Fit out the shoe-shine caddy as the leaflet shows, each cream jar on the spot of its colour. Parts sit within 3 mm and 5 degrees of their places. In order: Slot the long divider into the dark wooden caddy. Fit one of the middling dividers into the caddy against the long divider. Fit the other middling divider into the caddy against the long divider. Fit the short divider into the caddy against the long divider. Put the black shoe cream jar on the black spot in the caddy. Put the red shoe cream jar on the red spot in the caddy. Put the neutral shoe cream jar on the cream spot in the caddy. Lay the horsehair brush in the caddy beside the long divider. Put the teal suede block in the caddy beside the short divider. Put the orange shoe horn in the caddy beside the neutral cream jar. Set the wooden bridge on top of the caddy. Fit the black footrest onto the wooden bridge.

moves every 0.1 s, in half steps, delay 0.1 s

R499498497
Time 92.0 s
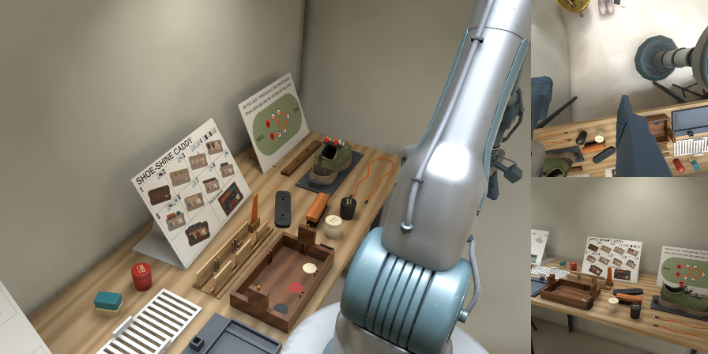C533 R607648440500600499415499447090e571513387

B500500502
B499498508
B499496517
B498494527
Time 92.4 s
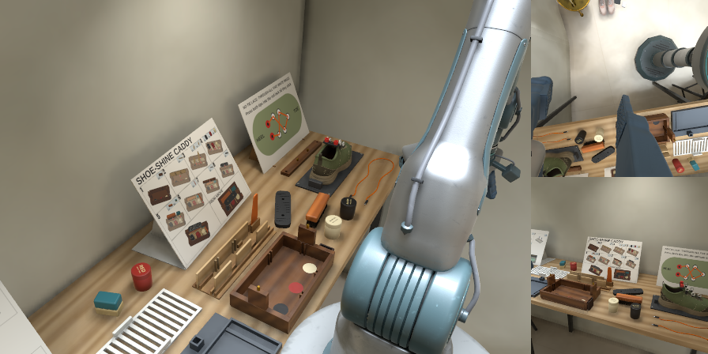C533 R606648441500600499416499446090e571513387

B498493535
B497491543
R499496496 B496489551
B496487559
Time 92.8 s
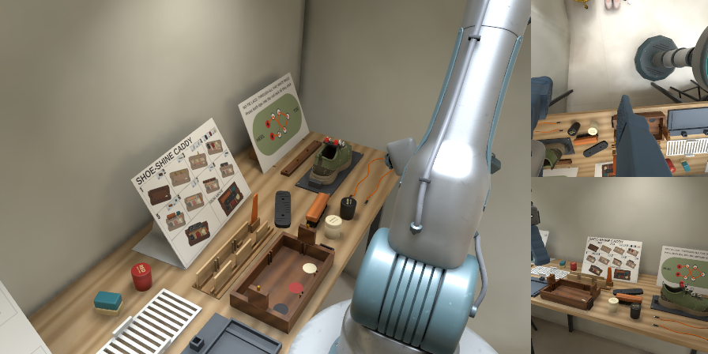C533 R598648448500600499422499437090e570513390

B496486565
B495484570
B495483575
B495483580
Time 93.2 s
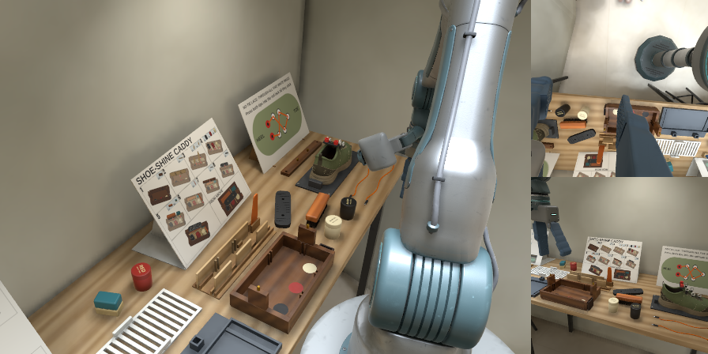C533 R582648457500600499435499424090e565513395

B495482583
B495481585
B495481586
B495481587
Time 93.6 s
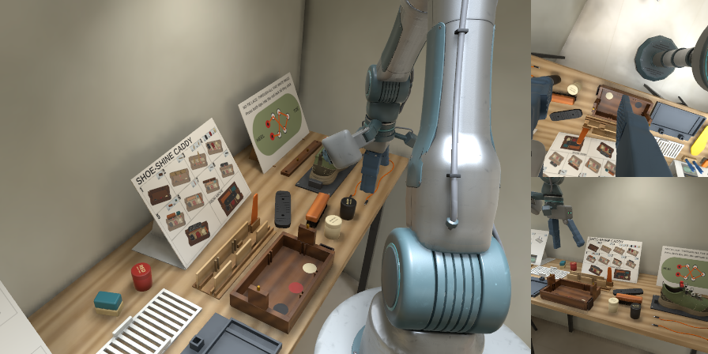C533 R560648464500600499456499410090e559513400

B494481586
B494481585
B495482582
B496483579
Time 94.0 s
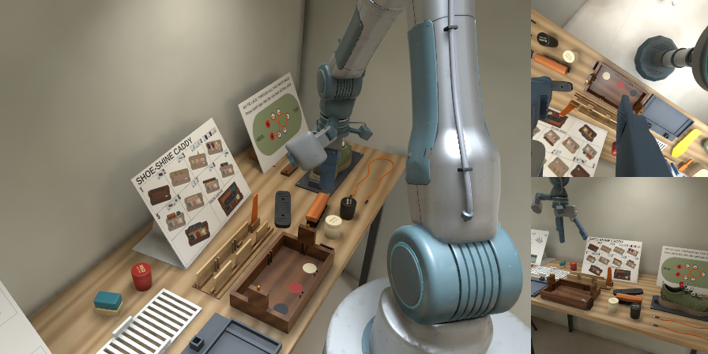C533 R536648466501600499479499402090e551513403

B496484574
B495485569
B495486563
B496488557
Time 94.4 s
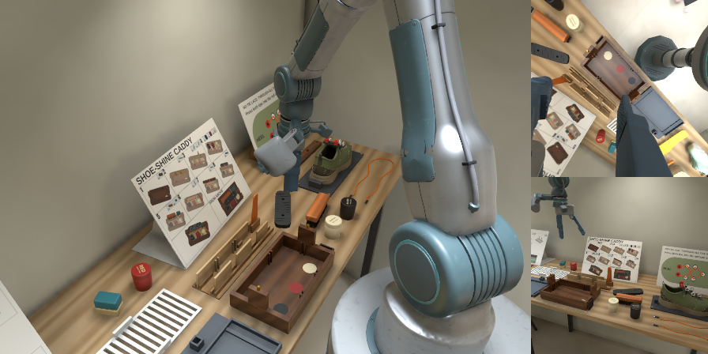C533 R516648463501600499500499400090e544513405

B497489550
B497491542
B498493534
B498495525
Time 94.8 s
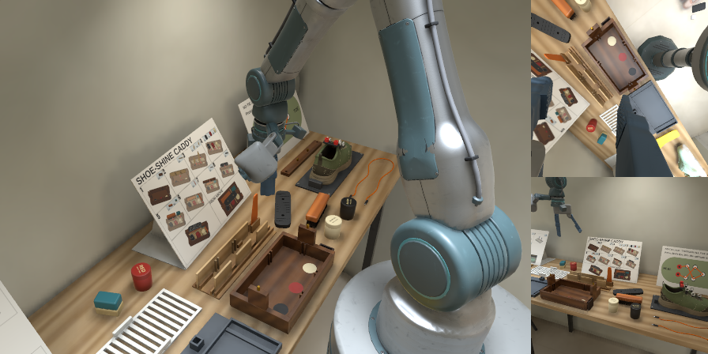C533 R504648459501600499514499401090e538513405

B499496516
B499498507
hold
hold
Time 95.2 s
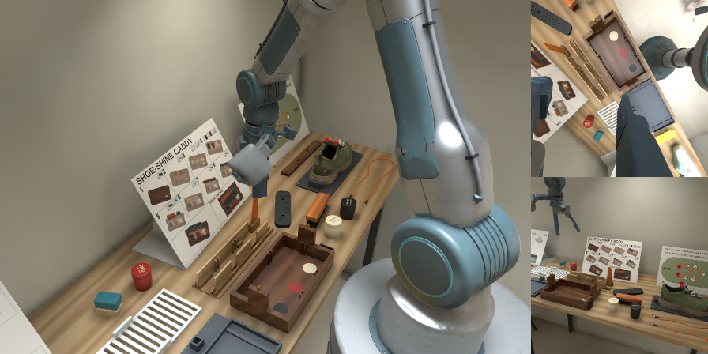C533 R500648457501600499518499402090e537513405

hold
hold
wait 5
R506496496
R506494496
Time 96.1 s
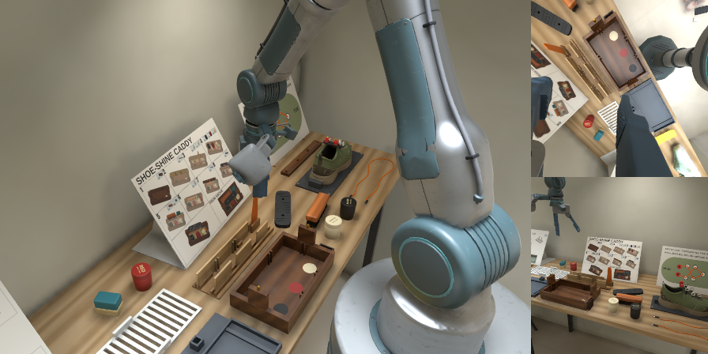C533 R500648457501600499518499402090e537513405

hold
hold
hold
R499490502500496500460
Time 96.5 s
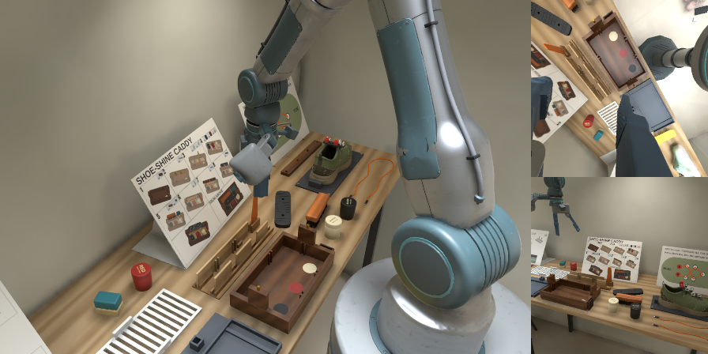C533 R501648457501600499518499402090e537512404

R494482511500490500460
R479482531500474500460
R465490553500458500460
R448496577500440500460
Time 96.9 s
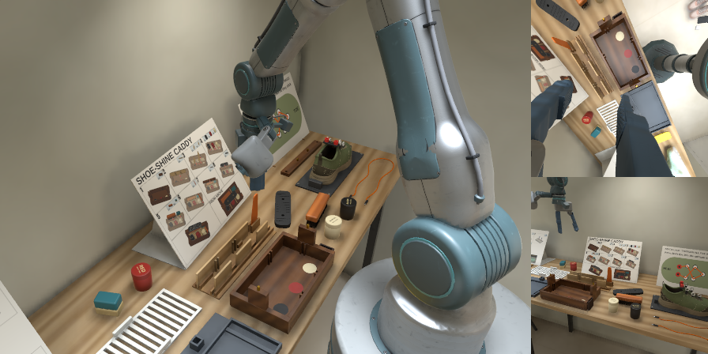C533 R498645461501600499530499405056e537513405

R440498589502430501474
R440498587501432503500
R449496575501438503500
R460496562504450501500
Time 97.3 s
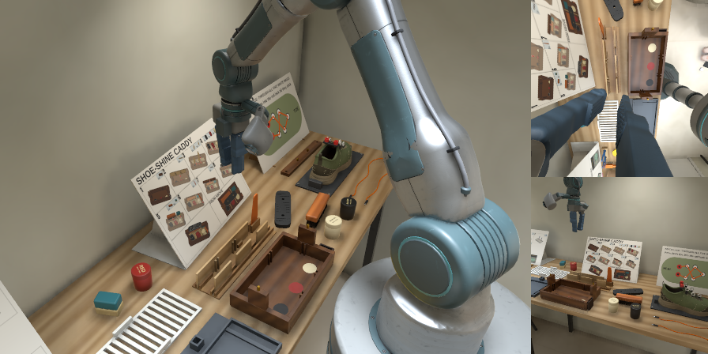C533 R485645479500600499570499429023e529522416

R469496548504460501500
R479498531502474501500
R490498518502486501500
R498498506502494501500
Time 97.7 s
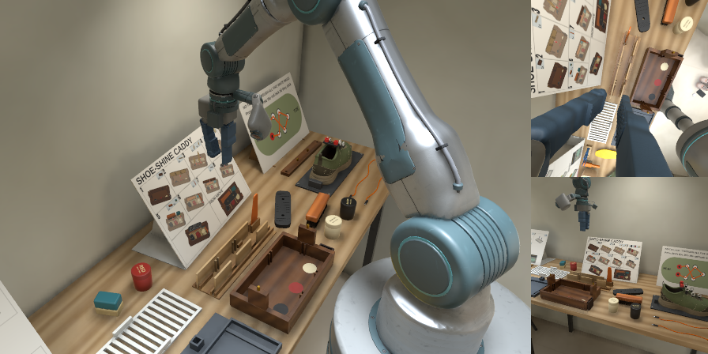C533 R479645489501600499586499449023e525529422

hold
hold
R503498499
hold
hold
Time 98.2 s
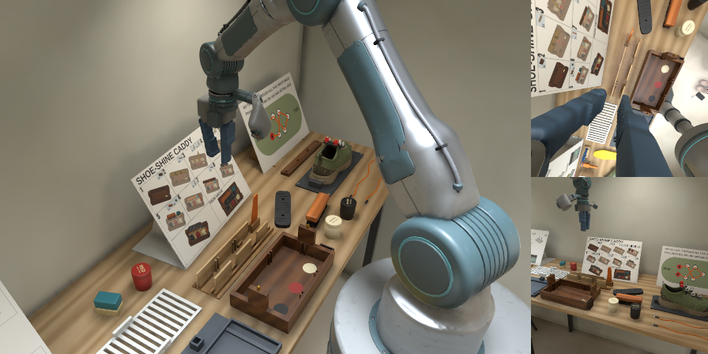C533 R478645489500600500587500451023e524529423

R503498497
R503504497e499512504
R503514499e499522504
R503526499e499534504
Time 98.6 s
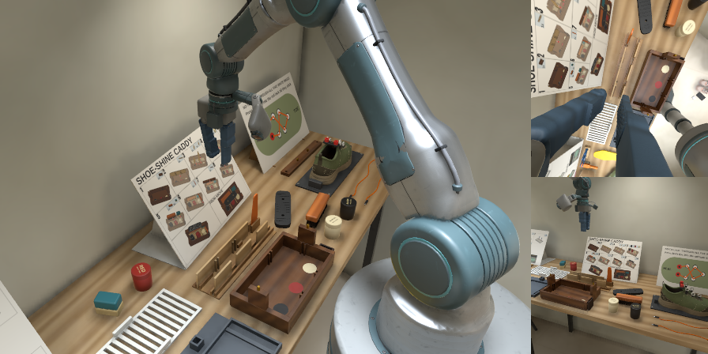C533 R478646489500600500587500450023e524530423

R503534499e499542504
R503542497e499548504
R503548497e496552505
R503552497e496552507
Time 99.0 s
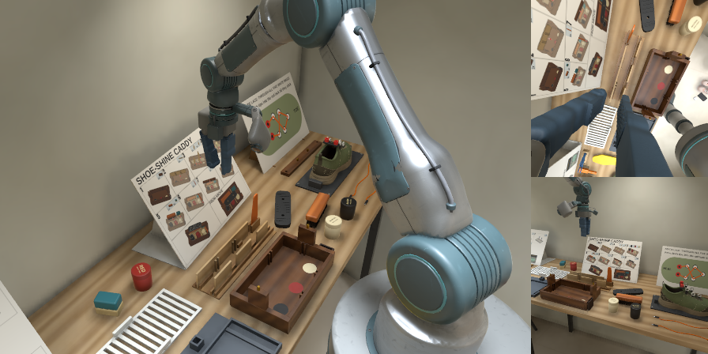C533 R478655489500600500587500450023e524537423

R503548499e496550505
R503540499e499548504
R503538499e499548504
R503540497e499548504
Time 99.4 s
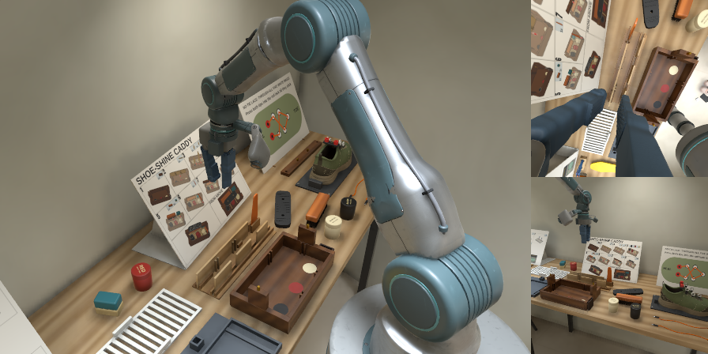C533 R478665489500600500587500450023e524547423

R503542497e499548504
R503540499e499548504
R503540499e499548504
R503540499e499548504
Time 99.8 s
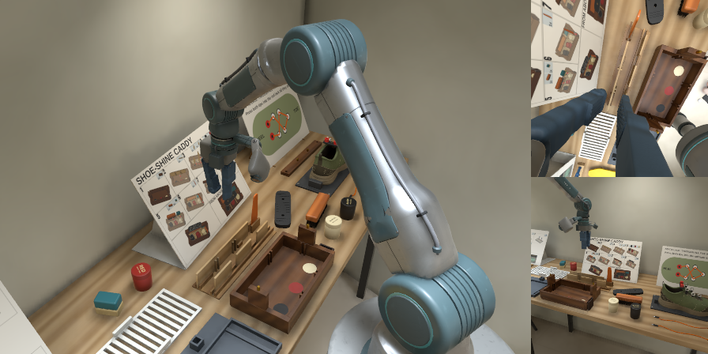C533 R478674489500600500587500450023e524556423

R503542497e499548504
R501540498e499548504
R501542498e499548504
R503542499e499548504
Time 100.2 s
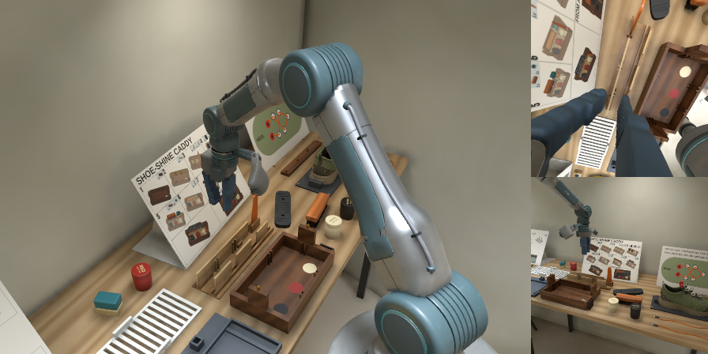C533 R478683489500600500587500450023e524565423

R503540497e499546504
R503538497e499546504
R503538499e499546504
R503540499e499548504
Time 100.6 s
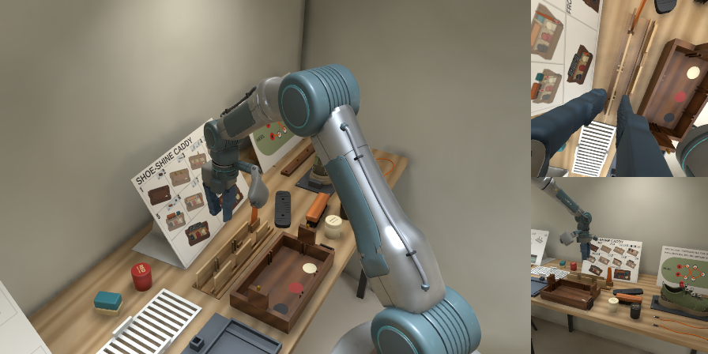C533 R478692489500600500587500450023e524574423

R503540499e499548504
R503540499e499548504
R503540499e499548504
R503540499e499548504
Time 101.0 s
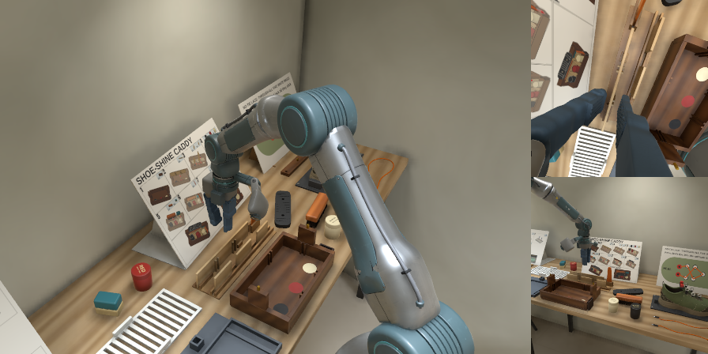C533 R478701489500600500587500450023e524583423

R501540498e499546502
R501534498e499544502
R503526497e501540498
R503516497e502530501
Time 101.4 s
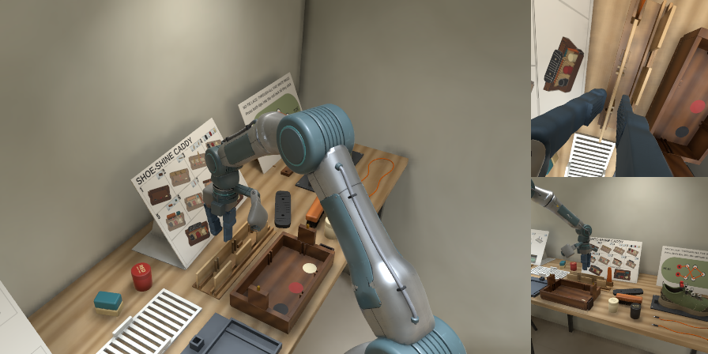C533 R478710489500600500587500450023e524592423

R503508499
hold
hold
hold
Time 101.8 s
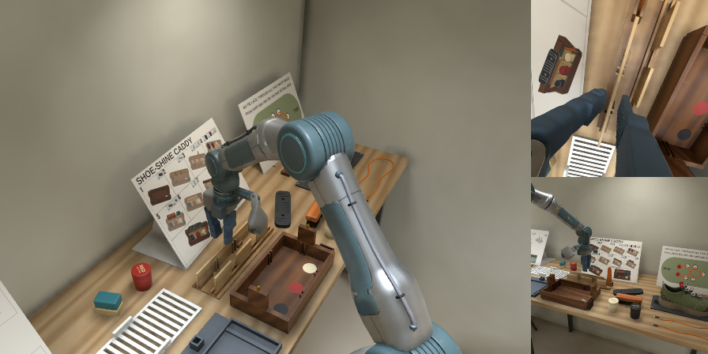C533 R478711489500600500587500450023e524596423

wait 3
R501512498
R500528500
R499546502
R497554501
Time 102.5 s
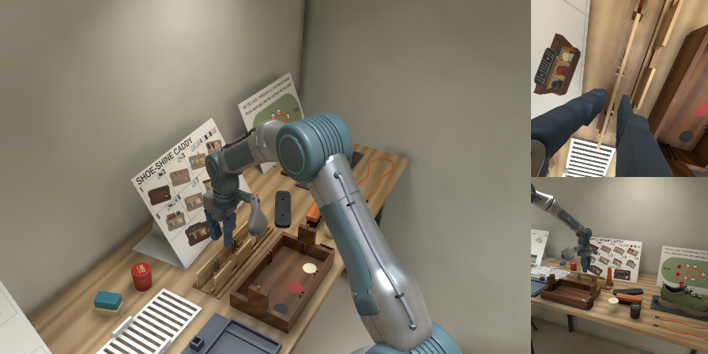C533 R478714489500600500587500450023e524597424

R497544501
R496526501
R497508501
hold
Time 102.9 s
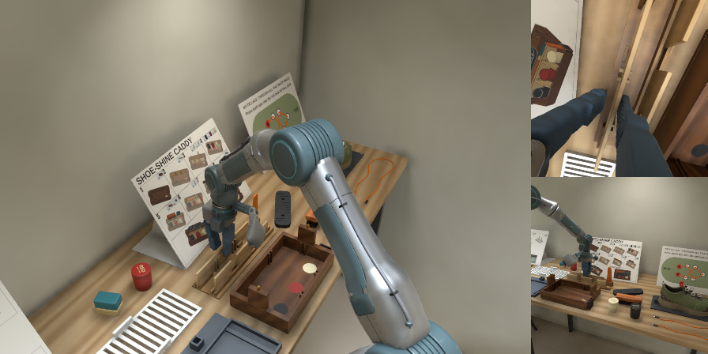C533 R477724490500600500587500450023e521602427

hold
hold
hold
R503498499499500502478
hold
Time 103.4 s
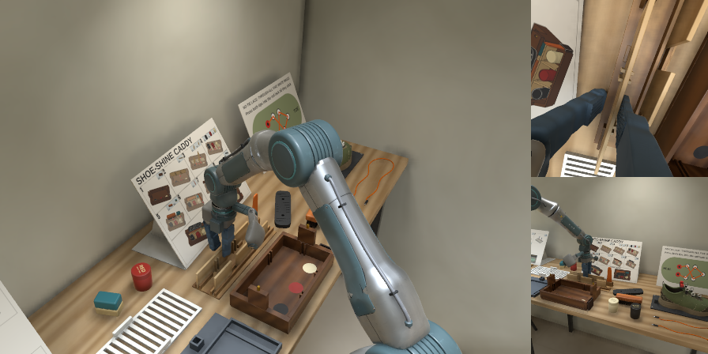C533 R477724490500600500587500450023e521602427

R503498499500500500500
hold
hold
hold
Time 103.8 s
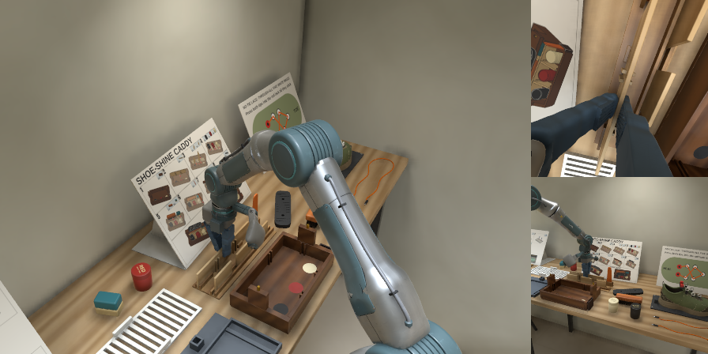C533 R477724490500600500587500450005e521602427

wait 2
R503482499
R503462499
R503428499
R503404497
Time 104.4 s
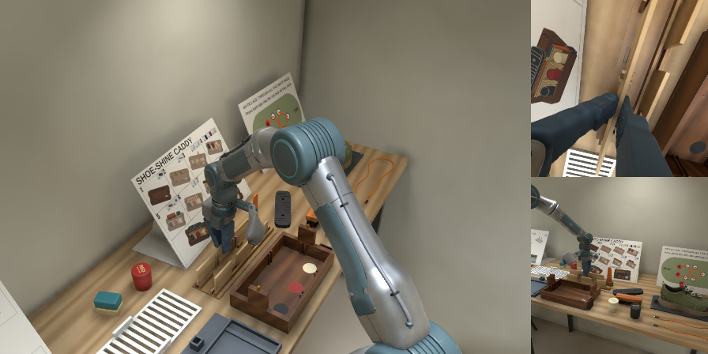C533 R477720490500600500587500450005e522600426

R508384494500498500500
R521382488500496500500
R543390479500490500500
R567406466500484500500
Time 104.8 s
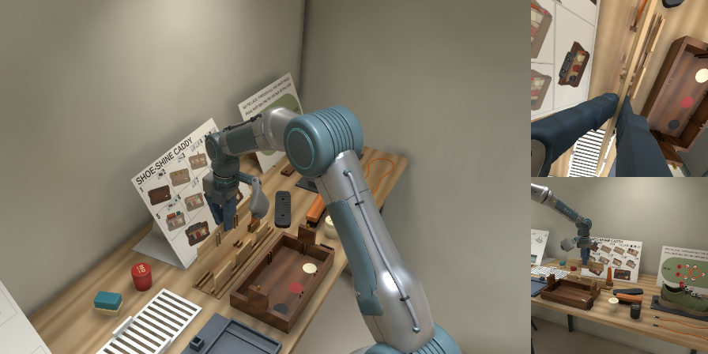C533 R479697489500600500588501452005e527591419

R588436454500478500500
R602462448498474499500
R607484446499472497500
R607494446499474497500
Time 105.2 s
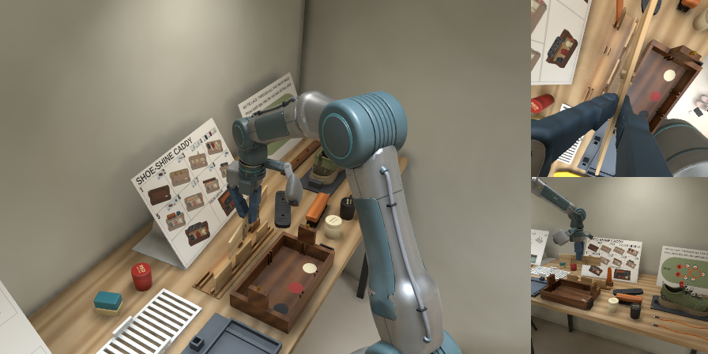C533 R498685480499600500595501468005e540579407

R598500449501476498500
R584506457501480498500
R558526471499486497500
R533548484499492497500
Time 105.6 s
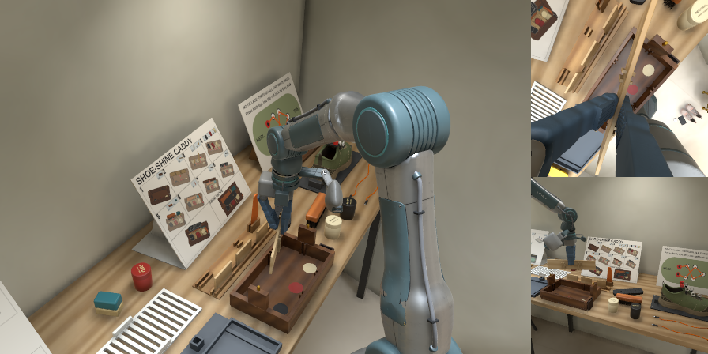C533 R516686470499600501599501483005e550572396

R515570494499496497500
R505578498
R503572497
R501558496
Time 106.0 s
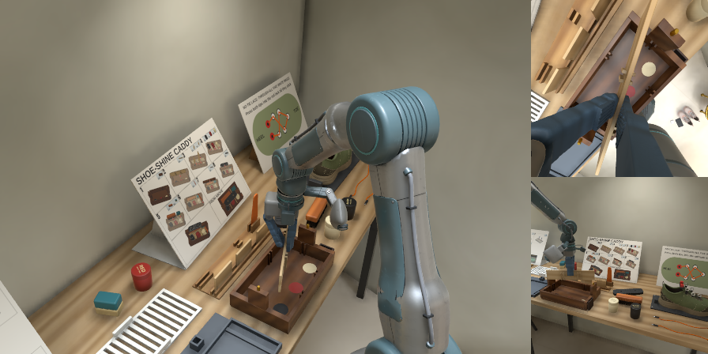C533 R519701469500600499599500486005e549574402

R501536498
R501522498
R503508499
hold
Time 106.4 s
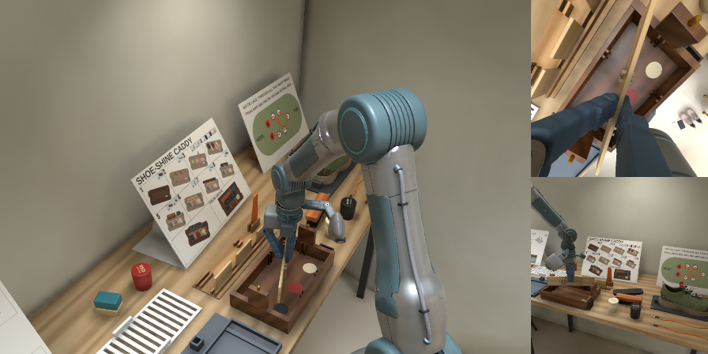C533 R519708469500600500599500486005e546577407

hold
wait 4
R500502500500514500500
R497506501501528498500
R497508501499536497500
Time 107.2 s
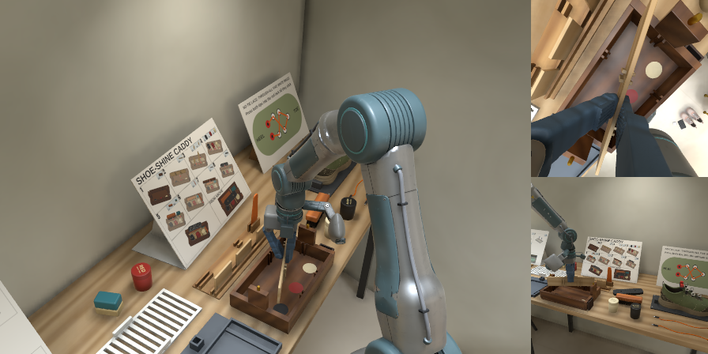C533 R519709469500600500598500483005e546577407

R501506498500538500500
R503504499499536502500
R503502497499532502500
R501500498500518500500
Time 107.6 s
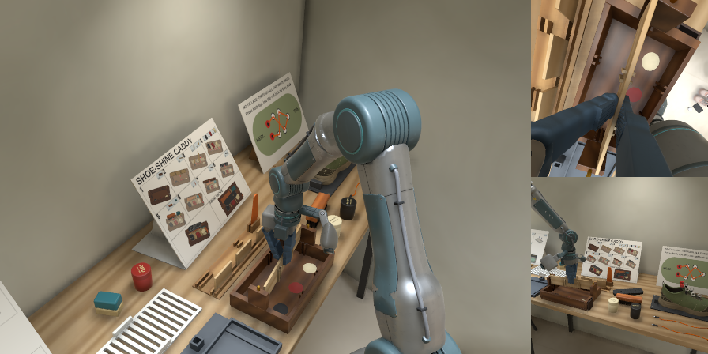C533 R518711470501600499590499457005e545578409

hold
R501498498500500500500
hold
hold
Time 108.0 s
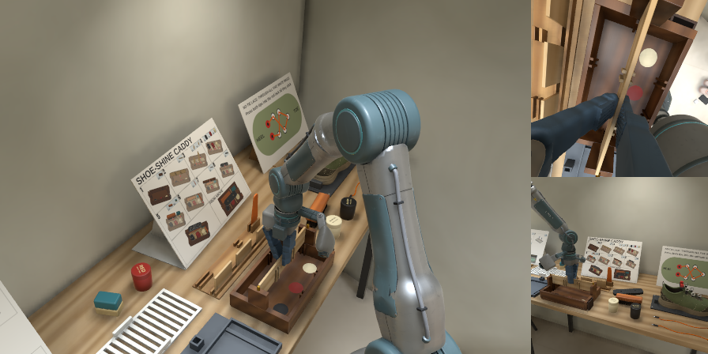C533 R518711469501600499587499450005e545578409

hold
R503500499
R503502499
R503506499
R503508499
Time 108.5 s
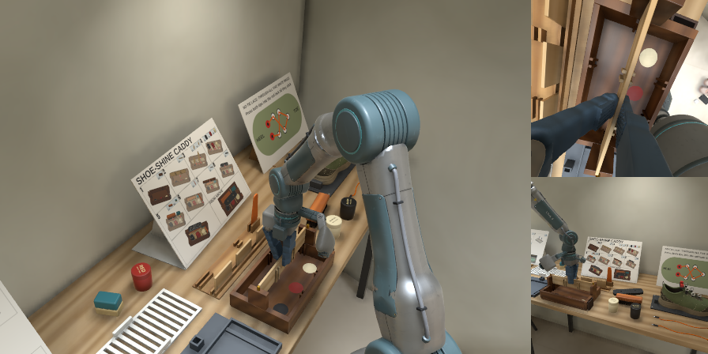C533 R518712470501600499587499450005e545579409

R503508499
hold
hold
hold
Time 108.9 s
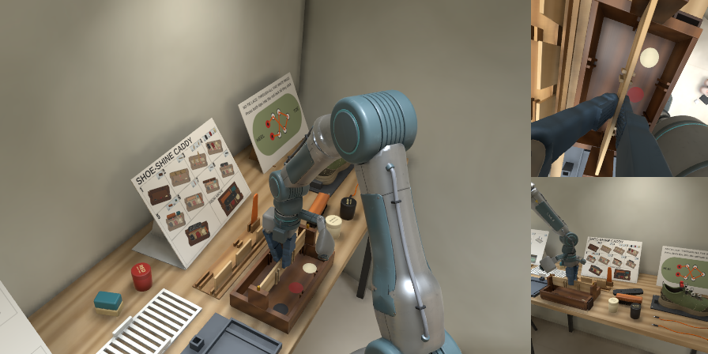C533 R518714470501600499587499450005e544579410

R501500496
R501504498
R503508499
R503508499
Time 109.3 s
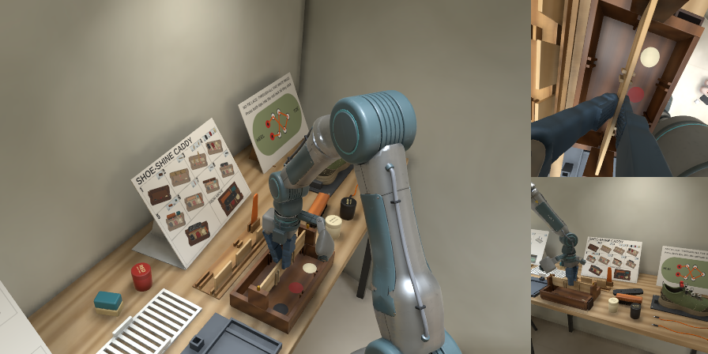C533 R518714469501600499587499450005e544580411

R503508499
R501510498
R503510499
R503510499
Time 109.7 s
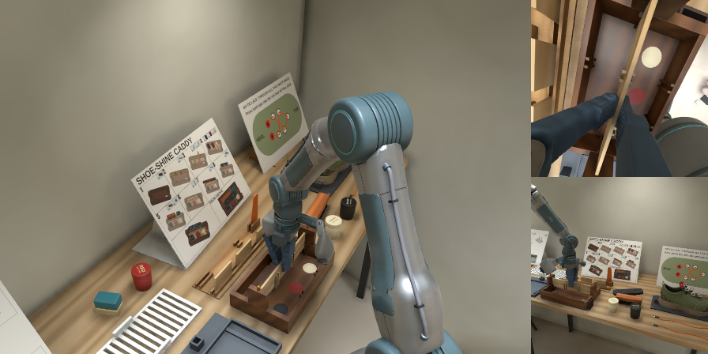C533 R518717469501600499587499450005e544581412

R503508499
R501508498
R501508498
R503508499
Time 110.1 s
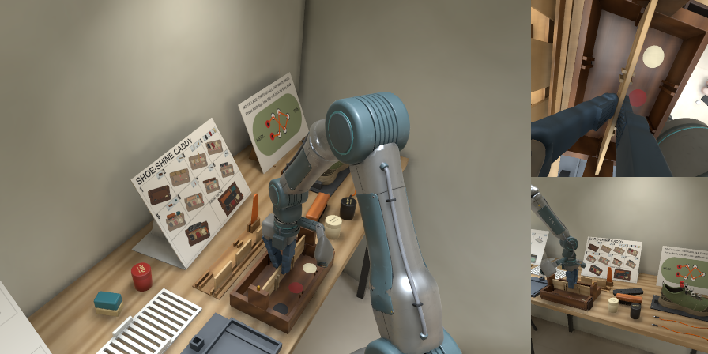C533 R518719469501600499587499450005e543582414

R503510499
R503510499
R503508499
R503508499
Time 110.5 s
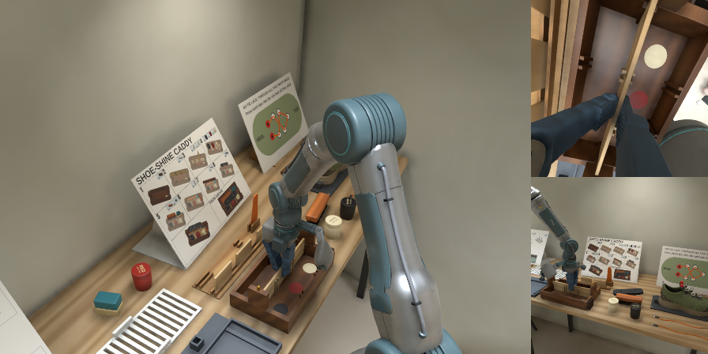C533 R518722469501600499587499450005e542583415

R501506498
hold
hold
hold
R503498499500500500516
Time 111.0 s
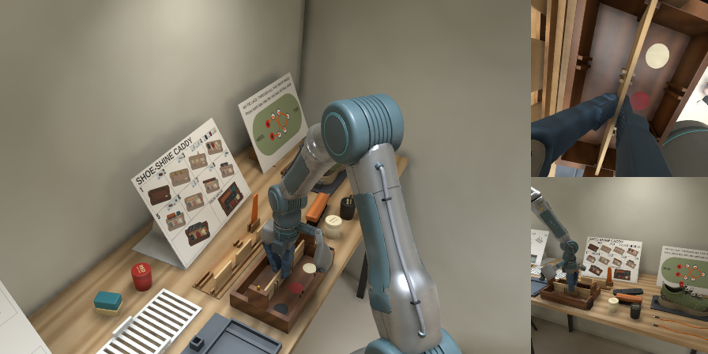C533 R518723469501600499587498450005e542583416

hold
hold
hold
hold
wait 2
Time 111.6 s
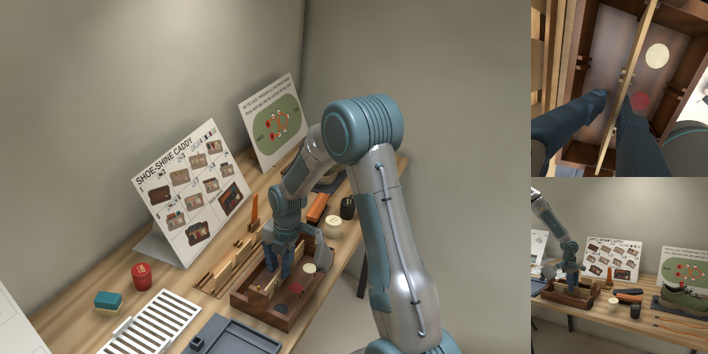C533 R518723469501600499587498450022e542584416

hold
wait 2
R505480498
R506462496
R501440496
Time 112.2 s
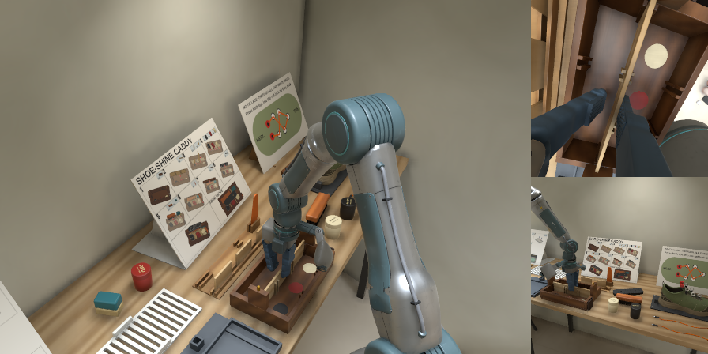C533 R518721469501600499587498450022e542583416

R491432495
R465444497
R436468495
R403490494
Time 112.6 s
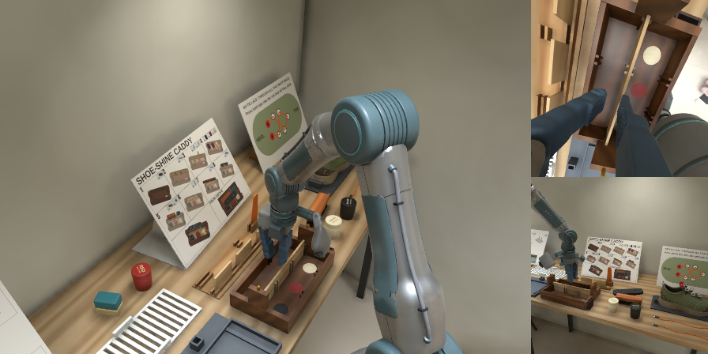C533 R514710469501600499587499450022e544578408

R382496491
R383498489501498503500
R396498490
R418500493
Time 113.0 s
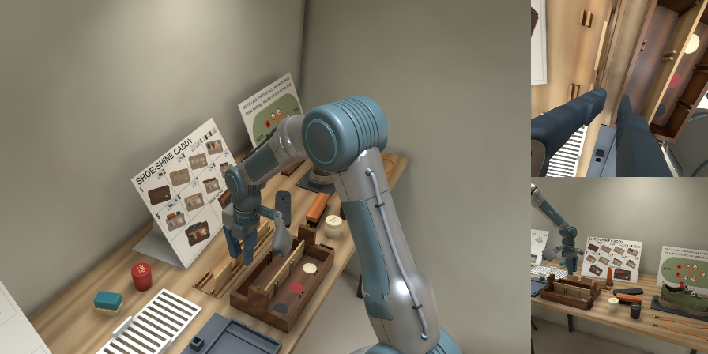C533 R490709467502600500587498450022e534582409

R441504494
R467508497
R488510498
R498506499
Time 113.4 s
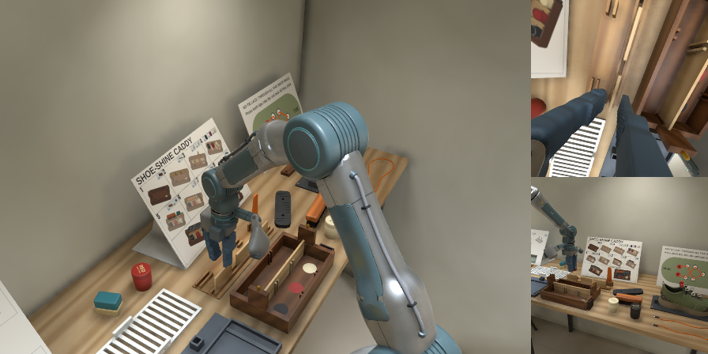C533 R479711467501600500587499451022e527585410

hold
hold
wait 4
R503512499
R503528499
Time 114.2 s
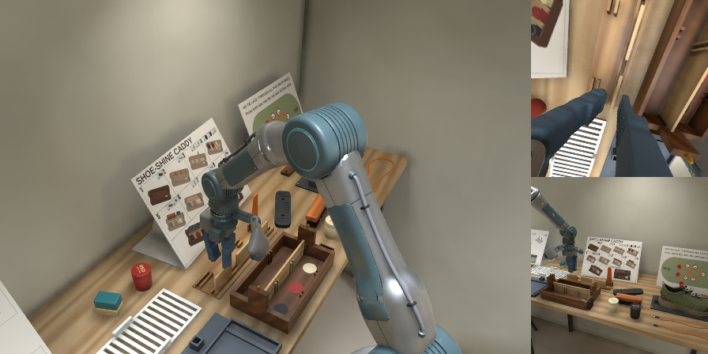C533 R479712467501600500587499451022e526586410

R500544500
R498548499
R497540501
R497524501
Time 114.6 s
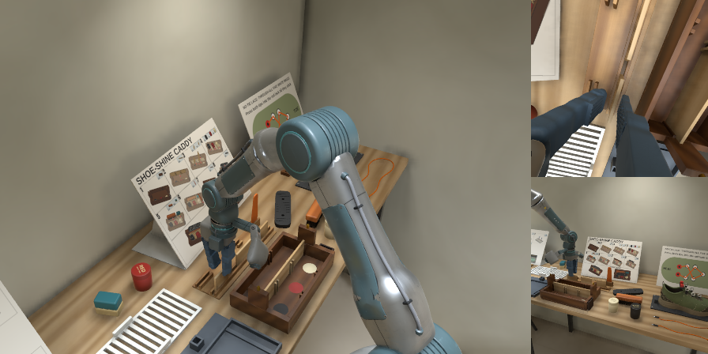C533 R479720467501600500587499451022e523590414

R497508501
hold
hold
hold
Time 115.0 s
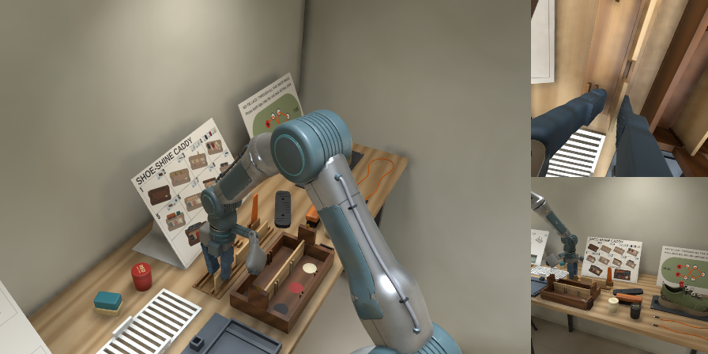C533 R478724467501600500587499451022e522592415

R503498499500500500478
hold
hold
hold
hold
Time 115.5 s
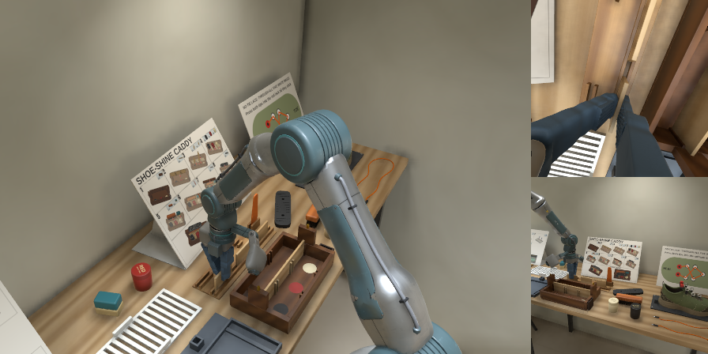C533 R478724467501600500587499451005e521592415

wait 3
R503482499
R503462499
R508432496499506502500
R515414494499514502500
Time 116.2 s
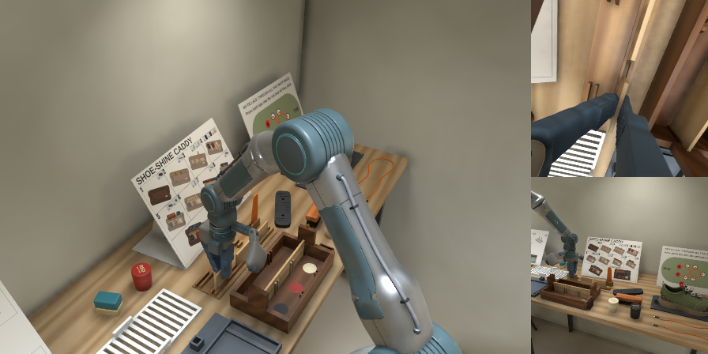C533 R478721467501600500587499451005e523590414

R534418488500532500500
R553438482500552500500
R567466478500568500500
R573484479500576500500
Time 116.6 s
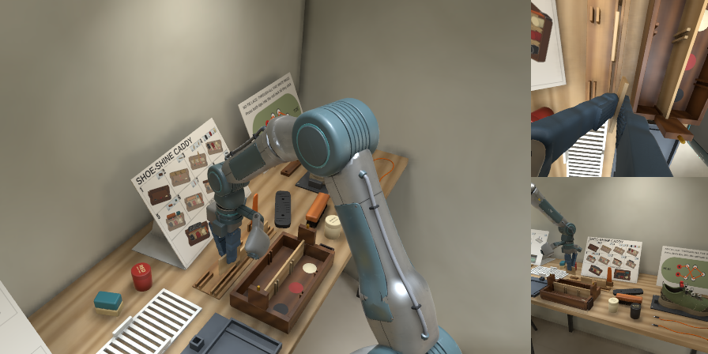C533 R484705465500600500574500433005e531582406

R575496477498578499500
R575496477498576499500
R574498477498576499500
R574498475501578498500
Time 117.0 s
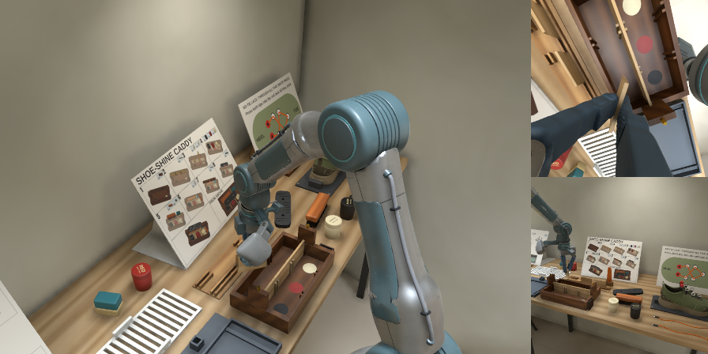C533 R499704461500600500527500404005e540576401

R574498475501578498500
R574498477500574500500
R563502482500564500500
R549508485500550500500
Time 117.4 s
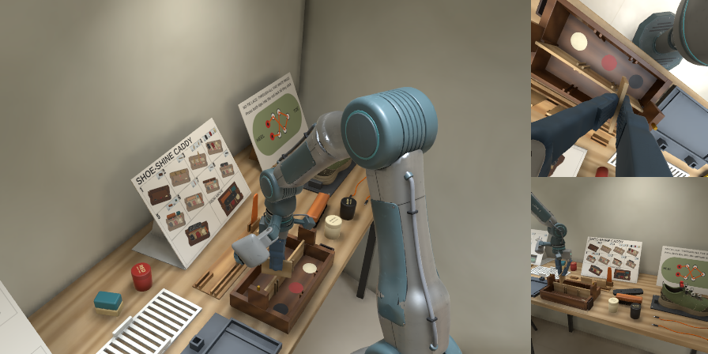C533 R514704456500600500473500404005e547573396

R529510489500530500500
R513512494500512500500
hold
hold
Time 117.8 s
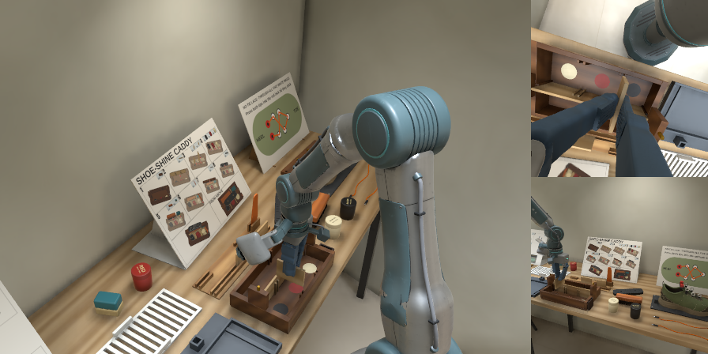C533 R521706454500600500450500414005e550572396

R503496499500500500500
R503498499
hold
hold
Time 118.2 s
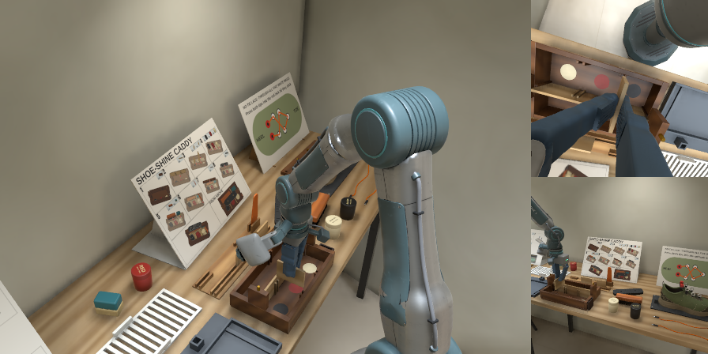C533 R521706454500600500450500414005e550572396

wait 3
R503502499
R502506501
R502506501498500499500
R502506501
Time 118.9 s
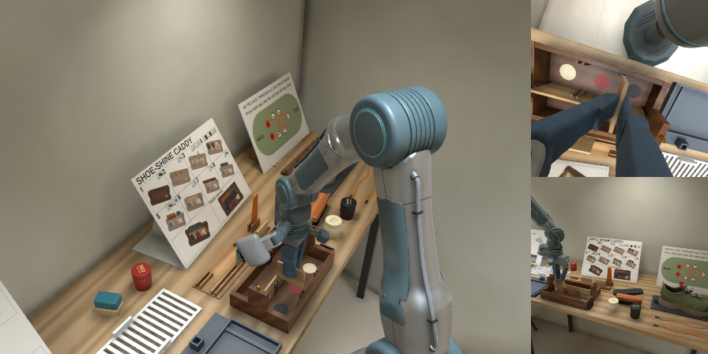C533 R521707454500600499450500414005e549572397

R503506499
R503508497
R501508496
R501508498
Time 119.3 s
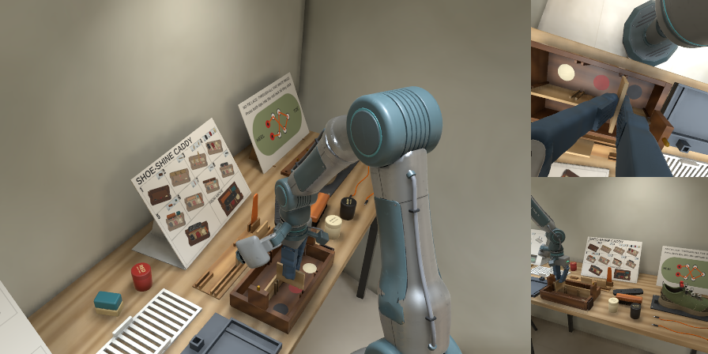C533 R521709455500600499450499414005e548573399

R503506499
R503506499
R503506499
R501508498
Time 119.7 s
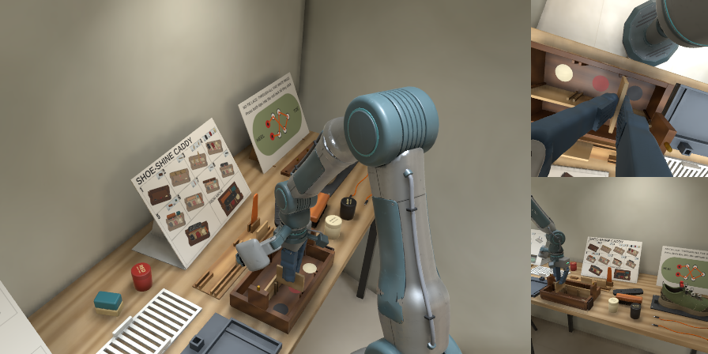C533 R521711454501600499450499414005e548574400

R503508499
R503508499
R503508499
R501508498
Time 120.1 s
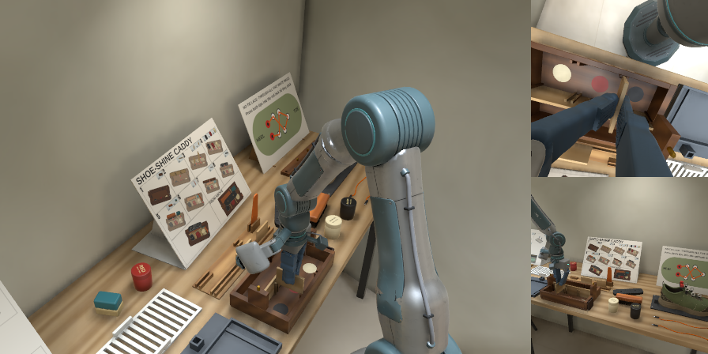C533 R521713455501600499450499414005e547575401

R501508498
R503510499
R503510499
R503510497
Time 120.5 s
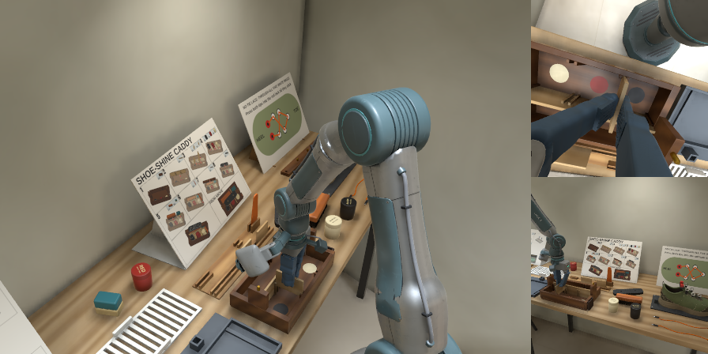C533 R521716455501600499450499414005e546575403

R503510497
R503510499
R500508500
R501508498
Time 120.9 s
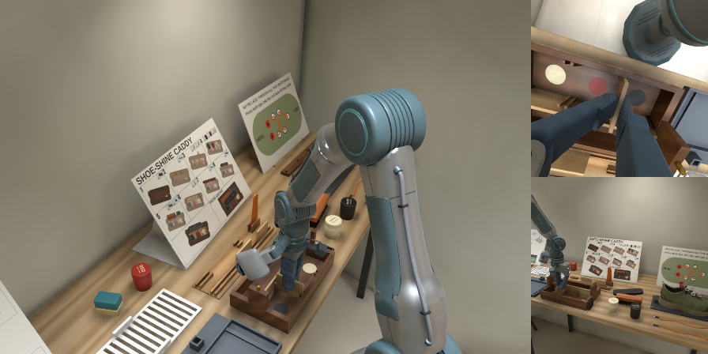C533 R521718454501600499450499414005e545576405

R501510498
R503510499
R503510499
R503510499
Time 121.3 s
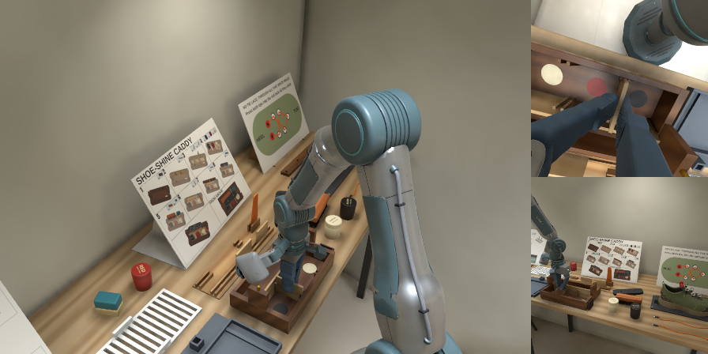C533 R520721454501600499450499414005e544578407

R503510499
R503506499
hold
R501498498
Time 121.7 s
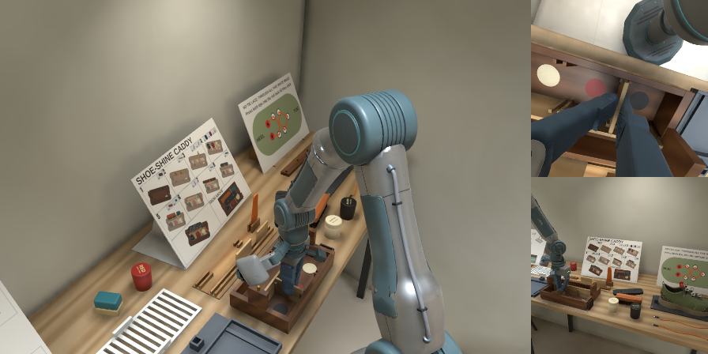C533 R521723454500600499450499414005e544578408

hold
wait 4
R503498499500498500516
hold
R503498499500500500500
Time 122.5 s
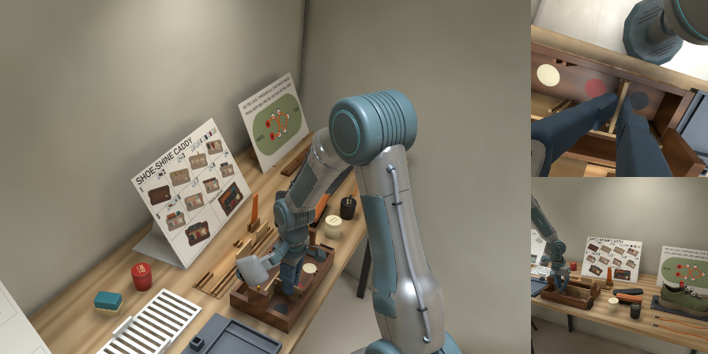C533 R521723454501600499450499413005e543578408

hold
hold
hold
R499482496
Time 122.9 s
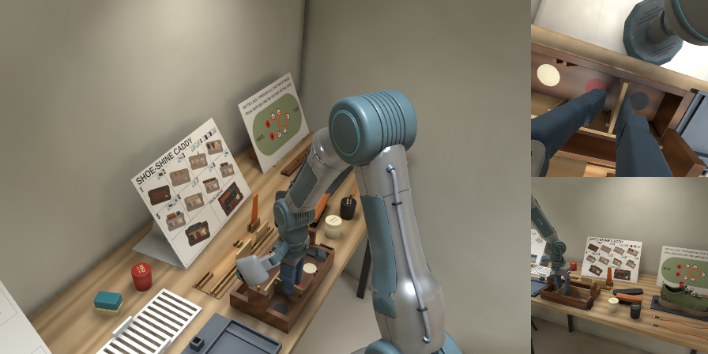C533 R521723454501600499450499413022e543578408

R498464493
R498442495500502500500
R496434505500510500500
R481446525500530500500
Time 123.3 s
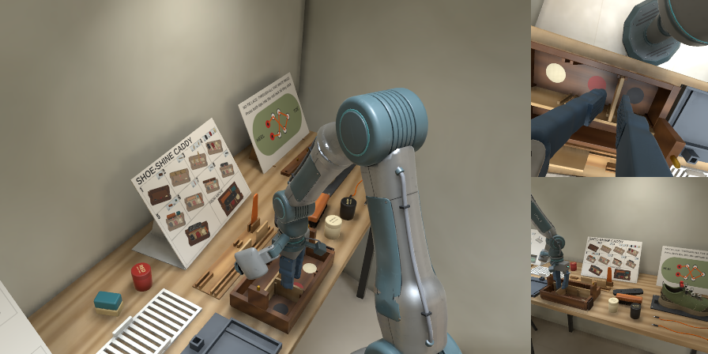C533 R520715454501600499449499414022e545576403

R466468543500550500500
R453488556500566500500
R448496560500576500500
R447498562502578501500
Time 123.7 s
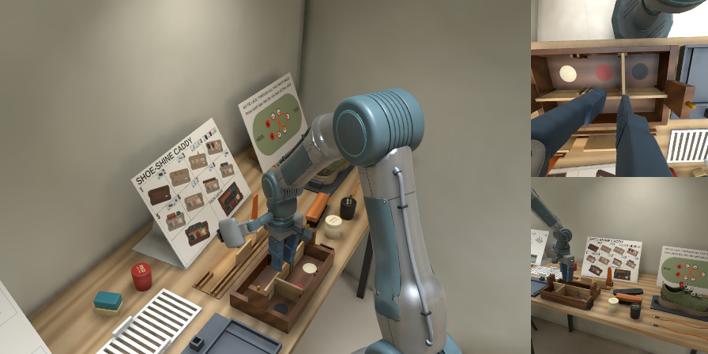C533 R512709463501600499421500439022e544576404

R446498564502578501500
R446496564502578501500
R446496564502578501500
R446496564502578501500
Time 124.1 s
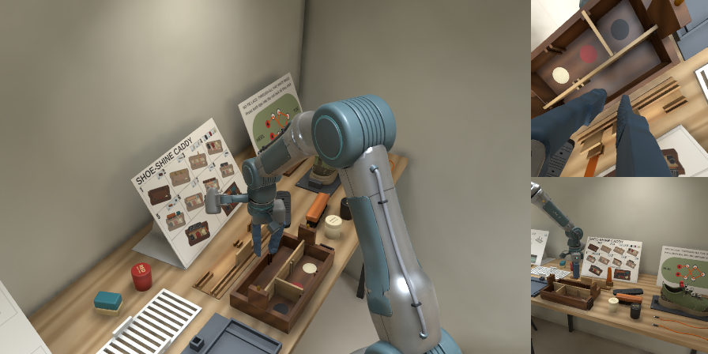C533 R500709477501600498400501492022e537583413

R449498563502576501500
R457502553502566501500
R467504540504550501500
R482508521503528503500
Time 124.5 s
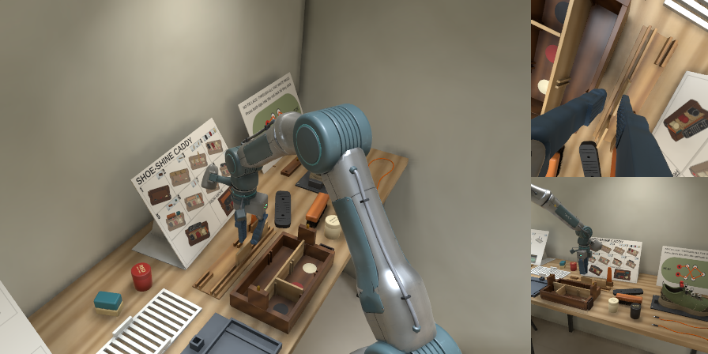C533 R490710489501600498409502541022e531591421

R493510508501512503500
hold
R502500501
R503498499
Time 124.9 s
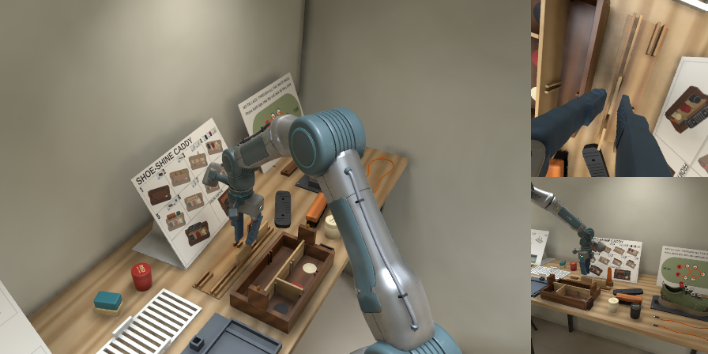C533 R488712491500600499413501549022e529594424

hold
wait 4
R503510499
R503526497
R505544498
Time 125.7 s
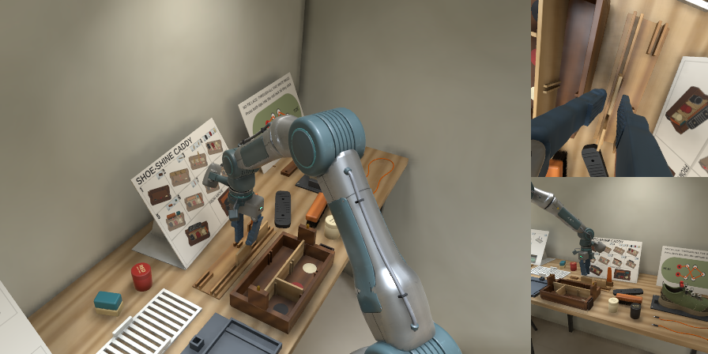C533 R488713491500600499413500549022e529594424

R505550498
R508542496
R510526495
R508508496
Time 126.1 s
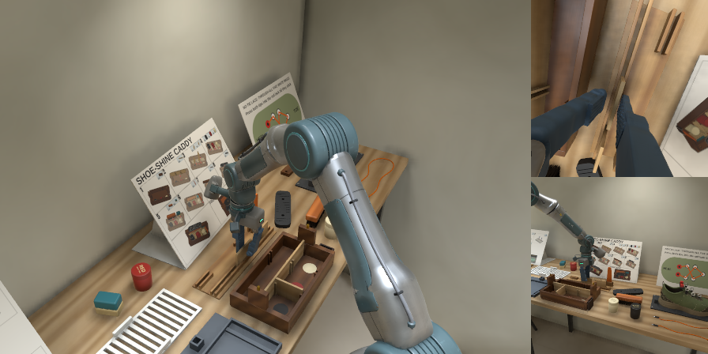C533 R489723491500600499413501549022e527598427

hold
hold
hold
R503498499500500500478
hold
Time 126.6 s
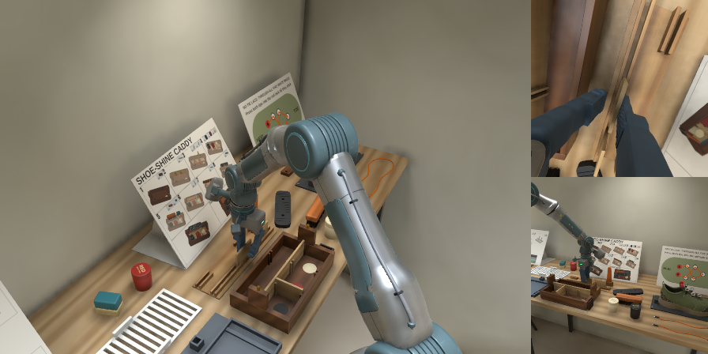C533 R490724491500600499413500549022e527598428

hold
hold
hold
hold
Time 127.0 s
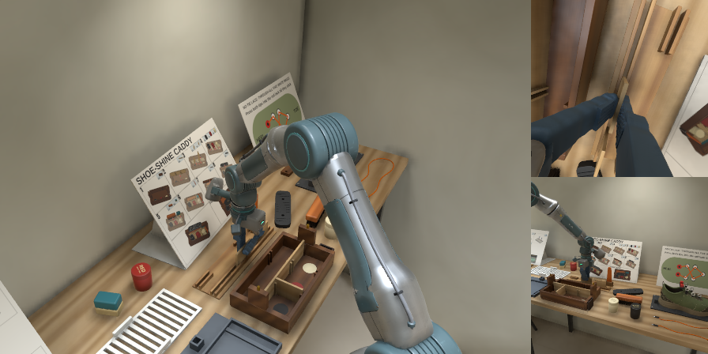C533 R490724491500600499413501549005e527598428

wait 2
R503480499
R503462497
R506432496502496501500
R513416492500488500500
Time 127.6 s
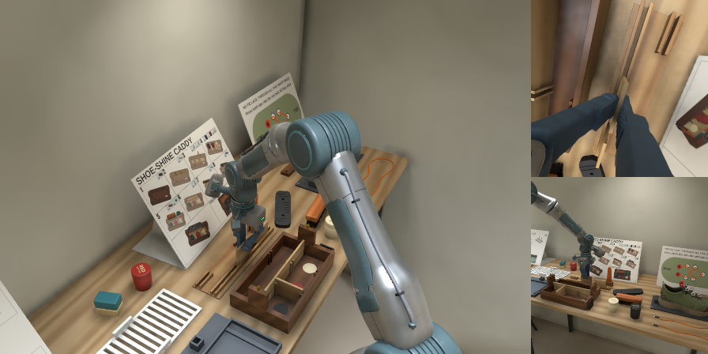C533 R490719491500600499413500549005e528597426

R532418486500468500500
R552438478500448500500
R567464472500432500500
R572484470498426499500
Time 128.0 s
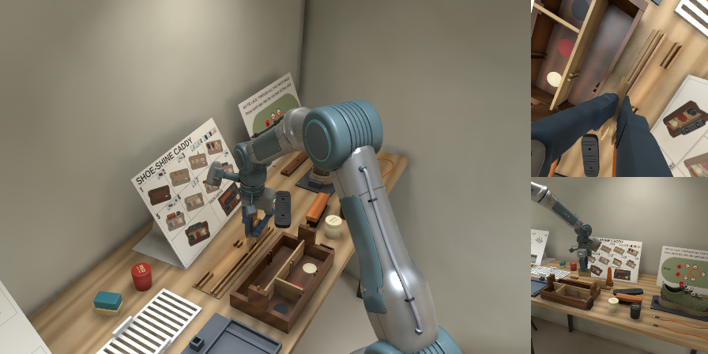C533 R497704488500600500403500523005e535588419

R574496468499424497500
R574498468501424498500
R575498467500422500500
R577498467498422499500
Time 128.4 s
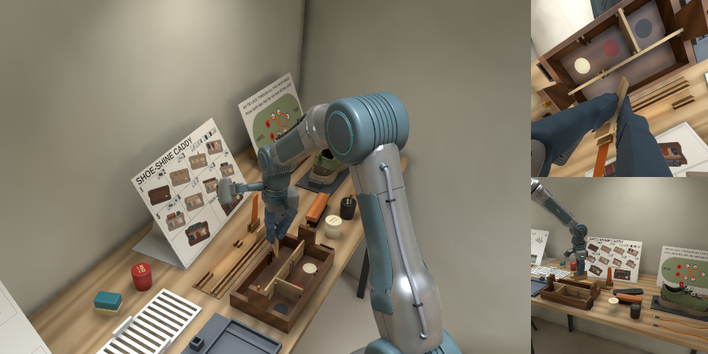C533 R512704481500600500405500469005e543581413

R574498468499422497500
R572498470501426498500
R562502475501436498500
R548506478498452499500
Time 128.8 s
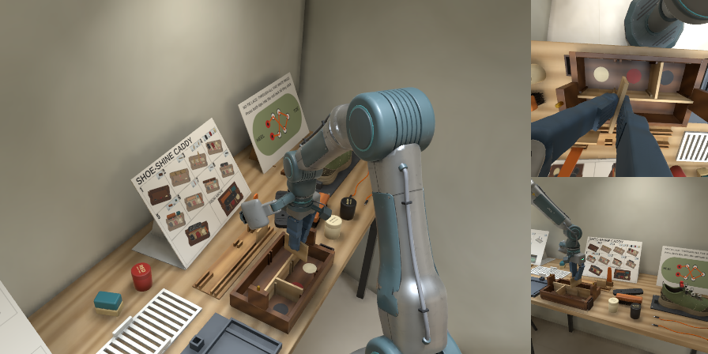C533 R527704475500600500435500424005e550577408

R527510488498472499500
R512512496500488500500
R503508497
R501502496501500498500
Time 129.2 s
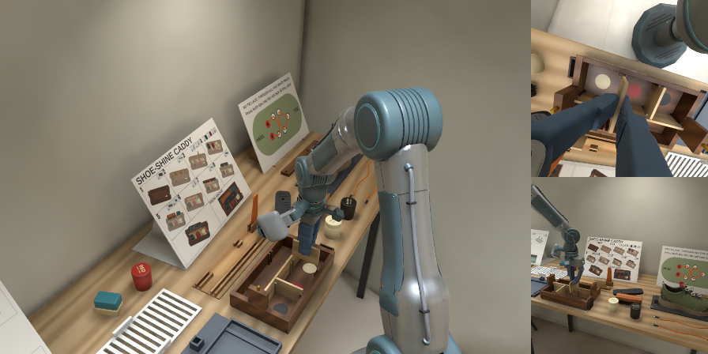C533 R532707473500600499450499414005e552576407

hold
R501496498500500500500
hold
hold
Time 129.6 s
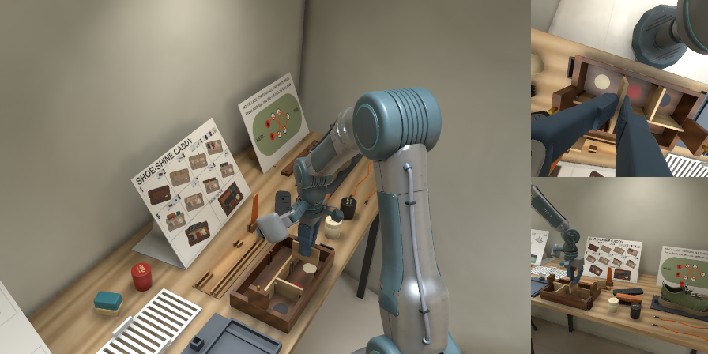C533 R532707473500600499450500414005e552576407

R503498499
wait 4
R503502499
R502504501
R502506501498498499500
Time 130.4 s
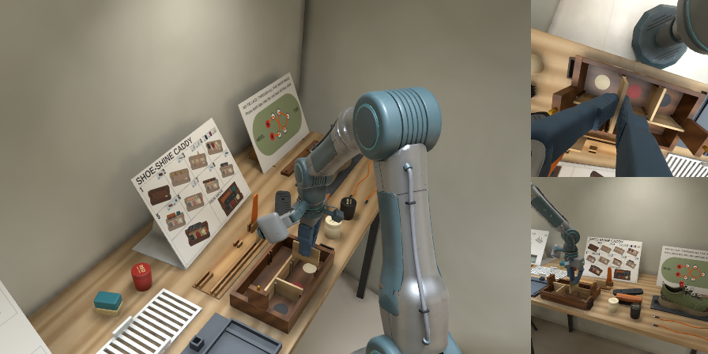C533 R532707473500600499450500414005e552576407

R501506498
R501508498
R501510496
R503510499
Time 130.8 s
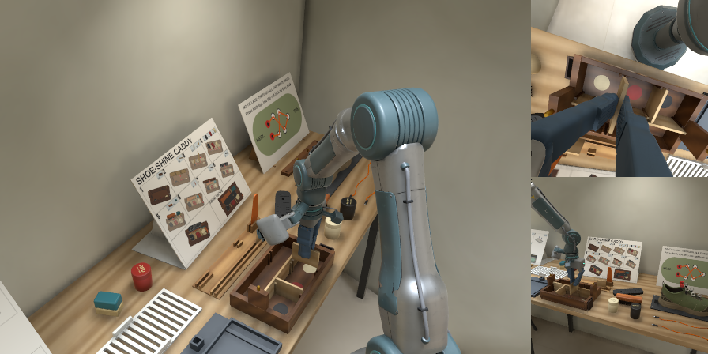C533 R532709473501600499450499413005e552577409

R503510499
R503508499
R501508498
R501510498
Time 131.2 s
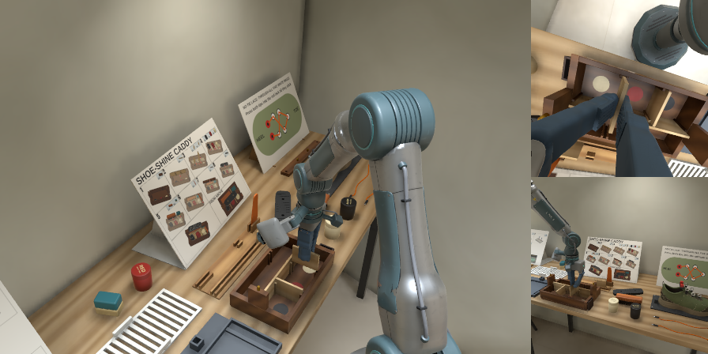C533 R532711473501600498450499413005e551578411

R501510498
R503510499
R503510499
R503510499
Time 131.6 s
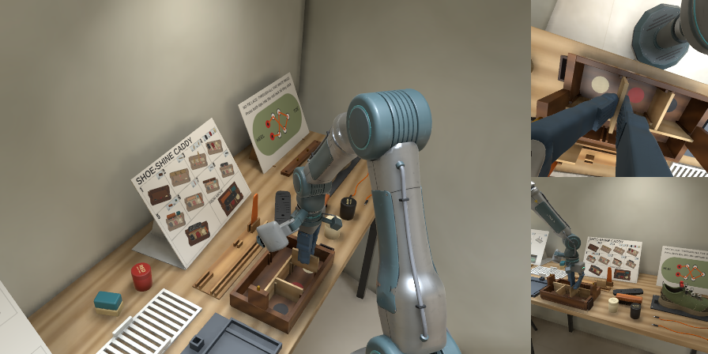C533 R532714473501600498450499413005e551579412

R501508498
R501508498
R501510498
R503510499
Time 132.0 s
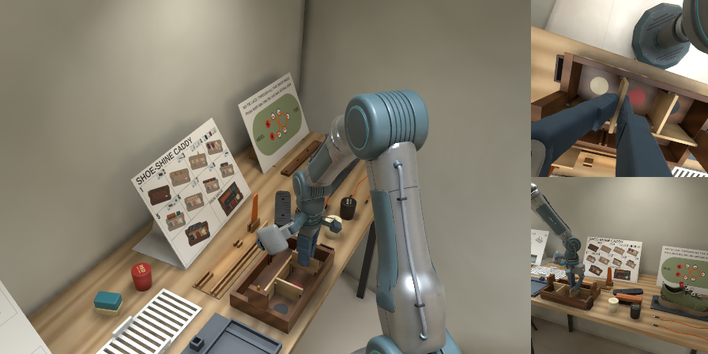C533 R532716473501600499450499413005e550580414

R503510497
R503510497
R501510498
R501510498
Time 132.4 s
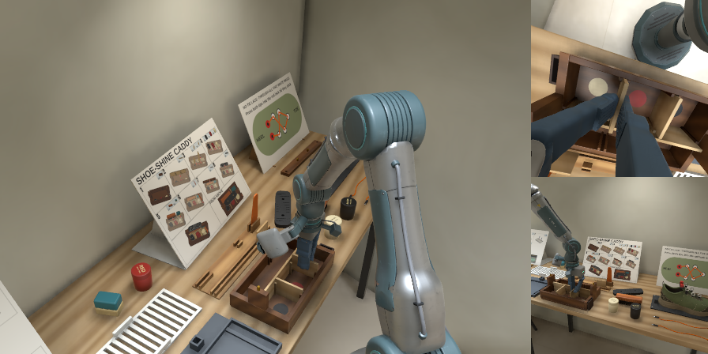C533 R532719473501600499450499413005e550581415

R501508498
R503508499
R503510499
R503510499
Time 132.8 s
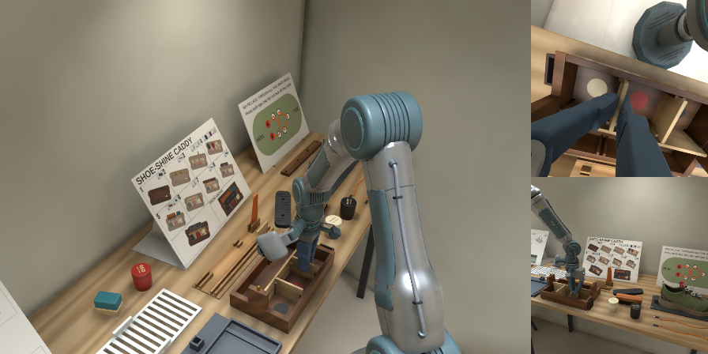C533 R532721473501600499450499413005e549582417

R501508498
hold
hold
hold
hold
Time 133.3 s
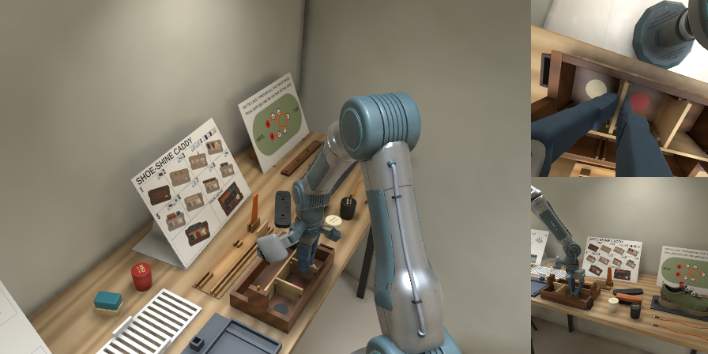C533 R532723473501600499450499413005e549583418

R501498498500500500516
hold
hold
R503498499
hold
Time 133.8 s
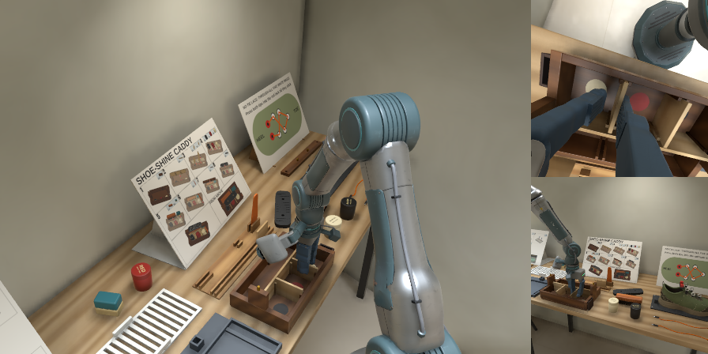C533 R532723473501600499450499413022e549583418

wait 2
R499484496
R498464493
R500432494
R501408498500502500500
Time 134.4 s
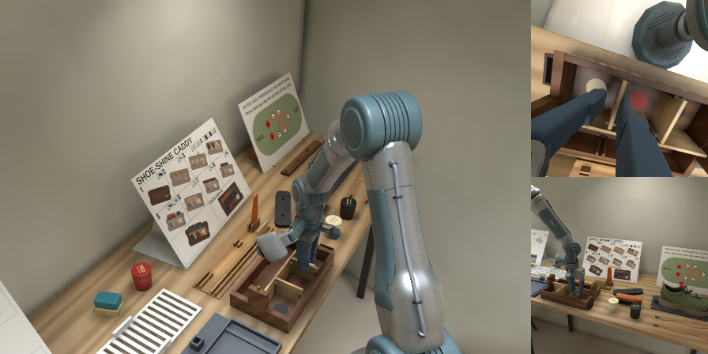C533 R532720473501600499450499413022e549581416

R492400510500514500500
R483410526500528500500
R470436545500548500500
R458462560500564500500
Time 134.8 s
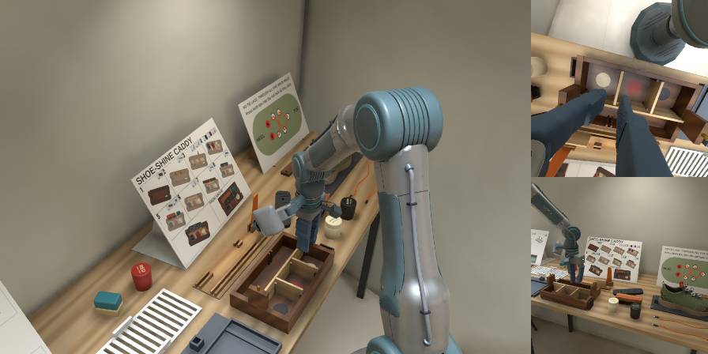C533 R530701475501600499442500418022e552576406

R452486566500574500500
R449494569500576500500
R451498568501576503500
R451498568502576501500
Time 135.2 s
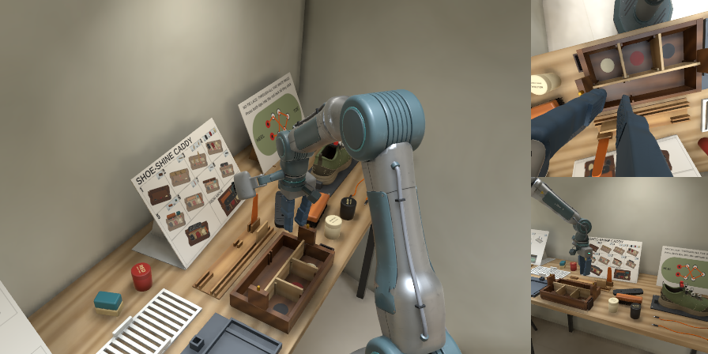C533 R520697488501600498410500456022e547581414

R451498568502576501500
R451498570502576501500
R453502569502574501500
R455508563502570501500
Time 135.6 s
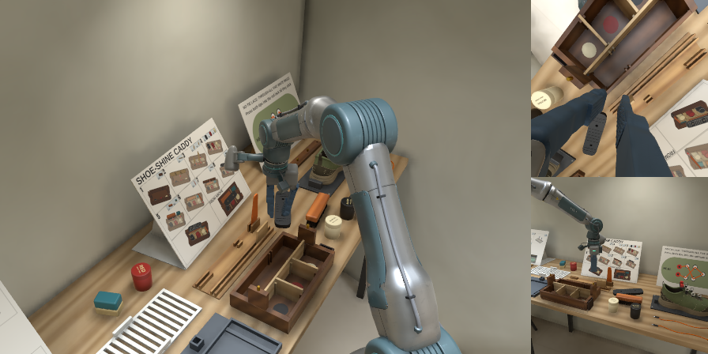C533 R510697503501600498400501510022e541589424

R467528548504554501500
R480546529504536501500
R494554513502516501500
R499552504
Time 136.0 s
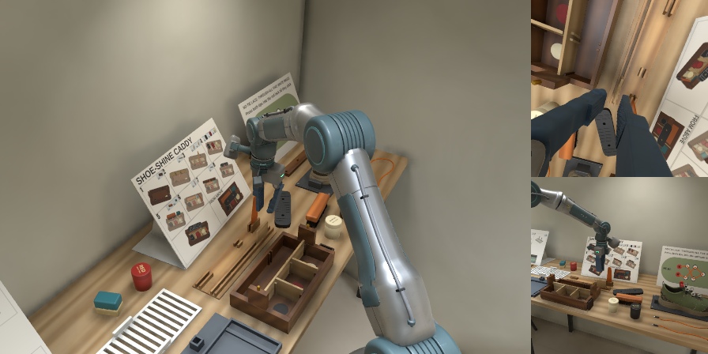C533 R502703514501600499412501548022e536599433

R503538499502500501500
R503524497
hold
hold
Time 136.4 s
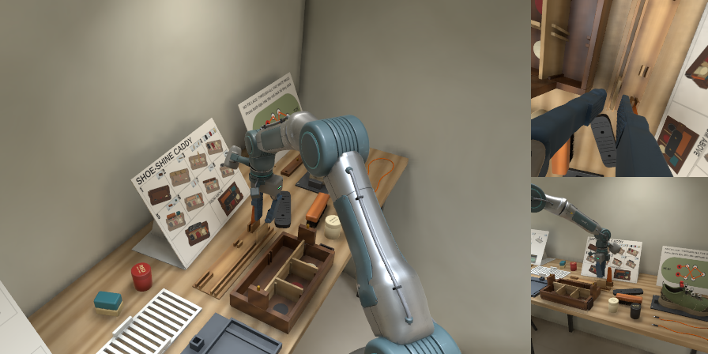C533 R502711514500600499413501550022e535603436

hold
R503498499
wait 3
R503510499
R503526499
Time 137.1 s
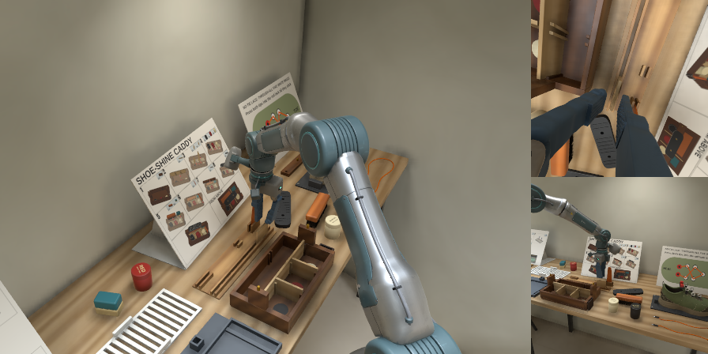C533 R502712514500600500413501550022e535603436

R503546499
R505552498
R508542496
R508524494
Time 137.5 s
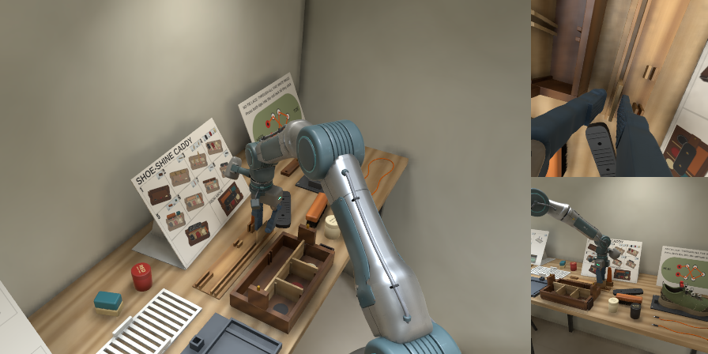C533 R502722514501600499413501550022e534607439

hold
R503500497
hold
hold
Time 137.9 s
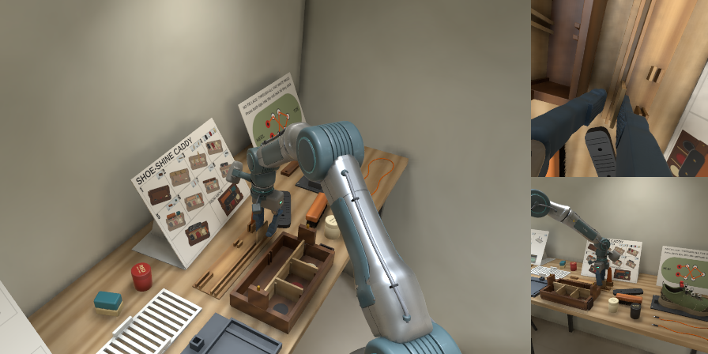C533 R503724514500600500413501550022e534608439

R503496499500500500478
hold
hold
hold
hold
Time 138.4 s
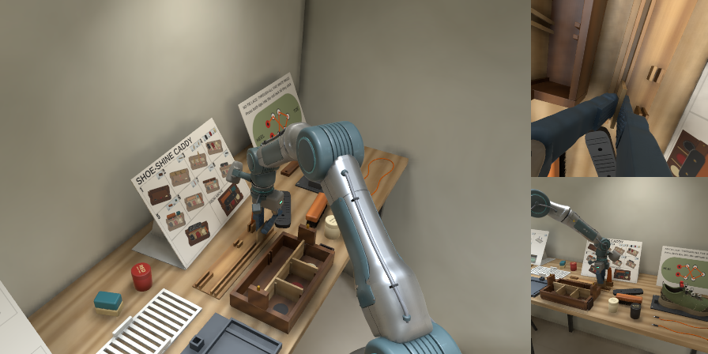C533 R503724514500600500413501550005e534608439

hold
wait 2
R503482499
R503464499
R504436495500496500500
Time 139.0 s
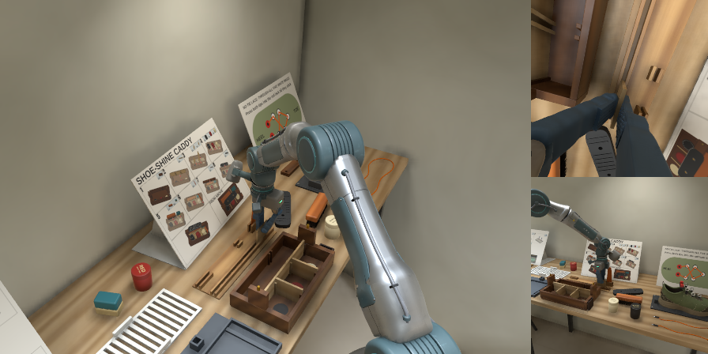C533 R503722514501600499413501550005e534607439

R506420489500488500500
R511420474500468500500
R516436461500448500500
R521460452500434500500
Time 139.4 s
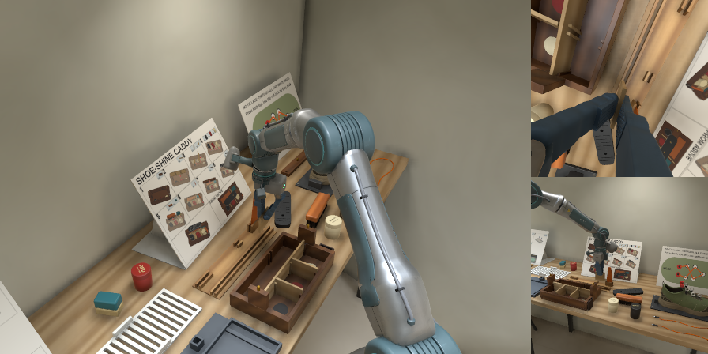C533 R504708510501600500406501535005e536599433

R522476448498428499500
R523490446498426499500
R522494448498424499500
R523498446498424499500
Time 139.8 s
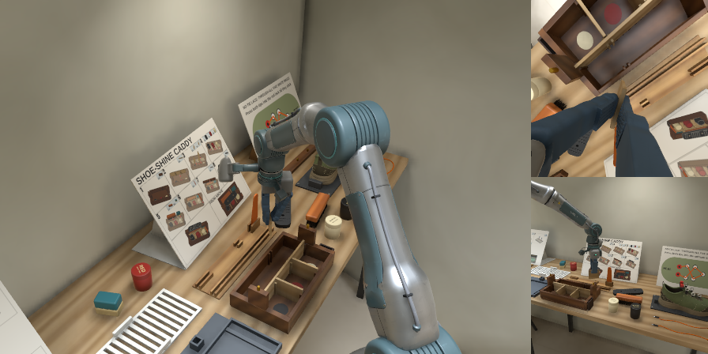C533 R508703500500600500401501484005e540591425

R522498448498426499500
R523498446497426501500
R524498449499426502500
R522502455500434500500
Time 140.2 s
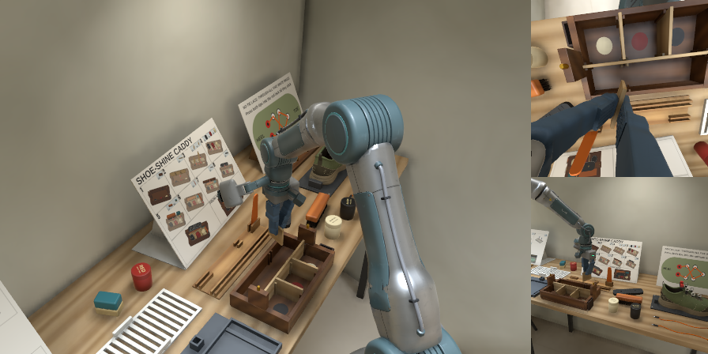C533 R513704490500600499424500435005e542585418

R517506462498446499500
R510510476498466499500
R506512489
R503506497500498500500
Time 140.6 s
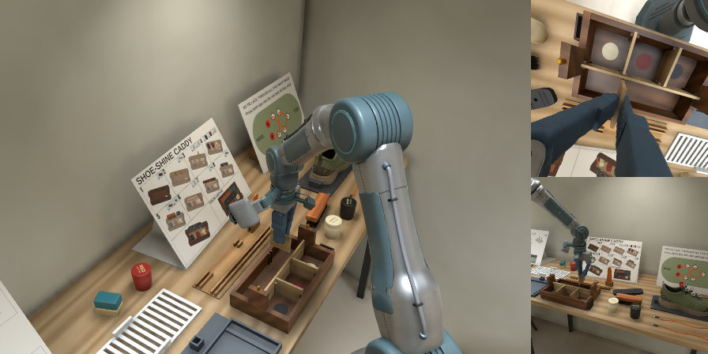C533 R515705483500600499449499414005e544582414

hold
hold
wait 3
R501500498
R501504498
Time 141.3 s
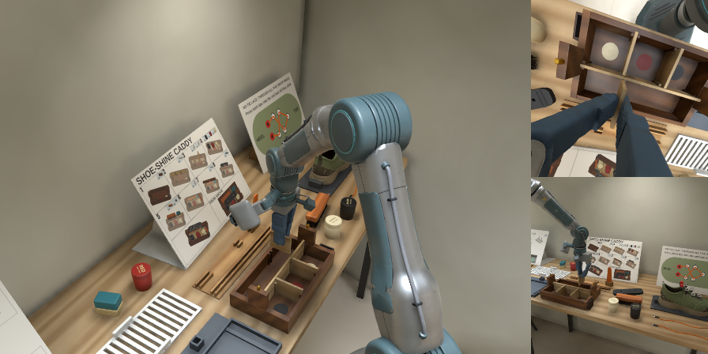C533 R515706483500600499449499414005e544582415

R501506498
R500506500
R500506500
R503508499
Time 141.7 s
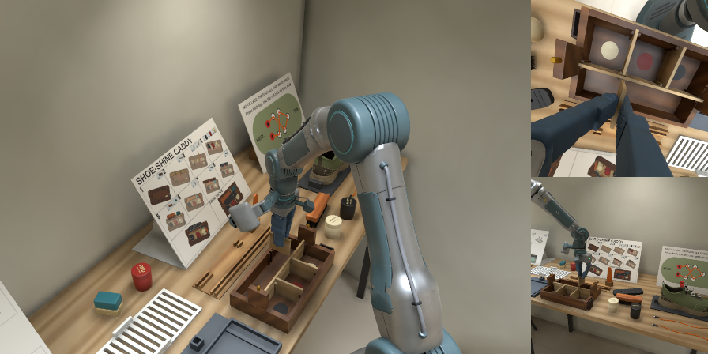C533 R515708483500600499449499414005e544582415

R503508497500502500500
R503506497
R503506499500500500500
R503506499
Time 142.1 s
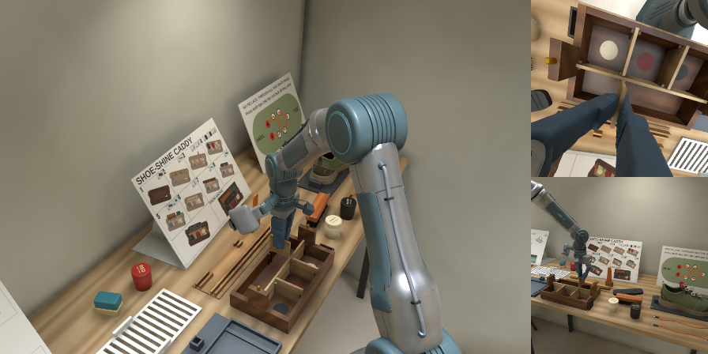C533 R515710483500600499449499414005e543583416

R503506499
R503506499
R503508499
R503508499
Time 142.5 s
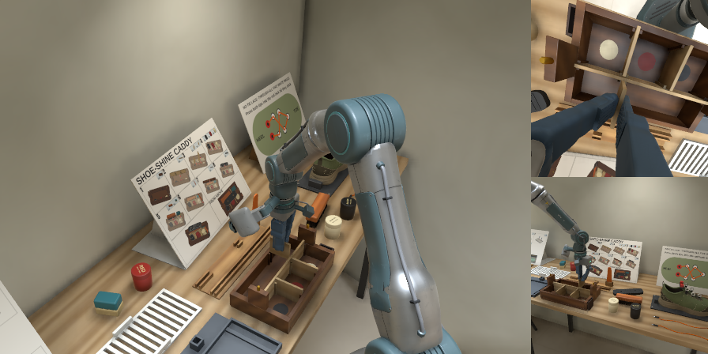C533 R515712483500600499449499414005e543584417

R501508498
R501508498
R501508498
R503508499
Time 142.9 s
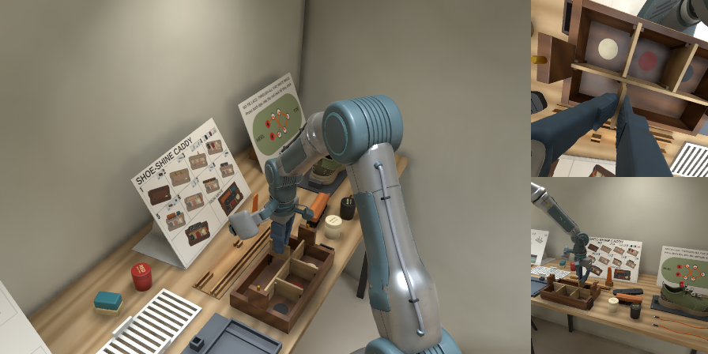C533 R515714483500600499449499414005e542585419

R503510499
R503510499
R503510499
R503508499
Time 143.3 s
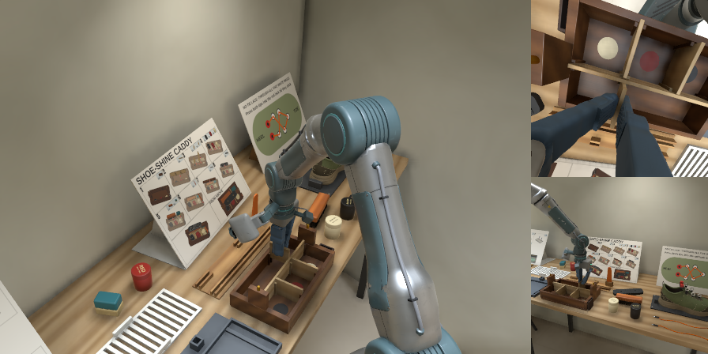C533 R515717483500600499449499414005e542586420

R503508499
R503508499
R503510499
R501510498
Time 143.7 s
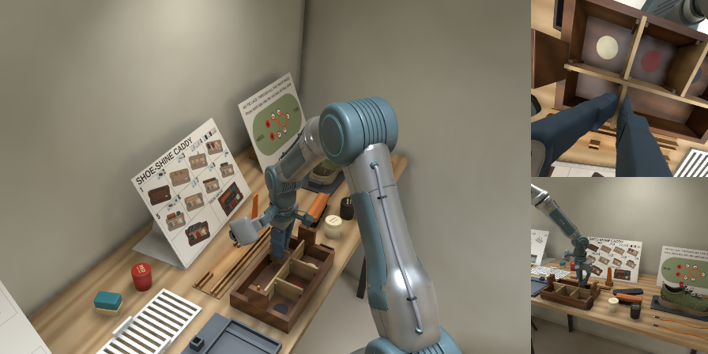C533 R515719483500600499449499414005e541587421

R501510496
R501510496
R503510499
R503510499
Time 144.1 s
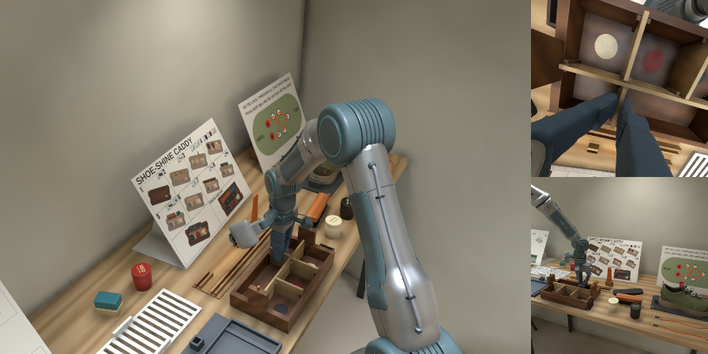C533 R515722483500600499449499414005e541588422

R503506499
hold
hold
R503498499500500500516
hold
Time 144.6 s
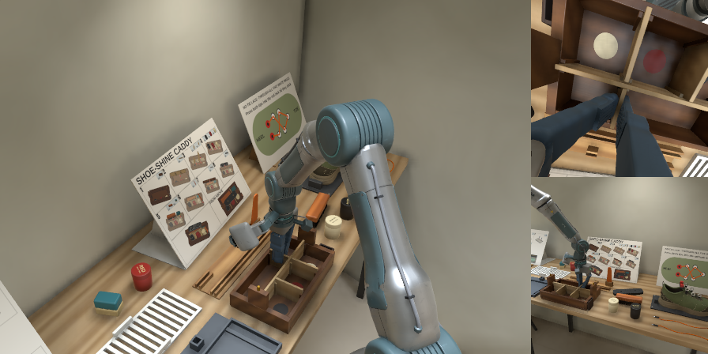C533 R515723483500600499449499414005e540589423

hold
hold
hold
hold
R499484496
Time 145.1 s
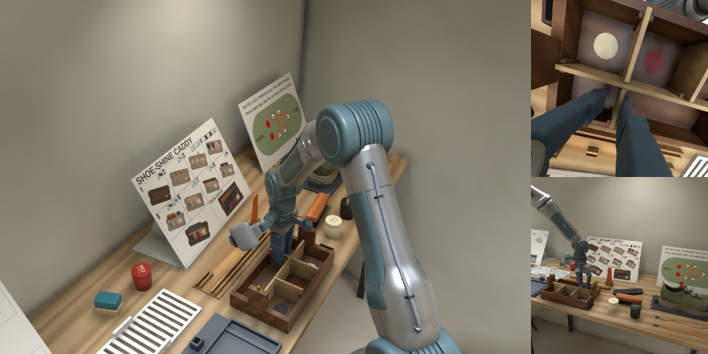C533 R515723483500600499449499414022e540589423

R498464493
R500434494
R504416499500502500540
R513416513499510502540
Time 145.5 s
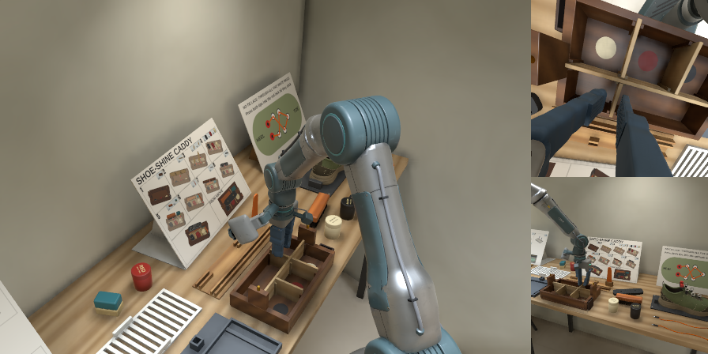C533 R515714482500600499449500414022e542586419

R524432527499520504540
R544460551498534506525
R562482572498548506500
R573496589497558508500
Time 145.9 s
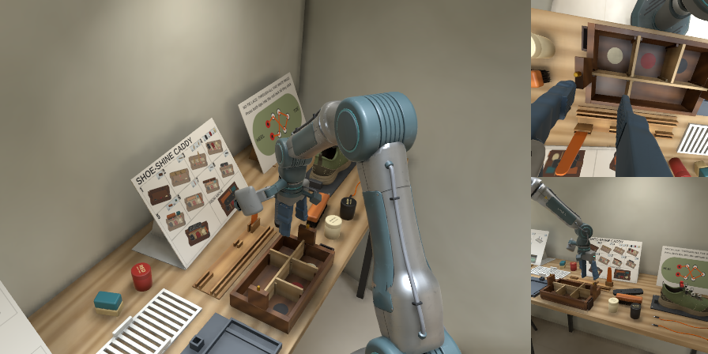C533 R521703490497600499434497425066e547582416

R578496594499562508500
R578498594499564508500
R578498594499564508500
R579498597499564508500
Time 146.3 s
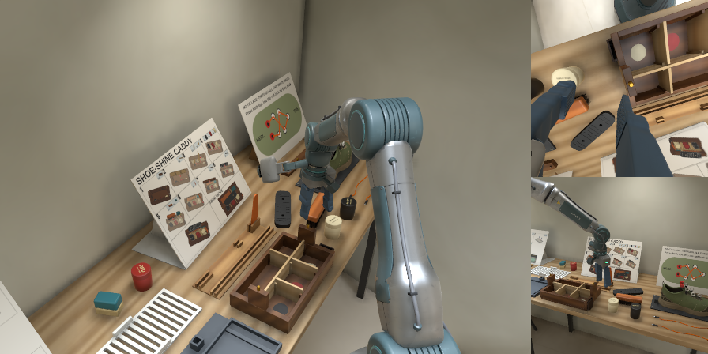C533 R536702510491600499408491461066e554589427

R579496597499564508500
R579496597500564506500
R577498596500564506500
R574498591500562506500
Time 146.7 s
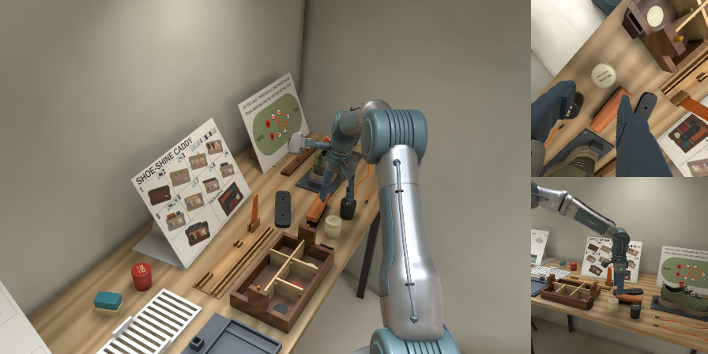C533 R553702530486599503401486507066e563599439

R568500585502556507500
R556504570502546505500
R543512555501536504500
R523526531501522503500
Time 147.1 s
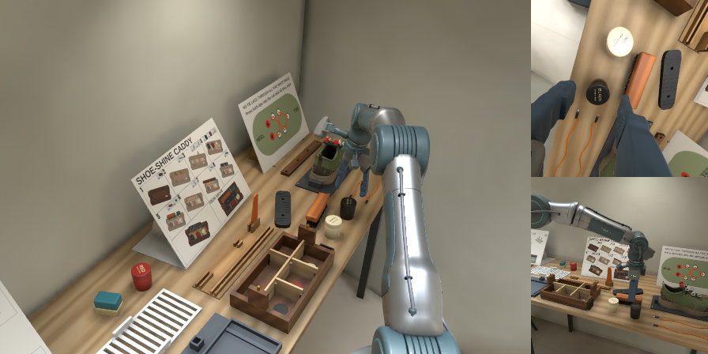C533 R566703547483598508412482543066e570612449

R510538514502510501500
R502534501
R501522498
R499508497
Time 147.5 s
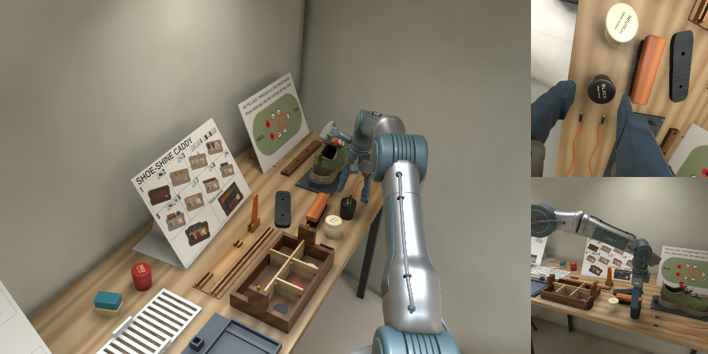C533 R568710550483598509415481550066e572619453

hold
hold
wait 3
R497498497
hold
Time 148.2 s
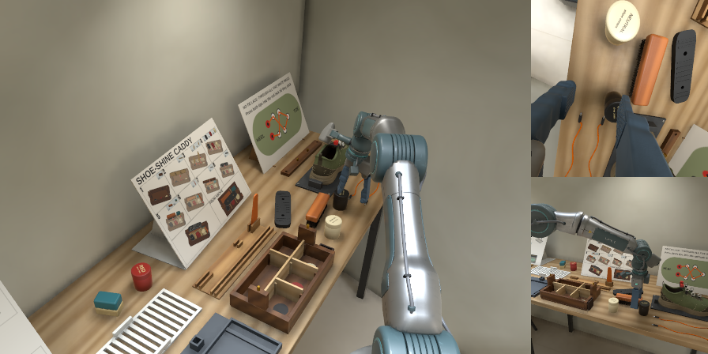C533 R568711550483598509415481549066e572619453

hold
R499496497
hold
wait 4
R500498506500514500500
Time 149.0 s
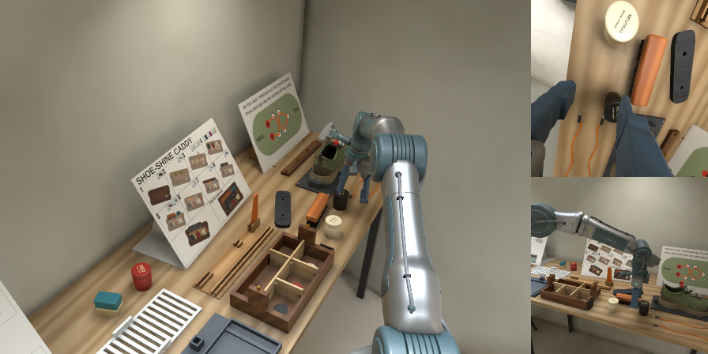C533 R568711550483598509415481549066e572619453

R500498517500526500500
R500498523500534500500
R500496525502538501500
R499496527502540501500
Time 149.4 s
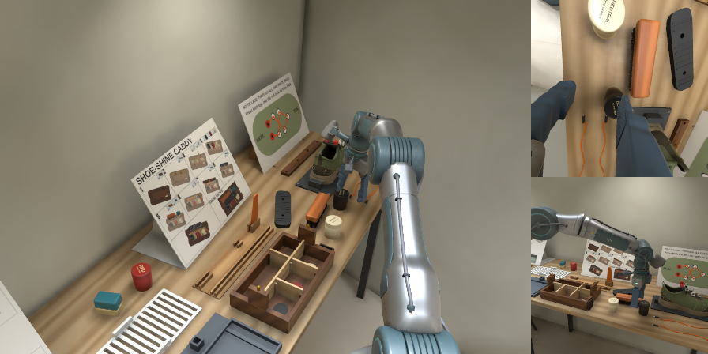C533 R568711554485598512426481564066e572622454

R500498525501540498500
R500498525501538498500
R499496527502538501500
R500496525502538501500
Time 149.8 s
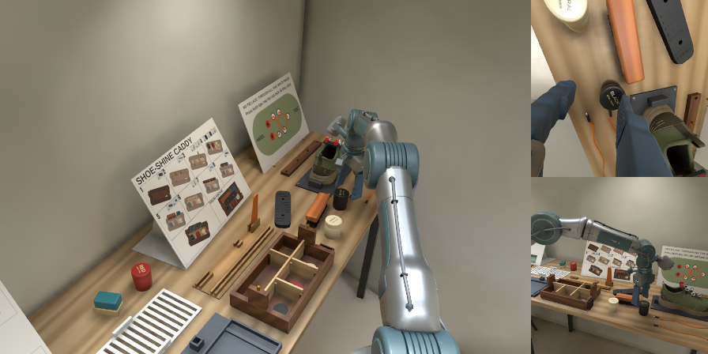C533 R568711560489598516447481583066e570626456

R500496525500538500500
R499498523501534498500
R500498519501528498500
R501496509503516499500
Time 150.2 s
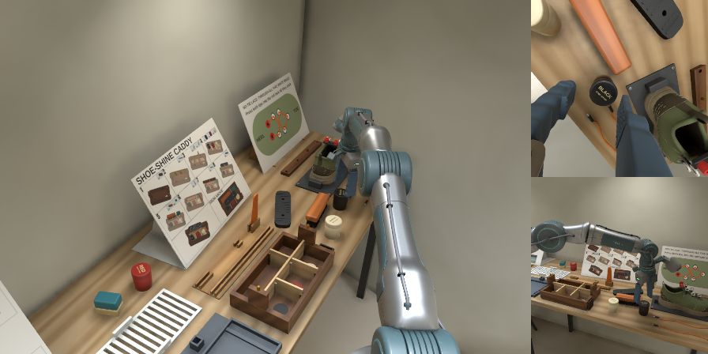C533 R568711566494598518470481594066e569633459

R500498500502506501500
hold
R499498496500500500500
hold
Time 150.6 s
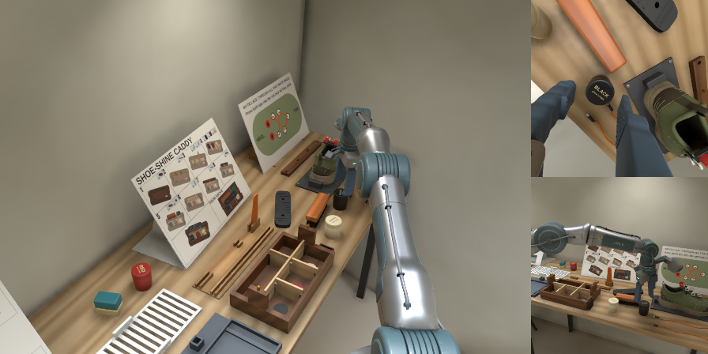C533 R568711567495598519475480595066e569635460

hold
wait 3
R499506497
R499518497
R501530496
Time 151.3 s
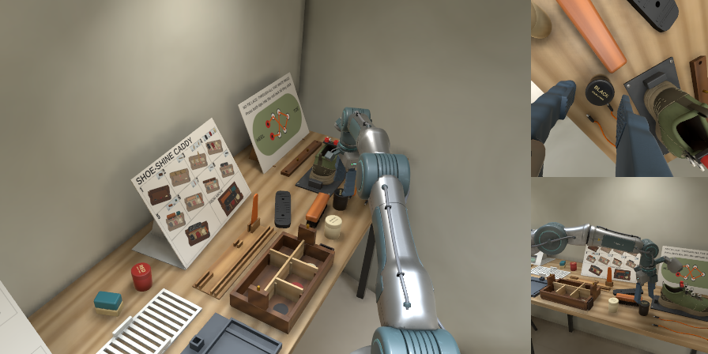C533 R568712567495598519475481595066e568636460

R502532494
R501526492
R501514490
R501504492
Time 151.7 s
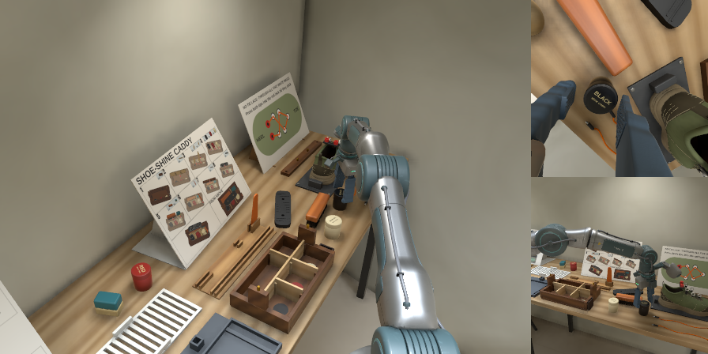C533 R568719566495598519475481595066e569637460

hold
hold
R499496497500500500460
R499496496500500500460
R499496496500500500460
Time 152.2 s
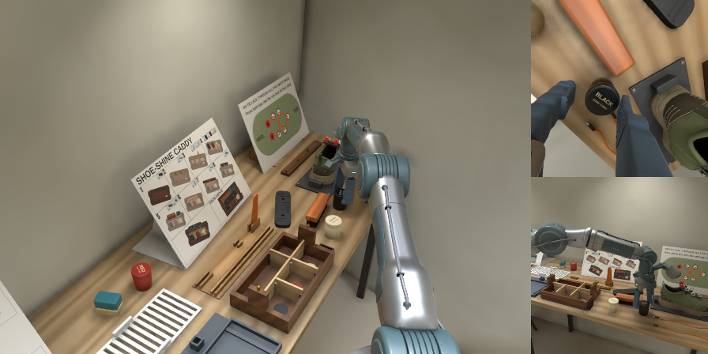C533 R568719566495598519475481595066e569636460

hold
R501498498500500500460
R499498497500500500490
R499498497500500500490
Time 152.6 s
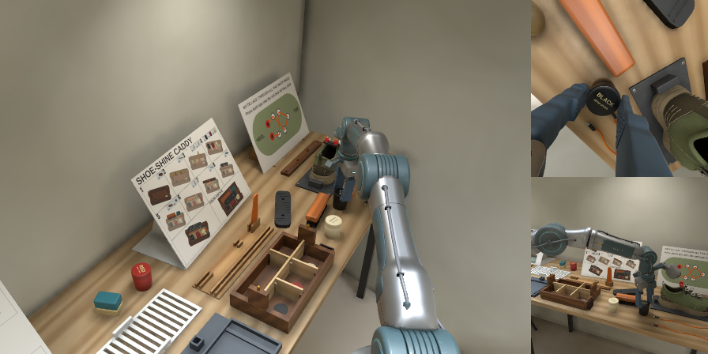C533 R569719566495598518475481595049e569636460

R499498496500500500490
hold
hold
hold
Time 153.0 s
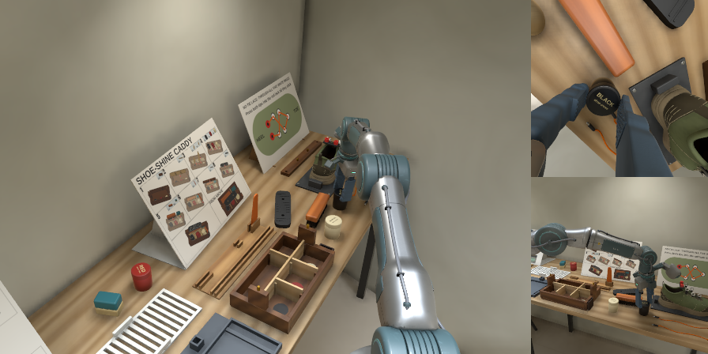C533 R569719566495598519475481595049e569636460

hold
R499482497
R499462496
R498426495
R497398490
R491380478500496500500
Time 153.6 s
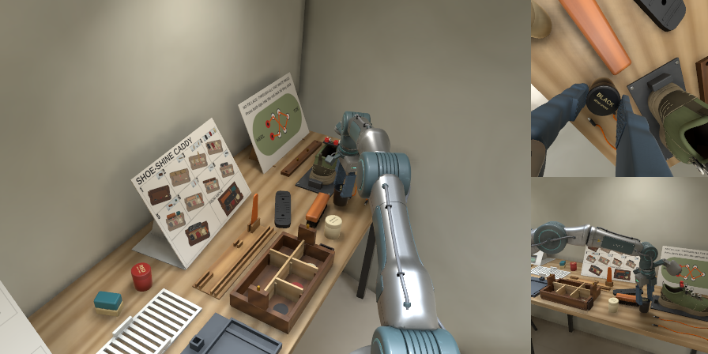C533 R568712566495598518475481595049e569634459

R483380463500492500500
R470390439500488500500
R460408419500486500500
R452432401500482500500
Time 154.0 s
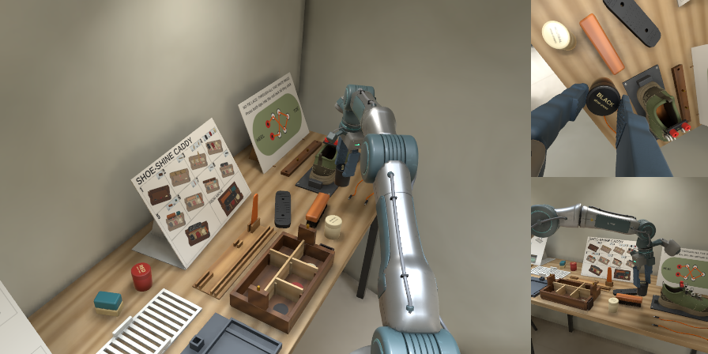C533 R565689559494598519470480594049e567617452

R447456391498480499500
R444478386498478499500
R440490384498478499500
R443496383497478501500
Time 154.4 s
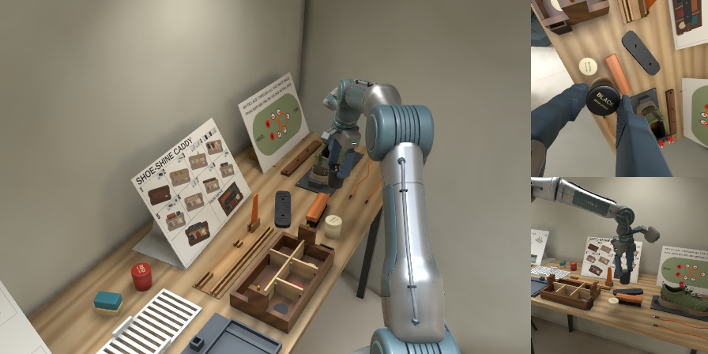C533 R554679538492598518458480588049e563593433

R443498383497478501500
R443498383497478501500
R443498383498478499500
R443496383498478499500
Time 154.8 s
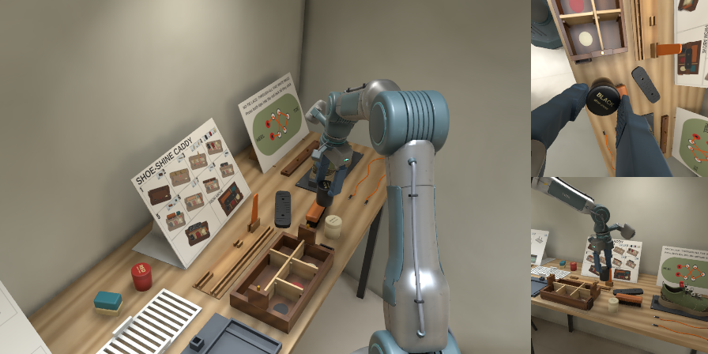C533 R543679514489598517444480580049e560580415

R443496383497478501500
R442498385497478501500
R442498385497478501500
R442498385496476501500
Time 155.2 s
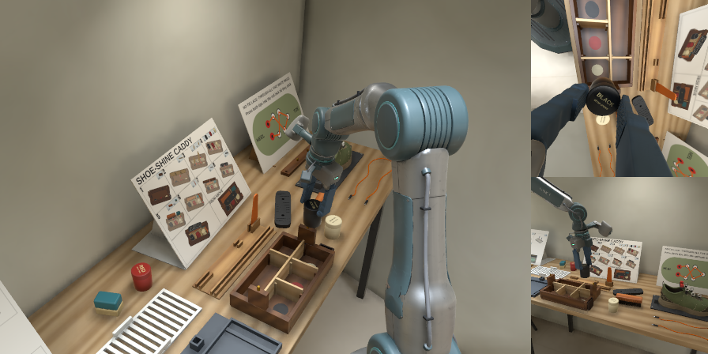C533 R531679490487598515432480571049e558572398

R443496383497476501500
R442498385497478501500
R445500388497478501500
R453516403497482501500
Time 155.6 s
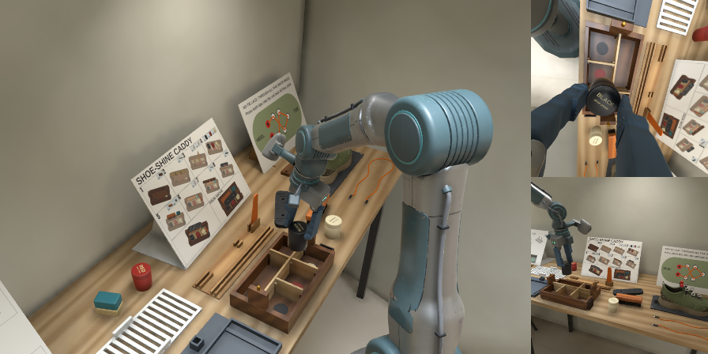C533 R519679466484598512422480559049e559567382

R461534421497486501500
R474556451497490501500
R487570476
R498570493
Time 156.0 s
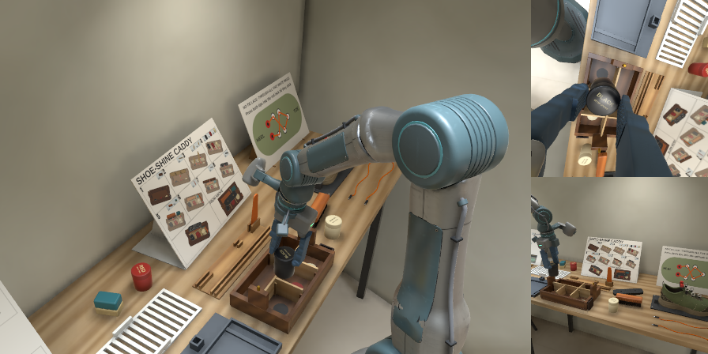C533 R510686450483598510416480550049e559566376

R501558496500500500500
R503538499
R503524499
hold
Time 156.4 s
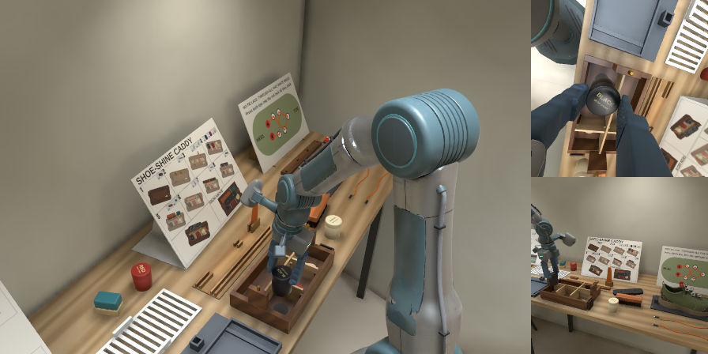C533 R510699449483598509415480549049e554568384

R503500499
hold
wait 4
R504498499
hold
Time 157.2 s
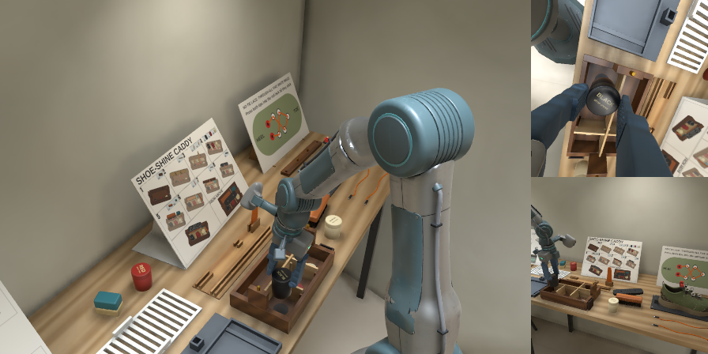C533 R510700449483598509415480550049e553568385

hold
hold
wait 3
R503512499
R503528497
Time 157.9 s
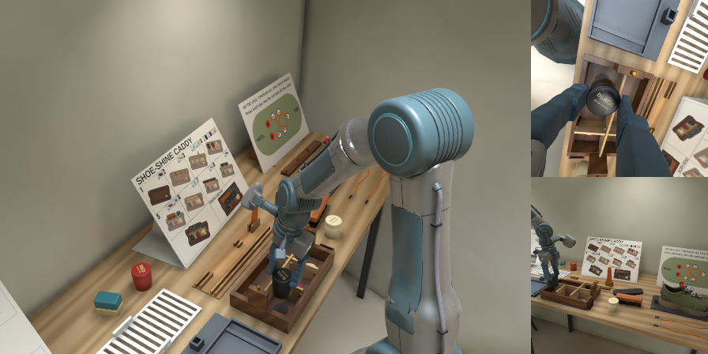C533 R510701449483598509415480550049e553568385

R503548497
R503556497
R503550499
R503536499
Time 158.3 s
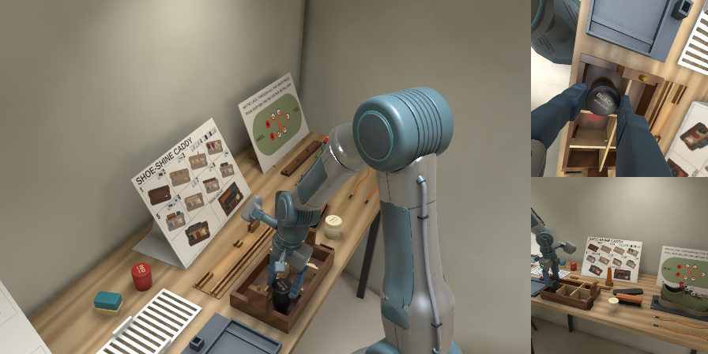C533 R510711449483598509415480550049e550571392

R503524497
R503516497
R503506499
hold
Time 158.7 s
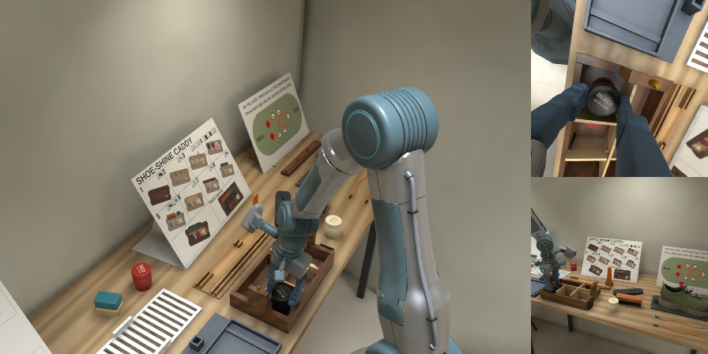C533 R510717449483598509415480549049e547573397

R503498499
hold
R503498499500500500510
R503498499500500500506
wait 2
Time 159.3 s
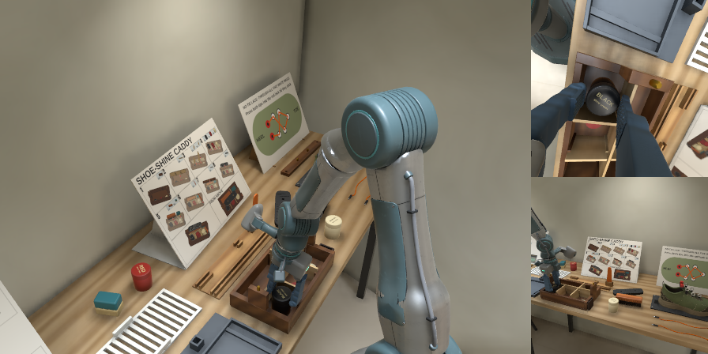C533 R510717449483598509415480550059e547573398

hold
hold
hold
hold
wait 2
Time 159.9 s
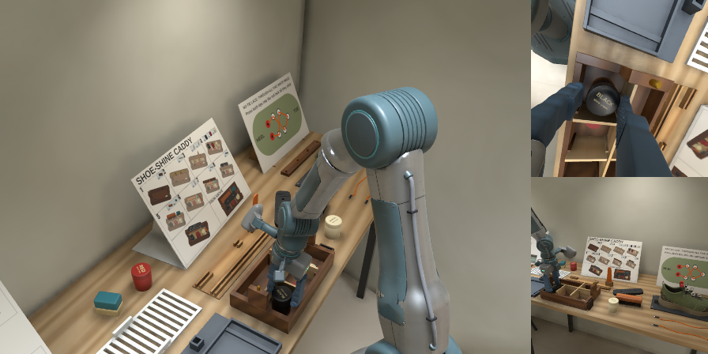C533 R510717449483598509415480550055e547573398

R501484498
R500464500
R500434500
R496414499499500502511
R478414503
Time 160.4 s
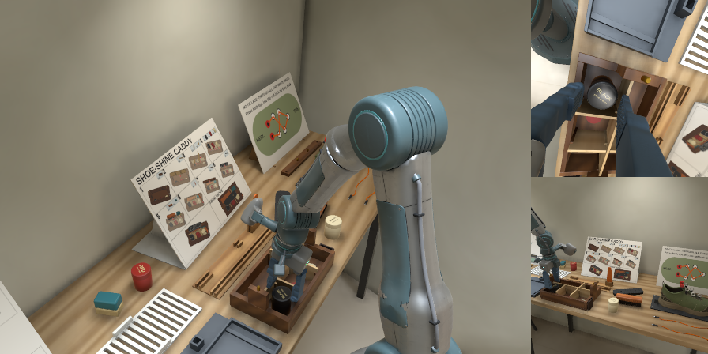C533 R510710449483598509415480550055e549571392

R454432510
R424462518
R399484523
R383496526
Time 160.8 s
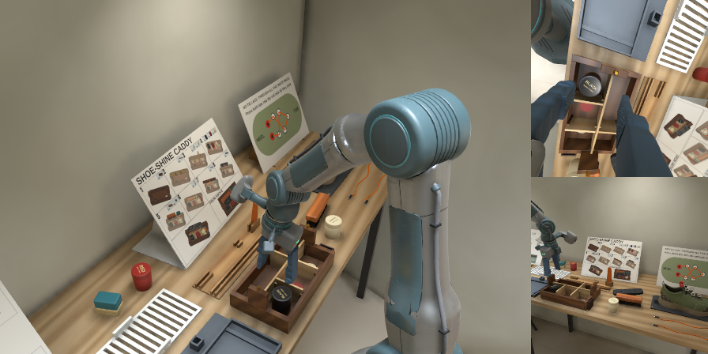C533 R501696451482598509416480550066e551569386

R379496526
R380496524
R381498527
R381498527
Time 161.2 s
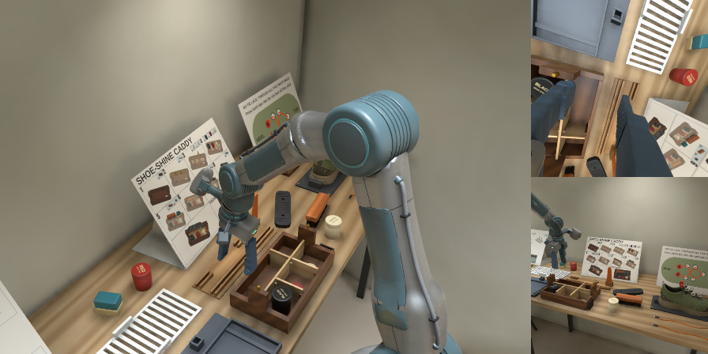C533 R476696457483598509415481550066e538574395

R379498526
R379496526
R378496528502498501500
R380496529
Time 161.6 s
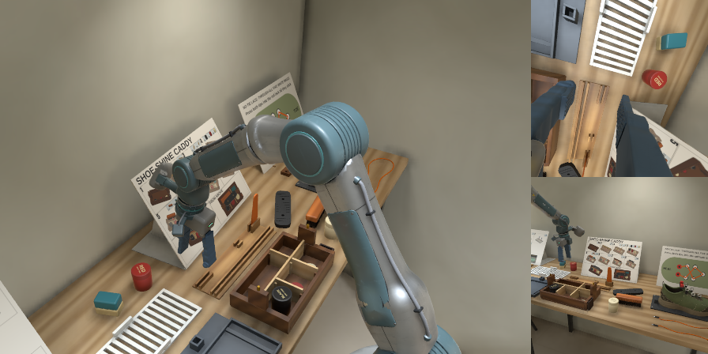C533 R451696463484598509415481550066e523583402

R381498527501500503500
R392502524
R406508521
R433526515
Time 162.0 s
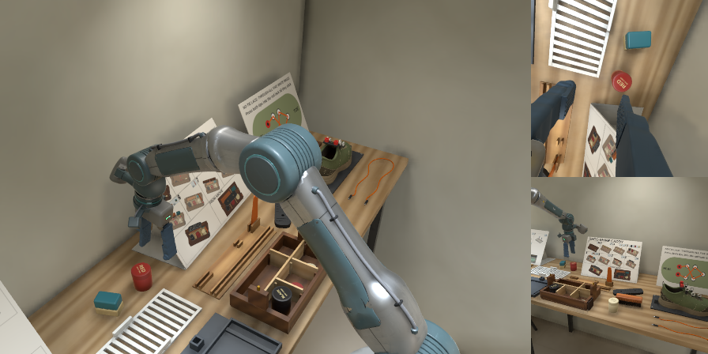C533 R426696468484598509415482550066e507597408

R459544507
R484554503
R497552501
R502538501
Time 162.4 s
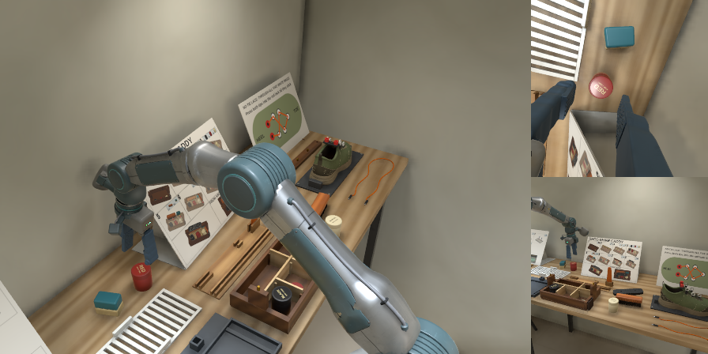C533 R416705471484598509415481549066e499607412

R503522499
R503508499
hold
R503498499
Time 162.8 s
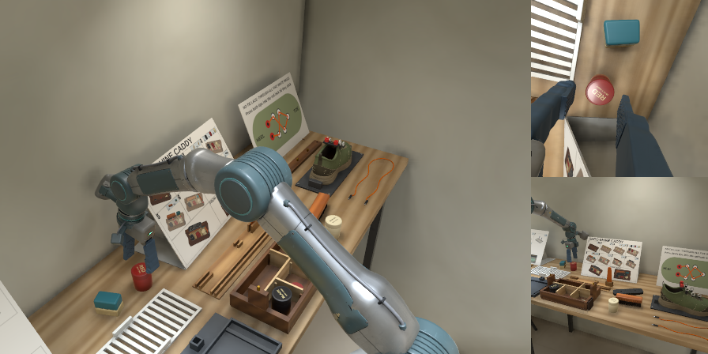C533 R416711471483598509415481549066e498609413

hold
hold
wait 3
R503504499
R503516499
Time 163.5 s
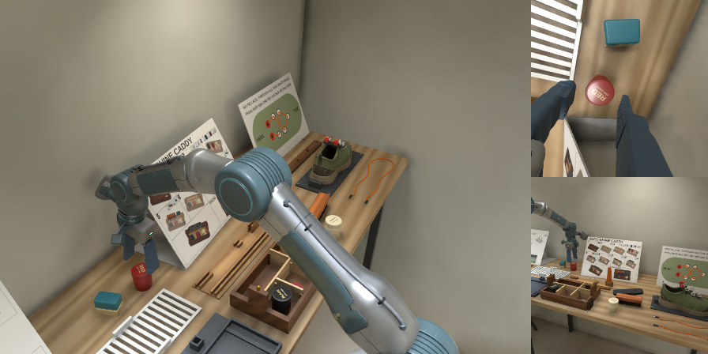C533 R416711471483598509415481549066e498609413

R503530499
R504534499
R507526498
R508512496
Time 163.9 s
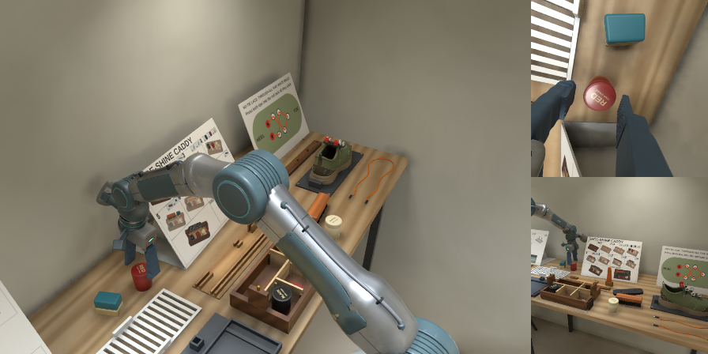C533 R416717471483598509415481549066e497612414

R508502496
hold
hold
R501496498
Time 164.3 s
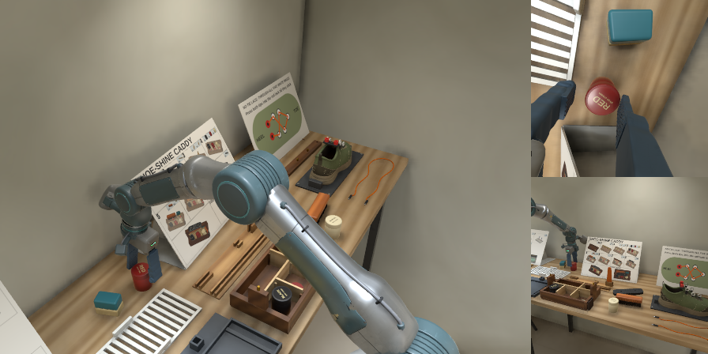C533 R417719471483598509415481549066e497612414

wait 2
R503496497500500500460
R503496499500500500460
R503496499500500500460
R503498499500500500460
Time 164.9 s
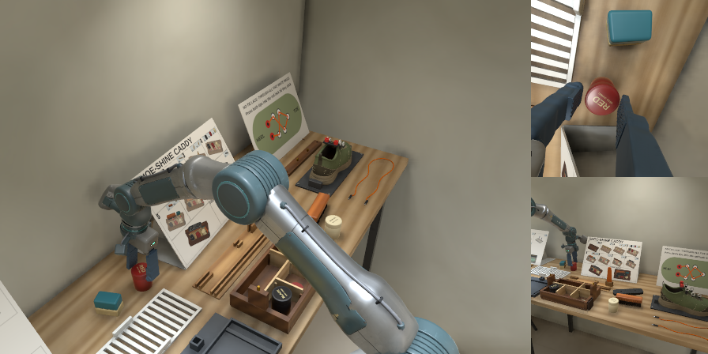C533 R417719470483598509415481549049e497612414

R503498499500500500490
R503498499500500500490
R503498499500500500490
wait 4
R503482499
R503462497
R505428498
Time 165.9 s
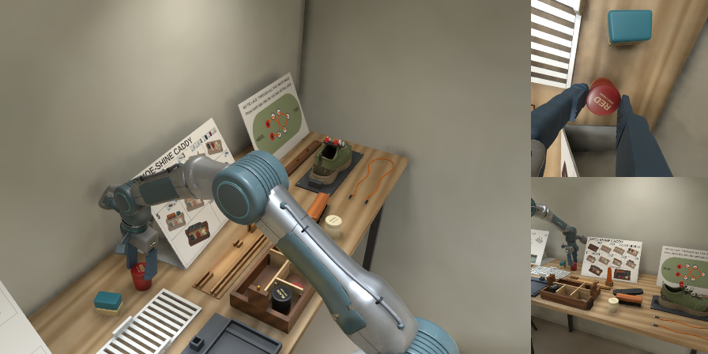C533 R417718471483598509415481549049e497612414

R513404498
R535394497
R560402497
R588428496
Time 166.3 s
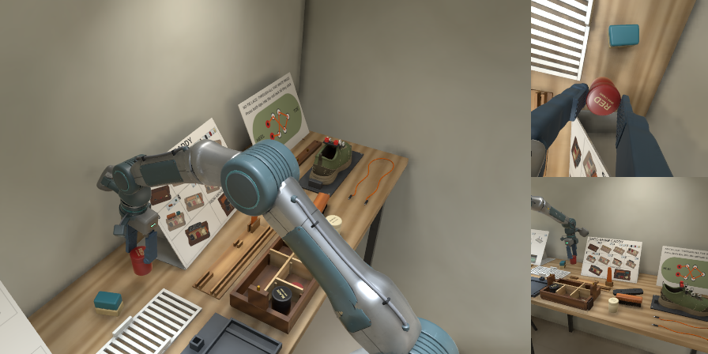C533 R420702470483598509415481549049e502603411

R609454495
R622480495
R627490495
R627498495
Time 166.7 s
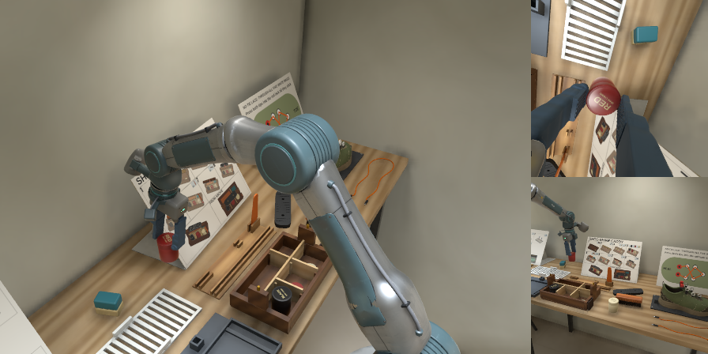C533 R440691470482598510415480549049e517588406

R627498495
R628498495
R628496495
R628496495
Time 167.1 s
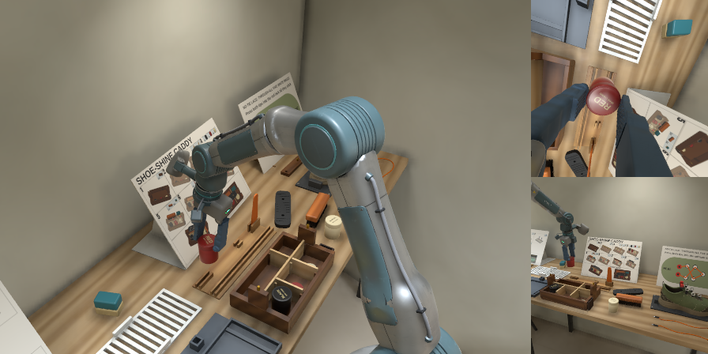C533 R466691469482598509415480549049e532579401

R628498497
R628498497501500498500
R626498497
R622496495
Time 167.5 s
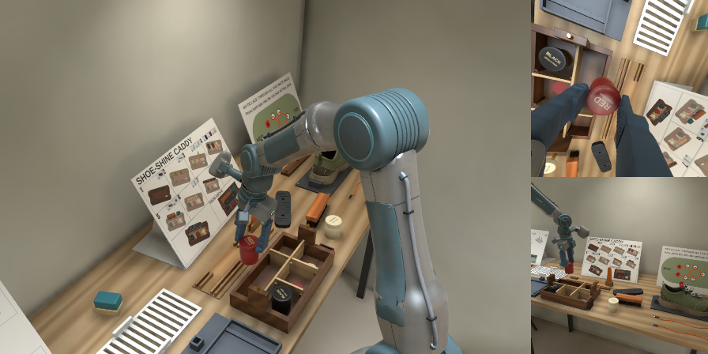C533 R493691469482598509415480549049e545573396

R613498497
R596504497
R573514497
R542530500
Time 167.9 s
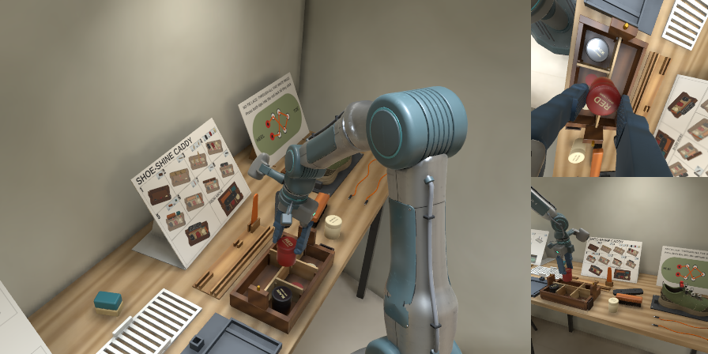C533 R515692468482598510415480549049e555570392

R519540500
R506534500
R503520499
R503508497
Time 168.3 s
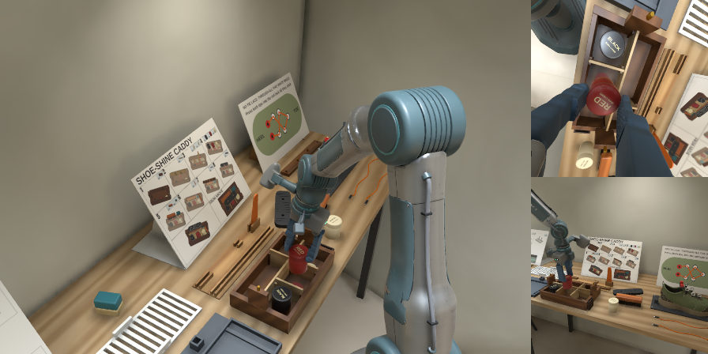C533 R521699468483598509415480549049e555571395

hold
hold
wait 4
R501512498
R501530498
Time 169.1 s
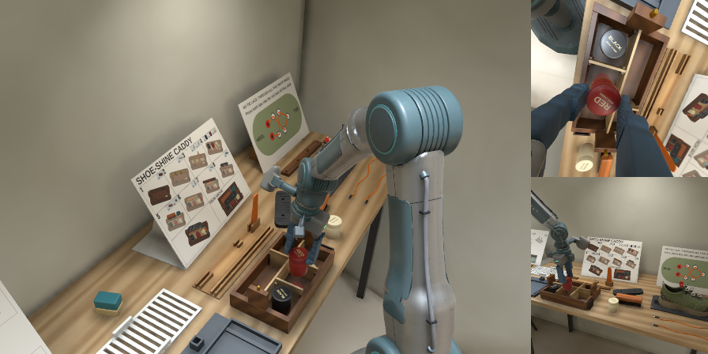C533 R521700468483598509415480549049e555571396

R501548498
R503556499
R503550499
R503538497
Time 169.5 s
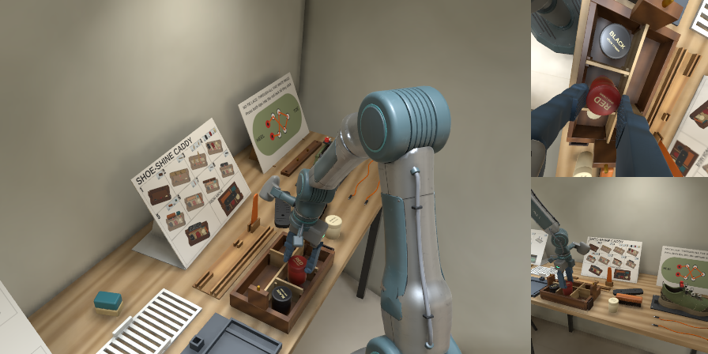C533 R521710468483598509415480549049e552574403

R503524497
R503516497
R502506501
hold
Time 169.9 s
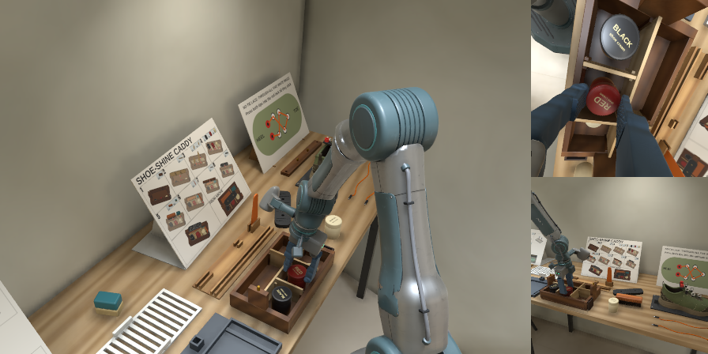C533 R521716468483598509415480549049e551577408

hold
R501498498
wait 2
R501498498500500500510
R501498498500500500506
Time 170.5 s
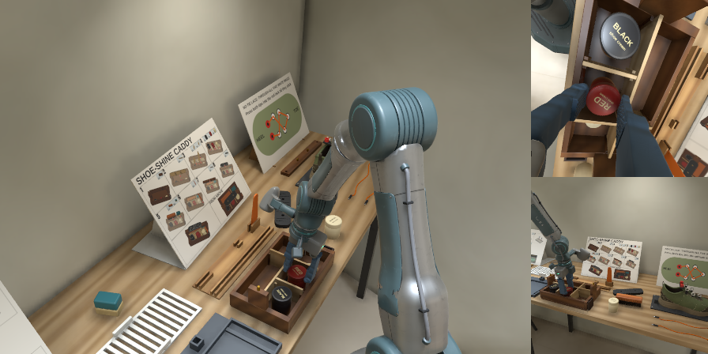C533 R521717468483598509415480549049e551577408

hold
hold
hold
hold
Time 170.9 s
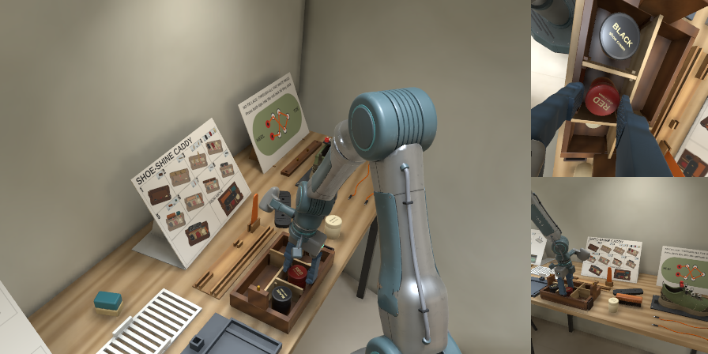C533 R521717468483598509415481549055e551577408

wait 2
R501482498
R500460500
R502428501
R506408506500500500511
R519414525
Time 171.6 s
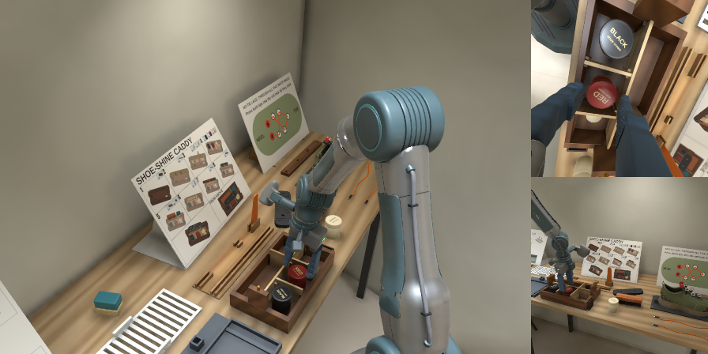C533 R521709468483598509415480549055e552574402

R531438553
R545470583
R557490604
R565498613
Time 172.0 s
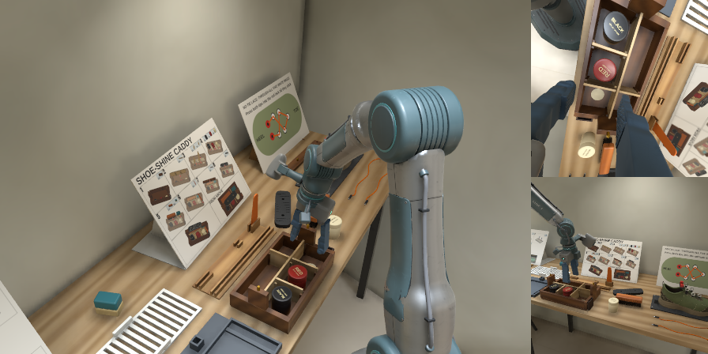C533 R526696478483598509415481549066e556573401

R566496616
R566496616
R566498616
R562500610
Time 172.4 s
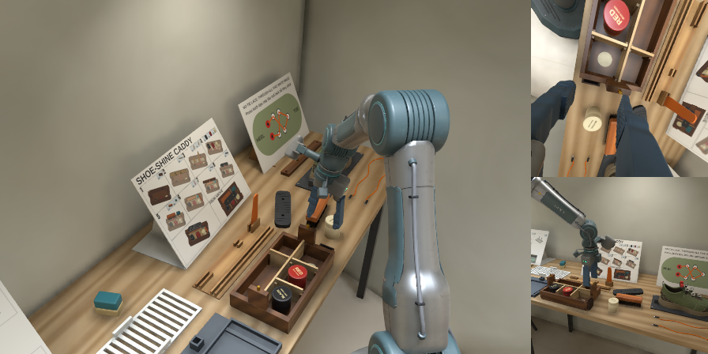C533 R539696503483598508415481549066e560581417

R557504600
R542522574
R528542548
R511556523
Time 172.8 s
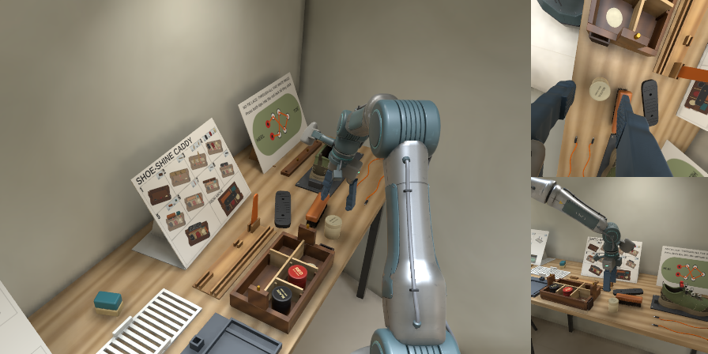C533 R551698523483598508415481549066e564592432

R502558507
R499544497
R499526497
R501510498
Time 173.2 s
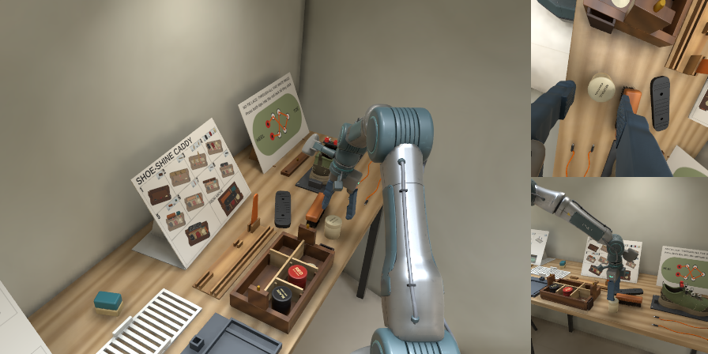C533 R553710526483598509415481549066e565598438

hold
hold
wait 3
R497496497
hold
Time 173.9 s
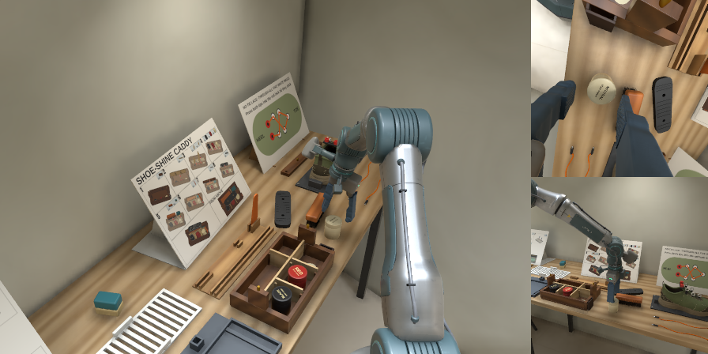C533 R553711526483598509415480549066e565598438

hold
R501498498
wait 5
R499508497
R498518499
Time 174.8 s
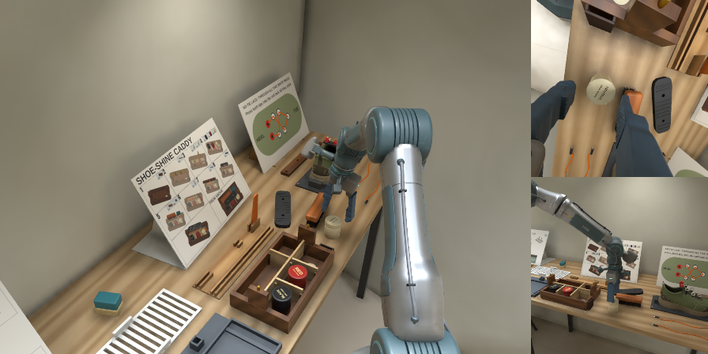C533 R552711526483598509415480549066e565598438

R498532499
R500534500
R504528495
R506514494
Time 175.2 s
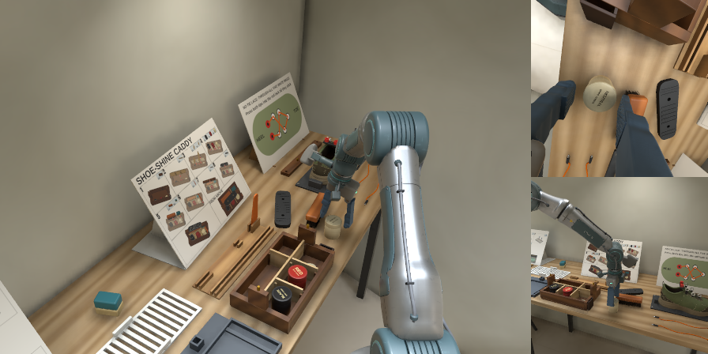C533 R552718526483598509415481549066e564601441

hold
hold
hold
R501498498500500500460
R501498498500500500460
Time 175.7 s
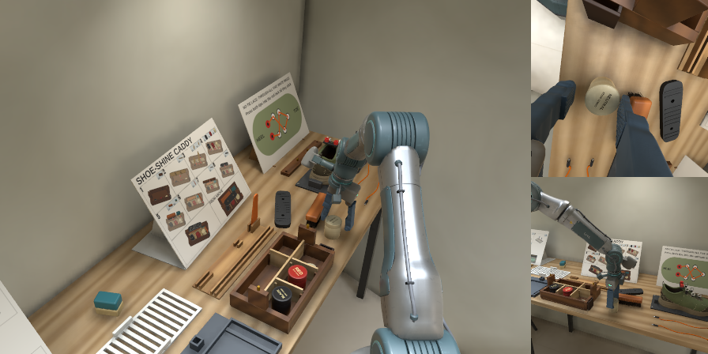C533 R553719526483598509415480549066e565601441

R501498498500500500460
R499498497500500500460
R499498497500500500490
R499498497500500500490
R501498498500500500490
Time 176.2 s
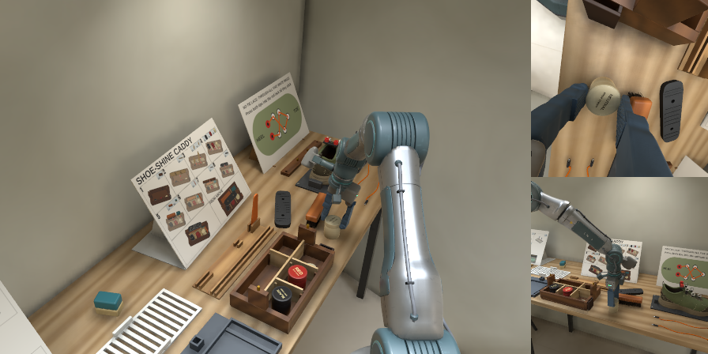C533 R553719526483598509415480549050e565601441

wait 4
R499482497
R499462497
R501428498
R501400498
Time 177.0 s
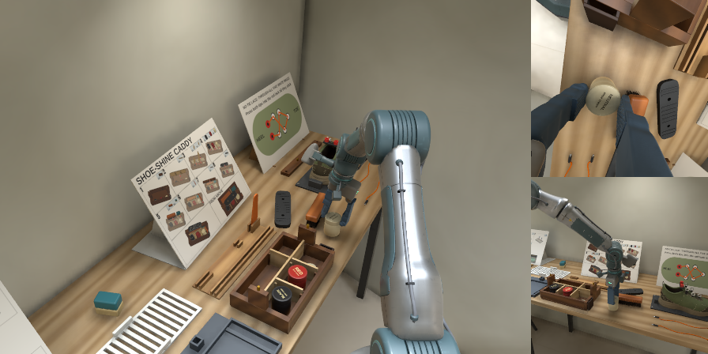C533 R553715526483598509415481549050e565600440

R498380493
R493376483
R479386461
R466402438
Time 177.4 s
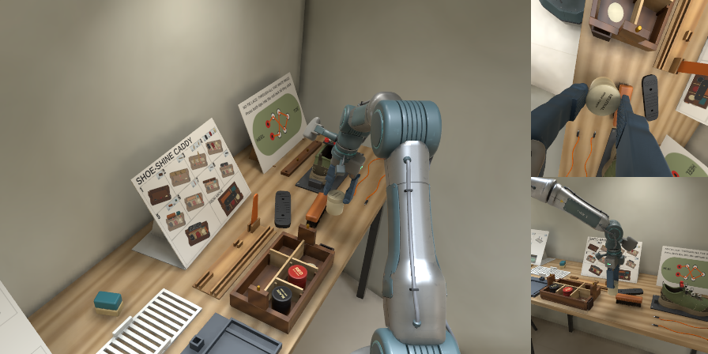C533 R552691524483598510415480549050e565591431

R453432414
R448460400
R442484391
R442498391
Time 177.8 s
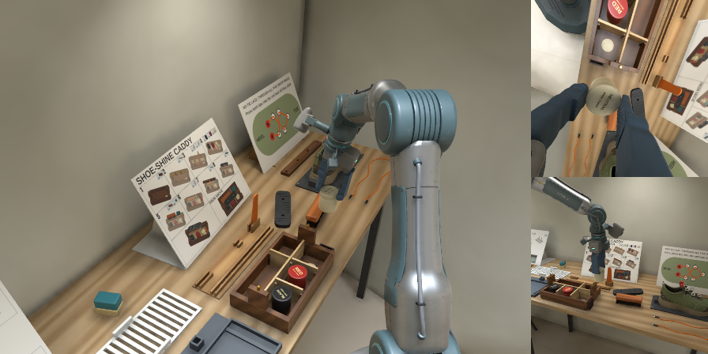C533 R542679506483598510415480549050e562579414

R450518405
R463538424
R478560454
R489572477
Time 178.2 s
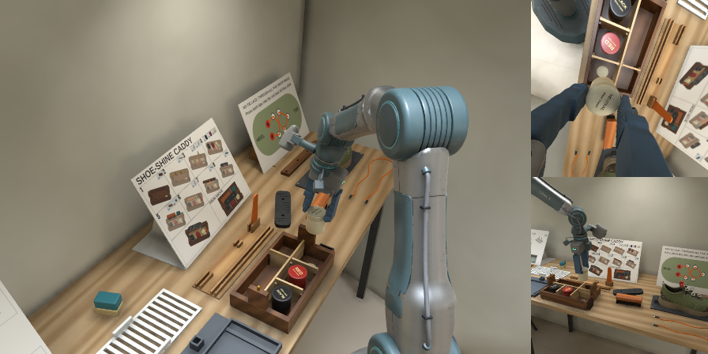C533 R532684488483598510415481549050e559573401

R499570491
R501556496
R503536497
R503522499
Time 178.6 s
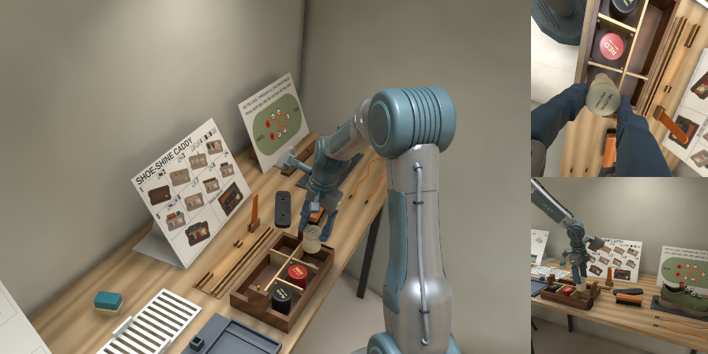C533 R532698487483598509415481549050e557575407

hold
hold
R501496498
hold
hold
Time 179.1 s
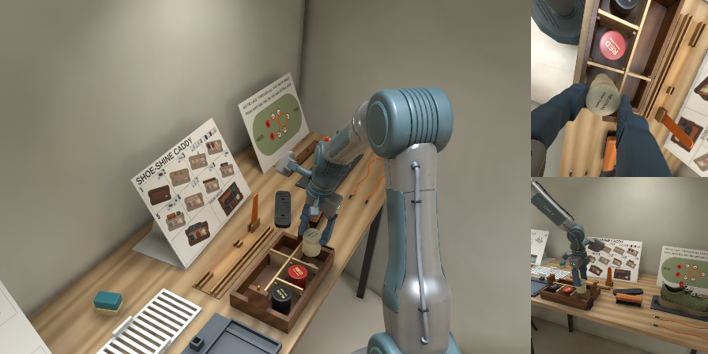C533 R532701487483598509415481549050e557576408

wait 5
R503496499
hold
hold
hold
R503512499
R503530499
R503548497501500498500
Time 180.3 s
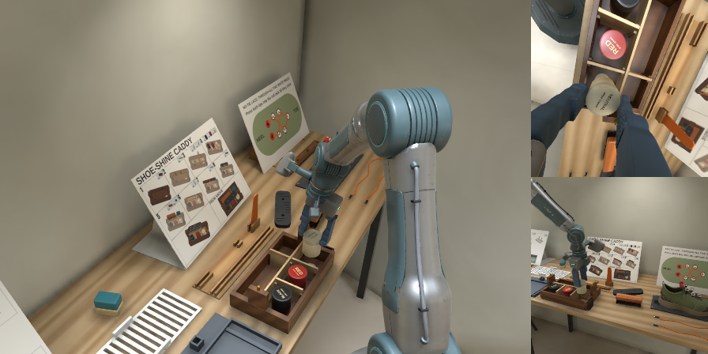C533 R532702487483598509415481549050e557576409

R504556499
R503550499
R503538497
R501524496
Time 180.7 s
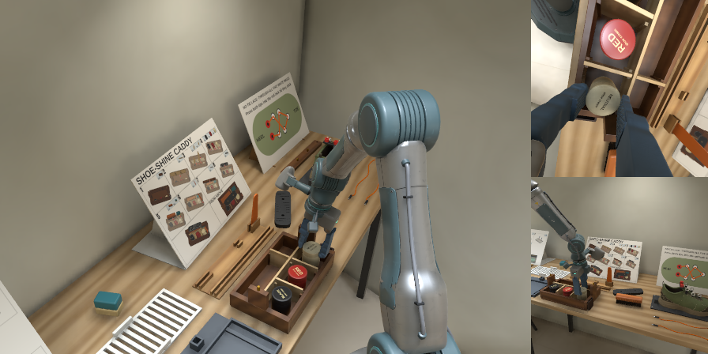C533 R532713487484598509415481549050e556580415

R501516498
R501506498
R503500499
hold
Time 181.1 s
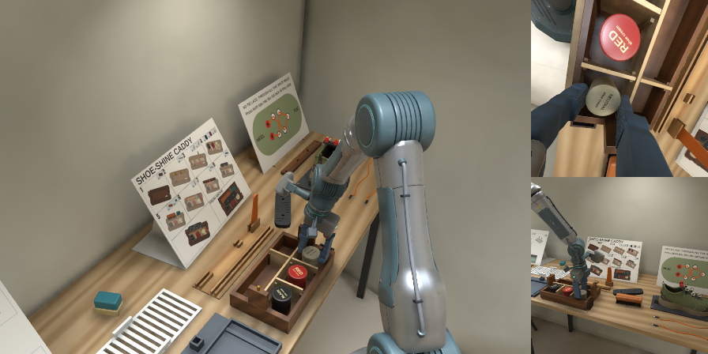C533 R532717487484598509415481549050e555582418

hold
R501498498502500501510
R501498498502500501506
hold
hold
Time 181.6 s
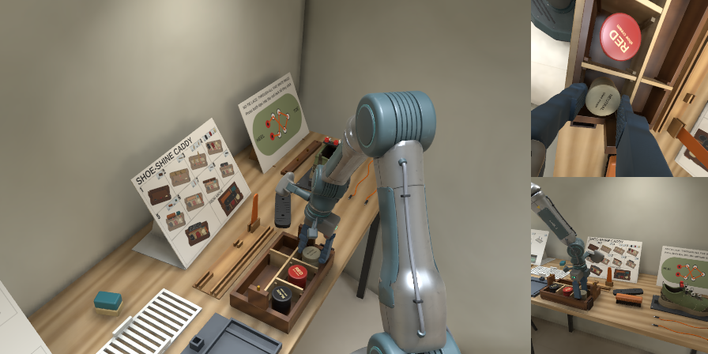C533 R532717487483598510415480549057e555582418

hold
hold
R501482498
R500460500
R499428502500500500500
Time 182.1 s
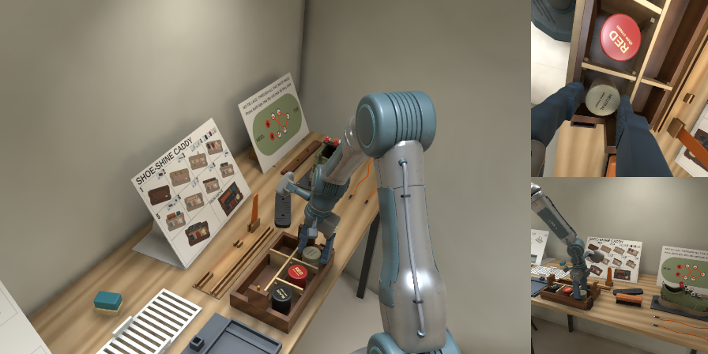C533 R532716487483598510415481549056e555581417

R502410507
R507416528500498500500
R513440553
R519470587499496502500
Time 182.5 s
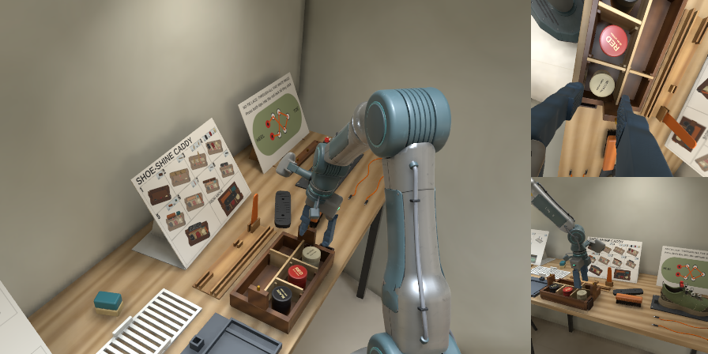C533 R533700489484598510415480549056e557577410

R523488612499494502500
R525496625501492503500
R525496625503494503500
R525496625503494503500
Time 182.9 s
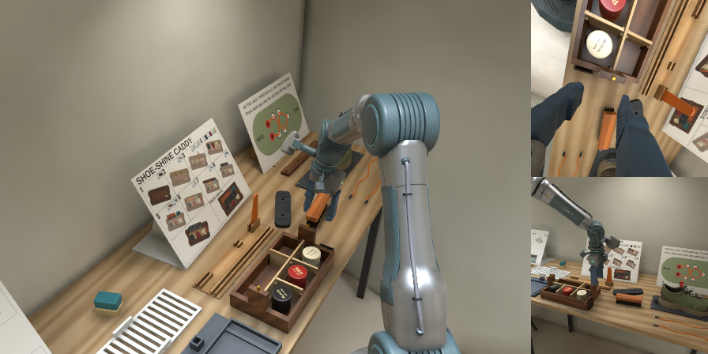C533 R537696511482598509413480545056e558585423

R525498625503494503500
R525504618503494503500
R522514603503494503500
R515534573
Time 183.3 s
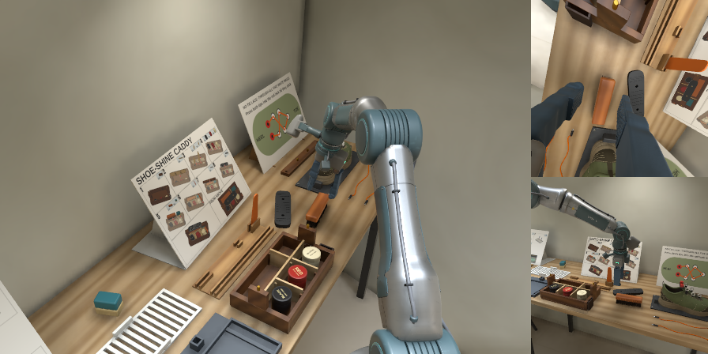C533 R542697537480598508412478541056e561601441

R510554546502498501500
R504562520
R500558506
R499542497
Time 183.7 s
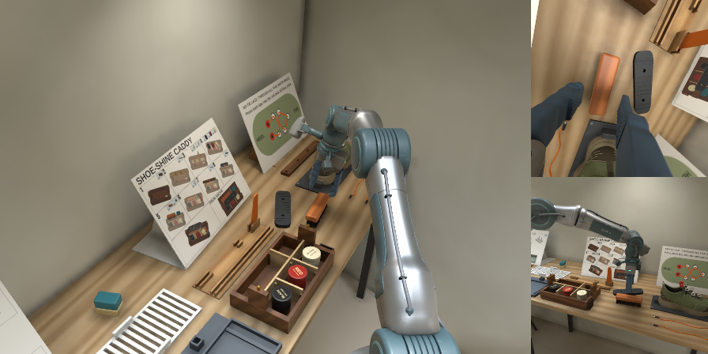C533 R544707548479597508411477539056e562616451

R499526496
R499510497
hold
hold
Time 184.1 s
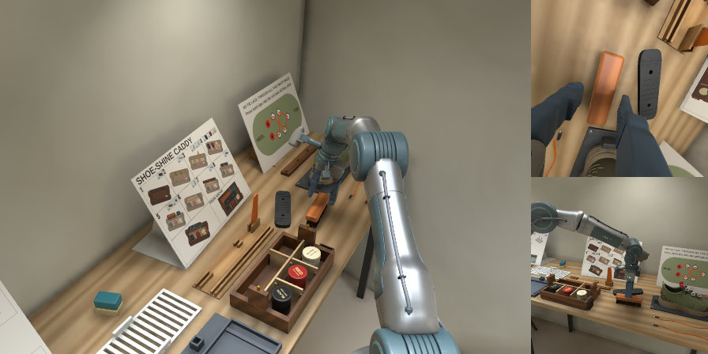C533 R544714548479597508411477539056e562618452

hold
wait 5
R501506498
R501516496
R499528496
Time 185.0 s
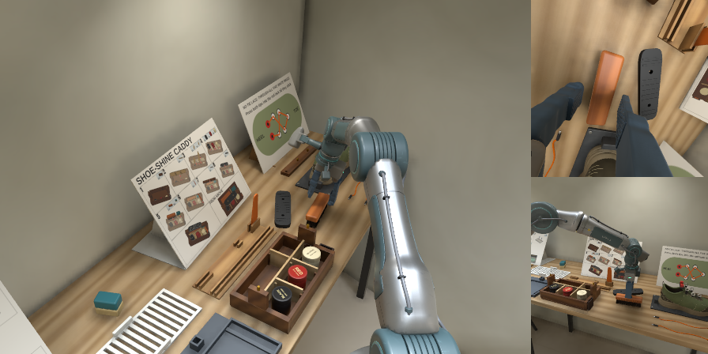C533 R544715548479597509411477539056e562618452

R499530496
R502524494
R506512494
hold
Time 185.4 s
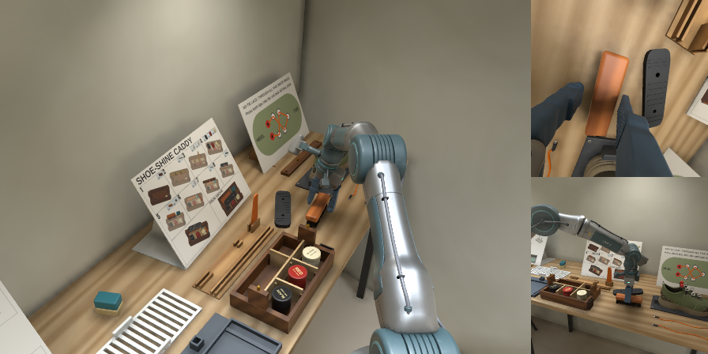C533 R544720547479597508411477539056e562620454

hold
hold
R501498498500498500460
R501498498500498500460
R501498498500500500460
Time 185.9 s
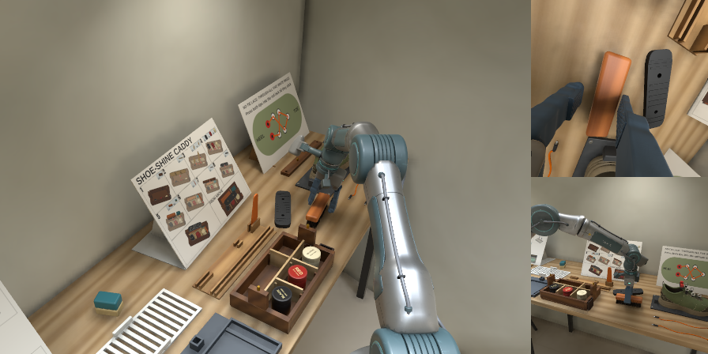C533 R545721547479597508411477539051e562620454

R501498498502500501460
R501498498502500501490
R501498498500500500490
R499498497501500498490
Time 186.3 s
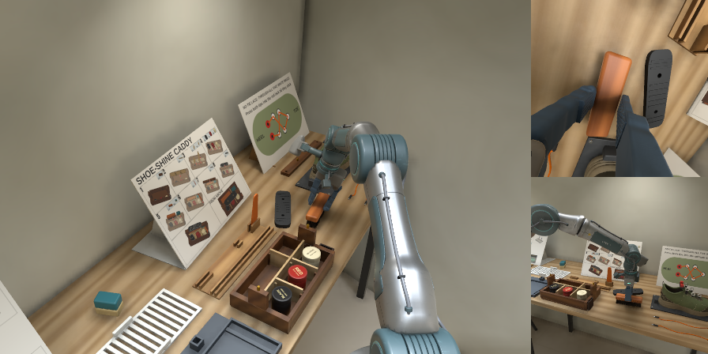C533 R545721547478597509411477539038e562620453

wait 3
R501498498
hold
hold
R501480498
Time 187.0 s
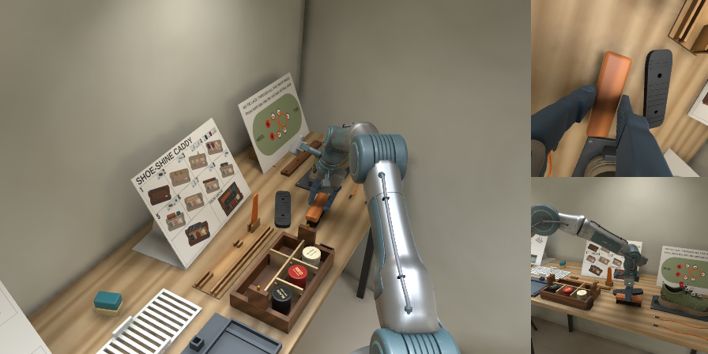C533 R545721547479597509411477539038e562620453

R499458496500500500500
R498420493500498500500
R496394486500490500500
R487382470500472500500
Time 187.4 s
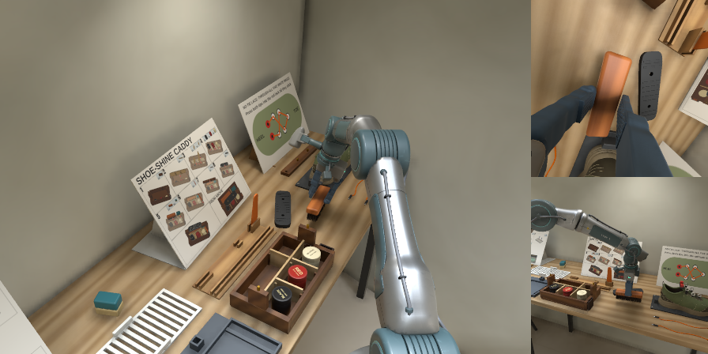C533 R544710547479597509410477538038e562616451

R478390448500452500500
R471414431497434501500
R466440421497424501500
R465468416496418501500
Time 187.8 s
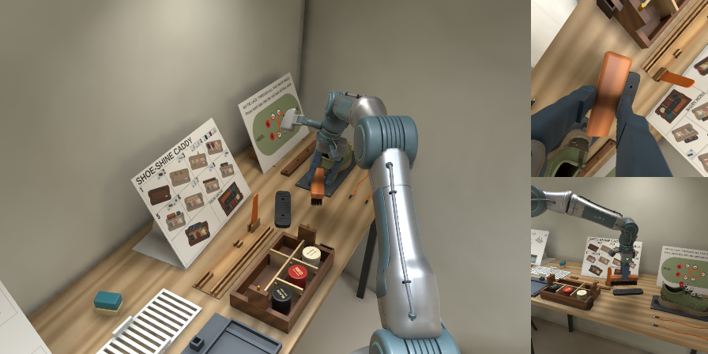C533 R540690536477597501403477502038e561605444

R465482412496416501500
R465492412496416501500
R466496414498416499500
R466498414498416499500
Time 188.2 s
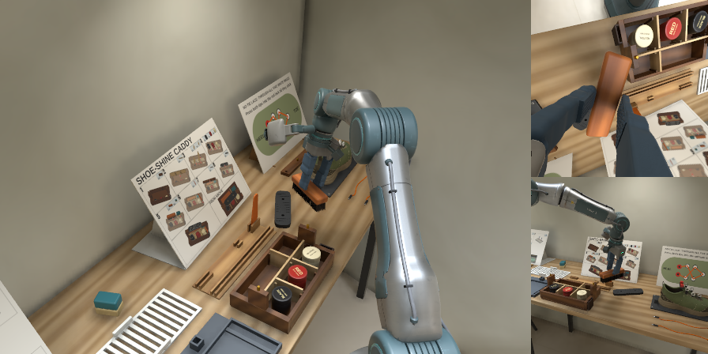C533 R532687519481597486418476448038e557598437

R466498414498416499500
R468498415497418501500
R468500415496418501500
R470498416496418499500
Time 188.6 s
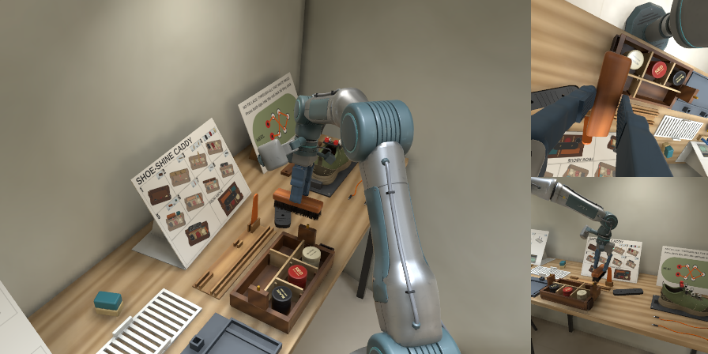C533 R525687502491597477462476411038e552591430

R469498418498416499500
R469496418498418499500
R468498419498418499500
R468498421498418499500
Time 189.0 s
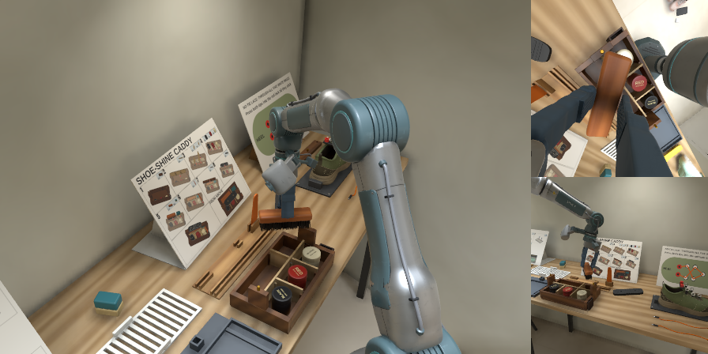C533 R519687485506597475519475405038e546585420

R470498420497418501500
R470496422497418501500
R471500424499424502500
R477522444500442500500
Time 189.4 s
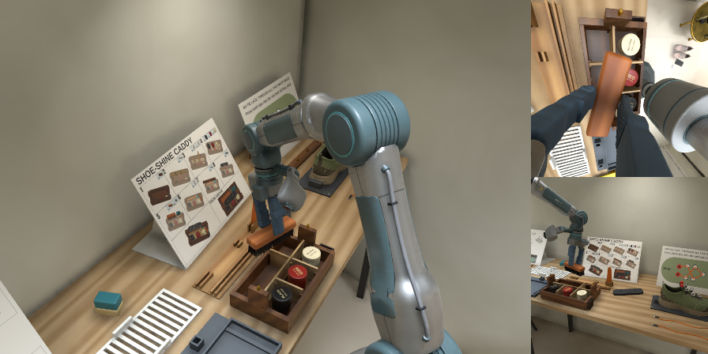C533 R512687469519597482569474433038e541579409

R487544464500462500500
R495558484498482499500
R500558494497494501500
R503544499
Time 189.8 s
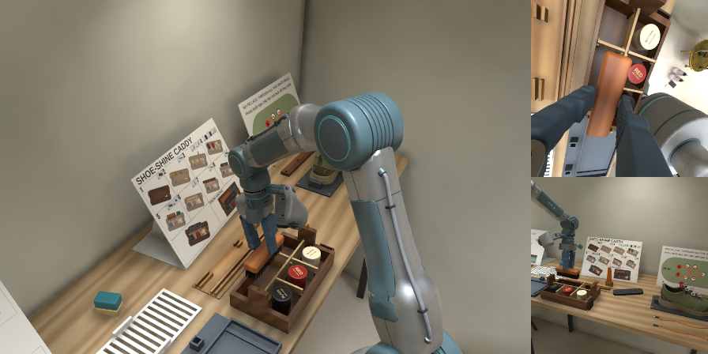C533 R509697462523596487583473452038e538579405

R503526499
R501508496
R501500496502500501500
hold
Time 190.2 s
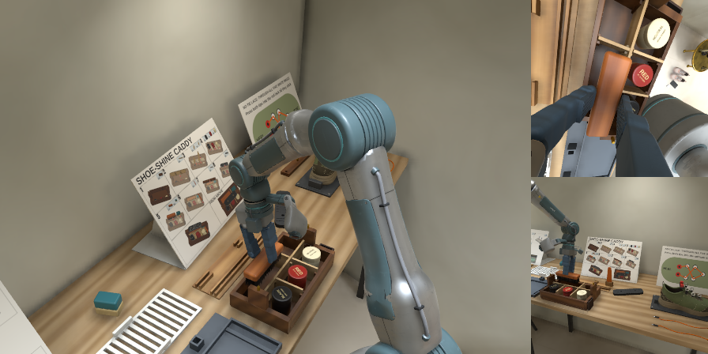C533 R509702462523596486583474452038e536581408

hold
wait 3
R502512501
R502528501499500502500
R502544501
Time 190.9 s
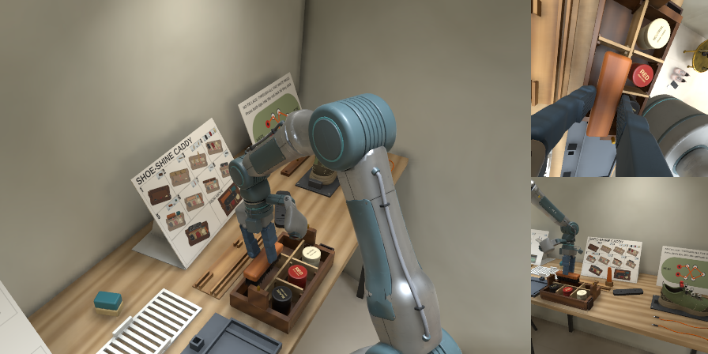C533 R509703462522597487584474452038e536581408

R502550501
R503546499
R501534498
R501522498
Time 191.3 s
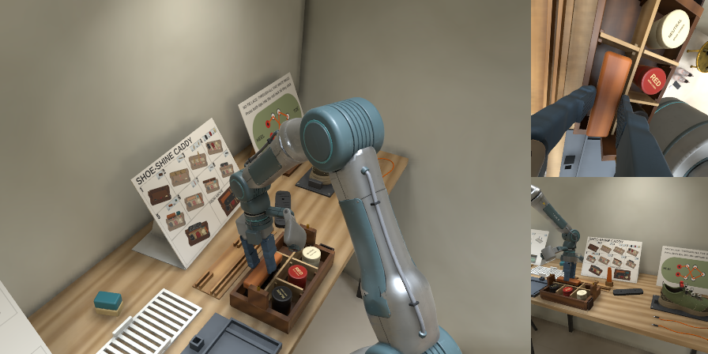C533 R509713462522597486584474452038e533585413

R503514499
R503506499
hold
hold
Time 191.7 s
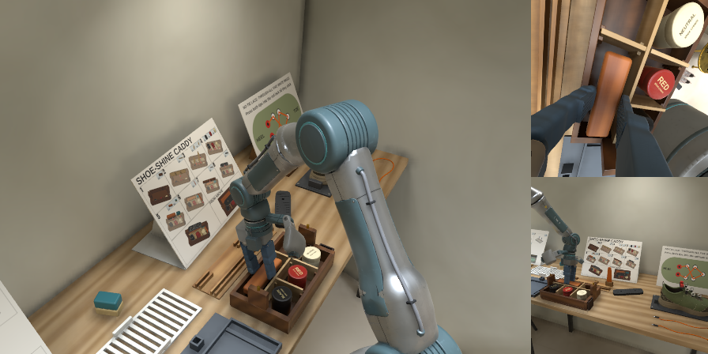C533 R509717462522597486584474452038e532586415

R503496499500500500510
R503498499500500500505
hold
hold
hold
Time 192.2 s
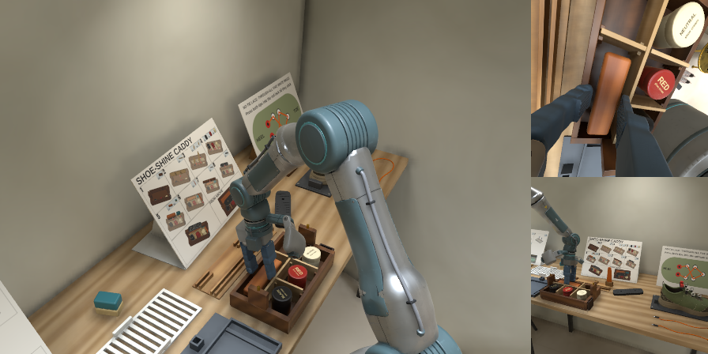C533 R509717462522597486584474452043e531586415

hold
R503482499
R501466496499502502507
R493454496499504502500
R480458491500508500500
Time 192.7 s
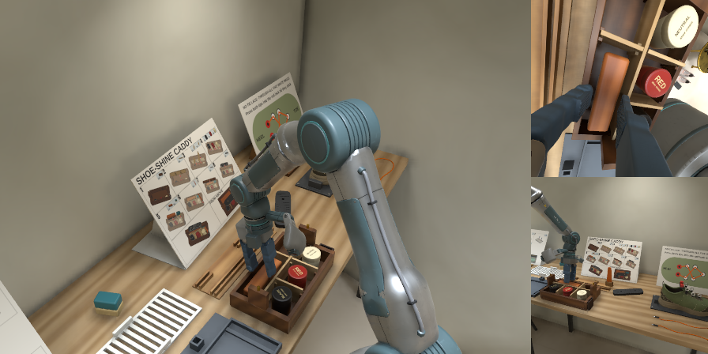C533 R509714462521597486584474451043e533585414

R448472486500518500500
R419488478500528500500
R393498472500536500500
R383498471500540500500
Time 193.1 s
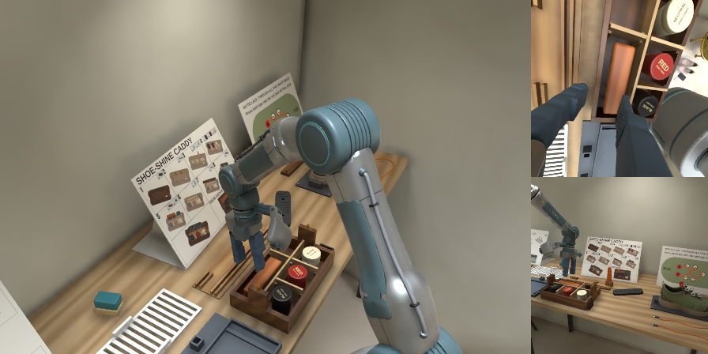C533 R499708460520597484577474442050e530585411

R378498469500542500500
R378498469499542502500
R378498469499542502500
R378496469499542504500
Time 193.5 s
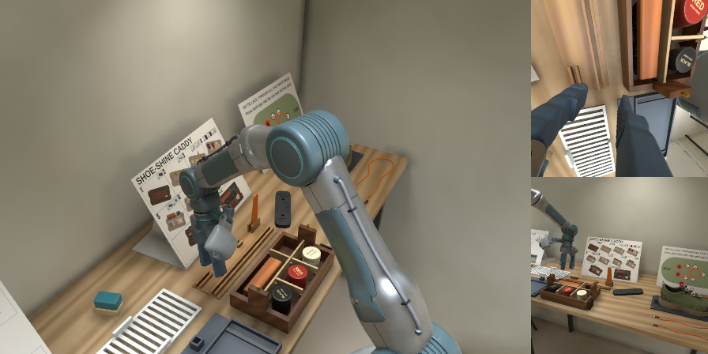C533 R473708454516597479556474422050e518591411

R376498468499542504500
R376498468499542502500
R375498470499542502500
R377496470501542503500
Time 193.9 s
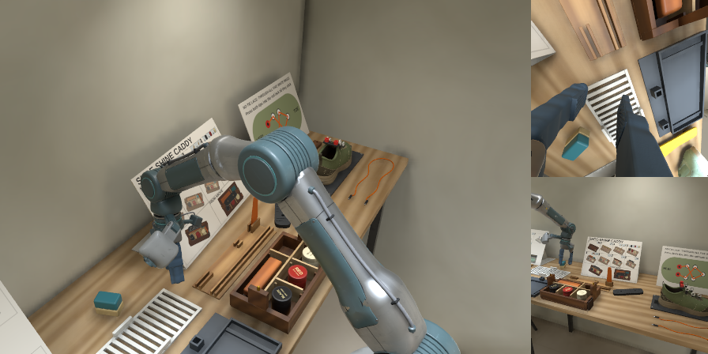C533 R448708448509596475531474408050e507599411

R379496471501544503500
R381498472501542503500
R390500475499538504500
R408500477499532504500
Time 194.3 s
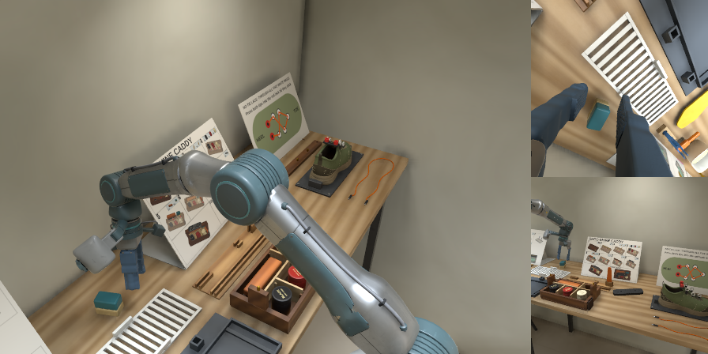C533 R422708442502597475502475403050e495610409

R438508485501522503500
R461518491501514503500
R482522496
R496516499
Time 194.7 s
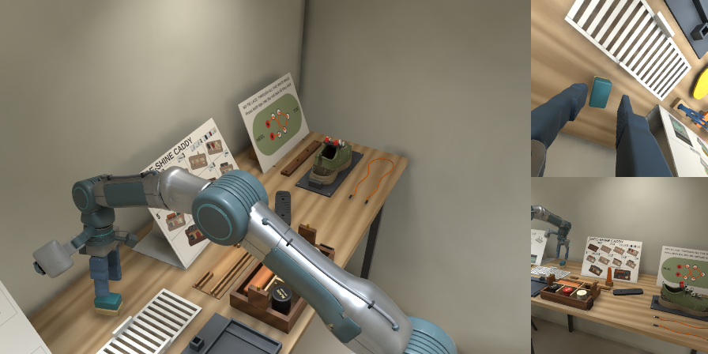C533 R407711438497597475485475404050e488620408

R501506498
R503500499
hold
hold
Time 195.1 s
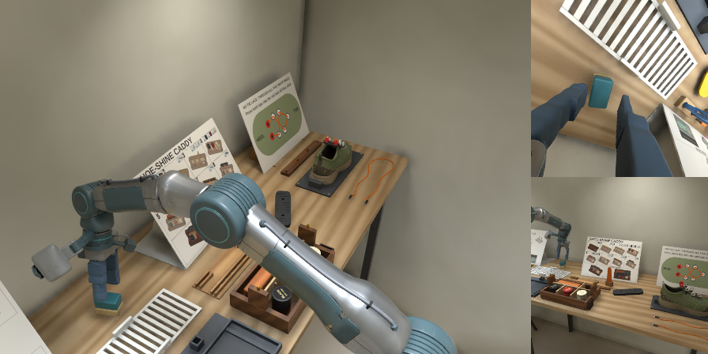C533 R406713438496597475484474405050e487621409

hold
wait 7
R502506501
R501516503
R500528506500498500500
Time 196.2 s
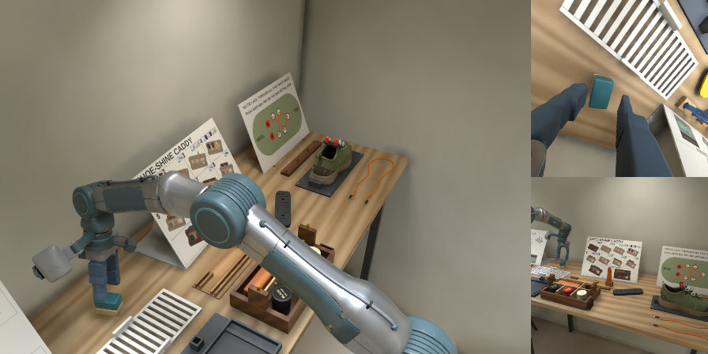C533 R406715438496597475485474405050e487621409

R500532506
R502526507
R502512507
hold
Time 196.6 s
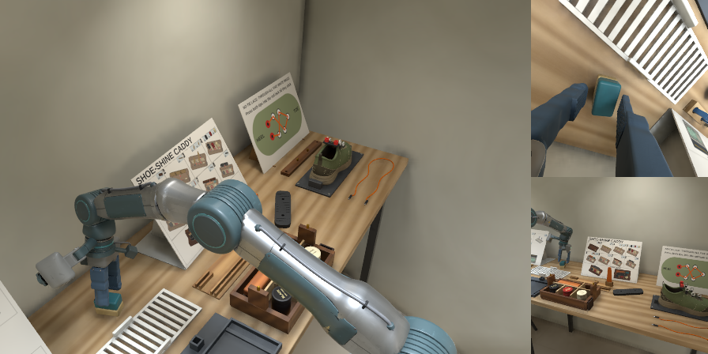C533 R406721440497597475485474404050e486626410

hold
hold
R503496499500500500460
R503496499500500500460
R503496499500500500460
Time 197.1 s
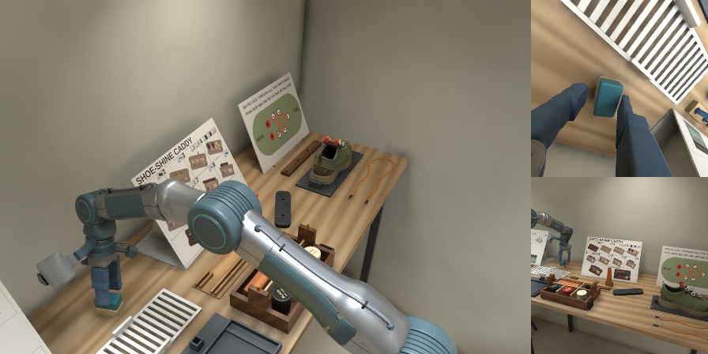C533 R406721441497597474485474404050e485626411

R503496499500500500460
R503496499502500501490
R503496499502500501490
R503496497500500500490
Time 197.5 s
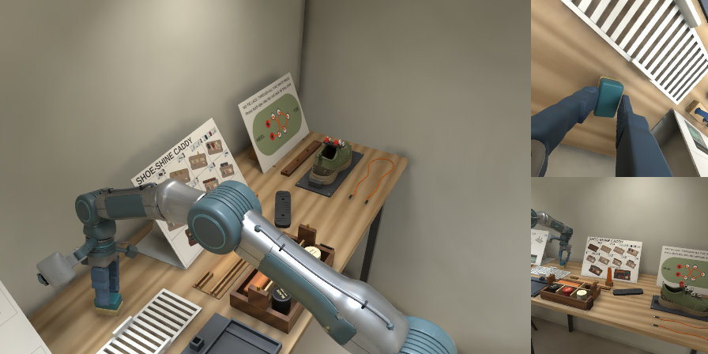C533 R406721441497597475485475404034e485626411

hold
hold
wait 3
R503482499
R503462499
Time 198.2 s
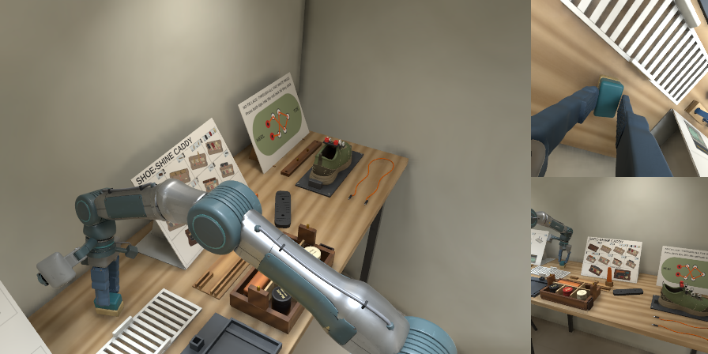C533 R406721441497597475485474404034e485626411

R506430500500498500500
R516412503500496500500
R538410513500490500500
R564428522500482500500
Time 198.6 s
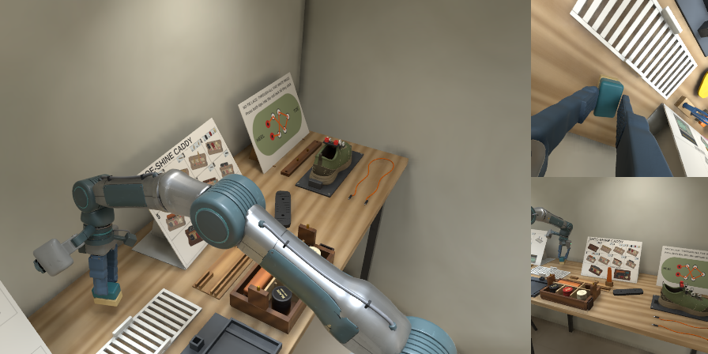C533 R407709441497597475487475404034e488621410

R590456535500474500500
R608480541500470500500
R618494545501468498500
R621496548501468498500
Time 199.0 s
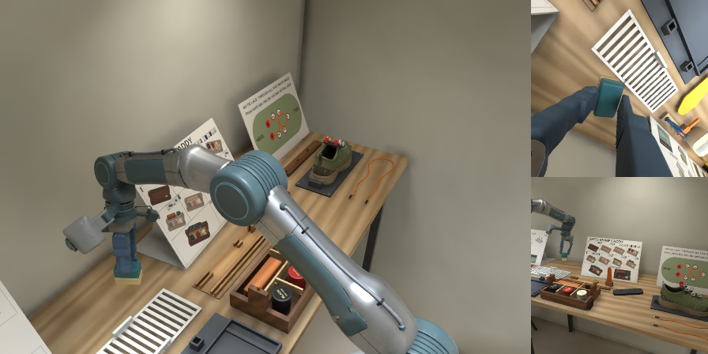C533 R423700448500597474503474403034e498609411

R621498548501466498500
R621498548501466498500
R621498548501466498500
R621496548501466498500
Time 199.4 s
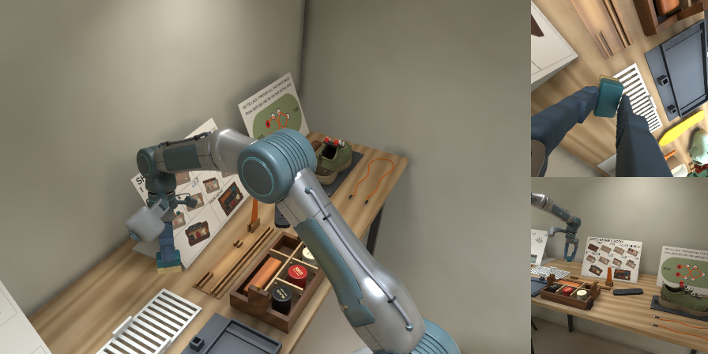C533 R448699458506597475526474407034e509600415

R620498550501466496500
R618498549501466496500
R618498549501466498500
R620496550501466498500
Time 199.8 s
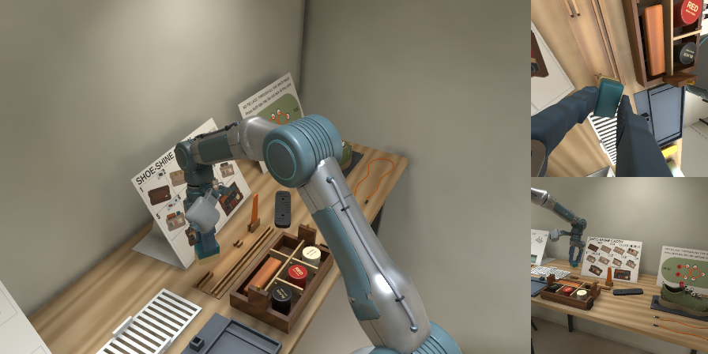C533 R472699468512597477547474416034e520594418

R620498550501466498500
R620498550501466498500
R618498549503466499500
R617496548503468499500
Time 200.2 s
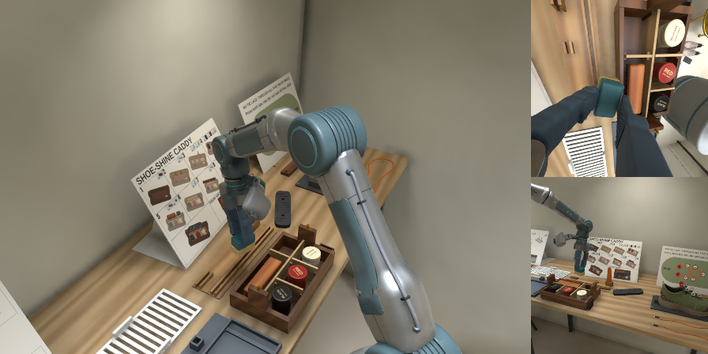C533 R496699479517597480566474430034e530591420

R605496545503470499500
R592498540501474496500
R572502531501480496500
R552508522501486498500
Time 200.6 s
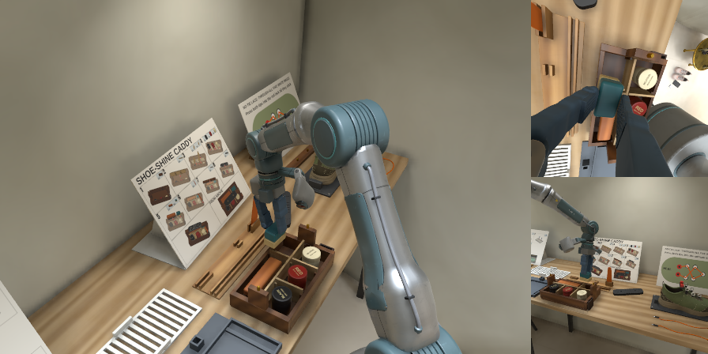C533 R518699488521597485580474446034e539589422

R530510512503492499500
R513510505502496501500
R503506499
R501502498500500500500
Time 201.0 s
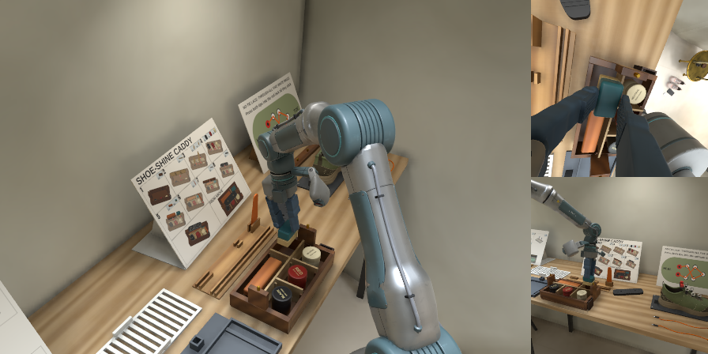C533 R525702491522597487583474451034e541589424

hold
hold
hold
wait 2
R503510499
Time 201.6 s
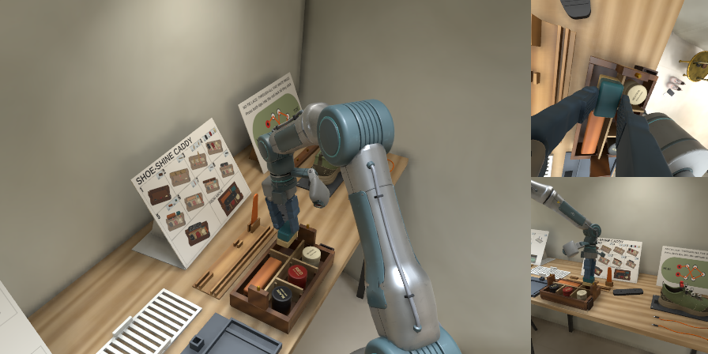C533 R525702491522597487583474451034e541589424

R503526499
R501546498
R501552498
R501546498
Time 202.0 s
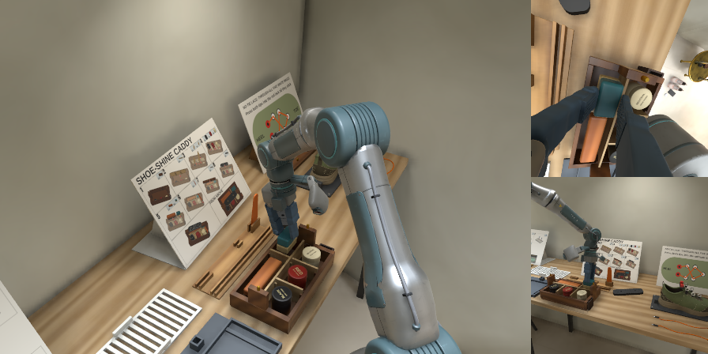C533 R525709491523596486583474451034e540591426

R503534499
R503522499
R503516497
hold
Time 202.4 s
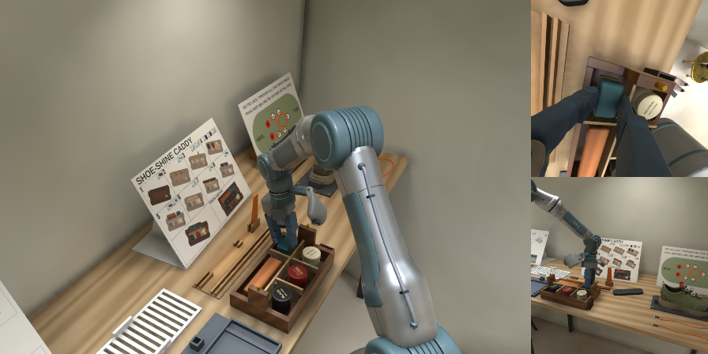C533 R525716491523597487583474451034e539595430

R501500498
hold
hold
R503498499500500500510
R503498499500500500505
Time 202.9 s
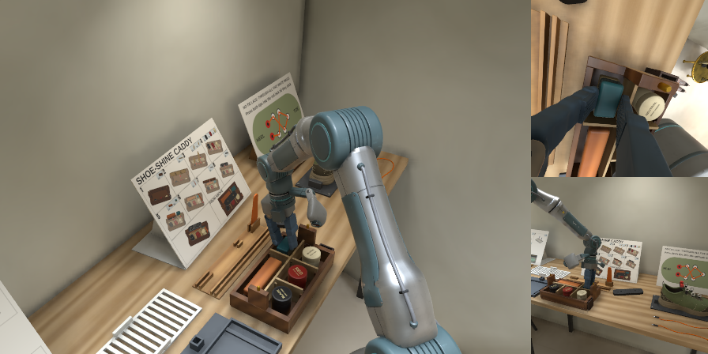C533 R525717491522597487583474451034e538595430

hold
hold
hold
hold
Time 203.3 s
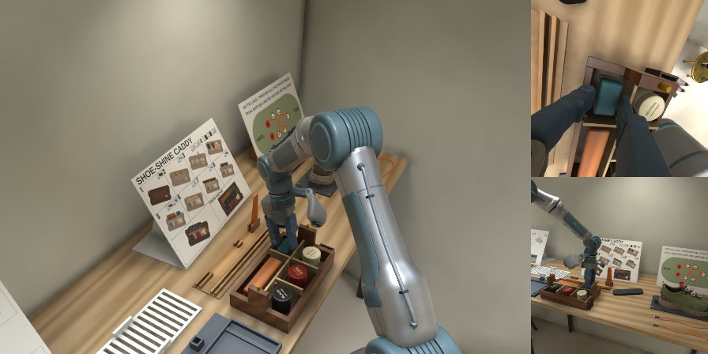C533 R525717491523597487583474451039e538595430

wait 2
R503482497
R503462497
R503430497
R502406501500500500483
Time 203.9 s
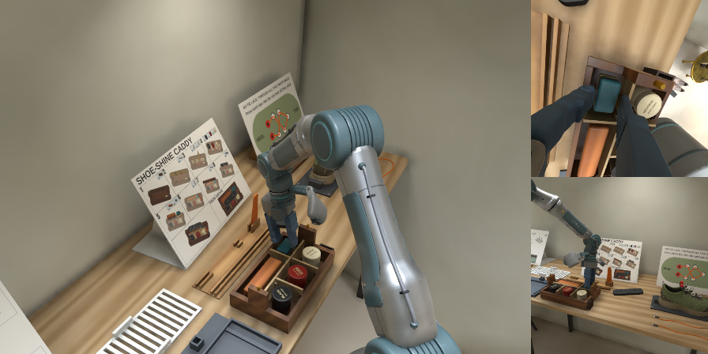C533 R525714491523597487583474451039e539594429

R494398513501500503500
R480408527502500505500
R463436553505500510500
R444464576507498515500
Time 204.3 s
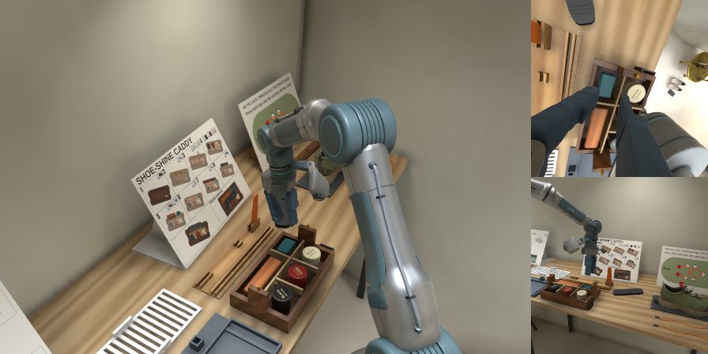C533 R523695494521597488584476451024e541588423

R435486592509498518500
R429496596511500518500
R433498591511500517500
R441500579511500517500
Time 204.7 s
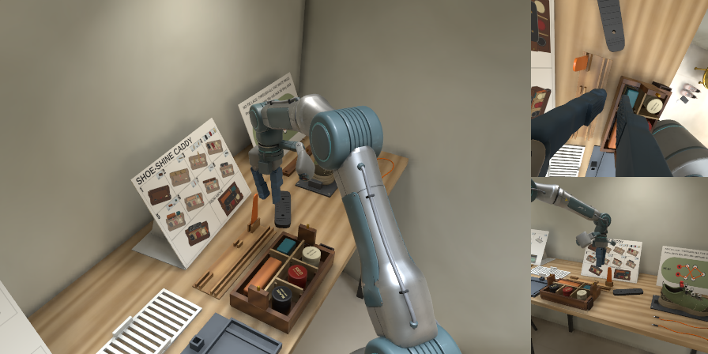C533 R510690511510599493586488451022e538597431

R456502561508500513500
R470506545508500509500
R483512524504500506500
R493512508
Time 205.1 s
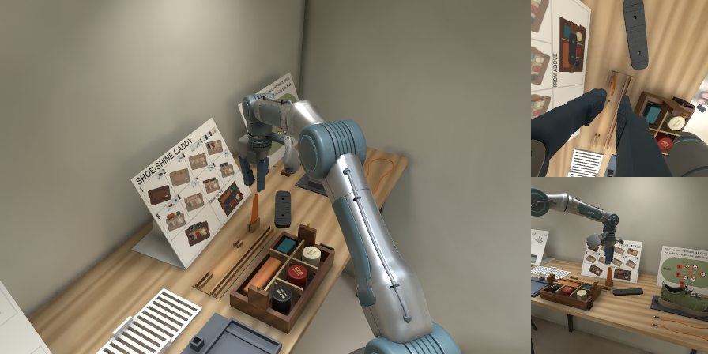C533 R500691525502600498587498450022e534607439

R500506500
hold
hold
R503498499
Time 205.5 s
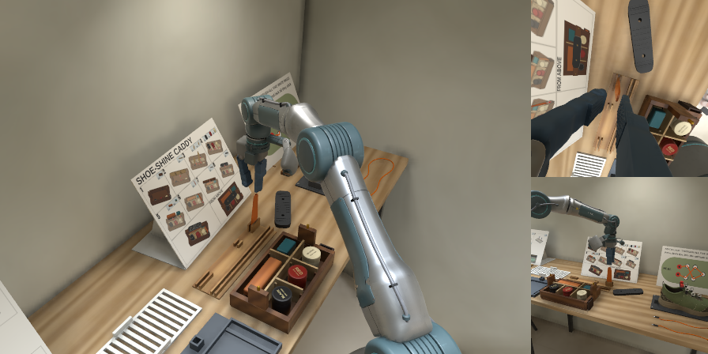C533 R499693526500600499587499450022e534608440

hold
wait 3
R506514496502498501500
R508532494
R506550496500498500500
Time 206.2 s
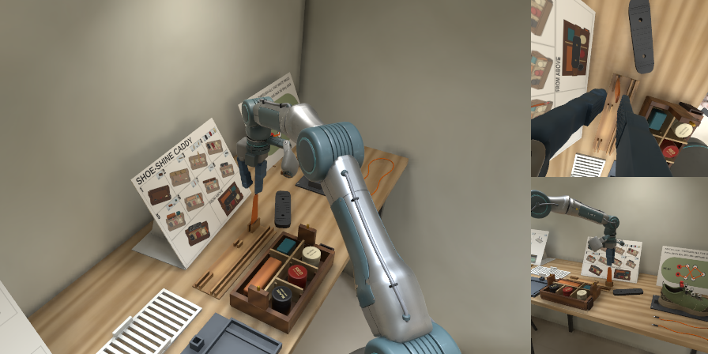C533 R499695526500600500587500451022e534608440

R500558500
R495548502
R492526504
R495506502
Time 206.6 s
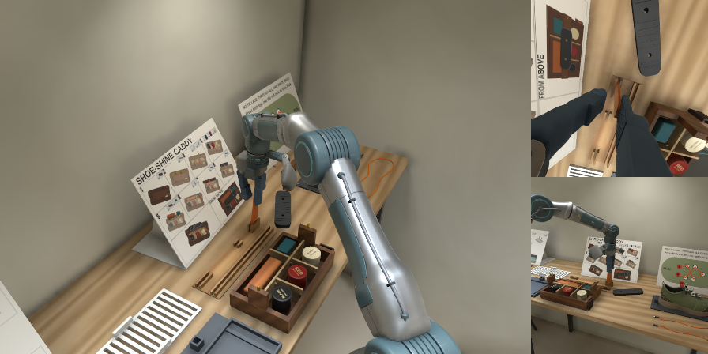C533 R499706527500600499587499451022e533612442

hold
R501496498
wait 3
R503496499500500500478
hold
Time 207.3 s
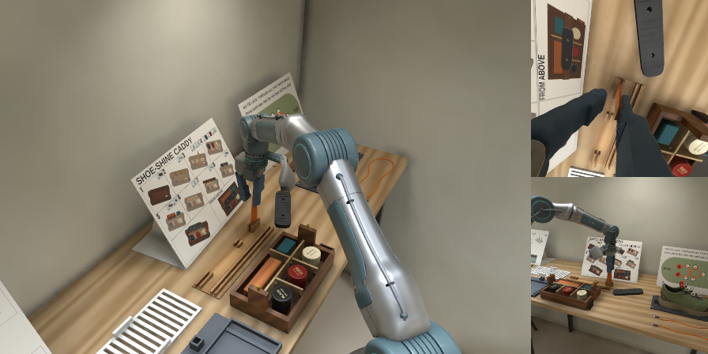C533 R498707527500600500587499451022e532613443

hold
R503498497
hold
hold
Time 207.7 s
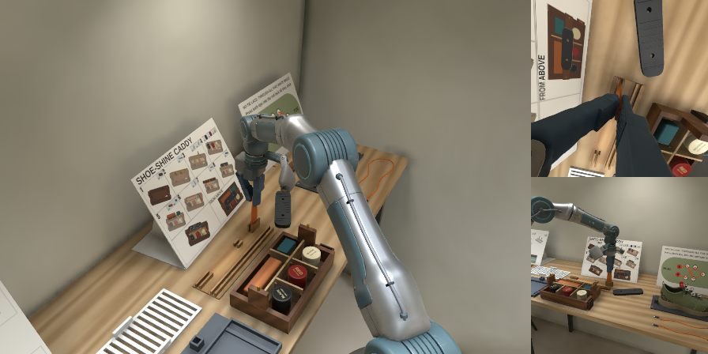C533 R498707527501600500587499451003e532613443

hold
hold
R503482499
R503460499
R503424497
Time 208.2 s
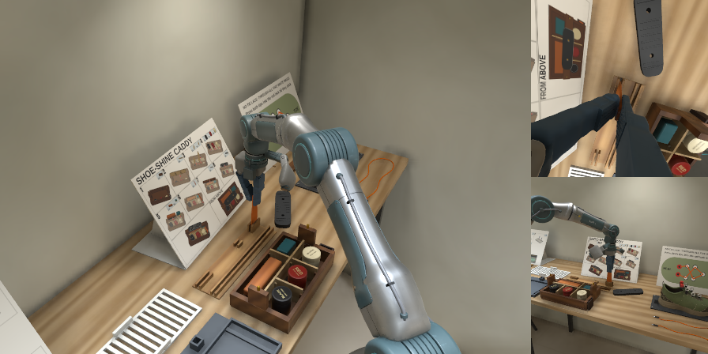C533 R498705527501600500587499451003e533613443

R506398494500504500500
R519380488500514500500
R535380478500528500500
R555394464499546502500
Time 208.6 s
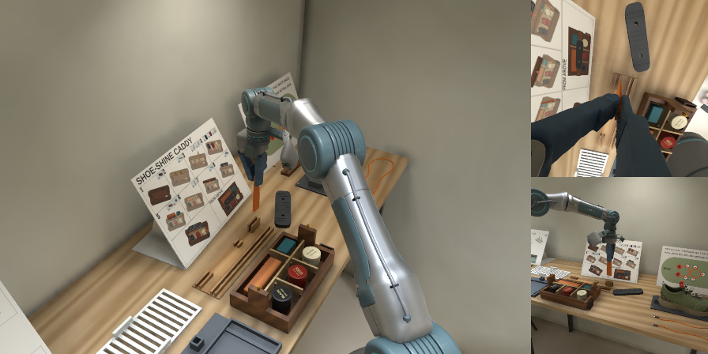C533 R500684526501600500584499446003e535606439

R572414451499560502500
R587442443498572499500
R590464440498578499500
R592484441498578499500
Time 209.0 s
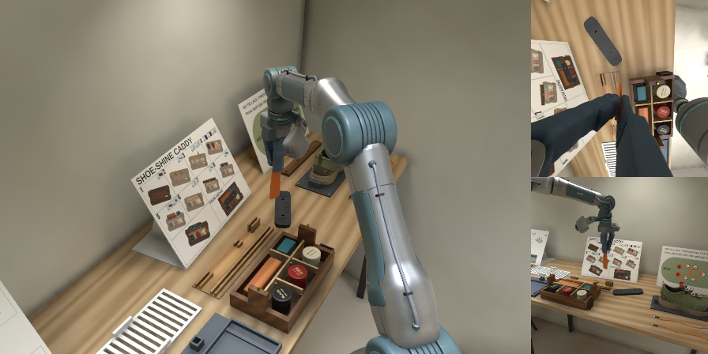C533 R515669516500600500551500414003e543591428

R592494441498578499500
R593498439498580499500
R592498441500580500500
R588498441500576500500
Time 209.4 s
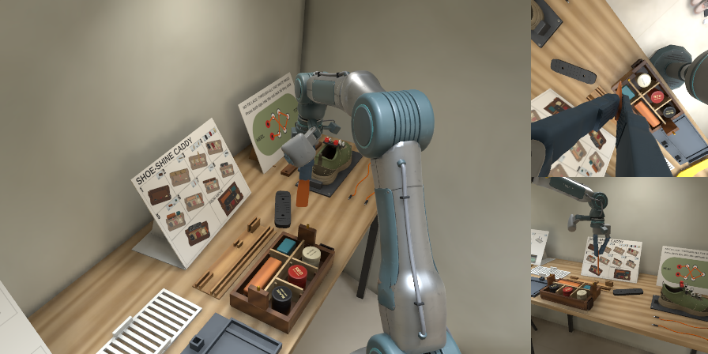C533 R534668504500600500496500400003e553580415

R582502446498570499500
R560520459498552499500
R538542475500534500500
R519568488501516498500
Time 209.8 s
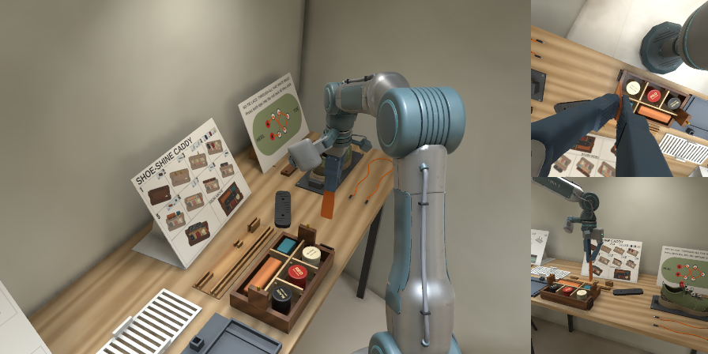C533 R548671494500600500454500411003e560575405

R506582494
R501578498500500500500
R501562498
R501540498
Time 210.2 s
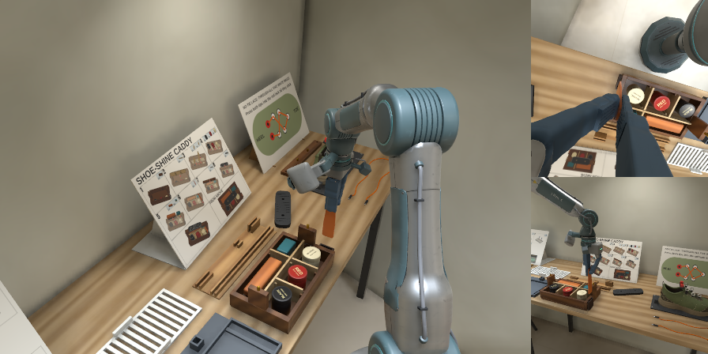C533 R550687494500600499450500414003e560577410

R501524498
R501510498
hold
hold
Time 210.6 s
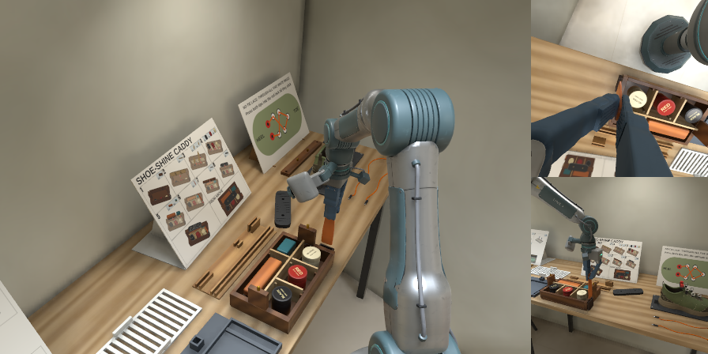C533 R550692494500600500450500413003e560578412

hold
hold
hold
R499498497
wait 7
R503502499
R505504498
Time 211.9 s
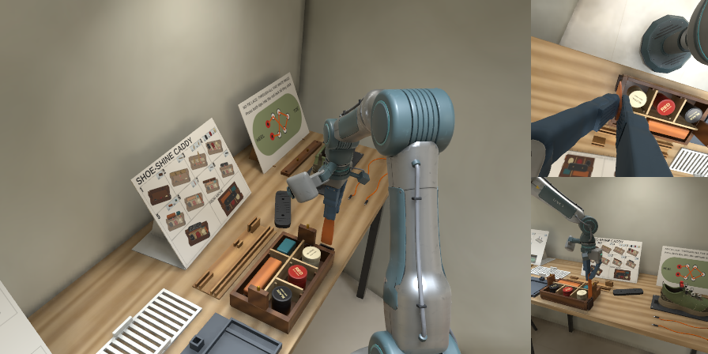C533 R549692493500600500450500413003e560578412

R505506498
R503504497
R503504497
R501506498
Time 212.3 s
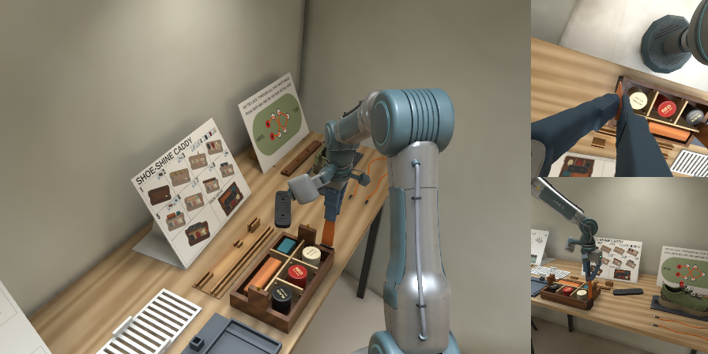C533 R550693493500600500450500413003e560578413

R501506498
R501506498
R501504498
R501506498
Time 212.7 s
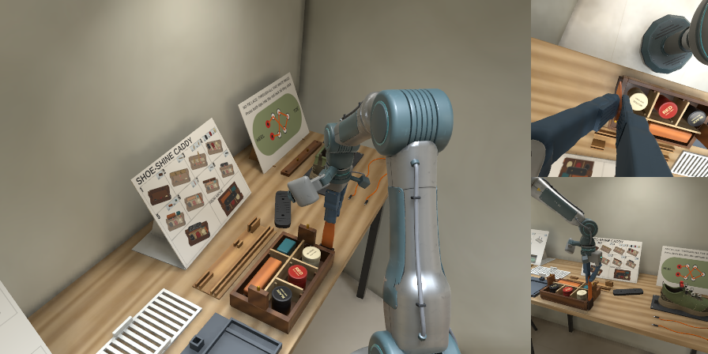C533 R550695493500600500450500413003e560579413

R501508498
R501510498
R501510498
R501508496
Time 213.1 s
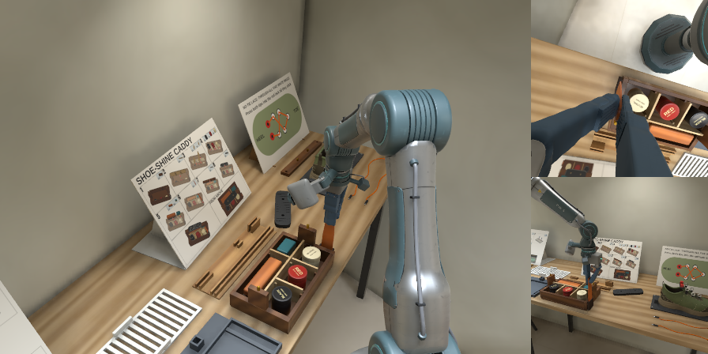C533 R550697493500600500450500413003e560579414

R501508496
R501508496
R501510498
R501510498
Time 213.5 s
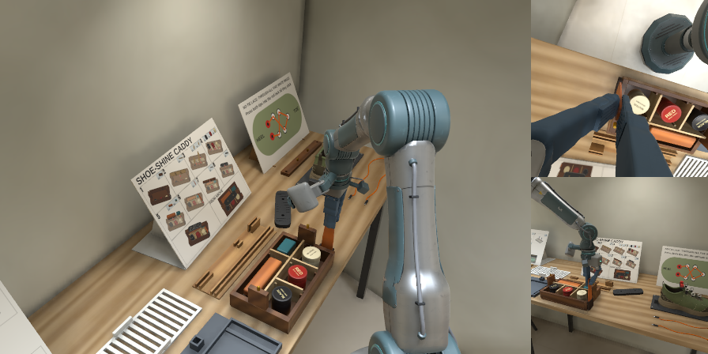C533 R550699493500600500450500413003e559580415

R501510498
R501510498
R501510498
R501508498
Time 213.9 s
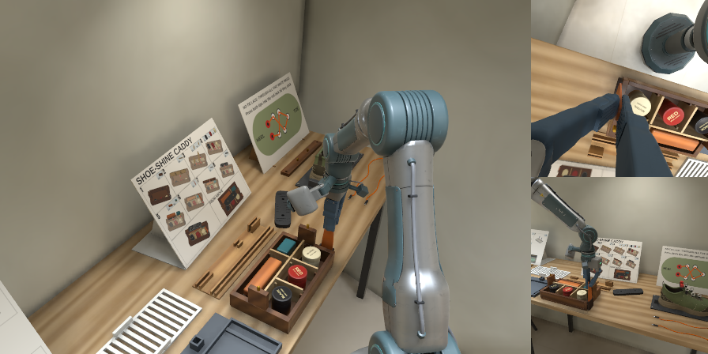C533 R550702493500600500450500413003e559581417

R501508498
R501508498
R501510498
R501510498
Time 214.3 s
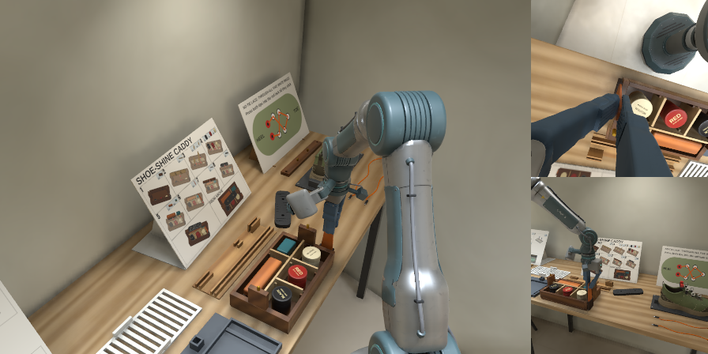C533 R550704493500600500450500413003e559581418

R501510496
R501506496
hold
R501498498
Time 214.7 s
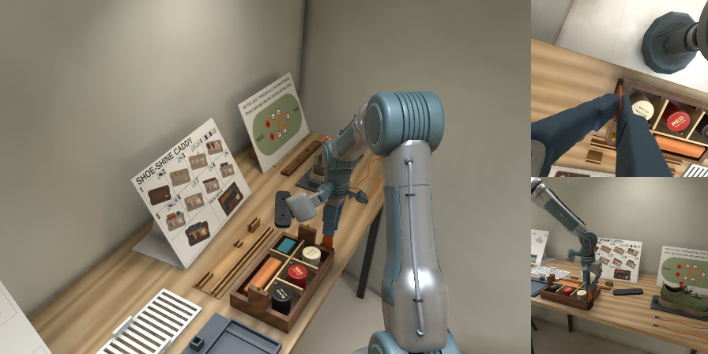C533 R550706493500600500450500413003e559582419

hold
hold
R501498498500500500514
hold
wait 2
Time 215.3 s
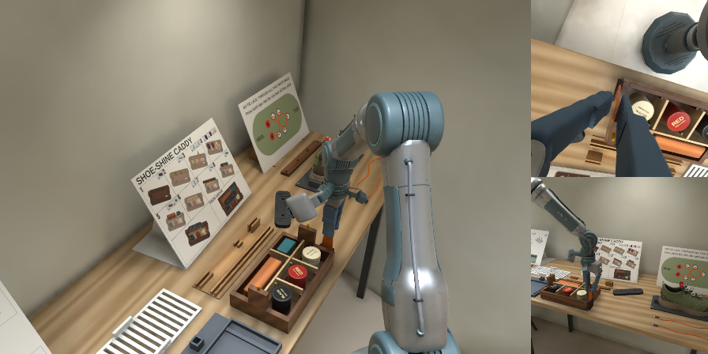C533 R550707493500600500450500413020e559582419

hold
hold
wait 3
R499484496
R496466492500500500540
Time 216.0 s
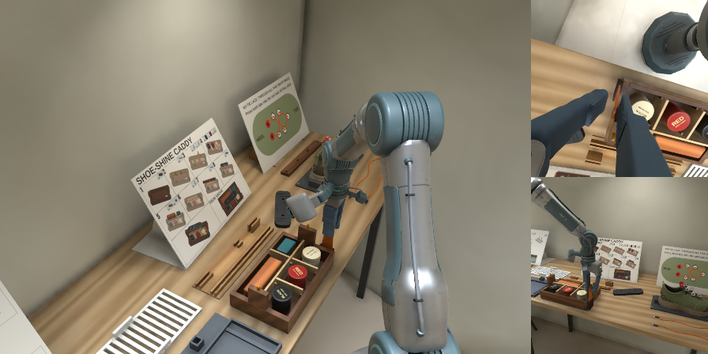C533 R550706493500600500450500413020e559582419

R491450489500500500540
R484446484500500500540
R462462468500500500540
R437482451501500498526
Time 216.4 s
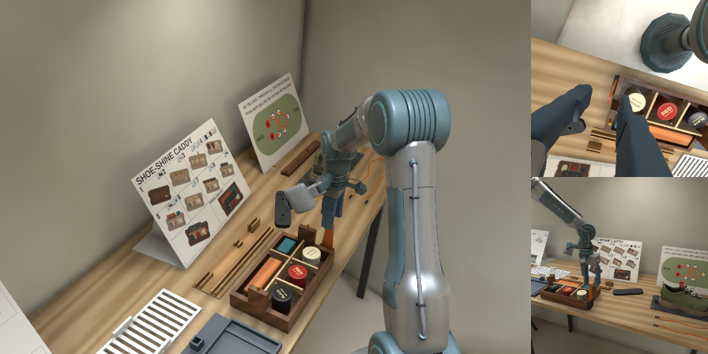C533 R547697490500600500450500414057e559579414

R415496435
R403498426503500499500
R400498421
R400498421
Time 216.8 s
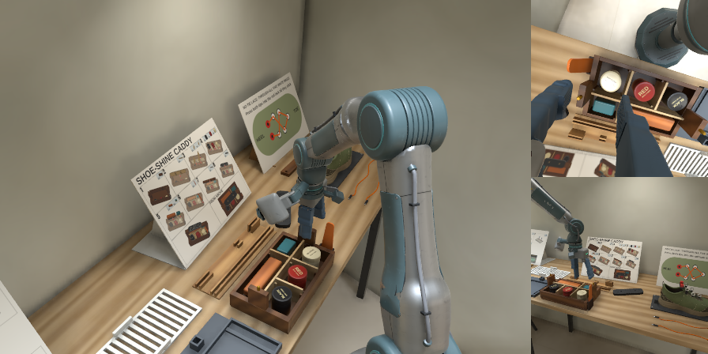C533 R529696477502600501450502414070e553575405

R400500421499500502500
R400498421502500501500
R403498425
R410498429
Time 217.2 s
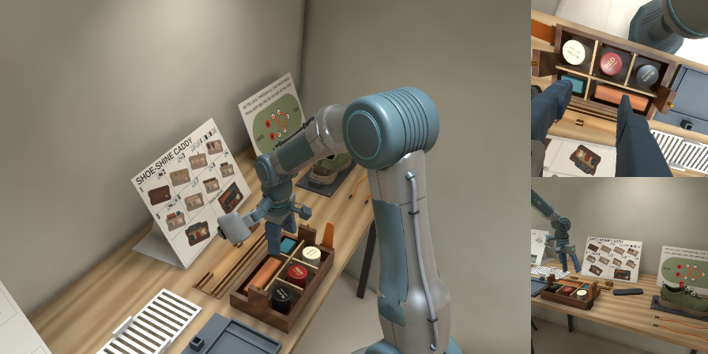C533 R509696461503600503450504414070e547573396

R425504441
R442514453499500502500
R465540471
R483560488
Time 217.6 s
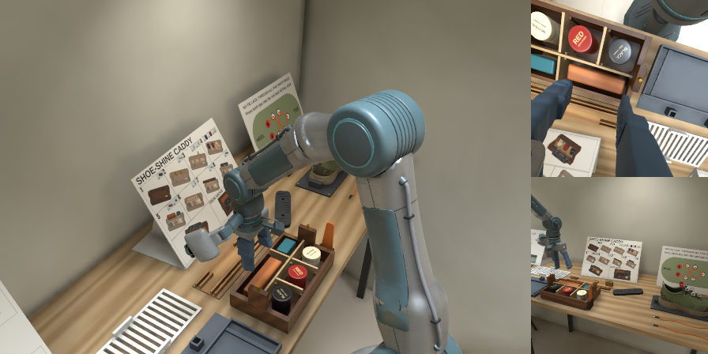C533 R494699450503600504450505414070e541573392

R497568497
R501558498
R503540497
R503522499
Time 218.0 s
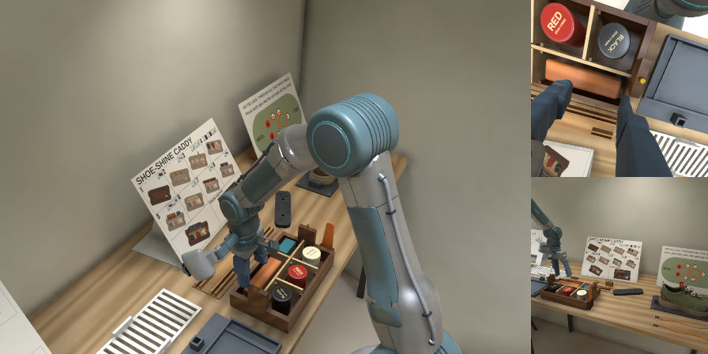C533 R493712449503600503450504414070e534577398

R503508499
R503500499
hold
hold
hold
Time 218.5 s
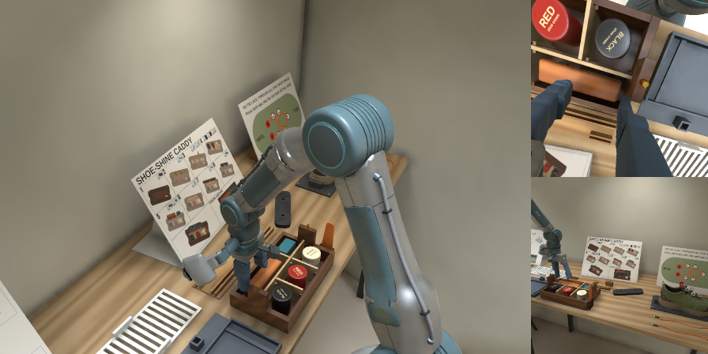C533 R493714449503600503450504414070e533578400

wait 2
R500510500
R500520500
R501524503
R503516503
R505506504
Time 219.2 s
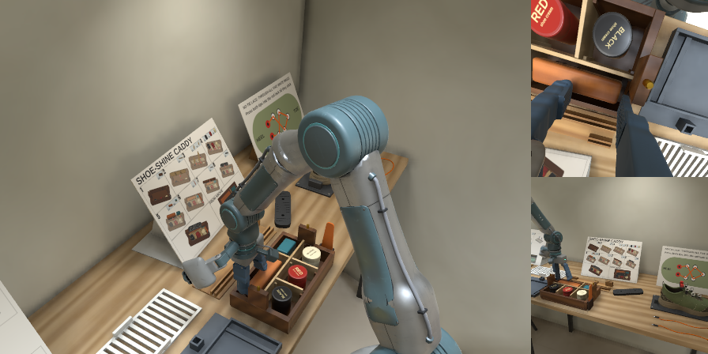C533 R492718450503600503450504414070e531580402

R507500504
hold
R504498501
hold
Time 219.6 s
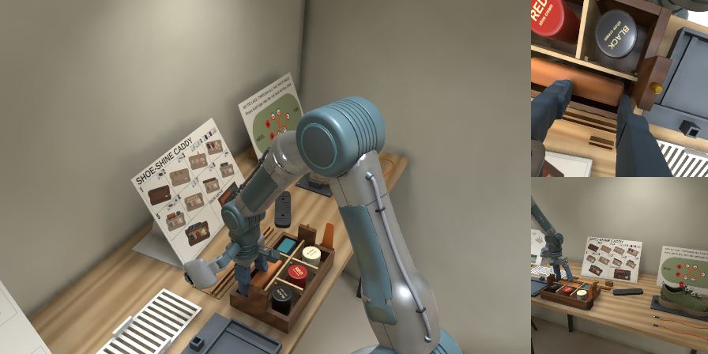C533 R493719451503600503450504414070e531580403

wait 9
R503486497
R502470494
R502444494
R501424496
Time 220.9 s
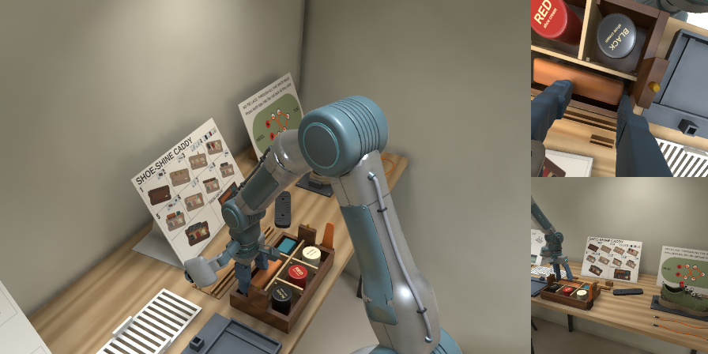C533 R493717450503600503450504414070e532579402

R503410499
R503410499
R503422499
R503438499
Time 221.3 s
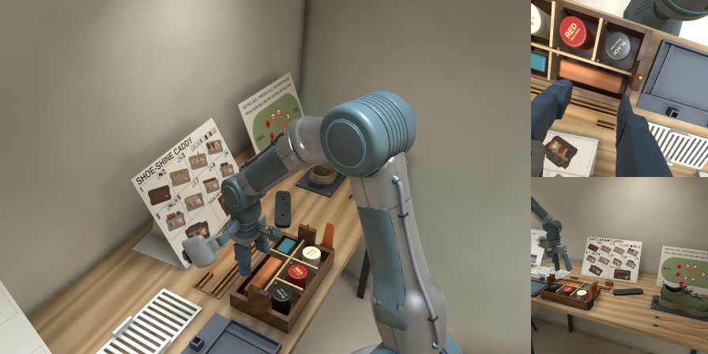C533 R493700450502600503450504414070e540573393

R502456501
R503472499
hold
hold
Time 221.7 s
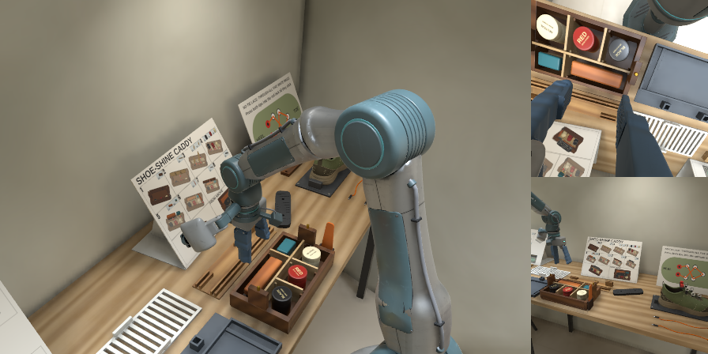C533 R493690450503600503450504414070e543571389

hold
hold
B498497500
B494493500
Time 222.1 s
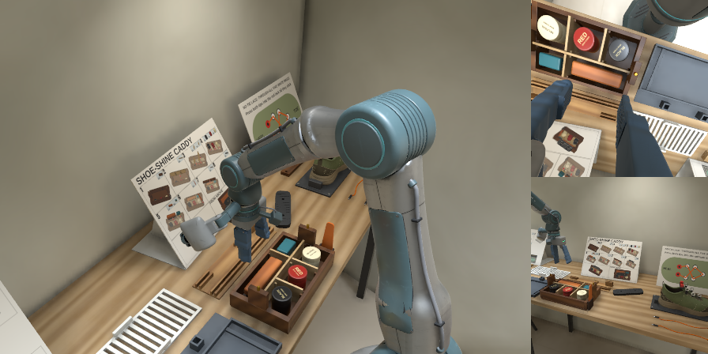C533 R493690450503600503450504414070e543571389

B489487500
B484481500
B479475500
B475470500
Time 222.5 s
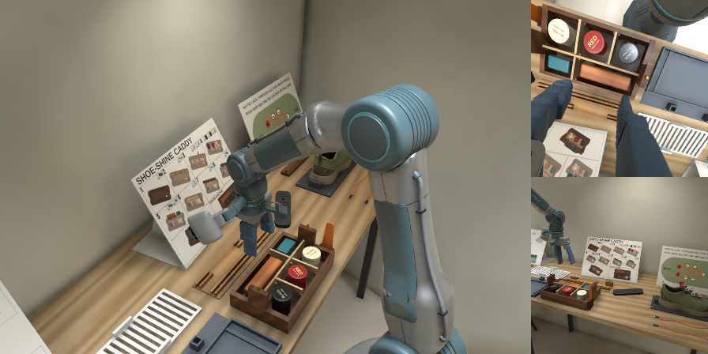C533 R497690457503600503450504414070e546571395

B471465500
B468461500
B464457500
B461454500
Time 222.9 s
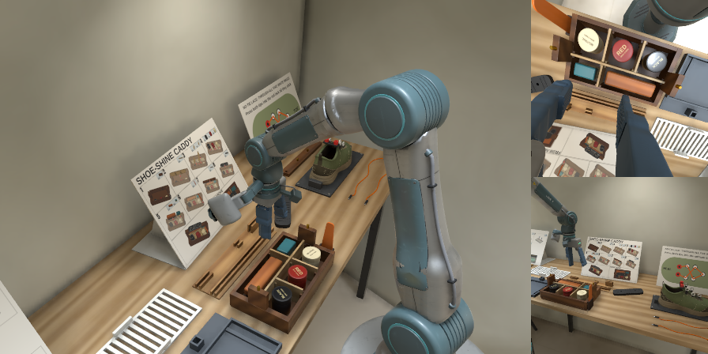C533 R507690474503600503450504414070e555571410

R503496499 B458450500
B456447500
B454445500
B453444500
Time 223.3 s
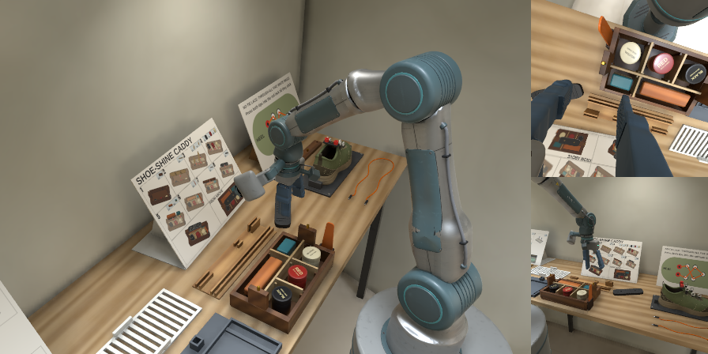C533 R520690498503600503450504414070e569571433

B452442500
B452441500
B451441500
B452442499
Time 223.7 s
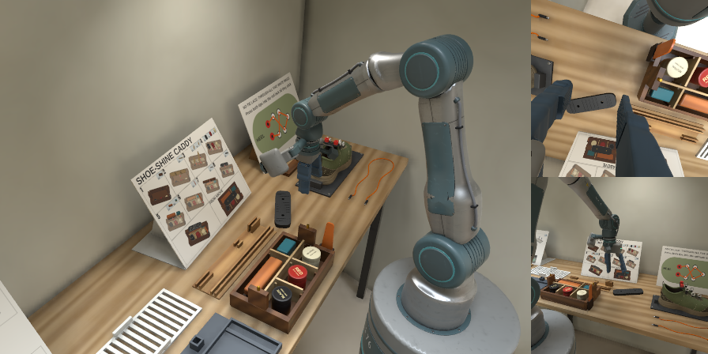C533 R536690525503600503450504414070e584571460

B453444499
B454445500
B456447500
B458450500
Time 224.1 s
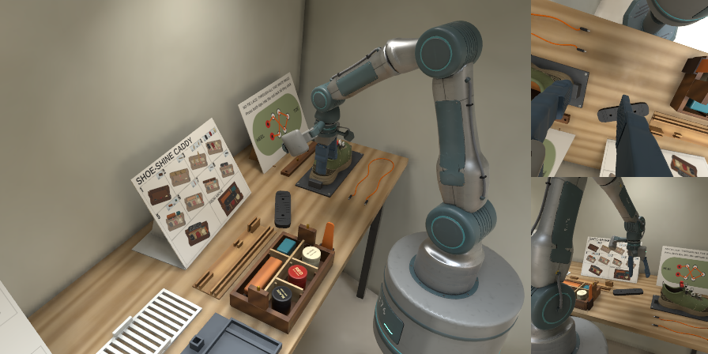C533 R551690551503600503450504414070e599571487

B461454500
B464457500
B468461500
B471465500
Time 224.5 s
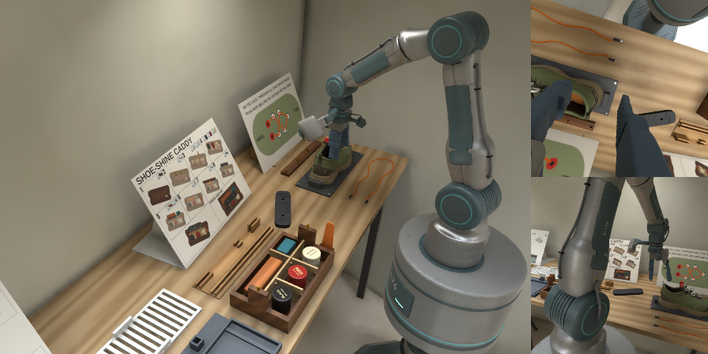C533 R563690572503600503449504414070e612571509

B475470500
B480476500
B484481500
B489487500
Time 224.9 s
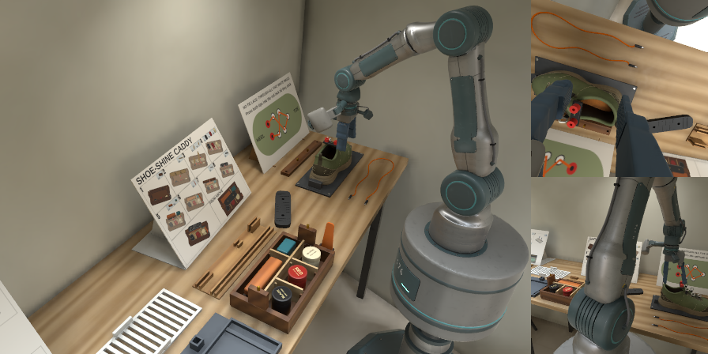C533 R571690586503600503449504414070e620571523

B493492500
R501498498
hold
hold
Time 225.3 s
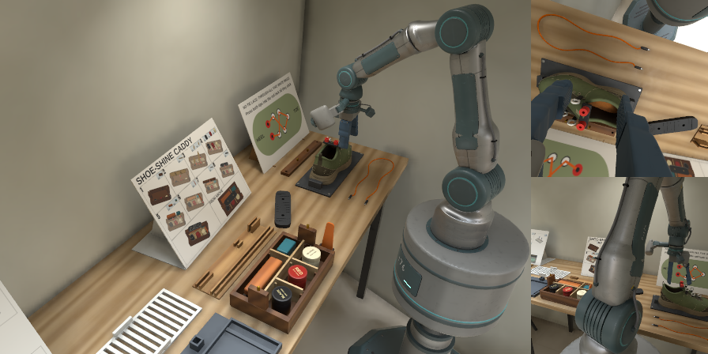C533 R573690589503600503449504414070e623571528

hold
hold
hold
hold
R501488503499496502476
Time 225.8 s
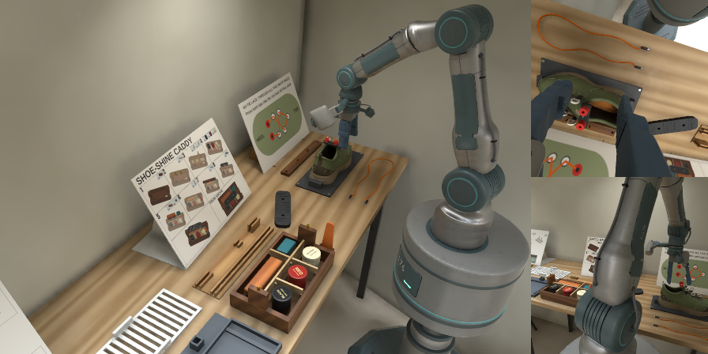C533 R573690589503600503449504414070e623571528

R497480514499488502500
R489482538496468505500
R480492565493448508500
R473498586490432509500
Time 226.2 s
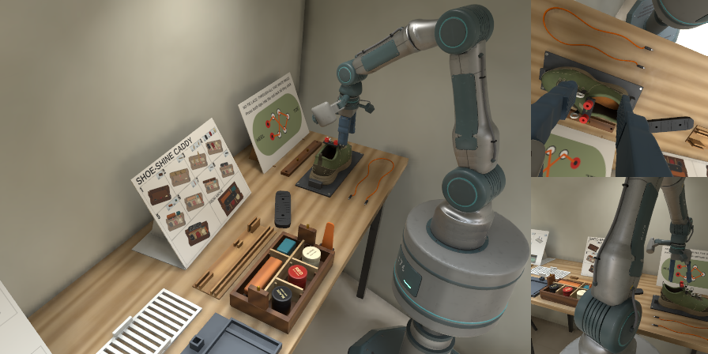C533 R571687593501600502459502409054e622572529

R472498594490424511500
R472498594490422511500
R472496594490422511500
R470500593492422512500
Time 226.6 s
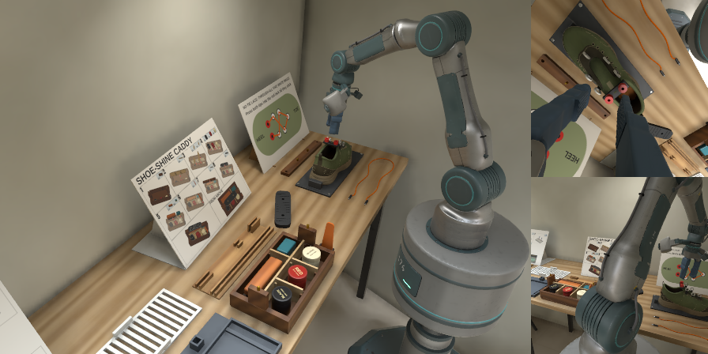C533 R565687612494600492510493401046e616580546

R469506595491422514500
R474524595491422514500
R475542591492426512500
R479566573493440508500
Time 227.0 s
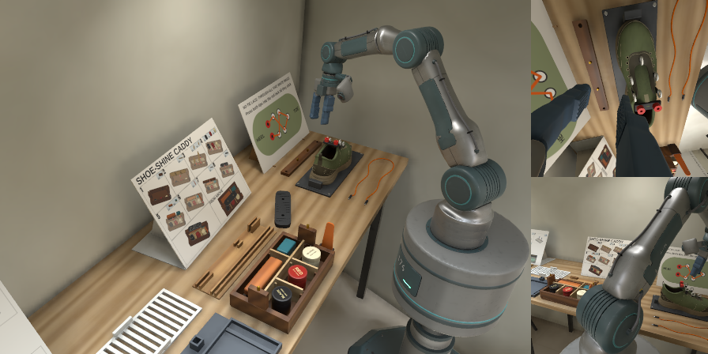C533 R559689632493598480562489422046e609597566

R484580552496456507500
R492588529498472506500
R497584516501484503500
R500574506
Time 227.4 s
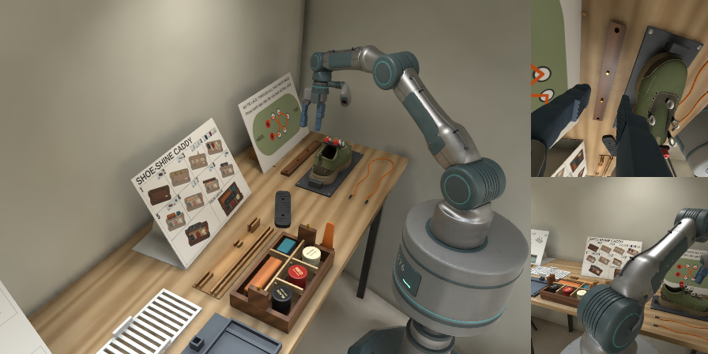C533 R555705644496596473585489449046e602618580

R500562500502500501500
R503542499
R503524497
R503508499
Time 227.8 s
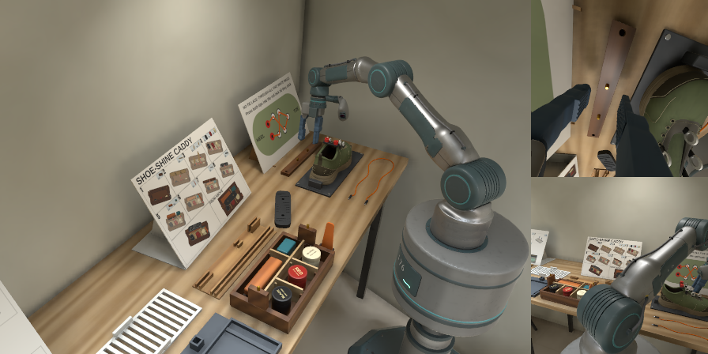C533 R555719645496596473587490451046e601625583

hold
hold
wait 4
R501510496
R501524496
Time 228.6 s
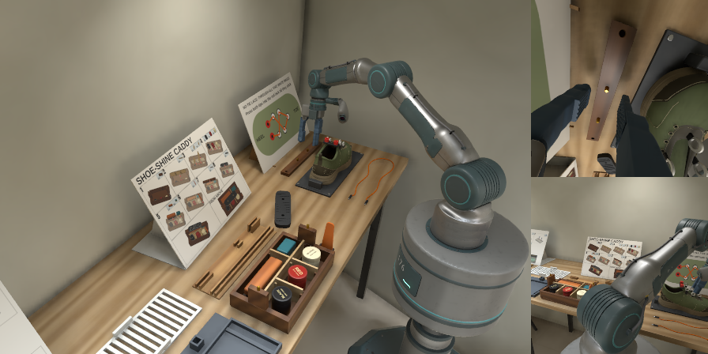C533 R555720645496596473586490451046e601625583

R499540496
R499544497
R498536499
R497520501
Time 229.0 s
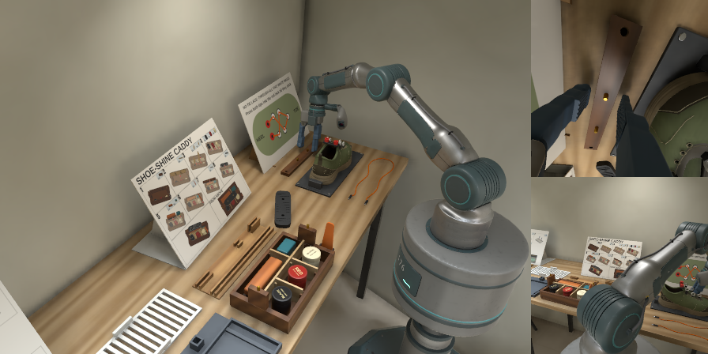C533 R554728644496596473586490451046e600629584

R497506501
hold
hold
hold
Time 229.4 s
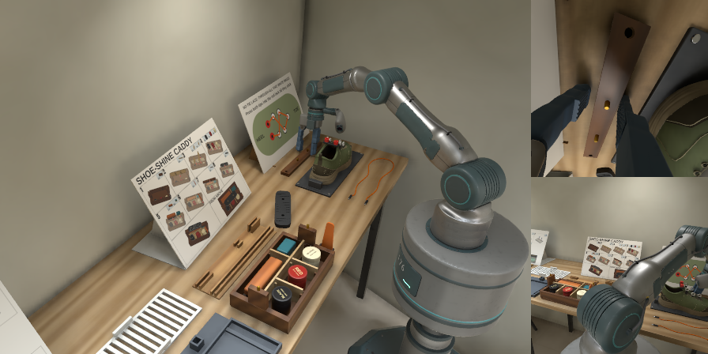C533 R554731645496596473586490451046e599631585

R503496499500500500460
R503496499500500500460
R503498497500500500460
R503498497500500500460
R501498496500500500490
R501496498500500500490
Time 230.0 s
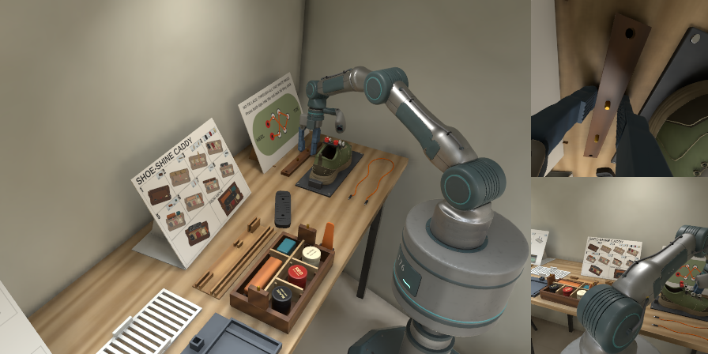C533 R554731645496596473586490451035e599631585

R501496498502500501490
hold
hold
hold
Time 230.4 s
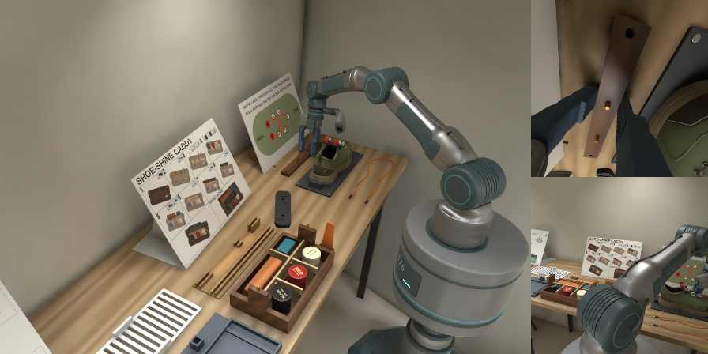C533 R553731645496596474586490451035e599631585

hold
hold
hold
R504496499
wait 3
R501480498
R501460498
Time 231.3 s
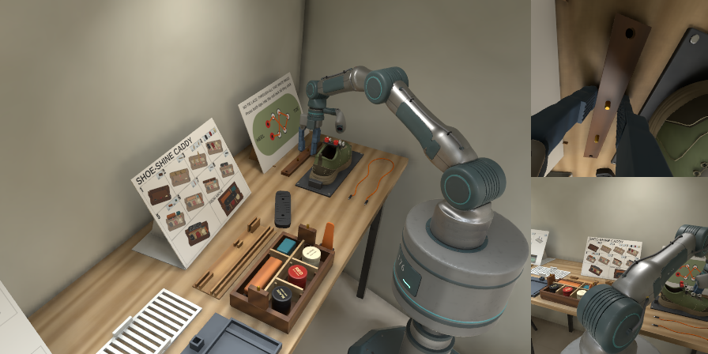C533 R554731645496596474586490451035e599631585

R501424496
R503396492
R500378481
R499376466
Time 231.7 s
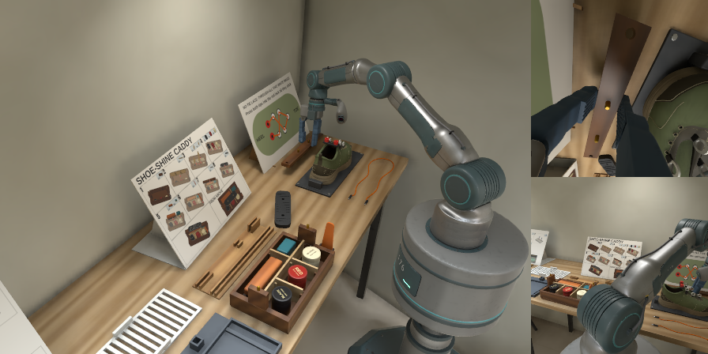C533 R553718645496597474586490451035e600624582

R495382446
R491392427497500501500
R488412405
R486432392
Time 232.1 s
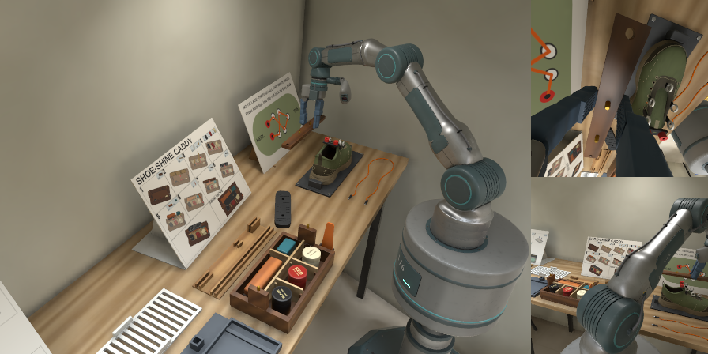C533 R552694635496597474586491450035e603607572

R485454378
R482472373
R481486371
R483494371
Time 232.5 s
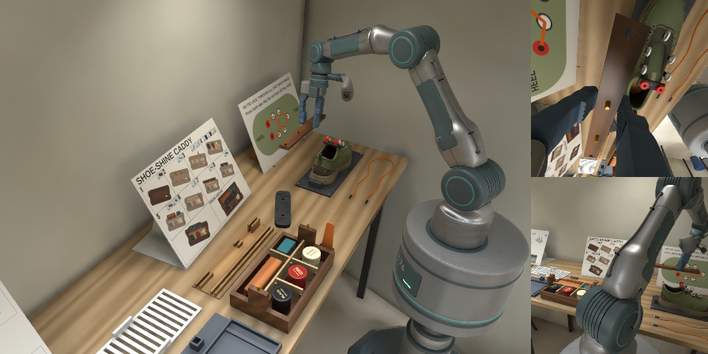C533 R548684611496597474586491450035e605590555

R483496371
R483498370
R482496369
R482498369497498501500
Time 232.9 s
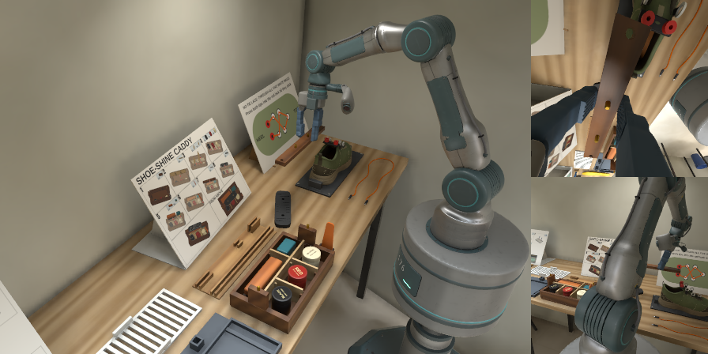C533 R545684584496597474586491450035e608580540

R481496371
R481498371
R481496371
R481496371
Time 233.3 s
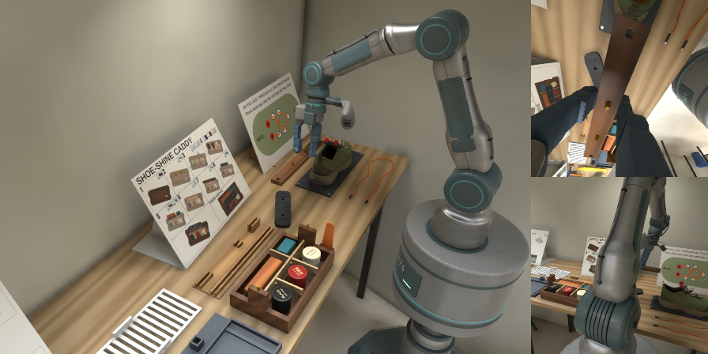C533 R540684558496597474587491451035e611574526

R481496371
R482498369
R482496369
R481496371
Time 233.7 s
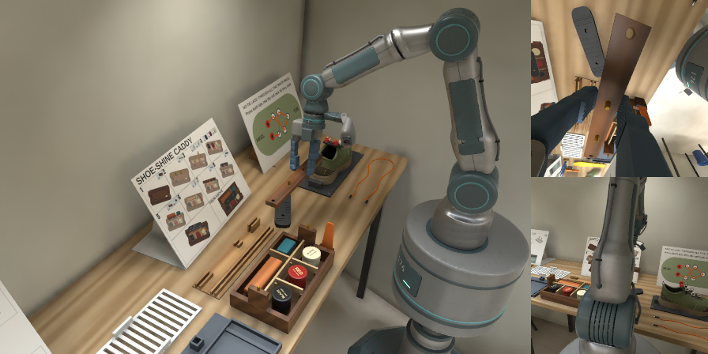C533 R536684531496597474587491451035e614571515

R481496371
R479496370496498501500
R479496370
R481498375
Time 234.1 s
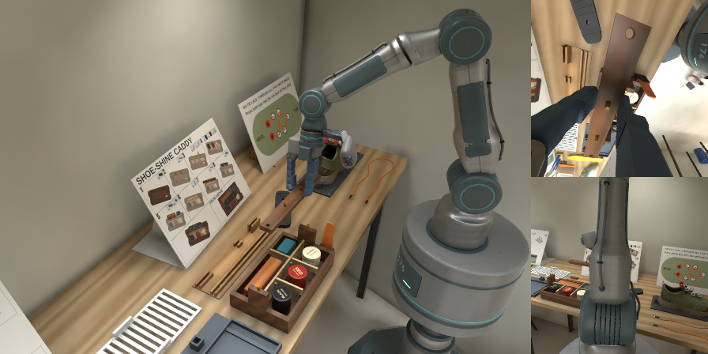C533 R532683505496597474587490451035e615570507

R484498387
R486504404
R489524435
R491544463
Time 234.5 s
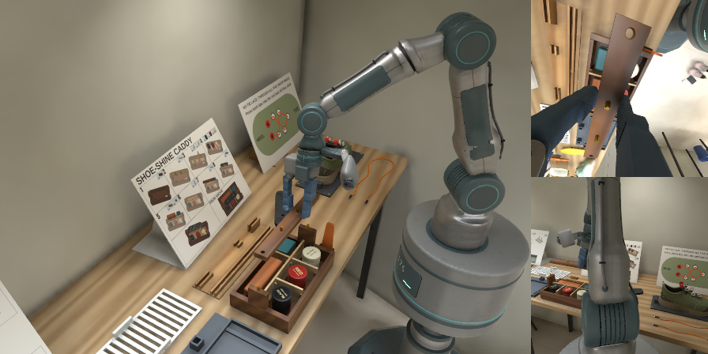C533 R529684482497596474587490452035e612571501

R496556486
R499556496
R502542501
R502524501
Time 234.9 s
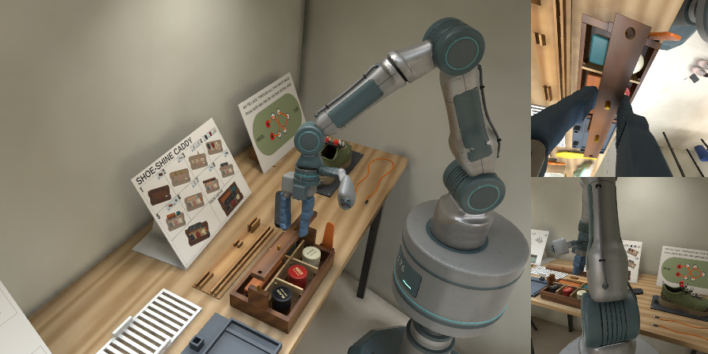C533 R528695477496596473587490452035e605573499

R502508501
hold
hold
hold
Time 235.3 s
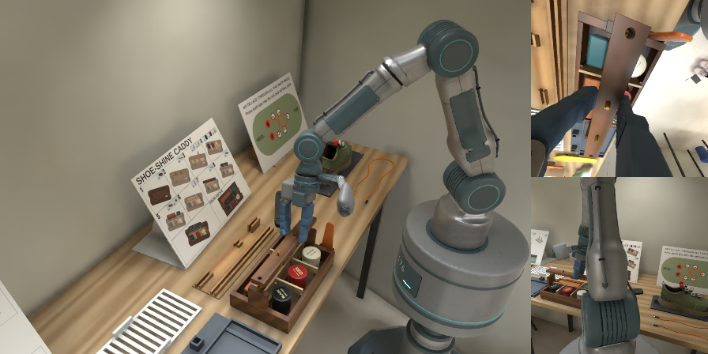C533 R528698477496596473587490452035e603574499

hold
hold
R500498500
hold
hold
R502498501
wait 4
R502496501
hold
hold
R502500501
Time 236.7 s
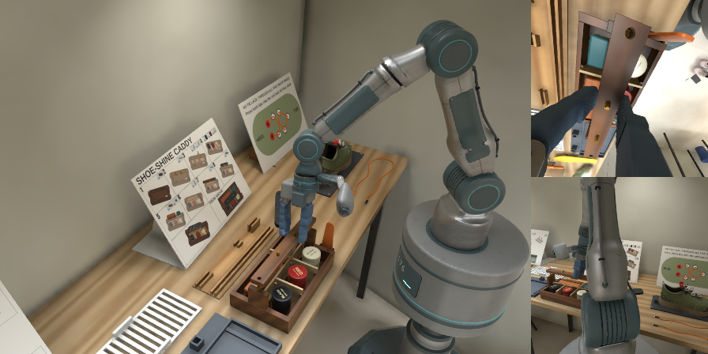C533 R528699477496596473587490452035e603574499

R502504501
R502506501
R499506502501500503500
R499506502
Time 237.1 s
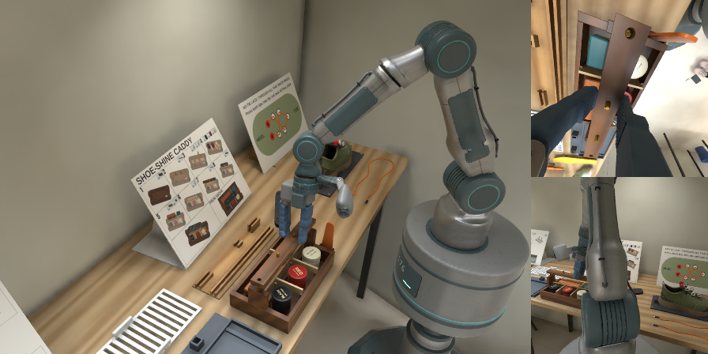C533 R528700477496596473587490452035e602575499

R502506501
R503506499
R503506499
R502508501500500500500
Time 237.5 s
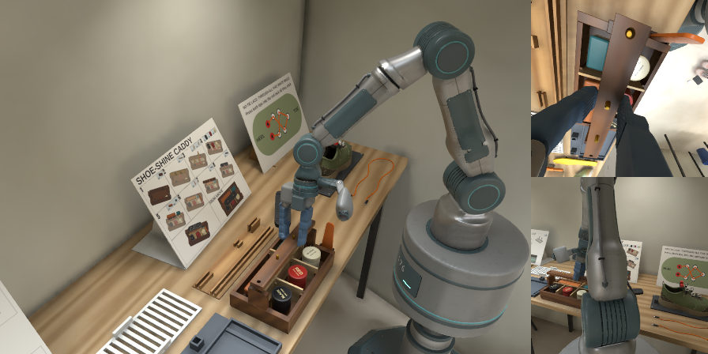C533 R528702477495596474587491452035e601575499

R502508501
R502506501
R502506501
R502504501
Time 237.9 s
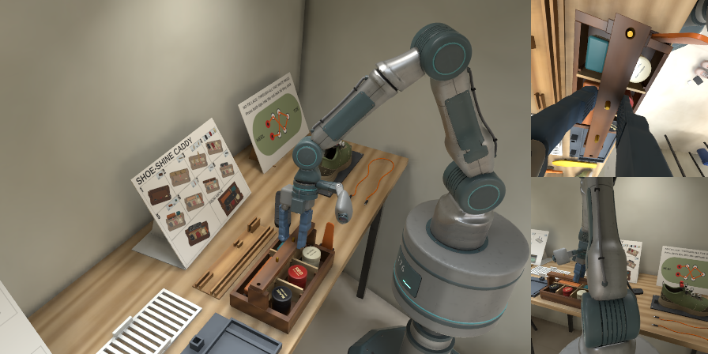C533 R528704477496596474587491452035e600576499

hold
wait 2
R502498501500500500510
hold
hold
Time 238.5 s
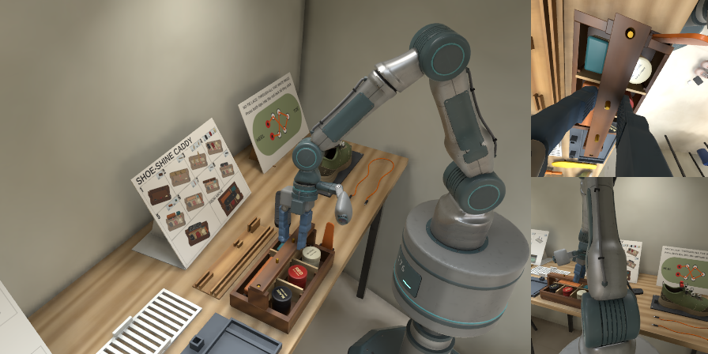C533 R528705477496596474587491452035e599576499

hold
hold
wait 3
R503482497
R507464498500500500520
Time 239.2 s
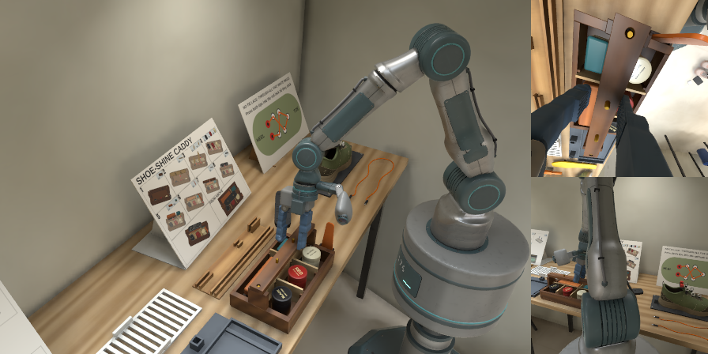C533 R528705477496596474587491452045e599576499

R508450507500498500500
R505448523502496501500
R503464554504490499500
R502484585510484497500
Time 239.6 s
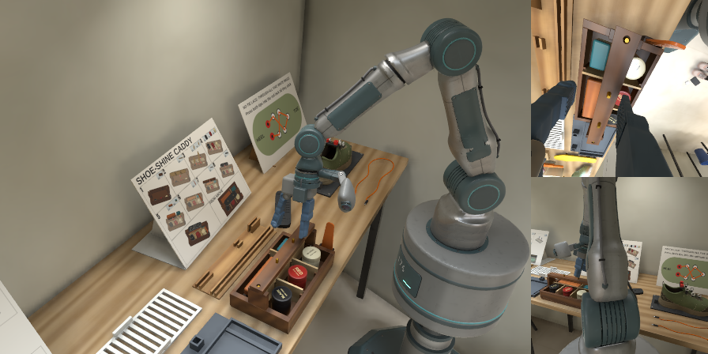C533 R528695480496597474588491454065e605573500

R504498611512480496500
R503498626512478496500
R505498633514476496500
R505498635514476496500
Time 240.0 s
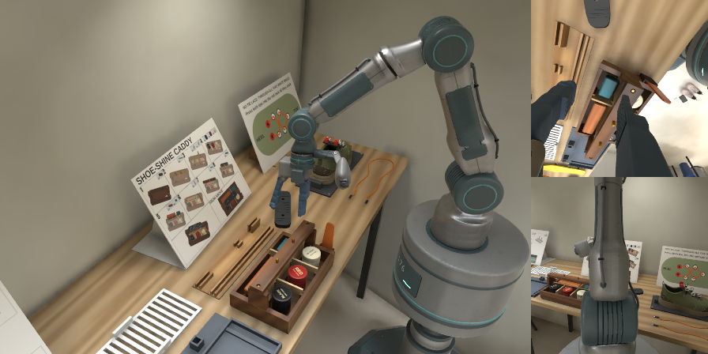C533 R529694503502598481594492466065e604574506

R505500635514476496500
R505502635514476496500
R503508632516476497500
R503518626516478497500
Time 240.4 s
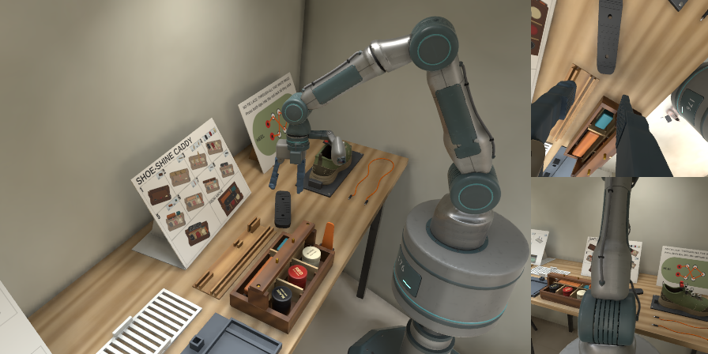C533 R529695531507599490598492483065e601576514

R504538605513480498500
R504560580511484499500
R502576549509490499500
R502580526
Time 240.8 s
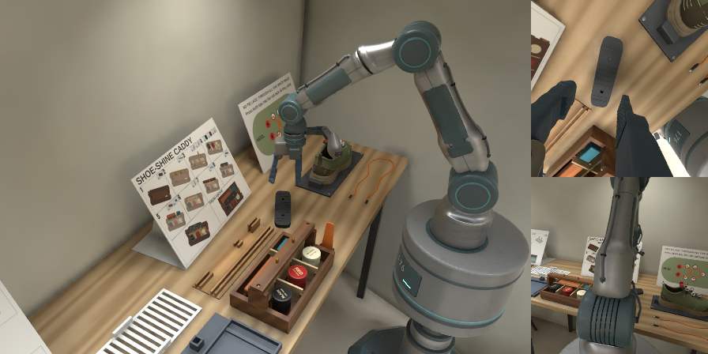C533 R530704551509600498599491495065e595581522

R501574509
R501562503
R501542498
R501526498
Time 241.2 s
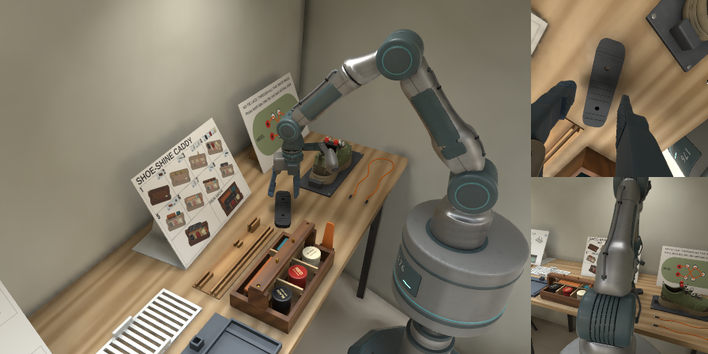C533 R529719554509600499599491496065e587587527

R503510497
hold
hold
hold
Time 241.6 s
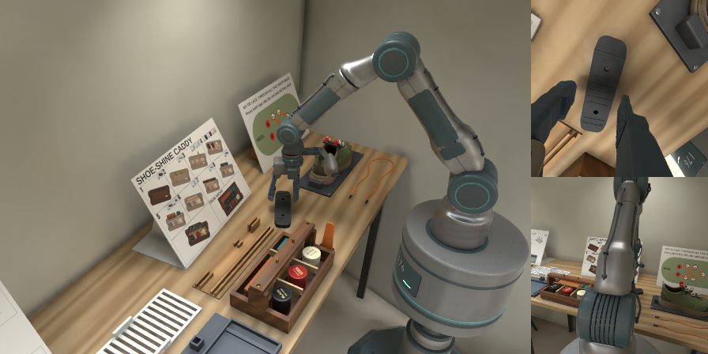C533 R529721553509600499599491496065e585589527

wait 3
R501510498
R501522498
R499538497
R499544497
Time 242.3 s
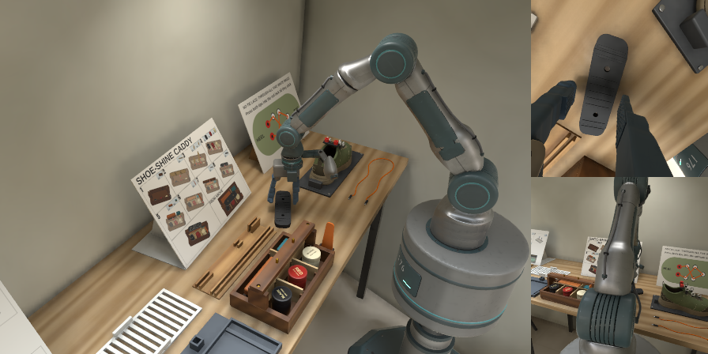C533 R529725553509600499599491496065e584590528

R497536497
R496520499
R498506499
hold
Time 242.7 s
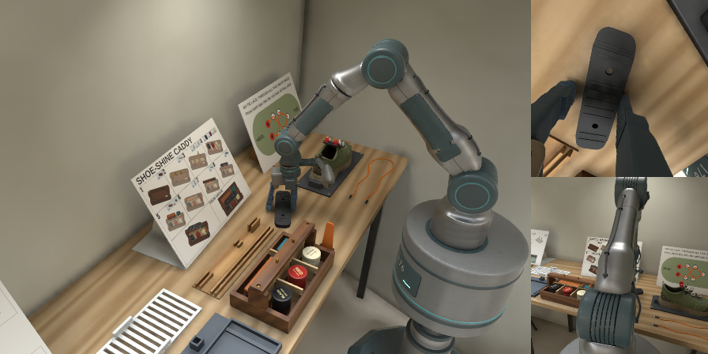C533 R528732553509600499599491496065e580594529

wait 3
R501496498500500500460
R501496498500500500460
R503498499500500500460
R503498499500500500460
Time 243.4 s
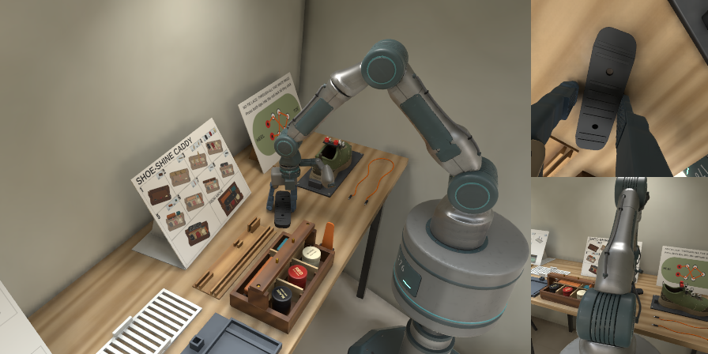C533 R528732553509600499599491496054e579594529

R503498499500500500490
R503498499500500500490
R503498499500500500490
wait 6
R503482499
R503462499
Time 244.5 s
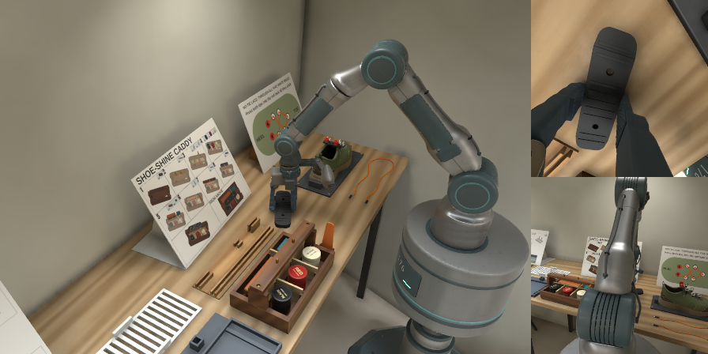C533 R528731553509600499599491496053e579594529

R501426496
R501398490
R501382473499504502500
R501382454500508500500
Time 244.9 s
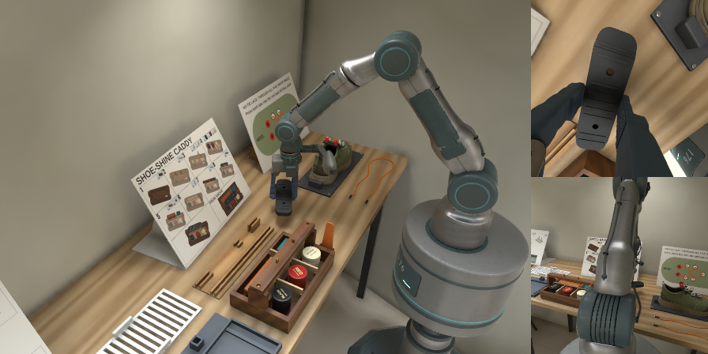C533 R528716552509600499599491495053e586588526

R499398428500512500500
R497420404500514500500
R497448385498518499500
R496470376498520499500
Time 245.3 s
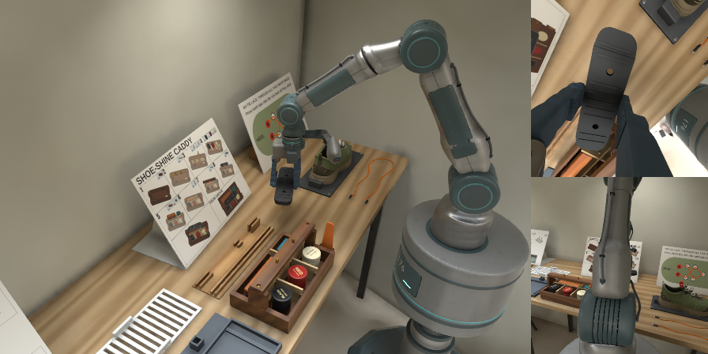C533 R527697536509600499599491486053e597579516

R495486372498520499500
R494494369497520501500
R497498368497520501500
R497498368497522501500
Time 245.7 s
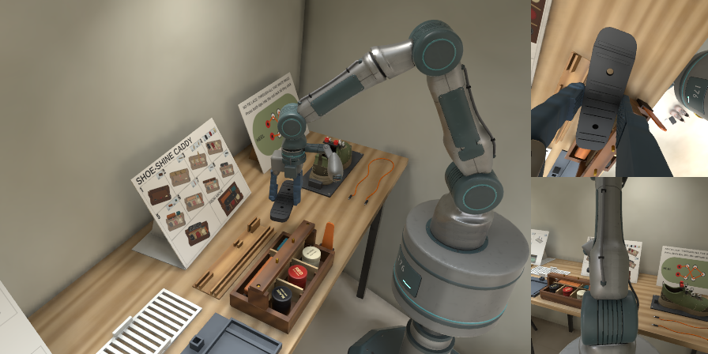C533 R526694510509600498596491472053e599576506

R496498370497522501500
R495500372497520501500
R496500382497518501500
R495500397498516499500
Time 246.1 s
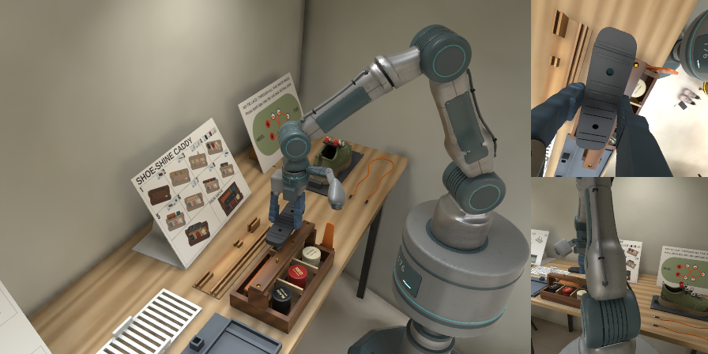C533 R525694484508600497590491458053e599576497

R496502418498514499500
R499506441497510501500
R498508468
R500510487497502501500
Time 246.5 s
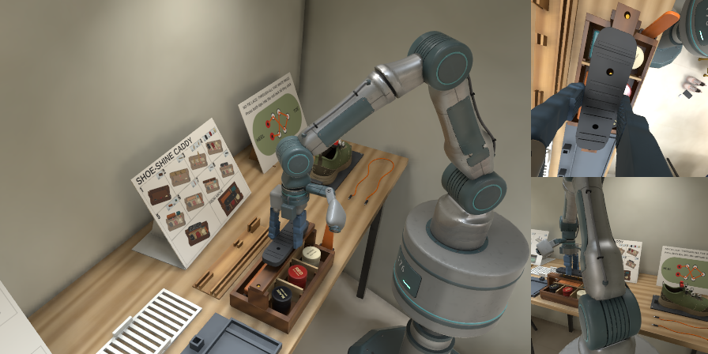C533 R524695468508600496586491450053e597578490

R501508498
hold
hold
hold
hold
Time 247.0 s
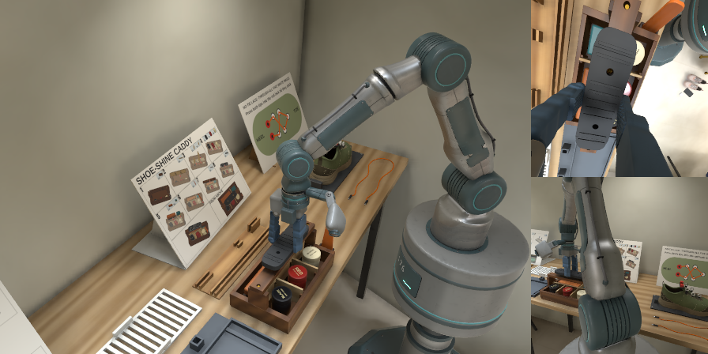C533 R524697467508600495586491450053e596579489

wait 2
R502498501
R500502500
R501506498
R501506498
R500506500
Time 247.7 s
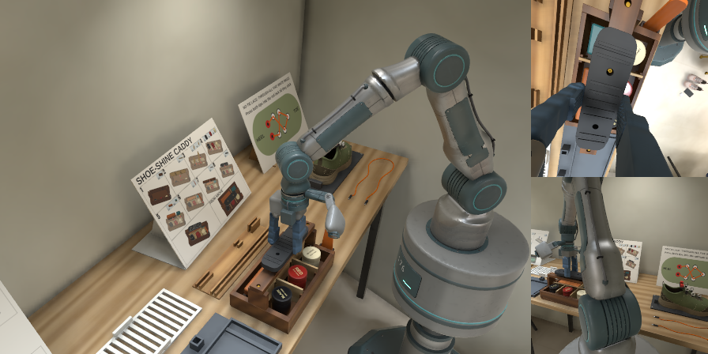C533 R524698467508600495586491450053e595579489

R501504503
R502506501
R502506501
R502506501
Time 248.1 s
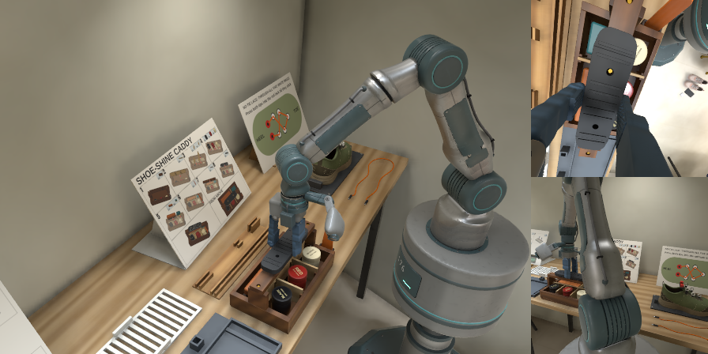C533 R524700467508600495586491450053e595580489

R502506501
R502504501
hold
hold
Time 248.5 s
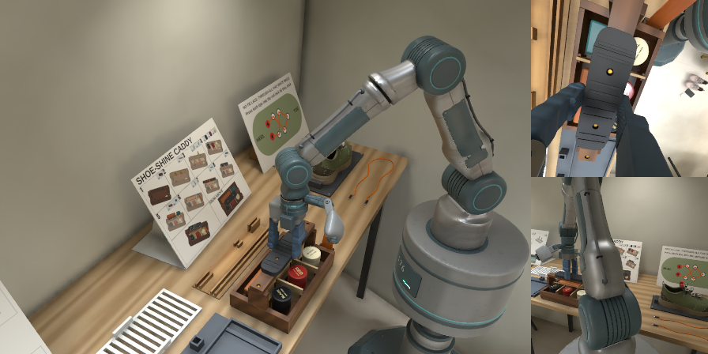C533 R524702467508600495586491450053e594580489

R502498501500500500510
hold
hold
hold
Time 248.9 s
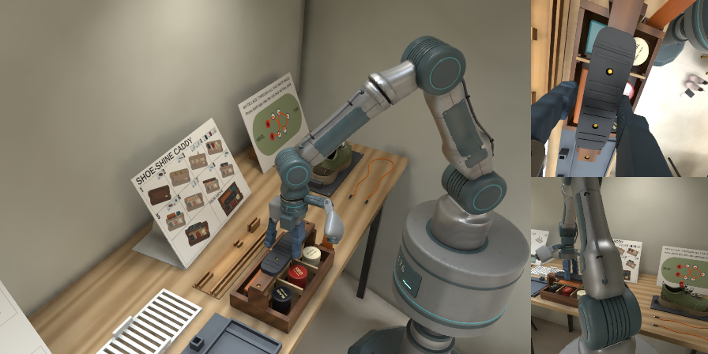C533 R524702467508600495586491450063e593580489

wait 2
R504484499
R507466498
R509438499
R512418502
R528414510
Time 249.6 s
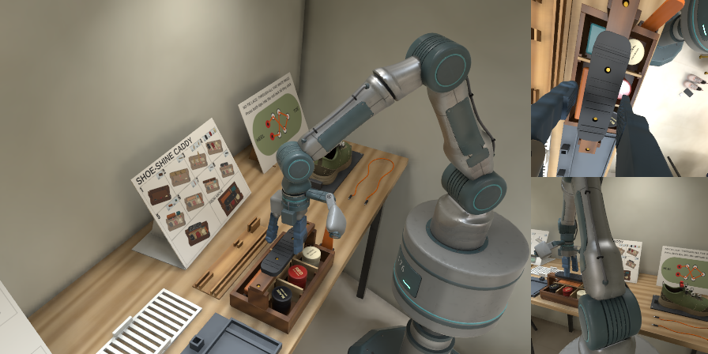C533 R525696467508600495586491450063e597578489

R547426516
R557444519
R555460519
R540474514
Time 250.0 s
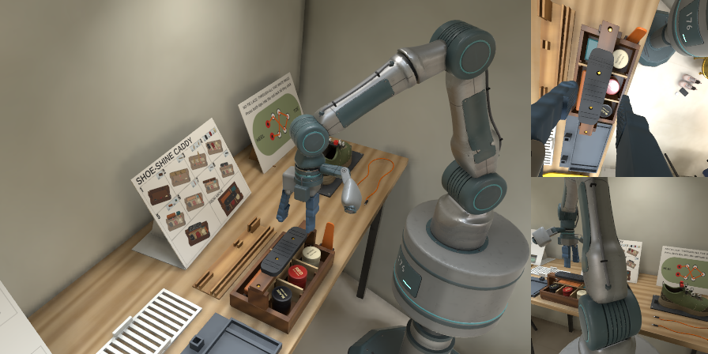C533 R533680469507600495586491450063e610572493

R525484508
R513492505
hold
hold
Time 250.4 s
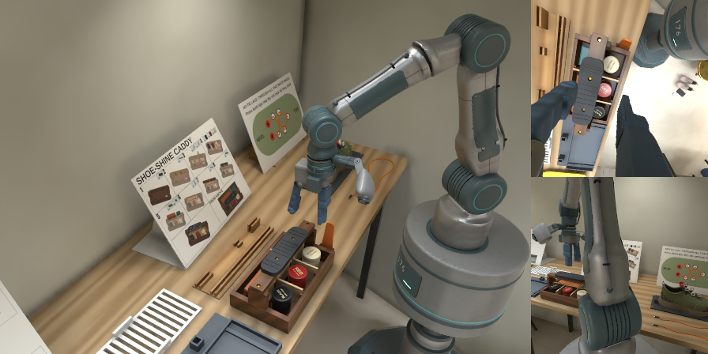C533 R538677471508600495586491450063e616570495

hold
hold
hold
hold
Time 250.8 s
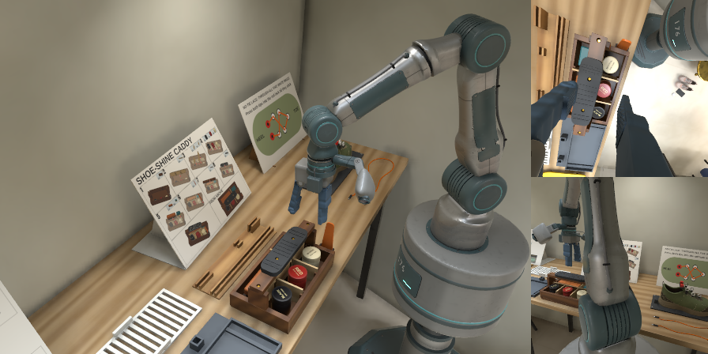C533 R538677471508600495586491450063e616570495

hold
hold
hold
hold
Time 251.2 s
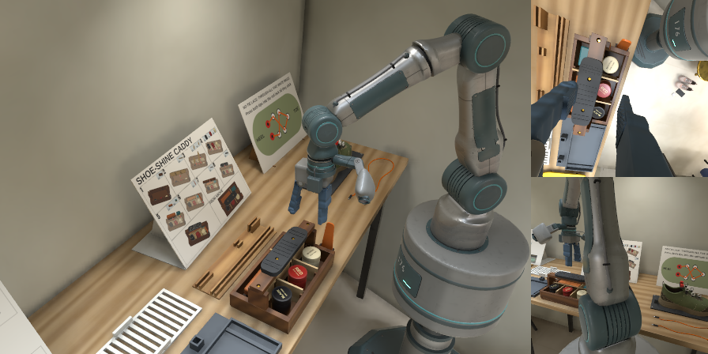C533 R538677471508600495586491450063e616570495

done
